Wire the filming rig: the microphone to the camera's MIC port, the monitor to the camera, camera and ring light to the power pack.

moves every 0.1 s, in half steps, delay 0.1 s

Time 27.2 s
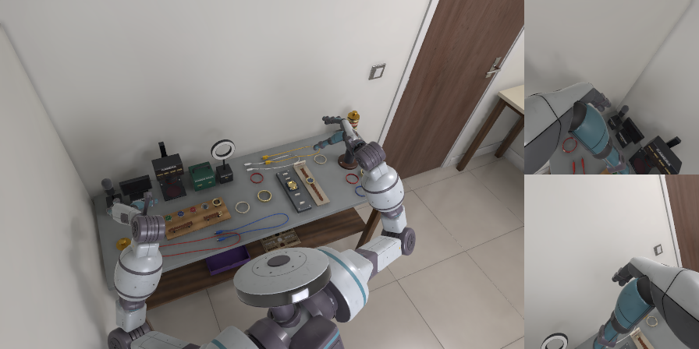C549 R571751527426552542535477591119t521486652i530630654m506630655e653829450 L395775454505558581599490501119t521513652i530370654m506370654e397838353

hold
R500494500 L500494500e509502509
R500482498e485496511 L500480500e526502526
R502468498e477488516 L502464500e540494535
R502454498502500502500e475474516 L502452500502500502500e544482535
R502442498e481460519 L502440498e543470539
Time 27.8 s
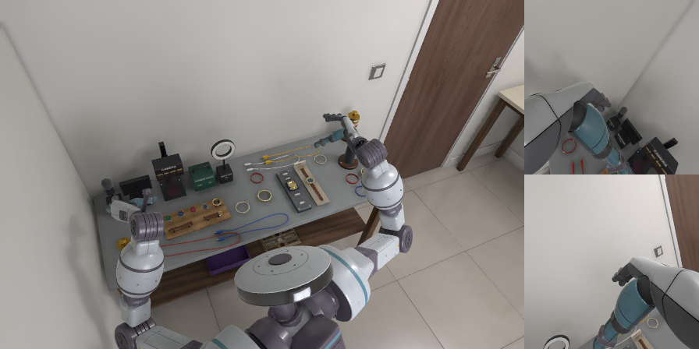C549 R572746527426552542536477591119t521486652i530630654m506630655e651827452 L395769454506558581599490500119t521513652i530370654m506370654e402837358

R502440498e483456519 L502440498e540464537
R502448498e485458513 L502446498e534460524
R500456498e488464505 L500454500e531462512
R500456498e488462503 L500454500e531462510
R500456498e488464503 L500454500e533462510
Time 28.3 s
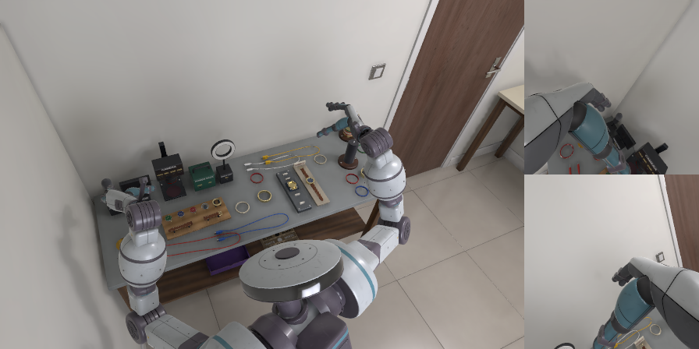C549 R572731526425551542536477591119t521486652i530630654m506630655e646816456 L395754453505557582600491500119t521513652i530370654m506370654e412828365

R500456500e486464503 L502456498e535462508
R500456500e484464503 L502458500e539464509
R500458500e484466501 L500460500e544464507
R498466502e482470497 L498470502e550470505
R496478504e478480492 L498484502e556478500
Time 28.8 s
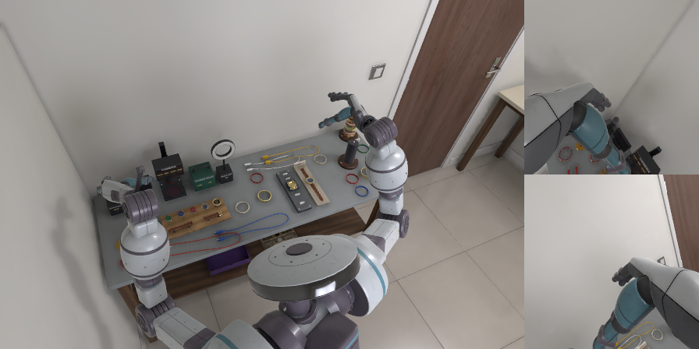C549 R572720526425551542536477591119t521486652i530630654m506630655e643806457 L396742453506557582600491500119t521513652i530370654m506370654e422817368

R494494506498500498500e478492496 L498502504498498498500e556494506
R496506506e484502501 L496512504e537504511
Re494504502 Le515508509
hold
hold
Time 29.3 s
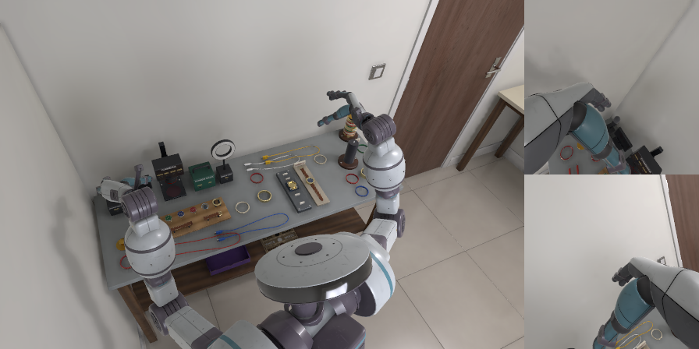C549 R571719527426552542535478591119t521486652i530630654m506630655e638805456 L395744454506558581599489501119t521514652i530370654m506370654e433816369

hold
hold
B500499502
B501498504
B501498506
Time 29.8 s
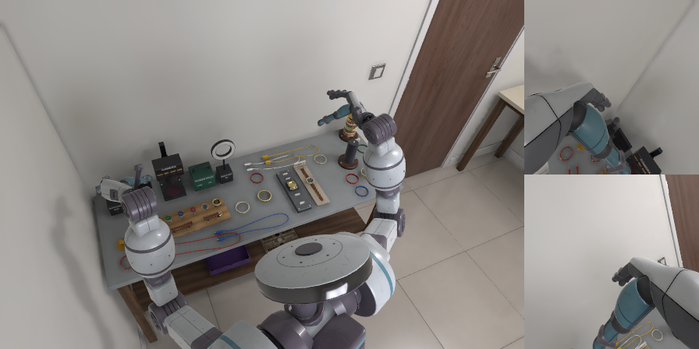C549 R571719527426552542535477591119t521486652i530630654m506630655e638804456 L395743453505558581599490501119t521514652i530370654m506370654e432815369

B502497507
B502496509
B502495510
B502495512
B503494513
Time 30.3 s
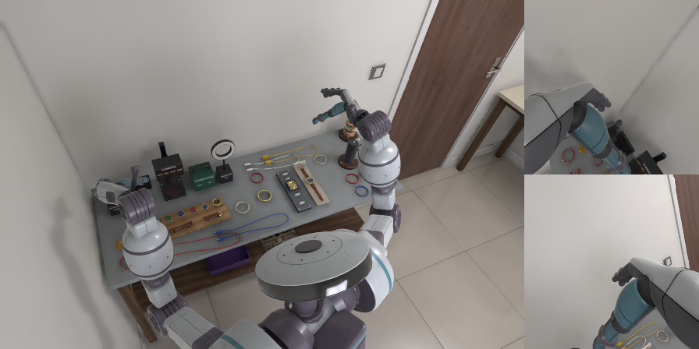C549 R565719530424552539532477592119t521486652i530630654m506630655e635804461 L392743451503558581599490504119t521514652i530370654m506370654e432815368

B503494515
B504493516
B504493517
B504493517
B503492518
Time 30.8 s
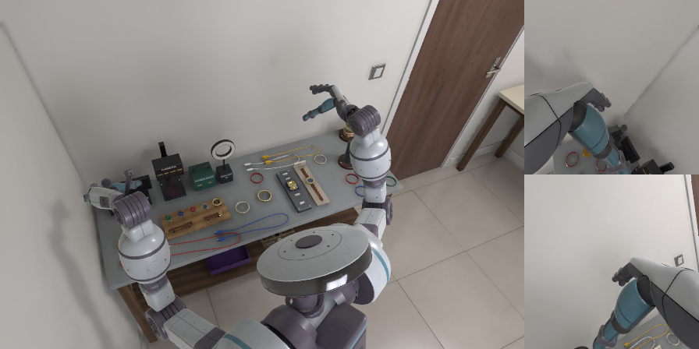C549 R555719535422552535527477594119t521486652i530630654m506630655e629804470 L386743446498558581599490510119t521514652i530370654m506370654e431815365

B504492518
B504492518
B504493517
B504493517
B504493517
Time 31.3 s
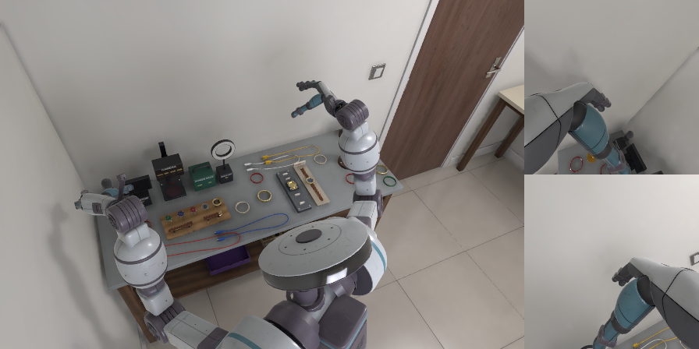C549 R544719539420552530521477595119t521486652i530630654m506630655e622804479 L381743440493558581598490516119t521514652i530370654m506370654e431815362

B503493516
B503493515
B503494514
B503494513
B502495511
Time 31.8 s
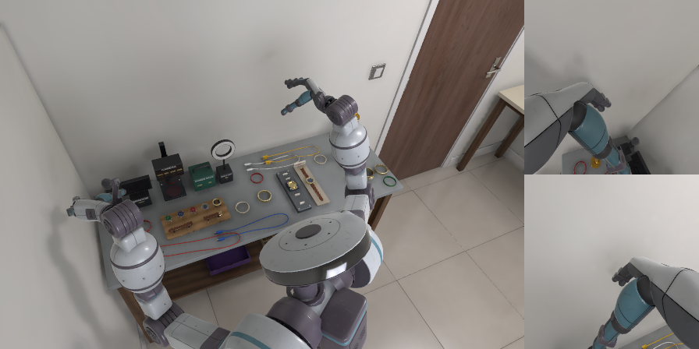C549 R533719543418552525516477596119t521486652i530630654m506630655e614804487 L376742434488558581597490522119t521514652i530370654m506370654e431815359

B502496510
B502497508
B501497506
B501498504
hold
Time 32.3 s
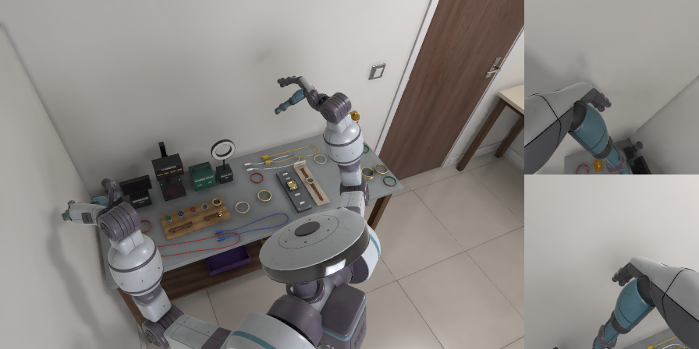C549 R527719544418552523513477597119t521486652i530630654m506630655e610804492 L374743431486558580596490525119t521514652i530370654m506370654e431815358

B500500501
B500499502
B500499503
B501498505
B501497506
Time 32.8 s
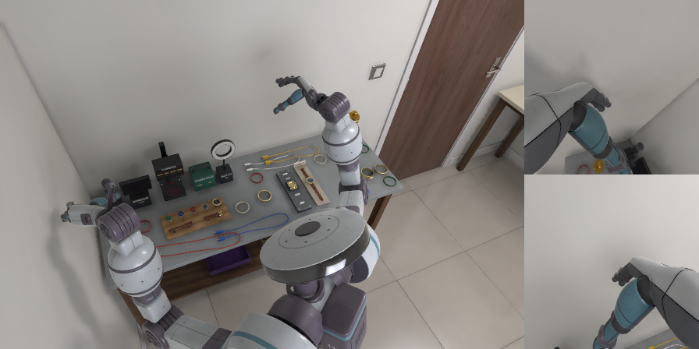C549 R526719544418552522512477597119t521486652i530630654m506630655e609804493 L373742430485558580596490526119t521514652i530370654m506370654e431815357

B502497507
B502497508
B502496508
B502496508
B502497508
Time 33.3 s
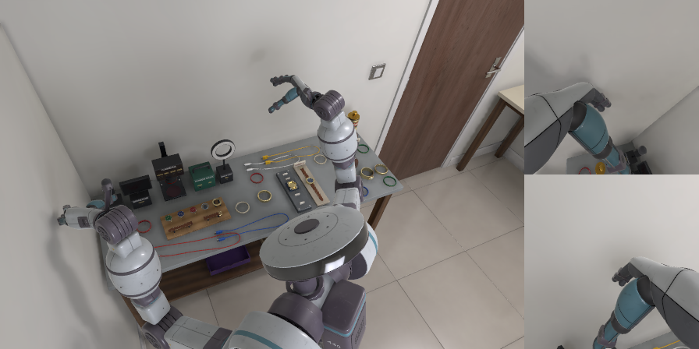C549 R521719546417552520509477597119t521486652i530630654m506630655e605804496 L371743427483558580595490528119t521514652i530370654m506370654e431815356

B501497507
B501497506
B501498505
hold
B500499501
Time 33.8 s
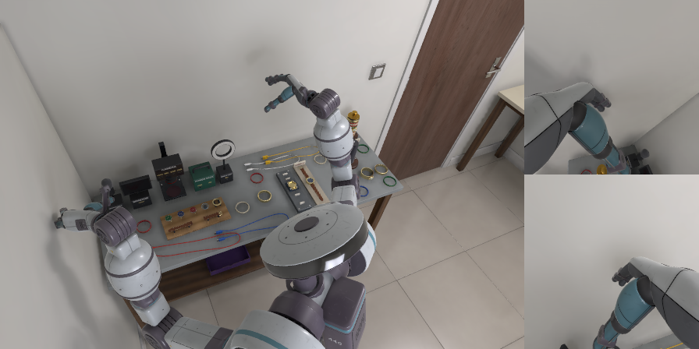C549 R516719547417552518507477597119t521486652i530630654m506630655e602804499 L370742424481558579595490530119t521514652i530370654m506370654e431815355

hold
hold
hold
hold
hold
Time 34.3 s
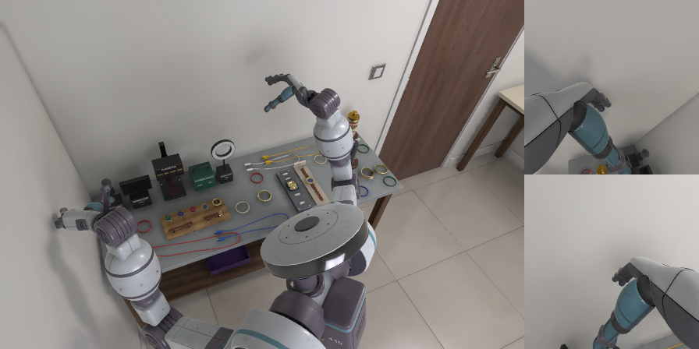C549 R517719547417552518507477597119t521486652i530630654m506630655e602804499 L370742425481558579595490531119t521514652i530370654m506370654e431815355

hold
hold
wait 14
Ri498500500m500484500
Ri495500500m500452488
Ri493500499m502432459
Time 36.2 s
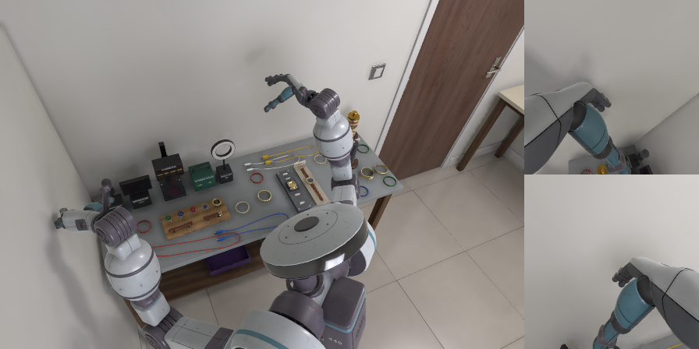C549 R516719547417552518507477597118t521486652i529630654m506620655e601804499 L370742424481558579595490531119t521514652i530370654m506370654e431815355

Ri494500499m503445442
Rm503474454
hold
Rm500499493
hold
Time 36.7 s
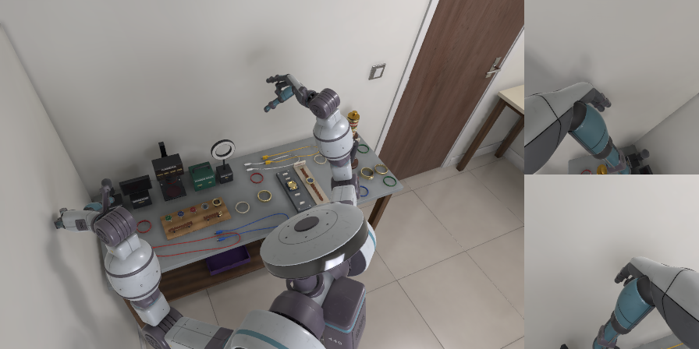C549 R516719547417552518507477597085t521486652i522629653m509555594e601804499 L370742424481558579595490531119t521514652i530370654m506370654e431815355

Rm500500499
hold
R498502498t500502500i500491502 L502502500t500499501i500501501m500502500
R483518489500498496500t500505501i500488502 L510512497498502504500t500495501i500505501m500505500e492508469
R465536480499496492500t500508501i500486501 L519522493495506508500t500492501i500508501m500508500e484516439
R448552466499494488500t500509501i500489500 L521534487493508512500t500489501i500509500m500510500e485522421
R437560458499492486500t500510500i500490500 L521538483493508514500t500489501i500505499m500511500e497530428
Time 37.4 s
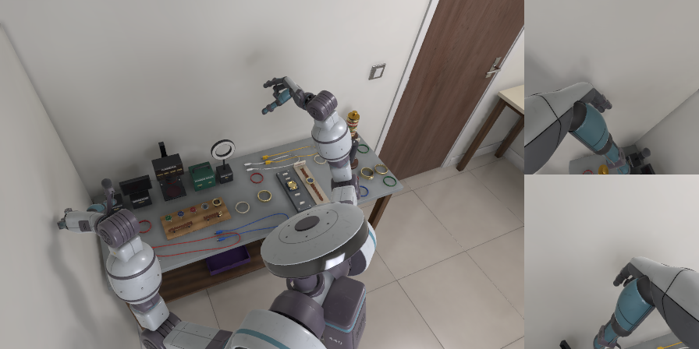C549 R513723545418554517505478597074t522491653i522617655m509554593e602805499 L372745424480559578595493529113t521510653i530379656m506375654e429817349

R433566457499492486500t500510500i500490498 L521544479491510513500i500503498m500511500e511538435
R433570459499492484500t500511500i500489493 L521546479491512515500t500496499i500504499m500511500
R433570459497492484500t500511500i501489487 L519548479489512515500t500498498i500507499m500511500
R431570457497490484500t500510497i502491484 L518552477489512515500t500495499i500509500m500511500
R431570455499490484500t501511490i503491488 L516550475491512515500t500492500i500510500m500511500
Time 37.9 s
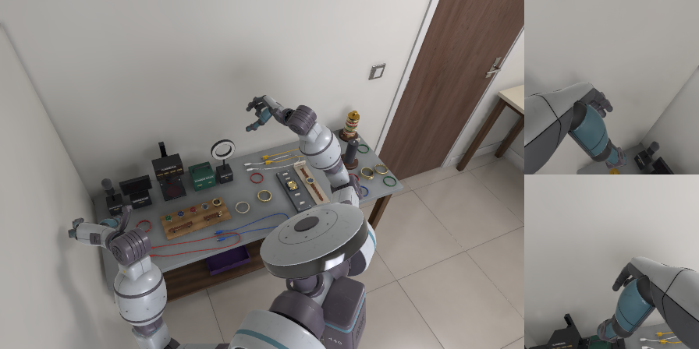C549 R496740534425565511496479598048t522508653i522598647m509554593e603807497 L378756419479563575597508521087t522497654i530388655m506392654e432827331

R431570455499492484500t502511483i502491494 L516550475491512515500t500490500i500511500m500511500
R431570457499492486500t502509483i502490498 L516550475491510515500t500489500i500511500m500511500e525530424
R431568459497492486500t501508490i501495500 L516550475491510517500t500490500i500511500m500511500e528526420
R431570457497490484500t500509496i500497500 L514550475489512517500t500490500i500511500m500506500
R431568457499490484500t500508500i499500500 L512550475489512515500t500490500i500511500m500505500
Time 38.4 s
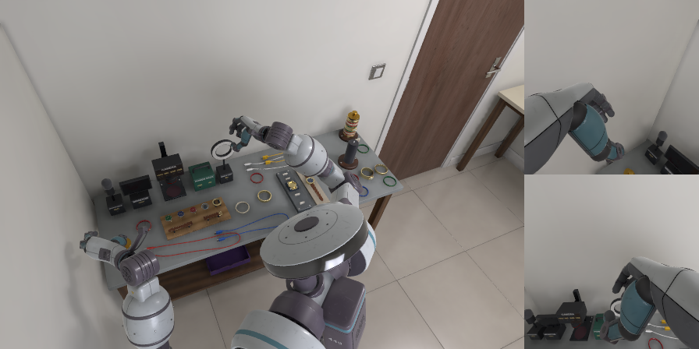C549 R478760522434575504485481597025t524524634i526584635m509554593e601804500 L382770412476566571596525510056t522484653i530405655m506410655e439835312

R431570457499492484500t500502501i501494498m500500499 L512550475491512515500t500490500i500505500m500504500
R431570457497492486500t500499499i500499500m500500501 L512550473491512515500t500494500m500501500
R431570455497492486500t500501499m500500501 L512548471491510515500t500491498i500507498m500505499
R433572455499490486500t500504498i500498500m500500499 L512546471491510515500t500499500i500502500m500501500
R435572457499490488500t501511496i502490496m500500496 L512546469489512515500t500498500i500501500
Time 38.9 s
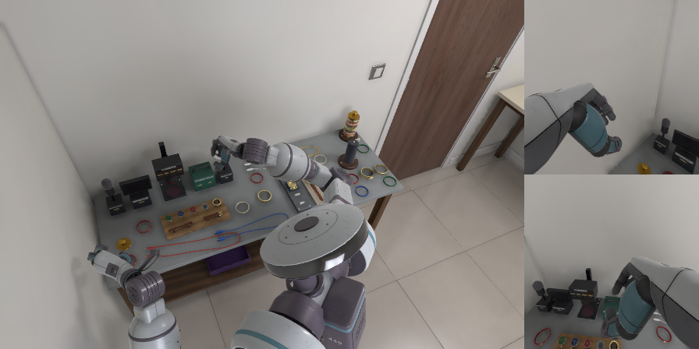C549 R460779510446584498475486596018t524530633i526582635m509554593e589803504 L385783405473569567592539497035t522471653i530415654m506415654e448840291

R435574455499490492500t500501500i500501500m499500500e449534486 L512544467489512515500t500493499i500503500m500502500e528492410
R435574455498490496500t500499501m500500501e455536481 L510542465489512513500t502479495i500513497m500507498
R437576456498488496500m500500502 L511542463487512513500t500501500i500499500m500499500
R439574456498488496500 L511540461487512513500t499506502
R439576456498490496500 L511542461485510513500
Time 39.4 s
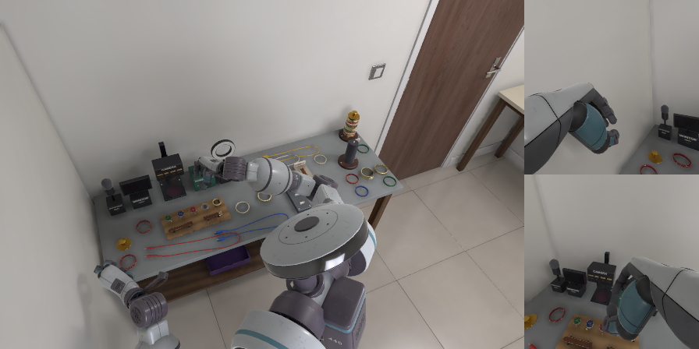C549 R443798499453588493465489593014t524534633i526582635m508554592e575812500 L388794396470572563585550483014t523457651i530424653m506421653e455838269

R439576456498490496500 L511540461487510513500
R439578454498490496500 L509538461487512513500t500501500
R439576454498490496500e460532473 L509538459487512513500
R437576456498490496500 L511538459487512513500
R437576458498488496500 L511540459485510513500
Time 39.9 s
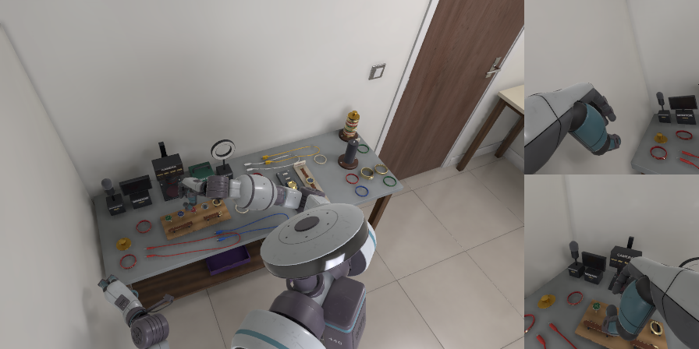C549 R427819486458590487456493590014t524534633i526582635m508554593e563822492 L390805385466575556575558468031t521467653i530416654m506416654e462831248

R439576456498488496500 L509540459485510513500
R439576456498490496500 L509538461487510513500
R437576454498490498500e456526469 L511538461487512511500
R439576456498490498500e456522469 L511536463487510511500
R441572458498490496500e456520469 L508532466489510511500
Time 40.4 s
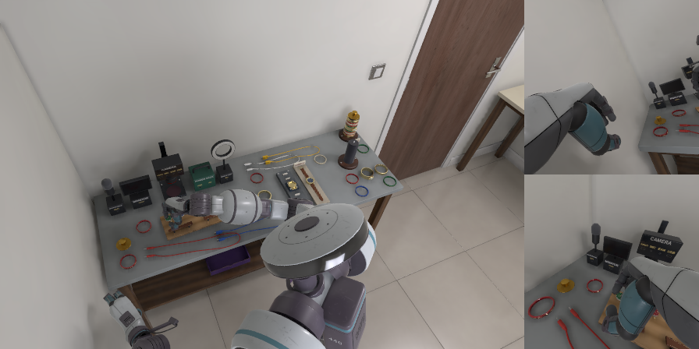C549 R410839474464591481447496585014t524534633i526582635m508554593e551829484 L393815374462578550564561454031t521467653i530416654m506416654e469819230

R444566462498492496500e458516467 L506528470491508509500
R450560464500492498500e464514471 L506528474491506507500
R460548471500494498500 L506522478491506507500
R471540478498496498500 L505518480494506506500
R483520489 L503508488496504504500
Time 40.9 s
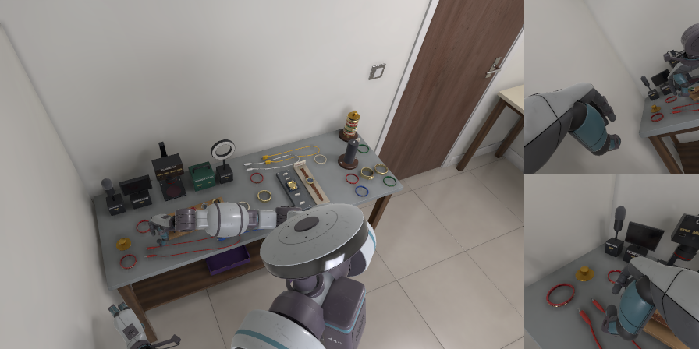C549 R397856464469592478440500580014t524534633i526582635m508554593e540833476 L394823366458578546555562444031t521467653i530416654m506416654e474811220

R494508498500498500500
hold
hold
R490516495500500502500 L500502500
R477532490
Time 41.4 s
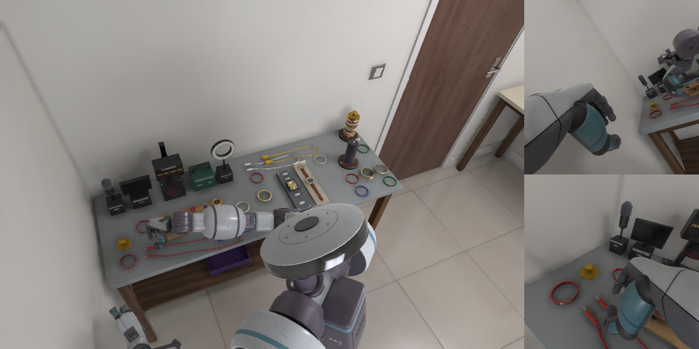C549 R394859463470592477439500579014t524534633i526582635m508554593e538834475 L395824365458578545553562442031t521467653i530416654m506416654e474809218

R475542490
R480538495
R490532497
R496524498
hold
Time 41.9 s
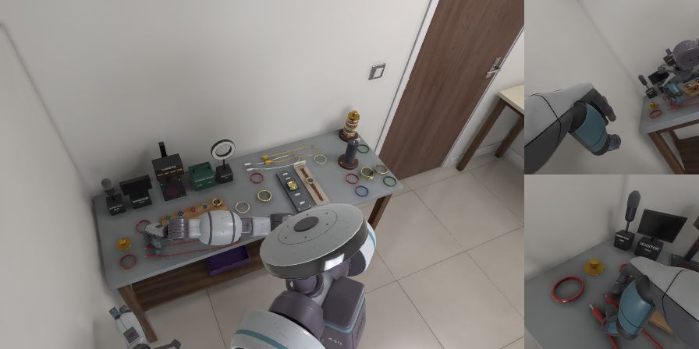C549 R389868461469592476439500579014t524534633i526582635m508554593e536836470 L395824365458579545553562442031t521467653i530416654m506416654e474809218

R500504500
hold
hold
hold
Rt500500501
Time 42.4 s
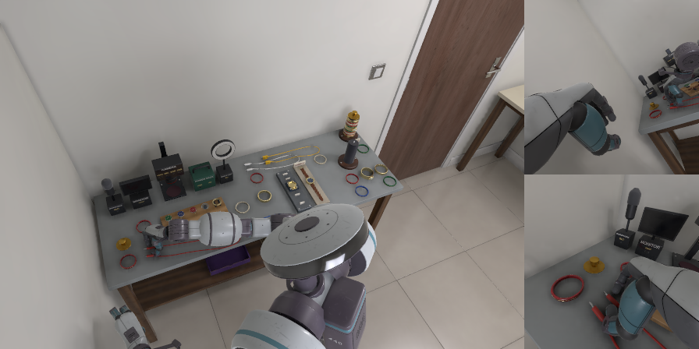C549 R389869461469592476439500579014t524534633i526582635m508554593e536837470 L395824364458578545553562442031t521467653i530416654m506416654e474809218

Rt499504501i500496501
hold
Ri501495500
Rt500503500i501495500
Rt500502500i501495500
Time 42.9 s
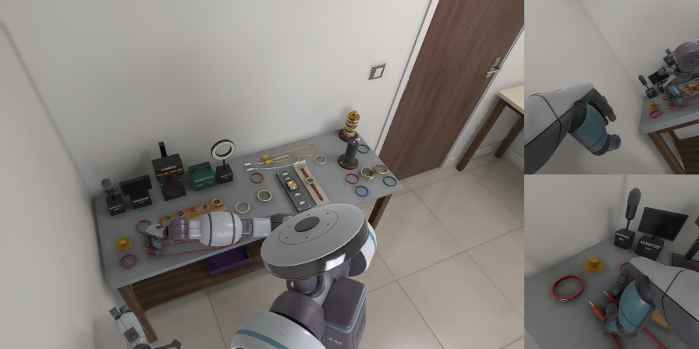C549 R389869461469592476439500579009t524537633i526579636m508554593e536837470 L395824364458578545553562442031t521467653i530416654m506416654e474809218

Rt500502500i500495500
Rt499502500i500495500
Rt499503500i500495500
Rt500504501i501495500
Ri501495500
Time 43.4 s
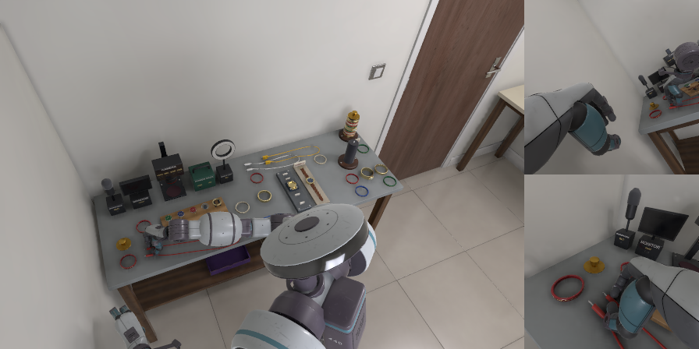C549 R389869461469592476439500579002t524540633i527571636m508554593e536837470 L395824364458578545553562442031t521467653i530416654m506416654e474809218

Rt500499500i500499499
Rt500502499i501497498m500500499
Rt500504499i501496498m500499496
hold
Rm500500496
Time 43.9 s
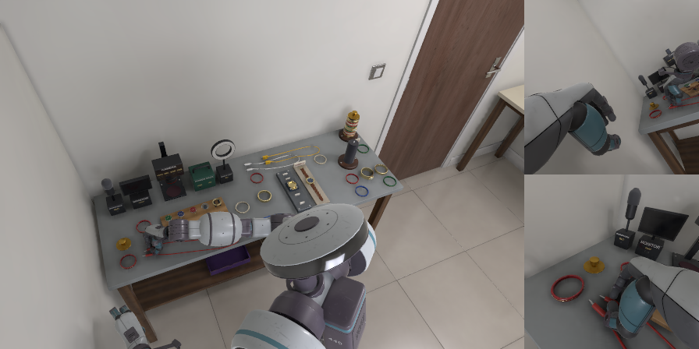C549 R389869461469592477439500579000t525542633i528567635m508554591e536837470 L395824365458578545553562442031t521467653i530416654m506416654e474809218

Ri500496498m500500496
R500498500m500500496
R500494500m500500496
R500490500i501497499m500500496e499494508
R500486502t500502499m500501498
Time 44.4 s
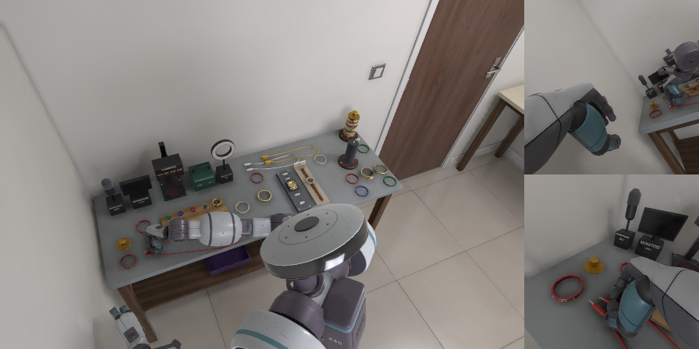C549 R389869461469592477439500579000t525543633i528566635m509554585e536837470 L395824365458578545553562442031t521467653i530416654m506416654e474809218

R500488502m500501500
Rm500500502
Ri500498499
hold
Rt500503499i500497499m500500501
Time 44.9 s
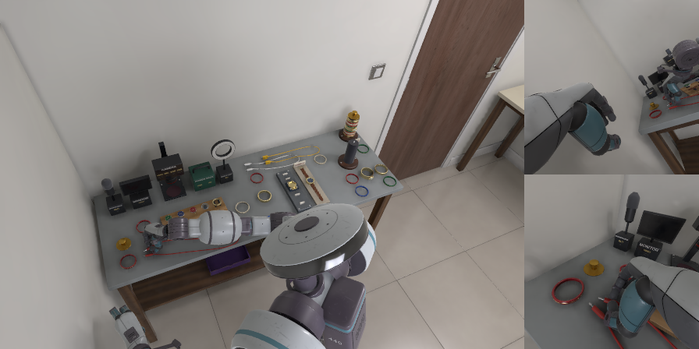C549 R389867461469592477439499579000t524543633i528566636m509554584e535836471 L395824365458578545553562442031t521467653i530416654m506416654e474809218

Rt500506498i500495497
R500498500t501509496i502492495m500501499
R500490500i502491495m500501497
R500480500t501510496i502490495m500500496
R500462500i501490494m500500496
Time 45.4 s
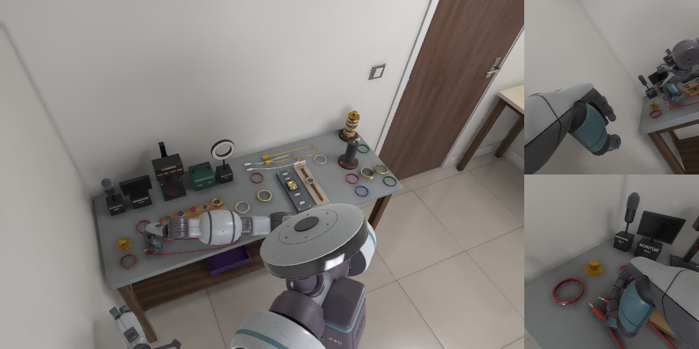C549 R389866461469592477439499579000t524543633i529566636m509555583e535836471 L395824365458578545553562442031t521467653i530416654m506416654e474809218

R500446500498500500500m500501497
R494444506494512502500
R483456513488526503500e471498488
R477462516484532503500t501511495i502489493
R475462520484534503500
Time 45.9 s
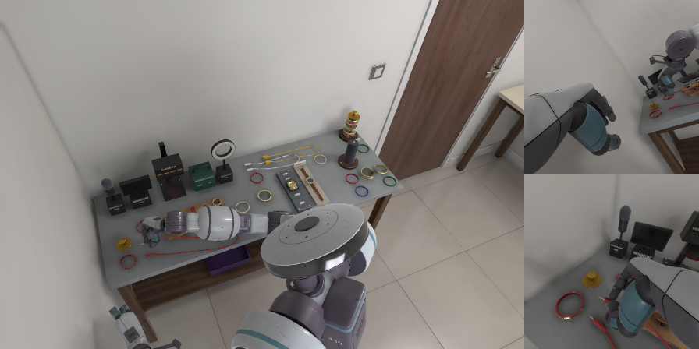C549 R388854462465591475446503584000t524543633i527566636m509556579e531834471 L395824365458578545553562442031t521467653i530416654m506416654e474809218

R475464518484536503500t502513494i503487492
R475464518484536503500t502514493i503486491
R475462516484536503500t502515493
R475462516484536503500i503485490
R475466516484536503500t502515492m500499501e452488477
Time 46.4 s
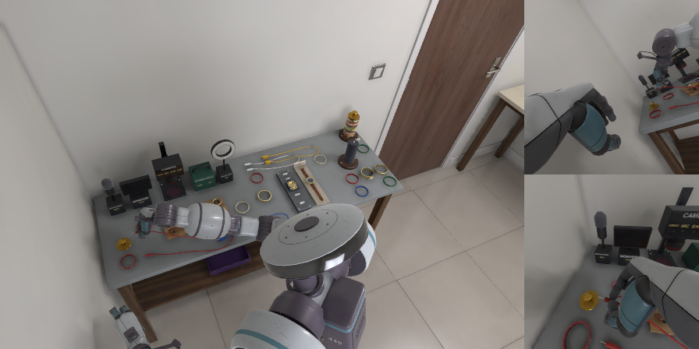C549 R381844467454585474475516595000t524544633i528566636m509556579e520834464 L395824365458578545553562442031t521467653i530416654m506416654e474809218

R475466518484536503500t502516492i503484489
R475470520484536503500
R475478518484534503500t502517491i503483488e456474499
R473482518484534503500e462458525 L500500500
R474486522486536501500e464458524
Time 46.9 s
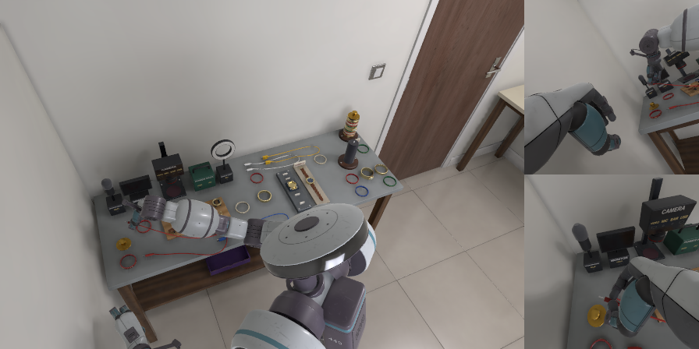C549 R373836472444579477505532595000t524544633i528566636m509555580e508831459 L395824364458579545553562442031t521467653i530416654m506416654e474809218

R475494520484536503500t502518490i504482487e465462514
R475500516484534503500e469462516
R475500516484534503500t502519490i504481487e469462518
R475504516484536503500e466472500
R475512516482536503500t503520489i504480486m500501499
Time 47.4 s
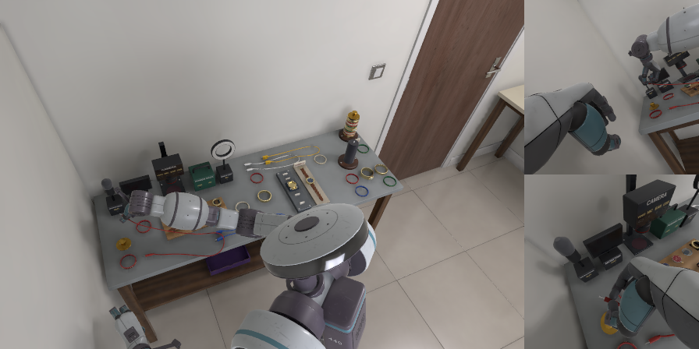C549 R366834478435575485533545583000t524544633i528566636m509555580e499820464 L395824365458578545553562442031t521467653i530416654m506416654e474809219

R473510518484534503500
R475516516484534503500
R475518516484536503500
R475520516484536503500
R475522516484534503500
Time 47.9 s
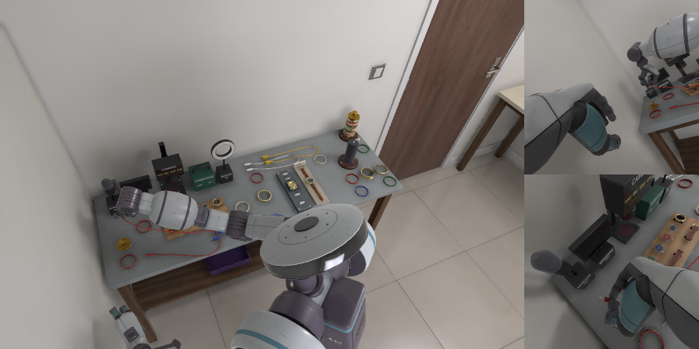C549 R359838483430571495555559559000t524544633i528566636m509556579e489816457 L395824365458579545553562442031t521467653i530416654m506416654e474809219

R477524516484534503500
R479524517484536503500
R477532518486532503500e469472484
R476540522488528503500
R476552528494518502500
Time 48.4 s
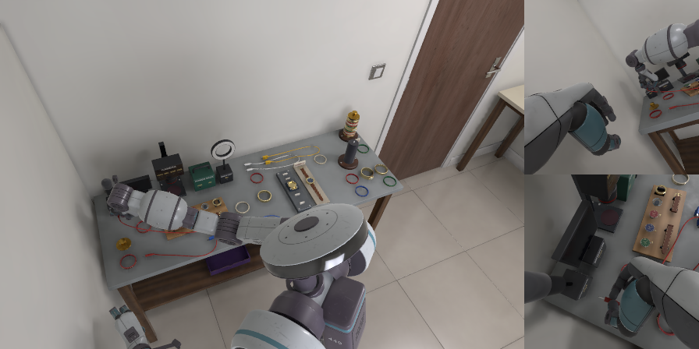C549 R353845488428569506567567530000t524544633i528566636m509556579e480810450 L395824365458578545553562442031t521467653i530416654m506416654e474809219

R478566531
R484564529
R490554523500500500500
R497532514
hold
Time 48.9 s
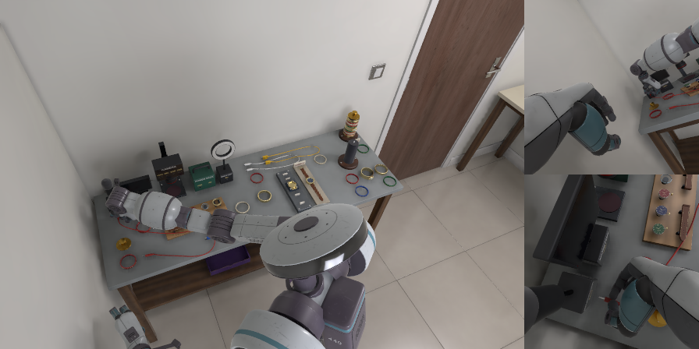C549 R348860495428569509569569523000t524544633i528566636m509556579e474803448 L395824365458579545553562442031t521467653i530416654m506416654e474809218

Rt503519490m500500499
Rt503515492i503484489
Rt502511495i502488492m500501498
Rt502509496i502489493m500500499
hold
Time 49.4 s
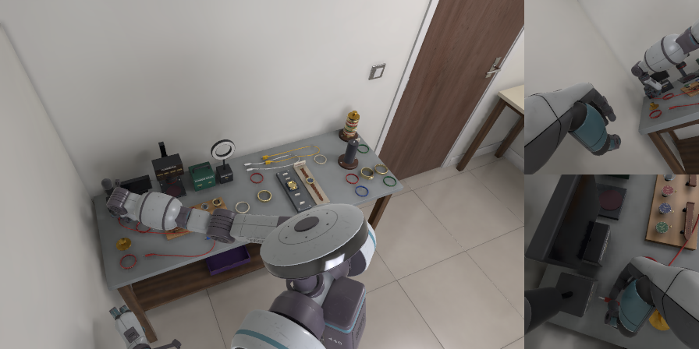C549 R348861495428569510569568523000t524544633i528566636m509556578e474803448 L395824365458578545553562442031t521467653i530416654m506416654e474809218

Rt501509496
R498500504498498500500
R495506510494494498500
R493510518490490497500
R493512516490492497500
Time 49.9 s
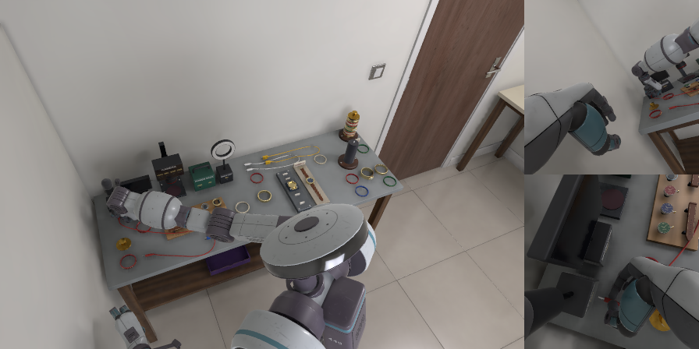C549 R347862496429570507569568523000t524544634i529566636m509556577e473801449 L395824365458578545553562442031t521467653i530416654m506416654e474809218

R495512510494496498500t502511495i502488492m500500501
Rt502513493i502486490
Rt502509496i503489493
hold
Ri501489493
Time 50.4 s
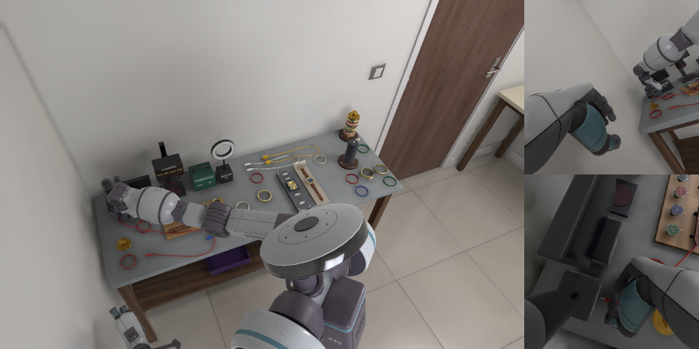C549 R346864498430571501569569522000t524544633i529566636m509556578e470795449 L395824365458579545553562442031t521467653i530416654m506416654e474809219

hold
hold
hold
hold
hold
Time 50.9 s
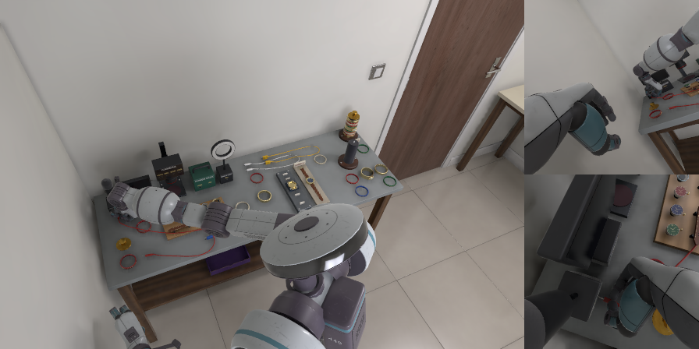C549 R346864498430571501569568522000t525543634i527566636m509556578e470795449 L395824365458578545553562442031t521467653i530416654m506416654e474809218

hold
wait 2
R502500502506494502500
R504502502512488505500
R504504502510490505500t501511495
R500500504
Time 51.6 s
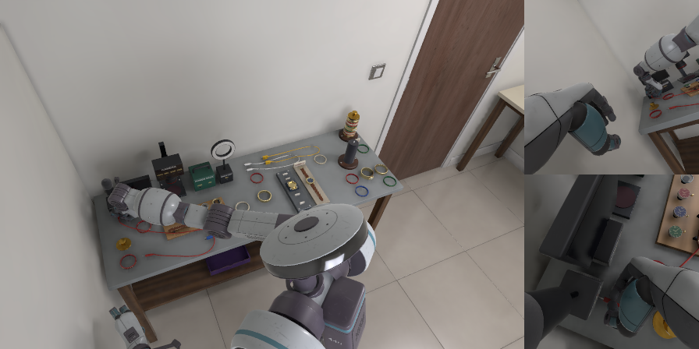C549 R347864498429570501567568528000t525543634i527566636m509556578e472799450 L395824365458579545553562442031t521467653i530416654m506416654e474809218

R496498506t501510495
R496502506
hold
hold
Rt501512494i503488492
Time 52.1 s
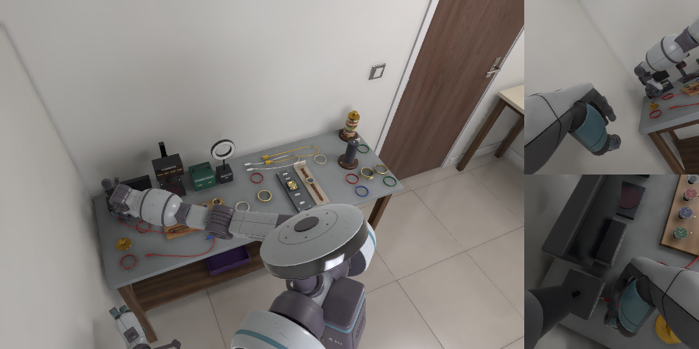C549 R346864499428569501566569530000t525543634i527566636m509556578e473799450 L395824364458578545553562442031t521467653i530416654m506416654e474809218

Rt501514493i503486490
Rt502516492i504484489
Rt502518491i504482488
Rt502520489i504481486
Rt503521488i505480485
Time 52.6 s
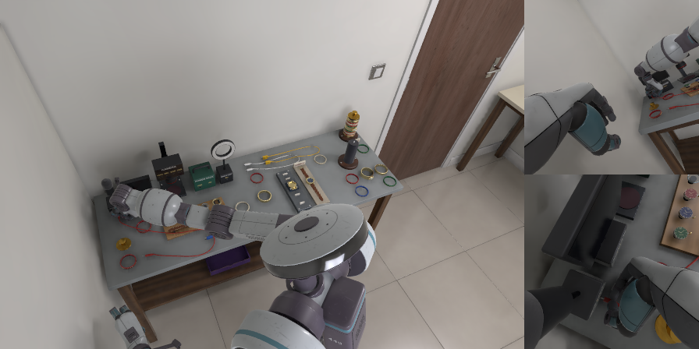C549 R346864499428569501566569530000t525543634i527566636m509556578e473799450 L395824365458578545553562442031t521467653i530416654m506416654e474809218

R500500504t503524486i505477482
R498498506
R495498510
R493498512
R493498514
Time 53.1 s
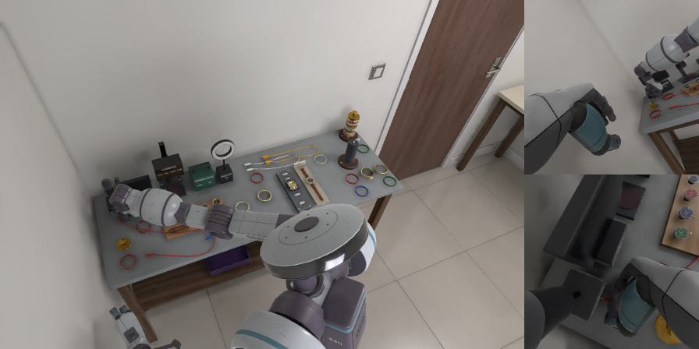C549 R346864500428569501566569530000t525544634i528566637m509556578e472799450 L395824364458578545553562442031t521467653i530416654m506416654e474809218

R493498512
R495498514
R493498514
R493498514502500500500
R493496514
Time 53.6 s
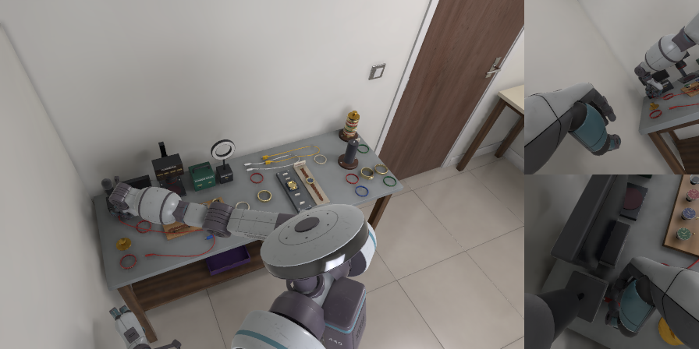C549 R345865501428569501566569530000t523544634i528567637m509556578e470795450 L395824364458578545553562442031t521467653i530416654m506416654e474809218

hold
hold
R493496516
R493494518
R493494520
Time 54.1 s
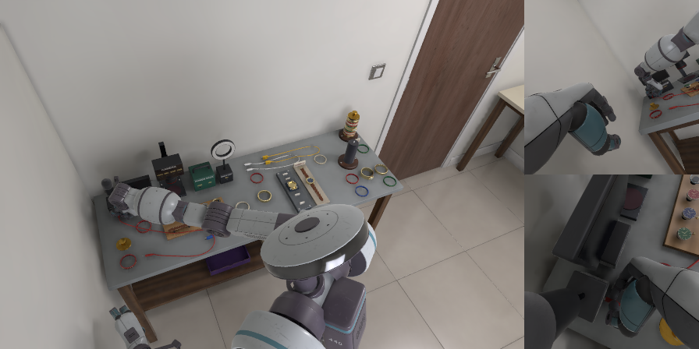C549 R345865501428569502566568530000t522545633i528567637m509556578e470794450 L395824364458578545553562442031t521467653i530416654m506416654e474809218

R493496516
hold
hold
hold
R493494516
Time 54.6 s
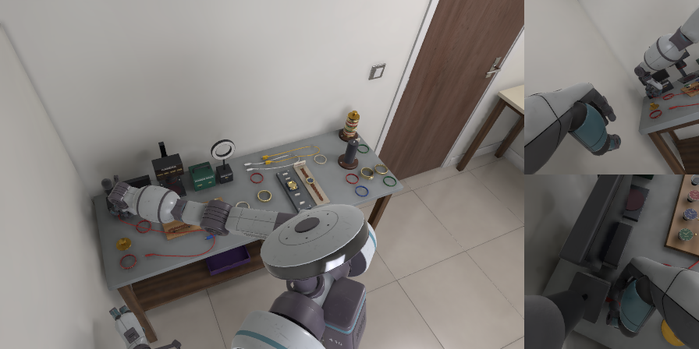C549 R345864502428569501567568530000t521545633i528567637m509556578e469792450 L395824364458578545553562442031t521467653i530416654m506416654e474809218

R493494518
R493494520
hold
hold
hold
R497498508
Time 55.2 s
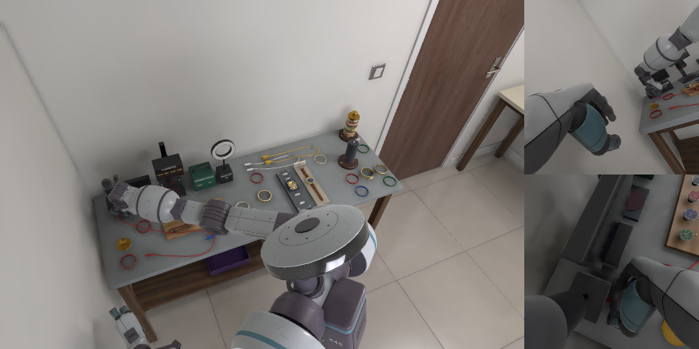C549 R344864503428569501567568530000t520545633i528567637m509556578e468791450 L395824364458578546553562443031t521467653i530416654m506416654e474809218

R500500500
R500500498
R502500498
hold
hold
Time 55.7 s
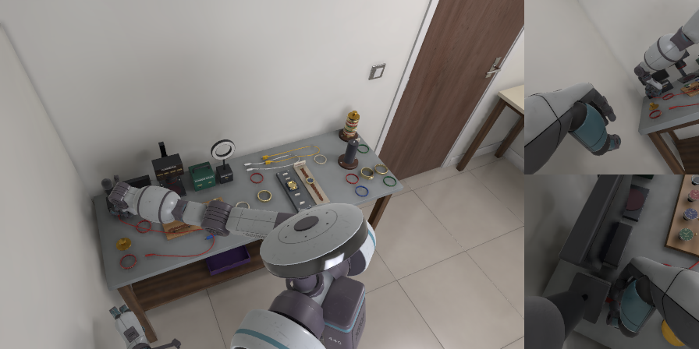C549 R345864503428569502566569530000t521545633i528567637m509556578e470794450 L395824365458579545553562442031t521467653i530416654m506416654e474809219

hold
hold
Rt503513494i502487492
R500498498t499500500i500499500
Rt499499500i499500500
Ri498501500
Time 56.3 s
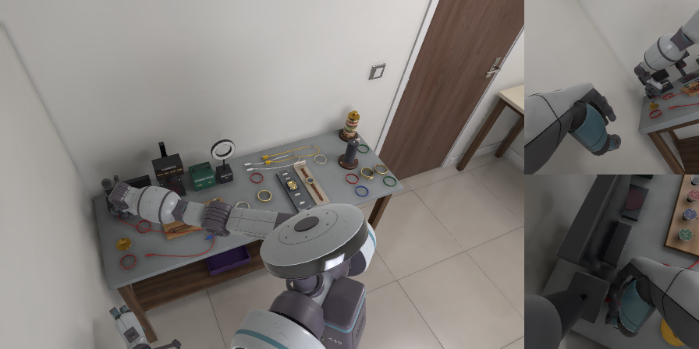C549 R345864502428569501566568530000t523544634i530567637m509556578e470794450 L395824365458579545553562442031t521467653i530416654m506416654e474809218

Rt500499500
Rt500498500i500502500
Rt500494500i499506499m500500501
Rt501490500i498513498m500499506
Rt502491500m500500507
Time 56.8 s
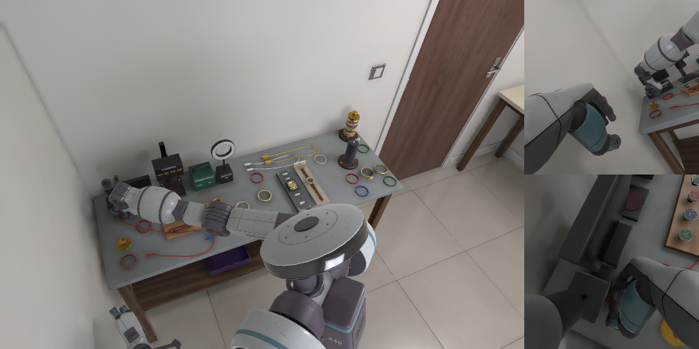C549 R345864502428569501566568531002t521541633i528570637m509556579e470794450 L395824365458579545553562442031t521467653i530416654m506416654e474809218

Rt502495500i498509499m500500507
Rt501500500i498506500m500500507
Rt501502500m500499506
R508498499t501502500i499505502m500499505
R522486498m500500502
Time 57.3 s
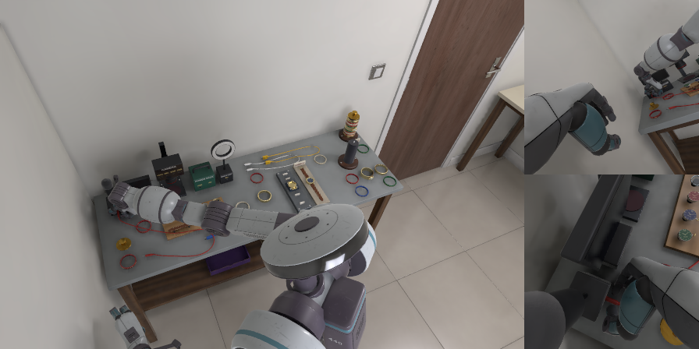C549 R345864502428569502566568531013t523534633i526579634m509555590e470794450 L395824365458578545553562442031t521467653i530416654m506416654e474809218

R539472491m500500502e553568522
R547456481i499500500
R550452473i500498500
R546460467
R538466471
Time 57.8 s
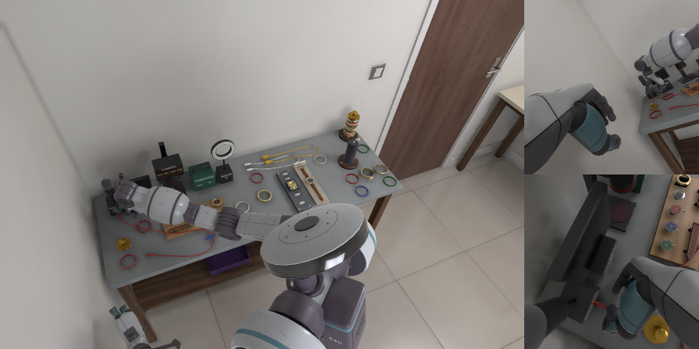C549 R354856499428569502566568531013t524535633i525583636m509555593e482809454 L395824365458578545553562442031t521467653i530416654m506416654e474809218

R530472474
R519482483
R511492493
hold
hold
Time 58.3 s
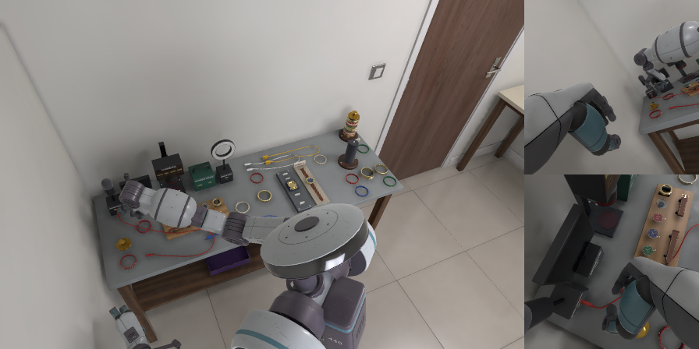C549 R361849493428569502566568531013t524535633i526582636m509555593e488817454 L395824365458578545553562442031t521467653i530416654m506416654e474809218

hold
R511496485506488496500i500499499
R522490471515474493500t500502499i501496498m500500499
R529488464519468491500t500500499i500499500m500499500
R529488464519468491500t500501499i500498499e533518520
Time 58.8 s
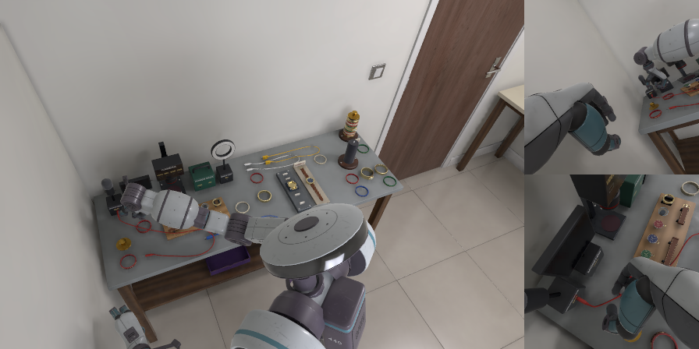C549 R364848489430572498564564543011t524536633i526579635m509555593e491819455 L395824365458579545553562442031t521467653i530416654m506416654e474809218

R529490464519468491500t500500501i500501501m500500501
R528490466519468489500t500500501
R528492466519468489500
R527494464519468491500
R526496466519468491500
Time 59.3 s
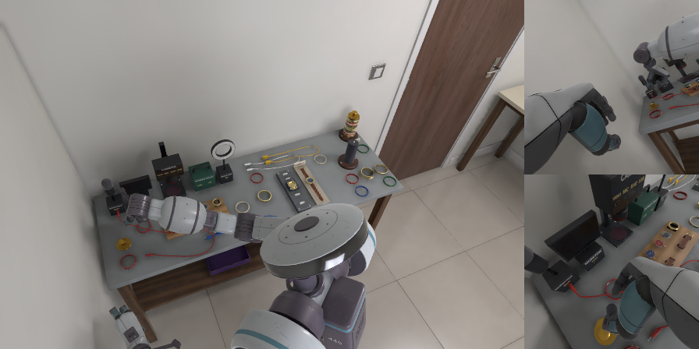C549 R372845480438578492552548570011t524536633i526580636m509554593e499823459 L395824365458578545553562442031t521467653i530416654m506416654e474809218

R526498466519468491500
R528502466519468491500e532504528
R529508464517468491500
R530510466517468491500
R531514464517466491500
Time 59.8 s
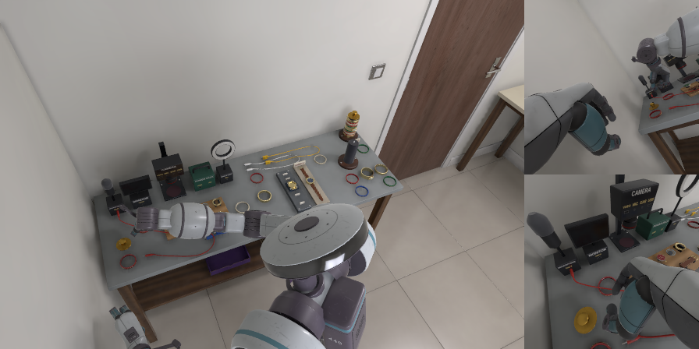C549 R380846470447584490532531590011t524536633i526580636m509554593e507825465 L395824365458578545553562442031t521467653i530416654m506416654e474809218

R531518462517466491500
R531522462517468491500
R531526464515468491500e532500524
R530528466515466491500
R530528466517466491500
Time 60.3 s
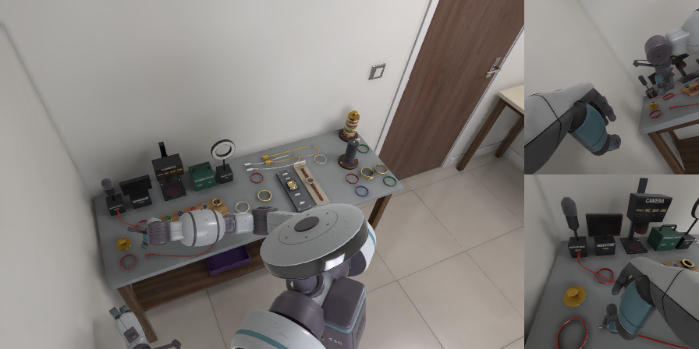C549 R389852460458590490505514599011t524536633i526580636m509554593e516827471 L395824365458578545553562442031t521467653i530416654m506416654e474809218

R531528464517468491500
R529526464515468491500
R526524470513472493500
R515516481506484496500e513496515
R504506494502494498500e503496508
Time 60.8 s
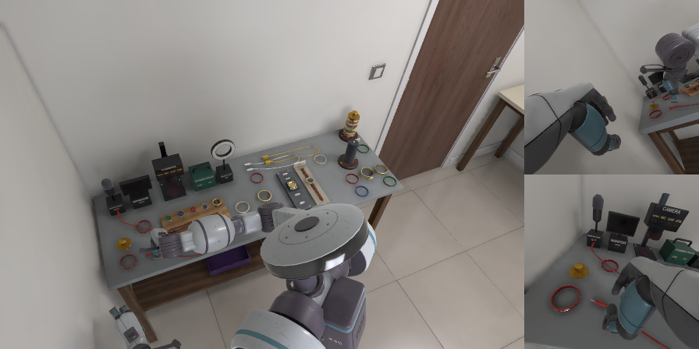C549 R396859451467594492478500598011t524536633i526580636m509554593e523827476 L395824365458578545553562442031t521467653i530416654m506416654e474809218

Re500496504
hold
R498502500
R488514501
R476528504
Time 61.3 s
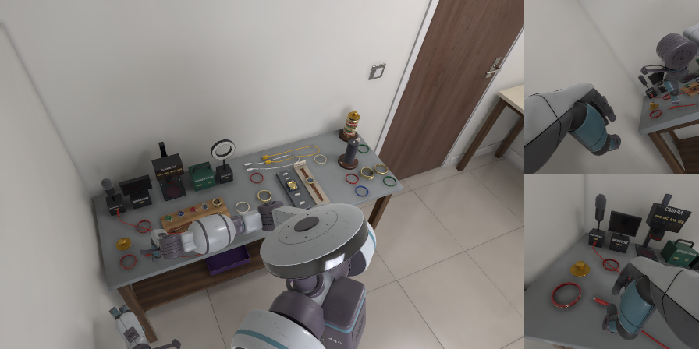C549 R396859451467594492477500597011t524536633i526580636m509554593e524826477 L395824365458578545553562442031t521467653i530416654m506416654e474809219

R472538504
R478538502
R488532499
R496522500
R500512502
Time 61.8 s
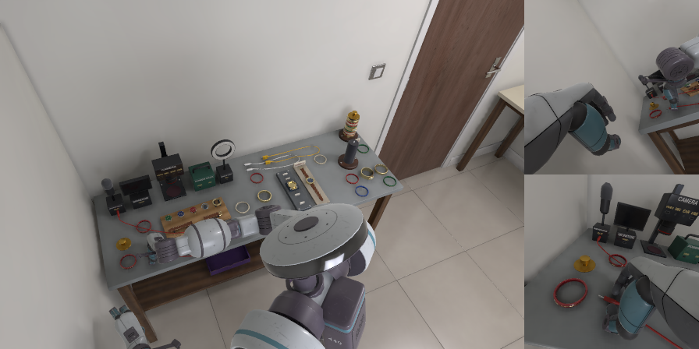C549 R391868452468594492477500597011t524536633i526580636m509554593e521828473 L395824365458579545553562442031t521467653i530416654m506416654e474809219

hold
hold
hold
Rt500503500i500496500
Rt500505500i501495500
Ri501495500
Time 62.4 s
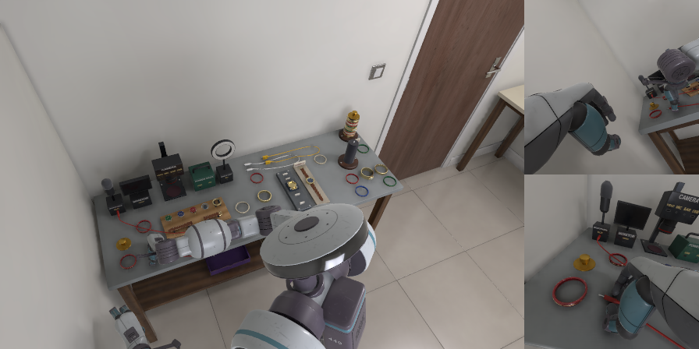C549 R391869452468594492477500597008t524537633i526578636m509554593e521828473 L395824365458578545553562442031t521467653i530416654m506416654e474809218

Rt500503500i501495500
Rt500502500i500495500
Rt500502500i500495500
Rt499503500i500495500
Rt500504500i501495500
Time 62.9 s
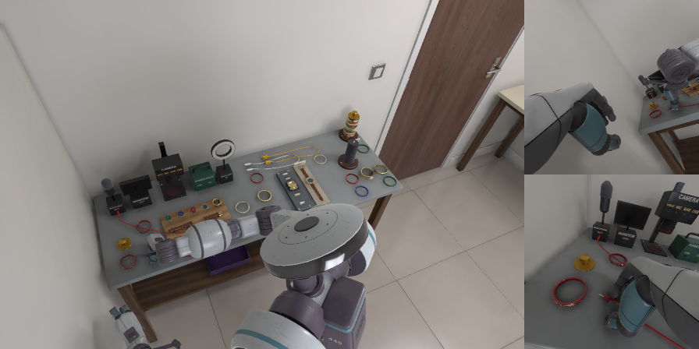C549 R391869452467594492477500597000t524542634i527570636m509554593e521828473 L395824365458578545553562442031t521467653i530416654m506416654e474809218

Rt500505500i501495500
Rt500501499i500499499m500500499
Rt500502498i500497498m500500497
Ri501497497m500499496
R500498500t501504498i501496498m500499496
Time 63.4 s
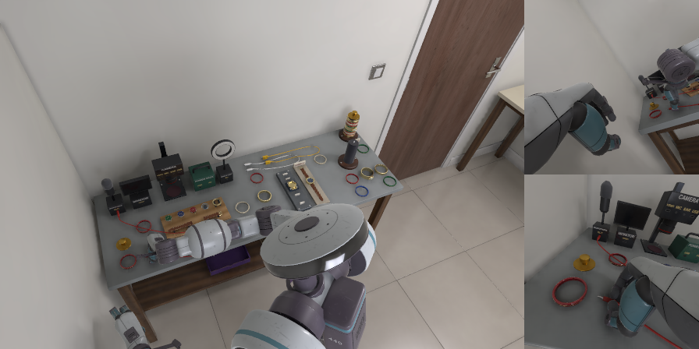C549 R391869452468594492477500597000t524544633i527568636m509554592e521828473 L395824365458578545553562442031t521467653i530416654m506416654e474809218

R500492500m500500496
R500488500m500500496e497492508
R498486500m500500496
R498488500m500500496
R500494500
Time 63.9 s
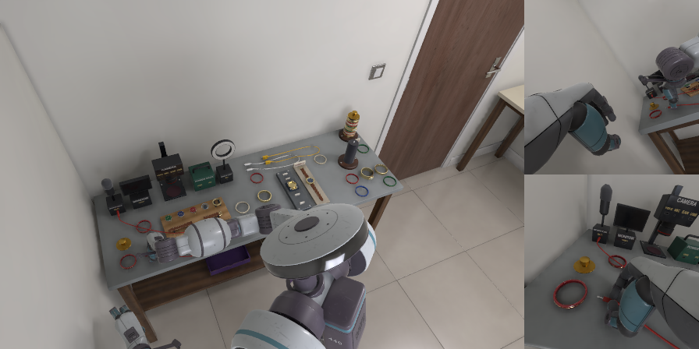C549 R391867452467594492477500597000t524544633i528568636m509554585e521827474 L395824365458578545553562442031t521467653i530416654m506416654e474809218

Rm500501497
hold
hold
Rt501509497i501492496
R500498500t501509496i501491495m500500501
R500488500t502510496i502490495m500500502
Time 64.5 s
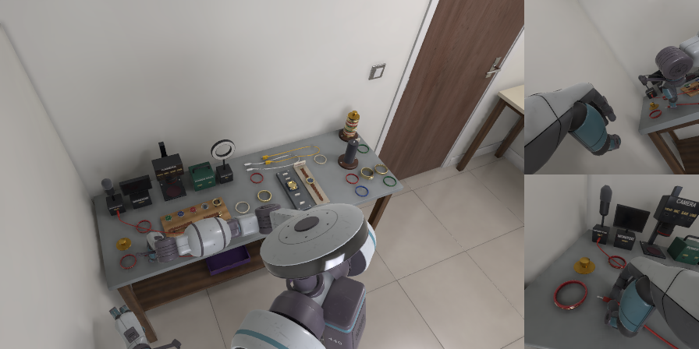C549 R391866452467594492477500597000t524544633i528568636m509555582e521827474 L395824365458578545553562442031t521467653i530416654m506416654e474809218

R500476500i502489494
R500456500i502490494m500500499
R502444502498502500500m500501497e491484513
R507446519490510505500e501488514
R513456537481520509500t502511495i502489493m500501498e517498513
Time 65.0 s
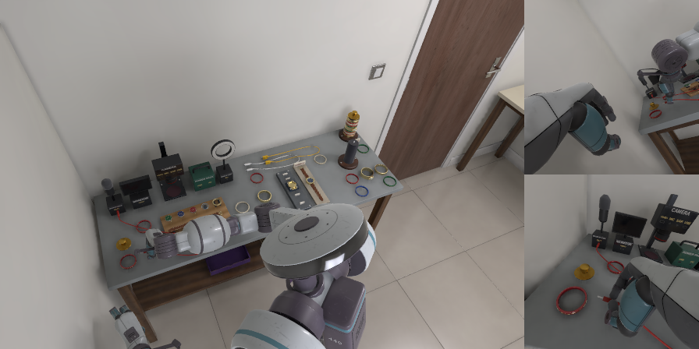C549 R391858452467594492478501597000t524545633i527567636m509555582e519825475 L395824365458578545553562442031t521467653i530416654m506416654e474809218

R519464545475524510500m500500498
R519460549475526510500t502510495i502490494
R519462549475528510500
R519462547475528510500
R519462547475528510500e522504508
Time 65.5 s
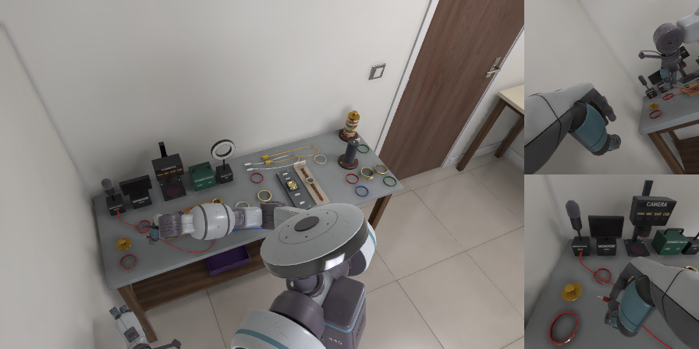C549 R395847463456588481498520598000t524545633i527567636m509556579e525826478 L395824365458578545553562442031t521467653i530416654m506416654e474809218

R519460547475528510500
R521462550477528510500
R521464550477526510500t502511495i502489493
R519466549475526512500t502513494i503487492
R519468549475528510500t502511495i502489493e514506499
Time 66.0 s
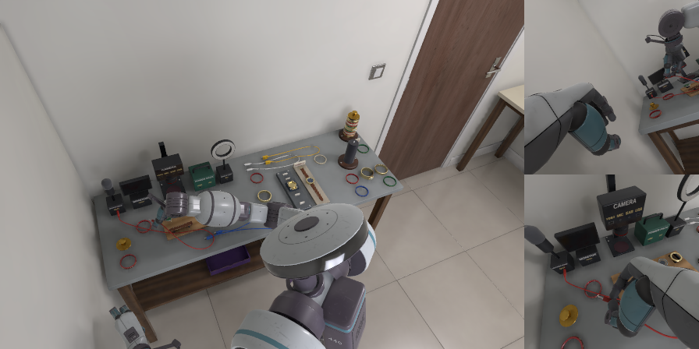C549 R400836476442577476518542589000t524545633i527567636m509556579e530828478 L395824365458578545553562442031t521467653i530416654m506416654e474809218

R519472545475528510500t502513494i503487492e510506499
R517476543477528508500t502515493i503485491
R515482539477530508500t502513494i503487492
R513480539477530508500t502515492i503485490
R513482539475528508500t503516491i503483488
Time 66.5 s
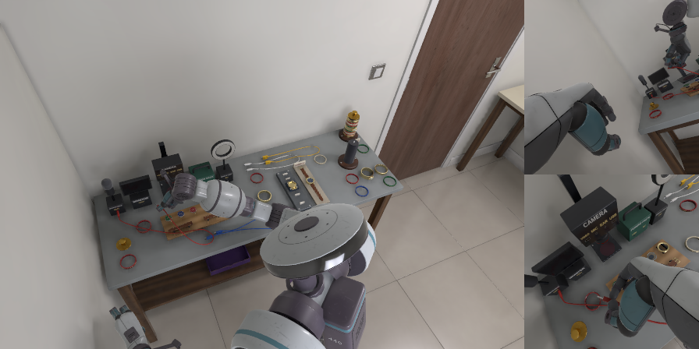C549 R404828488428566476534563570000t524545634i528568636m509556579e533831477 L395824365458578545553562442031t521467653i530416654m506416654e474809218

R513484539475528508500t503518490i504481487
R515484539477530508500t503520489i504480486
R515486539477530508500e497506490
R513484539477530508500
R513486541477528508500t503519490i504481487
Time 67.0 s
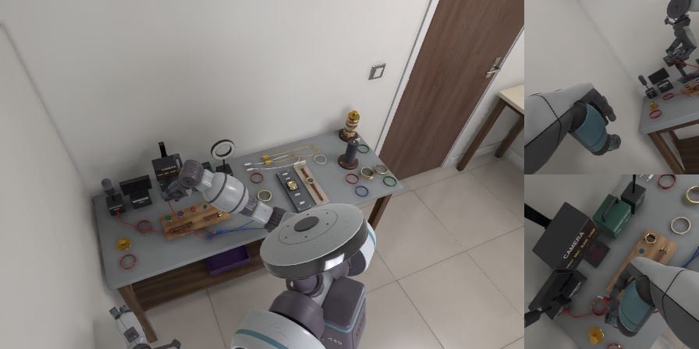C549 R407824498418555484544579543000t524545634i527568636m509556579e532834473 L395824365458578545553562442031t521467653i530416654m506416654e474809218

R511492541475528508500
R507496541477528508500t504520489i505480486
R501504546484522505500
R496514552488514503500
R490520551t503518490i504481487
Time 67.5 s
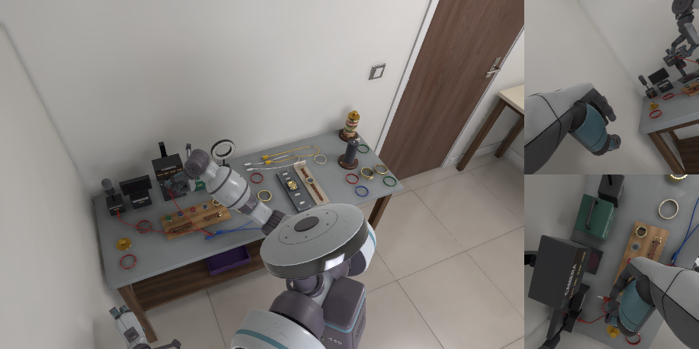C549 R410822510411546494545588516000t524545634i527568636m509556579e529835469 L395824365458578545553562442031t521467653i530416654m506416654e474809218

R487524543t504519489
R490516525t504520489i505480486
R498506506500502500500
R502500498t503518490i504481487
Rt503514493i503484490m500501499
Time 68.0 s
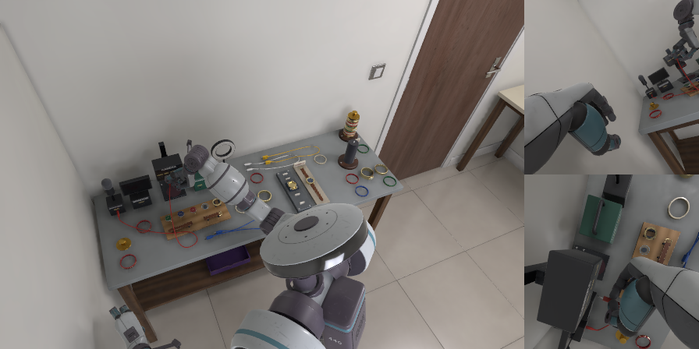C549 R407826519411545495544589511000t524545634i527568636m509556579e528834470 L395824365458579545553562442031t521467653i530416654m506416654e474809219

R500500500t502510495i502488492m500501498
Rt502509496i502489493
Rm500499500
R498500500
hold
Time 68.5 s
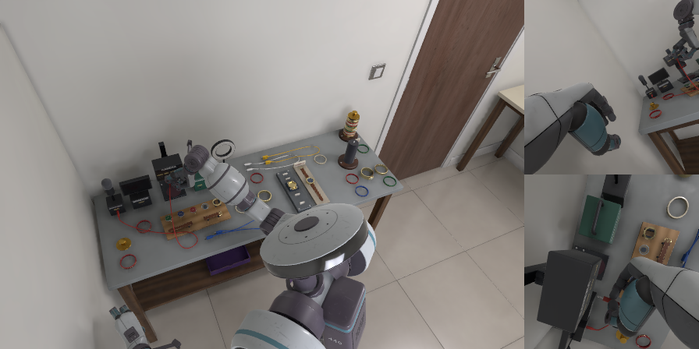C549 R408826519411545496544589511000t524545634i528567636m509556577e528834470 L395824365458578545553562442031t521467653i530416654m506416654e474809219

hold
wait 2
R499500508502500502500
R499502516504498502500
R499502516e507494513
R497500512
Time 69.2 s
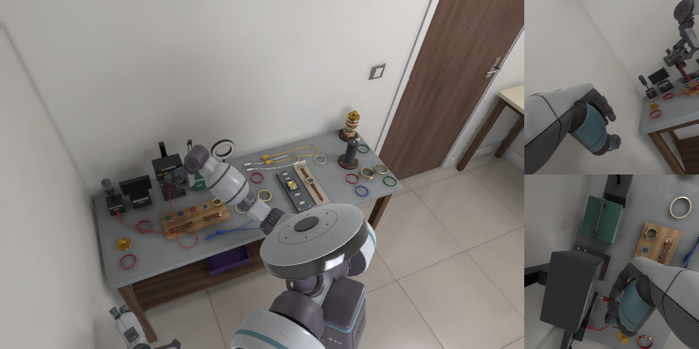C549 R407826520410544496544589513000t524545634i528567636m509555578e528833471 L395824365458578545553562442031t521467653i530416654m506416654e474809218

hold
hold
hold
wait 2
R502502500
hold
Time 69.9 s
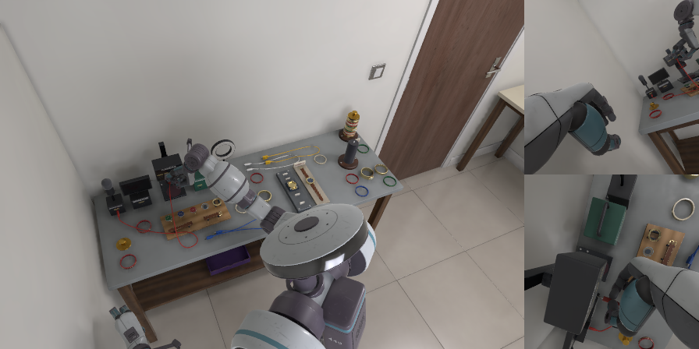C549 R407826522410544496543589513000t524545634i528567636m509555578e529833472 L395824365458578545553562442031t521467653i530416654m506416654e474809218

hold
hold
hold
R498498502498498500500
R496498504496498498500
R496498506496498498500
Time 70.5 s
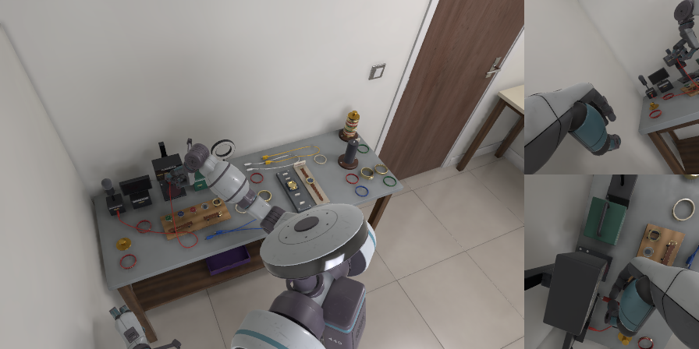C549 R407826522411544495543589513000t524545634i528567636m509555578e529832472 L395824365458578545553562442031t521467653i530416654m506416654e474809218

R498500506
R498500506
R498500506
hold
R500500502
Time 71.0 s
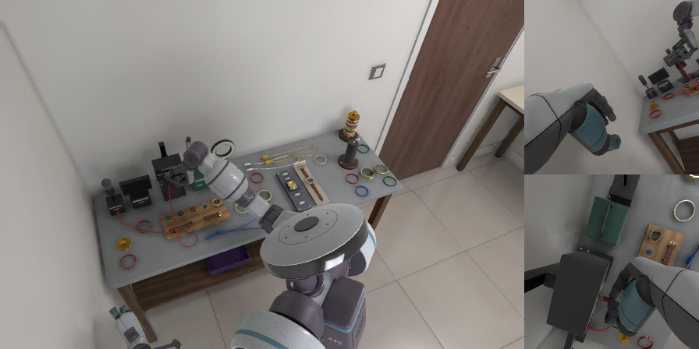C549 R406826523411545493544589512000t524545634i528567636m509555578e527831473 L395824365458578545553562442031t521467653i530416654m506416654e474809218

R500500502t503511495i502487492m500500501
Rt503510495i502488492
Rt503514493i503485490
R498500504t504518490i504482487
R495500508t504518491
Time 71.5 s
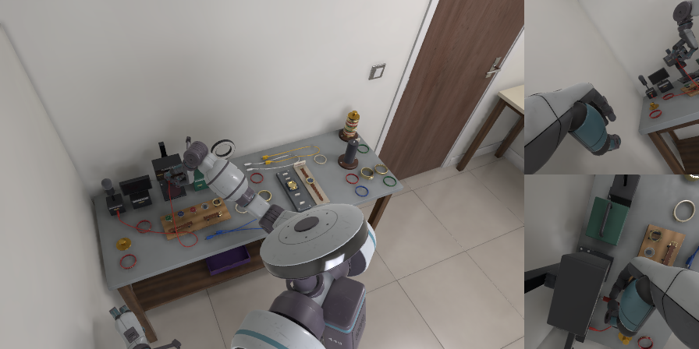C549 R406826524411545494544589512000t524545634i527567636m509555578e527831473 L395824365458578545553562442031t521467653i530416654m506416654e474809218

R495500510t503514493i503485490m500501499
R495500510t503516492i504483489
R495500510t503518490i504481487
R495500512t504521489i504479485m500500501
R495500514t505523487i506477483
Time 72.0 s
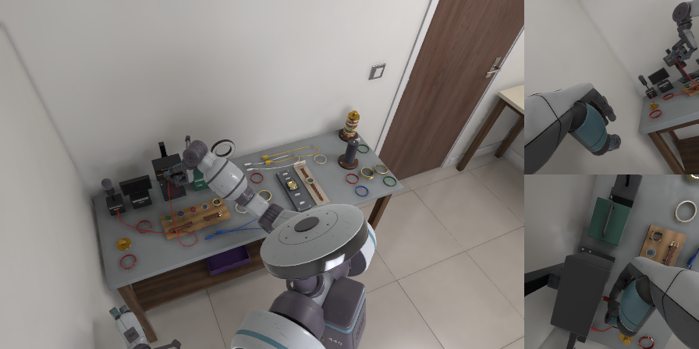C549 R405826525411545493544589512000t524545634i527568636m509556578e526830474 L395824364458578545553562442031t521467653i530416654m506416654e474809218

R493500516t505524486i506476482
hold
hold
hold
hold
R495500514
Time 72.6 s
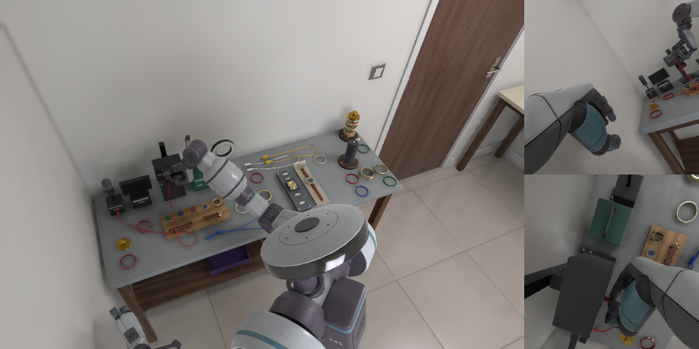C549 R405826526411545493544589512000t524545634i527568636m509556579e526830474 L395824364458578545553562442031t521467653i530416654m506416654e474809218

R495500516
R493500518
R493500518
Rt505523486i506476483
hold
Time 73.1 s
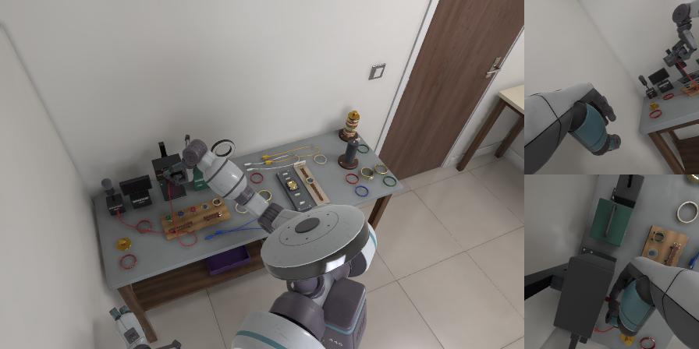C549 R405826526411545493544589512000t523546633i527568637m509556579e525829474 L395824364458578546553562443031t521467653i530416654m506416654e474809218

hold
R498500506
R502498498
R502498496
R502498496
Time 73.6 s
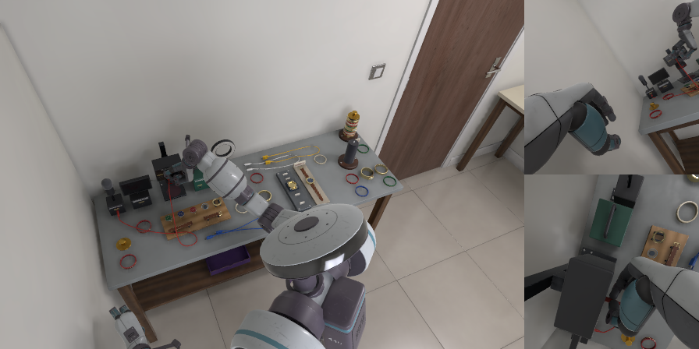C549 R405826526411545494544589512000t522546633i527568637m509556579e526830474 L395824365458578545553562442031t521467653i530416654m506416654e474809219

R500498496t505521487i505478484
Rt504519489i504481486m500500499
Rt505521487i505479484
Rt505524486i505477483
Rt503518490i503482488
Rt501506497i501493496
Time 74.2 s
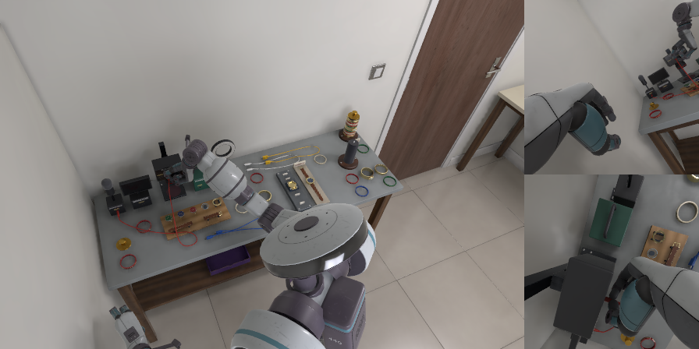C549 R405826526411545494544589512000t523546633i528568637m509556578e526830474 L395824365458579545553562442031t521467653i530416654m506416654e474809219

Rt500499500i501500500
Ri500501500
Rt500499500i500501500
R500500498t500498500i500501500
Rt500496500i499503500
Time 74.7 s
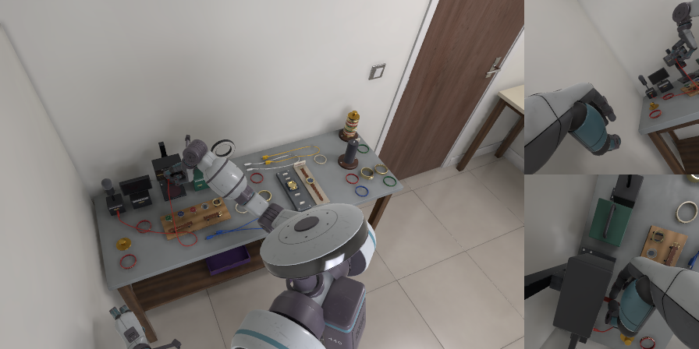C549 R405826526411545493544589512000t523545634i528569637m509556578e526830474 L395824365458578545553562442031t521467653i530416654m506416654e474809218

Rt501494500i499509499m500499505
Rt500491500i498511498m500499507
Rt501493500i499509499m500500507
Rt500496500m500500508
Rt501500500i500501500m500500507
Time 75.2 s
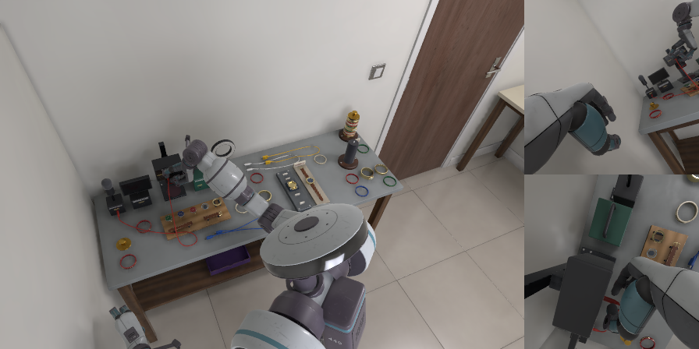C549 R405826526411545493544589512012t523535633i526580635m509555584e526830474 L395824365458578545553562442031t521467653i530416654m506416654e474809218

R502498500m500499506
R518490499
R536482498
R553474492m500500501
R557470482e538512505
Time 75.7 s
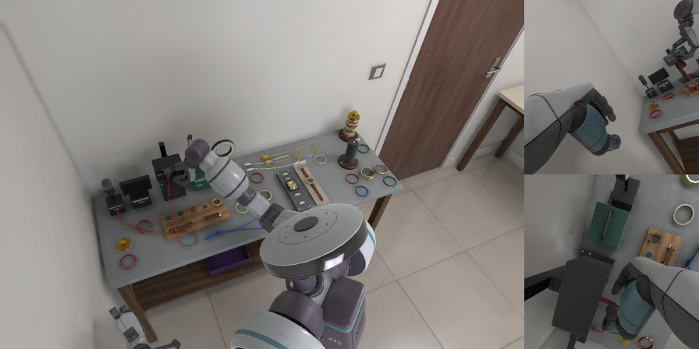C549 R409824526411545494544589512012t524535633i526581635m509554592e528831474 L395824365458578545553562442031t521467653i530416654m506416654e474809218

R554468474e536510502
R548472471e530510500
R540476477
R531484480
R517488489
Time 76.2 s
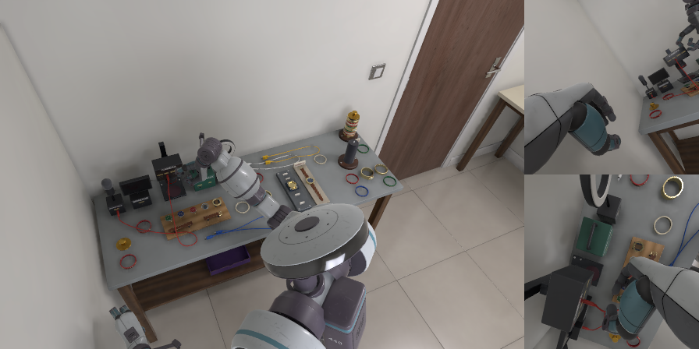C549 R422816520411545494544589512012t524535633i526581635m509554593e537834474 L395824365458578545553562442031t521467653i530416654m506416654e474809218

R504496496
hold
hold
hold
hold
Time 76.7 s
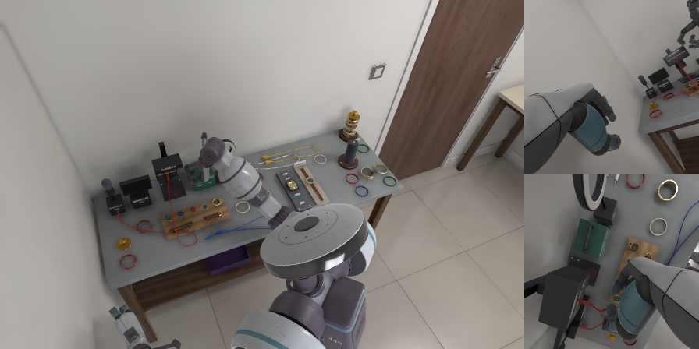C549 R424815518411545494544589512012t524535633i526581635m509554593e537834474 L395824365458578545553562442031t521467653i530416654m506416654e474809218

B499499499
B498495496
B495490492
B492485488
B488480483
B486476479
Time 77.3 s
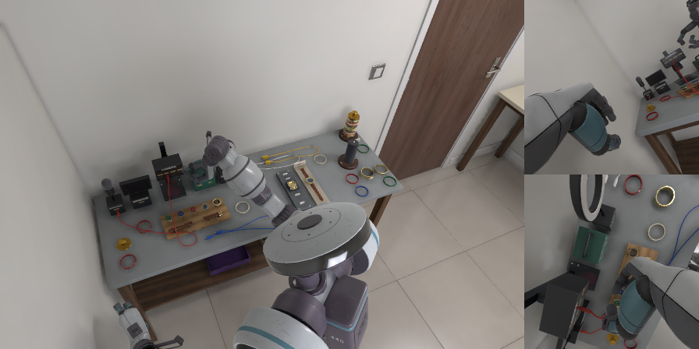C549 R431815523411545495545589511012t524535633i526581635m509554593e543834476 L398824370459579546552562441031t521467653i530416654m506416654e475809222

B484472476
B482469474
B481466472
B480464470
B479463469
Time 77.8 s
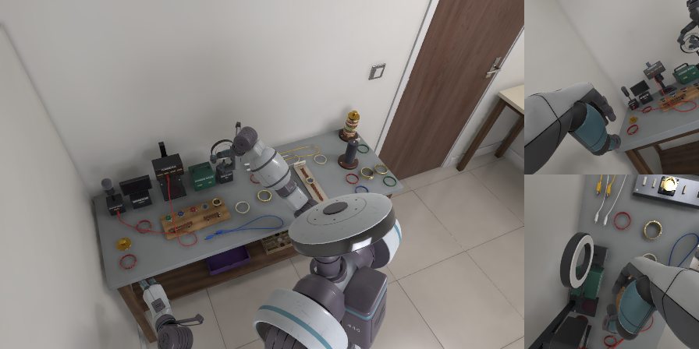C549 R462815541411545503545589507012t524535633i526581635m509554593e570834485 L415824392463579550547562437031t521467653i530416654m506416654e479809238

B478463468
B478463468
B479464469
B480466471
B482468473
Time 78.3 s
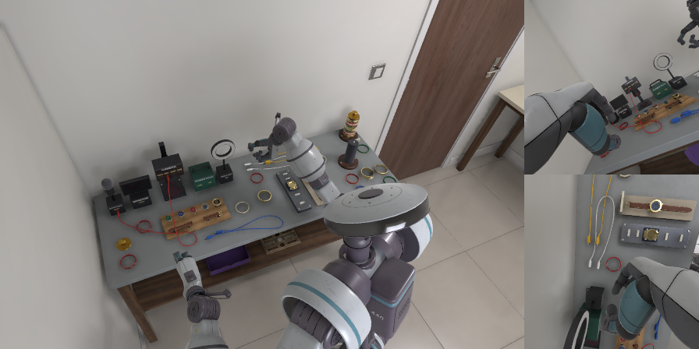C549 R504815561412545514546589502012t524535633i526581635m509554593e605834492 L441824418469578554539562432031t521467653i530416654m506416654e486809258

B484471475
B486475478
B488479482
B490483486
B493488490
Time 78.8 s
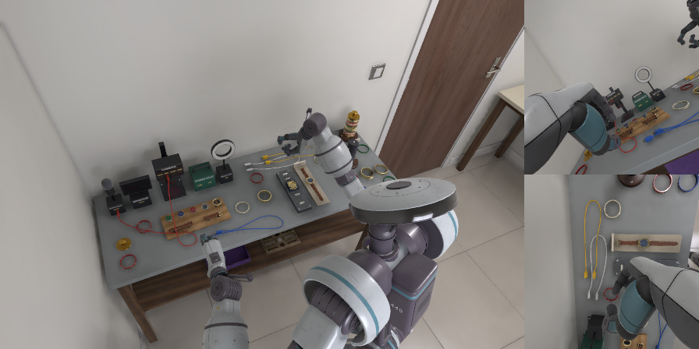C549 R537815572413545521545589498012t524535633i526581635m509554593e631834495 L462824435474579556533562429031t521467653i530416654m506416654e492809272

B496494495
hold
hold
hold
hold
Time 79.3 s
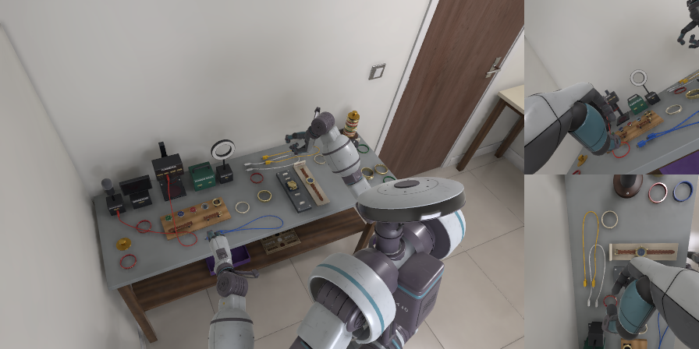C549 R544815574414545523546589497012t524535633i526581635m509554593e637834496 L466824438475578557532562428031t521467653i530416654m506416654e494809274

hold
hold
Rt500497504i498504506
Rt500486515i496518516
Rt500472520i495536518
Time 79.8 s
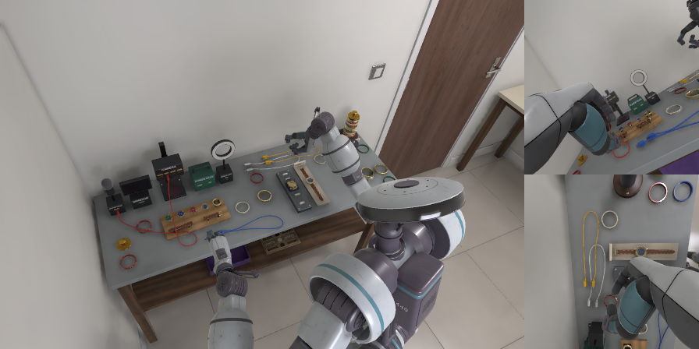C549 R545815574414545523546589497013t524535634i526582637m509554593e637834496 L467824438475578557532562428031t521467653i530416654m506416654e494809274

Rt501459513i498541509
Rt499466504i500525502
R500500500t497480499i501512498
Rt497492498i500504499
hold
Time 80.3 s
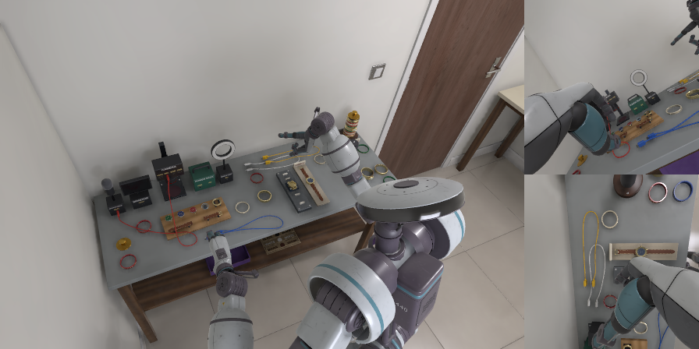C549 R544815574414545523546589497082t523489653i522627653m509554593e637834496 L467824438475578557532562428031t521467653i530416654m506416654e494809274

hold
hold
Lt500501500i500499501
Lt500507501i499491502m500507496
Lt500522503i497475503m501521480
Lt500533501i494465500m502529458
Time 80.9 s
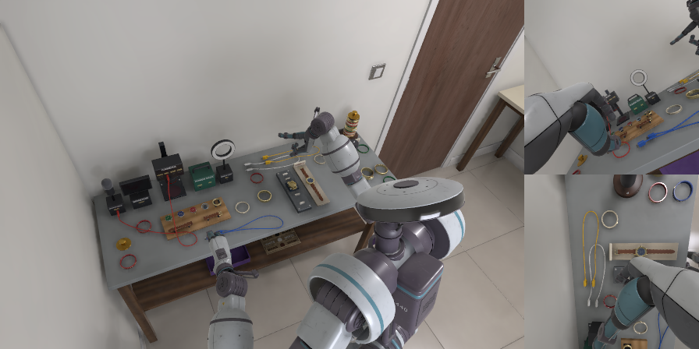C549 R544815574414545523546589497086t522486651i522630653m509554593e637834496 L466824438475578557532562428036t521471654i529410656m506421652e494809274

Lt501534498i493467496m502519453
Lt500526496i495479495m502507462
Lt500515497m501500482
Lm500500492
hold
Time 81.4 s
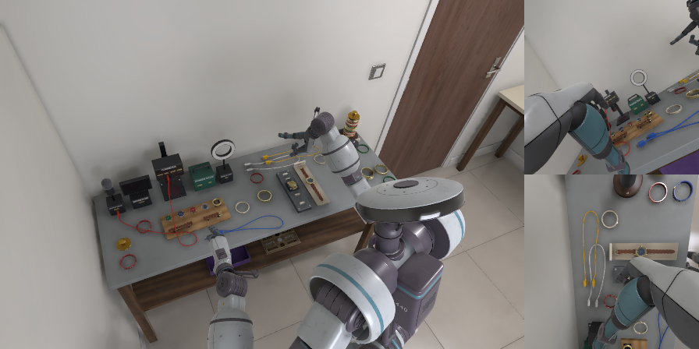C549 R544815574414545523546589497086t522486651i522630653m509554593e637834496 L466824438475578557532562428085t521513652i522371653m509445595e494809274

hold
hold
R500508494505488492500t500506502i500492502 Lt500494501i500509502
R499516488511476483500t500509502i500488502 Lt500490501i500512502
R499520484513472479500t500511501i500486501 Lt500488501i500514501
R499520484513470479500t500511500i500489500 Lt500489500i500511500
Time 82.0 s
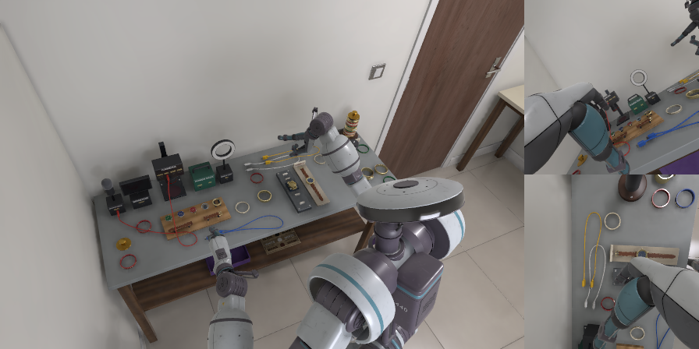C549 R544817573415549517551586504077t522491653i522622654m509554593e639833497 L466824438475578557532562428076t521508653i522379654m508445594e494809274

R499520484513470479500i500490500 Lt500490500i500510500
R499518484513472479500i500490500e542470529 Lt500489500i500510500
R499520484513472479500t499501498i499489500e554460538 Lt500489500i500511500
R499518486513470479500t500505500i500489500e546460535 Lt500489500i500511500
R499522486513470481500t500508500i500489500e544456535 Lt500489500i500511500
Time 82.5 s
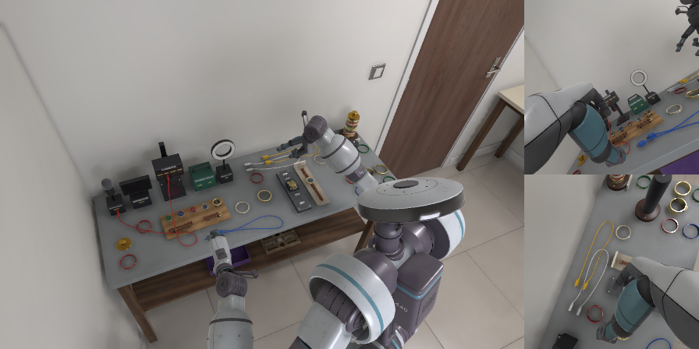C549 R544822568423564503562572530056t522502653i521604655m509554593e649826504 L466824438475578557532562428050t522491653i522397654m508445594e494809274

R497518488513470481500t500511500i501489500e536456535 Lt500489500i500511500
R499518488513472479500t500511500i501489500e522466528 Lt500490500i501511500
R495520490511472479500t500511500i501489500e509476519 Lt500491500i501511500
R492516493511470481500t500511500i501489500 Lt500491500i501504500
R494516496513470481500t500511500i501495500 Lt500491500i500504500
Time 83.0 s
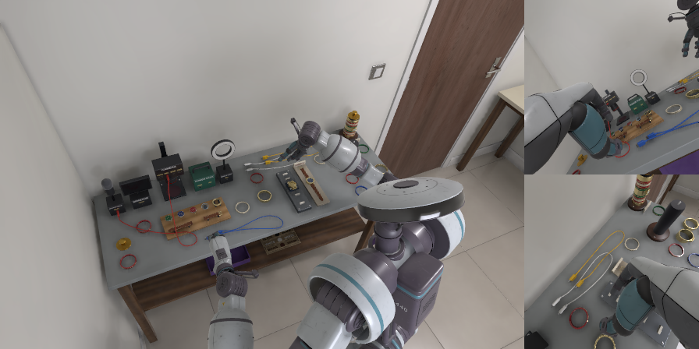C549 R544828564438578493563555554033t522517653i522587655m509554593e656817511 L467824438475579557532562428025t521475653i523414655m508445593e494809274

R494518496513472479500t500510500i501496500 Lt500498499i500504499m500500499
R492516497513472479500t500511500i500498500 Lt501487497i502518496m500500496
R490518501513470481500t500503500i500499500 Lt500499500i500501500m500501500
R490522505511470481500t500509498i501489497m500500498 Lt500499501m500500501
R487524509509470481500t500501500i500499500m499500500 Lt500493499i500504499m500501500
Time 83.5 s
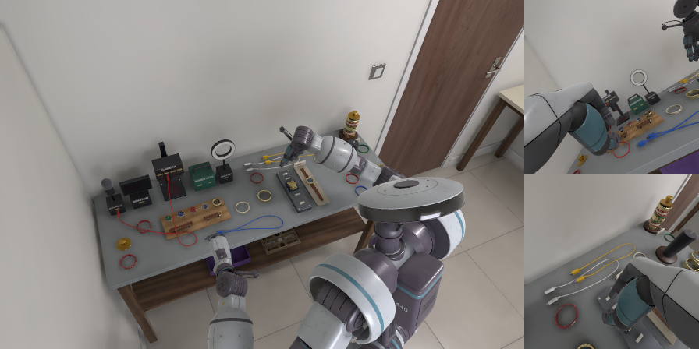C549 R542833563456589489554536576015t522532653i523580655m509554593e655812515 L466824438475578557532562428006t522462652i524426653m508446591e494809274

R485522515509468483500t500504500i500502501m500500501 Lt500502501i500497501m500500501
R485524521509468483500t500504499i500499500m500500501 Lt500496499i500503499m500500499
R482524527511468485500t501518495i502484495m500500497 Lt499505501i499494501m500500501
R480522533511468485500t500501500i500502500m500499500
R479522537509468483500i499508502m500500501e481476517 Lt500503501m500500501
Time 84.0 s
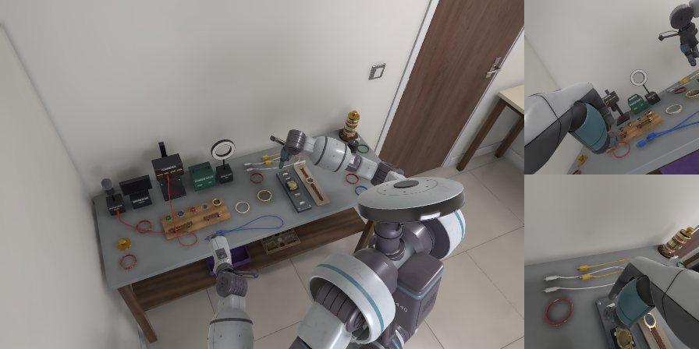C549 R539840567476596487534521592002t522541651i524572653m509555592e651807519 L466824438475578557532562428008t522462652i524423654m509446592e494809274

R479520539509468483500 Li500498501
R479520539509468483500
R477522537511468485500
R479522537511468485500e474498502
R479522537511468483500
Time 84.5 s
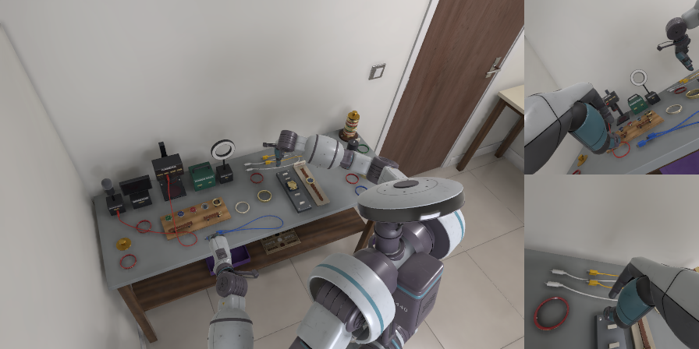C549 R534846577496600491508509599009t522537653i523579655m509554593e645802522 L466824438475579557532562428013t521465653i523418655m509446593e494809274

R477522537509468483500
R477522539509468483500
R479522539509468485500
R480522535511468485500
R482520533511472487500
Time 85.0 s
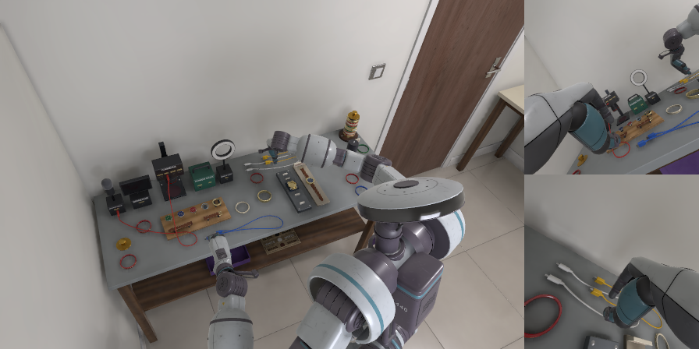C549 R530852588514599501479502598010t522537653i523579655m509554593e637800523 L466824438475579557532562428013t521465653i523418655m509446593e494809274

R489514519507482492500
hold
hold
R502500500
R498502500500500500500
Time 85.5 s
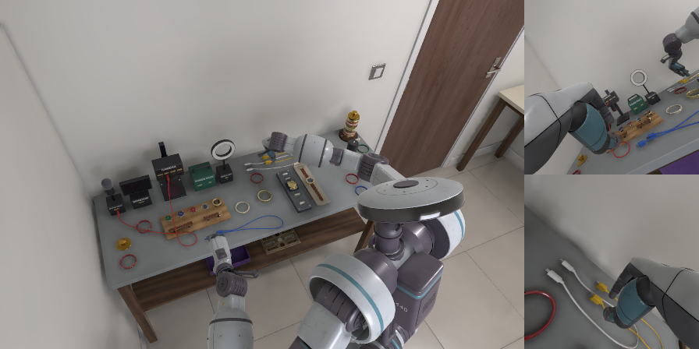C549 R528855592520598508466500594010t522537653i523579655m509554593e635799524 L466824438475578557532562428013t521465653i523418655m509446593e494809274

R482512499500498500500
R466524496500496500500
R462534495500496500500
R470534498
R484532499500498500500e484504495
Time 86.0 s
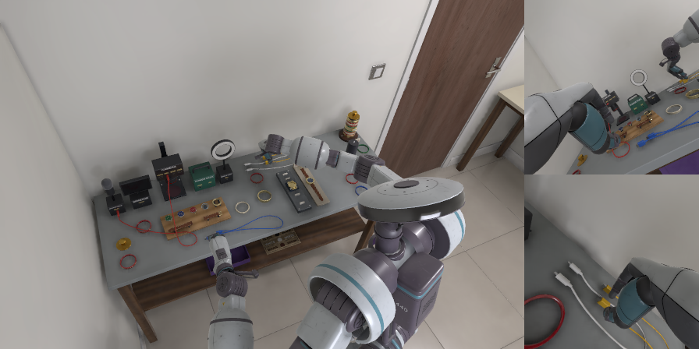C549 R522859592520598508464500593010t522537653i523579655m509554593e629800522 L466824438475579557532562428013t521465653i523418655m509446593e494809274

R496526500
hold
hold
hold
hold
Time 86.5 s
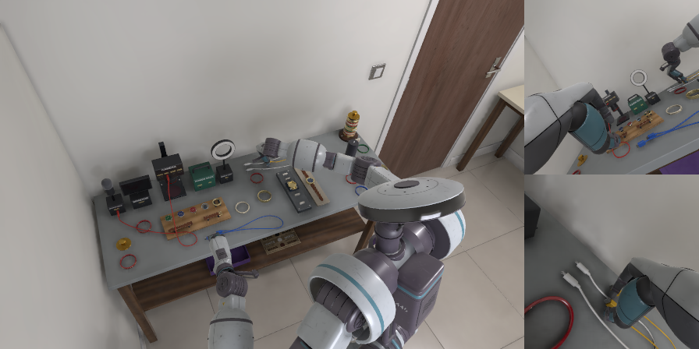C549 R520864592520598508463500593010t522537653i523579655m509554593e627801522 L467824438475578557532562428013t521465653i523418655m509446593e494809274

Rt500502501i500496500
R502504500t500504500i501495500
Rt500504500i501494500
Rt500505500i501493500
Ri501493499
Rt500504500i501492499
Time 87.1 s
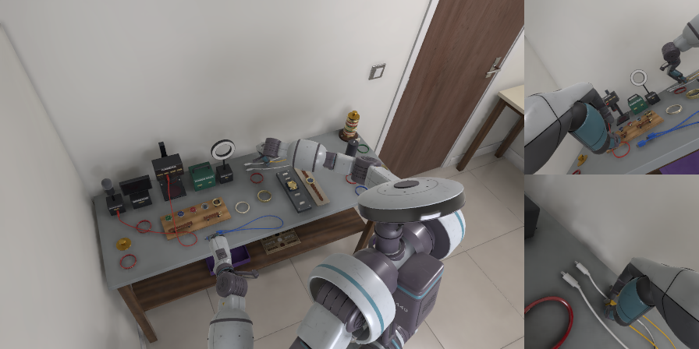C549 R520864592520598509463499593004t522541653i524576656m509554593e627801522 L466824438475578557532562428013t521465653i523418655m509446593e494809274

Rt500504500i501493500
Rt500503499i501495499
Rt500511497i502488496m500500497
Rt501518495i503481493m500499496
R500502498t502519494i504479493m500499496
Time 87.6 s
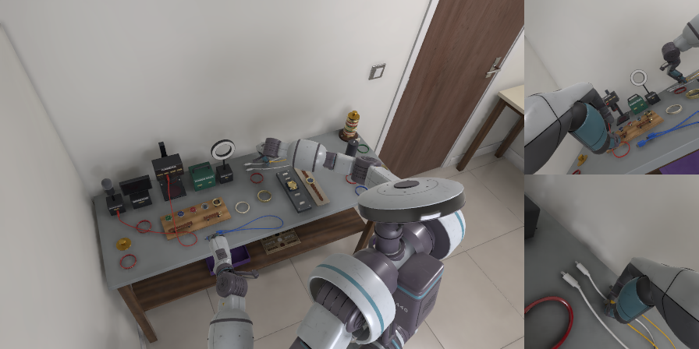C549 R520864592520598509463499593000t521544653i524571656m509555593e627801522 L466824438475578557532562428013t521465653i523418655m509446593e494809274

R500496498m500500496
R500486500m500500496
R500472500t502516495i501483493m500500496
R500460500t502511497i500488496m500500496
R500456500t502509498i500490497m500500496
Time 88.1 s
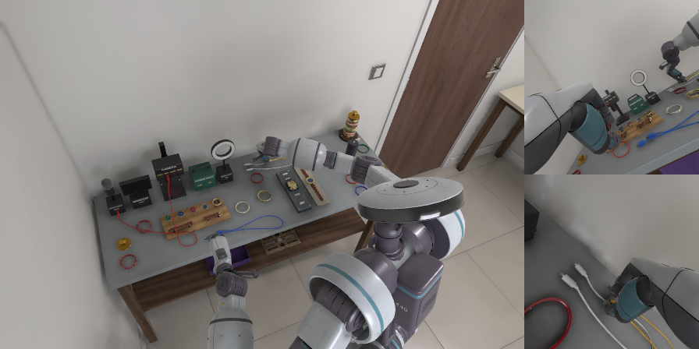C549 R520861592520598508463500593000t520545653i526570656m509554586e628800522 L466824439475578557532562428013t521465653i523418655m509446593e494809274

R502460500m500500496
R500470500i501489496m500500496
R500484500m500501497
R500494500
hold
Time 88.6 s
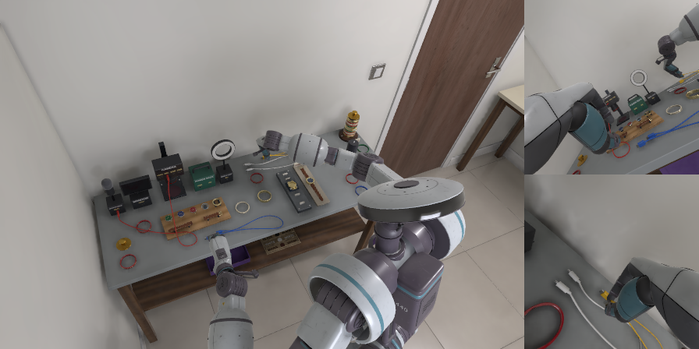C549 R520852592520598508463500593000t520544654i525570656m509554579e628798524 L466824438475578557532562428013t521465653i523418655m509446593e494809274

hold
hold
hold
R498502500
hold
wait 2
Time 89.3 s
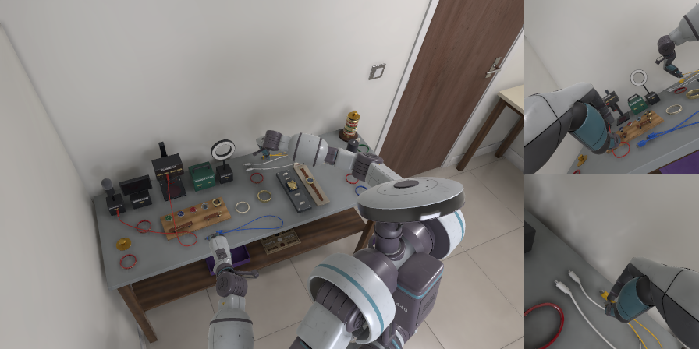C549 R520852592520598508463500593000t520544654i525570656m509555579e628798524 L466824438475578557532562428013t521465653i523418655m509446593e494809274

R488498477494508504500 L495498516496490498500
R473494454485516509500e480504495 L488496533494478496500
R460492435479520511500t502511497m500501500 L485494545492472493500
R457490429477524512500 L485492545492472493500
R453490421475526512500t502513496i502487496 L485492545492472493500
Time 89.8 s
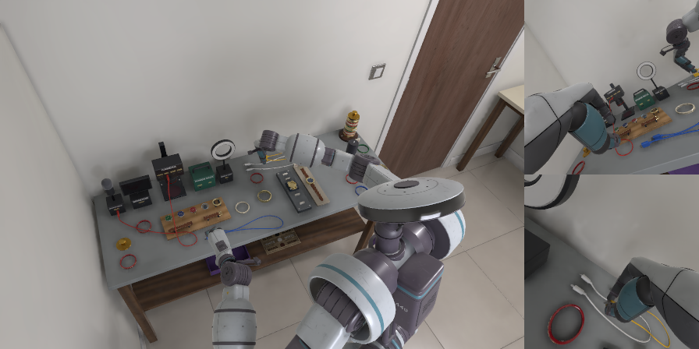C549 R514851581514599495473508596000t520544654i525570656m509556579e625799523 L464823445470582549544558431013t521465653i523418655m509446593e495819285

R455488421473526512500t502515495i502485495 L485492543492472493500
R455486421473526514500t502513496i502487496e465516484 L487494543492472493500
R457490421475526514500t502510497i502488496m500500499 L487496543492472495500
R457492421475524512500t502512497i502486496 L487498545492472495500
R455490421473524512500t502510497i501488496 L487500543492472493500e506536613
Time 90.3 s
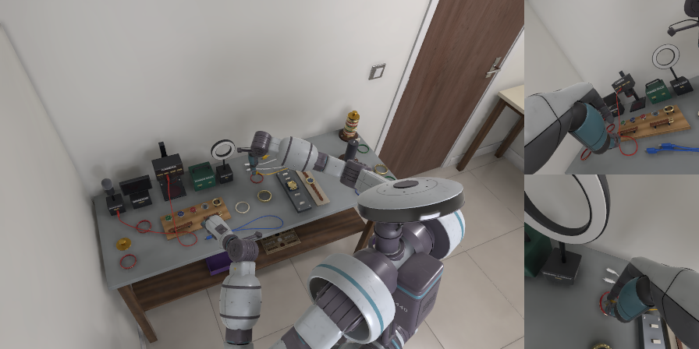C549 R502848559497596472494528596000t519545653i525571656m509556578e616804518 L460822456464587535564550441013t521465653i523418655m509446593e496837313

R455490423473526514500i501489497 L489504541494472496500e509528605
R455492421475526514500 L489506539496474498500
R453492421475526512500 L494508532506478504500
R451490424475526512500t503510497e464524467 L498506522515484513500
R449492428477528508500 L501512516521488517500
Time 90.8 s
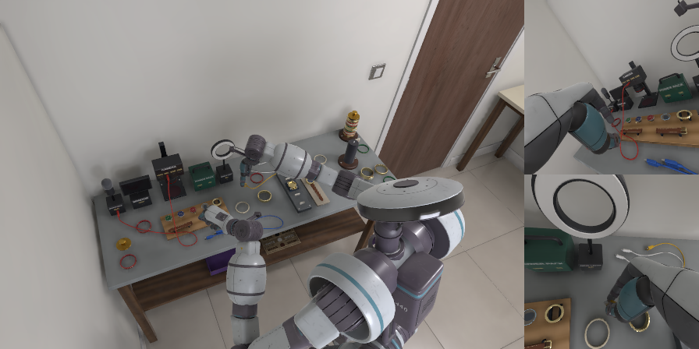C549 R488845538476585453511550586000t519545653i524571656m509556578e607812510 L457823466459587526576549457013t521465653i523418655m509446593e500845338

R447490432478530504500 L499510516523488518500
R442492434478530502500e446510464 L499514518521488517500
R442494438478532502500e457492485 L499514520521488517500
R440492440478532502500e468474506 L499516520521488517500e542520505
R442492442480532501500i502488496e471464514 L501514520521488517500e539520509
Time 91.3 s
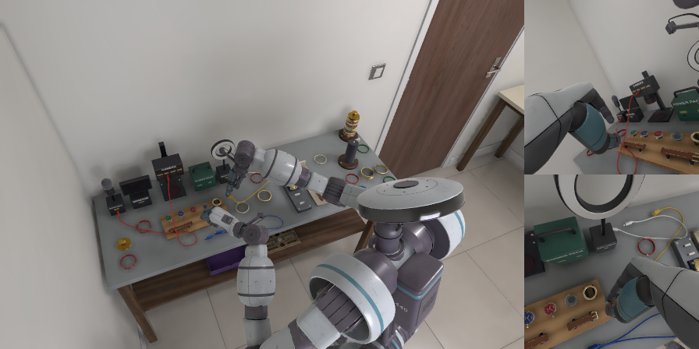C549 R473842520458573447531567568000t519545653i524570656m509556578e595815502 L456826470443574536571566477013t521465653i523418655m509446593e512851339

R442490440480532501500t502512497i502487496e473462516 L501516518521488517500e541518511
R442490438478532502500t503514496i503485495e473460514 L501516518523486518500e541518515
R442492440478532502500t503516495i503484494e473464510 L499518518523486518500
R442492440478530502500t503518494i503482493e466482492 L501518520521488517500
R442492442480530503500t504519494i503481493e462502471 L501520520521488517500
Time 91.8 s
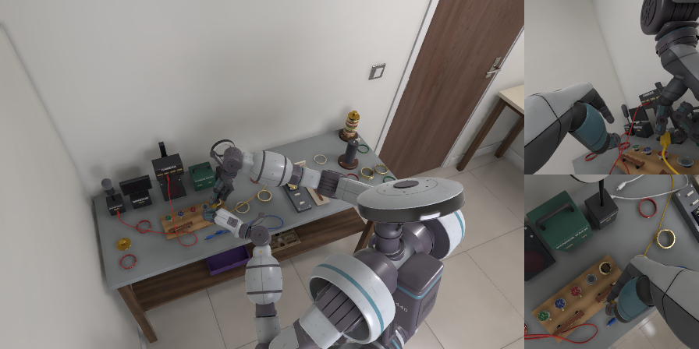C549 R456839504441562448546578542000t519545653i525570656m509556578e588805505 L455829476428556541561579499013t521465653i523418655m509446593e522856343

R444492442480528503500t503516495i502483494e461512461 L499518520521488517500
R451492449482526503500t504518494i502482493e466512466 L499518520521488517500
R463496459486520503500t503513496i501487495 L499518520519488515500
R479498479494512502500t504509498i502490497 L499510512513492511500
R494498496
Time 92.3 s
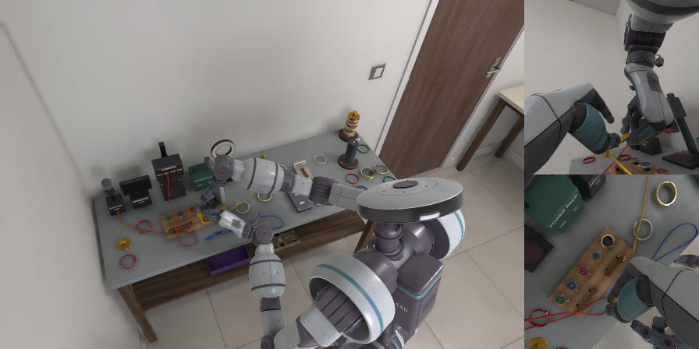C549 R443837491429553454551584518000t518545653i524570656m509556578e578807497 L455833481417537541548585520013t521465653i523418655m509446593e527858350

hold
hold
L500502500
hold
R500500500
hold
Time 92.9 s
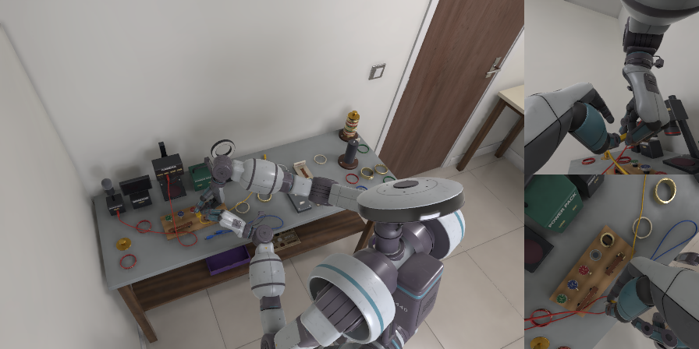C549 R443837491429553455551584518000t519545654i525570656m509556578e578807496 L455833481416536541547586521013t521465653i523418655m509446593e528858351

hold
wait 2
L492512501510498505500
L482524503521496511500
L478528504525496516500
L473524508523496514500
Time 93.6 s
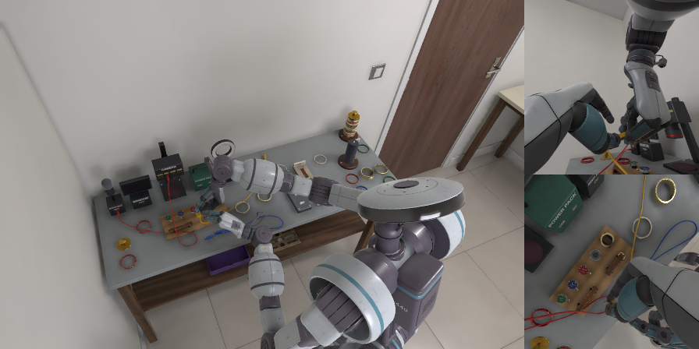C549 R443837491429553455551584518000t519545654i525570656m509556578e578807496 L453835481414530542544585528013t521465653i523418655m509446593e527857352

L471520510516498507500
L469516512
L473510510
L481504509
L492504503
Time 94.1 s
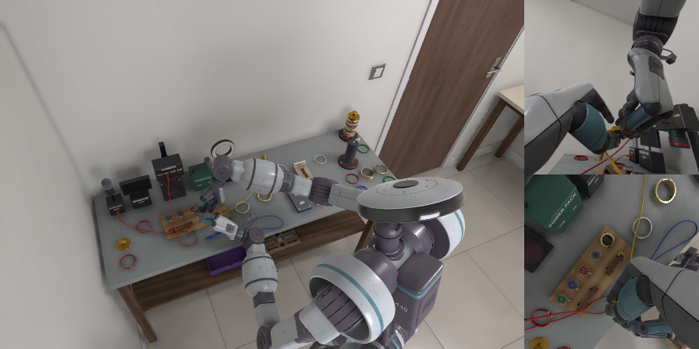C549 R443837491429553455551584518000t519545654i525570656m509556578e578807496 L445839484412519544537584539013t521465653i523418655m509446593e524856358

L498500502500500500500
hold
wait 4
Lt500496500i500503500
Lt500494500i500505500
Li500506500
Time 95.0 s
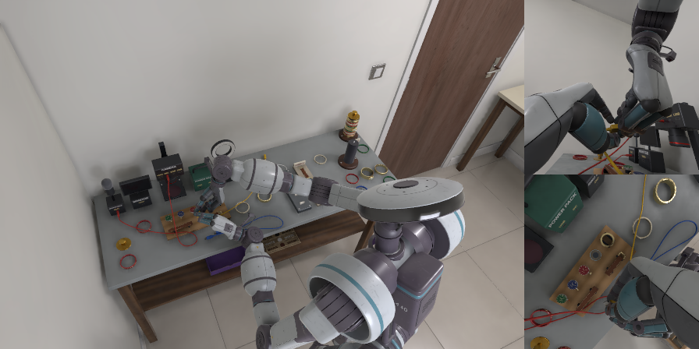C549 R443837491429553455551584518000t519545654i525570656m509556578e578807496 L444840484412519544538584539011t521464654i523419655m509446593e523856358

Lt501494500i501507500
Lt501494500i501507500
Rt503512496i501489496 Lt500494499i501508499
Rt502514496i501487496 Lt500493499i501509499
Rt503516495i502486495 Lt501494499i501508499
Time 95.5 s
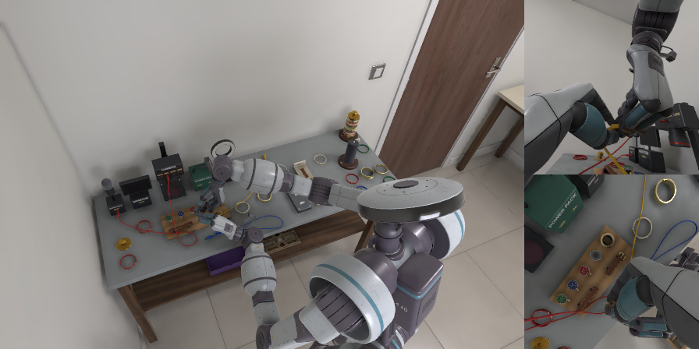C549 R443837491429553455551584518000t520545653i525570656m509556578e578807496 L445840484412519544538584539001t521458654i524427656m509446593e523856358

Rt503517495i503484495 Lt501497499i501504499
Rt503518494i503482494 Lt502488497i502513496m500500497
Rt503519493i503481493 Lt503481493i504520492m500501496
Rt502518494 Lt503477492i504523491
Li504523491m500500496
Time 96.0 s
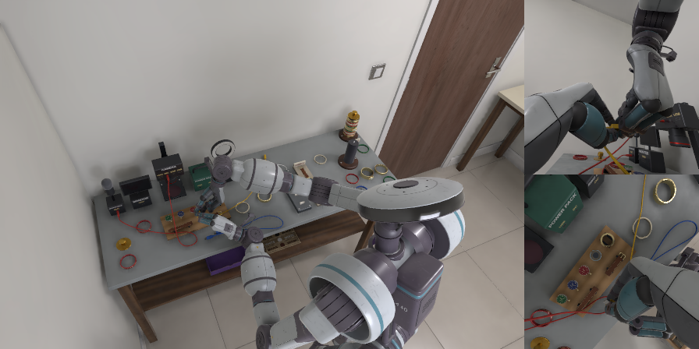C549 R443837491429553455551584518000t521546653i525571656m509556578e578807496 L444840484412519544538584539000t520455653i525430655m509446590e523856358

Lm500500496
Lt504481493i504520492m500500496
Lt504479492i504523491m500500496
Lm500500496
Lm500500496
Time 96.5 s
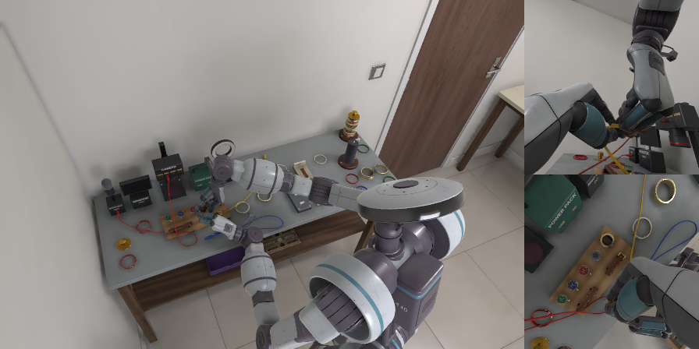C549 R443837491428553455551584518000t522546653i525571656m509556578e578807496 L444840484412519543537584539000t521454653i526430656m509446584e523856358

Lm500500497
hold
Lt502479493m500499498
Rt499510497i501487496 Lt503473490i502529487m500498498
Rt500502499i500498499 Lt503471488i503531485
Rt500499500i500501500 Lt504471488i503532485
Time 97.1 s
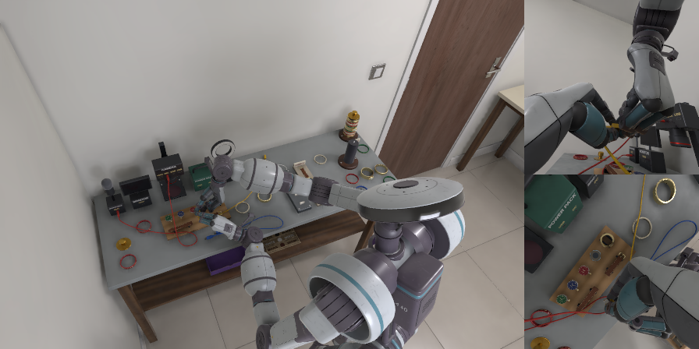C549 R443837491428553455551584518000t522546653i525572656m509556578e578807496 L444840484412519543537584539000t521454653i527430656m509445579e523856358

hold
Rt500498500
Ri500501500
Rt500494500i500504499
Rt499489500i499508498m500499506
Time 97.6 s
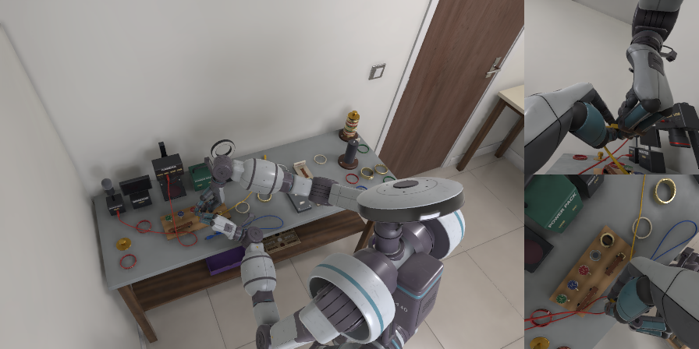C549 R443837491429553455551584518000t522546653i525574656m509556578e578807496 L444840484412519544538584539000t519454653i525430656m509444579e523856358

Rt499485501i498510498m500499507
Rt498484501i498507499m500500507
Rt498484501i499501500m500497506
Rt498485502m500498505
Rt499492502m500499505 Li505531486
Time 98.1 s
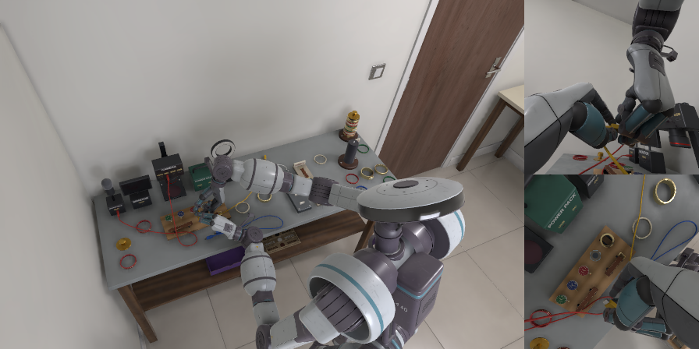C549 R443837491429553454551584518017t521531652i523583654m509553588e578807496 L444839484412519544538584539000t519453653i525430656m509444579e523856358

Rt500505500i500498500 Lt504479492i503524490m500500499
Rt501509500m500501502 Lt504485496i502517494m500499498
Rm500501502 Lt504487496i503516494m500500499
Rm500501502 Lt504486496
Lm500500501
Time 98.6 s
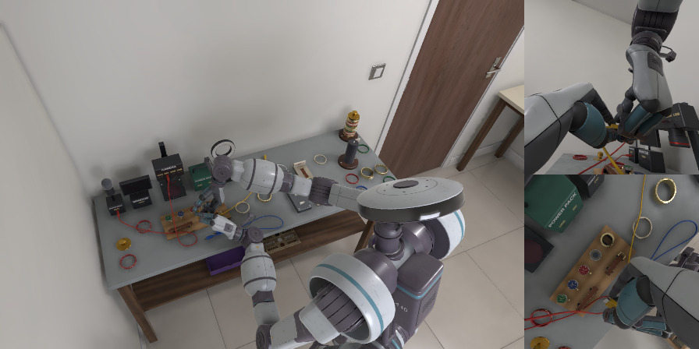C549 R443837491429553455551584518012t521535653i523581655m509554592e578807496 L444840484412519544538584539000t519455653i524430655m509444577e523856358

R502498502
R506494504
R515488509
R525482516
R533478520
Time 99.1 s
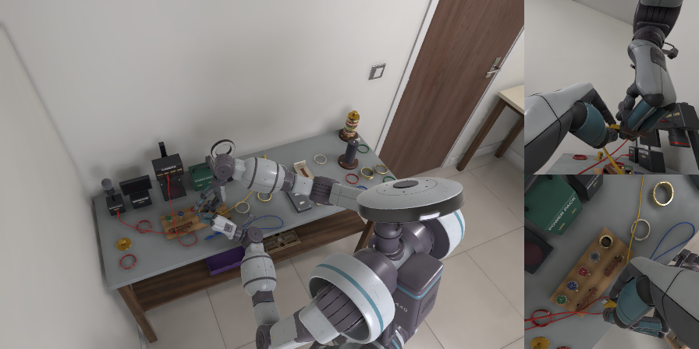C549 R445835492429553455551584518012t521535653i523581655m509554593e579807497 L444840484412519544538584539000t519455653i525430655m509444578e523856358

R536474525
R539478523502496500500 L496496502502500494500
R543486519510488503500 L486488503507504482500
R547492515520480503500 L480480505512508471500
R549494515524478504500 L476478502514508467500t504484495e506500502
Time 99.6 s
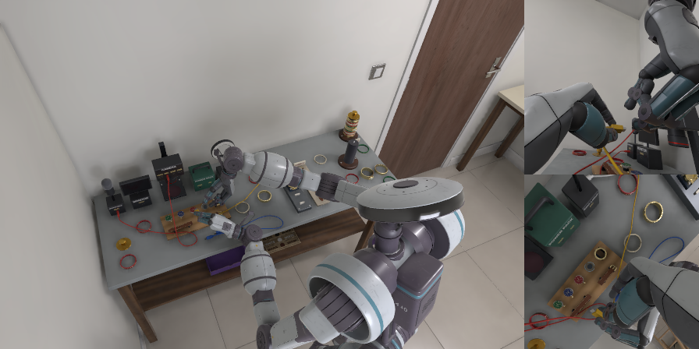C549 R456830498430555454549584525012t521535653i523581655m509554593e587808503 L442838485415525546545579541000t519455653i525430655m509444578e524856359

R551494514524476504500 L476478502514508465500t504480493i503519493e480492499
R551496514524476504500 L474480502512508465500t505477492i504523491e468488498
R551498514524476504500 L474482504512510465500t505474490i504525489e480494503
R551496516524478506500 L474480504514508465500t505472489i503528488e493498512
R553494516524478506500 L476478504514508465500t506470487i502531485
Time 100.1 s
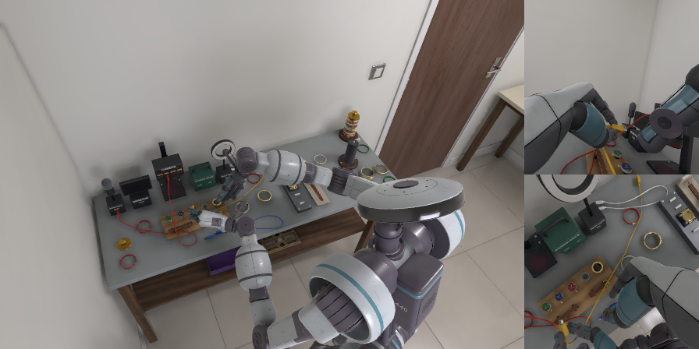C549 R469829501438563453538576553012t521535653i523581655m509554593e600807510 L436834486430543557570555545000t519454653i528430655m509444578e520854359

R553492516524476504500e558484530 L476478504512508467500i502531486
R551494516524476504500e558482530 L474480502512508467500t508470488
R551494516526478504500 L472480502514508465500t509470488
R551498514524478504500 L472482504514508465500
R551494516524476506500 L472480504512508467500e477486518
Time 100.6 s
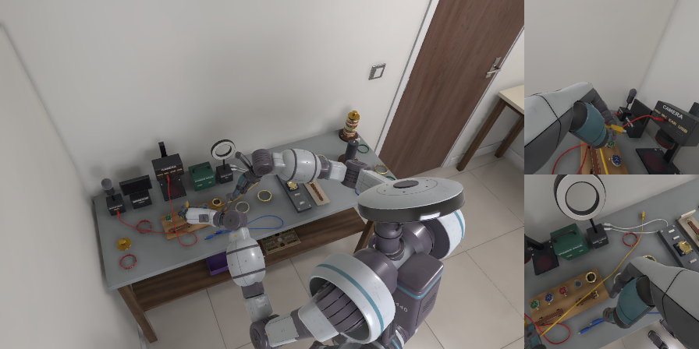C549 R484828505444571457521562575012t521535653i523581655m509554593e616804518 L430829488450554568587524544000t517453653i526431656m509444578e518853363

R553494516524476506500 L474482504512508467500e471484518
R553494514524478504500 L474484504512508465500
R551496512524478504500 L474486506514510465500t510470488i504530486
R551494514524476504500 L471484508514510465500
R543494513520480503500 L476488506510508471500
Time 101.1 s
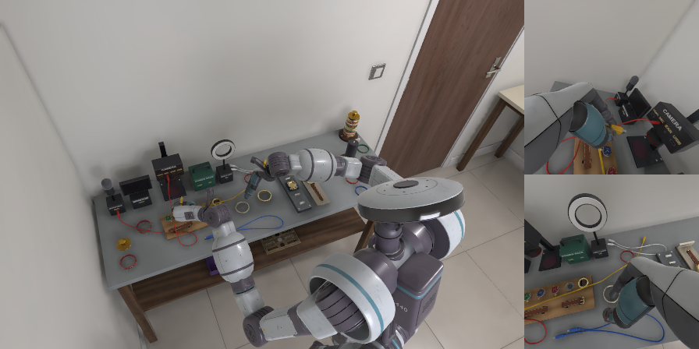C549 R498827509450578463501544590012t521535653i523580655m509554593e633801523 L424825490474556578592491537000t517453653i526431656m509444578e512850369

R526496508512490503500 L488492503505504484500
Lt511471488i504529487
Lt510478492i502522491
L498500500t510484495i501515494m500500499
Lt509485495i502514495
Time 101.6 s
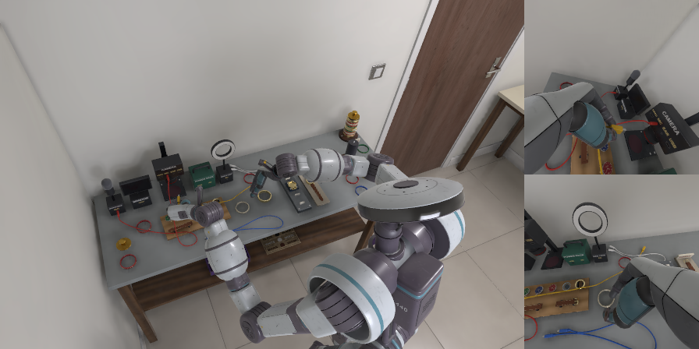C549 R502826511451580466495537593012t521535653i523580655m509554593e641799524 L422824491482556581592480534000t518454653i524430655m509444578e510848372

hold
L500500500t505485495m500500501
L498502500
hold
hold
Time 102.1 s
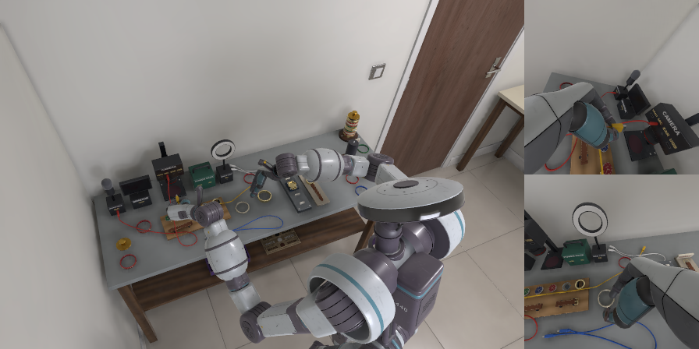C549 R502826511451580465495537593012t521535653i523580655m509554593e641799524 L422824491482556581592480535000t522455653i524429656m509444578e509848372

hold
Lt503485495
R508500503504496500500 L496498500502500494500
R528498508512486503500e539482509 L486494505507504480500
R545494511520480503500 L479490509510506469500e465476516
R555492514524478504500 L477490510510504465500t503482494i503518493e457472515
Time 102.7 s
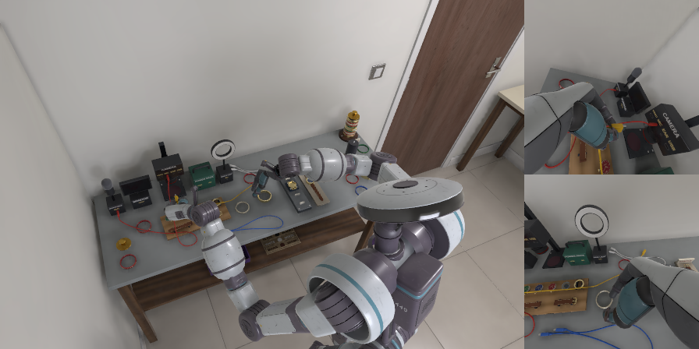C549 R506826512453582467489531594012t521535653i523580655m509554593e644798525 L420824492488554583590470532000t521455653i524429656m509444578e509847374

R555494512526476504500 L479492509510504465500t504479493i504521492e459470515
R555496512524476504500 L479496509511504463500t504476491i504524490e463472517
R553492514524476504500 L479492511511502463500t505473490i505527489e468472526
R555492516524478502500 L479494511509502463500t505470488i506530487
R555492514524478502500 L481496513508504465500
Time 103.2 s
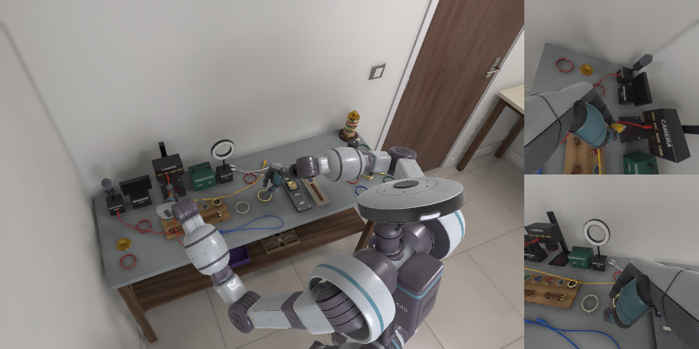C549 R520824515456587477468508594012t521535653i523580655m509554593e664791526 L416822495508546588575439525000t520454653i524430655m509444578e499839379

R555490514524476504500 L479494513510504465500
R555492512524476504500 L481498513510502465500t505475491i505525490e465468514
R555492514524476502500 L481498513510502465500t504482494i503518493m500500499e460466505
R553490514524478502500 L479498513510502465500t504483494e467466516
R553494514524478502500 L479500513511504463500t505479493i504521492e478468531
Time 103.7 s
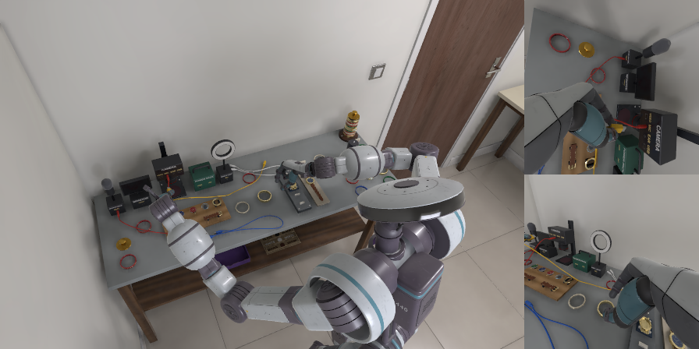C549 R535822520458590489449486585012t521535653i523580655m509554593e684782523 L412820499523532592552416516000t519454653i524430656m509444578e492832385

R555494514524478504500 L481500515509504463500t505476491i504524490
R557492514524476504500 L485500517508502465500m500500501
R557492514524476502500 L485502517510502465500
R555494514524476502500 L485506515510502465500t505473490i505527489e471466512
R553492514524478504500 L483506513510502465500t505476491i504524490e466464504
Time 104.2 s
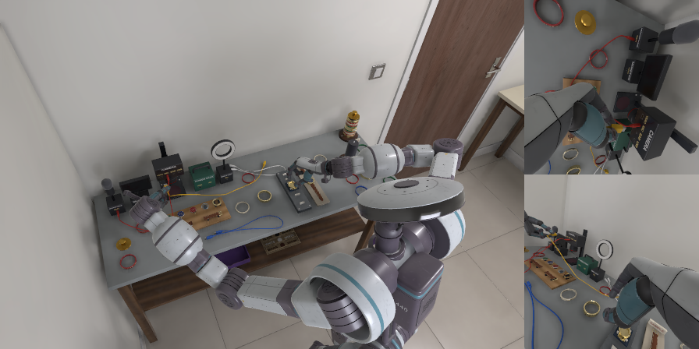C549 R550820524458591501433468567012t521535653i523580655m509554593e703770517 L408819504534513593521402506000t519454653i524430655m509444578e487823394

R555492512524478504500 L483506513508502465500t506474490i505527489e471464512
R555494512524476502500 L485510519508502468500t507471488i506530487
R557492516524476502500 L480514533506502478500t506470487i506531486
R555492516524478502500 L475520544503500488500
R549494513520480501500 L477526543t506473489i505528488
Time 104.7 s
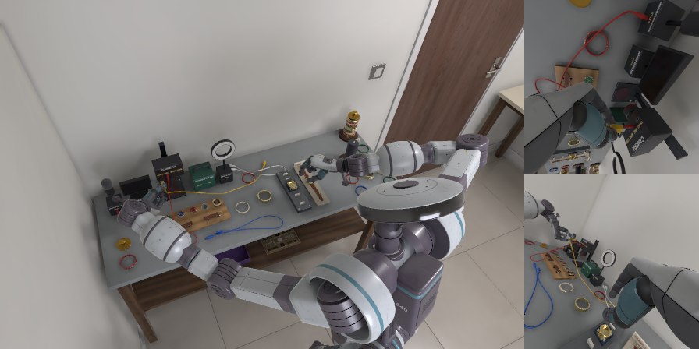C549 R564817527455588513422454542012t521535653i523580655m509554593e719755508 L403821510538497593494400499000t519453653i524430655m509444578e479813398

R537498509516484501500 L484526531t507470488i506531486
R520498505 L491514515496498500500
hold
Lt508472489i506530487
L500502500500500502500t507478492i504523491m500500499
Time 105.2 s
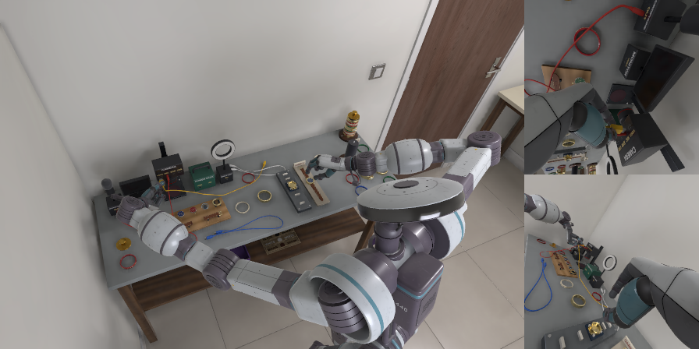C549 R571817529453586517419450530012t521535653i523580655m509554593e726747503 L400825515537497593493400500000t518453653i524430655m509444579e476805403

Lt507485495i503517494
Lt506486496i502515495
hold
hold
L500498502492500495500
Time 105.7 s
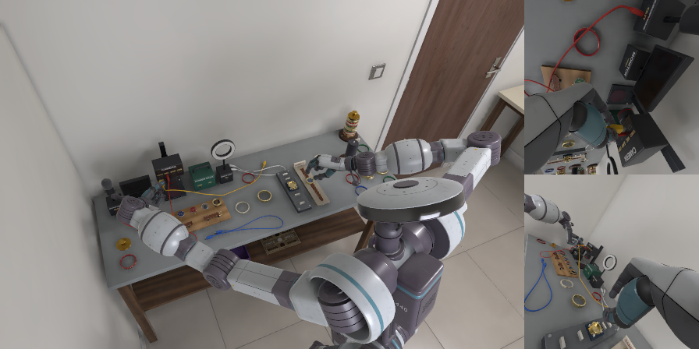C549 R570817529453586517419450530012t521535653i523580655m509554593e726747504 L400825515537497593494400500000t519454653i524429656m509444578e476805403

L500498506485500489500
L497494508481500489500t505483495i503517494m500500501
L498498506481500489500t505485495i503516494
L498496504481500489500t505482494i503519493
L498496506481500489500t506479493i504521492
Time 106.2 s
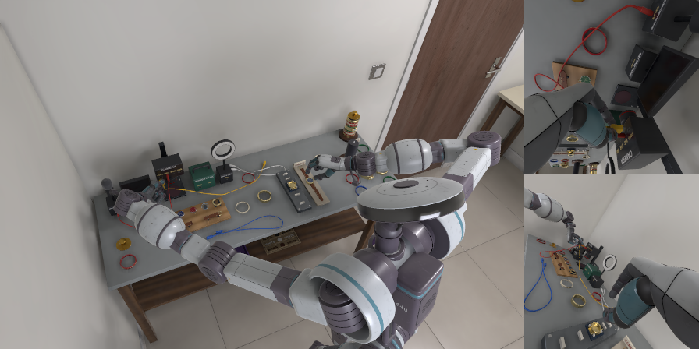C549 R570817529453586517419450530012t521535653i523580655m509554593e726747504 L400825517537506593485402513000t519454653i525430656m509444578e473797406

L497496510486500493500t505482494i503518493
L497498512492500495500t506479493i503521492
Lt506481493i502520492
L498498502498500500500t505485495i502515495m500500499
hold
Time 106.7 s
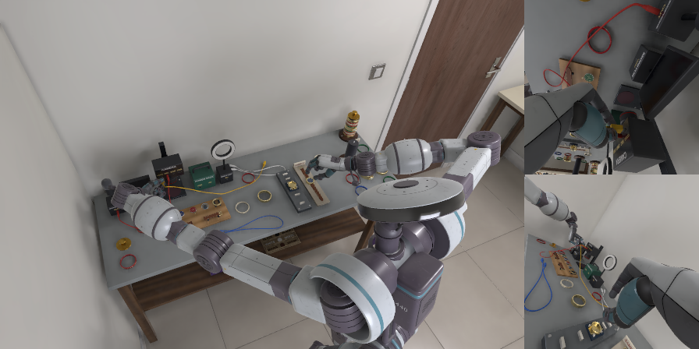C549 R570817529453586517419450530012t521535653i523580655m509554593e726747504 L399825519538512592479404521000t519454653i525430656m509444579e469785410

hold
Lm500501500
hold
L500500500502502502500
L500502502506504504500
L500502502506502504500
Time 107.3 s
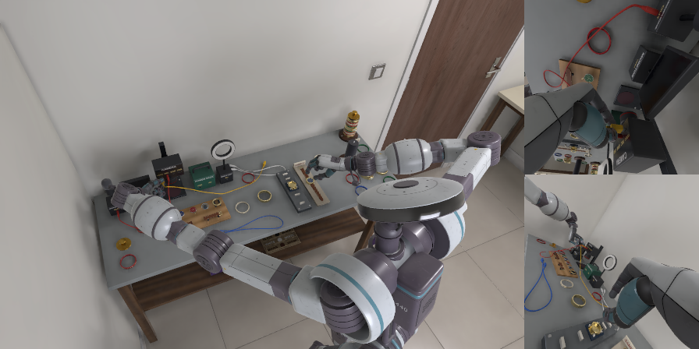C549 R570817529453586517419450530012t521535653i523580655m509554593e726747504 L399825519538512592481404521000t519454653i525429656m509444578e469784410

L500500504
L500498506
L497496508
L498500506
Lt505482494i503519493m500500501
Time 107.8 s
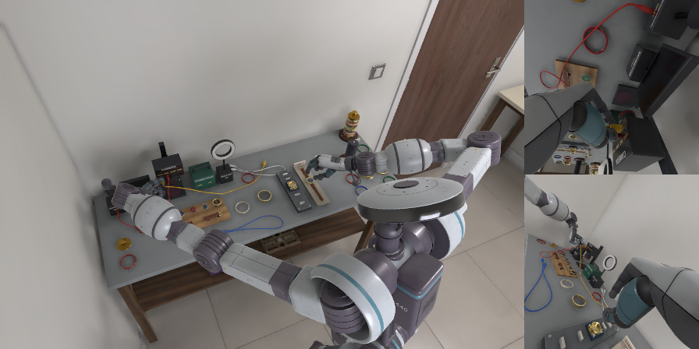C549 R570817529453586517419450530012t521535653i523580655m509554593e726747504 L399825520539511592482403519000t519454653i524429656m509444578e469784410

Lt506480493i504522492
Lt506477491i504525490
Lt507474490i505528488
Lt507471488i505530486
Lt508468486i507534484
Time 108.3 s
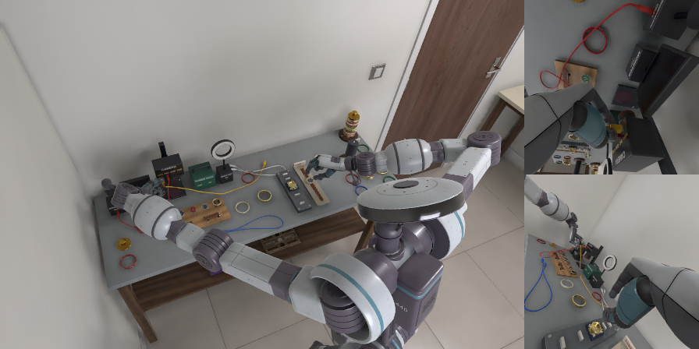C549 R570817529453586517419450530012t521535653i523580655m509554593e726747504 L399825520539511592482403519000t518453653i524429656m509444579e469783411

Lt509461481i508540479
Li508541478e492490493
Lt510460481
Lt510461481e489492489
hold
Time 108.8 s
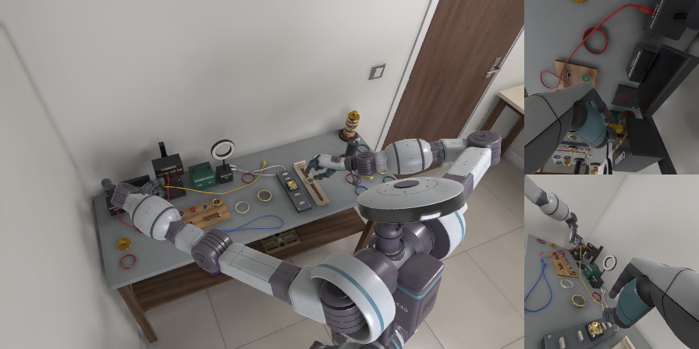C549 R570817529453586517419450530012t521535653i523580655m509554593e726747503 L399825520539511592482403519000t518453652i525430656m509444579e468782410

L500498504e491494491
L500496506t509464483i507537481m500500499e492486499
L497494508t510461481i508540478e495478508
L499492512e497474514
L497492514e497470516
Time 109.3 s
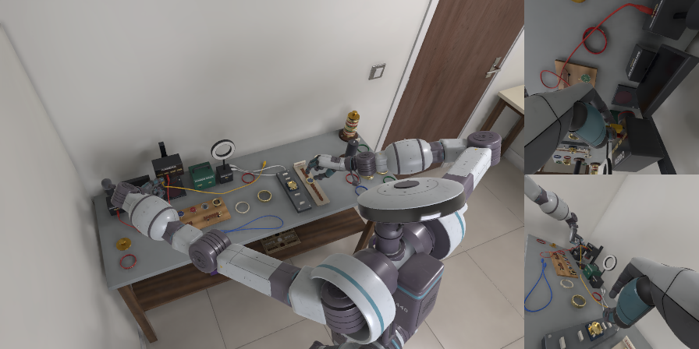C549 R570817529453586517419450530012t521535653i523580655m509554593e726747504 L399825520539511591482404519000t518452652i524429656m509444578e466780408

L497492516e497460520
L497492518e498450522
L499492518e498444524
L499494518502500502500t509463482i509543477e500450522
Le501470514
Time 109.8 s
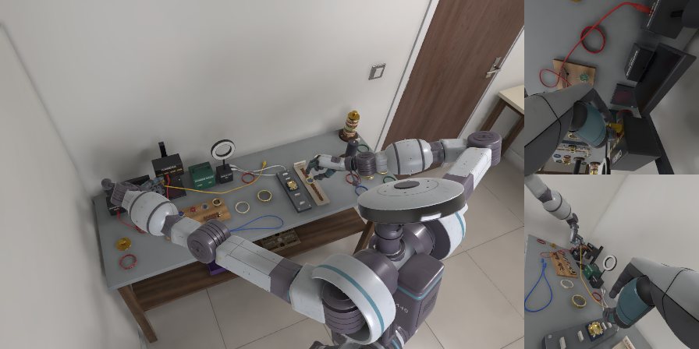C549 R570816529453586517419450530012t521535653i523580655m509554593e726747503 L398824522539511591482404520000t518451652i524428656m509444578e466770412

hold
hold
hold
L500498506e503532490
L502500500
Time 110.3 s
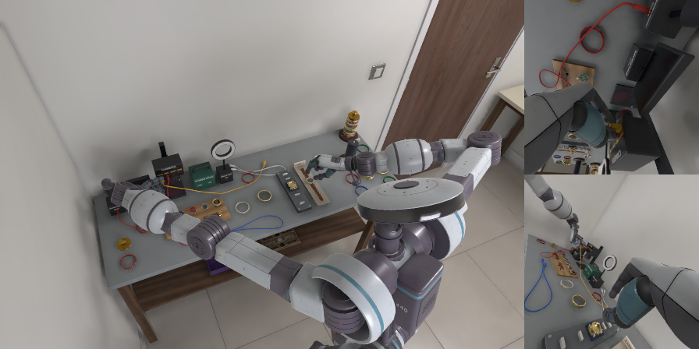C549 R570816529453586517419450530012t521535653i523580655m509554593e726747503 L398824522539512591482404520000t517451652i524428656m509444578e465767414

L502500498
L502500498
L502500498
hold
hold
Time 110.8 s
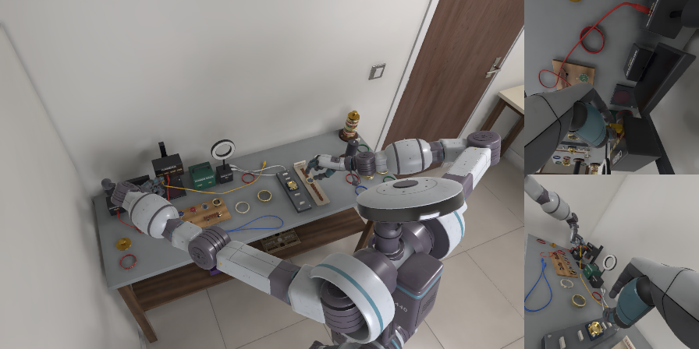C549 R570817529453586517419450530012t521535653i523580655m509554593e726747503 L398825521539511591483403519000t518452652i524429656m509444578e466777410

Lt504480492i504523491
Lt499500500i500501500
Lt500501500i499500500
Li499499500
Lt500499499
Lt500500499i500499499
Lt500504499i499496499m500500501
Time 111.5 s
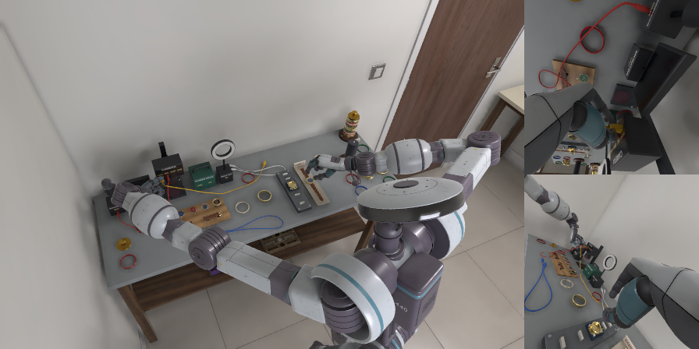C549 R570817529453587517419450530012t521535653i523580655m509554593e726747504 L399825521539511591483403519000t518455653i524427656m509444578e466778410

Lt502508500i499492499m500500502
Lt503510501i499492499m500501508
Lt503506501i500496500m500503508
Lm500501509
Li500501500m500499505
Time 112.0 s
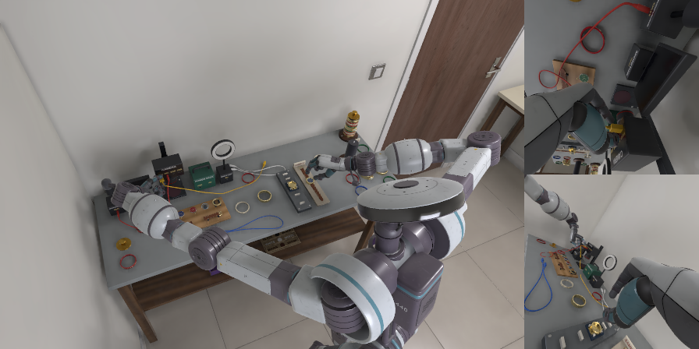C549 R570817529453586517419450530012t521535653i523580655m509554593e726747504 L399825521539511591483403519012t520464653i523418655m509446585e466778410

L497498490m500498505
L490496469m500500503
L486494447m500500502
L487488431m500500501
R500498498 L491486425m500500501
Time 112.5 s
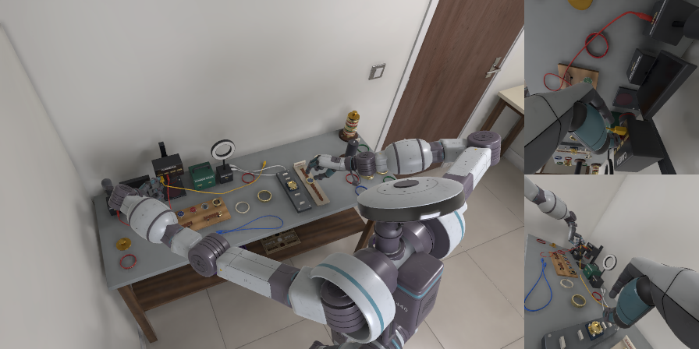C549 R571817529453586517419450530012t521535653i523580655m509554593e726747504 L397824515539511591483403519012t521464653i523419655m509446592e465784404

L497484428
L500486438
L499488450
L500492468
Le495502484
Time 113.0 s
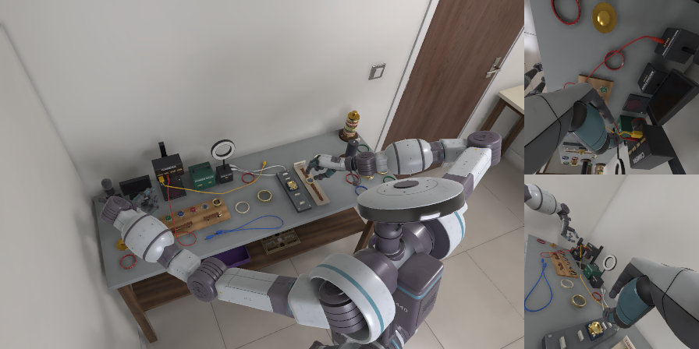C549 R571817529453586517419450530012t521535653i523580655m509554593e726747503 L395820498538511592483403519012t521464653i523419655m509446593e465798390

L500500498
hold
hold
hold
hold
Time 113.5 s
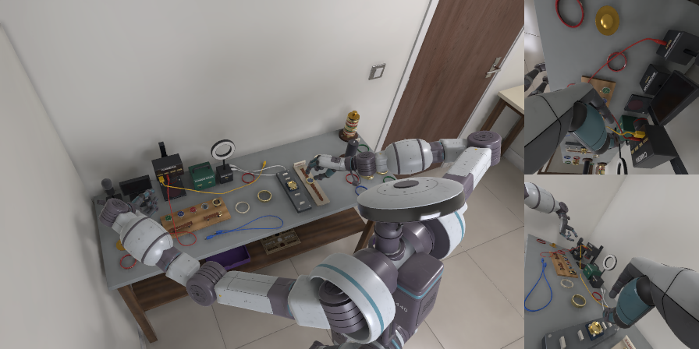C549 R571817529453586517419450530012t521535653i523580655m509554593e726747503 L395820496539511591483403519012t521464653i523419655m509446593e464799387

L500498500
hold
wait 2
R493512518494512500500t500502500i500499500
R484526535488524499500t500501500i500501500
R479534545486530499500t501508498i501493498m500500499
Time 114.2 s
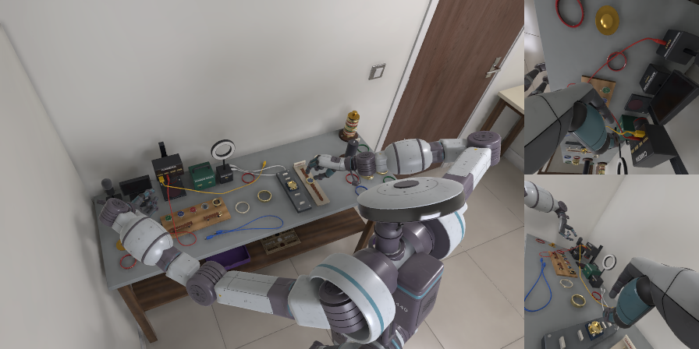C549 R570817530453587517420450533012t521535653i523580655m509554593e725748504 L396820496539511591483403519012t521464653i523419655m509446593e464799387

R479534549486532499500t500502500i500499500m499500500
R479532549484534499500m499500500
R479532547484534499500t500510497i501492498m500500498
R479532545486534499500t499500500i500501500m501500500
R479534547486534499500t500502500i500499500e456542525
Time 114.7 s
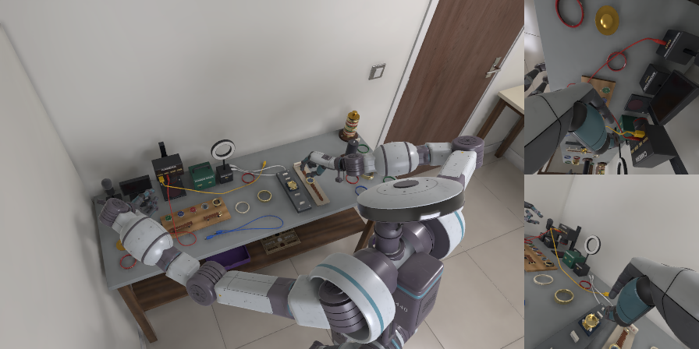C549 R565826542459590516433458561005t522541653i524577654m508554592e716760510 L395820496539511591483403519012t521464653i523419655m509446593e464799387

R479534549486534499500t501507498i501494498m500500498
R479532549486534499500t500497501i500501501m500500501
R479534549484534499500
R477532548486532499500
R477534548486532497500
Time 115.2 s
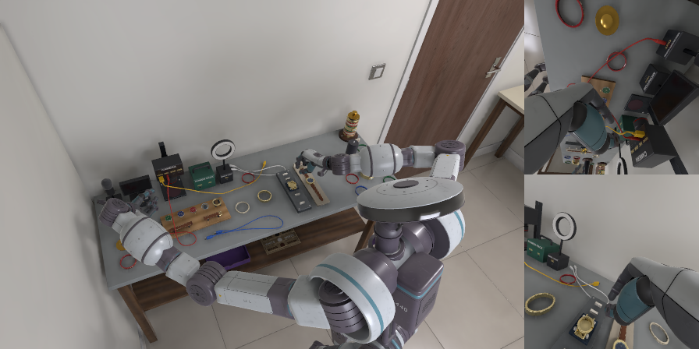C549 R560836555464592515455469584002t522542653i524575654m509554592e705771516 L395820496539511591483403519012t521464653i523419655m509446593e464799387

R476536550484534497500
R474536550484534497500
R474536550484532497500
R476534550486532497500e435534518
R476534552486534497500e433530515
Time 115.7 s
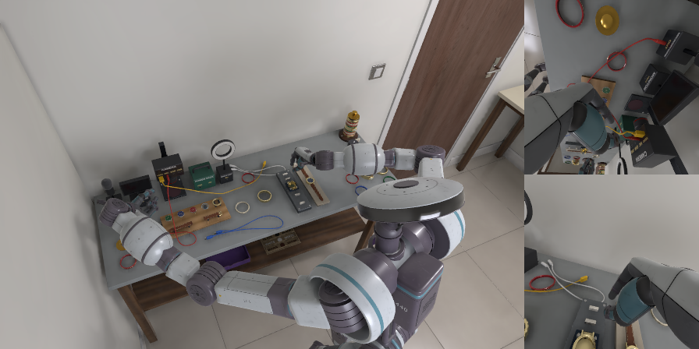C549 R554845568469595510481484597006t521539653i524577655m509554593e689783520 L395820496539511591483403519012t521464653i523419655m509446593e464799387

R476534550486534497500
R476532550486532497500
R479532545486528497500
R481526537488524499500
R490514521494514500500
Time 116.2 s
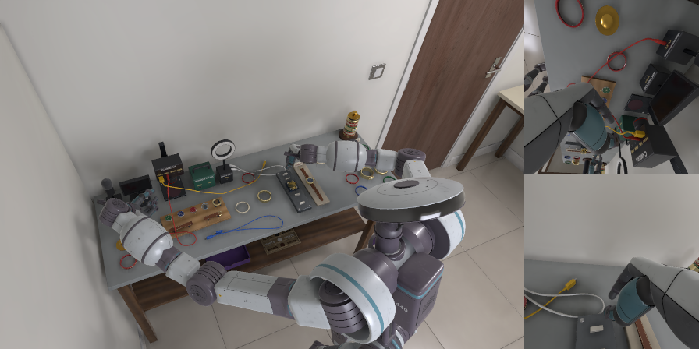C549 R548854581474596505510498599006t521539653i524577655m509554593e672791523 L395820496539511591483403519012t521464653i523419655m509446593e464799387

hold
hold
R500498500
R496502502
R485510511
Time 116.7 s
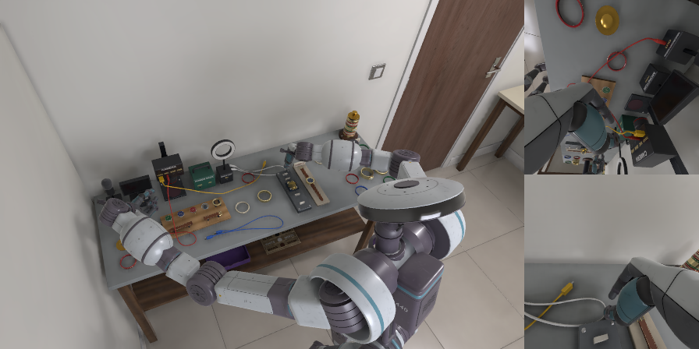C549 R547856584474597504516501599006t521539653i524577655m509554593e668793524 L396819496539511591483403519012t521464653i523419655m509446593e464799387

R475520518502502498500
R475528520e466510504
R479532515
R489526509
R496518504
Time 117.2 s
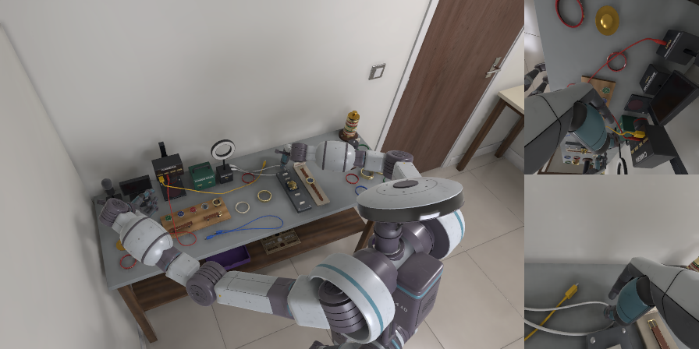C549 R542862587475597504517500599006t521539653i524577655m509554593e661795524 L395820496539511591483403519012t521464653i523419655m509446593e464799387

R500510500
hold
R500506500t500499500
hold
Rt500502500i500499500 L500500502
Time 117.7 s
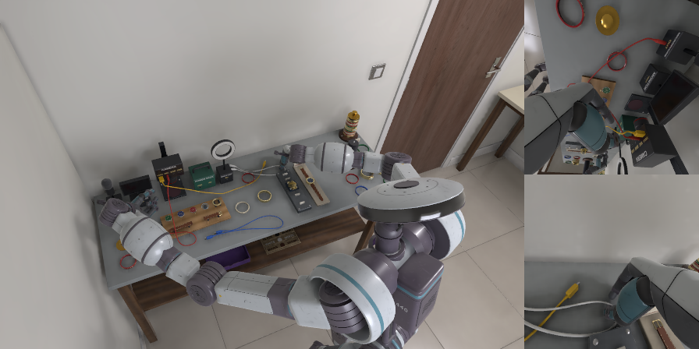C549 R541864588475597505517500599006t522540653i524577655m509554593e660796524 L396820496539511591483403519012t521464653i523419655m509446593e464799387

Rt500505500i500496500
hold
Rt500505500i500495500
Rt500506500i501495500
Ri501495500
Rt500507499i501495500
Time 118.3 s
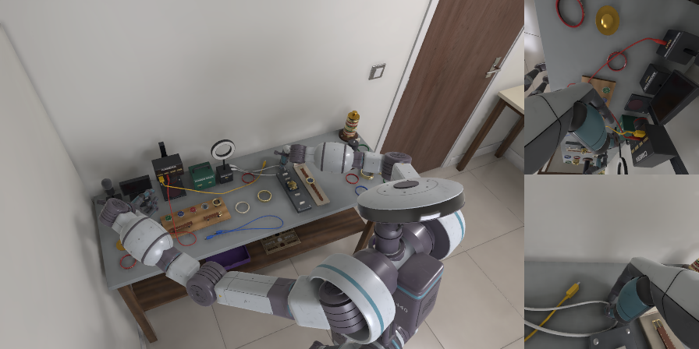C549 R541864588475597504517500599000t522543654i524571655m509554593e660796524 L396820496539511591483403519012t521464653i523419655m509446593e464799387

Rt499507499i500495500
Rt499504499i500498499
R502500500t500508498i501493498m500500497
R502494500t501513496i502489496m500499496
R500484500t501515495i502486495m500499496
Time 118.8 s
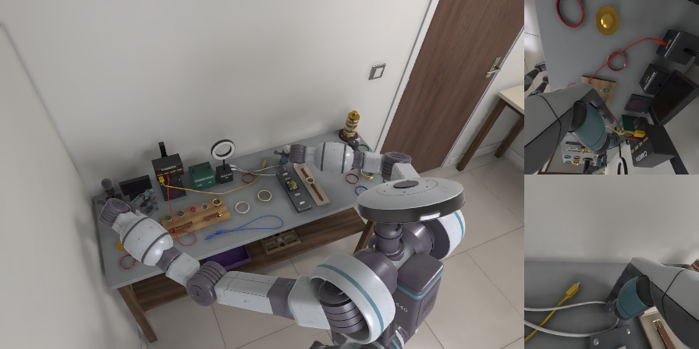C549 R541864588475597504517500599000t522549653i525566655m509554592e660796524 L396820496539511591483403519012t521464653i523419655m509446593e464799387

R500472500t501512496i502489496m500500496
R500462500m500500496
R500458500i502488496m500500496
R500472500t501512496m500500496
Ri502488495m500500496
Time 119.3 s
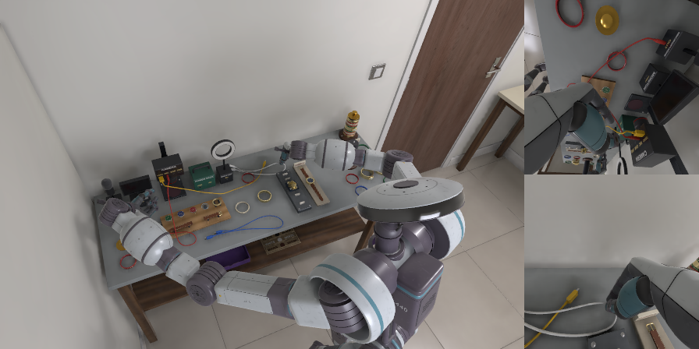C549 R541856588475597505517499599000t522551653i525565655m509554586e661794525 L396819496539511591483403519012t521464653i523419655m509446593e464799387

R500502500t501513495i502487495m500500496
R500500500
Rt501514495m500501498
Rm500501498
Rm500502498
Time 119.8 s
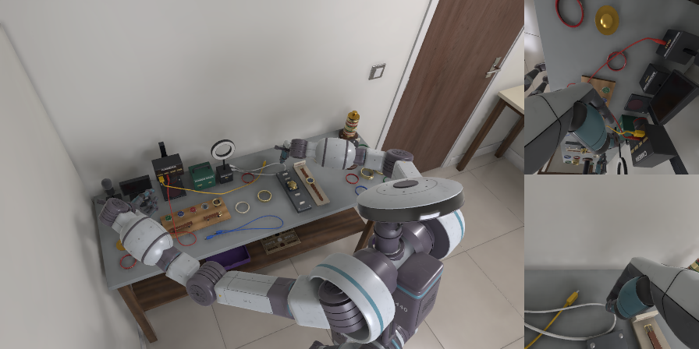C549 R541855588475597505517500599000t521551653i525566655m509554580e661794525 L395820496539511591483403519012t521464653i523419655m509446593e464799387

hold
hold
Rt502509497i502490496m500500502
Rt501499499i500501499m500500507
Rt501490500i499509500m500497510
Rt500489500i498510500m500499510
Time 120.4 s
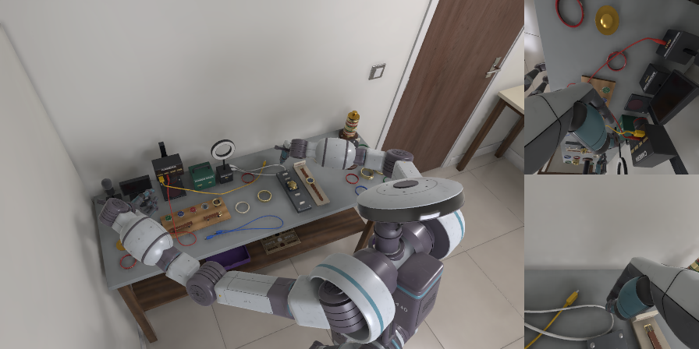C549 R541855588475597505517500599000t521550652i525567654m509555583e661794525 L396820496539511591483403519012t521464653i523419655m509446593e464799387

Rt500491501i499508501m500500507
Rm500500503
Rm500500502
R500502500
R502510500500512498500
R504524500500526496500e470512498
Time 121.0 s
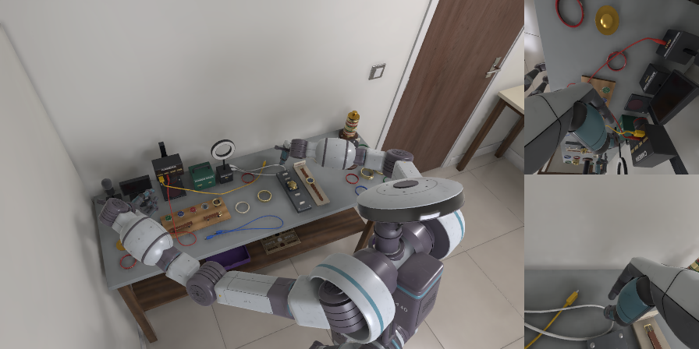C549 R541855588475597505517500599005t521540653i524576655m509554592e661794525 L396820496539511591483403519012t521464653i523419655m509446593e464799387

R502532500500530496500
R500532500500528496500
R500532500500518498500
R500526500500508498500
R502516502
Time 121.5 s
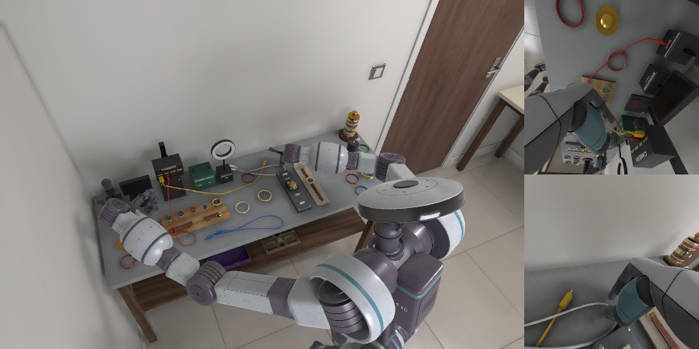C549 R542863588479597509538499593005t521540653i524576655m509554592e654798524 L395820496539511591483403519012t521464653i523419655m509446593e464799387

hold
hold
hold
Rt499501500i500498500
R500506500t500505500i501494500
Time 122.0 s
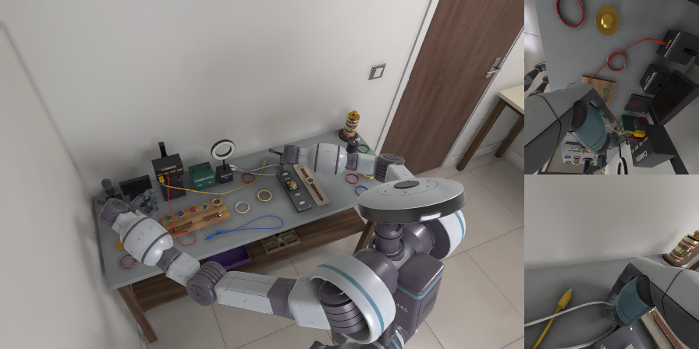C549 R542864588479597509539499592005t522540653i524576655m509554592e653799523 L396820496539511591483403519012t521464653i523419655m509446593e464799387

Ri501494500
Rt500506500i501493500
Rt500506500i501494500
Rt499506500i500495500
Rt499507499i500496499
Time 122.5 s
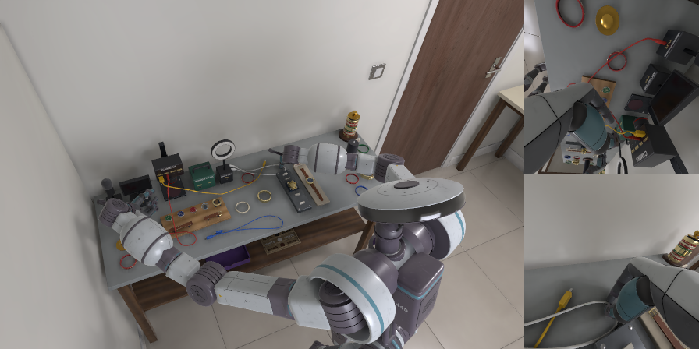C549 R542864588479597509539500592000t522543654i525568656m509554592e653799523 L396820496539511591483403519012t521464653i523419655m509446593e464799387

Rt500508499i501494498
Rt500508499
hold
Ri499500500
Rt500514495i501491497m500500498
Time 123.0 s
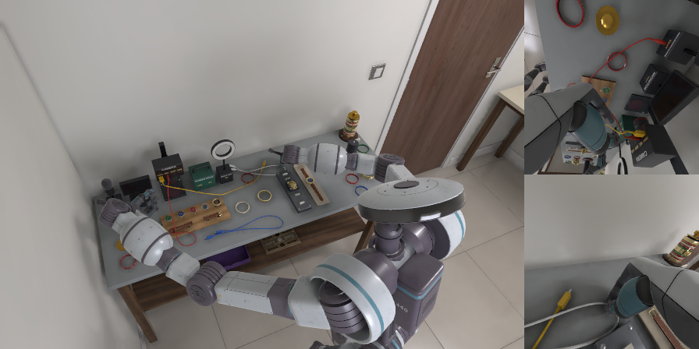C549 R542864588479597509539499592000t522548655i526564655m509554592e653799523 L396820496539511591483403519012t521464653i523419655m509446593e464799387

R509506517500502498500t502523491i503482493m500499496
R520506533498506498500t503526489i505476490
R527504544498508498500t503525490m500500496
R527504546498506496500m500500496e498488506
R527504546500506496500m500500496e495486508
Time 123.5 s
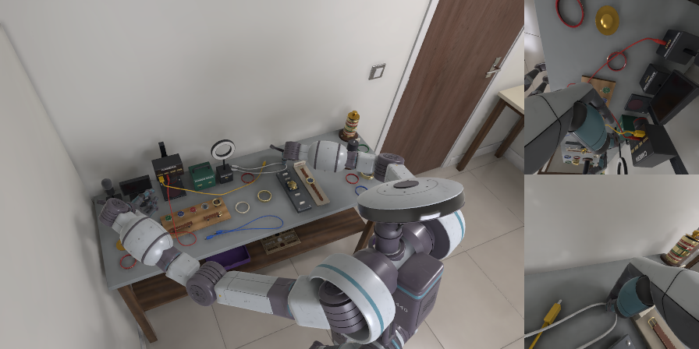C549 R546864594481598509542500591000t521551653i525564655m509554587e652798524 L396820496539511591483403519012t521464653i523419655m509446593e464799387

R529502546500508496500m500500496
R529502544498508496500m500500496
R529502544498508496500m500500496
R529502542498508496500m500501497
R531502540500506496500m500501498
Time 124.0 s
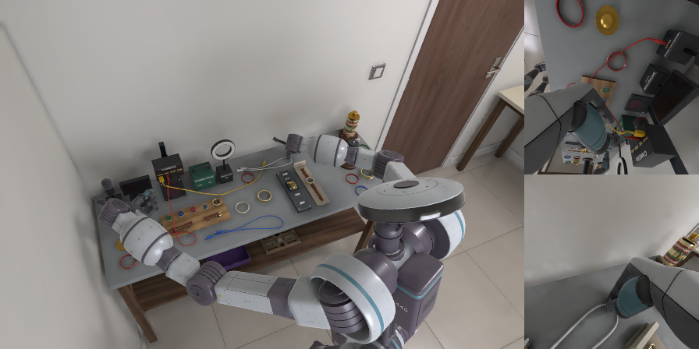C549 R554864606485599508548500587000t521551653i525564655m509554581e651796525 L396820496539511591483403519012t521464653i523419655m509446593e464799387

R533500540500504496500m500502498
R533500540498504496500
R533500540498504496500e499486508
R533500538498504498500
R535500539498504498500
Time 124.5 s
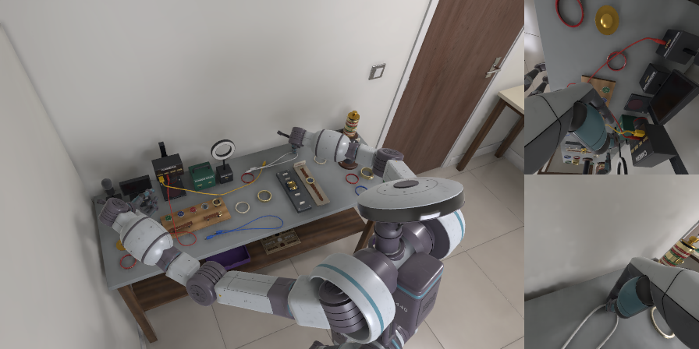C549 R562864616489599507552500585000t521551653i525564655m509556579e650794526 L396820496539511591483403519012t521464653i523419655m509446593e464799387

R534500536498504496500
R536500535500504496500
R536500533500504496500
R538500533498506496500
R538500533
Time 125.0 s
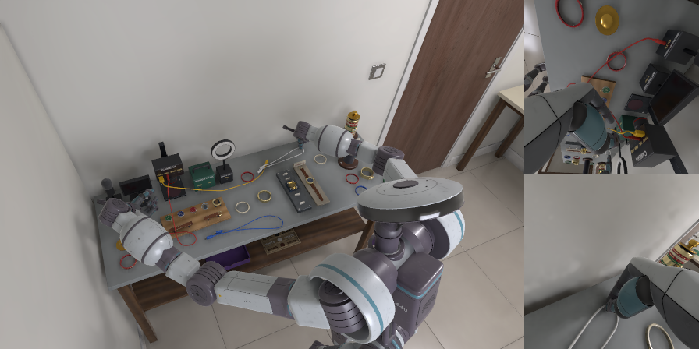C549 R572864626492600506555499583000t521551653i525564655m509556579e650792527 L395820496539511591483403519012t521464653i523419655m509446593e464799387

R540500531498504498500e504486504
R542500529498504498500
R544500527498502496500
R546504525498502496500
R546504525
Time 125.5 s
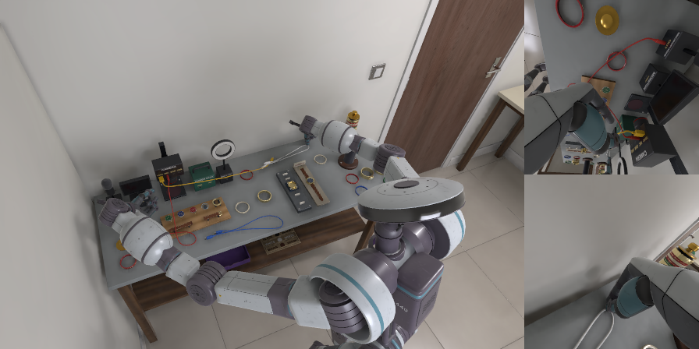C549 R583864633495600504558500582000t521551653i525564655m509556579e651789528 L396820496539511591483403519012t521464653i523419655m509446593e464799387

R548504525500504498500
R548502523498504498500
R549502521498502496500
R547502521498502496500
R545502521
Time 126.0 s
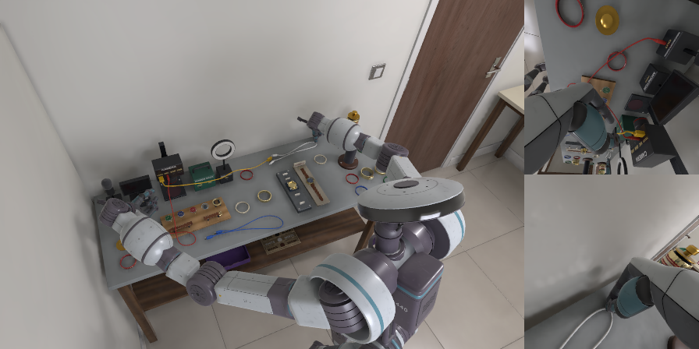C549 R595864639497600503560500580000t521551653i525564655m509556579e654788528 L396820496539511591483403519012t521464653i523419655m509446593e464799387

R545502521500502498500e512490503
R541502519500502498500
R529502512
hold
hold
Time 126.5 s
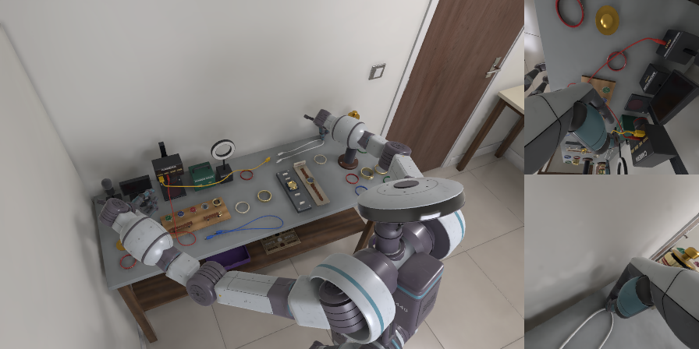C549 R605864643498600502561500579000t521551653i525564655m509556579e656786529 L396820496539511591483403519012t521464653i523419655m509446593e464799387

hold
hold
hold
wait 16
R500500500t503520492i503481492m500500501
R500496500t502506497i501495497m500499506
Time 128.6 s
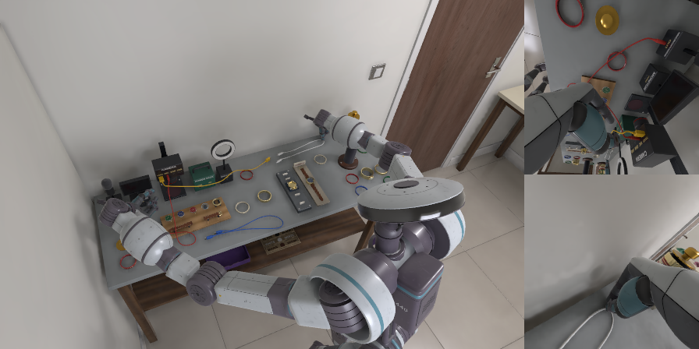C549 R605864643498600502561499579000t520551653i525564655m509556579e656786529 L396820496539511591483403519012t521464653i523419655m509446593e464799387

R500488500t501490499i498512500m500497510
R500478500t501486500i498518501m500498510
R494458494i499513501m499501508
R485442483i499506500m500500503
R466432468m500501503
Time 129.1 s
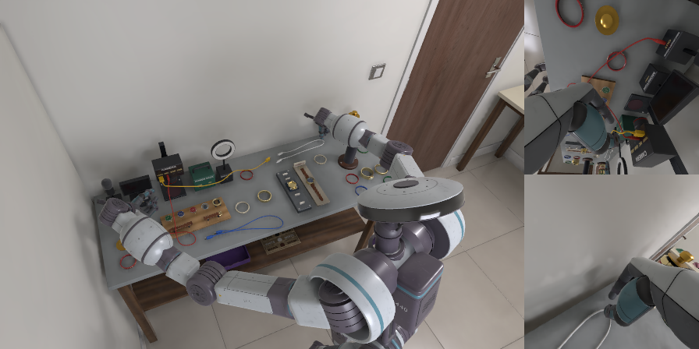C549 R604859643498600502561499579007t521539653i523579655m509554590e658785529 L395820496539511591483403519012t521464653i523419655m509446593e464799387

R451434453e512478507
R438440440498500498500
R432450433
R432466435
R444476446
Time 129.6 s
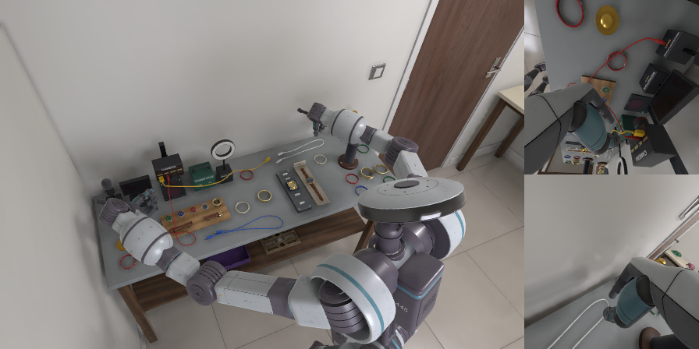C549 R591842630499600503561499579010t521537653i523580655m509555593e662781530 L396820496539511591483403519012t521464653i523419655m509446593e464798387

R466486470
R487496489
hold
hold
B500501500
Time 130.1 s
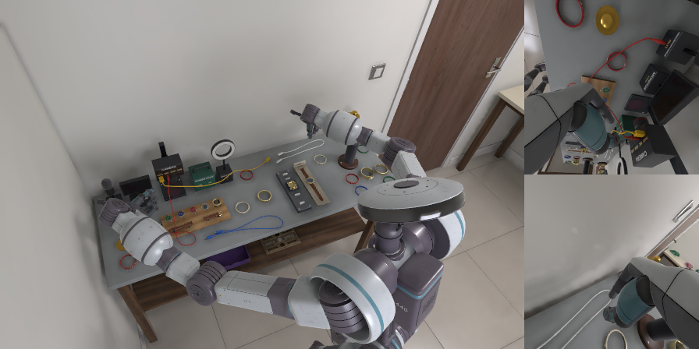C549 R583839623499600502561499579010t521537653i523580655m509555593e660781530 L396820496539511591483403519012t521464653i523419655m509446593e464799387

B500504497
B500510492
B500518487
B499525482
B499529478
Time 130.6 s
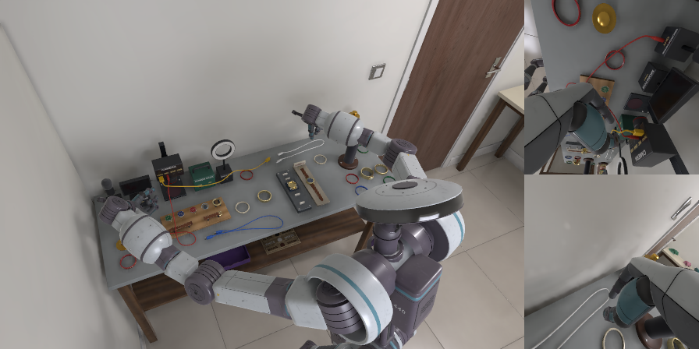C549 R586839621499600502562499578010t521537653i523580655m509555593e660781526 L396819498541511591483403519012t521464653i523419655m509446593e462799388

B499533475
B499534474
B499534473
B499532475
B499528478
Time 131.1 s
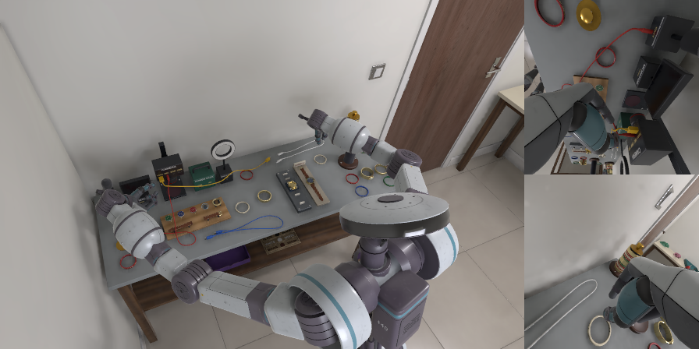C549 R595839610499600502569499572010t521537653i523580655m509555593e660781510 L394820505549511587485403521012t521464653i523419655m509446593e451799389

B500523483
B500517487
B500509492
hold
hold
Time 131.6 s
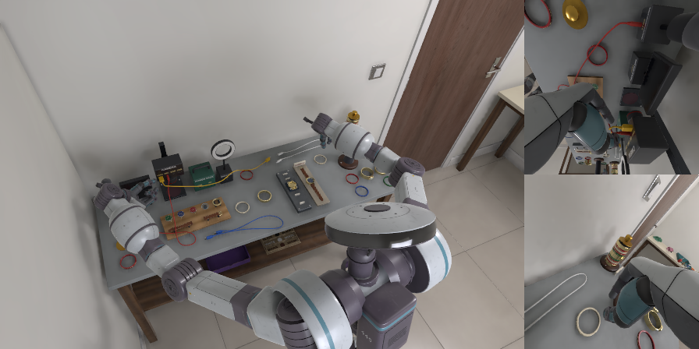C549 R600839603499600502573499568010t521537653i523580655m509555593e660781499 L394820510554511583486403521012t521464653i523419655m509446593e444799391

hold
hold
hold
R475494490500486496500 Lt500502500i499498500
R453490485501472492500 Lt500505500i499495500
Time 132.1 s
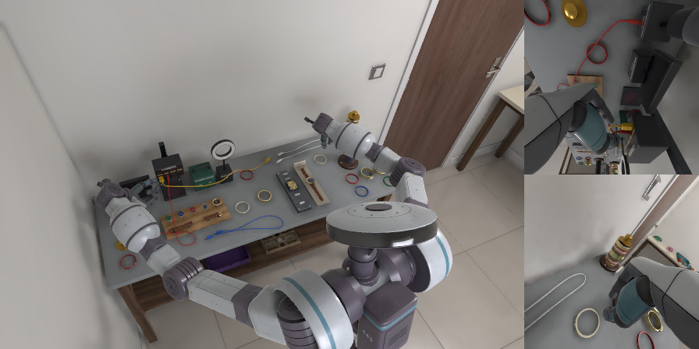C549 R601839603499600502573499568010t521537653i523580655m509555593e660781499 L394820511554511584486403522012t521464653i523419655m509446593e444799392

R443488480501464488500
R441488480501464488500
R437490480501464490500
R437490480501464490500e496492504
R439490480501462490500e496490506
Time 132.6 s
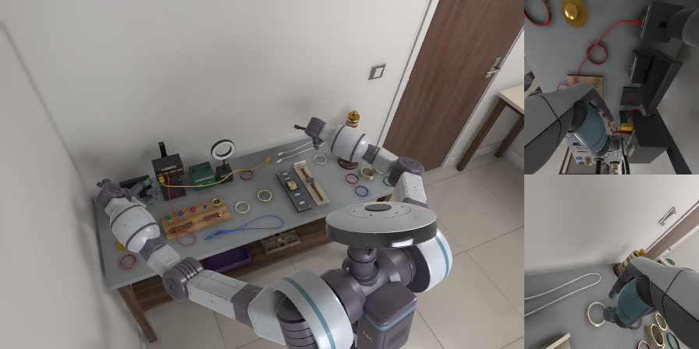C549 R587836598508600504550493586010t521537653i523580655m509555593e659781500 L394820510554511584486403521019t521469653i522415655m509446593e444799392

R441490480501462490500e494492504
R441492482501464490500e492496503
R441496484501464490500e488496505
R441506486501464490500
R439506490501464490500
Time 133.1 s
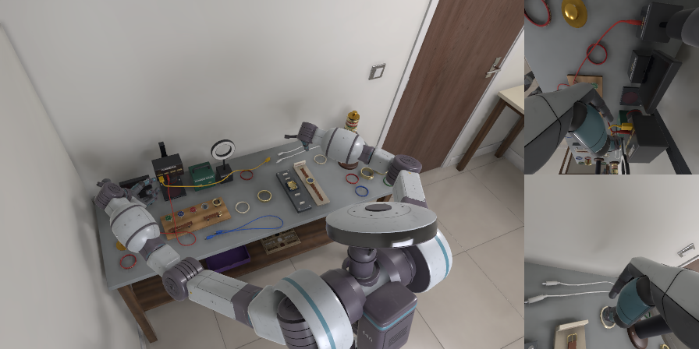C549 R571834594516598509517488598010t521537653i523580655m509555593e656779501 L394820510554511583486403522019t521469653i522415655m509446593e444799392

R436512494499464490500
R434520495499464488500
R436528500499464488500
R434532501499464488500e461502507
R435536506499464488500
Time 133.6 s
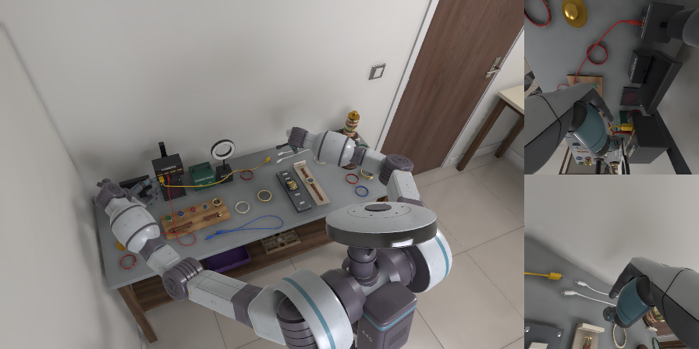C549 R554838592523596515483489598010t521537653i523580655m509555593e648781503 L394820510554511584486403522019t521469653i522415655m509446593e444799392

R433536505499464490500
R435536506499464490500
R437536506499464488500
R437536506499464488500
R437536506499464490500
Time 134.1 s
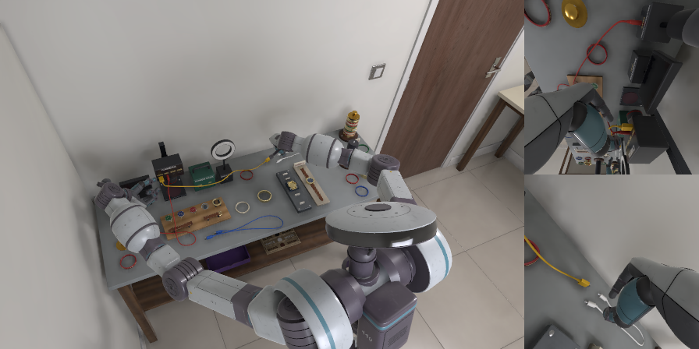C549 R538847594529593522451495587010t521537653i523580655m509555593e635782504 L394820510554511584486403522019t521469653i522415655m509446593e444799392

R444532504499468490500e456500501 L500500500
R454526503501474492500e462496501
R474514502500484496500
hold
hold
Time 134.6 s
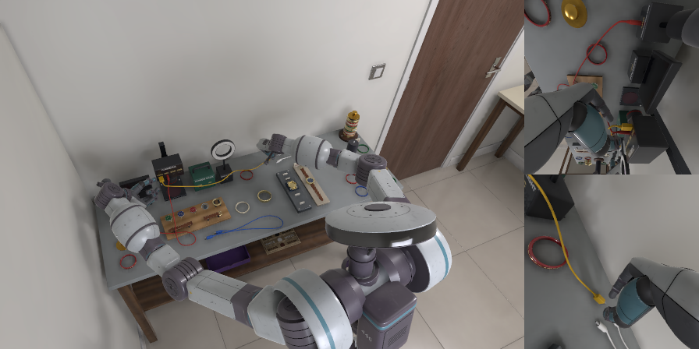C549 R524855595530591529431500572010t521537653i523580655m509555593e624782505 L394820511554511584486403521019t521469653i522415655m509446593e444799392

hold
hold
R498500500
L500502500
hold
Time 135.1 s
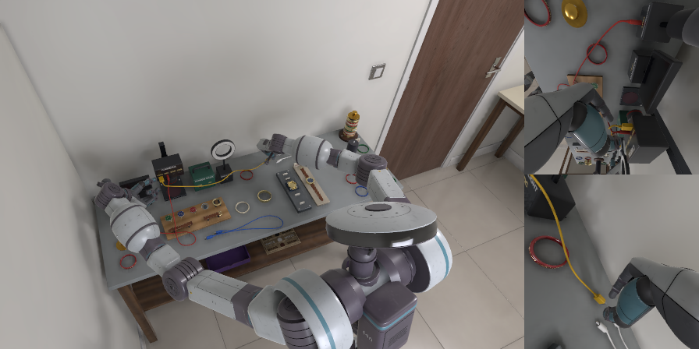C549 R525855595530591529430500572010t521537653i523580655m509555593e624782505 L394820510554511584486403522019t521469653i522415655m509446593e444799392

hold
hold
R497516508
R493532514
R491540513 L500502502
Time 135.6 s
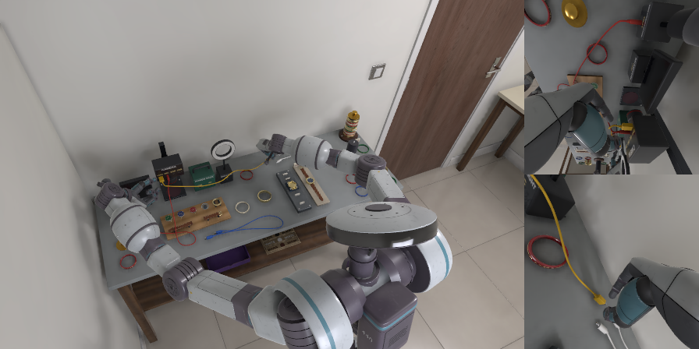C549 R524857596530591529430500572010t521537653i523580655m509555593e623783504 L395819510554511584486403521019t521469653i522415655m509446593e444799392

R495534512502498502500
R497526508
R502520502
R502510500500500500500
hold
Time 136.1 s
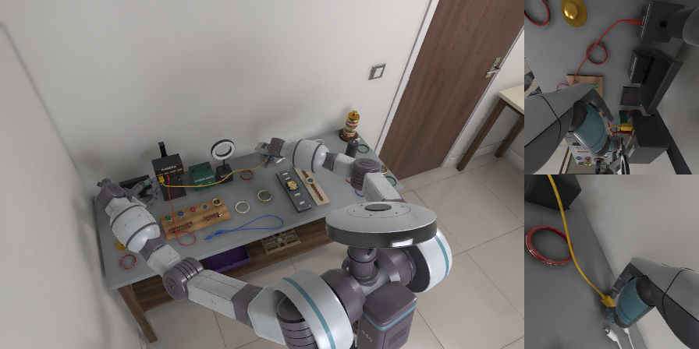C549 R523864598529591529430499571010t521537653i523580655m509555593e619787503 L395820511554511584486403521019t521469653i522415655m509446593e444799392

hold
hold
Rt500502500i500498500
Rt500505500i501495500
Rt500505500
Rt500505500i501494500
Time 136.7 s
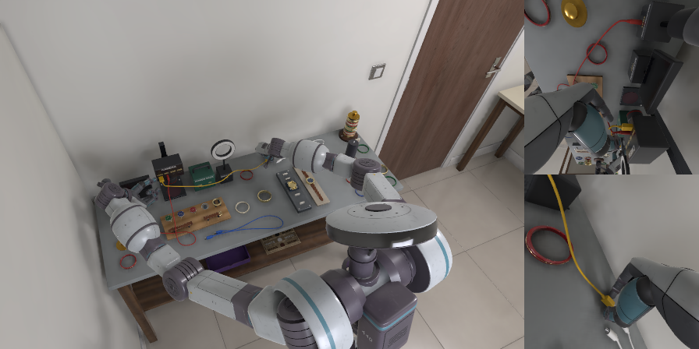C549 R523864598529591529430499571008t521538653i523579655m509555593e619787503 L395820511554511584486403522019t521469653i522415655m509446593e444799392

Rt500504500i501493500
Rt500504500i501492500
R502506500t500504500i501491499
Rt500504500i502490499
Rt500502499i501492498
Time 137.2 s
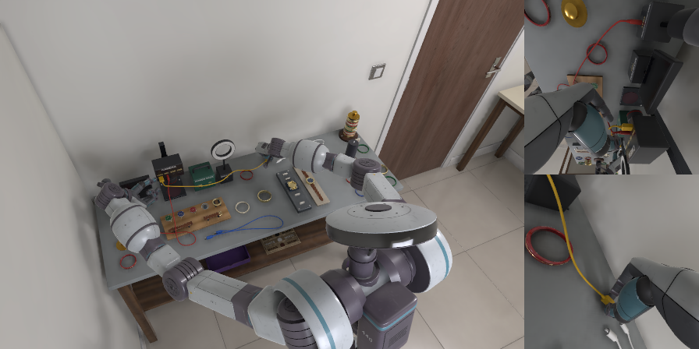C549 R523864599529591530430499571000t522545653i524574656m509555593e619787503 L395820510554511584486403521019t521469653i522415655m509446593e444799392

Rt500509497i502487496m500500497
Rt501515494i503482493m500499496
Rt502517494i504481493
Rt502517495i503480493m500500496
R502500498m500500496
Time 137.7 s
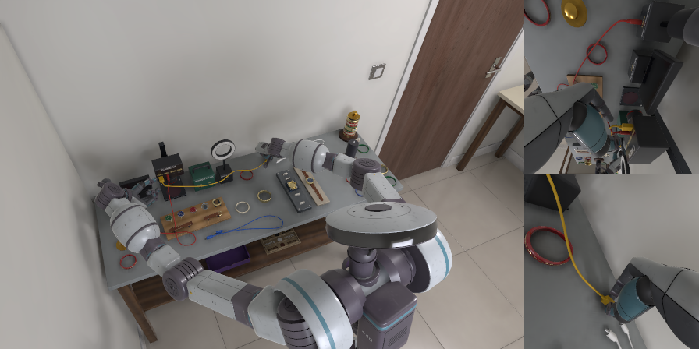C549 R523864599529591530430499571000t521546653i524572656m509554590e619787503 L395820511554511584486403522019t521469653i522415655m509446593e444799392

R502494498i503480493m500500496
R502480500t503516495m500500496
R500464502t502511496i502485495m500500496
R500456500t502507498i502489497m500500496
R500458498m500500496
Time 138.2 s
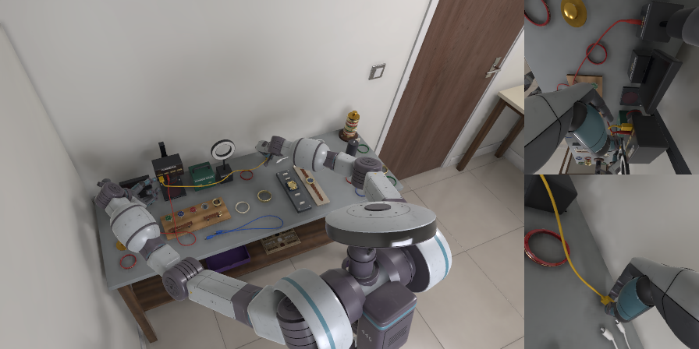C549 R523860599529591529430499571000t521546653i524571656m509554583e620785504 L395820511554511583486403521019t521469653i522415655m509446593e444799392

R500466498m500501497e505480508
R500478500 L500502500
R500490500
R500498500
hold
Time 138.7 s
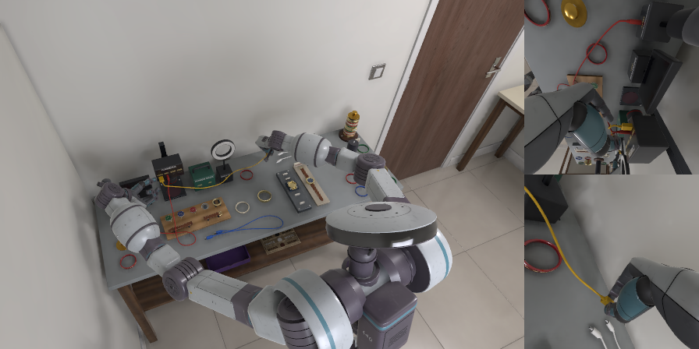C549 R523852598529591529430499571000t521545653i525571656m509555579e622781505 L395820511554511584486403521019t521469653i522415655m509446593e444799392

hold
hold
hold
R502502500
hold
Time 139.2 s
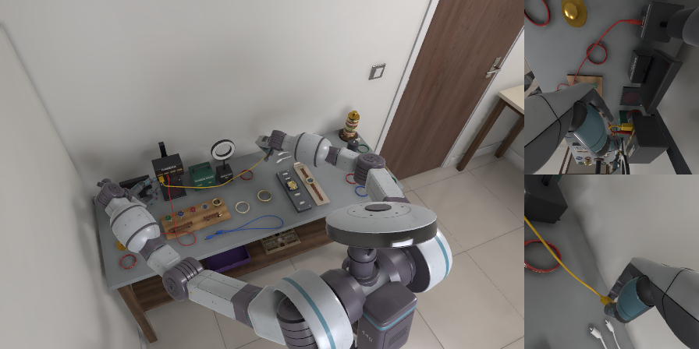C549 R523852598529591529430499571000t521545653i525571656m509555579e622781505 L395820511554511584486403521019t521469653i522415655m509446593e444799392

hold
R502500500
Rt503509497i501490497m500501499
hold
hold
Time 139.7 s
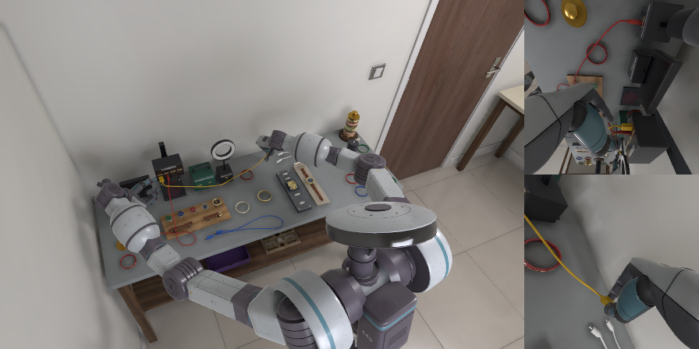C549 R524852598529591529430499571000t522545653i525571656m509555579e623781505 L395820511554511584486403521019t521469653i522415655m509446593e444799392

hold
hold
R495496490500498500500 L514498499507504515500
R492492477500494500500 L530496498512508529500
R490490465498492502500 L538498495514510535500
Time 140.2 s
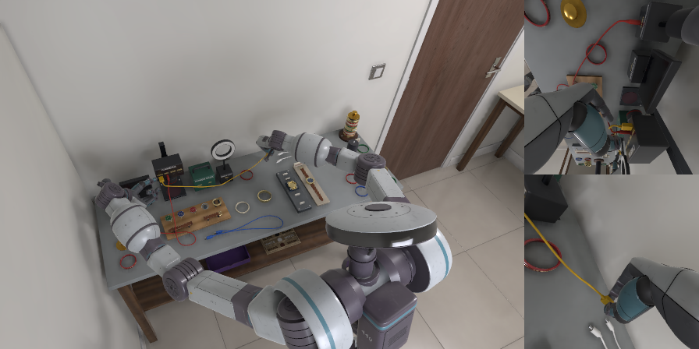C549 R523852598529591529429499571000t522545653i524571656m509556578e623781505 L395819511554511583490403520019t521469653i522415655m509446593e444801390

R489486459498490502500 L536492495516510533500
R485484455498490502500 L536494495516510533500
R485486451498488500500 L536496497516510533500
R482486447498486502500 L534498496516510533500
R482484447498486502500t501510497e522492502 L536496497518510533500
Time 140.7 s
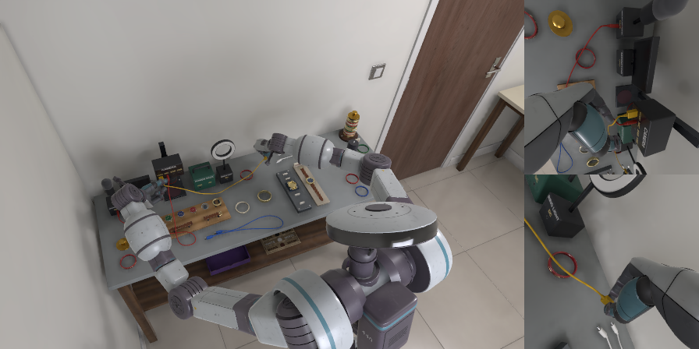C549 R520848587525592531423499564000t522545653i524571656m509556578e629781505 L405819509557519580523403506019t521469653i522414655m509446593e448814380

R484482447498488502500t501509498e520490503 L536496495516510535500
R482480447498488502500t502511497i502489496e518492501 L538494497516510533500
R482482445498486502500t502509498i502490497e516496499 L536494497516508533500
R482482447498486502500t502511497i502489496e516494499 L536496497516508533500
R484484445498486502500t501510497i501489497 L536496495516510533500
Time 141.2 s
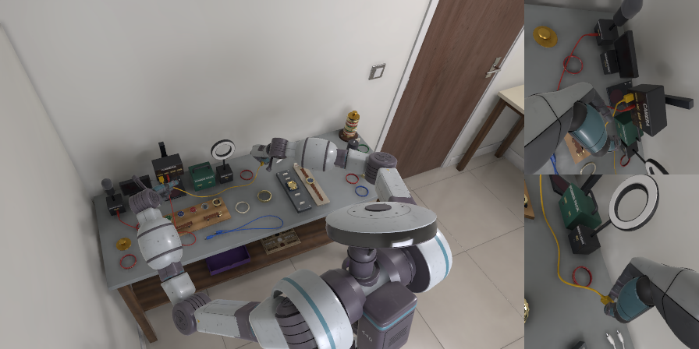C549 R515843573519592533416498554000t522545653i524571656m509556578e634780505 L415817508557525578552415490019t521469653i522414655m509446593e452823370

R482484445498486502500t502509497i501490497 L536498495516510533500
R482482447498488502500 L536494495516510533500
R482480447498488500500 L536494495516510533500
R484482447498486500500 L536496495516510533500
R482482447498486502500 L537496493516510535500
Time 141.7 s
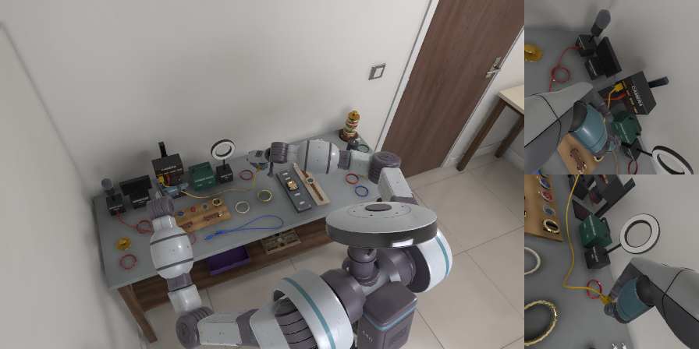C549 R510838558514593534410497544000t522545653i524571656m509556578e637779505 L424816507555532577574437474019t521469653i522414655m509446593e455830360

R482482447496486502500i502489497 L535496490516510535500
R482482445496486502500i502490497e504492502 L535496490516510533500
R482482447498488502500i502489497e502490504 L533496488518508533500
R480482446498488502500i501490497 L533494488518508533500
R478482448498486502500 L533496486518508533500
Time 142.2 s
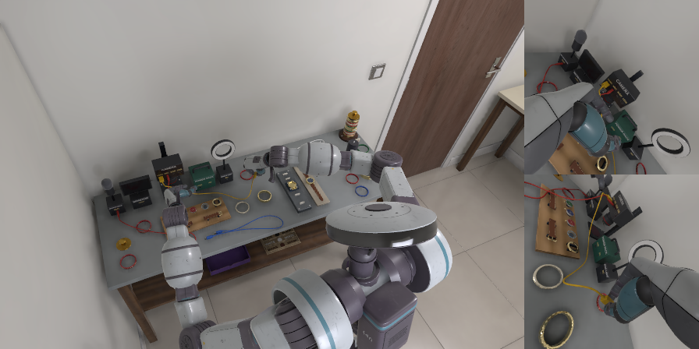C549 R505834544508594534405497532000t522545653i525571656m509556578e639777505 L433815504550538578586468460019t521469653i522414655m509446593e459835350

R475478450498486502500 L533494486518506533500
R473480452496484502500 L533498484518504533500e517516459
R471478452496482500500 L531498484518504533500e517514459
R469478456494480500500i502489497 L529496484518506533500
R469478458494480500500t501509498i501490497 L529496482518506533500
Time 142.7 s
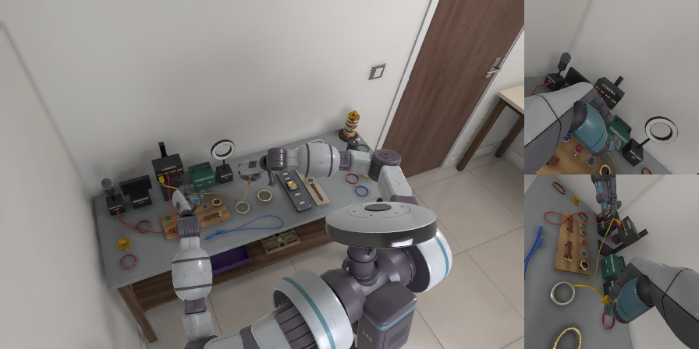C549 R498828531502594533402496519000t522545653i524571656m509556578e636776506 L441814500541540582589503454019t521469653i522414655m509446593e463839340

R467478460494480498500 L529498480518504533500
R465476459492480497500 L531496480520504533500
R465476461492480499500e470482506 L529496480520506533500
R465478461494480500500t502510497i502489497 L527498480518506533500
R463474461494480500500t502509497i502490497 L527496480518506533500
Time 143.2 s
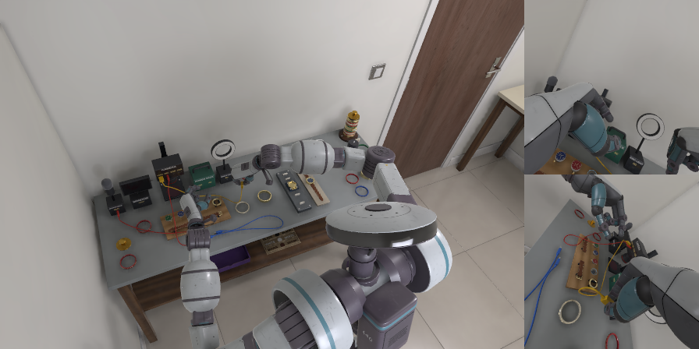C549 R489822520498596528400498500000t522545653i524571656m509556578e629773507 L449813495532538587580538453019t521469653i522414655m509446593e468843330

R463476459492480497500 L529498480518506533500
R463476461494480500500 L529498480518506533500
R463476461494480500500i501490497 L527498480518506533500
R466478464494480500500 L527496480518506533500
R468478466494482500500 L528496478518506533500
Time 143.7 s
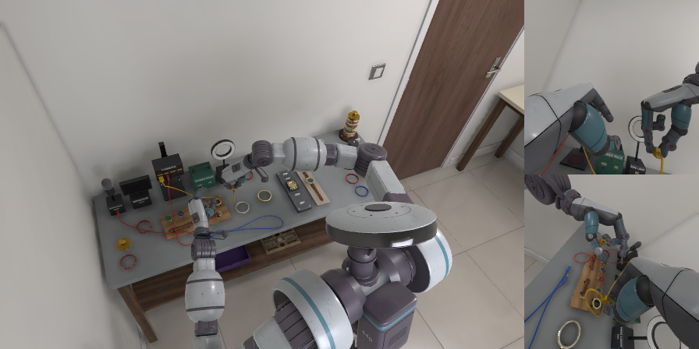C549 R478816509494597522402498482000t523545653i524571656m509556578e620770508 L456811490525533591561567458019t521469653i522414655m509446593e471844322

R470482468494484500500e466488502 L528498478518506533500
R472482470494486498500 L527498480518506533500
R476482476496488498500 L527498480518506533500
R477484478496488500500 L527496480520506533500
R481488481496490500500 L527498480518506533500
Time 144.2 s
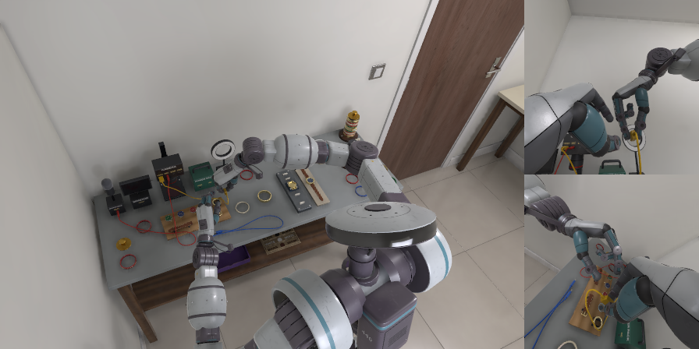C549 R471811501492598517405498468000t522545653i524571656m509556578e611768508 L463810485520526595535588469019t521469653i522414655m509446593e472844316

R485492483496492500500 L525498482516504531500
R493494491 L517498489511504521500
R498498496500498500500
R500500500
hold
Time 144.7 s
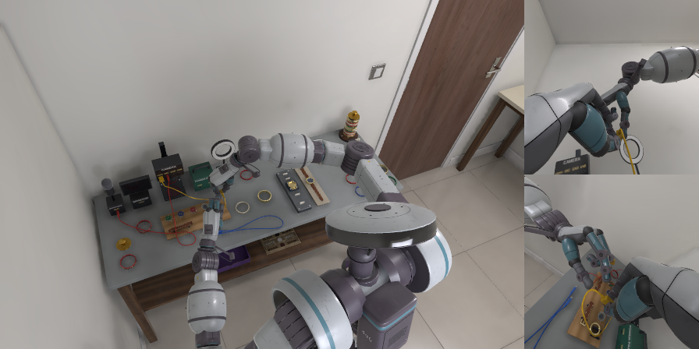C549 R468809497491599515407497463000t522545653i524571656m509556578e607767508 L468809481518519597514597479019t521469653i522414655m509446593e473844314

hold
hold
hold
L500498500
hold
hold
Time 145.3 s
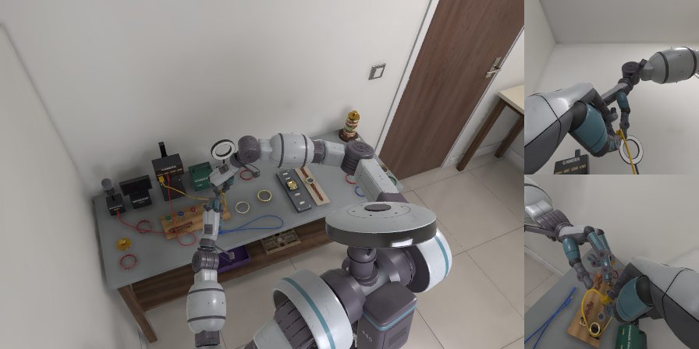C549 R467809497491599515407497462000t522545653i524571656m509556578e607768508 L468809481518519597514597479019t521469653i522414655m509446593e472843314

hold
L499504516505498488500
L498510534507498480500
L501512542505500484500
L503508540
L504506532
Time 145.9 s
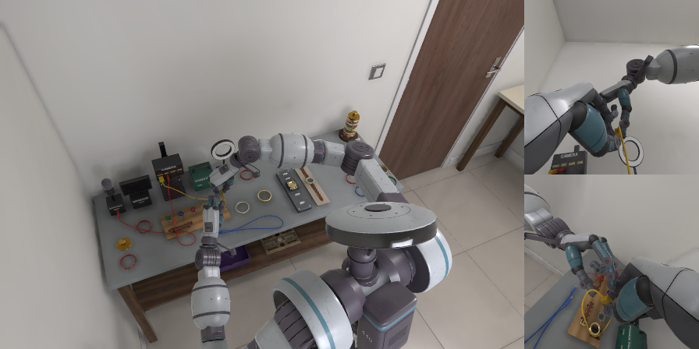C549 R468809497491599515407498463000t522545653i524571656m509556578e607768508 L468810486519514597523596482019t521469653i523415655m509446593e478848321

Rt501511497i502488496 L502504522500498500500
Rt501512496i502487495 L501502512i499498500
Rt501514496i502485495 Li499497500
Rt502515495i503483494
Rt502517495i503482494 Li499497501
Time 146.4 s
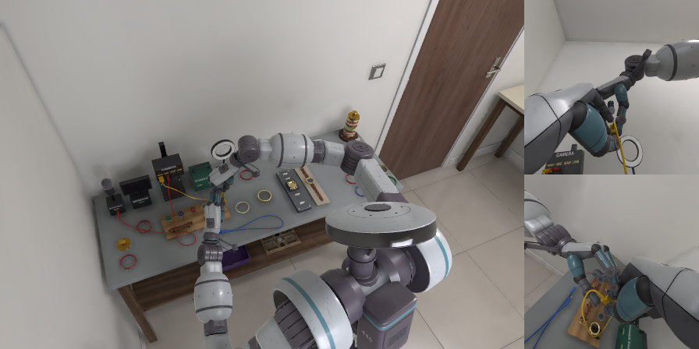C549 R467809497492599514407498463000t522545653i524571656m509556578e607767508 L469811491519513597523596483018t521469653i523416654m509446593e479849326

Rt502517494i503480493 Li499497501
L498500502t501499500i500499500
L498500504t500496500i500504500
Li500505500
L500502504t500496500i500504500
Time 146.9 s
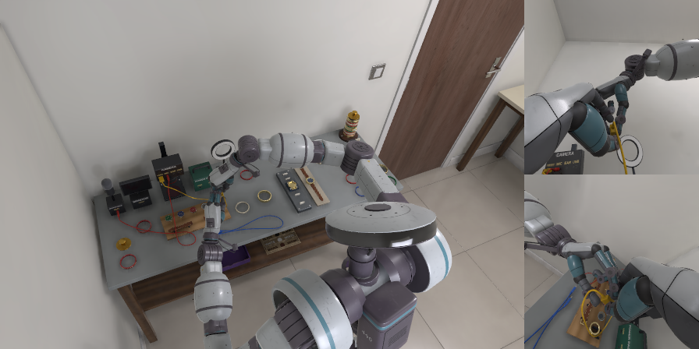C549 R467809498492599514407498463000t522547653i524572656m509556578e607767508 L469811491518513597523596483017t521468653i523416655m509446593e479849326

L500502504t500497500i500505500
Lt500497500i500506500
Lt500497500
Lt500497500i501506500
Lt500501500i501506500
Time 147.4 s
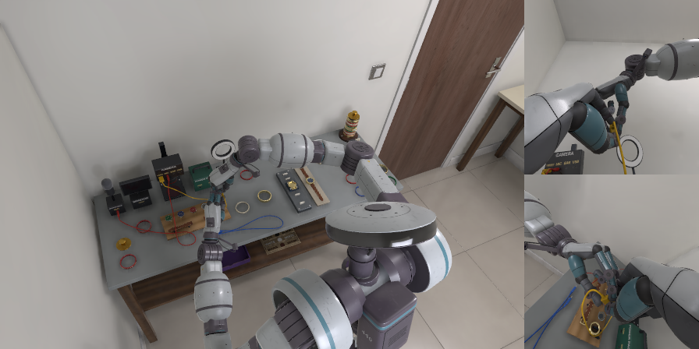C549 R467809498492599515407498463000t522546653i524572656m509556578e607768508 L469811492518513597523596483008t521463653i523423655m509446593e479849326

Lt500499500i500503499
Lt500491498i501510497m500500498
Lt502483496i503516494m500501496
Rt502512496i502485495 Lt502477493i504523491
Rt501504499i501495499 Lt502476492i504524490m500500496
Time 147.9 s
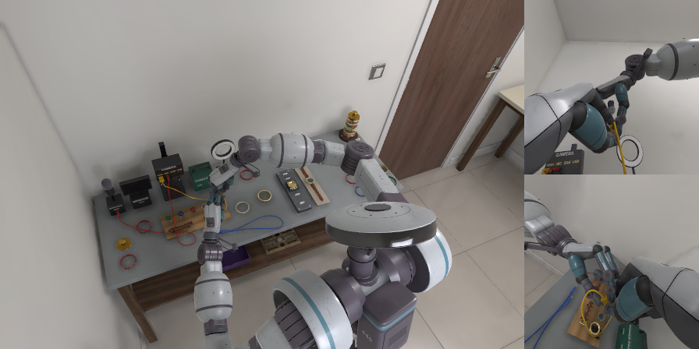C549 R467809498491599515407497463000t522546653i524571656m509556578e607768508 L468811492518513597523596483005t521462653i524427655m509446591e479849326

Rt500499500i500501500 Lt502476492m500500496
Lm500500496
Lt503476492i504524491m500500496
Rt500499500i500501500
Rt501497500i500503500 Lm500500496
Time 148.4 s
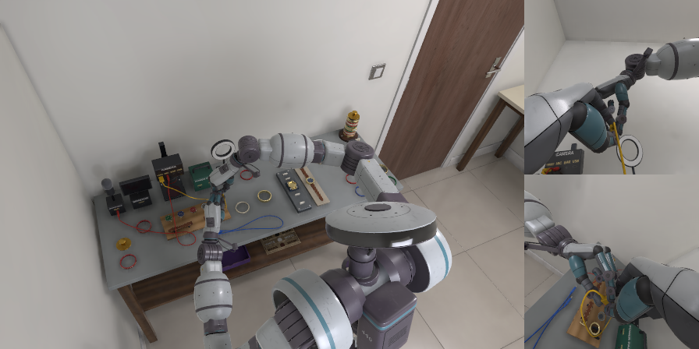C549 R467809497491599515407497463000t521544653i524573656m509556578e607768508 L468811492519513597523596483004t521461653i524427655m509446584e479849326

Rt500493500i499507499m500498503
Rt500490500i499509499m500499505
Rt500493500i499506499m500499510 Lm500499498
Rt500497500m500501506
Rm500500503
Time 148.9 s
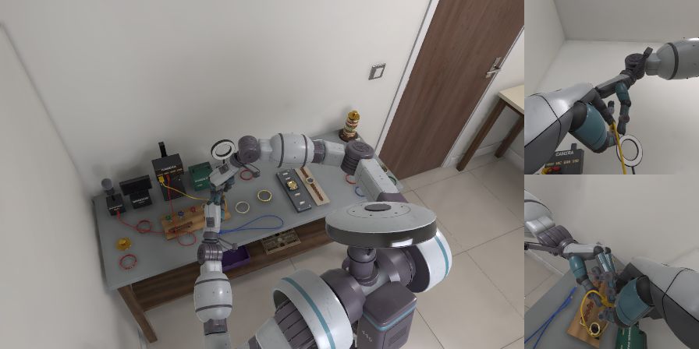C549 R467809497491599515407497462013t521535653i523582655m509555584e607768508 L469811492519513597523596483004t521461653i524427655m509446580e479849326

R500498500m500500503 Lm500499499
R500492498i500499500m500500503
R502484498
R502470496m500500503
R504458494
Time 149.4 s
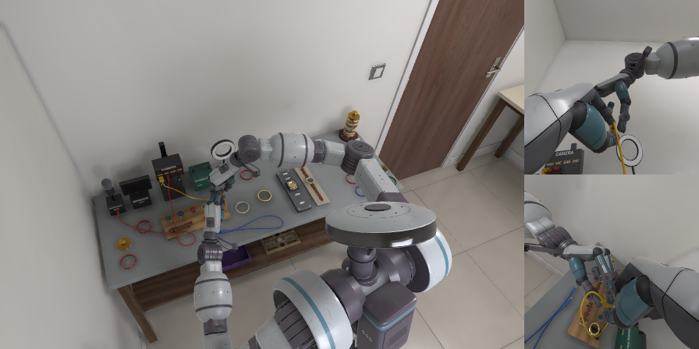C549 R468807497491599515407497462013t521535653i523582655m509555590e607767508 L469811492519513597523596483005t521461653i524427655m509444579e479849326

R505450492
R509454493m500500501e508474505
R530476500498506504500e536488506
R555502510497514508500e572508505 L502498504
R583522518495520512500e606526503 L507492521498500502500
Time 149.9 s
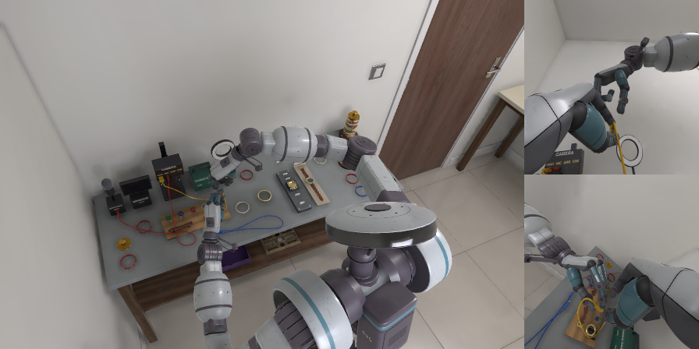C549 R470797495490598515407496464013t521535653i523581655m509554592e610762509 L468811492519513597524596483005t521461653i524427655m509444579e479849326

R601520521493522514500e627526497 L513478543498502506500
R611524522493524514500e639528490 L518472561497502508500
R611526522493526516500e642526480 L521466574499502510500
R609528520493526516500e642522472 L522464582497500510500
R609524520493526516500 L522458586497502510500
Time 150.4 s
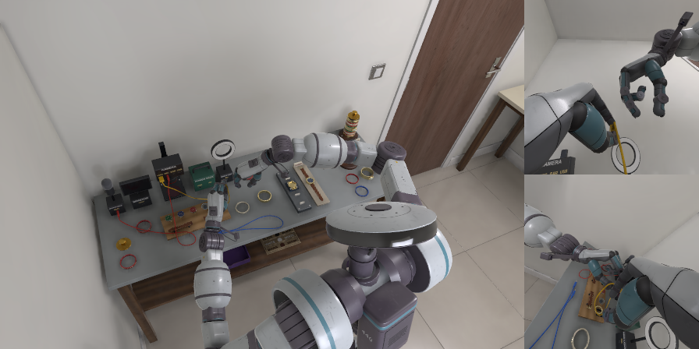C549 R496802500481597513403483484013t521535653i523581655m509554592e643769507 L472806504520515597518596481005t521461653i524427655m509444579e475847338

R611524520493524516500 L522454584497502510500
R611526522493524516500 L517450579497502512500
R611526522493524514500 L507436567497502514500
R609526520495524514500 L495420548497502516500t504476492
R607524517495522516500 L481414521499502516500
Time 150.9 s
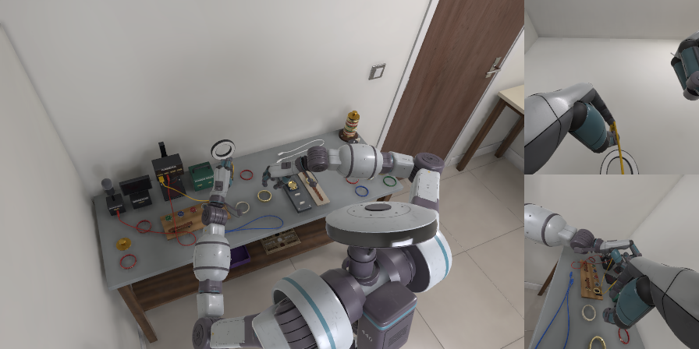C549 R524809506471595513405469508013t521535653i523581655m509554592e679771494 L477793525520519596508597479005t521461653i524427655m509444579e466839360

R607524517495522516500 L472414500499502514500
R599522517495520514500 L473422490499502512500
R587520516495518512500 L475430490499502512500
R569516513495516510500 L478446492501502510500
R553514512497512508500 L482458493502502506500
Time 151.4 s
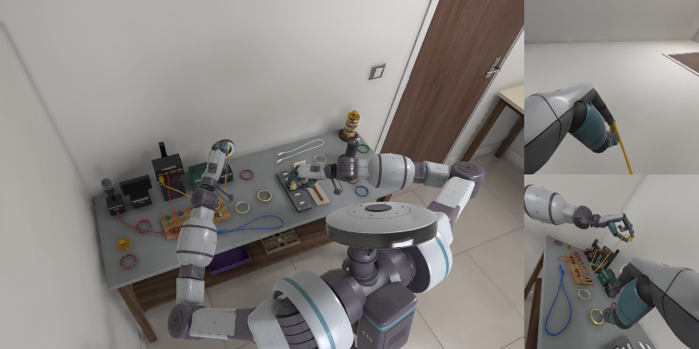C549 R551814510461591515413458527013t521535653i523581655m509554592e706763476 L471772527519523596495597478005t521461653i524427655m509444579e447821363

R530510508 L490478495
R510504503500502500500 L496490500500500502500
hold
hold
hold
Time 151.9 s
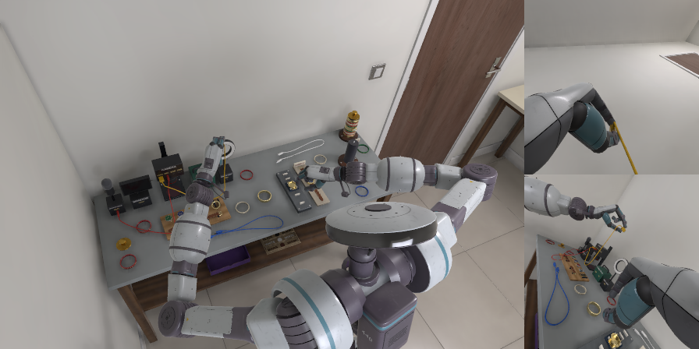C549 R558816512459590516416455532013t521535653i523581655m509554592e712759471 L469766526519523596492597478005t521461653i524427655m509444579e442815363

L500500498
R500498500
L500502498
hold
R500500500
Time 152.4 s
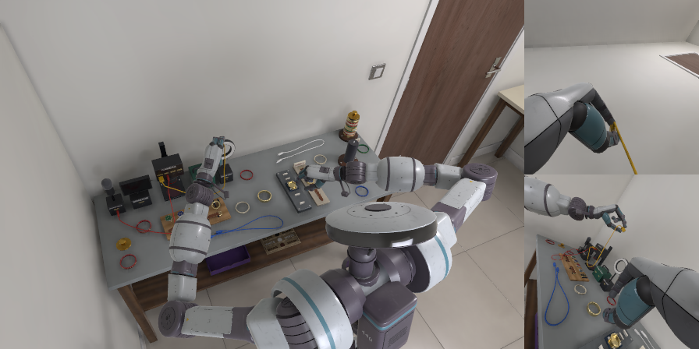C549 R558816512459590516416456532013t521535653i523581655m509554592e712759471 L469766526519523596492597479005t521461653i524427655m509444579e442815363

hold
hold
hold
B504497500
B514491500
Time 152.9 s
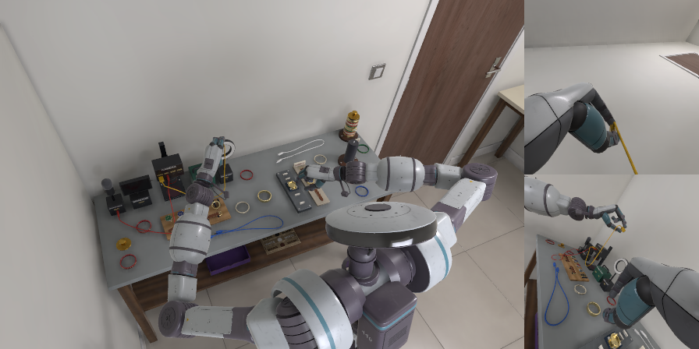C549 R558816512459590516416456532013t521535653i523581655m509554592e712759471 L469766526519523596492597479005t521461653i524427655m509444579e442816363

Lt505476492 B528482500
B539475499
B543472499
B540475499
B531481500
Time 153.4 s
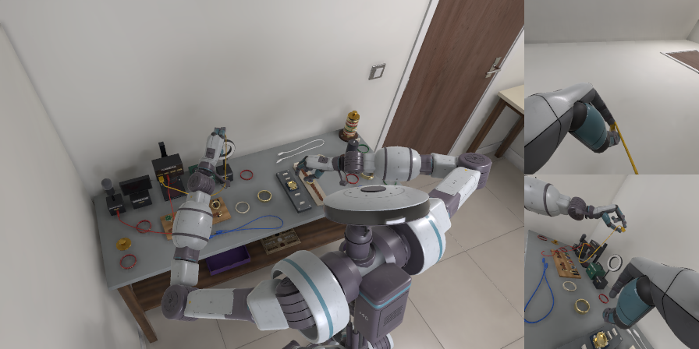C549 R558816529459590517416456532013t521535653i523581655m509554592e713759488 L469767544519523596492597478005t522461653i524427655m509444579e443815380

L499490484 B516490500
hold
hold
hold
hold
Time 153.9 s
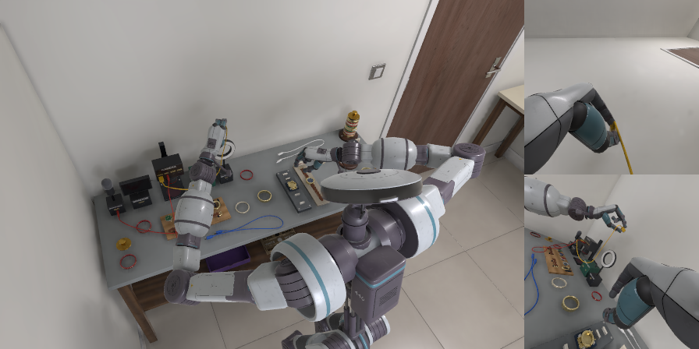C549 R558815539459590516416456532013t521535653i523581655m509554592e713759498 L470766553519523596492597479005t522461653i524427655m509444579e443815390

hold
hold
hold
hold
hold
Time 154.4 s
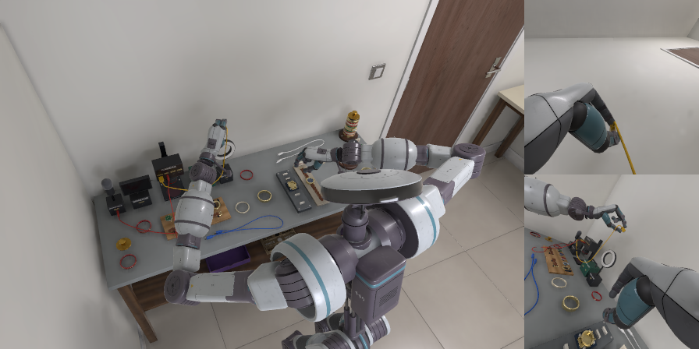C549 R558816539459590516416456532013t521535653i523581655m509554592e713759498 L470767554519523596492597478005t522461653i524427655m509444579e443815390

hold
hold
hold
hold
hold
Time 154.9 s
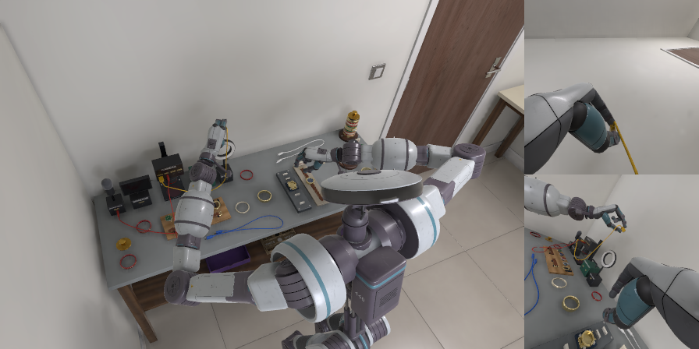C549 R559816539459590516416456532013t521535653i523581655m509554592e713759498 L470767553519523596492597478005t522461653i524427655m509444579e443815390

hold
hold
hold
hold
hold
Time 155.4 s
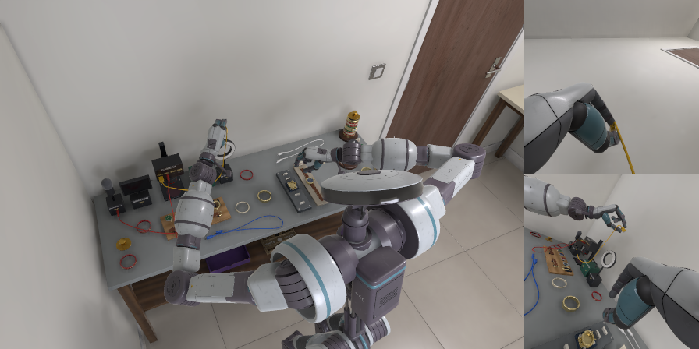C549 R559816539459590517416456532013t521535653i523581655m509554592e713759498 L470766553519523596492597479005t522461653i524427655m509444579e443815390

hold
hold
hold
hold
hold
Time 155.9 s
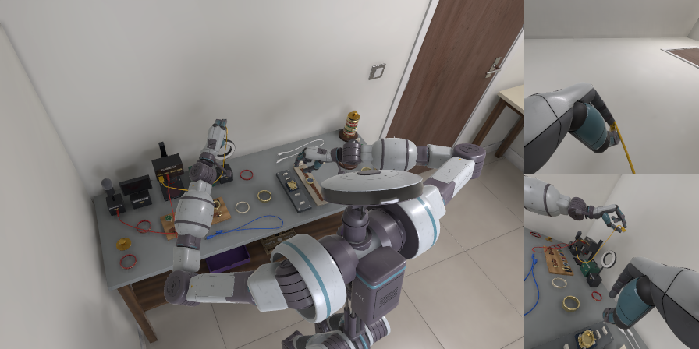C549 R559816539459590517416456532013t521535653i523581655m509554592e713759498 L470766553519523596492597479005t522461653i524427655m509444579e443815390

hold
hold
hold
hold
hold
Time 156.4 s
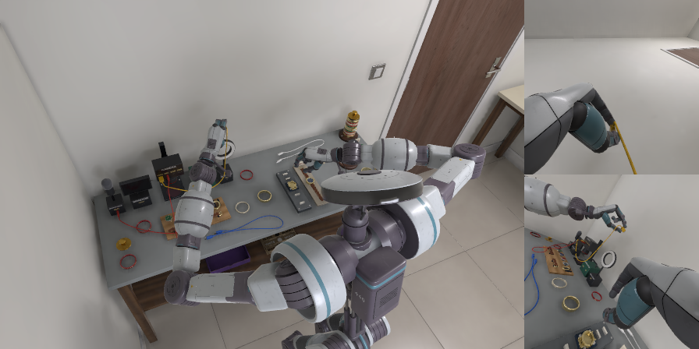C549 R559816539459590517416456532013t521535653i523581655m509554592e713759498 L470766553519523596492597479005t522461653i524427655m509444579e443815390

hold
hold
L496500498500500502500
L475498490499500508500
L447498480497500516500
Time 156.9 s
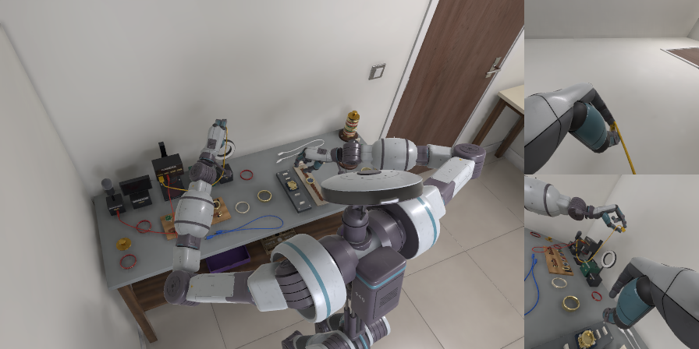C549 R559816539459590516416456532013t521535653i523581655m509554592e713759498 L469766553519523596491597479005t522461653i524427655m509444579e442815390

L420498468496500522500t503476492
L406500461496502528500
L399498459494502530500
L395496459494500532500
L397498459494500532500
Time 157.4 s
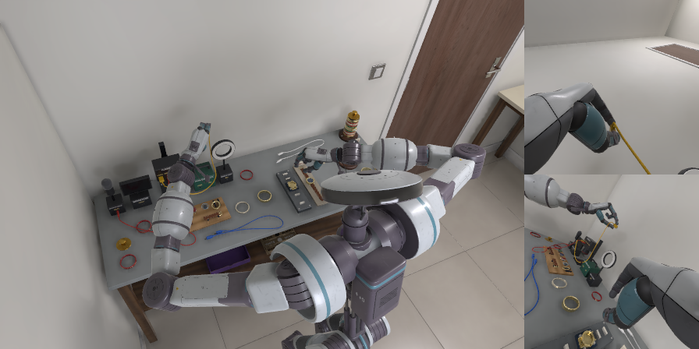C549 R558816539459590517416456532013t521535653i523581655m509554592e713759498 L449766545514529595471593476005t522461653i524427655m509444579e428797378

L399500459494502532500
L397498459494502532500
L397500459494500532500
L399504459494500532500
L401510457494500532500
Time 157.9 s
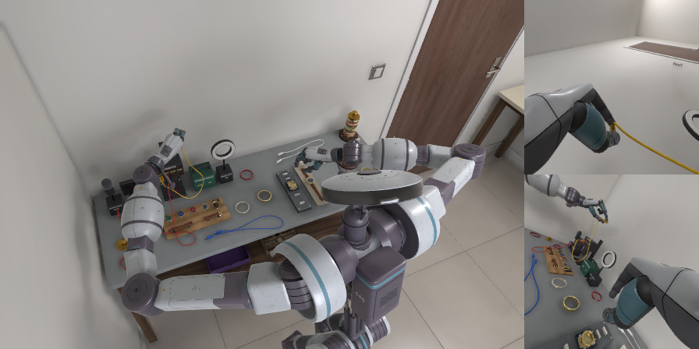C549 R559816539459590517416456532013t521535653i523581655m509554592e713759498 L422766535504535594446579473005t522461653i524427655m509444579e419778368

L407524455494498532500
L415542454492496530500
L425560455492494528500
L435572455492492524500
L441582456492492524500
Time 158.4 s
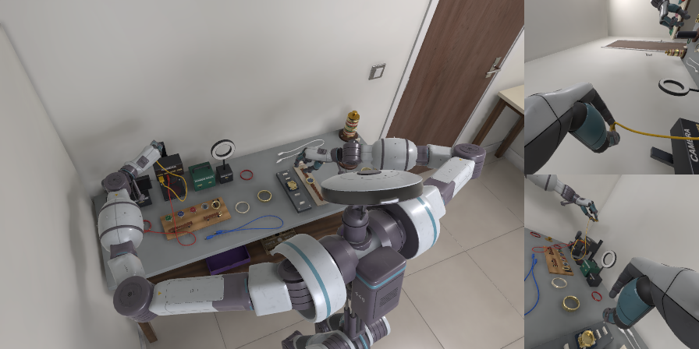C549 R559816539459590516416456532013t521535653i523581655m509554592e713759498 L397775523492539592427560468005t522461653i524427655m509444579e418771361

L445582454492492524500
L449586456492492524500
L451590456492492522500
L461594461490496521500
L470598464487500519500
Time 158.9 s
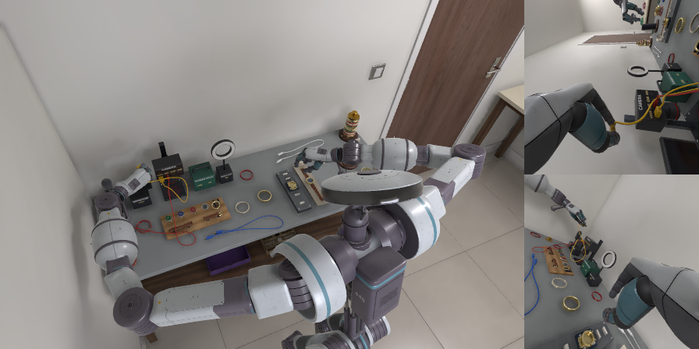C549 R559816539459590516416456532013t521535653i523581655m509554592e713759498 L382798511477542588419541459005t522461653i524427655m509444579e419774353

L484602469483506519500
L494604474479510517500
L501606480477510514500
L503606484477510514500
L503608490479508513500
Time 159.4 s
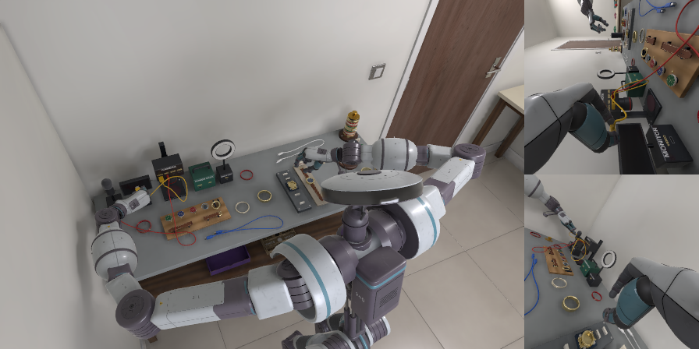C549 R559816539459590517416456532013t521535653i523581655m509554592e713759498 L378825503474550583411521459005t522461653i524427655m509444579e420778353

L500606500483506509500
L497598512
L495586518
L497568520
L497550516t502475492i504525490
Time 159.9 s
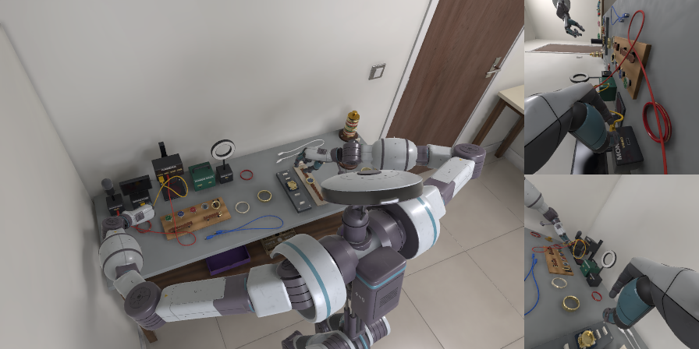C549 R559816539459590517416456532013t521535653i523581655m509554592e713759498 L378852503475557578408511462005t522461653i524427655m509444579e422786364

L497528508
L500510502
hold
hold
hold
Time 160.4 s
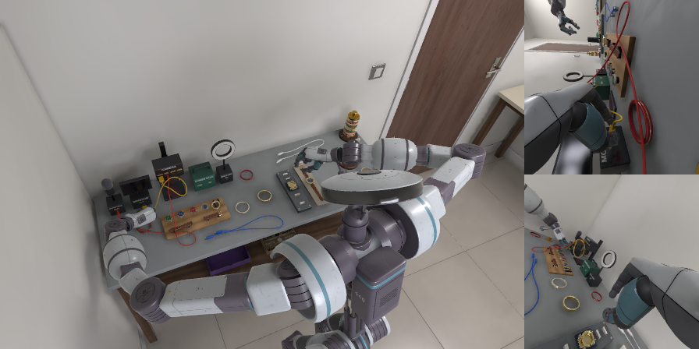C549 R559816539459590517416456532013t521535653i523581655m509554592e713759498 L377859505474557578408511462005t521461653i524427655m509444579e424790368

hold
L498500502
hold
L498500502
hold
hold
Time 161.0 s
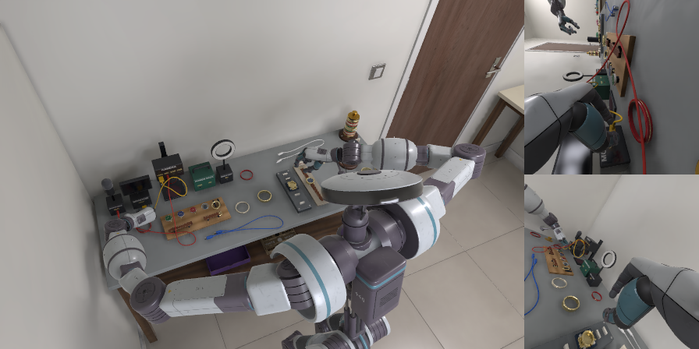C549 R559816539459590517416456532013t521535653i523581655m509554592e713759498 L377859506474557578408511462005t521461653i524427655m509444579e424790369

hold
L494504506498498500500
L487510511498496500500
L489512513
L493512510498498500500
L496506504
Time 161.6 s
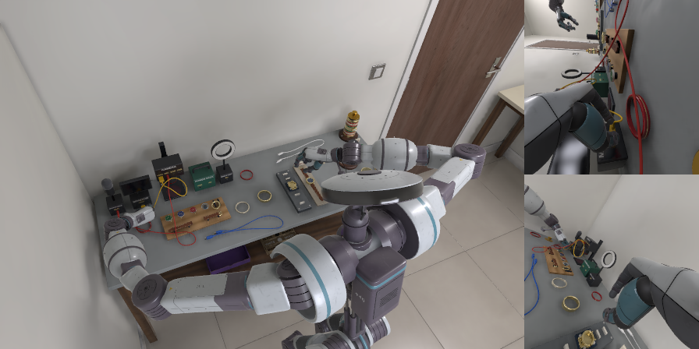C549 R559816539459590517416456532013t521535653i523581655m509554592e713759498 L375861507473558577409511460005t521461653i524427655m509444579e425791372

hold
hold
L500498500
hold
L498500502
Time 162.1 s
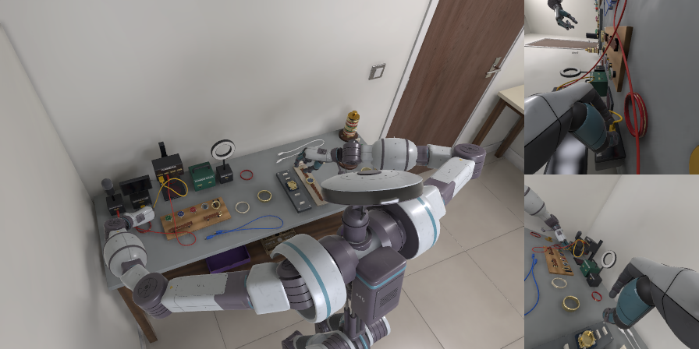C549 R559816539459590517416456532013t521535653i523581655m509554592e713759498 L375861508473558576409510460005t521461653i524427655m509444579e425791373

L498502504502498500500
L498500506
L498500506
L496498506
L498500506
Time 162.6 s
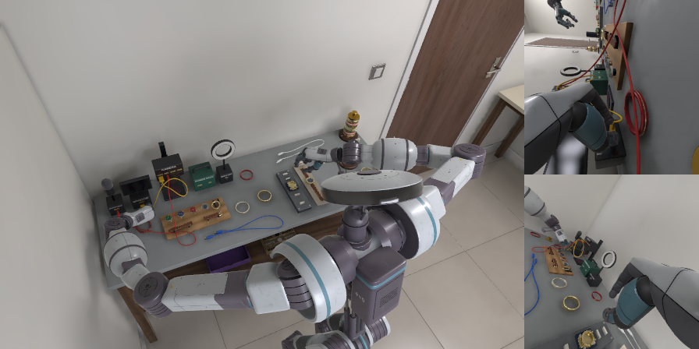C549 R559816539459590517416456532013t521535653i523581655m509554592e713759498 L374861509472558577409511459005t521461653i524427655m509444579e425791374

L498500506
hold
hold
L496500506t504470489i506530487
L493500510t504469488i506531486
L491500511t504468488
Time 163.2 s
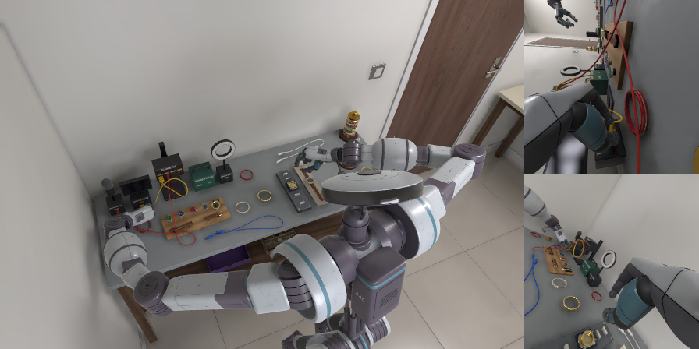C549 R559816539459590517416456532013t521535653i523581655m509554592e713759498 L374861509472558577409511459005t521461653i524427655m509444579e425791375

L489500511500500500500
L489500515
L489502517
L489502517
L489502519
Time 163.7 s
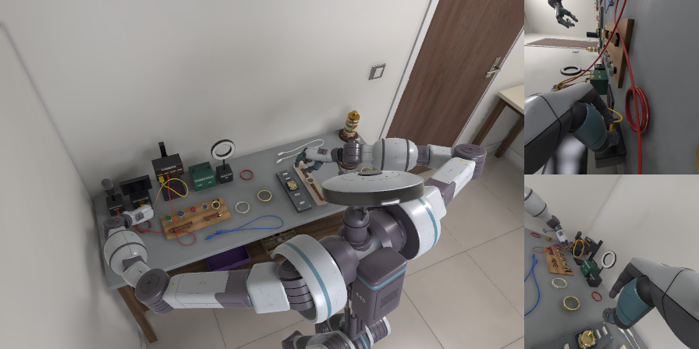C549 R559815539459590517416455532013t521535653i523581655m509554592e713759498 L373861510473558577409511460004t521460653i524427655m509444579e426791377

hold
hold
L489502517
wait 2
L489502521
L488502523
L488502525
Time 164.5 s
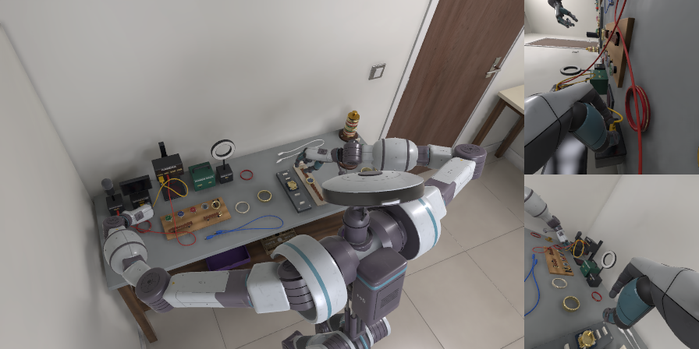C549 R559815538459590517416455532013t521535653i523581655m509554592e713759498 L373861511473558577409511460004t522461653i524427655m509444579e426791378

L489502521
hold
hold
hold
L493500510
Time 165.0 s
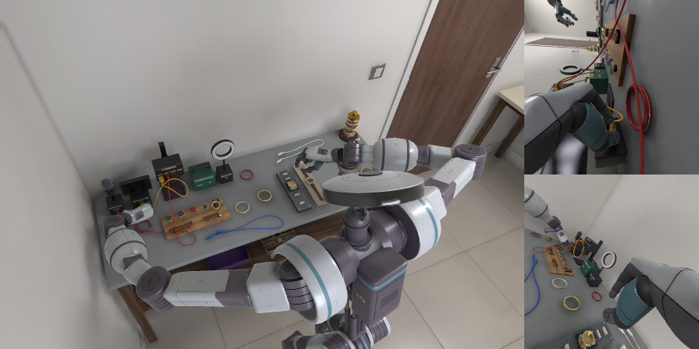C549 R559815538459590517416455532013t521535653i523581655m509554592e713759498 L373861511473559576409511460004t522460653i524427655m509444579e426791380

L498500500
L500500500e497494492
L500498500
hold
hold
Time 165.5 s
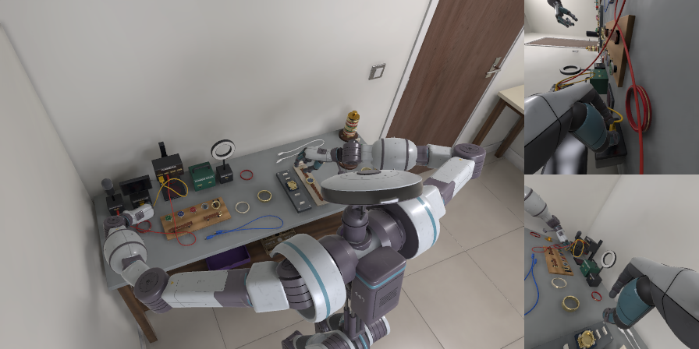C549 R559816539459590517416456532013t521535653i523581655m509554592e713759498 L373861511472558577409511459005t521461653i524427655m509444579e425790377

Lt503472490i505528488m500500501
Lt501485496i502513495m500502504
Lt500501499i499496499m500500507
Lt500507500i498489500m500500509
Lt500508500i498489500m500500508
Li499491500m499499505
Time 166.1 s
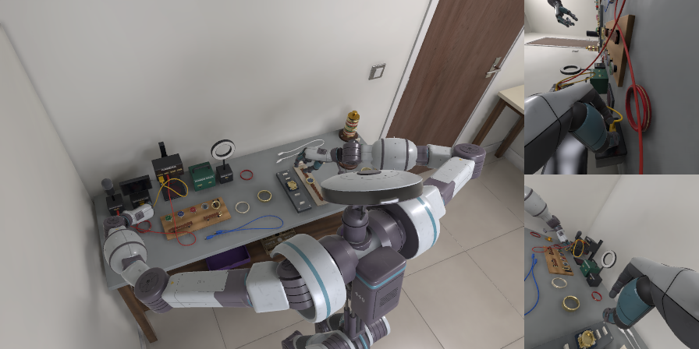C549 R558816539459590517416456532013t521535653i523581655m509554592e713759498 L373861511472558577409511459009t522463653i524423654m509445586e425791377

L500502498t500502501i500498500m499500503
Lm500500502
L503494490t500499500
L512482473i500501500m500500502
L519468451
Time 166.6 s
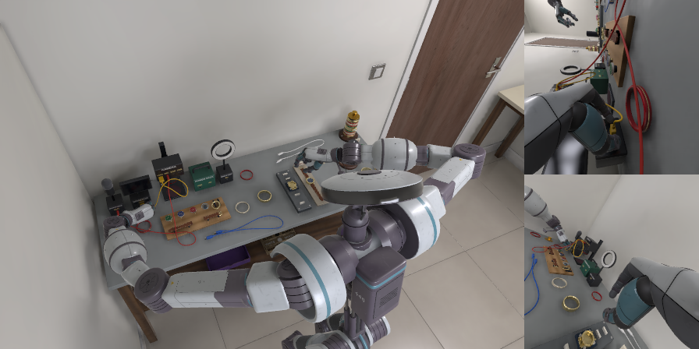C549 R559816539459590516416456532013t521535653i523581655m509554592e713759498 L373861510472558577409511459017t521468654i523416655m509445592e425790376

L525462436m500500501
L527460432
L525464436
L522468447
L517476457
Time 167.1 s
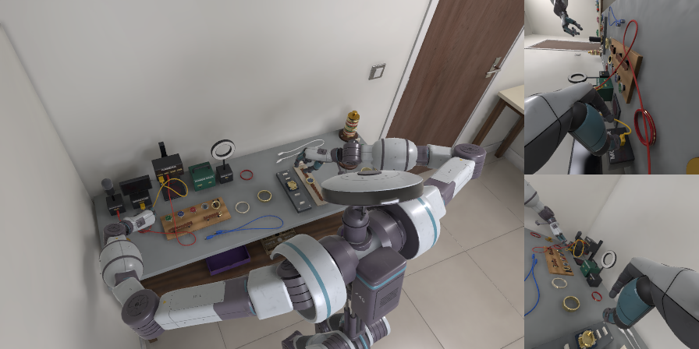C549 R559816539459590516416456532013t521535653i523581655m509554592e713759498 L379852495472558576410510459017t521468653i523416655m509445593e422783354

L512484471
L505492486
hold
L500500502
hold
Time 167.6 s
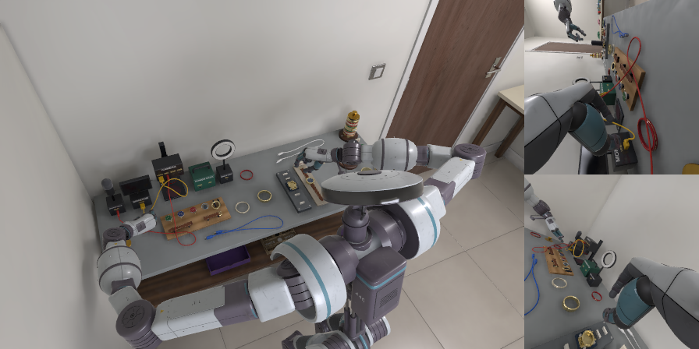C549 R559816539459590517416456532013t521535653i523581655m509554592e713759498 L382848488472558577409511459017t521468653i523416655m509445593e421779345

R488504493502494500500t500503500i500497500
R469512478508480499500t500505499i501494499
R452518467512470497500t500501500i500499500
R444520464514466497500t500502499i500497499
R440522462514464497500t501509498i502491498m500500498
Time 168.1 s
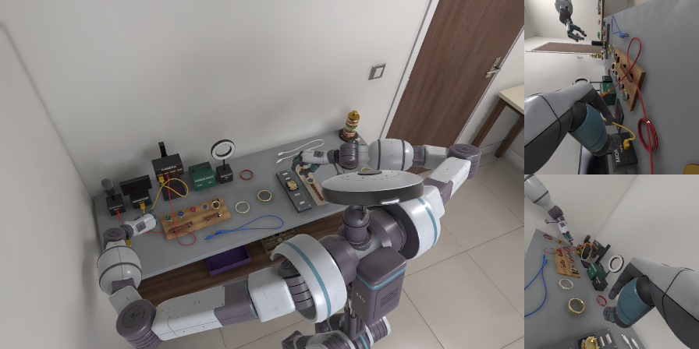C549 R553818535458589516413455520008t522538653i524577654m509554592e709762501 L382848488472558577409511459017t521468653i523416655m509445593e421779345

R441522460514464497500t500499500i500499500m499500500
R443522460516464497500t500504499i500496499m500500499
R442522462516462497500t499495502i499506502m500500502
R442522462514462497500i499505501m500500501
R442522462514464497500e437518540
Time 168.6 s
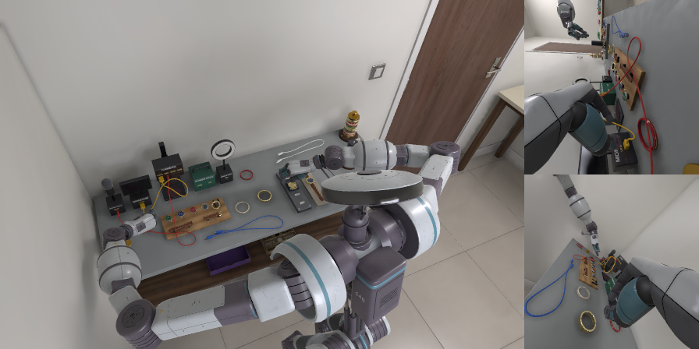C549 R537824525455588515411458484003t522541652i524574654m509554592e696768512 L382848488472558577409511459017t521468653i523416655m509445593e421779345

R443524460514464497500t500499500
R443522460514464495500
R443522460514462497500
R442522464516464497500
R442524464514464497500
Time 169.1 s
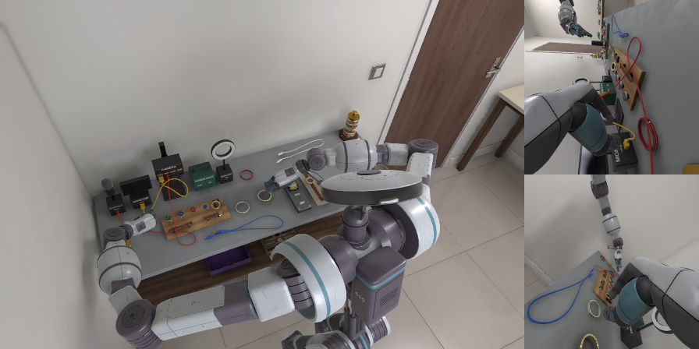C549 R522830514454588511421465451009t521538653i523578655m508555593e678775521 L382848488472558577409511459017t521468653i523416655m509445593e421779345

R440522466514464497500e416526526
R442522468512462497500e414524522
R444522470512462499500e415526518
R446524472510462499500
R446526474510464499500
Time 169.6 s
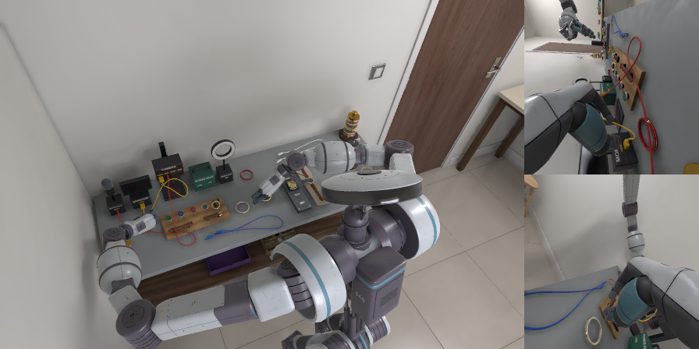C549 R507836505452588506442474423009t521538653i523578655m508555593e656783527 L382848488472558577409511459017t521468653i523416655m509445593e421779345

R444520476510464499500
R444522474510462497500
R444522474510462497500e401508507
R444522474510464499500e402504503
R444522476510464499500e400504499
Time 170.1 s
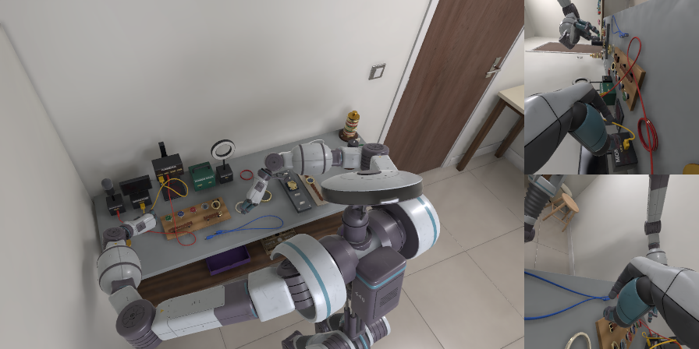C549 R492843498453588498472483406009t521538653i523578655m508555593e632789529 L382848488472558577409511459017t521468653i523416655m509445593e421779345

R444524474510462497500
R444524474512462497500
R444522476512464499500
R444522476510464499500e397494483
R444522474510462499500e393490479
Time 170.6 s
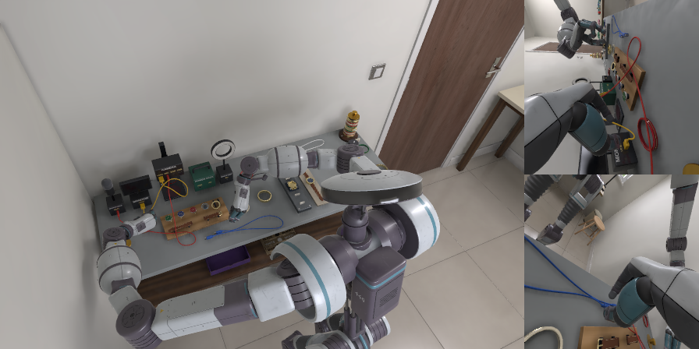C549 R477849491456589491505492400009t521538653i523578655m508555593e606790527 L382848488472558577409511459017t521468653i523416655m509445593e421779345

R446520476510464499500e397488475
R449520478510468499500
R463514483508478499500
R483506491506490498500
hold
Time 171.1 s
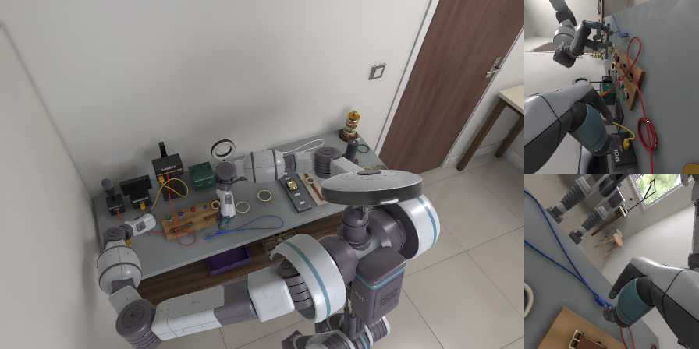C549 R464854485460591485535499406009t521538653i523578655m508555593e581789521 L381848488472558577409511459017t521468653i523416655m509445593e421779345

hold
hold
R500502500
hold
R498504500 L498502498
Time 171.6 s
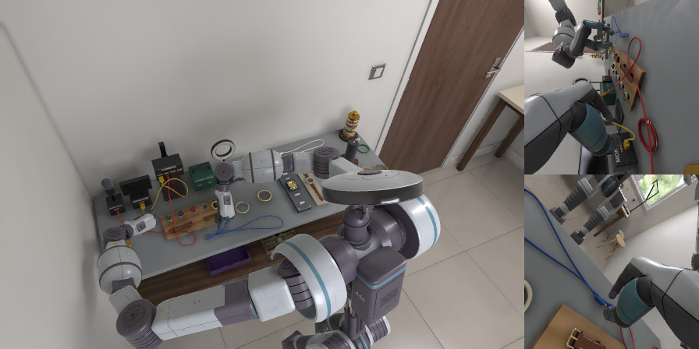C549 R464854485461591486535501406009t521538653i523578655m508555593e580788520 L382848488472558577409511459017t521468653i523416655m509445593e421779345

R498502500
hold
hold
R498514494500498500500
R497528488
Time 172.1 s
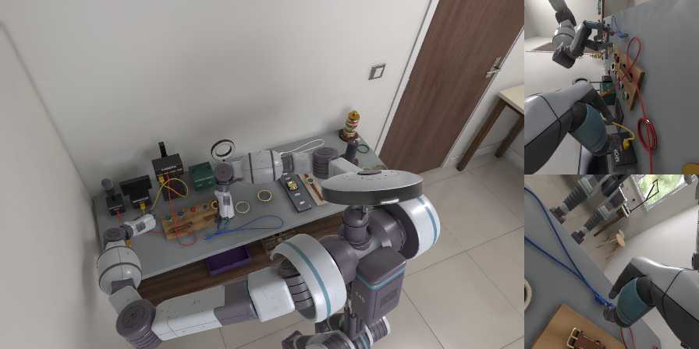C549 R463855485461591486535501407009t521538653i523578655m508555593e580788520 L382848488472558577409511459017t521468653i523416655m509445593e421779345

R497534486
R499528492
R498522496
R498518498
hold
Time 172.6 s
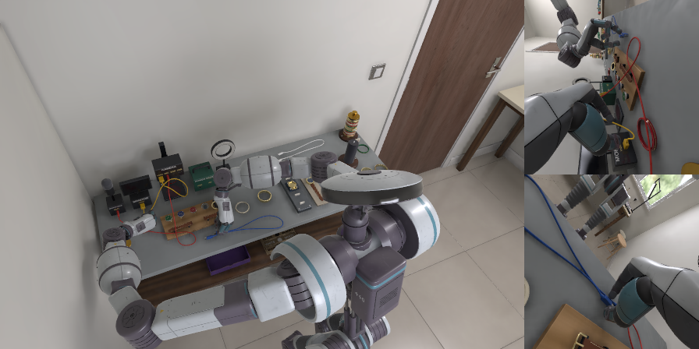C549 R463862482461591485536500407009t521538653i523578655m508555593e579792518 L381848488472558577409511459017t521468653i523416655m509445593e421779345

hold
R500500500
hold
hold
hold
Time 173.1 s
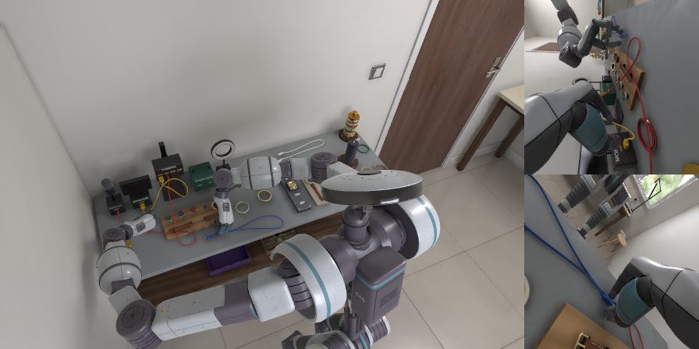C549 R463863482461591485536500407009t521538653i523578655m508555593e578793517 L382848488472558577409511459017t521468653i523416655m509445593e421779345

R500498500
R502498500e500492504
hold
hold
hold
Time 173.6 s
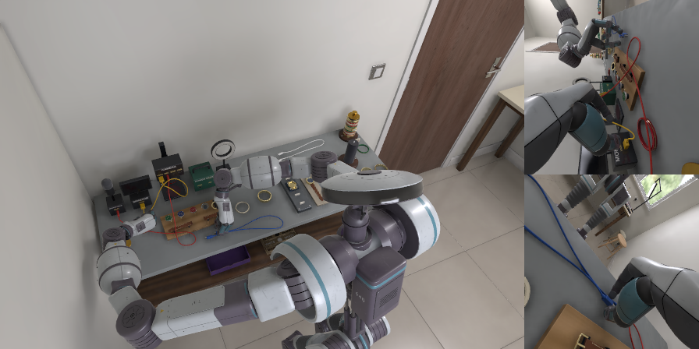C549 R463863482461591485536501407009t521538653i523578655m508555593e579792518 L381848488472558577409511459017t521468653i523416655m509445593e421779345

hold
hold
Rt500504500i500497500
Rt500505500i500495500
Rt500505500
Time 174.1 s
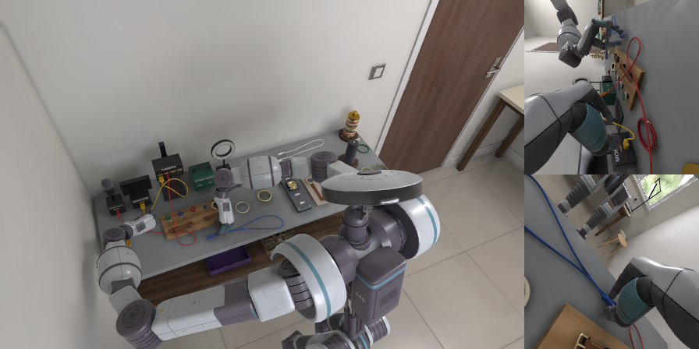C549 R463863482461591485536500407006t521539653i523577655m508555593e579792518 L382848488472558577409511459017t521468653i523416655m509445593e421779345

Rt500505500i501495500
Rt500504500i501495500
Rt500504500i501495500
Rt500501500i500499500
Rt501507498i501492498m500500499
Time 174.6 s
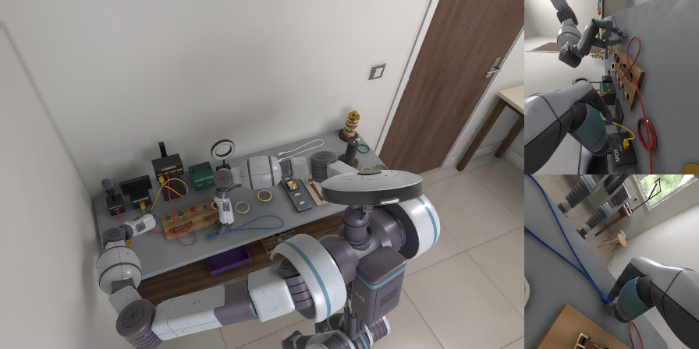C549 R463863482461591485536500407000t521545654i524571656m508555593e579792518 L382848488472558577409511459017t521468653i523416655m509445593e421779345

Rt501514495i502486495m500499496
Rt502518494i503482493
R500496500m500500496
R500490500m500500496
R500482500m500500496
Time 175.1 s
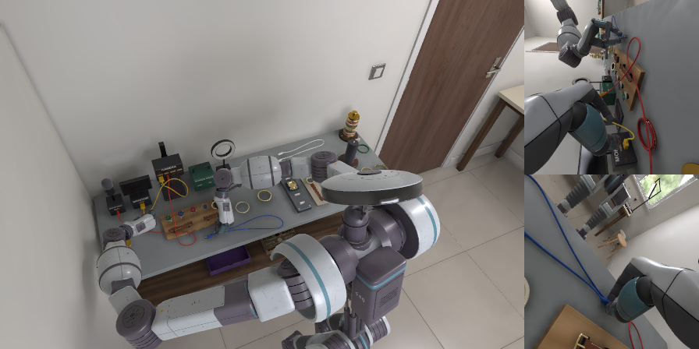C549 R463862482461591485536500407000t520546653i524569655m508554588e579792518 L381848488472558577409511459017t521468653i523416655m509445593e421779345

R500472500i503484494m500500496
R500462500
R500456500m500500496
R500460500
R500470500m500500497e499482510
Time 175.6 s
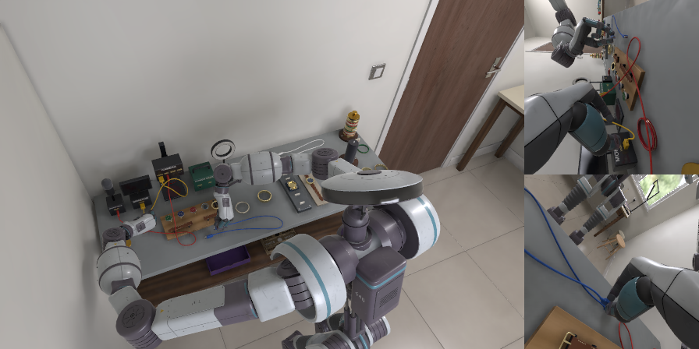C549 R463853482461591485536501407000t520546653i525569655m509554582e579789520 L381848488472558577409511459017t521468653i523416655m509445593e421779345

R500484500m500501498
R500494500
hold
hold
R500500500m500501499
R504498502496506500500 L514498497504500494500
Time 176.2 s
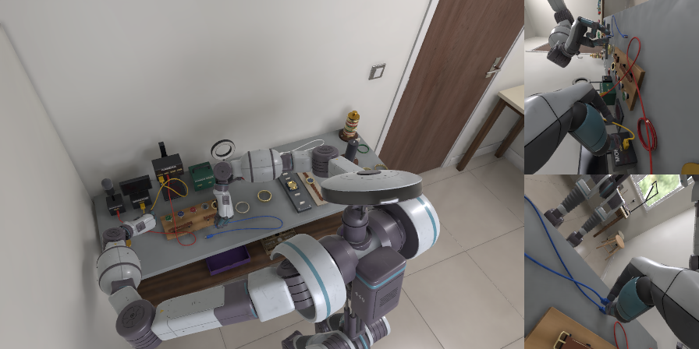C549 R463850482461591485536501407000t520546653i525569655m509555580e579786521 L381848488472558577409511459017t521468653i523416655m509445593e421779345

R511494509490520501500 L537496493509500485500
R517492513484532501500 L559492488516498477500
R519490513484536501500 L573488483520498471500
R517490511484536503500e563518512 L581488482522498469500
R515488511482536503500 L581490482522498469500
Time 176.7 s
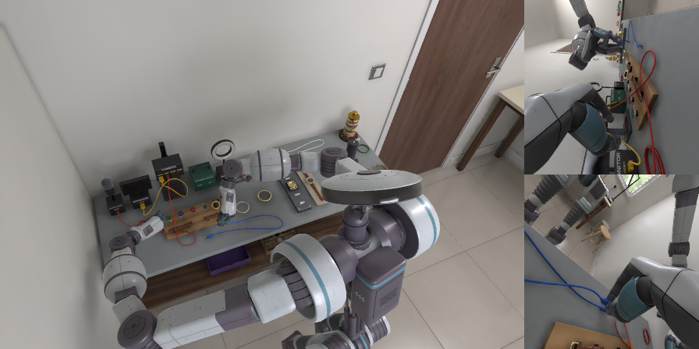C549 R466849485458589485514490401000t520546653i525569655m509556579e589790523 L395846485481553583414531460017t521468653i523416655m509445593e423782338

R513488513482534503500 L579492483522498467500
R513492511482534501500 L581494484522498467500
R511488511482534501500 L583492486522498467500e522528465
R509488511484536503500 L587488486520496469500
R507486511484536503500e556512502 L595486487516492473500
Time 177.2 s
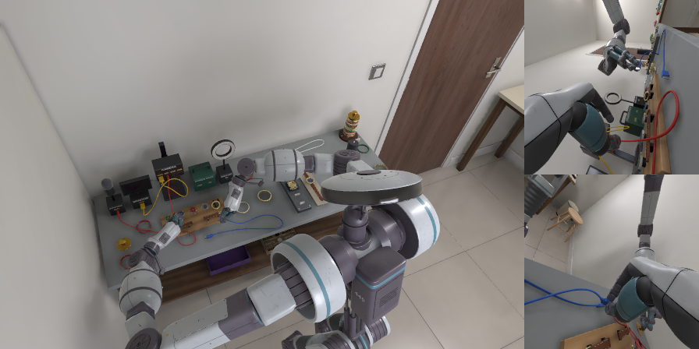C549 R469845488452587486483475405000t520546653i525569655m509556579e605795525 L417843481492541591428561466017t521468653i523416655m509445593e429788328

R507486509482534503500e552510500 L605486489514488477500
R505484508480534503500e548510499 L609486490512484477500
R505486508480534503500 L611488490510484477500
R503484508480534503500 L611486492510484479500
R499480508482534503500 L611484494510484479500
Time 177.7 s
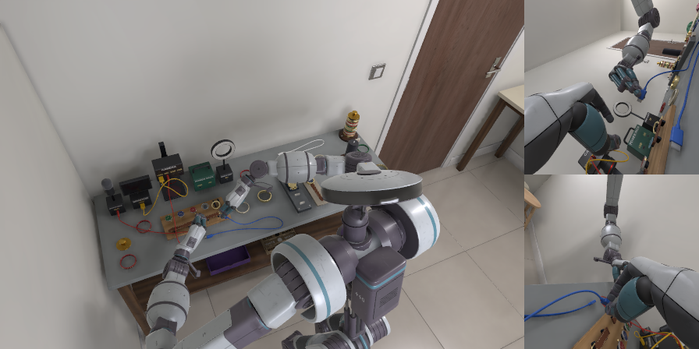C549 R470841490447584487455459421000t520546653i525569655m509556579e618798525 L444839479489534593448578465017t521468653i523416655m509445593e438797316

R499482508482534503500 L605486491508486478500
R498482506482534503500 L593486492507488480500
R498482506480534501500e527478510 L577488493507488484500
R496482506480534501500e521460519 L563492494505490488500
R498484506486526501500 L542496497505494492500
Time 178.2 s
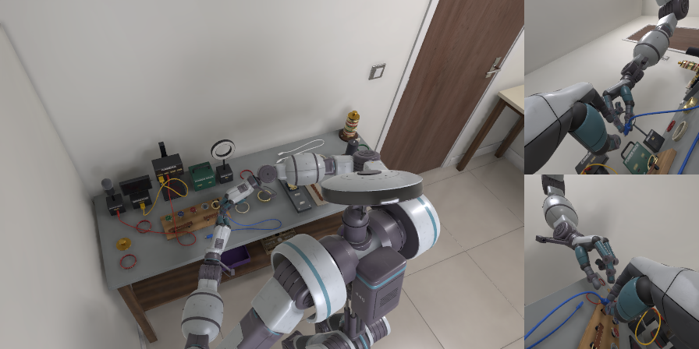C549 R470836492443581490434447447000t520546653i525569655m509556579e627796526 L468835476482531593467587464017t521468653i523416655m509445593e460818306

R498492502494512502500 L520498499502498496500
hold
hold
hold
hold
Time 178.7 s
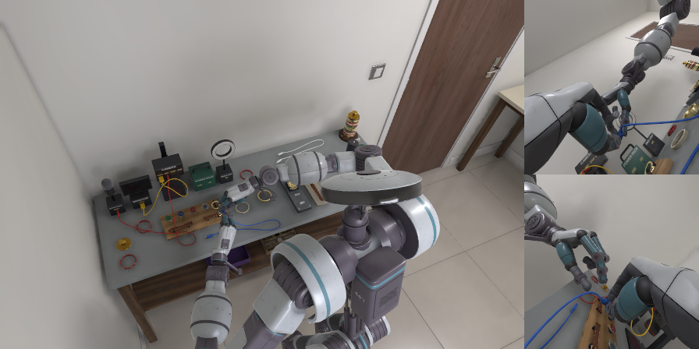C549 R469834493441580491430444455000t520546653i525569655m509556579e629791528 L472835476481531593469588465017t521468653i523416655m509445593e467824305

L501506516507492492500
L500510532513484485500
L497514542513484485500
L493510542507490490500
L492508534
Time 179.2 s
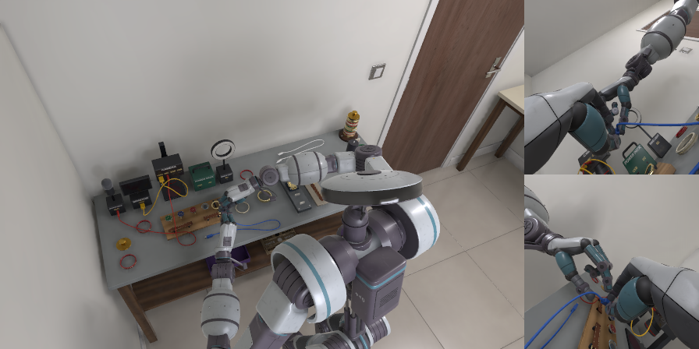C549 R469834493441580491431444455000t520546653i525569655m509556579e629791528 L471836483476526594480593469017t521468653i523416655m509445593e478835310

L492508524500498498500
L495504514
hold
hold
L500502504t500499500i499501500
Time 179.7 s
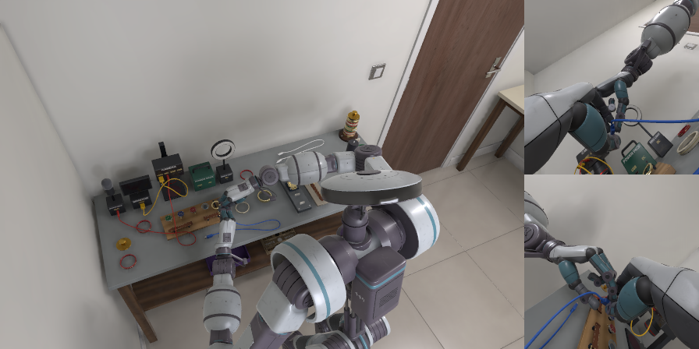C549 R469834493441580491430444455000t520546653i525569655m509556579e629791528 L470838487475525593482593470016t521468653i523417655m509445593e480839316

L499502510500500500500t500496500i500504500
hold
Lt500496500i501505500
Lt500496500i501505500
Lt500496500i501505500
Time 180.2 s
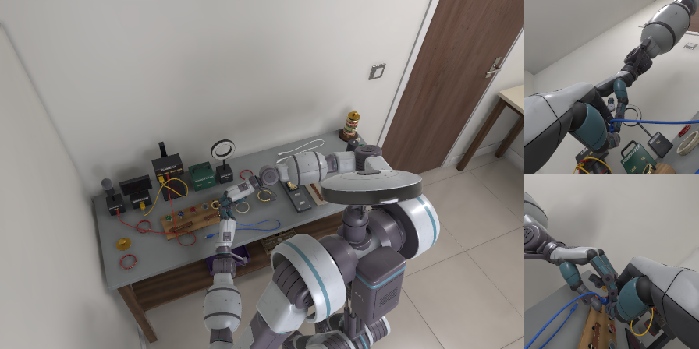C549 R469834493441580491430444455000t520546653i525569655m509556579e629791528 L470838488475525593482594470010t522463653i523420655m509446593e480840317

Lt500496500i501506500
Lt500496500i501507500
Lt500501500i501508499
Li501509499
Li501510499
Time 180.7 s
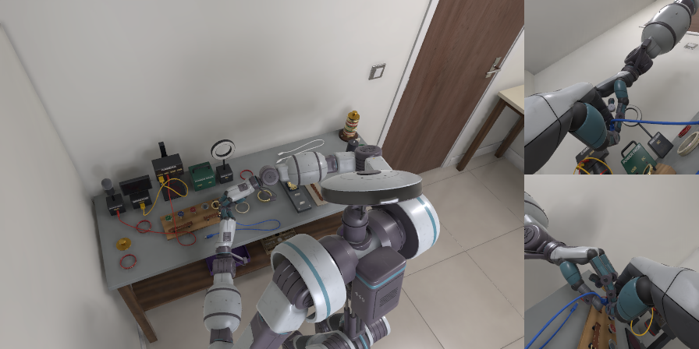C549 R469834493441580491430444455000t520546653i525569655m509556579e629792528 L470838488475525593482594470007t522461654i524424656m509446593e480840317

Lt500497499i501506498
Rt504514496i501487496 Lt500491498i501511496m500500498
Rt501505499i500495499 Lt501483495i503518493m500501496
Rt499500500i501500500 Lt502476492i505526489
Rt500500499i501501500 Lt502477492i505526489m500500496
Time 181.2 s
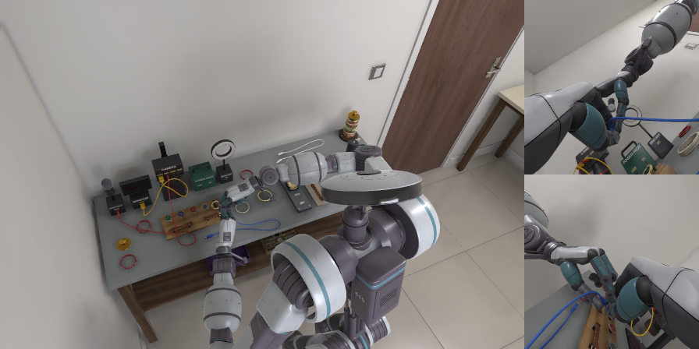C549 R469834493441580491431444455000t520544654i524569655m509556579e629792528 L470837488475525593482594470002t522459653i524427655m509446590e480840317

Rt500501499 Lm500500496
R500498500t500502499i500502500 Lm500500496
Rt499502499i499503500 Lt504479493m500500496
Rt499498499i499508500m500499503 Lt505479493m500500496
Rt500495499i498510500m500499504
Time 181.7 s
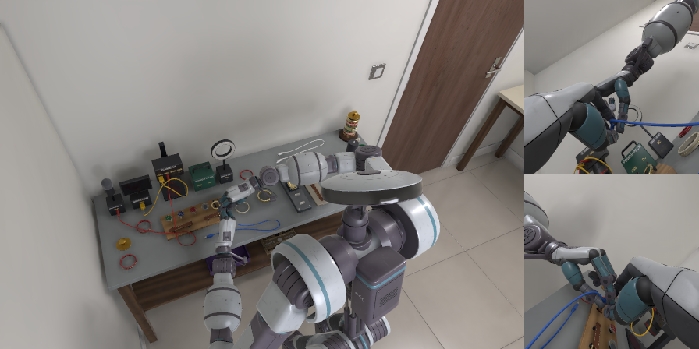C549 R469834493441580491431444455005t521539654i525572655m509556579e629792528 L470837488475525593482594470000t520457652i529428655m509446584e481840317

Rt500496499i498507500m500499509 Lt506479493m500500497
Rt501497499i499503500m500500505 Lt506481494i499523491m500499497
Rm500500503 Lt506487496i498516494
Rt501500500m500500503 Lt506491498i498511496m500499498
R504496500t500501501 Lm500499499
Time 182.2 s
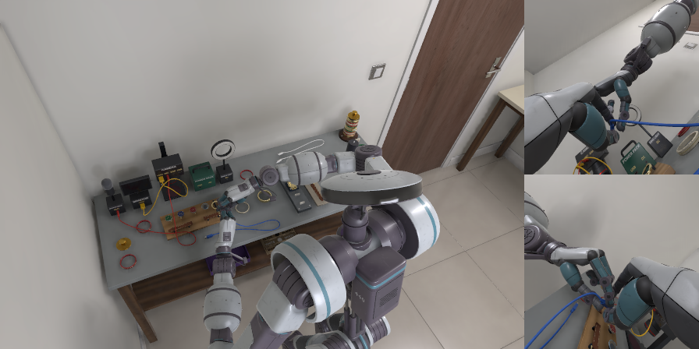C549 R469834493441580491431444455013t521534653i523580655m509555586e629791528 L470838488475525593482593470002t522459653i525429655m509445579e480840317

R510488503 Lt503489497i501510497
R518476503m500500503 Lt501488497
R524466504t500501500 L500500500
R528460504m500500503
R532462504e531466510 L498500502500500502500
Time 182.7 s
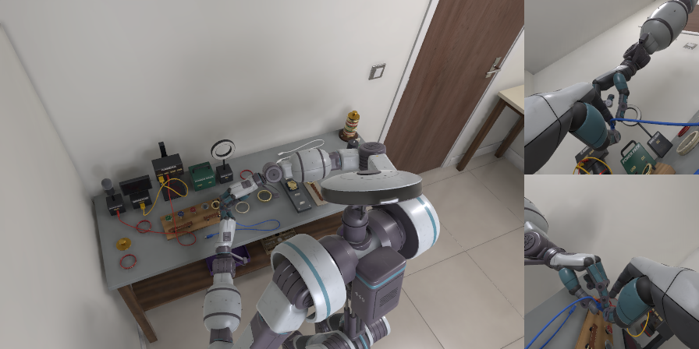C549 R473828494441580492431444455012t521535654i523580655m509554591e632788529 L470838488475525593482593470003t524459653i525428655m509444578e480840317

R535474510498504498500e535462508 L489494515493506510500
R541488521496510496500 L478486533487512519500
R552496530494514494500 L469484544482516527500i501512496
R564500534492516493500 L469488548480518527500
R571496539492518493500 L469482546482518527500t501485495i502514495
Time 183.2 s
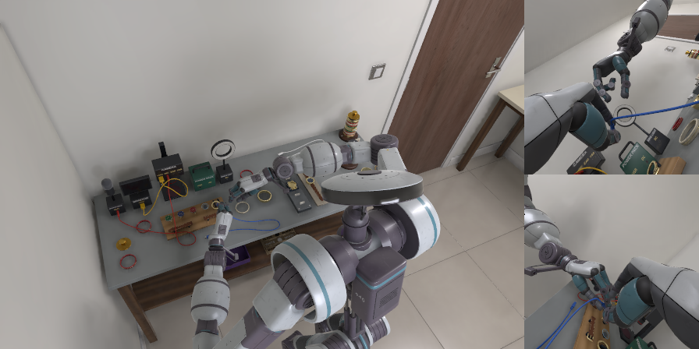C549 R485824498443582494426445462012t521535654i523580655m509554592e643778531 L466836495479531593465586463003t524459653i524428655m509444578e467833322

R577496539493520491500 L469480544482516527500t501483494i503516494
R575494539495520492500 L469484542482516527500t501480493i503519493
R572494537495518492500 L471488540482516525500t502478493i504521492
R566496537495518492500 L471492536482514525500t502476492i504523491e420412553
R562496536495518492500 L476494534482512523500e434420550
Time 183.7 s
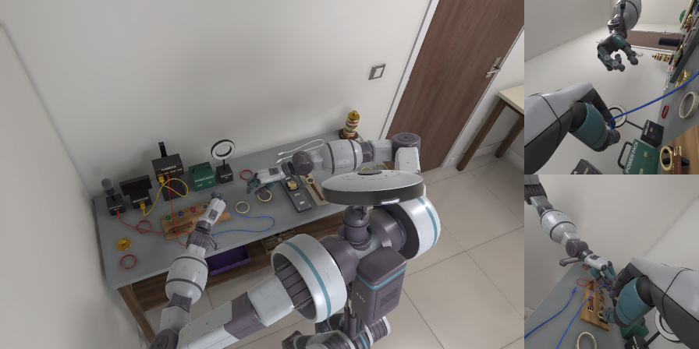C549 R505823509448585498417449479012t521535654i523580655m509554592e664773528 L458832507483540590441569458002t523459653i525429655m509444578e440811335

R562498532495516492500 L478496531484512523500e443422548
R560492532494516494500 L480494529486512523500e449420549
R560496530494516494500 L482500525487510521500e455422547
R558496530496516496500 L484500525487510521500e461424547
R558496532496518496500 L482502525486510523500e464424550
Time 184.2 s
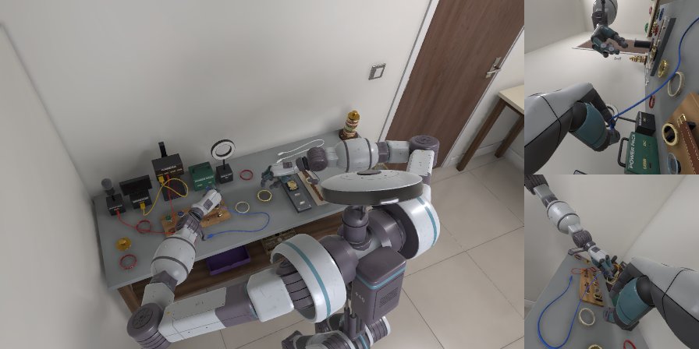C549 R521822517453588501412453494012t521535654i523580655m509554592e680770521 L453832515483547586424549458002t523458653i524429655m509444578e426792348

R558496532498518496500 L480502527486510523500e468422552
R558498530498520496500 L484506525484510523500e472422556
R560494532498520498500 L484506527484510523500e474422558
R564496534498520496500 L484512525484510523500e478420561
R571496539498522496500 L482516525482510525500e483418567
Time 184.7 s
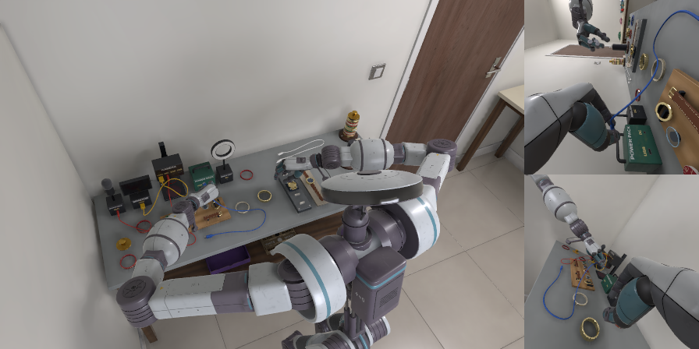C549 R537821526457590507411456511012t521535654i523580655m509554592e694767513 L448834521479553582412526461002t523458653i524429655m509444578e418773361

R573492543498526496500 L480522529484510525500
R575498539496526496500 L478554535489506515500
R570498535496522496500 L479580537t501479492i504521492
R560496534498520496500 L482584531t500482494i503518494
R550494532500518496500 L484574523500498500500t501479492i504520492
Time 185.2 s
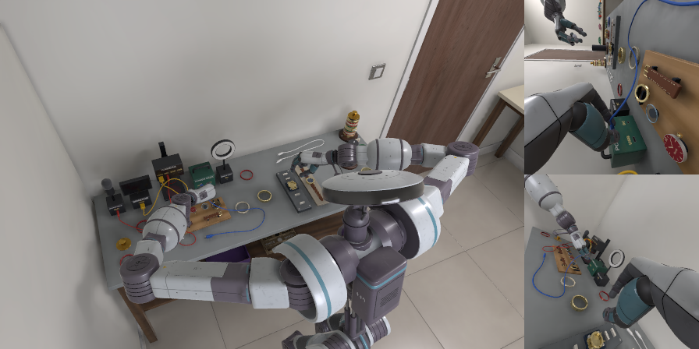C549 R556820536462592513414460531012t521535654i523580655m509554592e708760502 L443847530476557579407511465002t523458653i525428655m509444579e418767377

R543496523498514496500 L491560515i504522491
R533496516498510498500 L495544512t502481494i503520493
R519498509500506498500 L498522506t502484495i501517494
Lt503490498i499510497m500500499
Lt503490497
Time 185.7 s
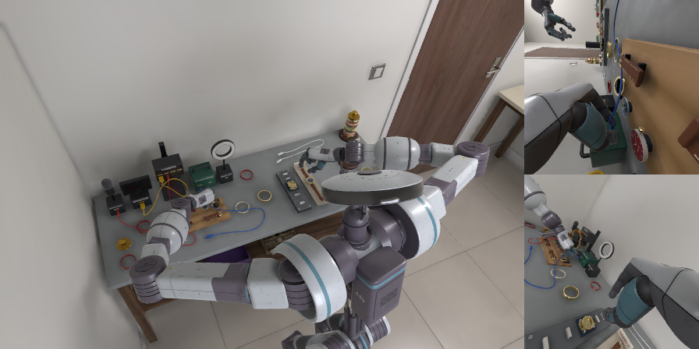C549 R565819541466593516416462539012t521535654i523580655m509554592e714755497 L441859533476557579407511464002t521458653i525428655m509444578e421778382

hold
Lm500500501
L500500500
L502498500
hold
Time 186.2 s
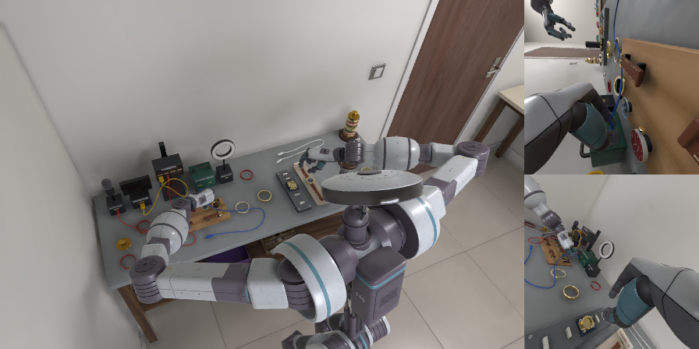C549 R564819541466593516416462539012t521535654i523580655m509554592e714755497 L441859533476557579407511464003t522459653i524428655m509444579e421778381

hold
hold
L497506508504504502500
L495514514506508502500
L497518512506508502500
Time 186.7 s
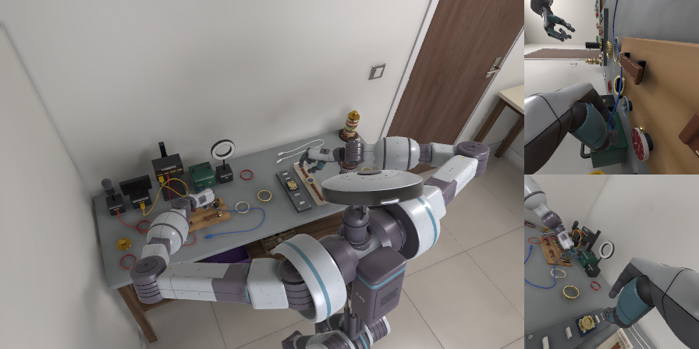C549 R564819541466593516416462539012t521535654i523580655m509554592e714755497 L441859534477555580407510466003t522459653i524428655m509444579e422779382

L495512508
R500500500
hold
hold
hold
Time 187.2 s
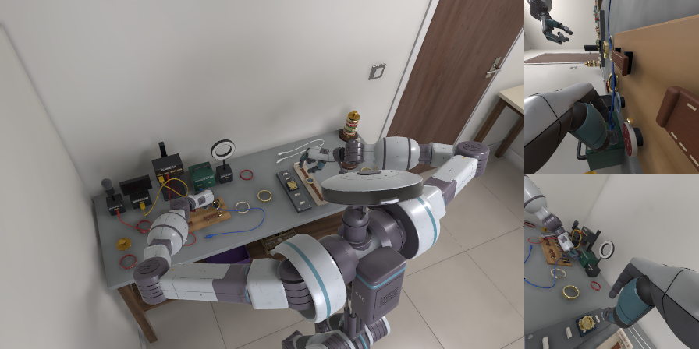C549 R564819541466593516416462539012t521535654i523580655m509554592e714755497 L441861535478554582406510468003t522459653i524428655m509444579e423783383

hold
hold
L500502500500502500500
L500502502
L498502504
L498500506
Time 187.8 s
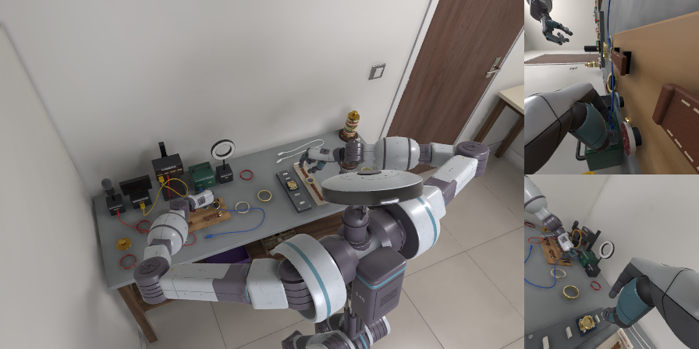C549 R564819541466593516416462539012t521535654i523580655m509554592e714755497 L441862536479554582405510469003t522459653i524428655m509444579e423784383

L498500506
L498500506t502488497i502512496
Lt501489497i502511496
L496500504t501487496i502513495
Lt501484495i502515495
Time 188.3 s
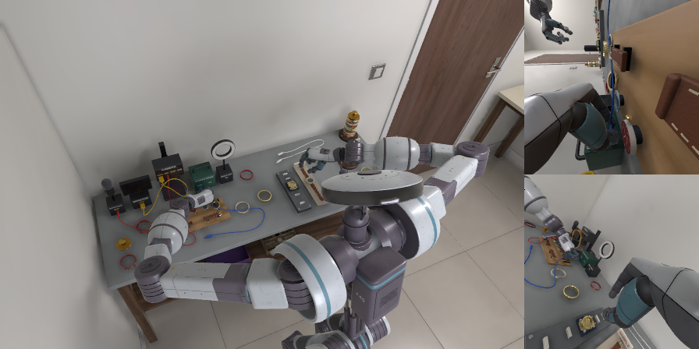C549 R564819541466593516416462539012t521535654i523580655m509554592e714755497 L440862537479554582405510469003t522459653i524428655m509444579e424784384

Lt502482494i503517494
Lt502479493i503520493
Lt502477492i504522491
Lt502477492i504523491
hold
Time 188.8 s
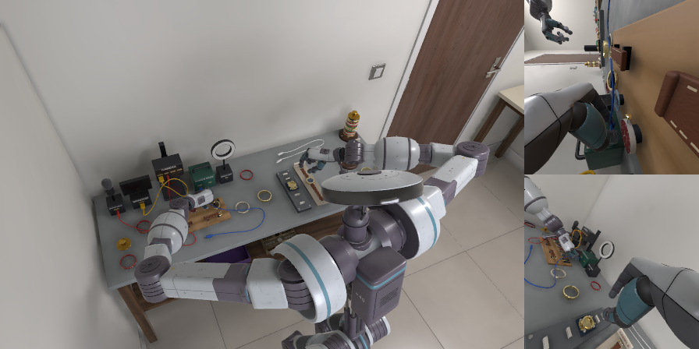C549 R564819541466593516416462539012t521535654i523580655m509554592e714755497 L440862537479554582405510469002t522458652i524428655m509444579e424784384

hold
hold
hold
hold
Lt505476491
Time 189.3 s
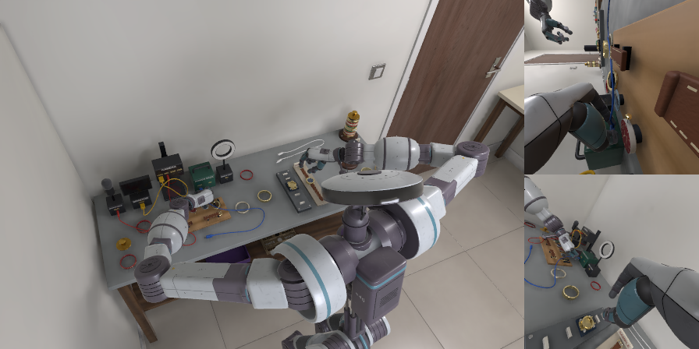C549 R564819541466593516416462539012t521535654i523580655m509554592e714755497 L440862537479554582405510469002t521458652i525428655m509444579e424784384

Lt505473490i504526490
L500498502500500496500t506471488i505528488
L500496504502500494500t506470488i505529487
L496498506
L493500508t505470488
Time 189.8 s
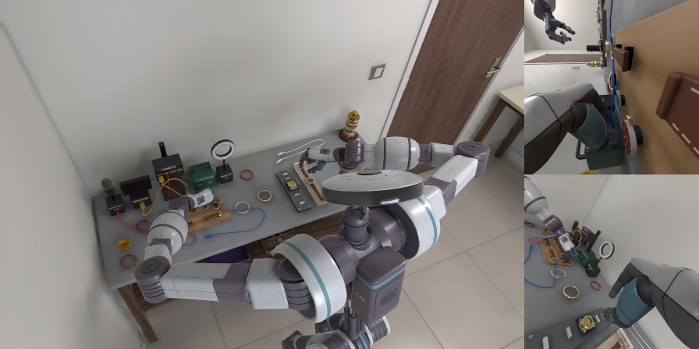C549 R564819541466593516416462539012t521535654i523580655m509554592e714755497 L440861537481554582406513469001t522458652i524429655m509444579e424784384

L491498511
L491498513
L489500513
L489500513
hold
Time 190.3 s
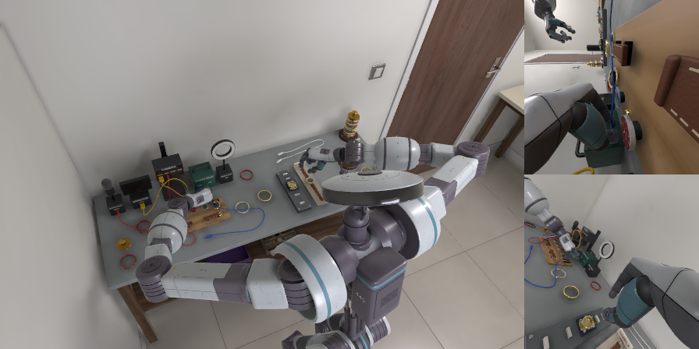C549 R565819541466593516416462539012t521535654i523580655m509554592e714755497 L439862538481554582406513470001t523458652i524429655m509444579e424785385

L493498512
hold
hold
hold
L497498508
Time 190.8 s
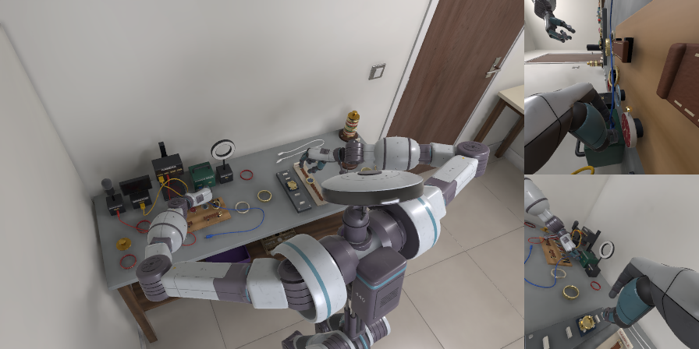C549 R565819541466593516416462539012t521535654i523580655m509554592e714755497 L439861539481554582406513470001t523458652i524428655m509444579e424785386

L495498512
L493498514
L491498515
L489500517
hold
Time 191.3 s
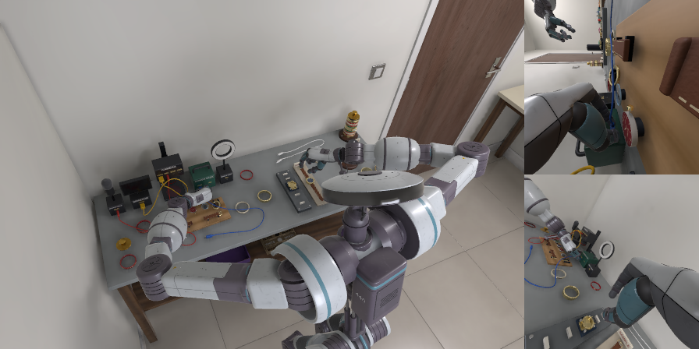C549 R565819541466593516416462539012t521535654i523580655m509554592e714755497 L439861539481554582406513470001t523457652i524428655m509444579e424785387

Lt502472489i506531486
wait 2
L495500508
L500502500
L500502498
L500502498
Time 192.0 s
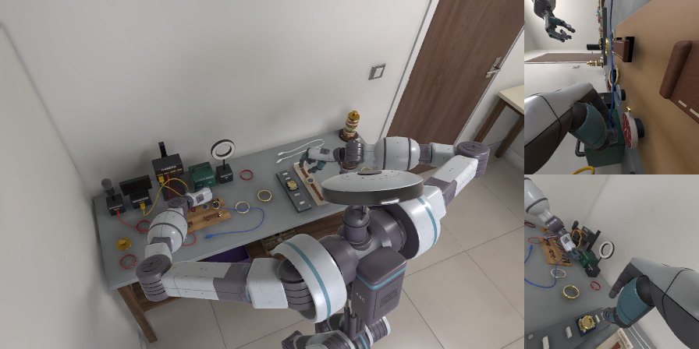C549 R564819541466593516416462539012t521535654i523580655m509554592e714755497 L439861539481553582406513469001t523458652i524428655m509444579e424785386

L500500498
Lt502477492i504525490m500500499
hold
Lt502478492i504524490
Lt502486496i503516495
Lt501495499i501506499
Lt500501500i500500499
Li500500499
Li500500499
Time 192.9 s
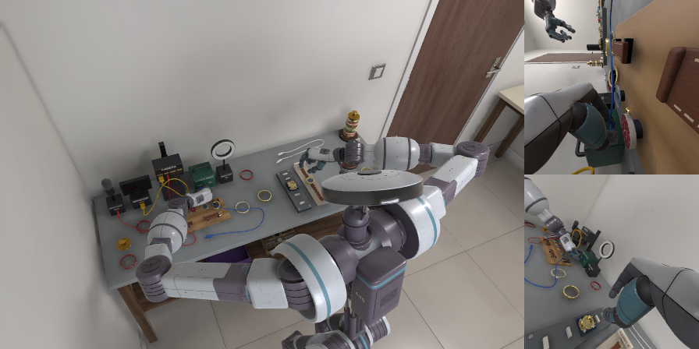C549 R564819541466593516416462539012t521535654i523580655m509554592e714755497 L439861538481553582406513469004t522459653i524426655m509444578e424785385

Lt500501500i499500500
Lt500503500i499498500
Lt500507500i499493500m500502503
Lt500507500i499491499m500501509
Lt500504500i499494499m500501507
Li500498500
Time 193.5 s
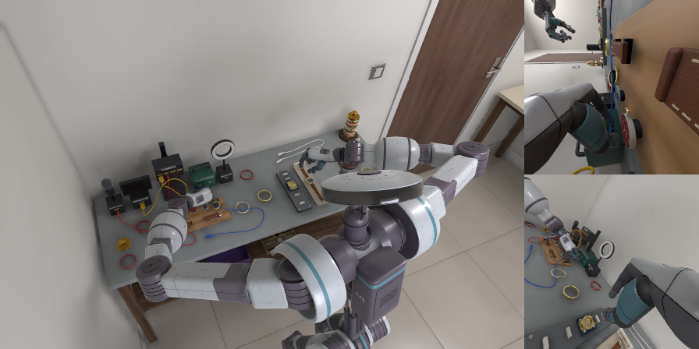C549 R564819541466593516416462539012t521535654i523580655m509554592e714755497 L439861538481553582406513469013t521465653i523419655m509446582e424785385

Lm500500507
L502498498
L505490480m500500506
L511478461
L516468441
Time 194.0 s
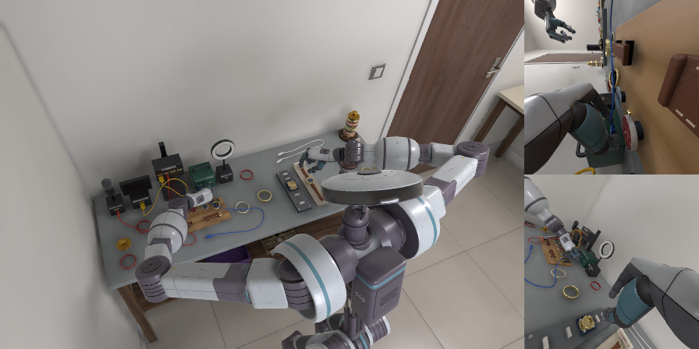C549 R564819541466593516416462539012t521535654i523580655m509554592e714755497 L440861537481553582406513469015t521467653i523417655m509446592e424785384

L521462431
L521464429
L520468437
L518476449
L515482461
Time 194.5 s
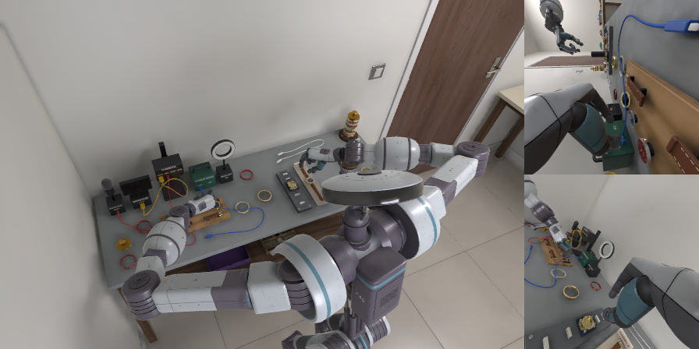C549 R564819541466593516416462539012t521535654i523580655m509554592e714755497 L444852520480553582406513469015t521467653i523417655m509446593e419777367

L508490478
hold
hold
hold
hold
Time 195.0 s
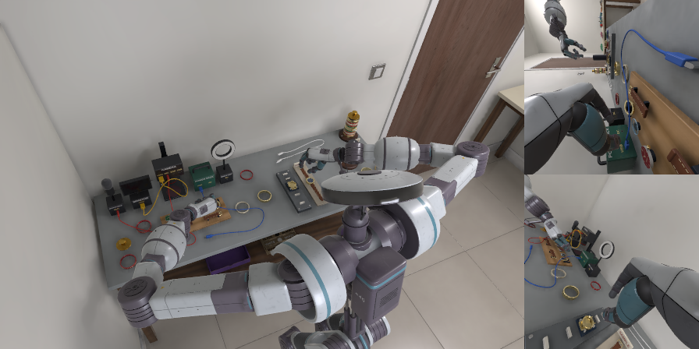C549 R564819541466593516416462539012t521535654i523580655m509554592e714755497 L446849515481553582406513469015t521467653i523417655m509446593e419775362

B499500500
B492501500
B480503501
B466506502
B453508502
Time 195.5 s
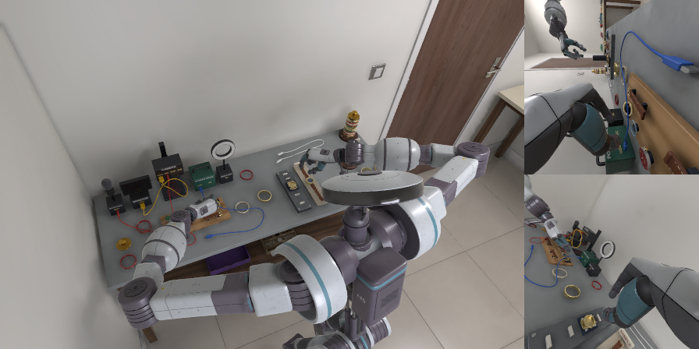C549 R565820539466593516416463539012t521535654i523580655m509554592e715755494 L447850513481554582406513469015t521467653i523417655m509446593e420775358

B444509502
B439510502
L502498498 B439510503
B443509502
B451508502
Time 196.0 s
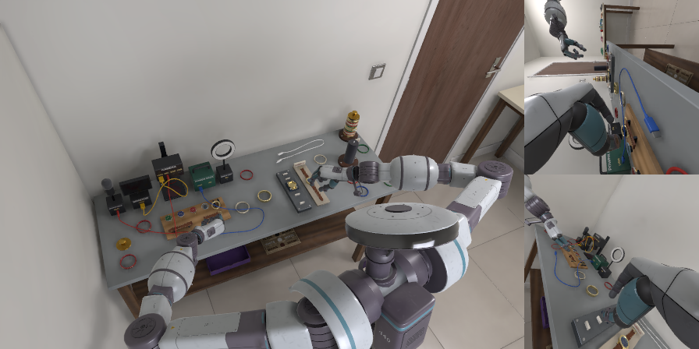C549 R576819511466593516416462538012t521535654i523580655m509554592e725755468 L458849483480553582406513469015t521467653i523417655m509446593e431775330

B462507501
B474504501
B488502501
hold
hold
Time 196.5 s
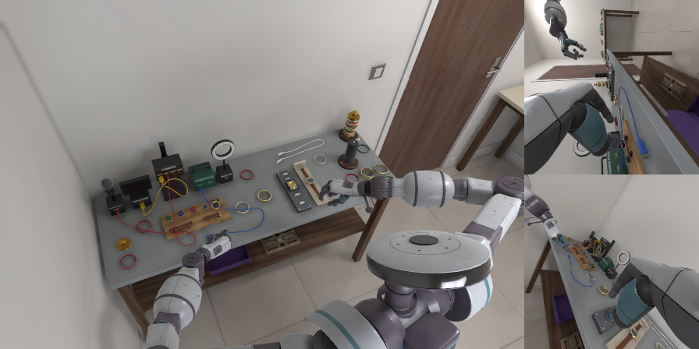C549 R582818493466592516416462538012t521535654i523580655m509554592e732755452 L465849465479553582406513468015t521467653i523417655m509446593e439775312

hold
hold
hold
hold
hold
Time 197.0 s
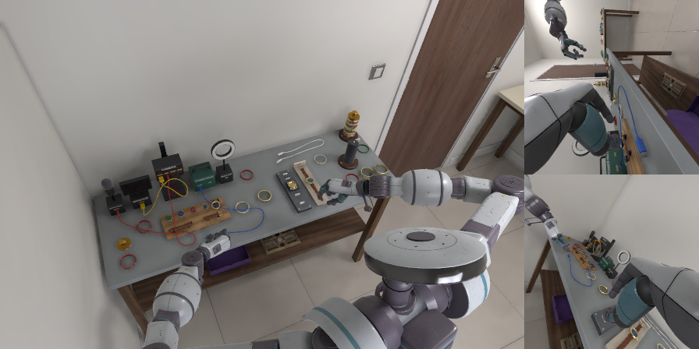C549 R582819494466593516415462538012t521535654i523580655m509554592e732755452 L464849466479553582406513468015t521467653i523417655m509446593e438775313

hold
hold
hold
R476506494496504502500t500502499i500498499 L501488484501490490500
R450516493490510503500t501507498i501493498m500500499 L502480470501482480500
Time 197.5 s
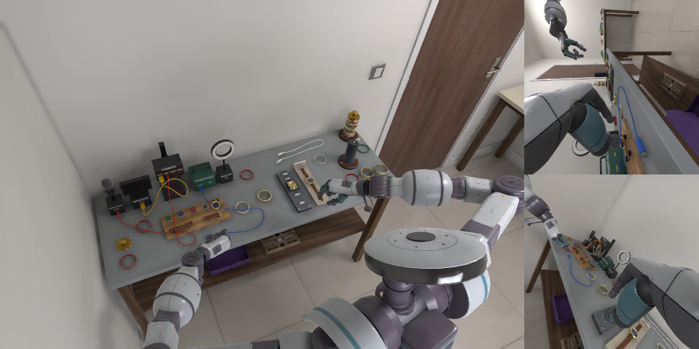C549 R582819494466593516415462538012t521535654i523580655m509554592e732755452 L464849466479553582406513468015t521467653i523417655m509446593e438775312

R425526489486516505500t500503500i500498500m500500501 L501478460502478476500
R410528490483518507500t500508498i501493498m500500498 L501476462504476474500
R403532487481520509500t501514496i502487496m500500496 L500476464504476474500
R401532487481520509500t500497501i500503501m500500501 L502476464504476476500
R401532483481520509500m500500502e410588532 L502474464504476476500
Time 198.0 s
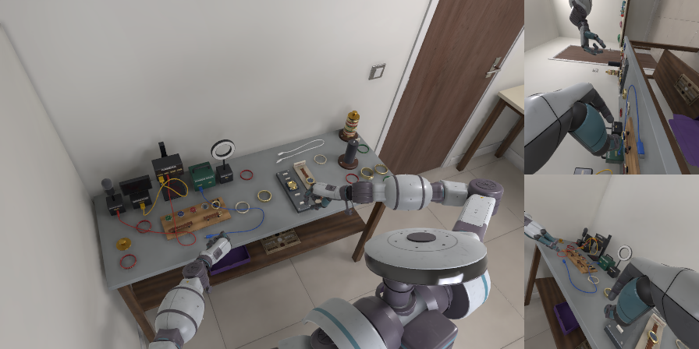C549 R562825491463592507423465554000t522545651i525571652m509554590e717772462 L464844457475557578419532451015t521467653i523417655m509446593e441779298

R401532485481522509500t499490503i498510503e408586526 L503476462504476476500
R403530485481522509500m500500501 L500476464506478476500
R407532486481520507500 L500478466504478476500
R407530486483518507500 L500476468504478478500
R403532485483518509500e402576501 L500474468504478476500
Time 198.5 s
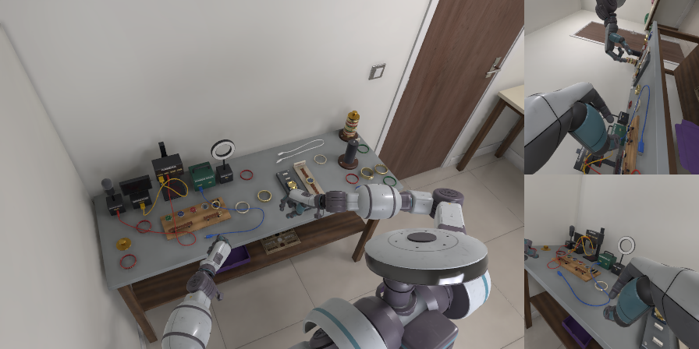C549 R537834487456590498437471573008t521538653i523578655m509554593e693794468 L464837447472562574440549437015t521467653i523417655m509446593e449789282

R401534485481518509500e400572497 L498476464502478476500e542542449
R401532485483516509500e400566491 L497474464500478476500
R399530485483514509500e401562485 L497472464498478476500
R401534485483514509500e401558481 L498474464498478474500
R401534485483514509500e401554475 L498472466498478474500
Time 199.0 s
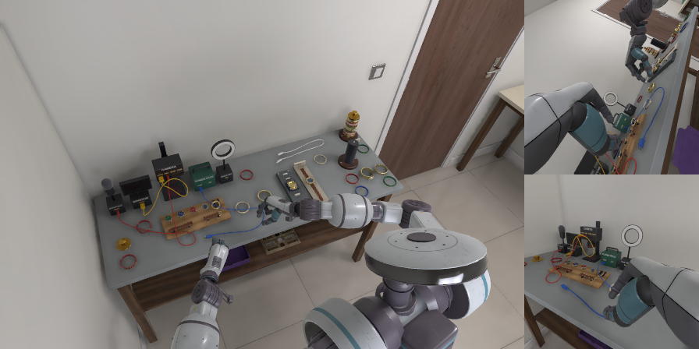C549 R511842483449585489451481585008t521538653i523578655m509554593e667812467 L463831437473568568466559427015t521467653i523417655m509446593e457796269

R401532487483514509500e404550471 L496472466498478474500
R401532485483514509500e404546469 L496470466498476476500
R403532485483514509500e406542465 L496474466498476476500
R411528488485512509500e414536466 L496472466498478474500
R420524490487510509500e424526467 L494470466498478474500
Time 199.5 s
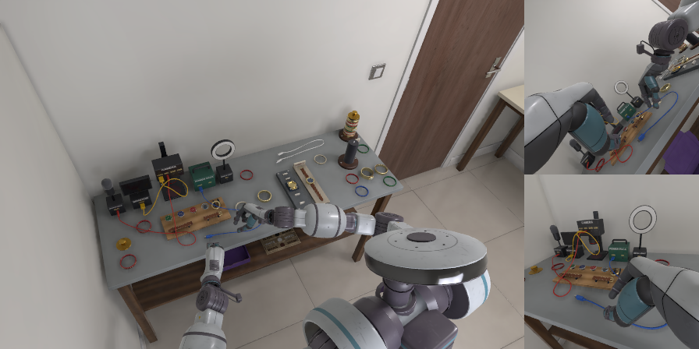C549 R484850479441579482462493592008t521538653i523578655m509554593e641824461 L463824428477576561497562421015t521467653i523417655m509446593e464800260

R434522491489510507500e438522470 L496474466496480476500
R448516492492508505500 L496474468496480478500
R470512496 L498484478497486486500
R488504499498502502500 L501492492500494494500
hold
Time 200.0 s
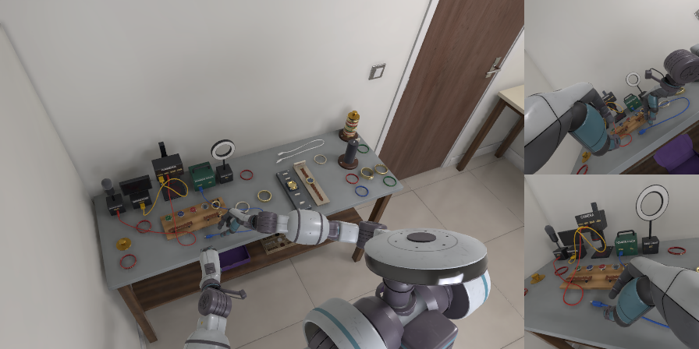C549 R468855477436574479469500595008t521538653i523578655m509554593e626829454 L462817419483582555523557421015t521467653i523417655m509446593e468800254

hold
hold
hold
L498502500
hold
hold
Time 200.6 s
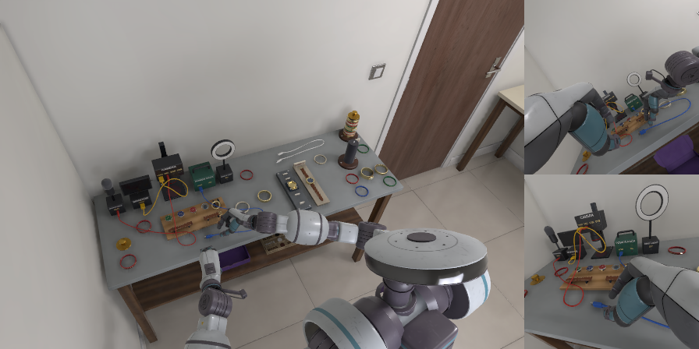C549 R468855477435573479469500595008t521538653i523578655m509554593e626829454 L462817419483582555524558422015t521467653i523417655m509446593e468801254

hold
R476512500
R454526499502502500500
R446536498
R454538499e455502485
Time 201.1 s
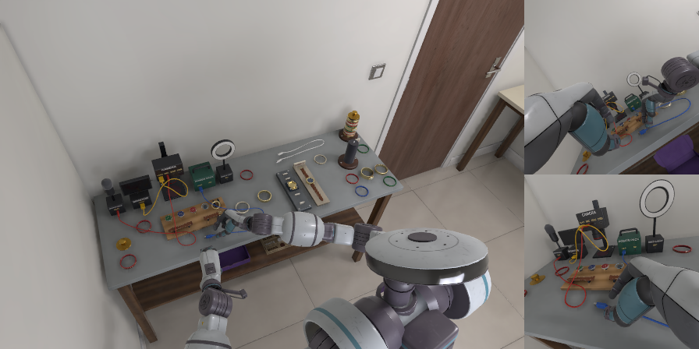C549 R462858477435573480470500595008t521538653i523578655m509554593e621829452 L462817419483582555524557422015t521467653i523417655m509446593e469801254

R470532500
R488526501
R498514500
R500506500
hold
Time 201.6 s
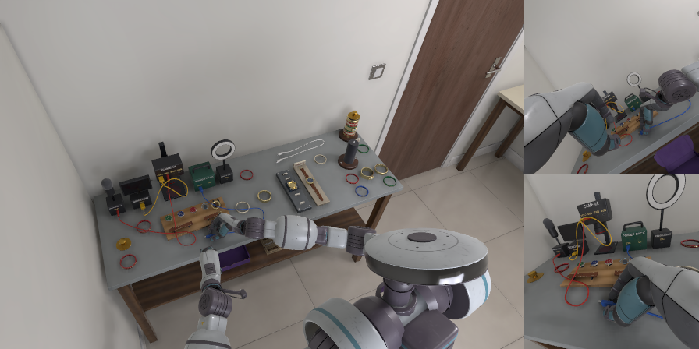C549 R457864477435573480470499595008t523538653i523578655m509554593e615830449 L462817419483582555524558422015t521467653i523417655m509446593e468801254

Rt498499500
Rt498502500i500498500
Rt498505500i500495500
Ri501495500
Rt499506500i501494500
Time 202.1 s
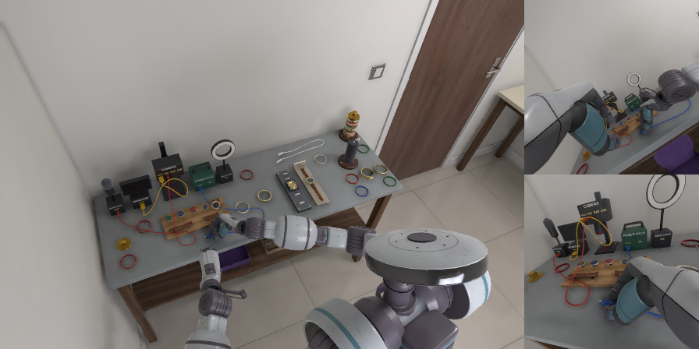C549 R457864477435573480470499595004t523540654i524576655m509554593e615830449 L462817419483582555524558422015t521467653i523417655m509446593e468801254

Rt498506500i501495500
Rt498506499i500495500
Rt498507499i500496500
Rt499510497i502491497m500500498
Rt500519493i504482492m500499496
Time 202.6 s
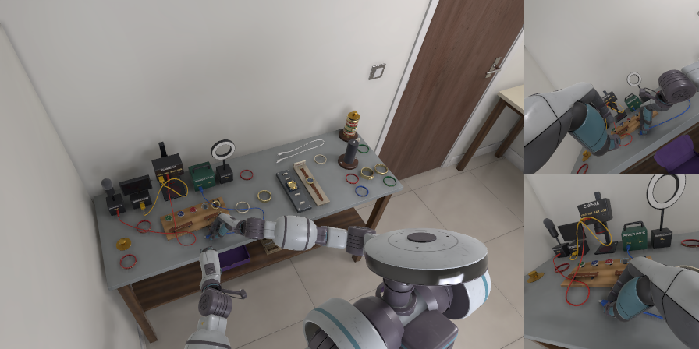C549 R456864477435573480470499595000t524545654i524571656m509554593e615830449 L462817419483582555524558422015t521467653i523417655m509446593e468801254

Rt501526489i505474488
Ri504475489m500500496
R502498502t501525490m500500496
R502490502m500500496
R500478502t501522492i504477491m500500496
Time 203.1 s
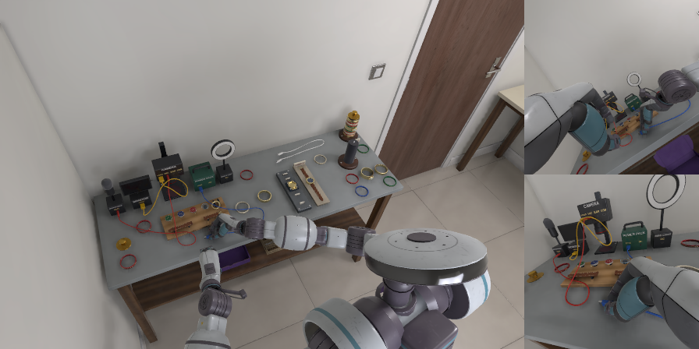C549 R457864477435573480470499595000t523547653i524569655m509554587e615830449 L462817419483582555524558422015t521467653i523417655m509446593e468801254

R500466500t501515495i503484494m500500496
R500458500t500511497i502488496m500500496
R500456500m500500496e499484518
R500464500t501512496m500501497
R500476500
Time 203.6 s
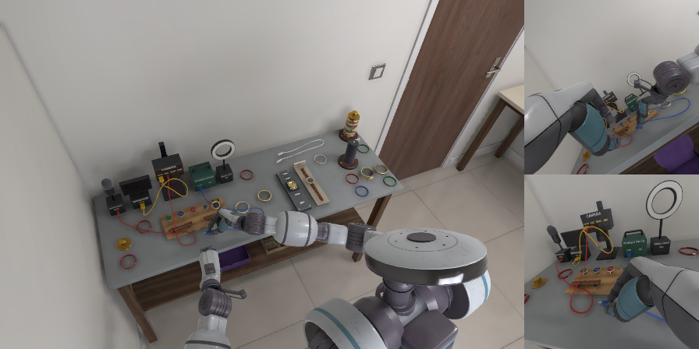C549 R457854477435573480470499595000t522546653i524570655m509554580e615828452 L462817419483582555524558422015t521467653i523417655m509446593e468801254

hold
R498494500
R500500498
hold
R500498502498502500500t502514496i502486495m500501499
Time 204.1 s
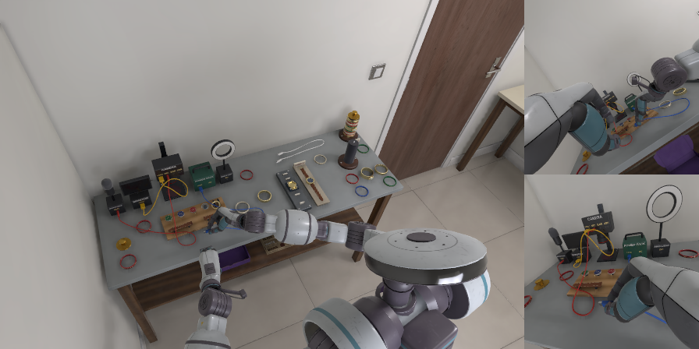C549 R456852477435573480470499595000t522546653i524570655m509555579e614827453 L462817419483582555524558422015t521467653i523417655m509446593e468801254

R495480508488508505500t503516495i503484494
R491462511477516510500
R489452513473522512500
R489452515473522512500t502518494i503482493e477502488
R487452515471522512500t502521492i503479491e477498490
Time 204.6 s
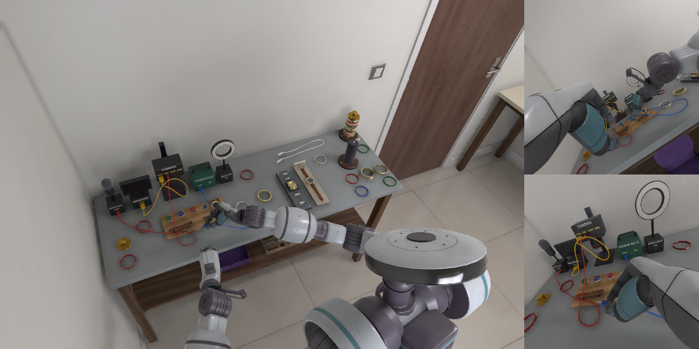C549 R455844479427565478482513597000t523546653i525570655m509556579e612828451 L462817419483582555524558422015t521467653i523417655m509446593e468801254

R487452515471522512500t503520493i503480492
R489452515471524512500t503521492i504479492
R489452513471524512500t504524491i505476490
R487450513473522512500t504527489i505473488
R487450513473522512500t505530487i506470486e467496488
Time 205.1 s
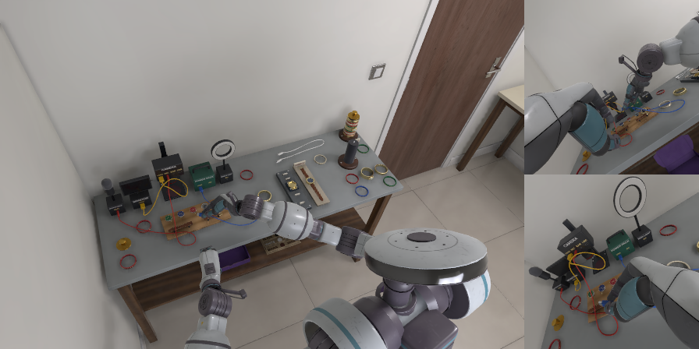C549 R451831484416550478498538593000t522547653i524570655m509556578e605829447 L462817419483582555524558422015t521467653i523417655m509446593e468801254

R487452515471522512500t505533485i507467484e472488498
R487454515471522512500e477476512
R487456519473524510500e475478510
R487458521473524510500t505530487i506469485e477476514
R483466521471522512500t504525490i505474488e479474517
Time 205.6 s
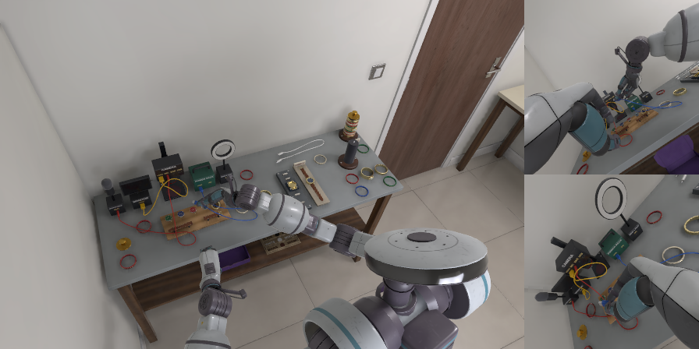C549 R447817488407535486511561579000t522547653i524570655m509556578e598825447 L462817419483582555524558422015t521467653i523417655m509446593e468801254

R482466525471522512500t504524491i504475489e474478506
R482472525471520512500t503518494i503481493m500500499e469488490
R482478523471520512500t503521492i501477490e465494484
R482478523471522512500t505525490i499473487e465492484
R482482525471522512500t507528488i506471486m500500501e474482498
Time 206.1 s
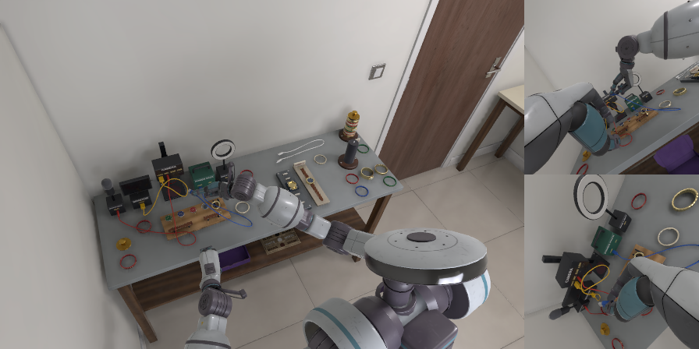C549 R442809495402522496516581557000t522547653i524570655m509556578e590821447 L462817419483582555524558422015t521467653i523417655m509446593e468801254

R482484527471522512500t507532486i506468484e481474511
R482486531471520512500t507533485i507467484e487468519
R480490533469520512500t507530487i506470486e485468519
R480488533469520512500t506527489i505473488e487466521
R480490531471522512500t507530487i506470486e487468519
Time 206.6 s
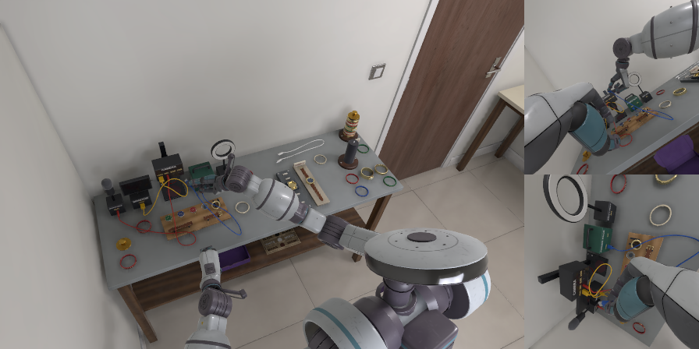C549 R437805503401511511514595529000t522547653i524569655m509556579e585814449 L462817419483582555524558422015t521467653i523417655m509446593e469801254

R480490529471522512500t507533485i507467484e487468519
R482494527471520512500e482474505
R482498527471520512500t506527489i505472488m500500499e462494471
R482500525471520512500t506520492i504479491e442510440
R480516523471520512500t506523491i505476490e437512431
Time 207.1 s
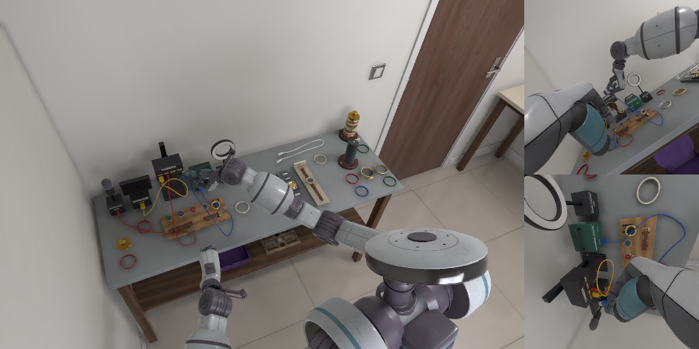C549 R432803512404505527505600501000t523547653i525570655m509556578e579808450 L462817419483582555523558422015t521467653i523417655m509446593e468800254

R474534534479514509500t506527489i505472487e458490469
R471554548490508503500t506530487i506470486e481464513
R478570551t506534485i507467484m500500501e500462534
R485572541e506468532
R490566527500500500500t506533485e504474524
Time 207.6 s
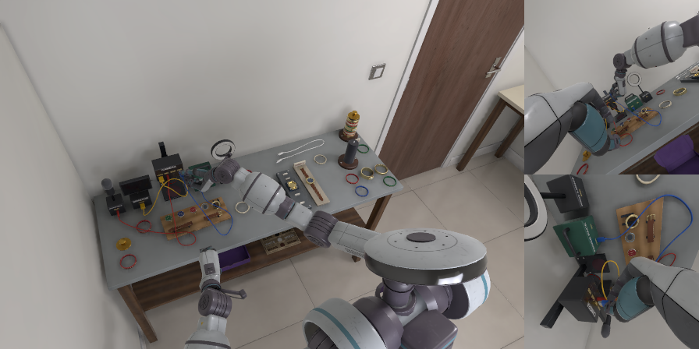C549 R426815522406504535500599488000t523547653i524569655m509556578e570803446 L462817419483582555524557422015t521467653i523417655m509446593e468801254

R495552520e503476516
R497528512e501484510
Re500494504
R502504500500500500500t506530487i506469485
R500496500t505524491i505476490m500500499
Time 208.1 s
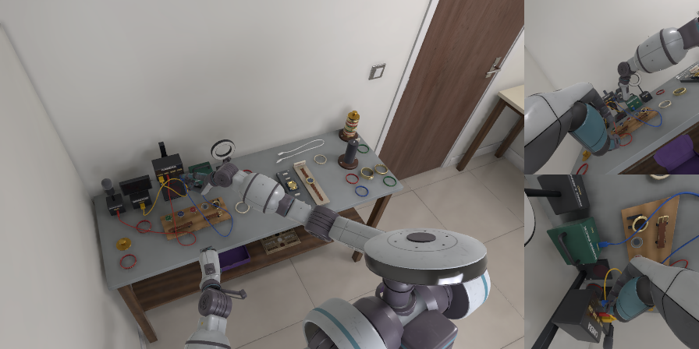C549 R425825526406504535499599488000t523547653i524569655m509556579e570799449 L462817419483582555524557422015t521467653i523417655m509446593e468801254

Rt504517494i503482493m500501498
Rt504515495i503484494
R498500502502500498500m501500500
R498500506509502493500m500499501
R495500510513502489500
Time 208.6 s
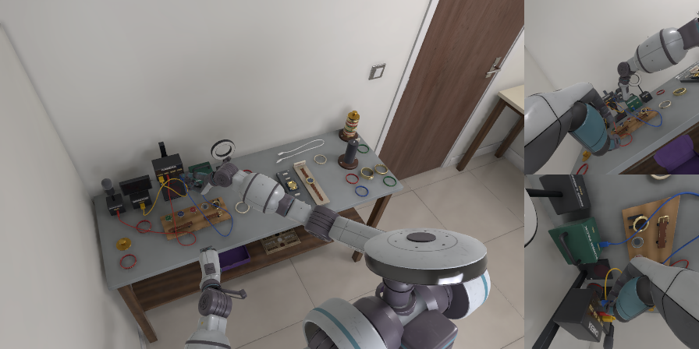C549 R424824526406504535500599489000t524546653i525570655m509556577e570799449 L462817419483582555524558422015t521467653i523417655m509446593e468801254

R493500512511502489500
R495502512507502492500
R497502508
hold
hold
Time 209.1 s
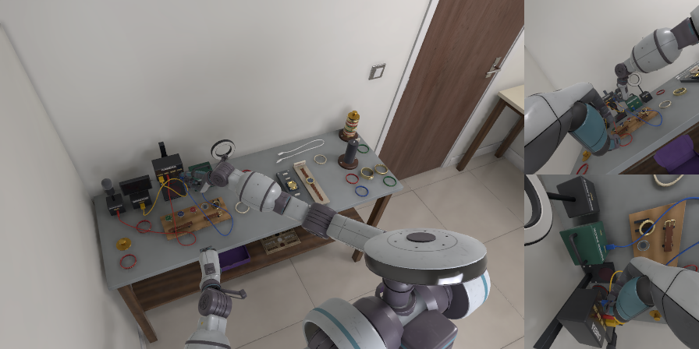C549 R423825528407507536506600496000t524546653i525570655m509556578e567794449 L462817419483582555524558422015t521467653i523417655m509446593e468801254

hold
hold
R500502500500500502500e505496508
R500502502502498504500e509494511
R500502506t503517494i502482493e505492510
R498502506t503516495i502484494e499490508
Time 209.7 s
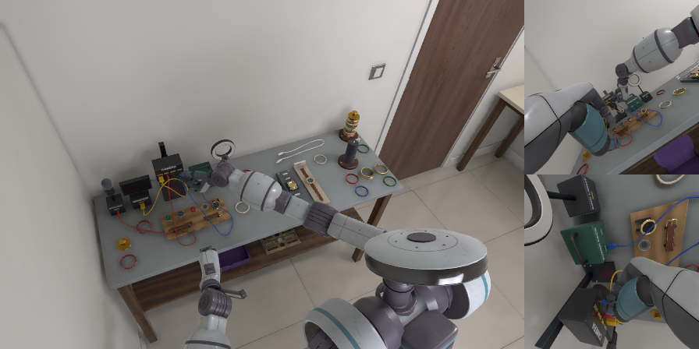C549 R423825529407505536505600497000t524546653i525570655m509556578e568793451 L462817419483582555524558422015t521467653i523417655m509446593e469800254

R498502506e497488508
R498496506t504517494i503483493e498484506
R498496506t504521493i504479492m500500501e496486504
Rt504524491i504476490
Rt504527489i505473488
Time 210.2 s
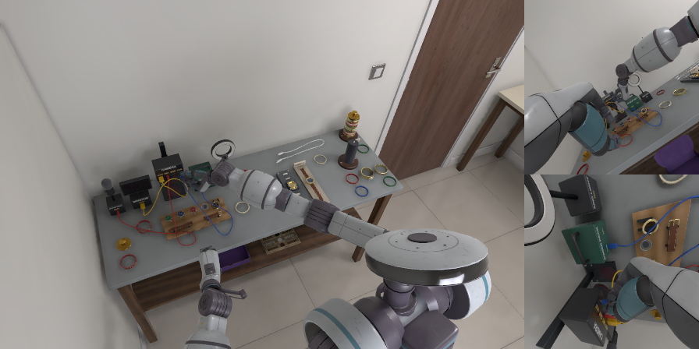C549 R423825529407505536505600497000t524547653i525570655m509556578e568791452 L462817419483582555524558422015t521467653i523417655m509446593e469800254

Rt504529487i503468484
Rt505532485i502464481
Ri506465483
Rt507532486i507466483
hold
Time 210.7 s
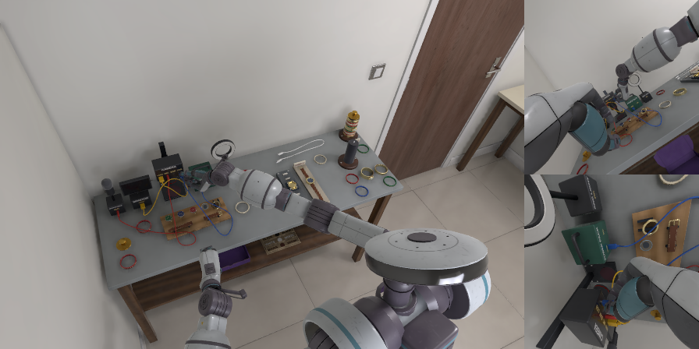C549 R423825530407506536505600497000t523548653i524570655m509556579e568790452 L462817419483582555524558422015t521467653i523417655m509446593e468800254

hold
hold
R496498506
R493496508t507533485i508465482e492482503
R493494510t507534484i508464481e492476505
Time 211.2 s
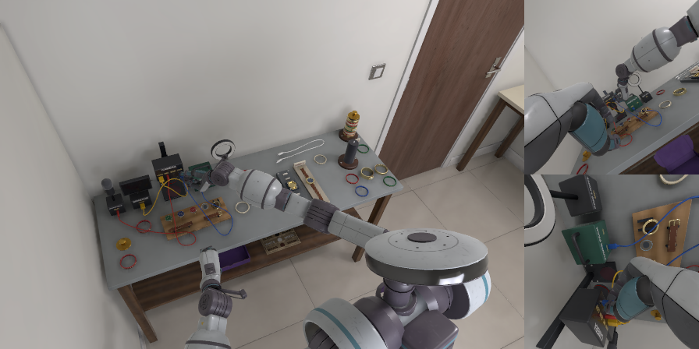C549 R423825530407506536505600497000t523548653i524570655m509556579e568790452 L462817419483582555524558422015t521467653i523417655m509446593e469801254

R493492514e490474505
R491492515i507465482e486472503
R489494517t503535484e484472501
R489494519e480468499
R490496521e480470497
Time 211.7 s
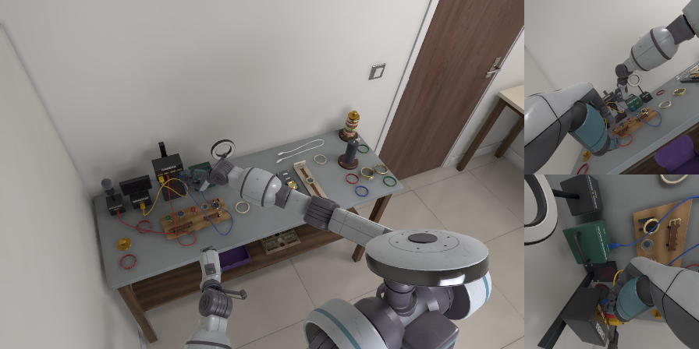C549 R422824530407506536505600496000t522548653i524570655m509556579e567787454 L462817419483582555524558422015t521467653i523417655m509446593e469801254

Re482472495
hold
R489494511
hold
hold
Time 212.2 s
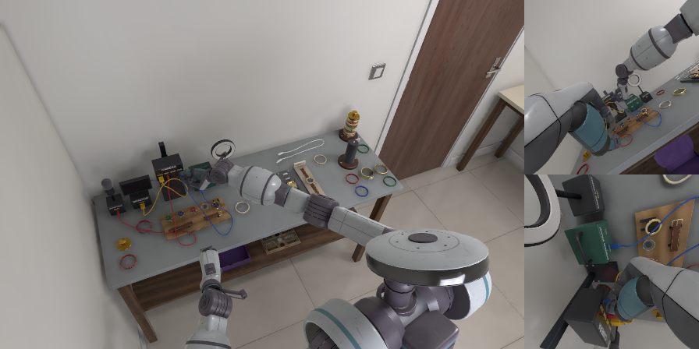C549 R422824532407506535505600496000t519551652i524572655m509556579e566784454 L462817419483582555523558422015t521467653i523417655m509446593e469800254

hold
R489496513500500506500
R489496515497500510500
R489494515e488484499
R487494515e486476501
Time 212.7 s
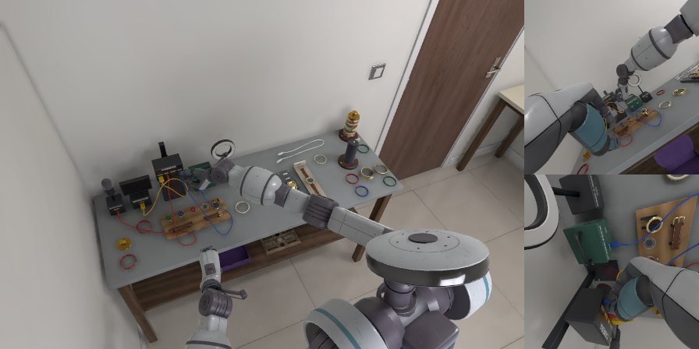C549 R422824532407504535502600494000t519551652i524572655m509556579e566784454 L462817419483582555523558422015t521467653i523417655m509446593e469800254

Re484476497
hold
hold
R489494515
R489494513
R494498506
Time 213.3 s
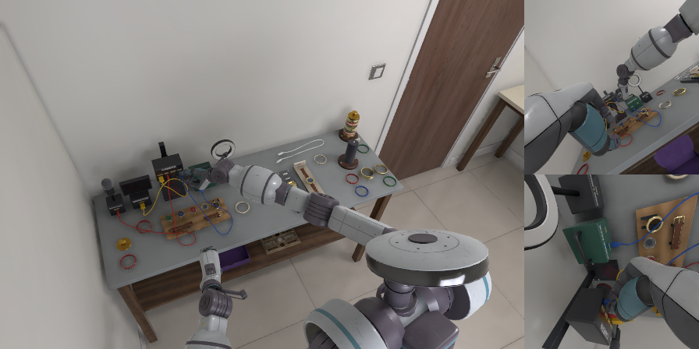C549 R422824532406504535502600494000t519551652i524572655m509556579e566783455 L462817419483582555523558422015t521467653i523417655m509446593e468801254

R498500500e508518499
R500500498e508518497
Re506510498
hold
hold
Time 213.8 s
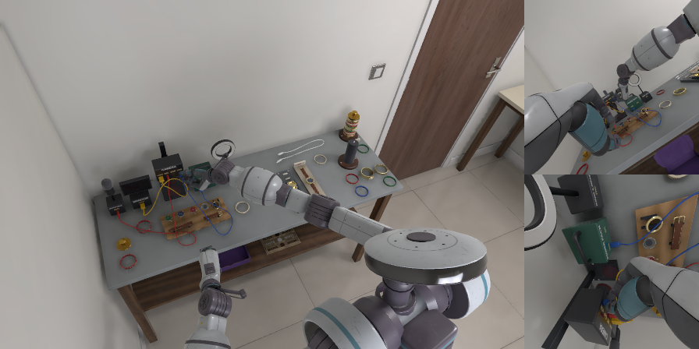C549 R422825532407503536501600494000t520550652i524572655m509556579e568786455 L462818419483582555524557422015t521467653i523417655m509446593e468801255

hold
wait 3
R500496498
hold
hold
hold
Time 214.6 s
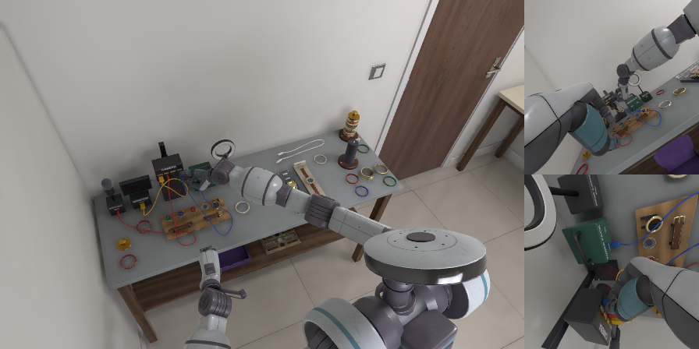C549 R422825532407503536501600494000t520550652i524572655m509556579e568787455 L462818419483582555524557422015t521467653i523417655m509446593e468801254

Rt504525489i505471487
Rt501509497i501490497
Rt500499500i499500500
Ri500501500
Rt500499500
R498498500
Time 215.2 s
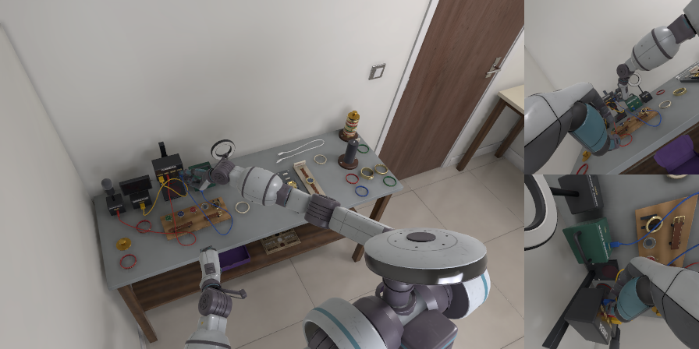C549 R422824532407503536501600495000t520548652i524575656m509556579e568787455 L462817419483582555524558422015t521467653i523417655m509446593e468801254

Rt500497500i500501499
Rt501491500i499505499m500499503
Rt501488500i498508498m500497505
Rt501491501m500499509
Rt501495501i500502500m500500508
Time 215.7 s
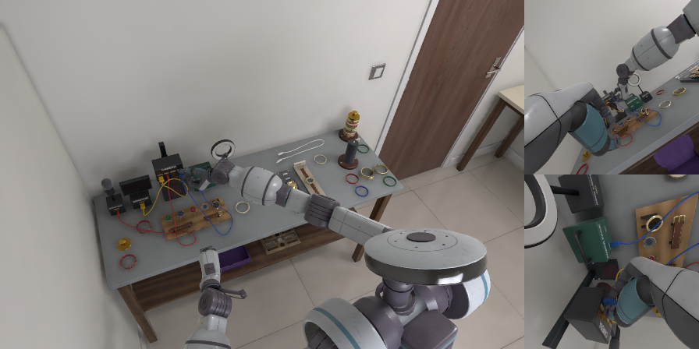C549 R422824532407503535501600495008t520539652i523581654m509554583e568786455 L462817419483582555524558422015t521467653i523417655m509446593e468801254

Ri500499501
Rm500499504
Ri500498500m500500503
R502500496m500500503
R511500487e513544487
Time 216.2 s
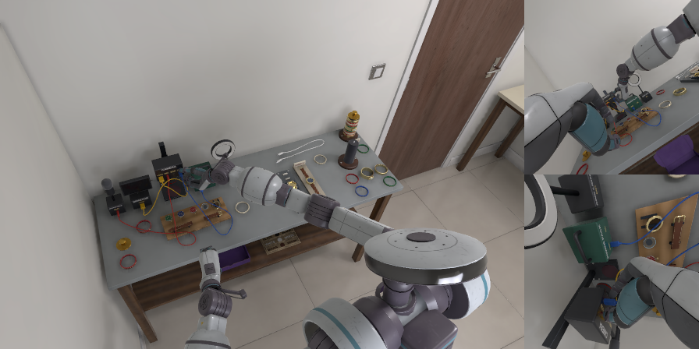C549 R422824532407503535501600495011t521536653i523581655m509554591e568786455 L462817419483582555524558422015t521467653i523417655m509446593e468801254

R527500484e526574478
R542500477e538592473
R554490468e547600465
R559490456e545602455
R555490456e539590453
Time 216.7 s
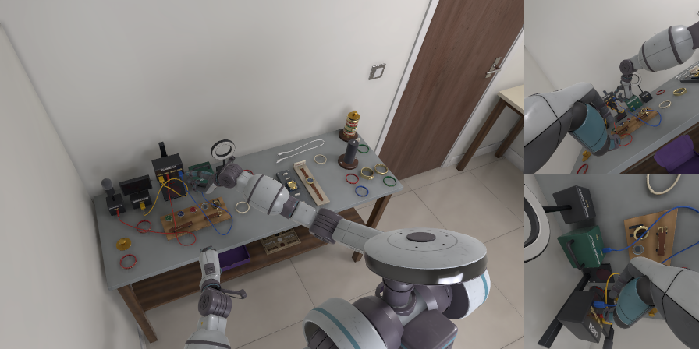C549 R432823525407503535501600494011t521536653i523580655m509554593e575804450 L462817419483582555524558422015t521467653i523417655m509446593e468800254

R547490459e529570458
R536492466e525552464
R526494476e516534473
R513498487
R502500496500500502500
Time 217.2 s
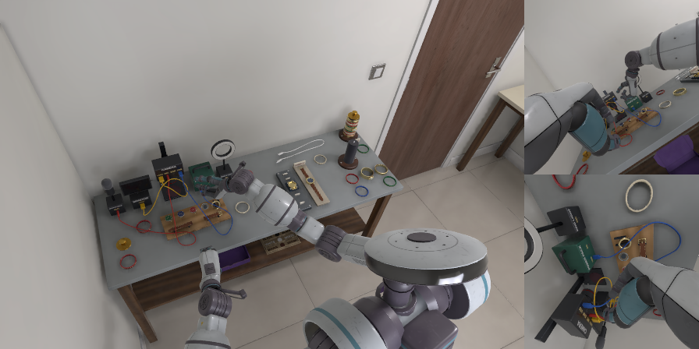C549 R442821517407503536501600495011t521536653i523580655m509554593e583821440 L462817419483582555524558422015t521467653i523417655m509446593e468800254

hold
hold
hold
R520506507509492491500t500502500i500499500e522496526
R539516515517484479500t500505500i500496500e541494543
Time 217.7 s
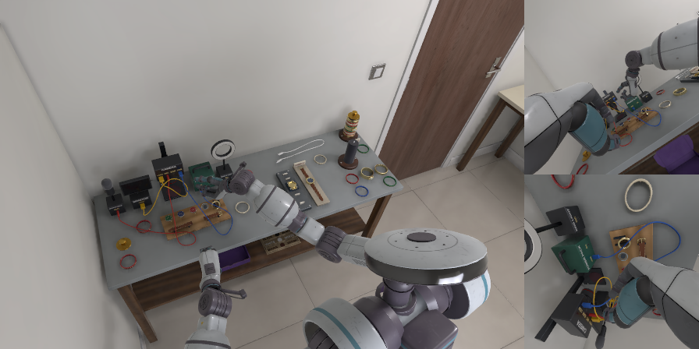C549 R442821516406503535501600495011t521536653i523580655m509554593e583822440 L462817419483582555524558422015t521467653i523417655m509446593e468801254

R552520524522482473500t500505500i500496500e547492545
R553522522520480473500t500505500i501495500e541492539
R551518522520480473500t500505500i501495500e541488539
R549520519522480473500t500505500i501495500e547482545
R547518519522480473500t500505500i500495500e547480545
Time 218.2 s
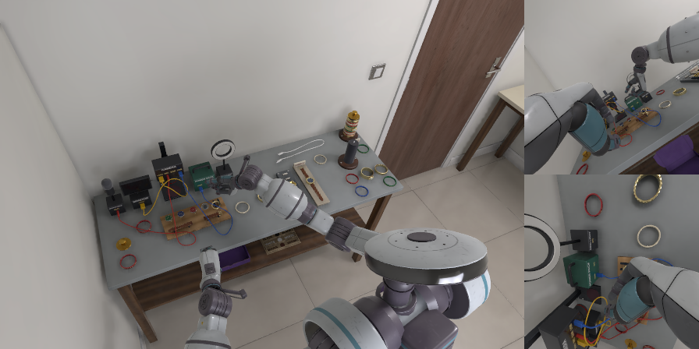C549 R455827521404520521523596516000t521543653i524574655m509554593e594820450 L462817419483582555524558422015t521467653i523417655m509446593e468801254

R549520521520480473500t500505500i500495500e541482539
R549520521520480473500t500505500i500495500e536484533
R547516521522480473500t500505500i501495500e536484531
R545518523522480473500t500502499i500498499e532482528
R542520525520482473500t500507498i501493498m500500498e528482526
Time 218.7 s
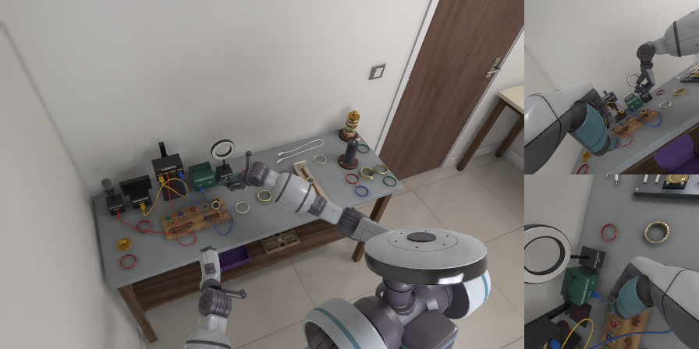C549 R468833526409539510540583540000t522549654i525567655m509554593e605815460 L462817419483582555524558422015t521467653i523417655m509446593e468801254

R540514531520482475500m500499496e521482521
R540516533520482475500t500504499i501495499e517486517
R539518539520480473500m500500496
R541516545522480473500
R539512551522482473500m500501497
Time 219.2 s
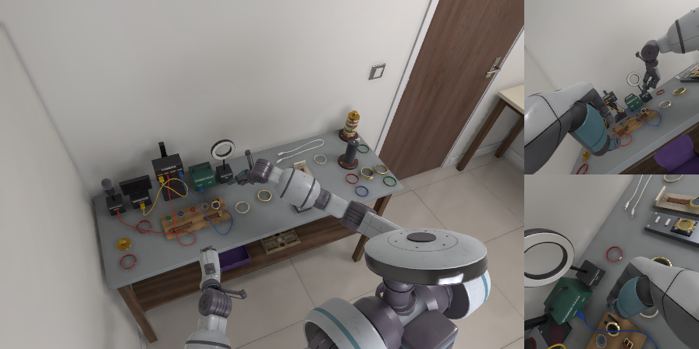C549 R479838534419559504548562561000t521550653i525566655m509553588e611811466 L462817419483582555524558422015t521467653i523417655m509446593e469801254

R534516553520482473500m500501498
R532512556520482473500i500497499
R532512556522480475500
R530514556522480475500t500503499e507470521
R532514558522482473500i501497499e505468520
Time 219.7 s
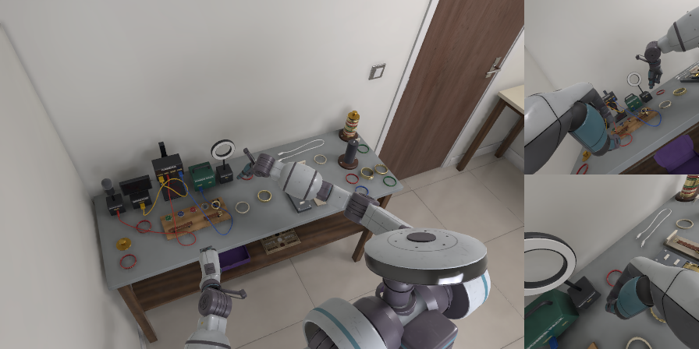C549 R489843548434575504547537580000t521550653i525567655m509555585e613804471 L462817419483582555524558422015t521467653i523417655m509446593e468801254

R532512558522482473500e503470516
R530514554522482475500e501478512
R530514554522482475500e501480512
R526518552520482475500
R517536545517486479500
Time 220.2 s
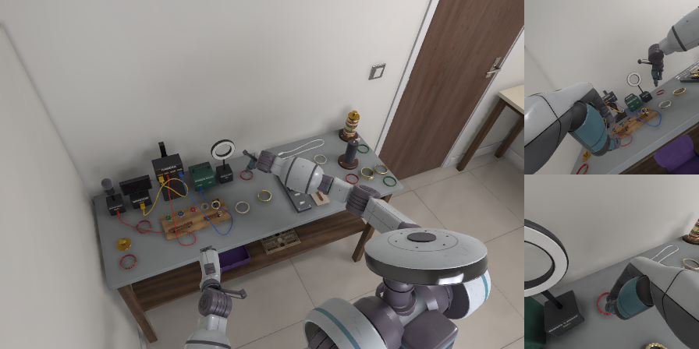C549 R498847563453588510538510592000t521550653i525567655m509555585e614796475 L462817419483582555524558422015t521467653i523417655m509446593e469801254

R502548536513490487500
R492562522
R487560511
R490550503
R496536500
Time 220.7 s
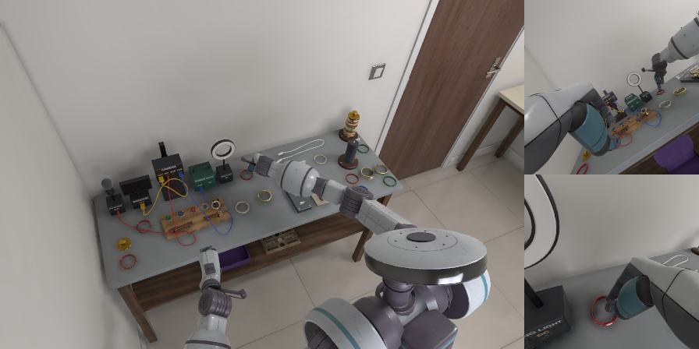C549 R498861571460591513532501595000t521550653i525567655m509555585e607796473 L462817419483582555524557422015t521467653i523417655m509446593e468801254

R508518495
R521508491e530506506
R531502488
R533500486
R535504484
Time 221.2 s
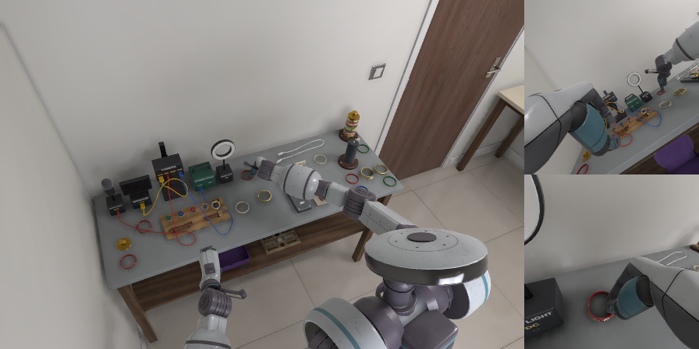C549 R502864569460590514533500594000t521550653i525567655m509555585e610799473 L462817419483582555524558422015t521467653i523417655m509446593e469800254

R537500487
R539502485t500502498i501498499
R537502485
R533502488t500506498i501493498
R527500490t501511497i501489497m500500498
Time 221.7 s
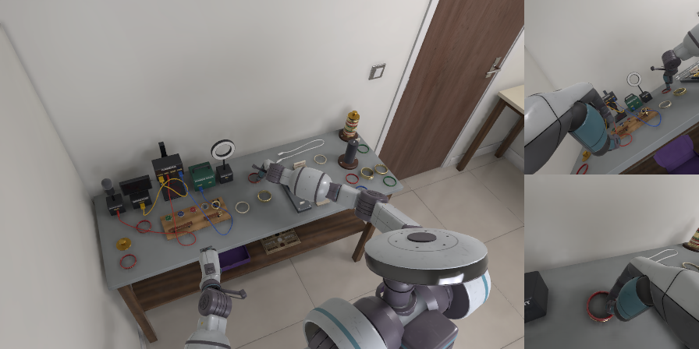C549 R512864565459590514533500594000t522550652i526567655m509555585e624803474 L462817419483582555524558422015t521467653i523417655m509446593e469800254

R512492495t501512497i501489496m500500496
R496482500i501489496
R490462505m500500497e495478512
R490444505m500501497e497472516
R494424504t501508497i501492497m500501497e503468518
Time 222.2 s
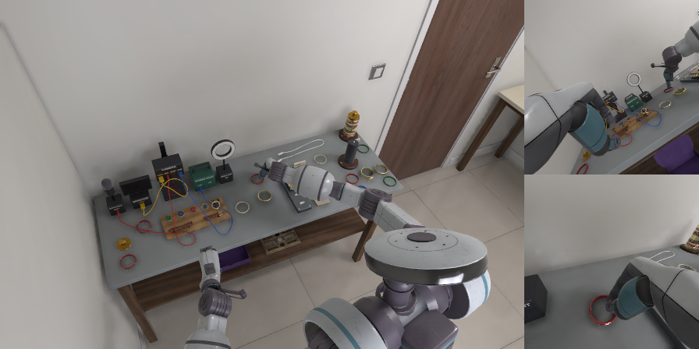C549 R513859564459590514533500594000t521551653i525566655m509555581e628802475 L462817419483582555524558422015t521467653i523417655m509446593e469801254

R494420500t501502499i501498499m500501498e503470516
R496442502t501501499m500500502e501480512
Ri501498500m500499504
Rt500502499m500499505
hold
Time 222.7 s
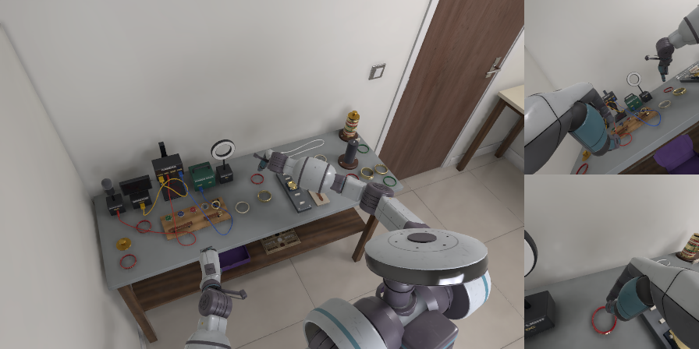C549 R512846564460590514533500594000t521550652i526567655m509555582e628796479 L462818419483582555524557422015t521467653i523417655m509446593e469801254

Rm500500502
Ri500498499
R502502498m500500501
hold
R500504500
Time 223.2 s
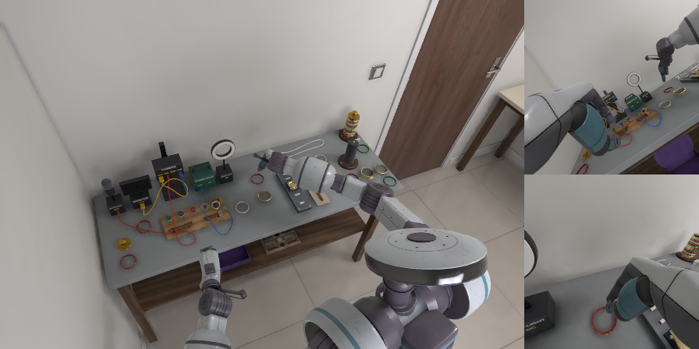C549 R512846565459590514533500594000t521550652i525566655m509555585e628796479 L462817419483582555524558422015t521467653i523417655m509446593e468801254

hold
R500500500
hold
B504498501
B515493504
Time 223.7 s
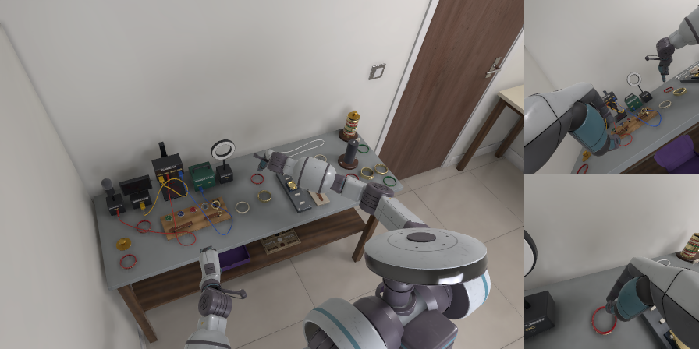C549 R512846565459590514533500594000t521550652i525566655m509555585e628797479 L462817419483582555524558422015t521467653i523417655m509446593e468801254

B529486509
B541481512
B547478513
B545479512
B536483511
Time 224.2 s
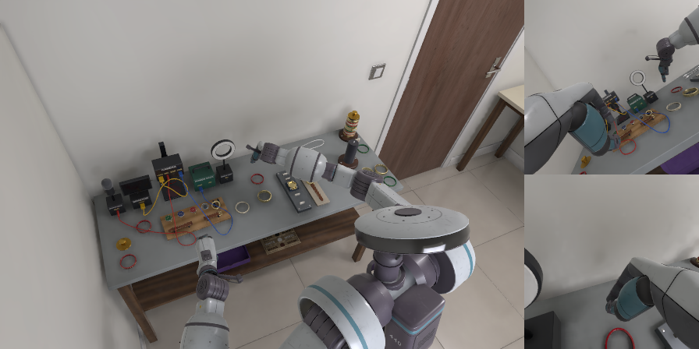C549 R501847582459590512529500596000t521550652i525566655m509555585e622797496 L456818434481582554526557422015t521467653i523417655m509446593e469801267

B521490507
hold
hold
R503492492
hold
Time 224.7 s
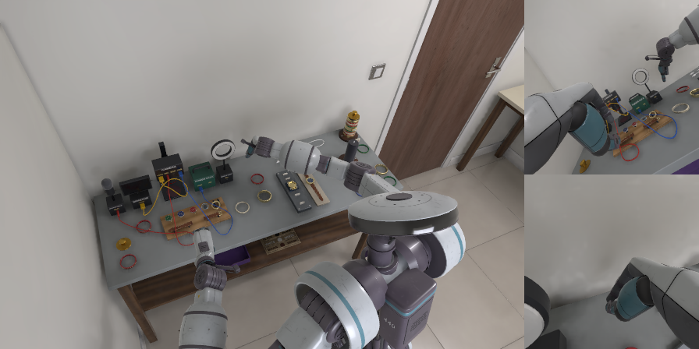C549 R496845587459590512528500596000t521550652i525567655m509555585e617797508 L454817439480582554528558423015t521467653i523417655m509446593e469800276

hold
hold
hold
hold
hold
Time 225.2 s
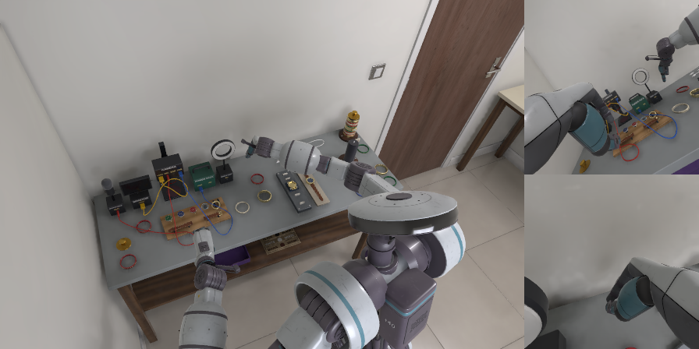C549 R496846588459590512528500596000t521550652i525567655m509555585e617797508 L453817440481582554528557423015t521467653i523417655m509446593e469801276

hold
hold
Rt500497501i499506501m500500501
Rt500482504i498520504m500500503
Rt498460504i497545502m500500505
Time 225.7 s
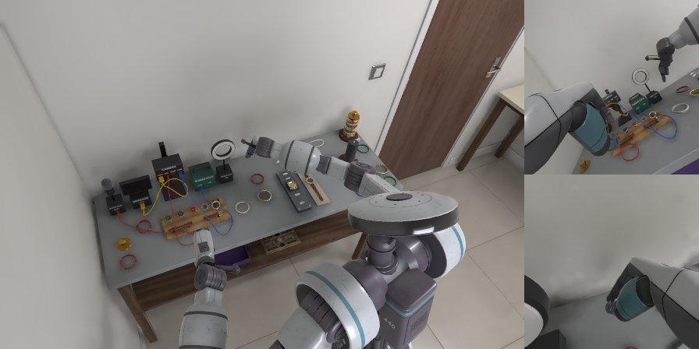C549 R496846588459590512528500596000t521548653i525570656m509555585e617797508 L453817440481582554528557423015t521467653i523417655m509446593e469801276

Rt501452501i497550498m500500506
Rt502458497i499535496m500500505
Rt502472495i500520495
Rt500485496i500511497
hold
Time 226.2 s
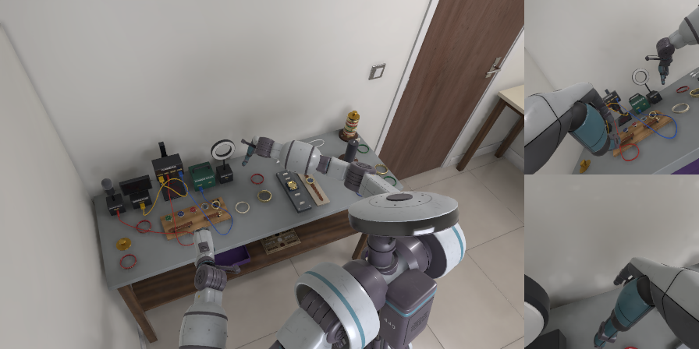C549 R496846588459590512528500596079t522490653i522625654m509554593e617797508 L454817440480582554528558423015t521467653i523417655m509446593e469801276

hold
Rt500499500
R506498500500498500500t500507502i500492502
R528498502500488498500t500511502i500488502
R554496502500476496500t500513501i499489501
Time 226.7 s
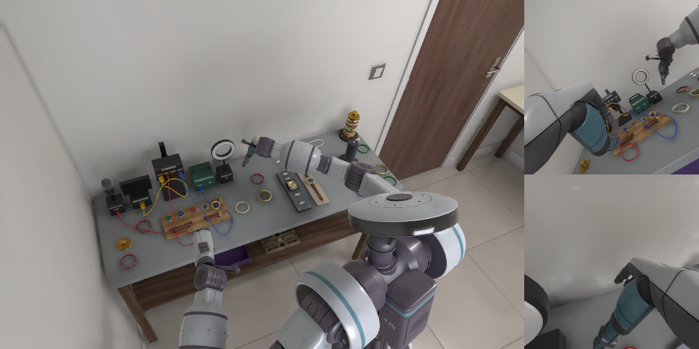C549 R497846587459590511526500596080t521490653i522625654m509554593e617797508 L453817440481582554528558423015t521467653i523417655m509446593e469801276

R574494503500468496500t500512500i500491500
R584492504500464496500t500510500i500491500e607484513
R586500508500462496500t500509500i500490500e605478511
R579504512498462496500t500509499i500489497e594476508
R565512515498462496500t500509494i500489491e574480505
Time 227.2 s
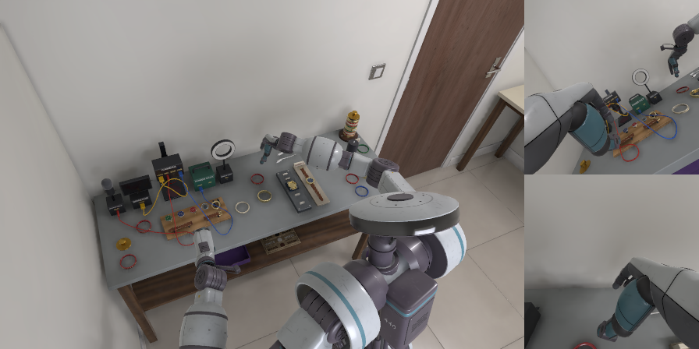C549 R517845588461592501497498600053t522507654i522608655m509554593e641794511 L454817440481582554528558423015t521467653i523417655m509446593e469800275

R553512516498460498500t501510488i502490487e558480504
R547514517498460498500t502510484i503491484e544480503
R543516519500462500500i503492489e532480502
R539520521500462500500t501506491i502491495e520484503
R538522525498462500500t500508495i501491499
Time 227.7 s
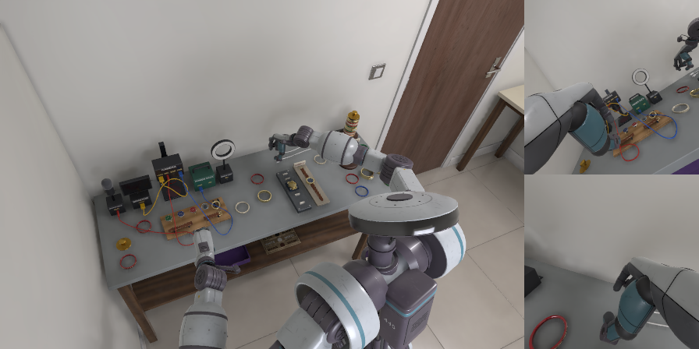C549 R530849592466593488463498593030t524522637i525590635m509554593e655789512 L454817440480582554528558423015t521467653i523417655m509446593e469800275

R536526525498462498500t500510497i500495500
R534524524500462500500t500508499i500496500
R534524524500462500500t500506500
R534526524500464498500t500501500
R532524524500464498500t501500500
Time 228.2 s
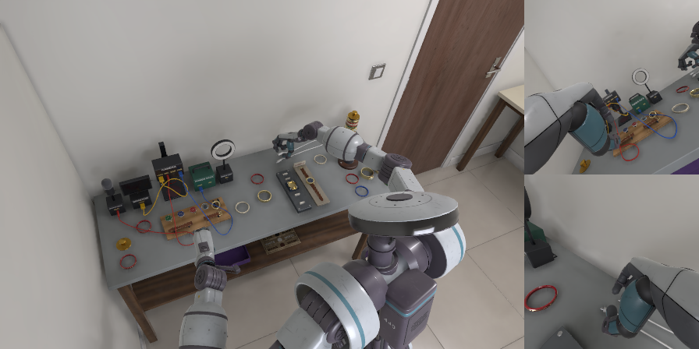C549 R540855598473594477434499575014t524534633i526582635m509554593e653789512 L454817440480582554528557423015t521467653i523417655m509446593e469801276

R527522520500468498500t500497500i500499500
R517514511500480500500t501501499i501497499m500500499
Rt500501500i500499500m499500500
Ri500499500
Rt500501500i500502500m500500501
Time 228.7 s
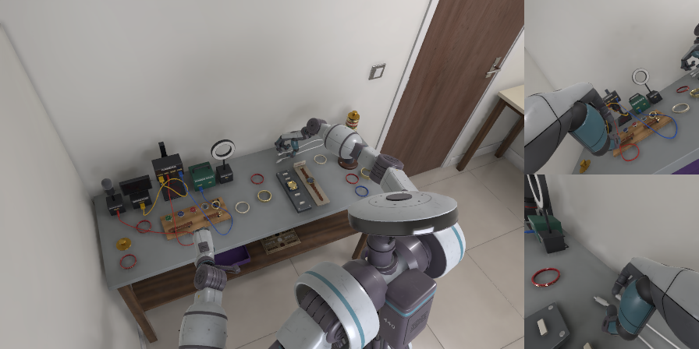C549 R545859601478594473421500561013t524534633i526580635m508554592e644790512 L453817440480582554528558423015t521467653i523417655m509446593e469801276

Rt500501500
Ri500501500
R498500502
hold
hold
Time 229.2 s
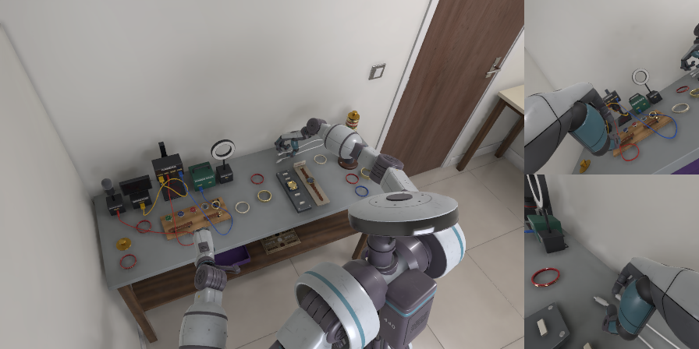C549 R545859601478594473421500562013t524535633i526582635m509554593e644790512 L454817440480582554528558423015t521467653i523417655m509446593e469801276

hold
R488514493502498498500
R477530486
R475542484
R481540491
R488532495
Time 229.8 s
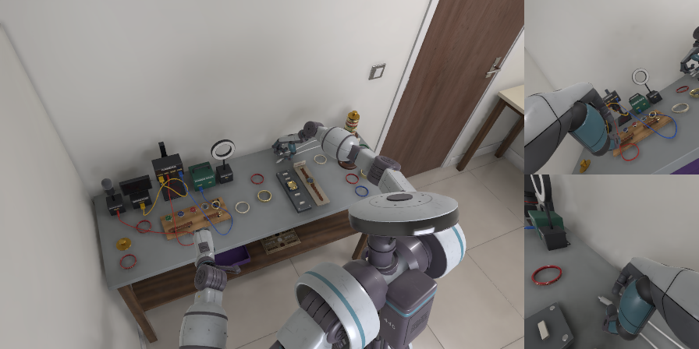C549 R541864599479594473421500561013t524535633i526582635m509554593e641792512 L454817440480582554528557423015t521467653i523417655m509446593e469801276

R496522498e492504497
R500512498e500498500
hold
R500500500
hold
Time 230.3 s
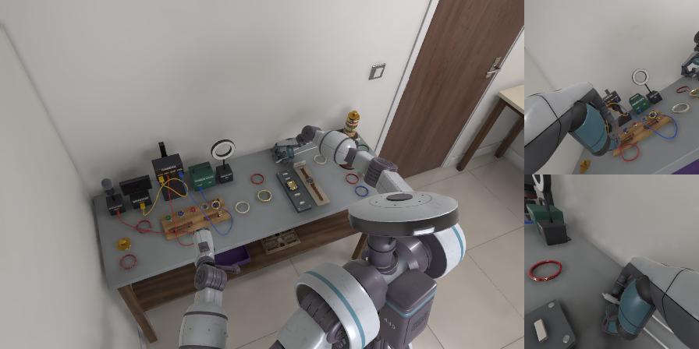C549 R540869598479594473421500561013t524535633i526582635m509554593e639794511 L454817440480582554528558423015t521467653i523417655m509446593e469801276

Rt500501500i500498500
Rt500505500i500495500
hold
Ri501495500
Ri501495500
Ri501495500
Rt499502500i500495500
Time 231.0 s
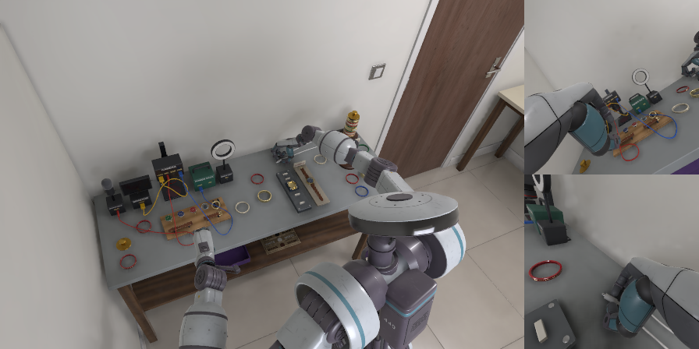C549 R540869598479594473421500561005t524540633i527575635m509554593e639794511 L454817440480582554528558423015t521467653i523417655m509446593e469801276

Rt500503500i500495500
Rt500504500i500495500
Rt500501500i500499500
Rt500501499i500499499m500500499
Rt501503498i501498498m500499496
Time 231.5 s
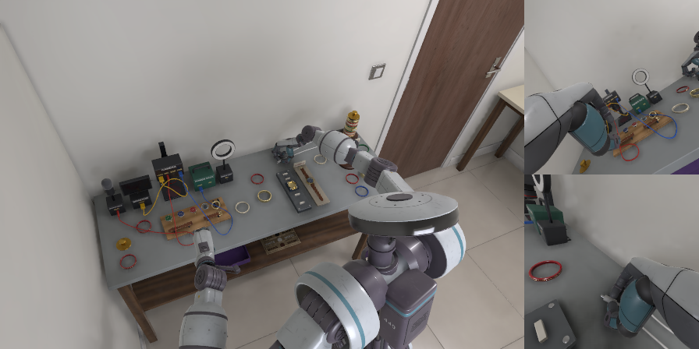C549 R540869598479594473421500561000t524542634i527569636m509554593e639794511 L454817440480582554528558423015t521467653i523417655m509446593e469801276

hold
R500496500t500504499i500496499m500500496
R500490500m500500496
R500486500m500500496
R500486500i501496498m500500496
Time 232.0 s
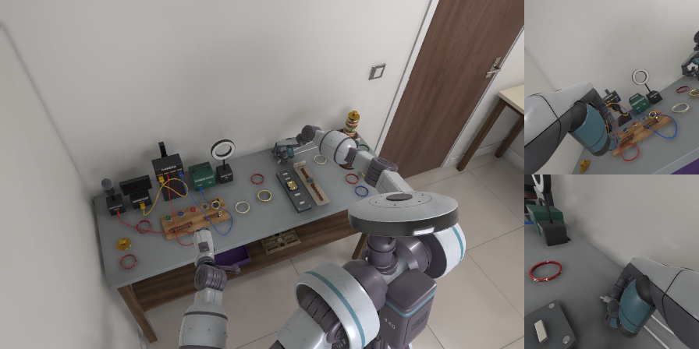C549 R540868598479594473421500561000t524543633i527569636m509554588e639793511 L454817440481582554528558423015t521467653i523417655m509446593e469801276

Rm500500496
hold
Rm500501497
R500500500
Rt501505498i501495497m500501499
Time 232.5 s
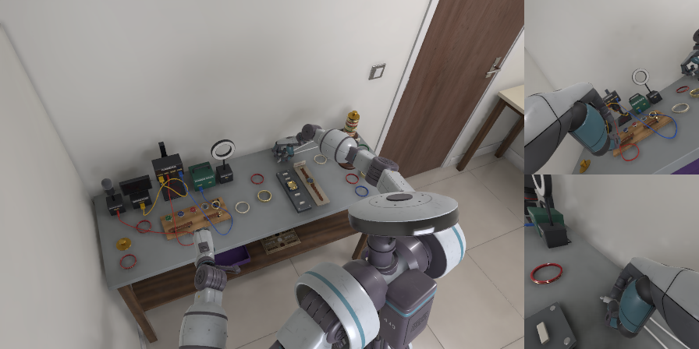C549 R540867598479594473421500561000t524543633i528568636m509555582e640793511 L454817440481582554528558423015t521467653i523417655m509446593e469801276

R500498500t502511495i502489493m500500501
R500496500t503518491i503483489
R500488500i504482489m500500499
R502476500t502514493i503486491m500501497
R502458500t502510496i502489494
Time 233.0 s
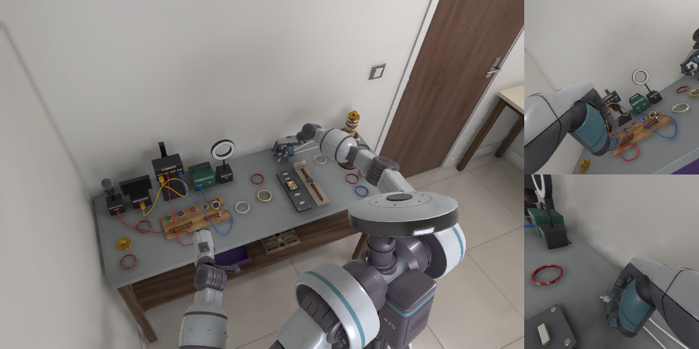C549 R540865598479594473421500561000t524544633i527568636m509555581e640792512 L453817440481582554528558423015t521467653i523417655m509446593e469801276

R498444496500502500500t501508496i502491494m500501497
R487448485496514502500m500500499
R476458474490526501500
R468466464488534501500t501511495i502489493
R466462464488536501500t502513494i503487492e534476506
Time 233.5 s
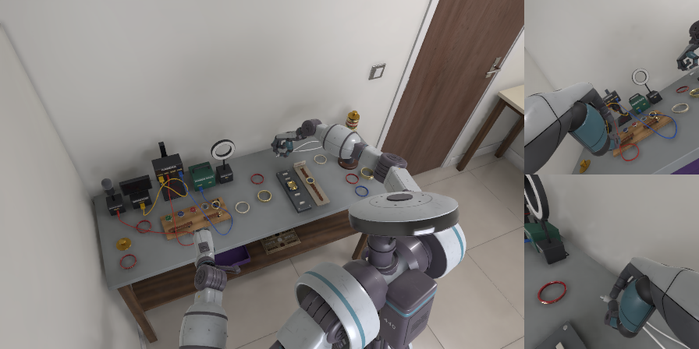C549 R536853595475593472429502570000t524544633i527568636m509556578e648788513 L454817440481582554528558423015t521467653i523417655m509446593e469801276

R466464464486536501500t502515493i503485490
R466462464486536501500t502517492i502483489
R467464462486538501500t503519490i499482488
R466462464488538501500t504519489i502481487
R467464462486536501500
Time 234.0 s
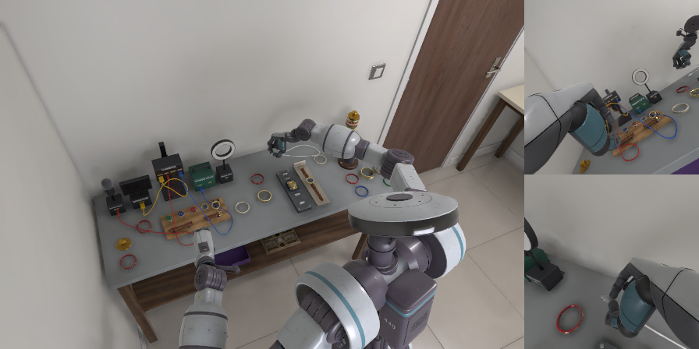C549 R527843585465589472456511589000t523544633i528568636m509556578e654783514 L454817440481582554528558423015t521467653i523417655m509446593e469801276

R467464462486536499500
R464464463486536499500
R462464463488536501500
R465468461488538501500
R465472461486538499500e470494506
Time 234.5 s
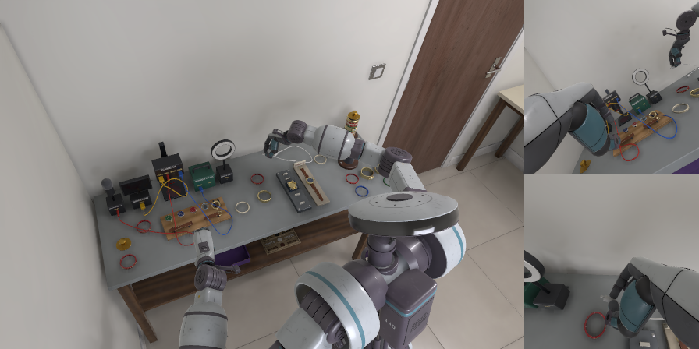C549 R517833575455585474487522597000t523544633i527568636m509556578e652782515 L453817440480582554528558423015t521467653i523417655m509446593e469801276

R463480461486536499500e462494505
R461486461488536499500
R461492461490536499500
R460496463490538497500
R460502463492538497500
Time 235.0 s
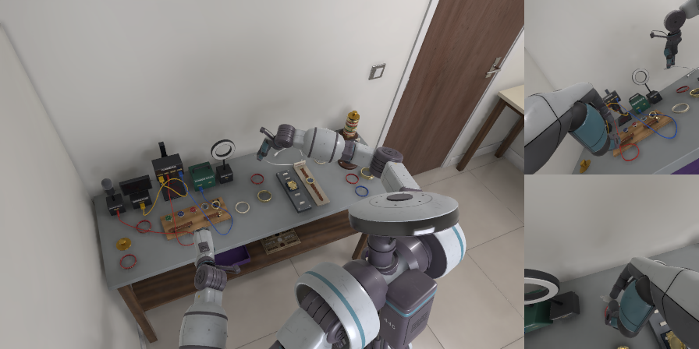C549 R507829565447583482520533592000t523544633i527568636m509556578e642782515 L454817440480582554528557423015t521467653i523417655m509446593e469801276

R458504463492538497500
R459510461490538497500e434508493
R456512463490538497500e430508493
R456514463492536497500e427512489
R458518463492536495500e425516483
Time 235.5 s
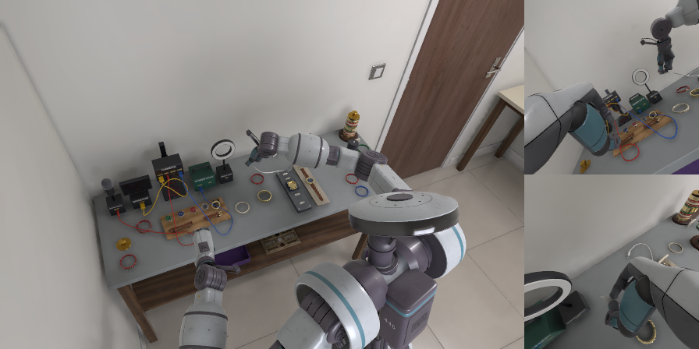C549 R496831556444583494550540577000t523544633i527568636m509556578e627785514 L454817440480582554528557423015t521467653i523417655m509446593e469801276

R456514463492538497500e423512481
R456514463492538497500
R458518465492538497500
R460518471492538497500t505519490
R464524475490538497500
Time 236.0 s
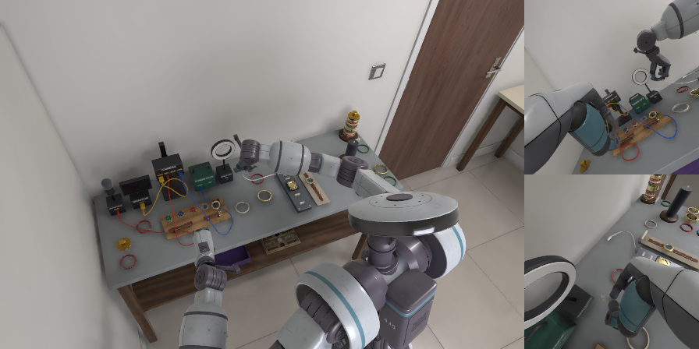C549 R486835547445584507574544552000t523544633i527568636m509556578e607790509 L454817440480582554528557423015t521467653i523417655m509446593e469801276

R467532480492536497500
R465550488494526498500e440510470
R462570493498514500500e448512470
R470580506500506500500e462518473
R479578515e472520476
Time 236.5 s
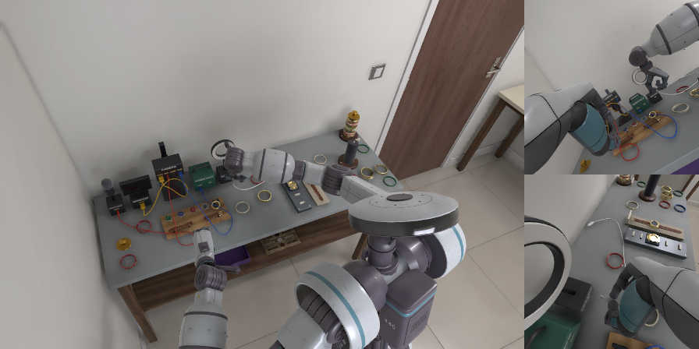C549 R476848544449585514584545530000t524544633i527568636m509556578e590793501 L453817440480582554528557423015t521467653i523417655m509446593e469801276

R489568517e481518481
R493550516e487510485
R497526510
R500510504
Rt504518491i504482487
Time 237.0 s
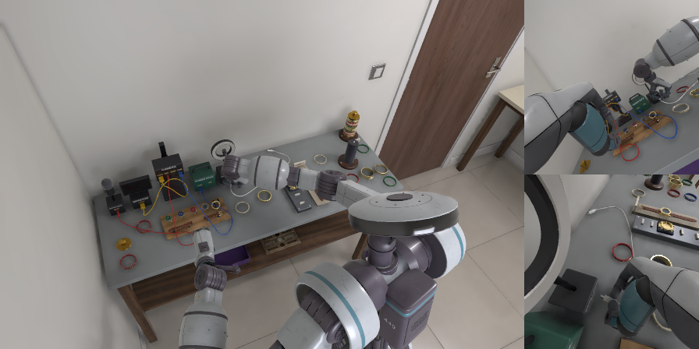C549 R474862548449585515584545530000t524544633i527568636m509556578e585796496 L453817440480582554528558423015t521467653i523417655m509446593e469800276

Rt503514494i503485490m500500499
Rt503509496i503489493m500501498
Rt502508497i501490494m500500499
Ri500490493
Rm500500501
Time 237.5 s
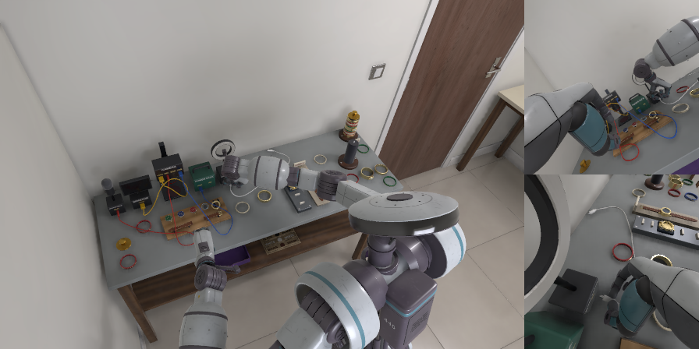C549 R474862548449585515584545530000t525544634i528568636m509556577e585796496 L454817440480582554528558423015t521467653i523417655m509446593e469801276

hold
hold
R498502504496494500500
R493506512490488497500
R493510514490486495500
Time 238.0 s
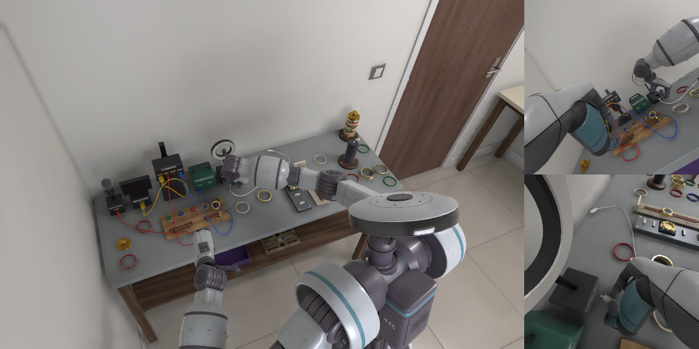C549 R473862548449585512583545532000t524543634i527568636m509556578e585796496 L454817440480582554528558423015t521467653i523417655m509446593e469801276

R493512512492488495500t502509496m500500501
Ri502491494
R500502504498498500500
hold
R500500500
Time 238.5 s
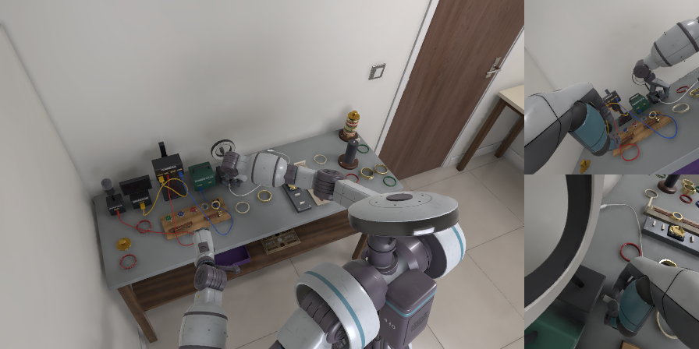C549 R472864550451587504582545535000t525543634i527568636m509556579e581794495 L453817440480582554528558423015t521467653i523417655m509446593e469801276

hold
hold
hold
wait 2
R500500502502496500500
R500502504504492502500
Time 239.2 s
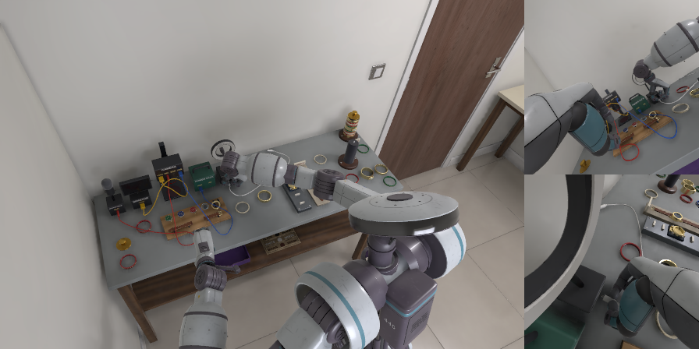C549 R472864550451587504582545535000t525543634i527568636m509556579e581794495 L454817440480582554528558423015t521467653i523417655m509446593e469801276

R500502506
R499502508
R495498508500500500500
R498498506
R498498506t502511495i502489493
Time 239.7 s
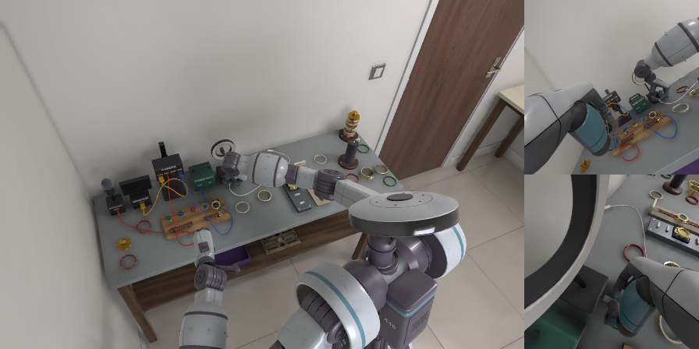C549 R472864551450586503580545539000t524543634i527568636m509556579e581794495 L454817440480582554528558423015t521467653i523417655m509446593e469801276

Rt503513494i503487492
Rt503515493i503485490
Rt503516492i502482488
Rt504518490i500480485
Rt505518490i502479485
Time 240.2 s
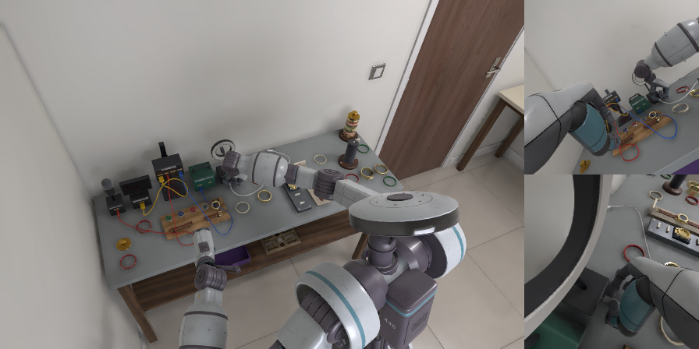C549 R472864552450587503581545538000t523545633i530569636m509556579e581794495 L454817440480582554528558423015t521467653i523417655m509446593e469801276

hold
R500502500t505515492i504483488m500500499
Rt504512494i503486491m500500498
Rt503508496i502490493
Rm500500499
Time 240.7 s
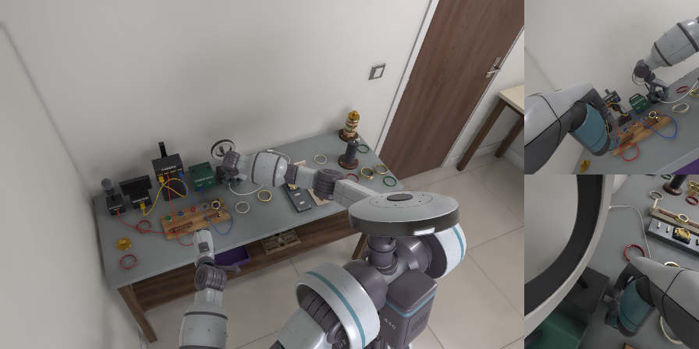C549 R472864551450586503580545539000t524544633i527568636m509556578e581794495 L454817440480582554528558423015t521467653i523417655m509446593e469801275

R498500502t503509496i502489493m500500501
R498500506t503510496
R495500508t503512495i502488492
R495500510t504514494i503486491
R493500512t504516492i504483489
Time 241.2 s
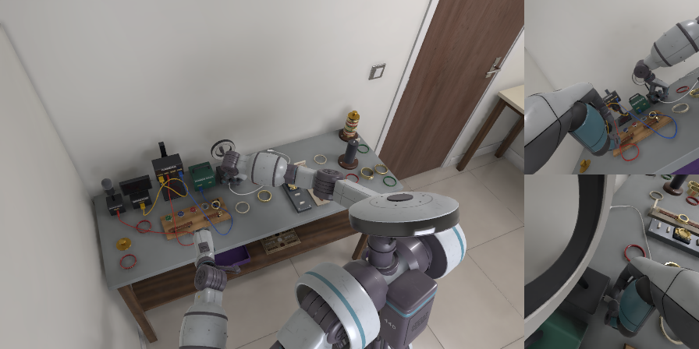C549 R471864552450587503580545539000t524544633i527568636m509556578e580793495 L454817439480582554528558423015t521467653i523417655m509446593e469801275

R493500514t504519490i504481487
R493500516t505521489i505479486
R493500514t505523487i505477483
Ri505477484
Rt504523486i505478484
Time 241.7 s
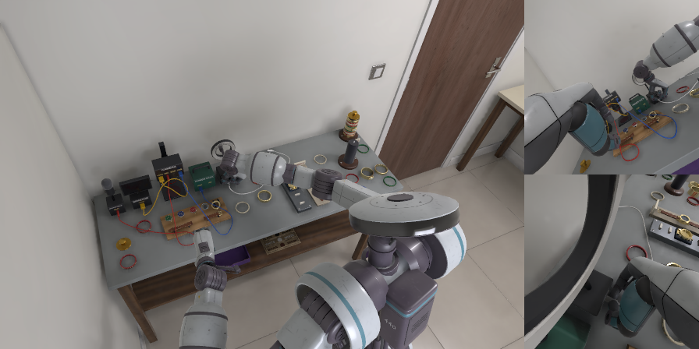C549 R471864553450587503580545539000t524544633i527568636m509556578e579793494 L454817439480582554528558423015t521467653i523417655m509446593e469801276

hold
hold
hold
R498500506
R502500500
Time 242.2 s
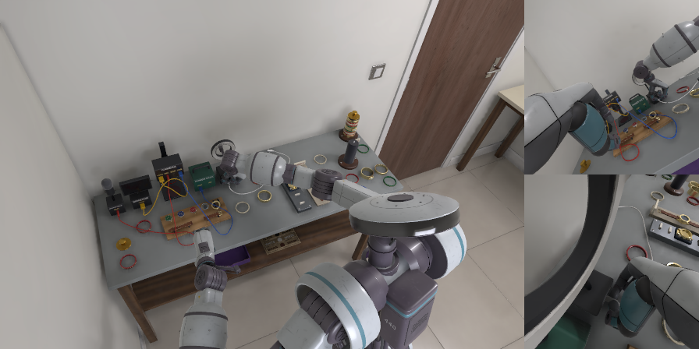C549 R471864553450587504581545539000t523544633i527569636m509556578e578793494 L454817439480582554528558423015t521467653i523417655m509446593e469800276

R502500498
R502500496
hold
Rt503520489i504481487
Rt503518490i504482488
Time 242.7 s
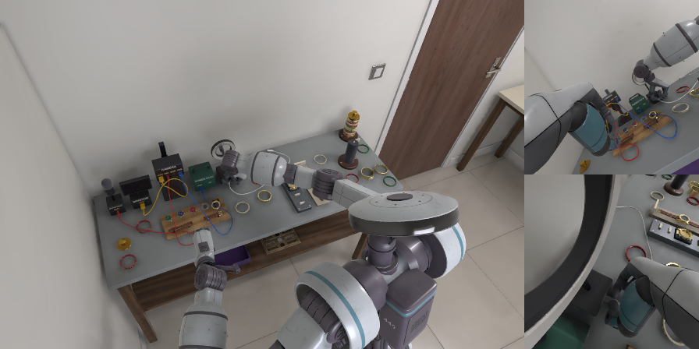C549 R471864553450586504580545539000t524544633i528568636m509556578e580793495 L454817440481582554528557423015t521467653i523417655m509446593e469801276

Rt503521488i504480486
Rt503517491i504483490
Rt501506497i501494497
Rt500499500i501500500
Ri500501500
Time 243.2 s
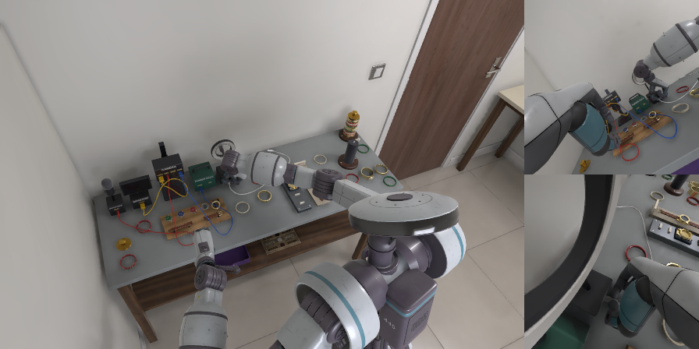C549 R471864553450587503580545539000t523544633i527569636m509556578e580793495 L454817440481582554528557423015t521467653i523417655m509446593e469801276

Rt500499500i500501500
Rt500499500i500501500
Rt500497500i500503500
Rt500493500i499509499m500499504
Rt500491500i498512499m500499507
Rt500494500i498508499m500500507
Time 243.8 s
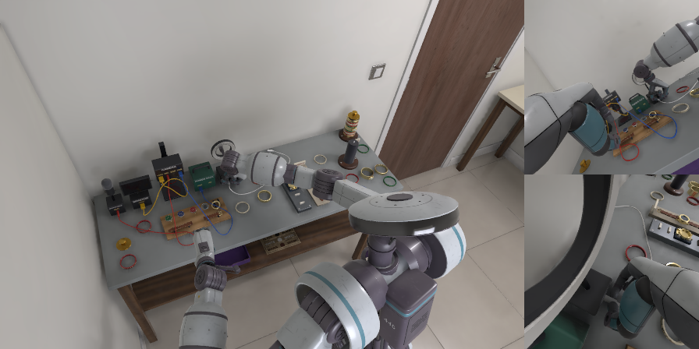C549 R471864552450587503580545539004t524540633i527573636m509556579e580793495 L454817440481582554528558423015t521467653i523417655m509446593e469801276

Rt500499500i499503500m500500507
Rm500500507
R500498500m500499506
R510484497m500499504
R523466494
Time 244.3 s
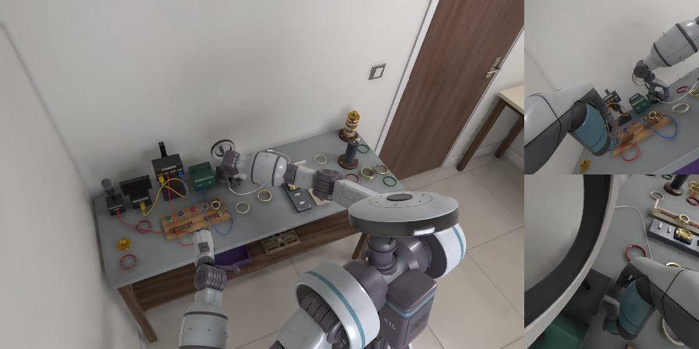C549 R471864552450587503580545539012t523535633i526581635m509555591e580793495 L454817440480582554528558423015t521467653i523417655m509446593e469801276

R535452486e552496532
R540446477e556496532
R538448471m500500501e552498528
R532456468
R526464472
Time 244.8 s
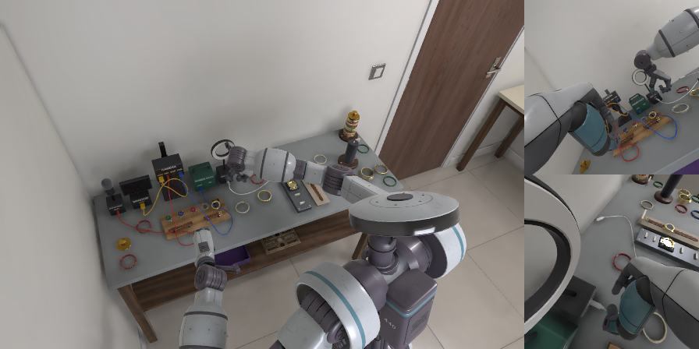C549 R479852548450586504580545539012t524536633i526581635m509554592e592793501 L454817440481582554528558423015t521467653i523417655m509446593e469800275

R520472477
R511484487
hold
hold
hold
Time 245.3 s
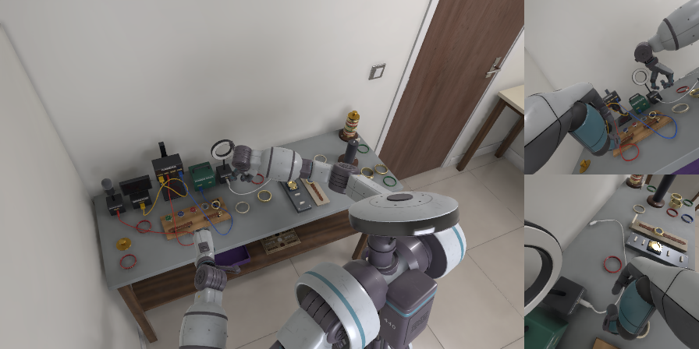C549 R484846543450586504580545539012t524536633i526581635m509554593e598794504 L454817440481582554528558423015t521467653i523417655m509446593e469801276

hold
hold
R517498517504496496500t501496500i500504500
R536498537508492495500t501495500
R554500554511488493500e547486523
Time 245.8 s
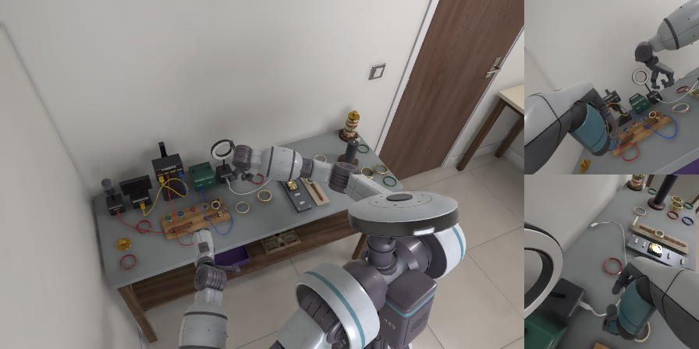C549 R486846545451587504580543541015t524534633i526583635m509554593e599793504 L453817439481582554528558423015t521467653i523417655m509446593e469801276

R564502561513484491500t500498500e556484526
R571500569517484489500e560484526
R571502571517484489500e561486522
R567506575517484489500e555484520
R563510579515484489500e549484515
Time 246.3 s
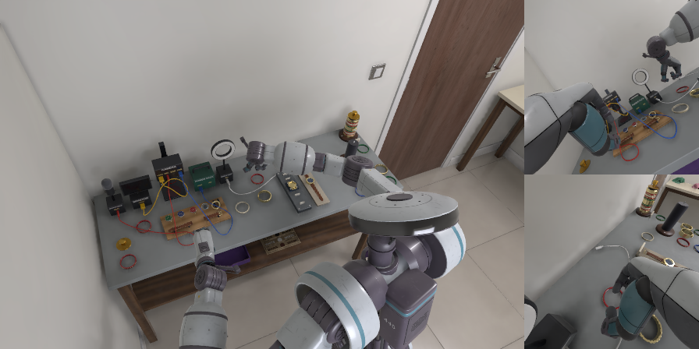C549 R503846563458590510577529557018t524531633i526585635m509554593e613790510 L454817440481582554528558423015t521467653i523417655m509446593e469801275

R556516582513484491500e539488513
R550518586513486491500e531490510
R546522587513488491500e522490508
R544524587513488491500e516492505
R542524589513488493500e512494503
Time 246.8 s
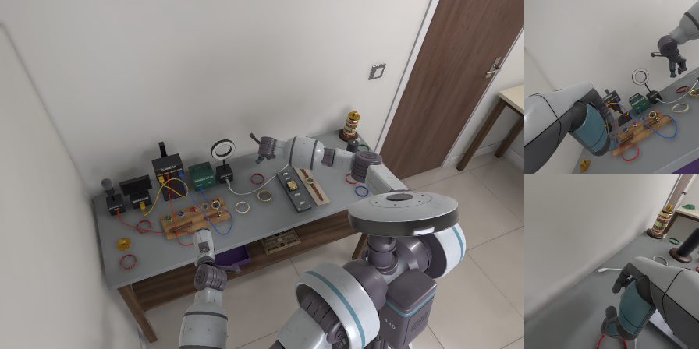C549 R518851585465593515570515570018t524531633i526585635m509554593e622786513 L454817440481582554528558423015t521467653i523417655m509446593e469801276

R540524585513488493500e508496503
R537522577513490493500e504498500
R531518566510490495500e502500500
R524514554508492495500
R519514541508494497500
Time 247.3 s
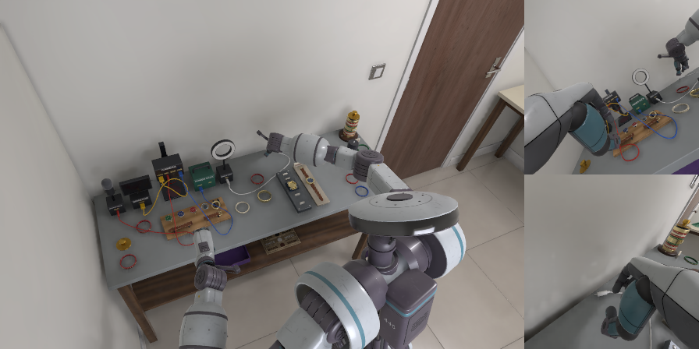C549 R528857606470593520563504578018t524531633i526585635m509554593e624785514 L454817440480582554528558423015t521467653i523417655m509446593e469801276

R508508523
hold
hold
hold
R500502500
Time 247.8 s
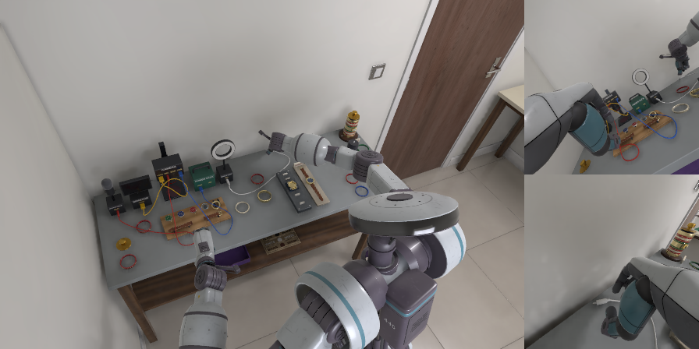C549 R530858610470593522562501579018t524531633i526585635m509554593e623785514 L454817440480582554528558423015t521467653i523417655m509446593e469801276

hold
R495510508
R489524521500500498500
R484538529
R484542529
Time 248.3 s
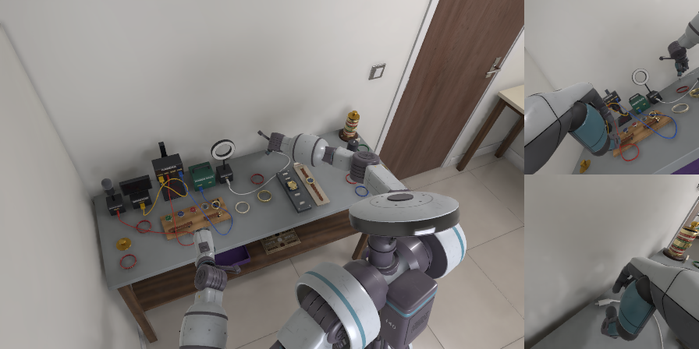C549 R528862613471593522561501579018t524531633i526585635m509554593e620786513 L454817439480582554528558423015t521467653i523417655m509446593e469801276

R491538519
R495530510
R500520504
hold
hold
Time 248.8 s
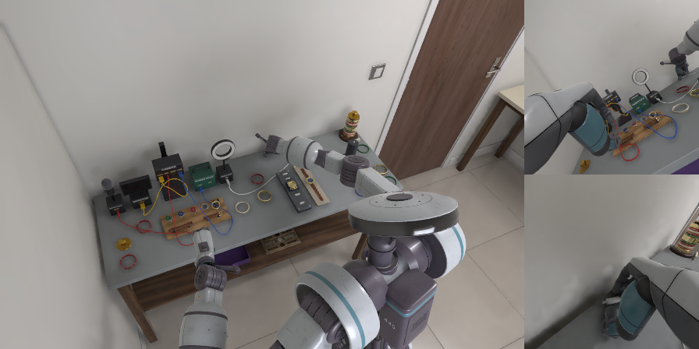C549 R527870616471593522562500579018t524531633i526585635m509554593e609789510 L454817440480582554528558423015t521467653i523417655m509446593e469801276

hold
Rt500503500i500496500
Rt500505500i500495500
Ri500495500
Rt500503500i501495500
Rt500502500i501495500
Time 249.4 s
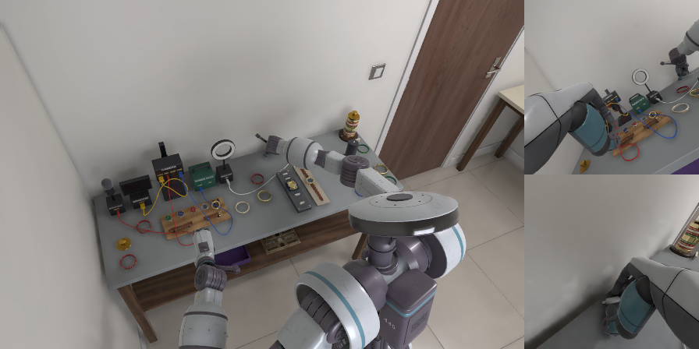C549 R526870616471593522562500579012t524535633i526580635m509554593e609789509 L454817440480582554528558423015t521467653i523417655m509446593e469801276

Rt500502500i501495500
Rt500502500i500495500
Rt500503500i500495500
Rt500503500i501495500
Rt500504500i501495500
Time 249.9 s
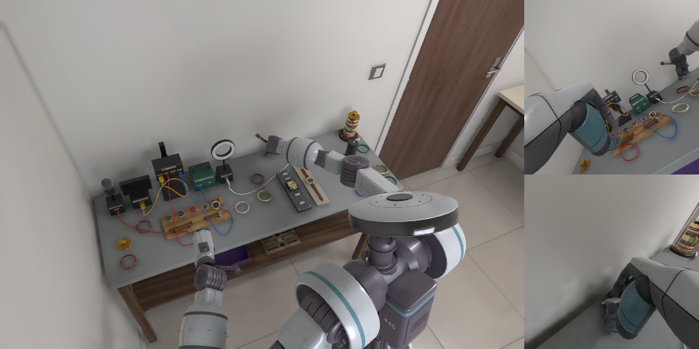C549 R526870616471593522562500579005t524538633i527573635m509554593e609789509 L454817440480582554528558423015t521467653i523417655m509446593e469801276

Rt500504500i501495500
Rt499500500i500499500
Rt500501499i500499499m500500499
Rt500503498i500498498m500499496
hold
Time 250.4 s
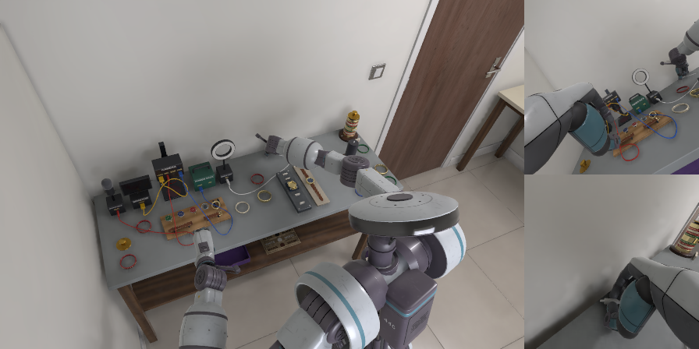C549 R527870616471593522562500579001t524540633i528569636m509554593e610789509 L454817440480582554528558423015t521467653i523417655m509446593e469801276

Rt500504499i500496499m500500496
R500498500m500500496
R500494500m500500496
R500488500t501505498i501496498m500500496
R500486500m500500496e505488508
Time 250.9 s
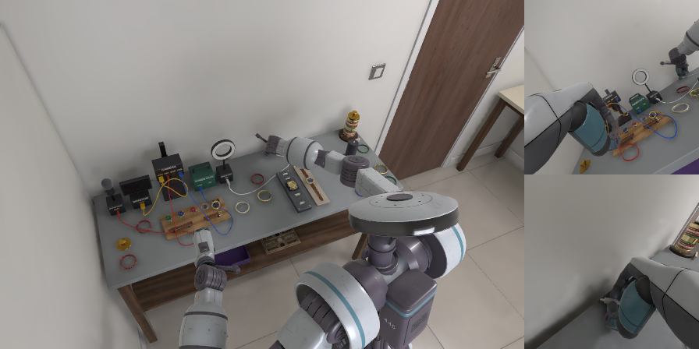C549 R527869616471593522562500579000t524541633i527568636m509554586e610789510 L454817440481582554528558423015t521467653i523417655m509446593e469801276

R500488500
Rm500501497
hold
hold
Rt500506498i501494497
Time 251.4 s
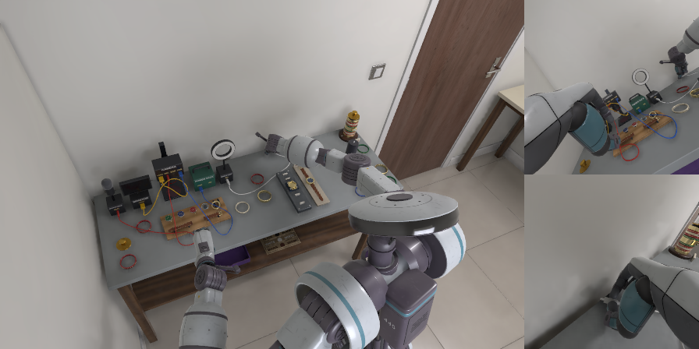C549 R526867616471593522562500579000t525542633i528568636m509555581e611787511 L454817440480582554528558423015t521467653i523417655m509446593e469801276

R500496500t501512495i502489494m500500501
R500486500t502519490i503483489
R500474500t502519490i503482489m500501499
R500458500t501515493i502486492m500501497
R500446496t500510495i501489494
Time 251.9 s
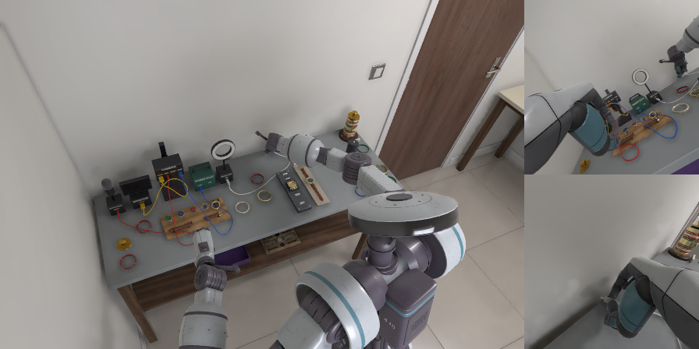C549 R527864616471593522562500579000t525543633i528567636m509555582e612786511 L453817440481582554528558423015t521467653i523417655m509446593e469801276

R507444484498502502500t500509495i500491494m500500498
R514448469498504502500
R521444453500506504500t501512494i502489493e567482517
R524432442500508506500t502514493i503487492e575478517
R525424434500510506500t502516492i503485491e573478513
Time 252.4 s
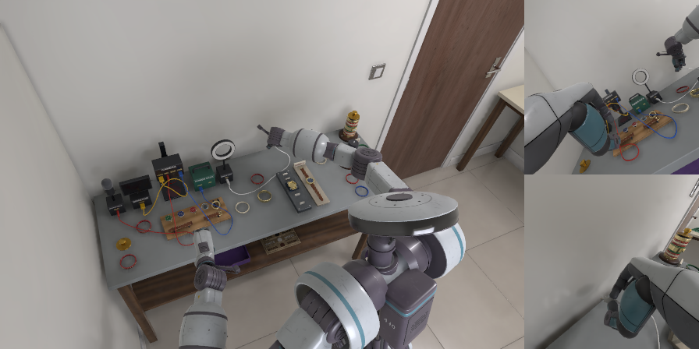C549 R529850611470593523564501577000t524543633i527567636m509556578e624782515 L453817440481582554528558423015t521467653i523417655m509446593e469801275

R521426425498510506500t502518491i504483489e564482508
R514428421498510506500t502519490i504482488e552484506
R506434416498510506500t502520489i504481487e540486505
R498442412498508506500e528490502
R494444409500510506500e518494501
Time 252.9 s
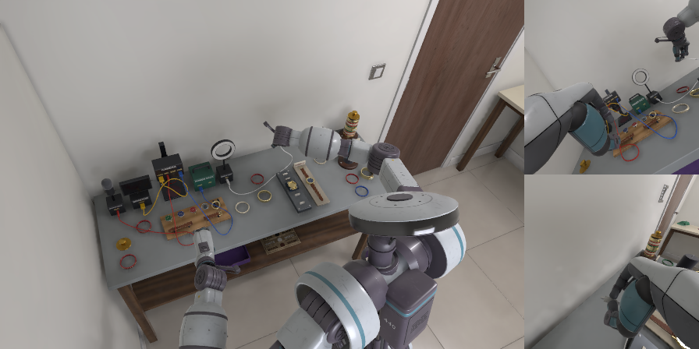C549 R533830591467590527570505571000t525543633i527567636m509556578e640778517 L454817440481582554528558423015t521467653i523417655m509446593e469801275

R488444407500510506500e506494500
R489452405498510506500e498498502
R480452406498510506500e486498501
R470460408498510506500e470504500
R448476416493512508500e442512496
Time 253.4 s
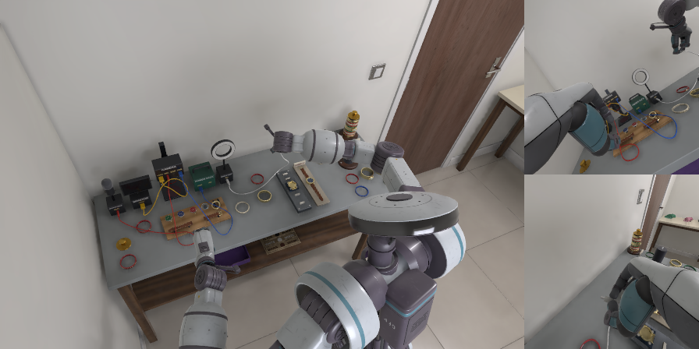C549 R531816567463588530576509565000t525543633i527567636m509556578e642777518 L454817440481582554528558423015t521467653i523417655m509446593e469801276

R427498429489516507500e418520490
R410520446487516507500e403526485
R403532459487514507500e399526481
R404538467487514507500e401526477
R404534471489514509500e404522473
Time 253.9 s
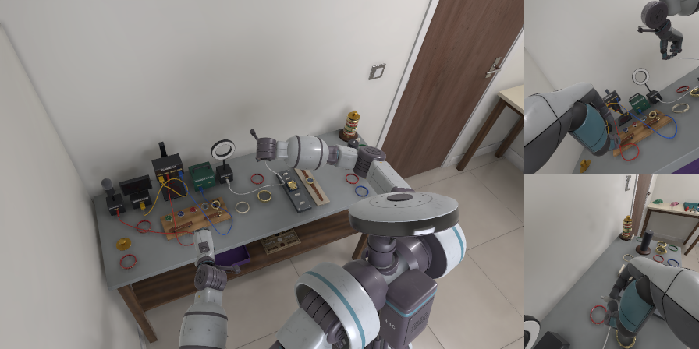C549 R512817550461588528582520553000t525543633i527567636m509556578e621782515 L453818439480582554528557423015t521467653i523417655m509446593e469801276

R404536469489512509500e406520467
R404538469489512509500e406518463
R406538469489514509500e407514459
R406540469491514507500e407514457
R404538471491512507500e407508453
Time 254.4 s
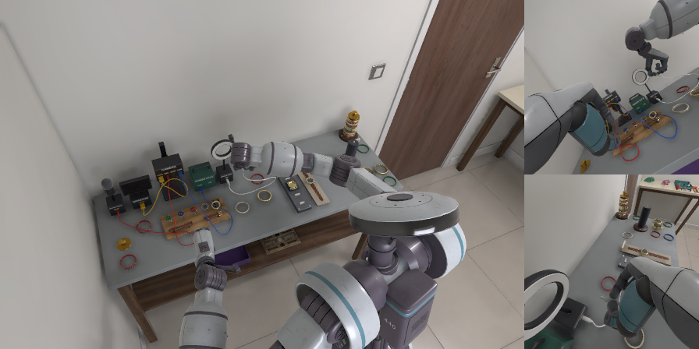C549 R486826542457587524586531540000t525543633i527567636m509556578e596786506 L454817440480582554528557423015t521467653i523417655m509446593e469801276

R406538471489512509500e409504450
R409542476489514511500e414500446
R419556482489514509500e418502444
R432576495494510506500e429504447
R447584508e441502452
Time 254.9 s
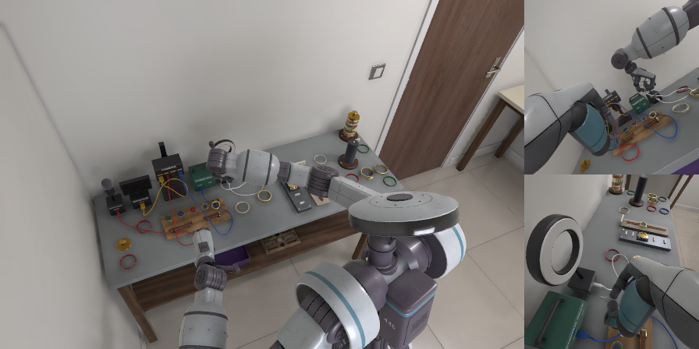C549 R462838535454587520588541525000t525543633i527567636m509556578e571787492 L454817439480582554528557423015t521467653i523417655m509446593e469801276

R467582516e458494465
R481574519e471486478
R491562519e477484484
R495548518500500502500e481488487
R495524512e491492491
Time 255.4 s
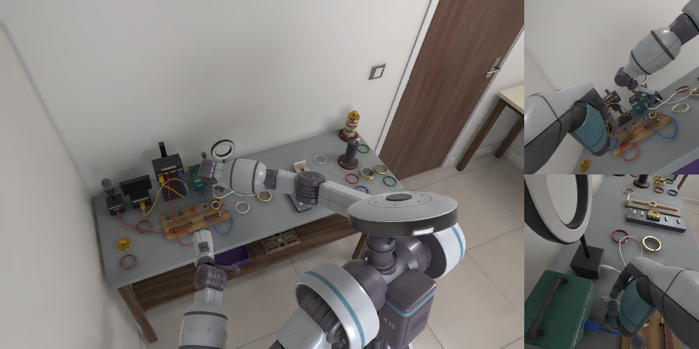C549 R453859538454586520588542523000t525543633i527567636m509556578e559785483 L454817440480582554528557423015t521467653i523417655m509446593e469801276

Re500498498
Rt502518491i504482488
Rt501514493i503485491m500501499
Rt500510495i502489493m500501498
Rt500509496i502490494m500500499
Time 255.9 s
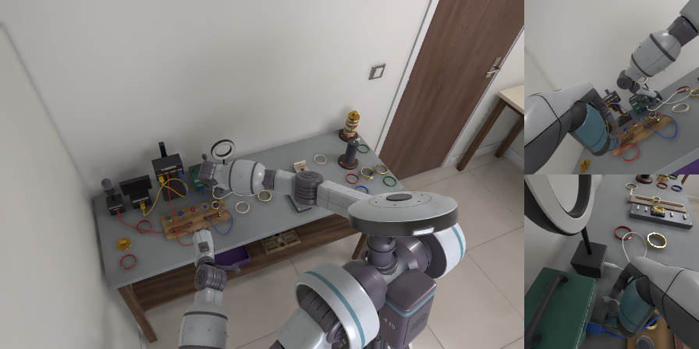C549 R453862540453586520587543523000t525543633i528567636m509556578e557784482 L454817440480582554528558423015t521467653i523417655m509446593e469801276

hold
R500502504502496500500m500500501
R497504508502486502500e511494513
R497508512504480502500e517492519
R497508514504480500500t501510495
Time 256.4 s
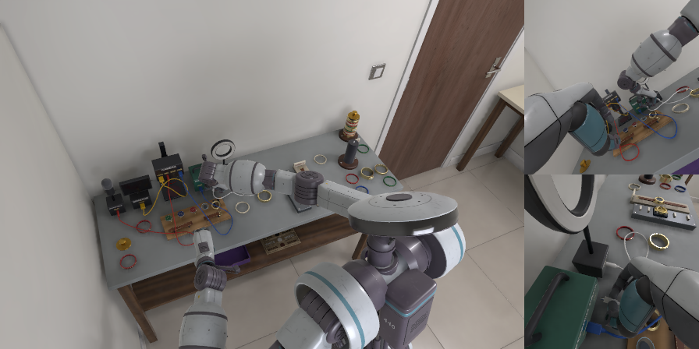C549 R452863540452586519586543527000t524543633i528567636m509556578e558784483 L453817439481582554528558423015t521467653i523417655m509446593e469801276

R499510508502486500500i502489493
R498504504t501509496i502490494
hold
hold
hold
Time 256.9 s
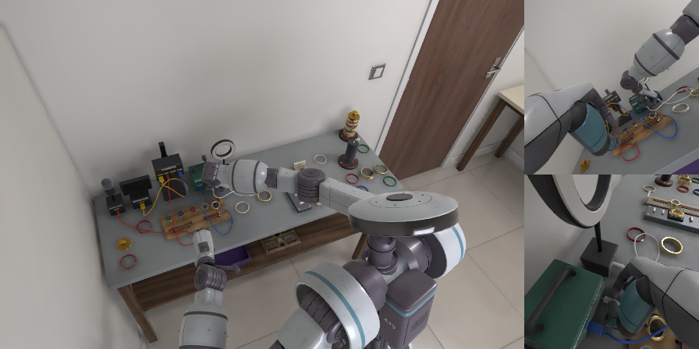C549 R452864542450585515583542537000t525543633i529567636m509556578e560784485 L453817440480582554528558423015t521467653i523417655m509446593e469801276

hold
hold
R500500500498500500500
R500498500494504498500
R500498500490508495500
R498498500490510495500
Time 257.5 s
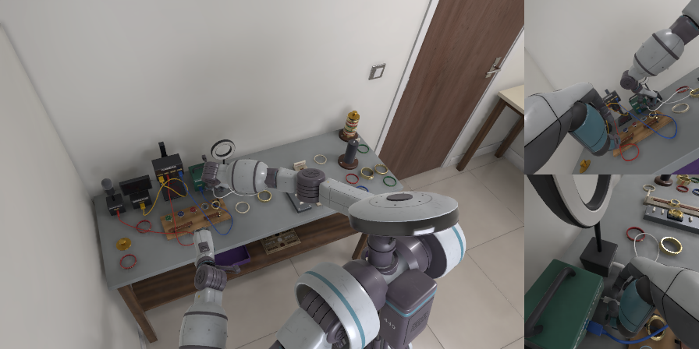C549 R452864542450585514583543535000t525543633i529567636m509556578e559783484 L454817440480582554528558423015t521467653i523417655m509446593e469801276

R498502498490510495500
hold
hold
hold
hold
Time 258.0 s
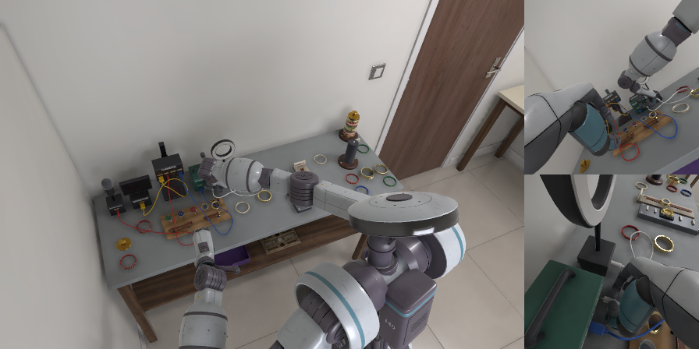C549 R451864541453588511586542527000t525543633i529567636m509556578e552780478 L453817439481582554528558423015t521467653i523417655m509446593e469801276

hold
R500500500
hold
hold
hold
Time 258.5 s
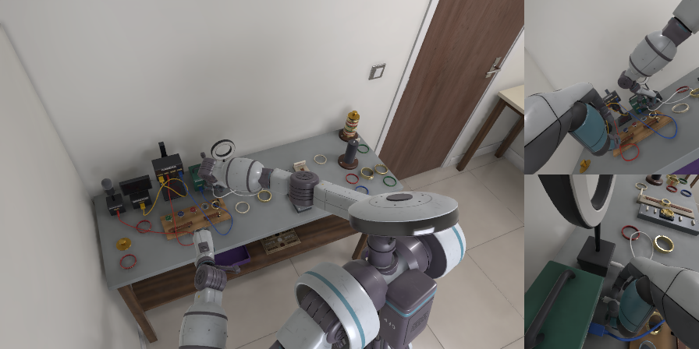C549 R452864542453588512586542527000t525543633i529567636m509556578e552780478 L453817440481582554528558423015t521467653i523417655m509446593e469801276

R500500502496502500500
R500502502494502498500
R498500502
R496500504t502510495i501489493m500499501
R497498508t502509496i501490494
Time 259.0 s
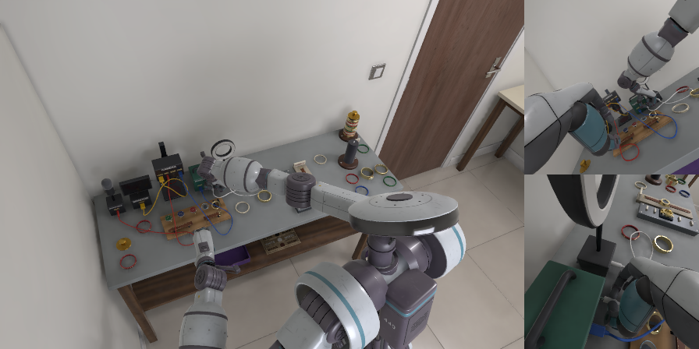C549 R452865542454588510587542525000t525543633i529567636m509556578e548778474 L453817439480582554528558423015t521467653i523417655m509446593e469801276

R496498506
Rt501509496
R500500502
Rt501511495i501488493
Rt502513494i502486492
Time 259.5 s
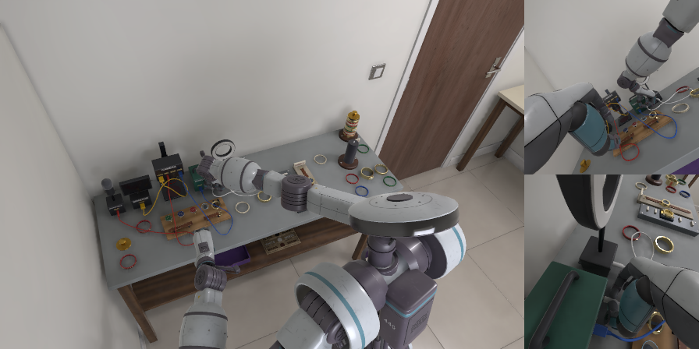C549 R451865543454589510587542526000t525543633i529567636m509556579e543775469 L453817439480582554528558423015t521467653i523417655m509446593e469801276

Rt502518491i503483489
R500502502t504521488i505480485
Rt504524486i505478483
R502502504
Re493496491
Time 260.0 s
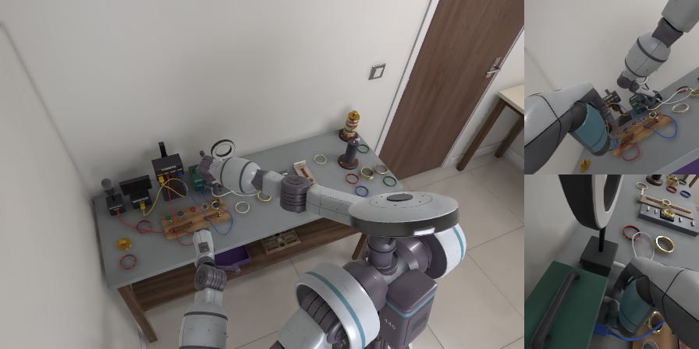C549 R451864543454588510587542526000t525543633i528567636m509556579e542775467 L453817439480582554528558423015t521467653i523417655m509446593e469801276

hold
R502500504
hold
hold
Re493494491
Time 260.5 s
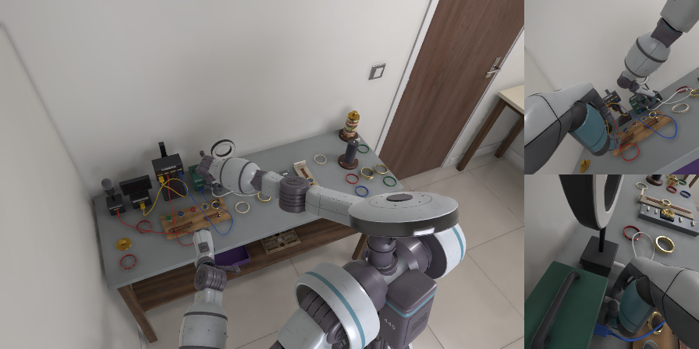C549 R451865543454588510587542526000t525543633i528567636m509556579e541774466 L454817439480582554528558423015t521467653i523417655m509446593e469801276

L500502502
Re482490477 L500504500
L500504500
Re489496487 L500504500
Re496498498
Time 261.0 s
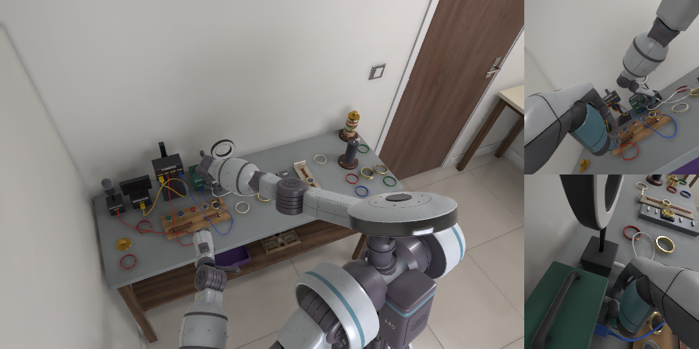C549 R451865543454588510587542526000t525543633i528567636m509556579e537773462 L454818439480582554528558423015t521467653i523417655m509446593e469801275

Re498500500
Re502502504
Re502502504
Re502502504
Re502502504
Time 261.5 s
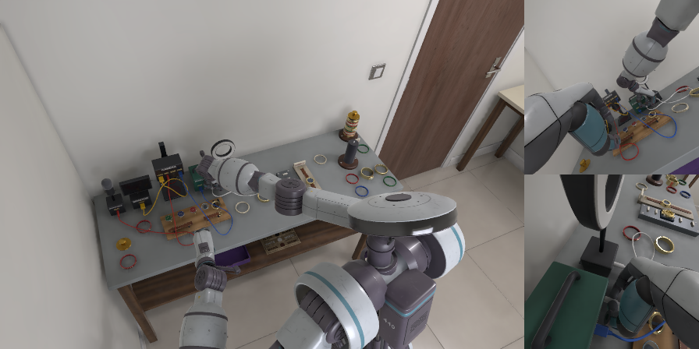C549 R451865543454589510587542526000t525543633i528567636m509556579e537772461 L454818439480582554528558423015t521467653i523417655m509446593e469801275

Re502500504
Re502500504
Re502502504
R502502504e507504511
Re524516536
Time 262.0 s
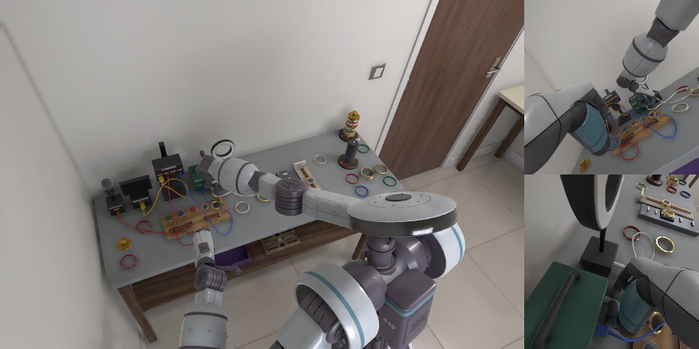C549 R451865543455589510587542526000t525543633i528567636m509556579e537772461 L454818439480582554528558423015t521467653i523417655m509446593e469801275

Re546528561
R502504504498500504500e579542598
R504506504493500512500
R506504504493500516500
R504504504493500518500
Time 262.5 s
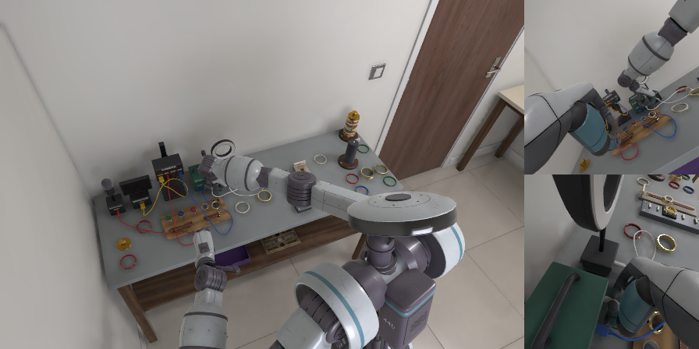C549 R451864543450586508585546525000t525543633i528567636m509556579e549779476 L454818440481582554528558423015t521467653i523417655m509446593e469801275

R504504502493500516500e553514548
R504504502493500514500
R504504502493500508500
R504504502496500504500
hold
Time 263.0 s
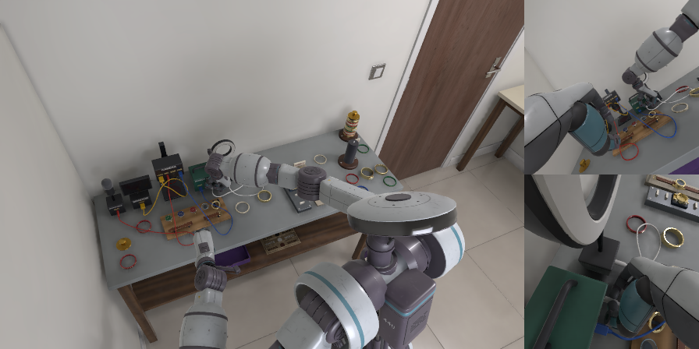C549 R451864543442581505580556523000t525543634i528567636m509556579e560783487 L454818440481582554528558423015t521467653i523417655m509446593e469801275

hold
R500504504
R499504508
R497504510
R497504514
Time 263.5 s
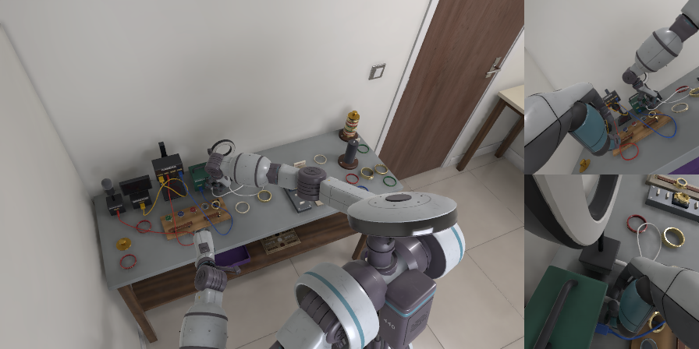C549 R450864544441581504579556523000t524543633i528567636m509556579e560783486 L454818439480582554528558423015t521467653i523417655m509446593e469801275

R495504514
R495502514
R495502514
R495502516
R495502516
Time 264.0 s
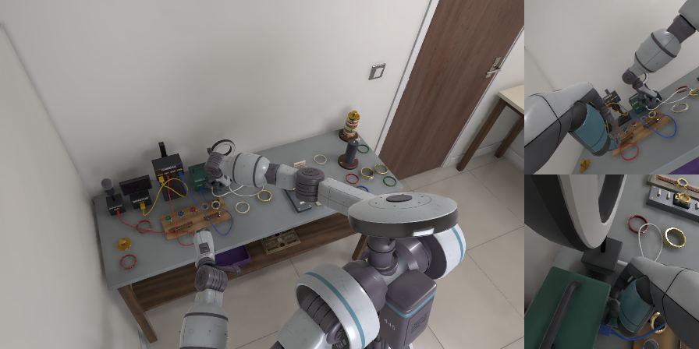C549 R450864545441581504579556523000t523544633i528568636m509556579e558782484 L454818439480582554528558423015t521467653i523417655m509446593e469801275

hold
hold
R499502510t503512494i503487493
R502502504t501500500i500499500
Rt500499500i498501500
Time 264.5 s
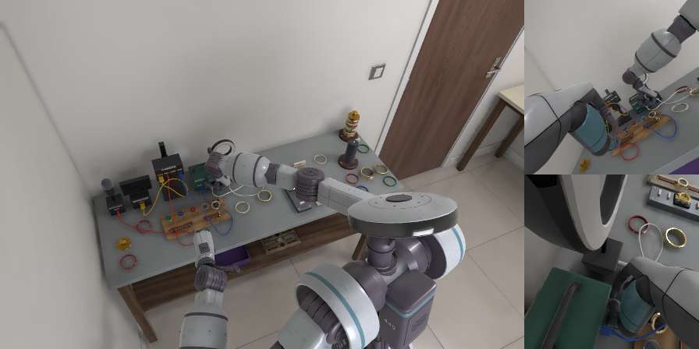C549 R450864545441581505579556522000t522544633i532568637m509556579e558782485 L454818439480582554528558423015t521467653i523417655m509446593e469801275

Rt501499500
R500502498t501499500i499502500
R500502496t501499500i499502500
R498504494t501495500i499506500m500500501
R496506494t501493500i498508499m500499506
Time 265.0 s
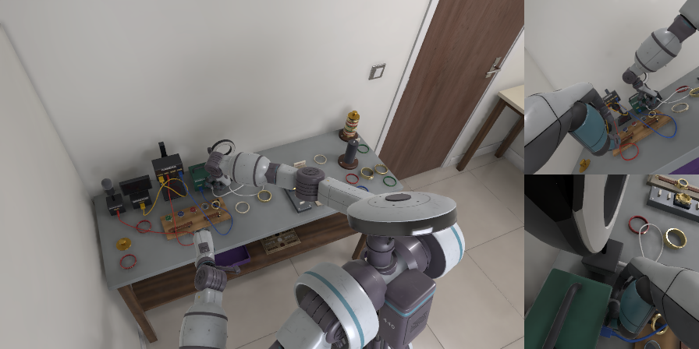C549 R450865545441581504580556522001t523542633i528570636m509556579e558782485 L454818439480582554528558423015t521467653i523417655m509446593e469801276

R498504494t501494500i499506499m500500507
R498502494t501499500m500500507
Rt501503500m500500507
Rm500499506
Rt500503500m500499505
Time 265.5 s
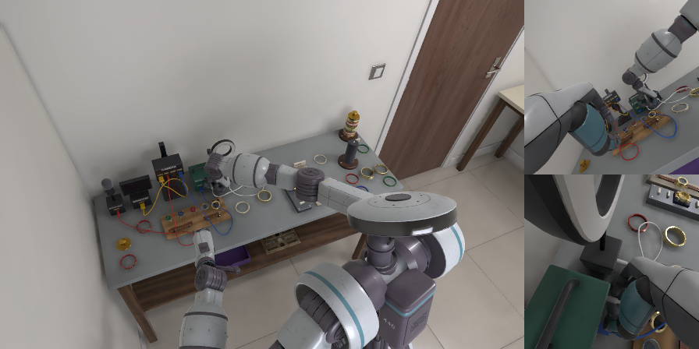C549 R450865544441581504580556522008t524538633i526576635m509555589e558782485 L454818439480582554528558423015t521467653i523417655m509446593e469801276

R500502500
Ri500499500
Rt500504500i500496500
hold
Rt500504500i500496501
Rt500498500i500496500
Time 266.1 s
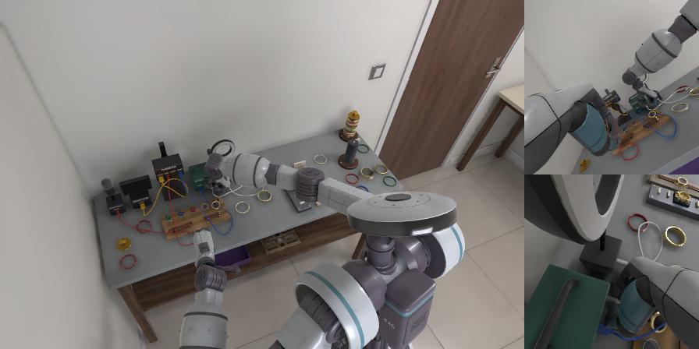C549 R450865544442581504580556522002t524542633i527573635m509554593e558782485 L454818439480582554528558423015t521467653i523417655m509446593e469801275

Ri500495500
Rt501504498i501496498
Rt502515494i502490494m500500497
Rt503523489i504483489m500499496
Rt503523487i504481487
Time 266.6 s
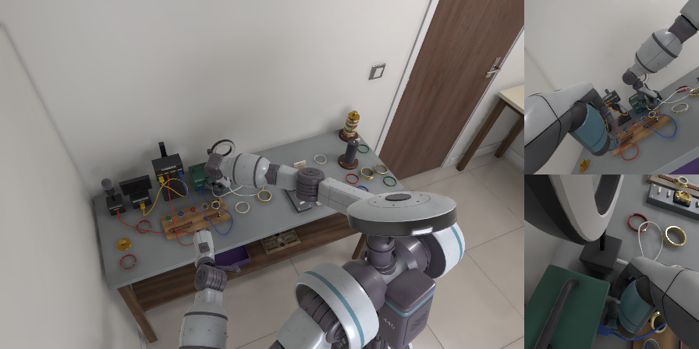C549 R450866544441581504579556522000t524543633i527569635m509554592e559783485 L454818440480582554528558423015t521467653i523417655m509446593e469801275

Rt503523488i504480487m500500496
Rm500500496
Rm500500496
Ri504479487m500500496
hold
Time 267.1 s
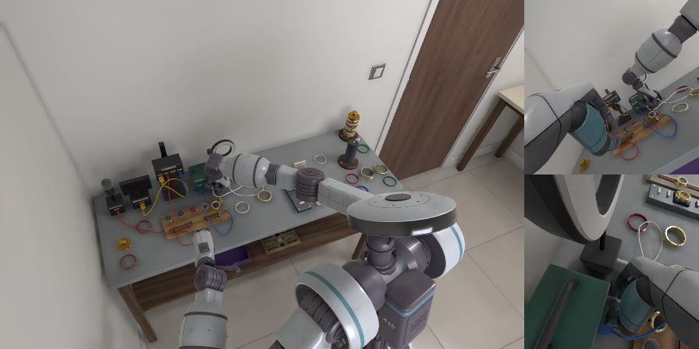C549 R450865544441581504580556522000t524545632i528569635m509553585e558782485 L454818439480582554528558423015t521467653i523417655m509446593e469801275

Rt504522488m500500496
R498500502
R496500506
R493500508m500502498
R491500511
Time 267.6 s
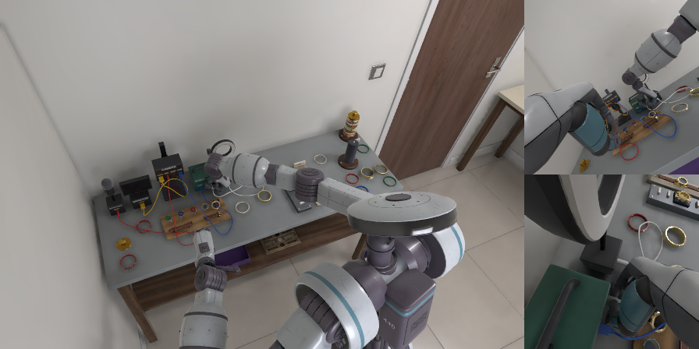C549 R450865544442581504580556522000t523545632i527569635m509553580e557782484 L454818439480582554528558423015t521467653i523417655m509446593e469801275

R491498513
R491498517
R491500519
R491500517
R491500517
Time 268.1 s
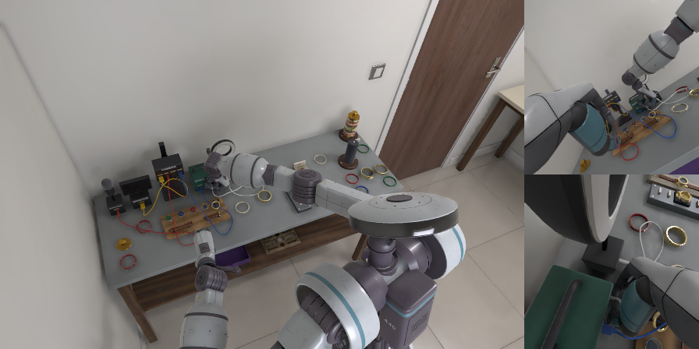C549 R449865545441581505580556522000t520546631i527570635m509555579e554781481 L454818439480582554528558423015t521467653i523417655m509446593e469801275

hold
hold
hold
R493500516
R491500519
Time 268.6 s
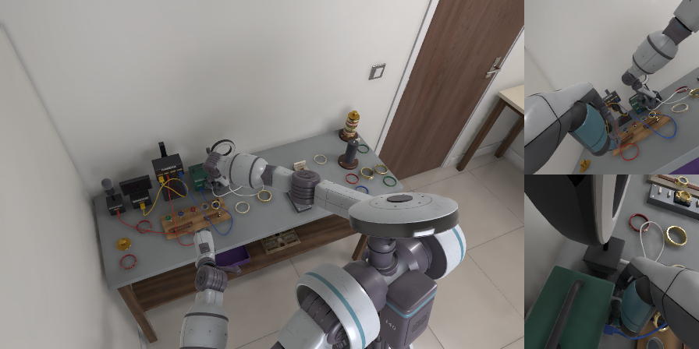C549 R448865545441581505580556521000t518547631i527570635m509555579e552780480 L454817439480582554527558423015t521467653i523417655m509446593e469801275

R489500521
R491502517e433462431
R495500516e453472451
Re487488485
hold
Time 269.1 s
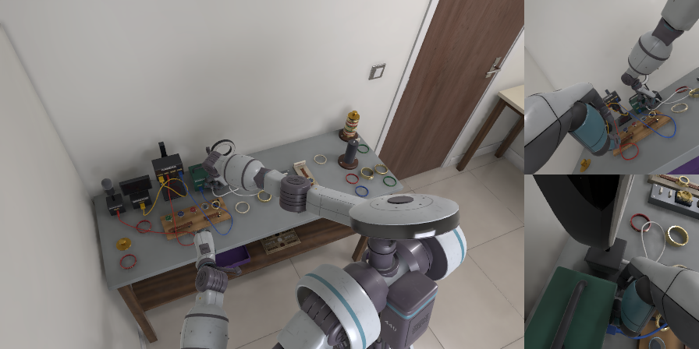C549 R448865546441581505580556521000t518548630i527571635m509555579e541774468 L454817438480581554528558423015t521467653i523417655m509446593e469801275

hold
R493502512e552522562
R500502504e589540598
R506504502e577532579
R504504502
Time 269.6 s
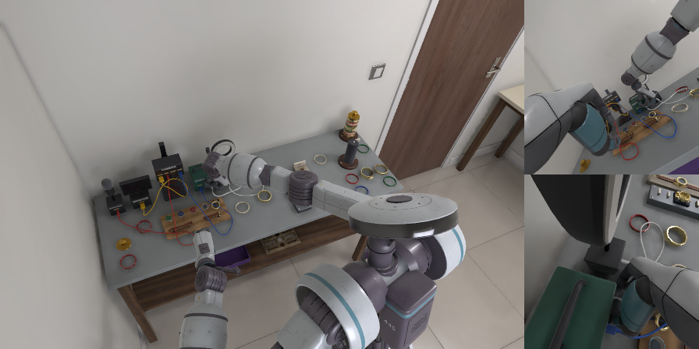C549 R448865546442581506580556521000t519548631i527571635m509555579e550779478 L454818439480582554528558423015t521467653i523417655m509446593e469801275

hold
R498502502
hold
hold
Rt506517491i504481488
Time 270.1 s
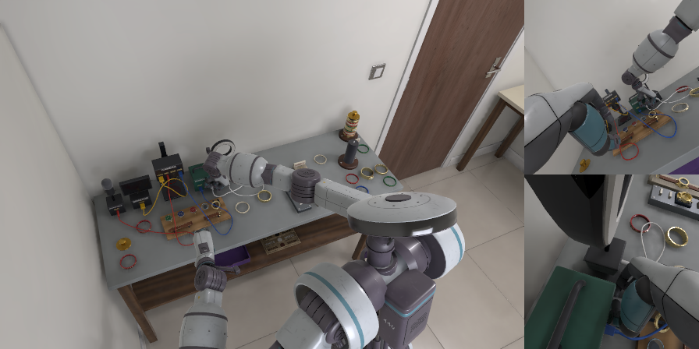C549 R448865546442581505580556522000t520547631i527570635m509555579e554780481 L454818439481582554528558423015t521467653i523417655m509446593e469801276

Rt503507497i502491496
Rt501500500i500499500
Rt500499500i499500500
Ri499501500
Rt501500500
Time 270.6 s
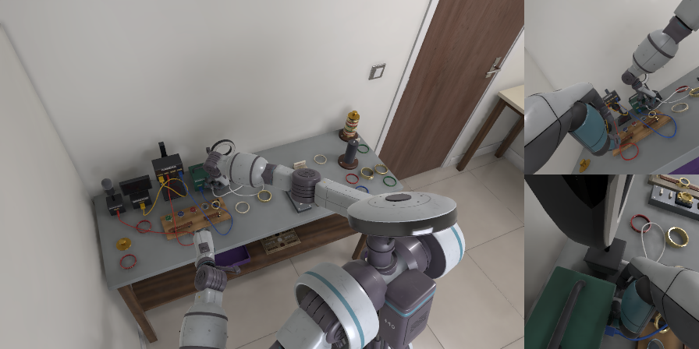C549 R449865546441581505580556522000t519545631i527571636m509555579e554780481 L454818439480582554528558423015t521467653i523417655m509446593e469801275

Rt501499500i500502500
Rt502494501i499507499m500499503
Rt504489502i499511499m500500507
Rt504490502i499508500m500498509
Rt503496501i499506501m500499509
Rt501501500i499504501m500500507
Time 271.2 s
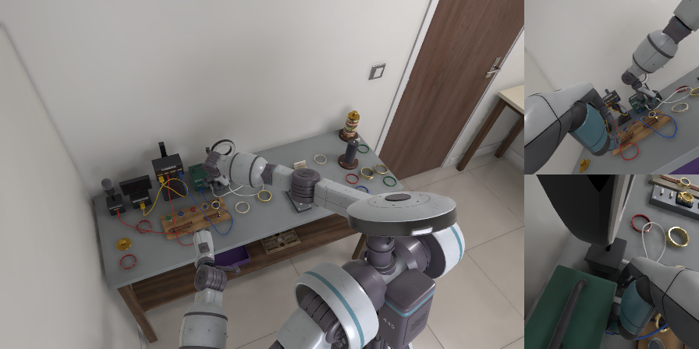C549 R448865546441581504580556522012t522535633i526580634m509554585e553780481 L454818439480582554528558423015t521467653i523417655m509446593e469801275

R502502500t501502500i499504501
R510490499
R524476496i499503501
R539458489i500500501
R546448477i500498500
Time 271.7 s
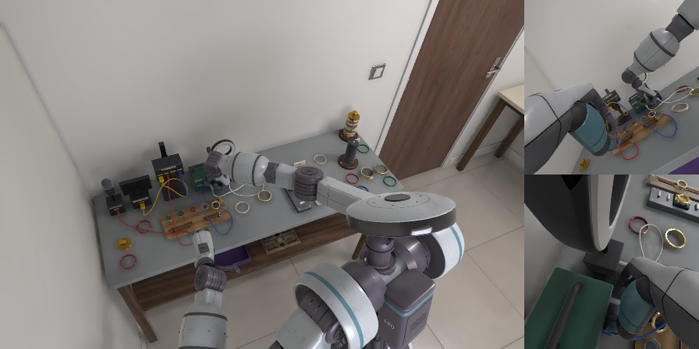C549 R450863545442581505580556522013t524536633i526583635m509554592e559781486 L453818439481582554528558423015t521467653i523417655m509446593e469801275

R546448469
R540454467e567496547
R532464470i500499500e550492536
R524470476
R515482485
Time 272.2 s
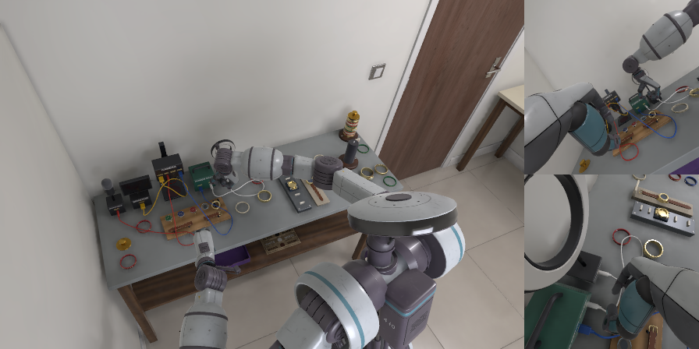C549 R461850538441581505579557522012t524536633i526581635m509554592e579781501 L454818439481582554528558423015t521467653i523417655m509446593e469801275

hold
hold
hold
hold
hold
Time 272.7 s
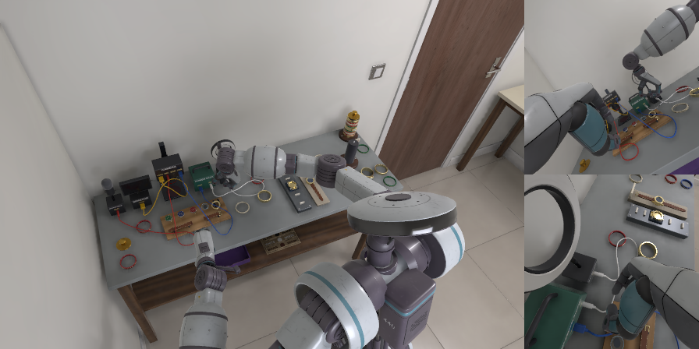C549 R463848536441581504579557522011t524536633i526581635m509554592e582781502 L454818440481582554528558423015t521467653i523417655m509446593e469801275

R521502513509498489500
R540506529517496479500
R550508538524494474500
R548514537524494472500
R531526538520494475500
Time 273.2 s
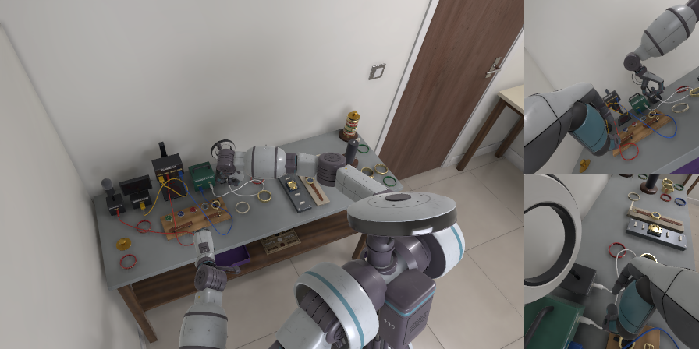C549 R470849542451586512585544530011t524536633i526581635m509554592e582779503 L454818440480582554528558423015t521467653i523417655m509446593e469801275

R509540541513496483500e467498482
R490552533509498491500e458506473
R478550527
R479544515
R485530509
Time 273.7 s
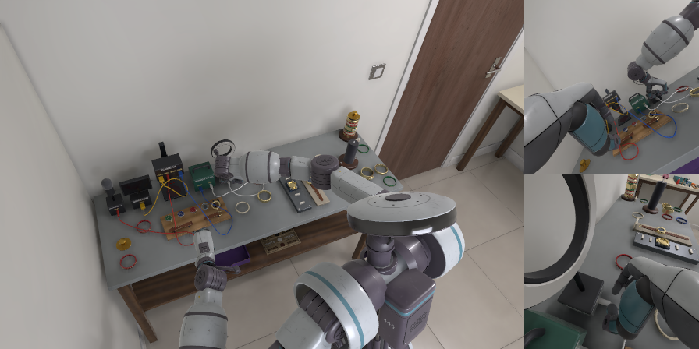C549 R472860551463591520589528537011t524536633i526581635m509554592e574780498 L454818440480582554528557423015t521467653i523417655m509446593e469801276

R494516504
hold
hold
hold
hold
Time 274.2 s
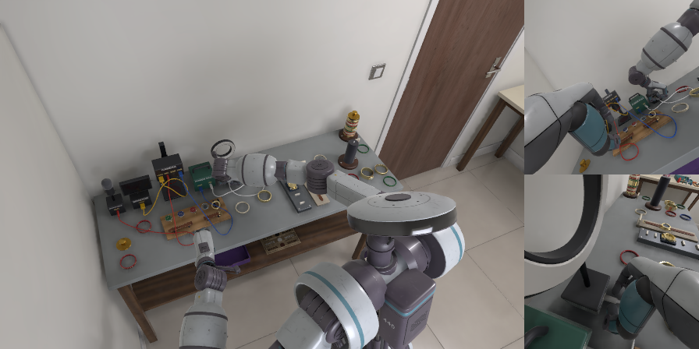C549 R471864552463591520589528537011t524536633i526581635m509554592e570782495 L454818440480582554528558423015t521467653i523417655m509446593e469801276

hold
hold
R498500498
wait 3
R500502500t500502500i500496500
Rt500504500i501495500
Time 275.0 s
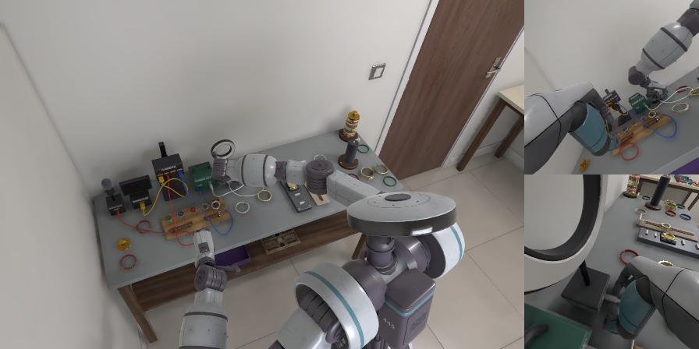C549 R470864552463591520589528537011t524536633i526581635m509554592e570782495 L454818440480582554528558423015t521467653i523417655m509446593e469801276

R500502500i501495500
Ri501495500
Rt500502500i500495500
Rt500502500i500495500
Rt500503500i500501500
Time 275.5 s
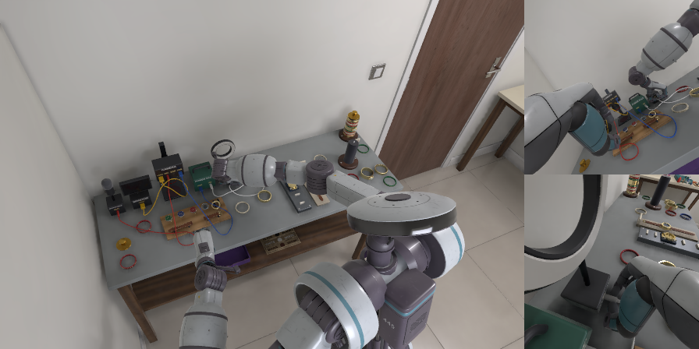C549 R470865552463591520589528537003t524540633i527574636m509554592e570782495 L454818440480582554528558423015t521467653i523417655m509446593e469801276

Rt500504500
Rt500504500
Rt500504500
Rt500501500
Rt501504497i501494497m500500499
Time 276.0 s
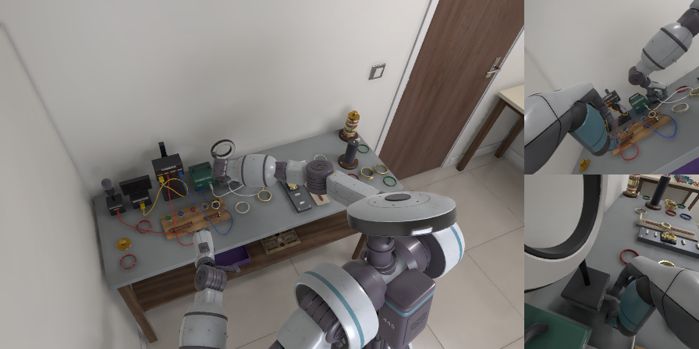C549 R470865552463591520589528537000t524545633i527575636m509554592e570782495 L454818439480582554528558423015t521467653i523417655m509446593e469801275

R498500504t502512493i503486493m500500497
R496500506t503520488i504480488m500499496
R493498508t503520488i503480488m500500496
R493498510t504520489i504479488m500500496
R493498512t504520489m500500496
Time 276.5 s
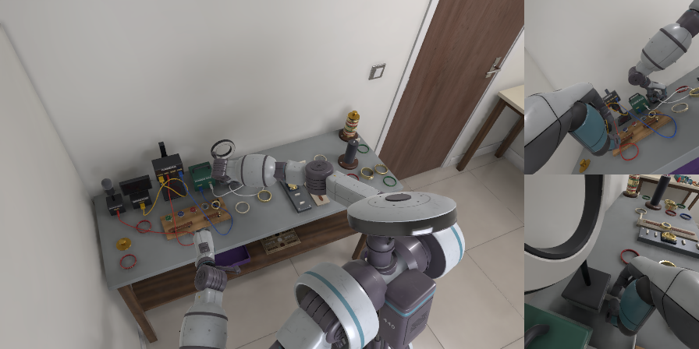C549 R470865552463591520589528536000t524548631i528572634m509554588e569782494 L454818439480582554528558423015t521467653i523417655m509446593e469801276

R491498513m500500496
R493500516m500500496
R493500516
Ri505478487m500500496
hold
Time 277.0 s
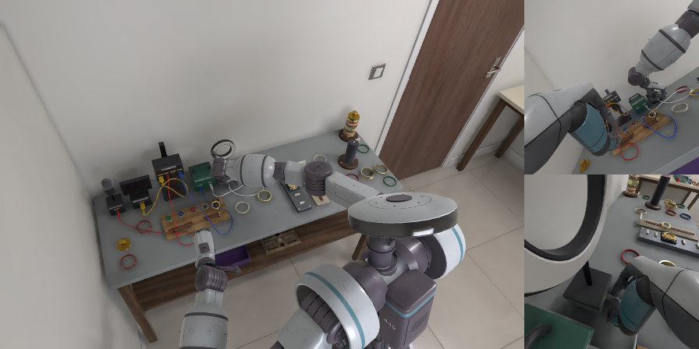C549 R470865553463591520589528536000t522549632i527572635m509554582e568782493 L454818439480582554528558423015t521467653i523417655m509446593e469801275

hold
R497500508m500502499
R500500502
R500500500
R500500500
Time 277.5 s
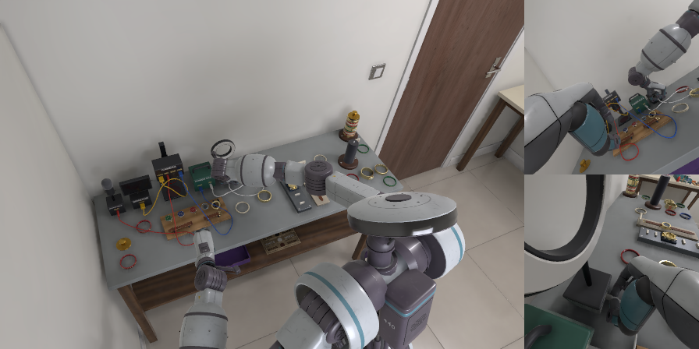C549 R470865553463590521589529536000t523548632i527572635m509556579e569782494 L454818439480582554528558423015t521467653i523417655m509446593e469801276

R500500500
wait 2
Rt503516491i503484491
Rt501505497i501494497
Rt500499500i500500501
Ri500501500
Rt500499500
Ri500501500
Rt500497500i500503500
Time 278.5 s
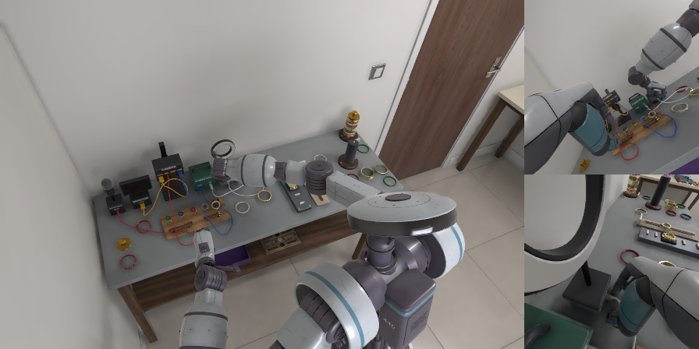C549 R470864552463591520589528537000t523546632i527574635m509556579e569782494 L454818439480582554528558423015t521467653i523417655m509446593e469801275

Rt500491501i499507500m500499504
Rt501489500i499509499m500498508
Rt501493501i499505500m500498509
Ri500501500m499500508
Rm499500506
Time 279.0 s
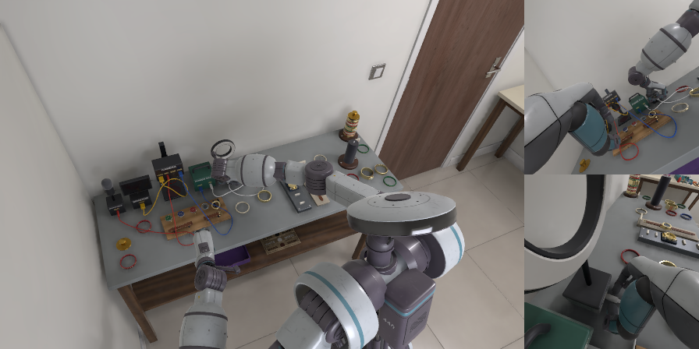C549 R470865552463591520589528537012t524536633i526582635m509554587e569782494 L454818440481582554528558423015t521467653i523417655m509446593e469801275

R502496498i500499500
R511482493m500500502
R519466485
R528452476e549480540
R533446464m500500501e553478542
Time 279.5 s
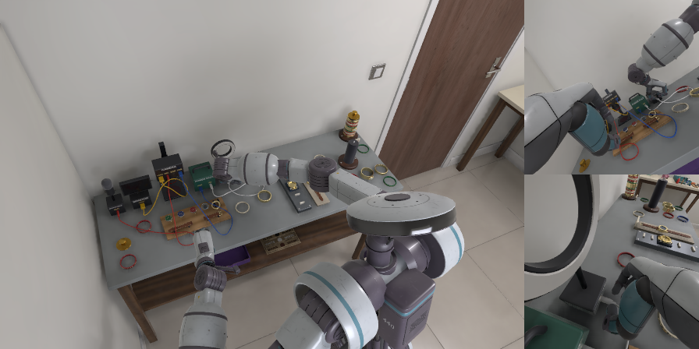C549 R472860550463590521589528537012t524536634i526581635m508554592e573781497 L453818440481582554528558423015t521467653i523417655m509446593e469801275

R533446460e550480536
R529454462e540486527
R522462467e531488520
R518472473
R509484485
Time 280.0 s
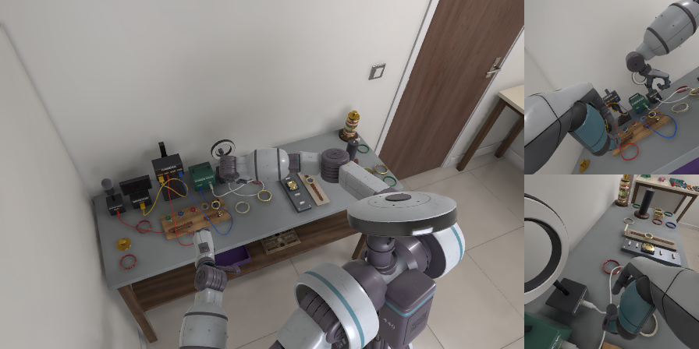C549 R480847541462590521588529537011t524536634i526581635m508554593e585777506 L454818439481582554528558423015t521467653i523417655m509446593e469801275

hold
hold
hold
R522494496504488496500t500498500i500502500
R547486491511474493500t500494500i499505500
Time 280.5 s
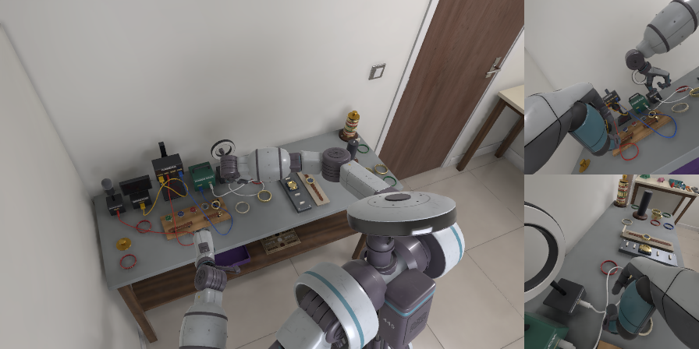C549 R481846540463590520588528538012t524536634i526581635m508554593e587776507 L454818440481582554528558423015t521467653i523417655m509446593e469801275

R561482490513466491500t500491501i499509500
R563482490513464491500t500489502i499510501e574476533
R563484490515466491500t498489507i498511507e574472531
R561484490515466491500t497489512i497510513e572472529
R559486488513466489500t498490515i497510516e570474525
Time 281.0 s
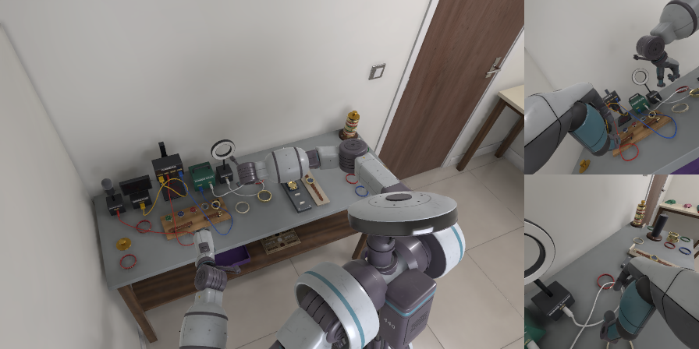C549 R497841537463591521574515565033t523522638i524595640m508554593e605771515 L454818440481582554528558423015t521467653i523417655m509446593e469801275

R561482490513466489500t499493512i498508512e573472521
R561482490513464489500t502496507e573470519
R561484490513464489500e575470517
R561486490515466491500t500499500e575472513
R559482492515466491500t499498500e578468509
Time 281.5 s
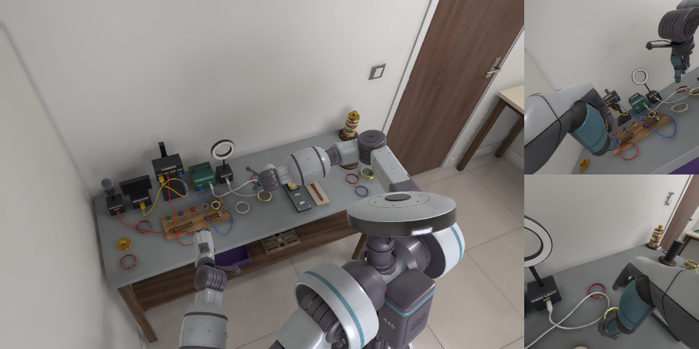C549 R513837534466591521550498587047t523513654i521606655m508554593e624764520 L454818439481582554528558423015t521467653i523417655m509446593e469801275

R561484490513466491500e580470506
R561484488513466491500t499499500e582470504
R561484488513466491500
R561482490513464489500
R561482490515464489500
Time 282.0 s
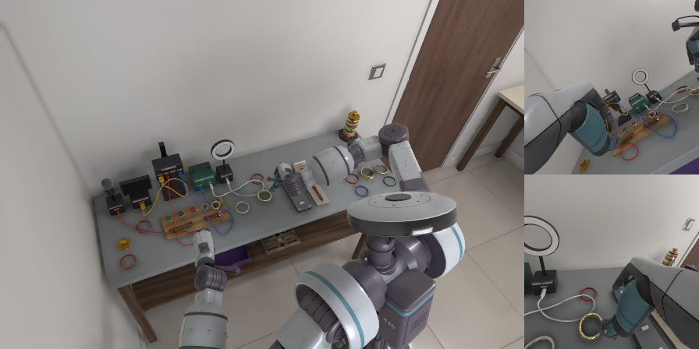C549 R528832531466591523520483597049t521511653i521606655m508554593e645756522 L454818440481582554528558423015t521467653i523417655m509446593e469801275

R561484488515466491500e589472490
R559484488513466491500
R559482490513466491500
R561482490513464491500
R561484490513464491500
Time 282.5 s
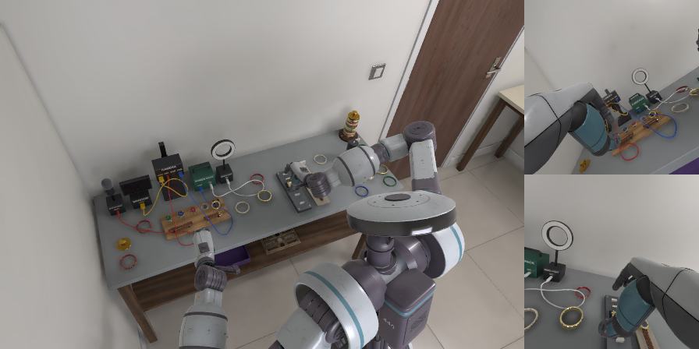C549 R544827528467591525486469594049t521511653i521606655m508554593e669750518 L453818440481582554528558423015t521467653i523417655m509446593e469801275

R561484490513466491500e601482461
R559484488513466491500e599480457
R559482488513464491500
R561484488513464491500
R561482490513466491500
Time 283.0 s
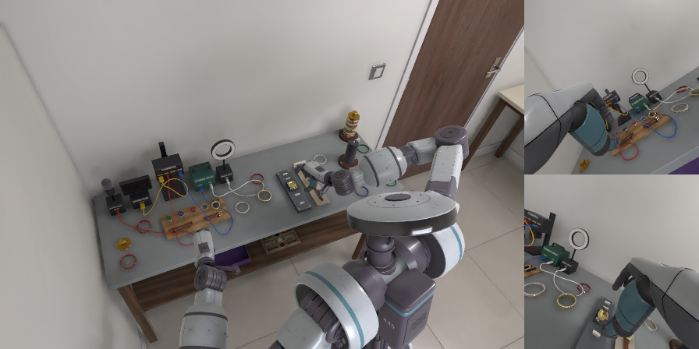C549 R560823525468591526454461580049t521511653i521606655m508554593e695745508 L454818440481582554528558423015t521467653i523417655m509446593e469801275

R559482490513466491500
R555484490511466493500
R549486491509470493500
R530492496506482496500
hold
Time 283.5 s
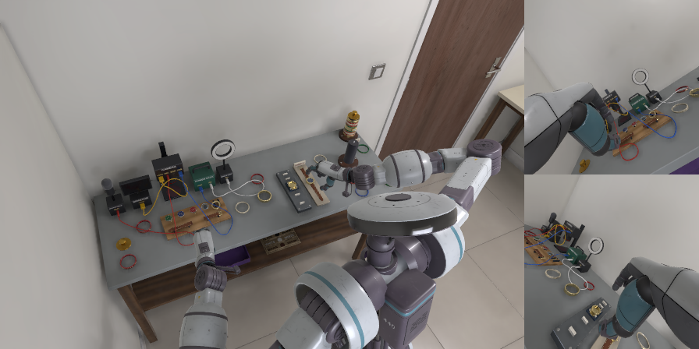C549 R574819522467591527431458558049t521511653i521605655m508554593e719745490 L454818439481582554528558423015t521467653i523417655m509446593e469801275

hold
hold
hold
hold
R502498498
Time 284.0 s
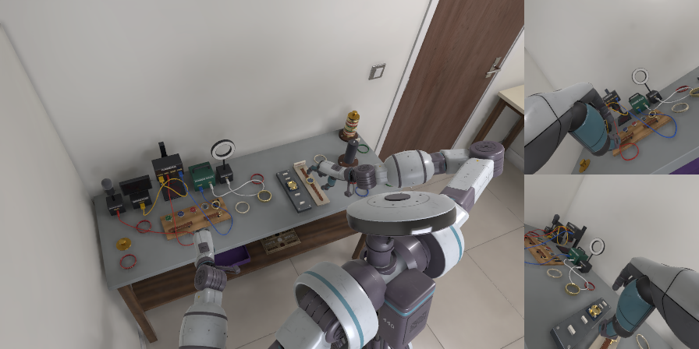C549 R575819522467590527430457558049t521511653i521606655m508554593e721746488 L453818440481582554528558423015t521467653i523417655m509446593e469801276

R502498500
hold
hold
hold
hold
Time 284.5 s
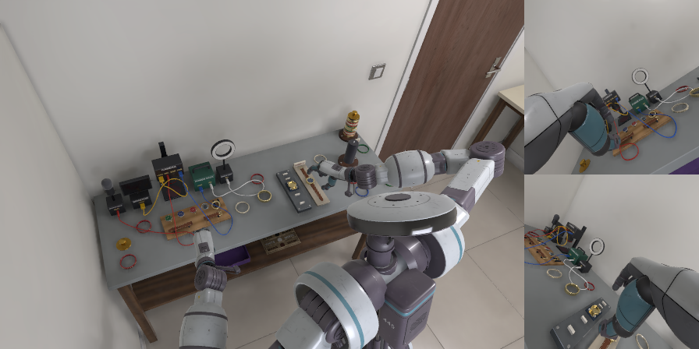C549 R575818522467590527430457558049t521511653i521606655m508554593e722746488 L454818440480582554528558423015t521467653i523417655m509446593e469801275

hold
hold
hold
hold
hold
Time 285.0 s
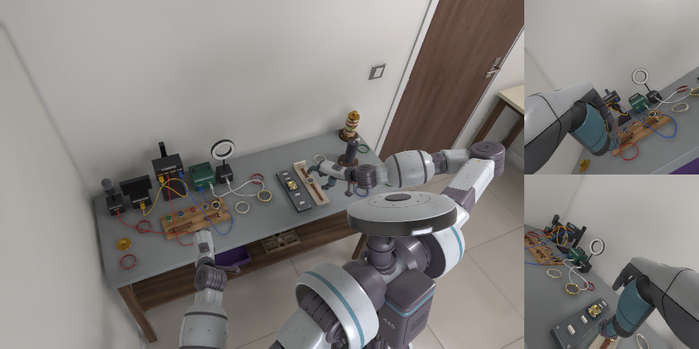C549 R575818522467590527430457558049t521511653i521606655m508554593e722746488 L454818440480582554528558423015t521467653i523417655m509446593e469801275

done
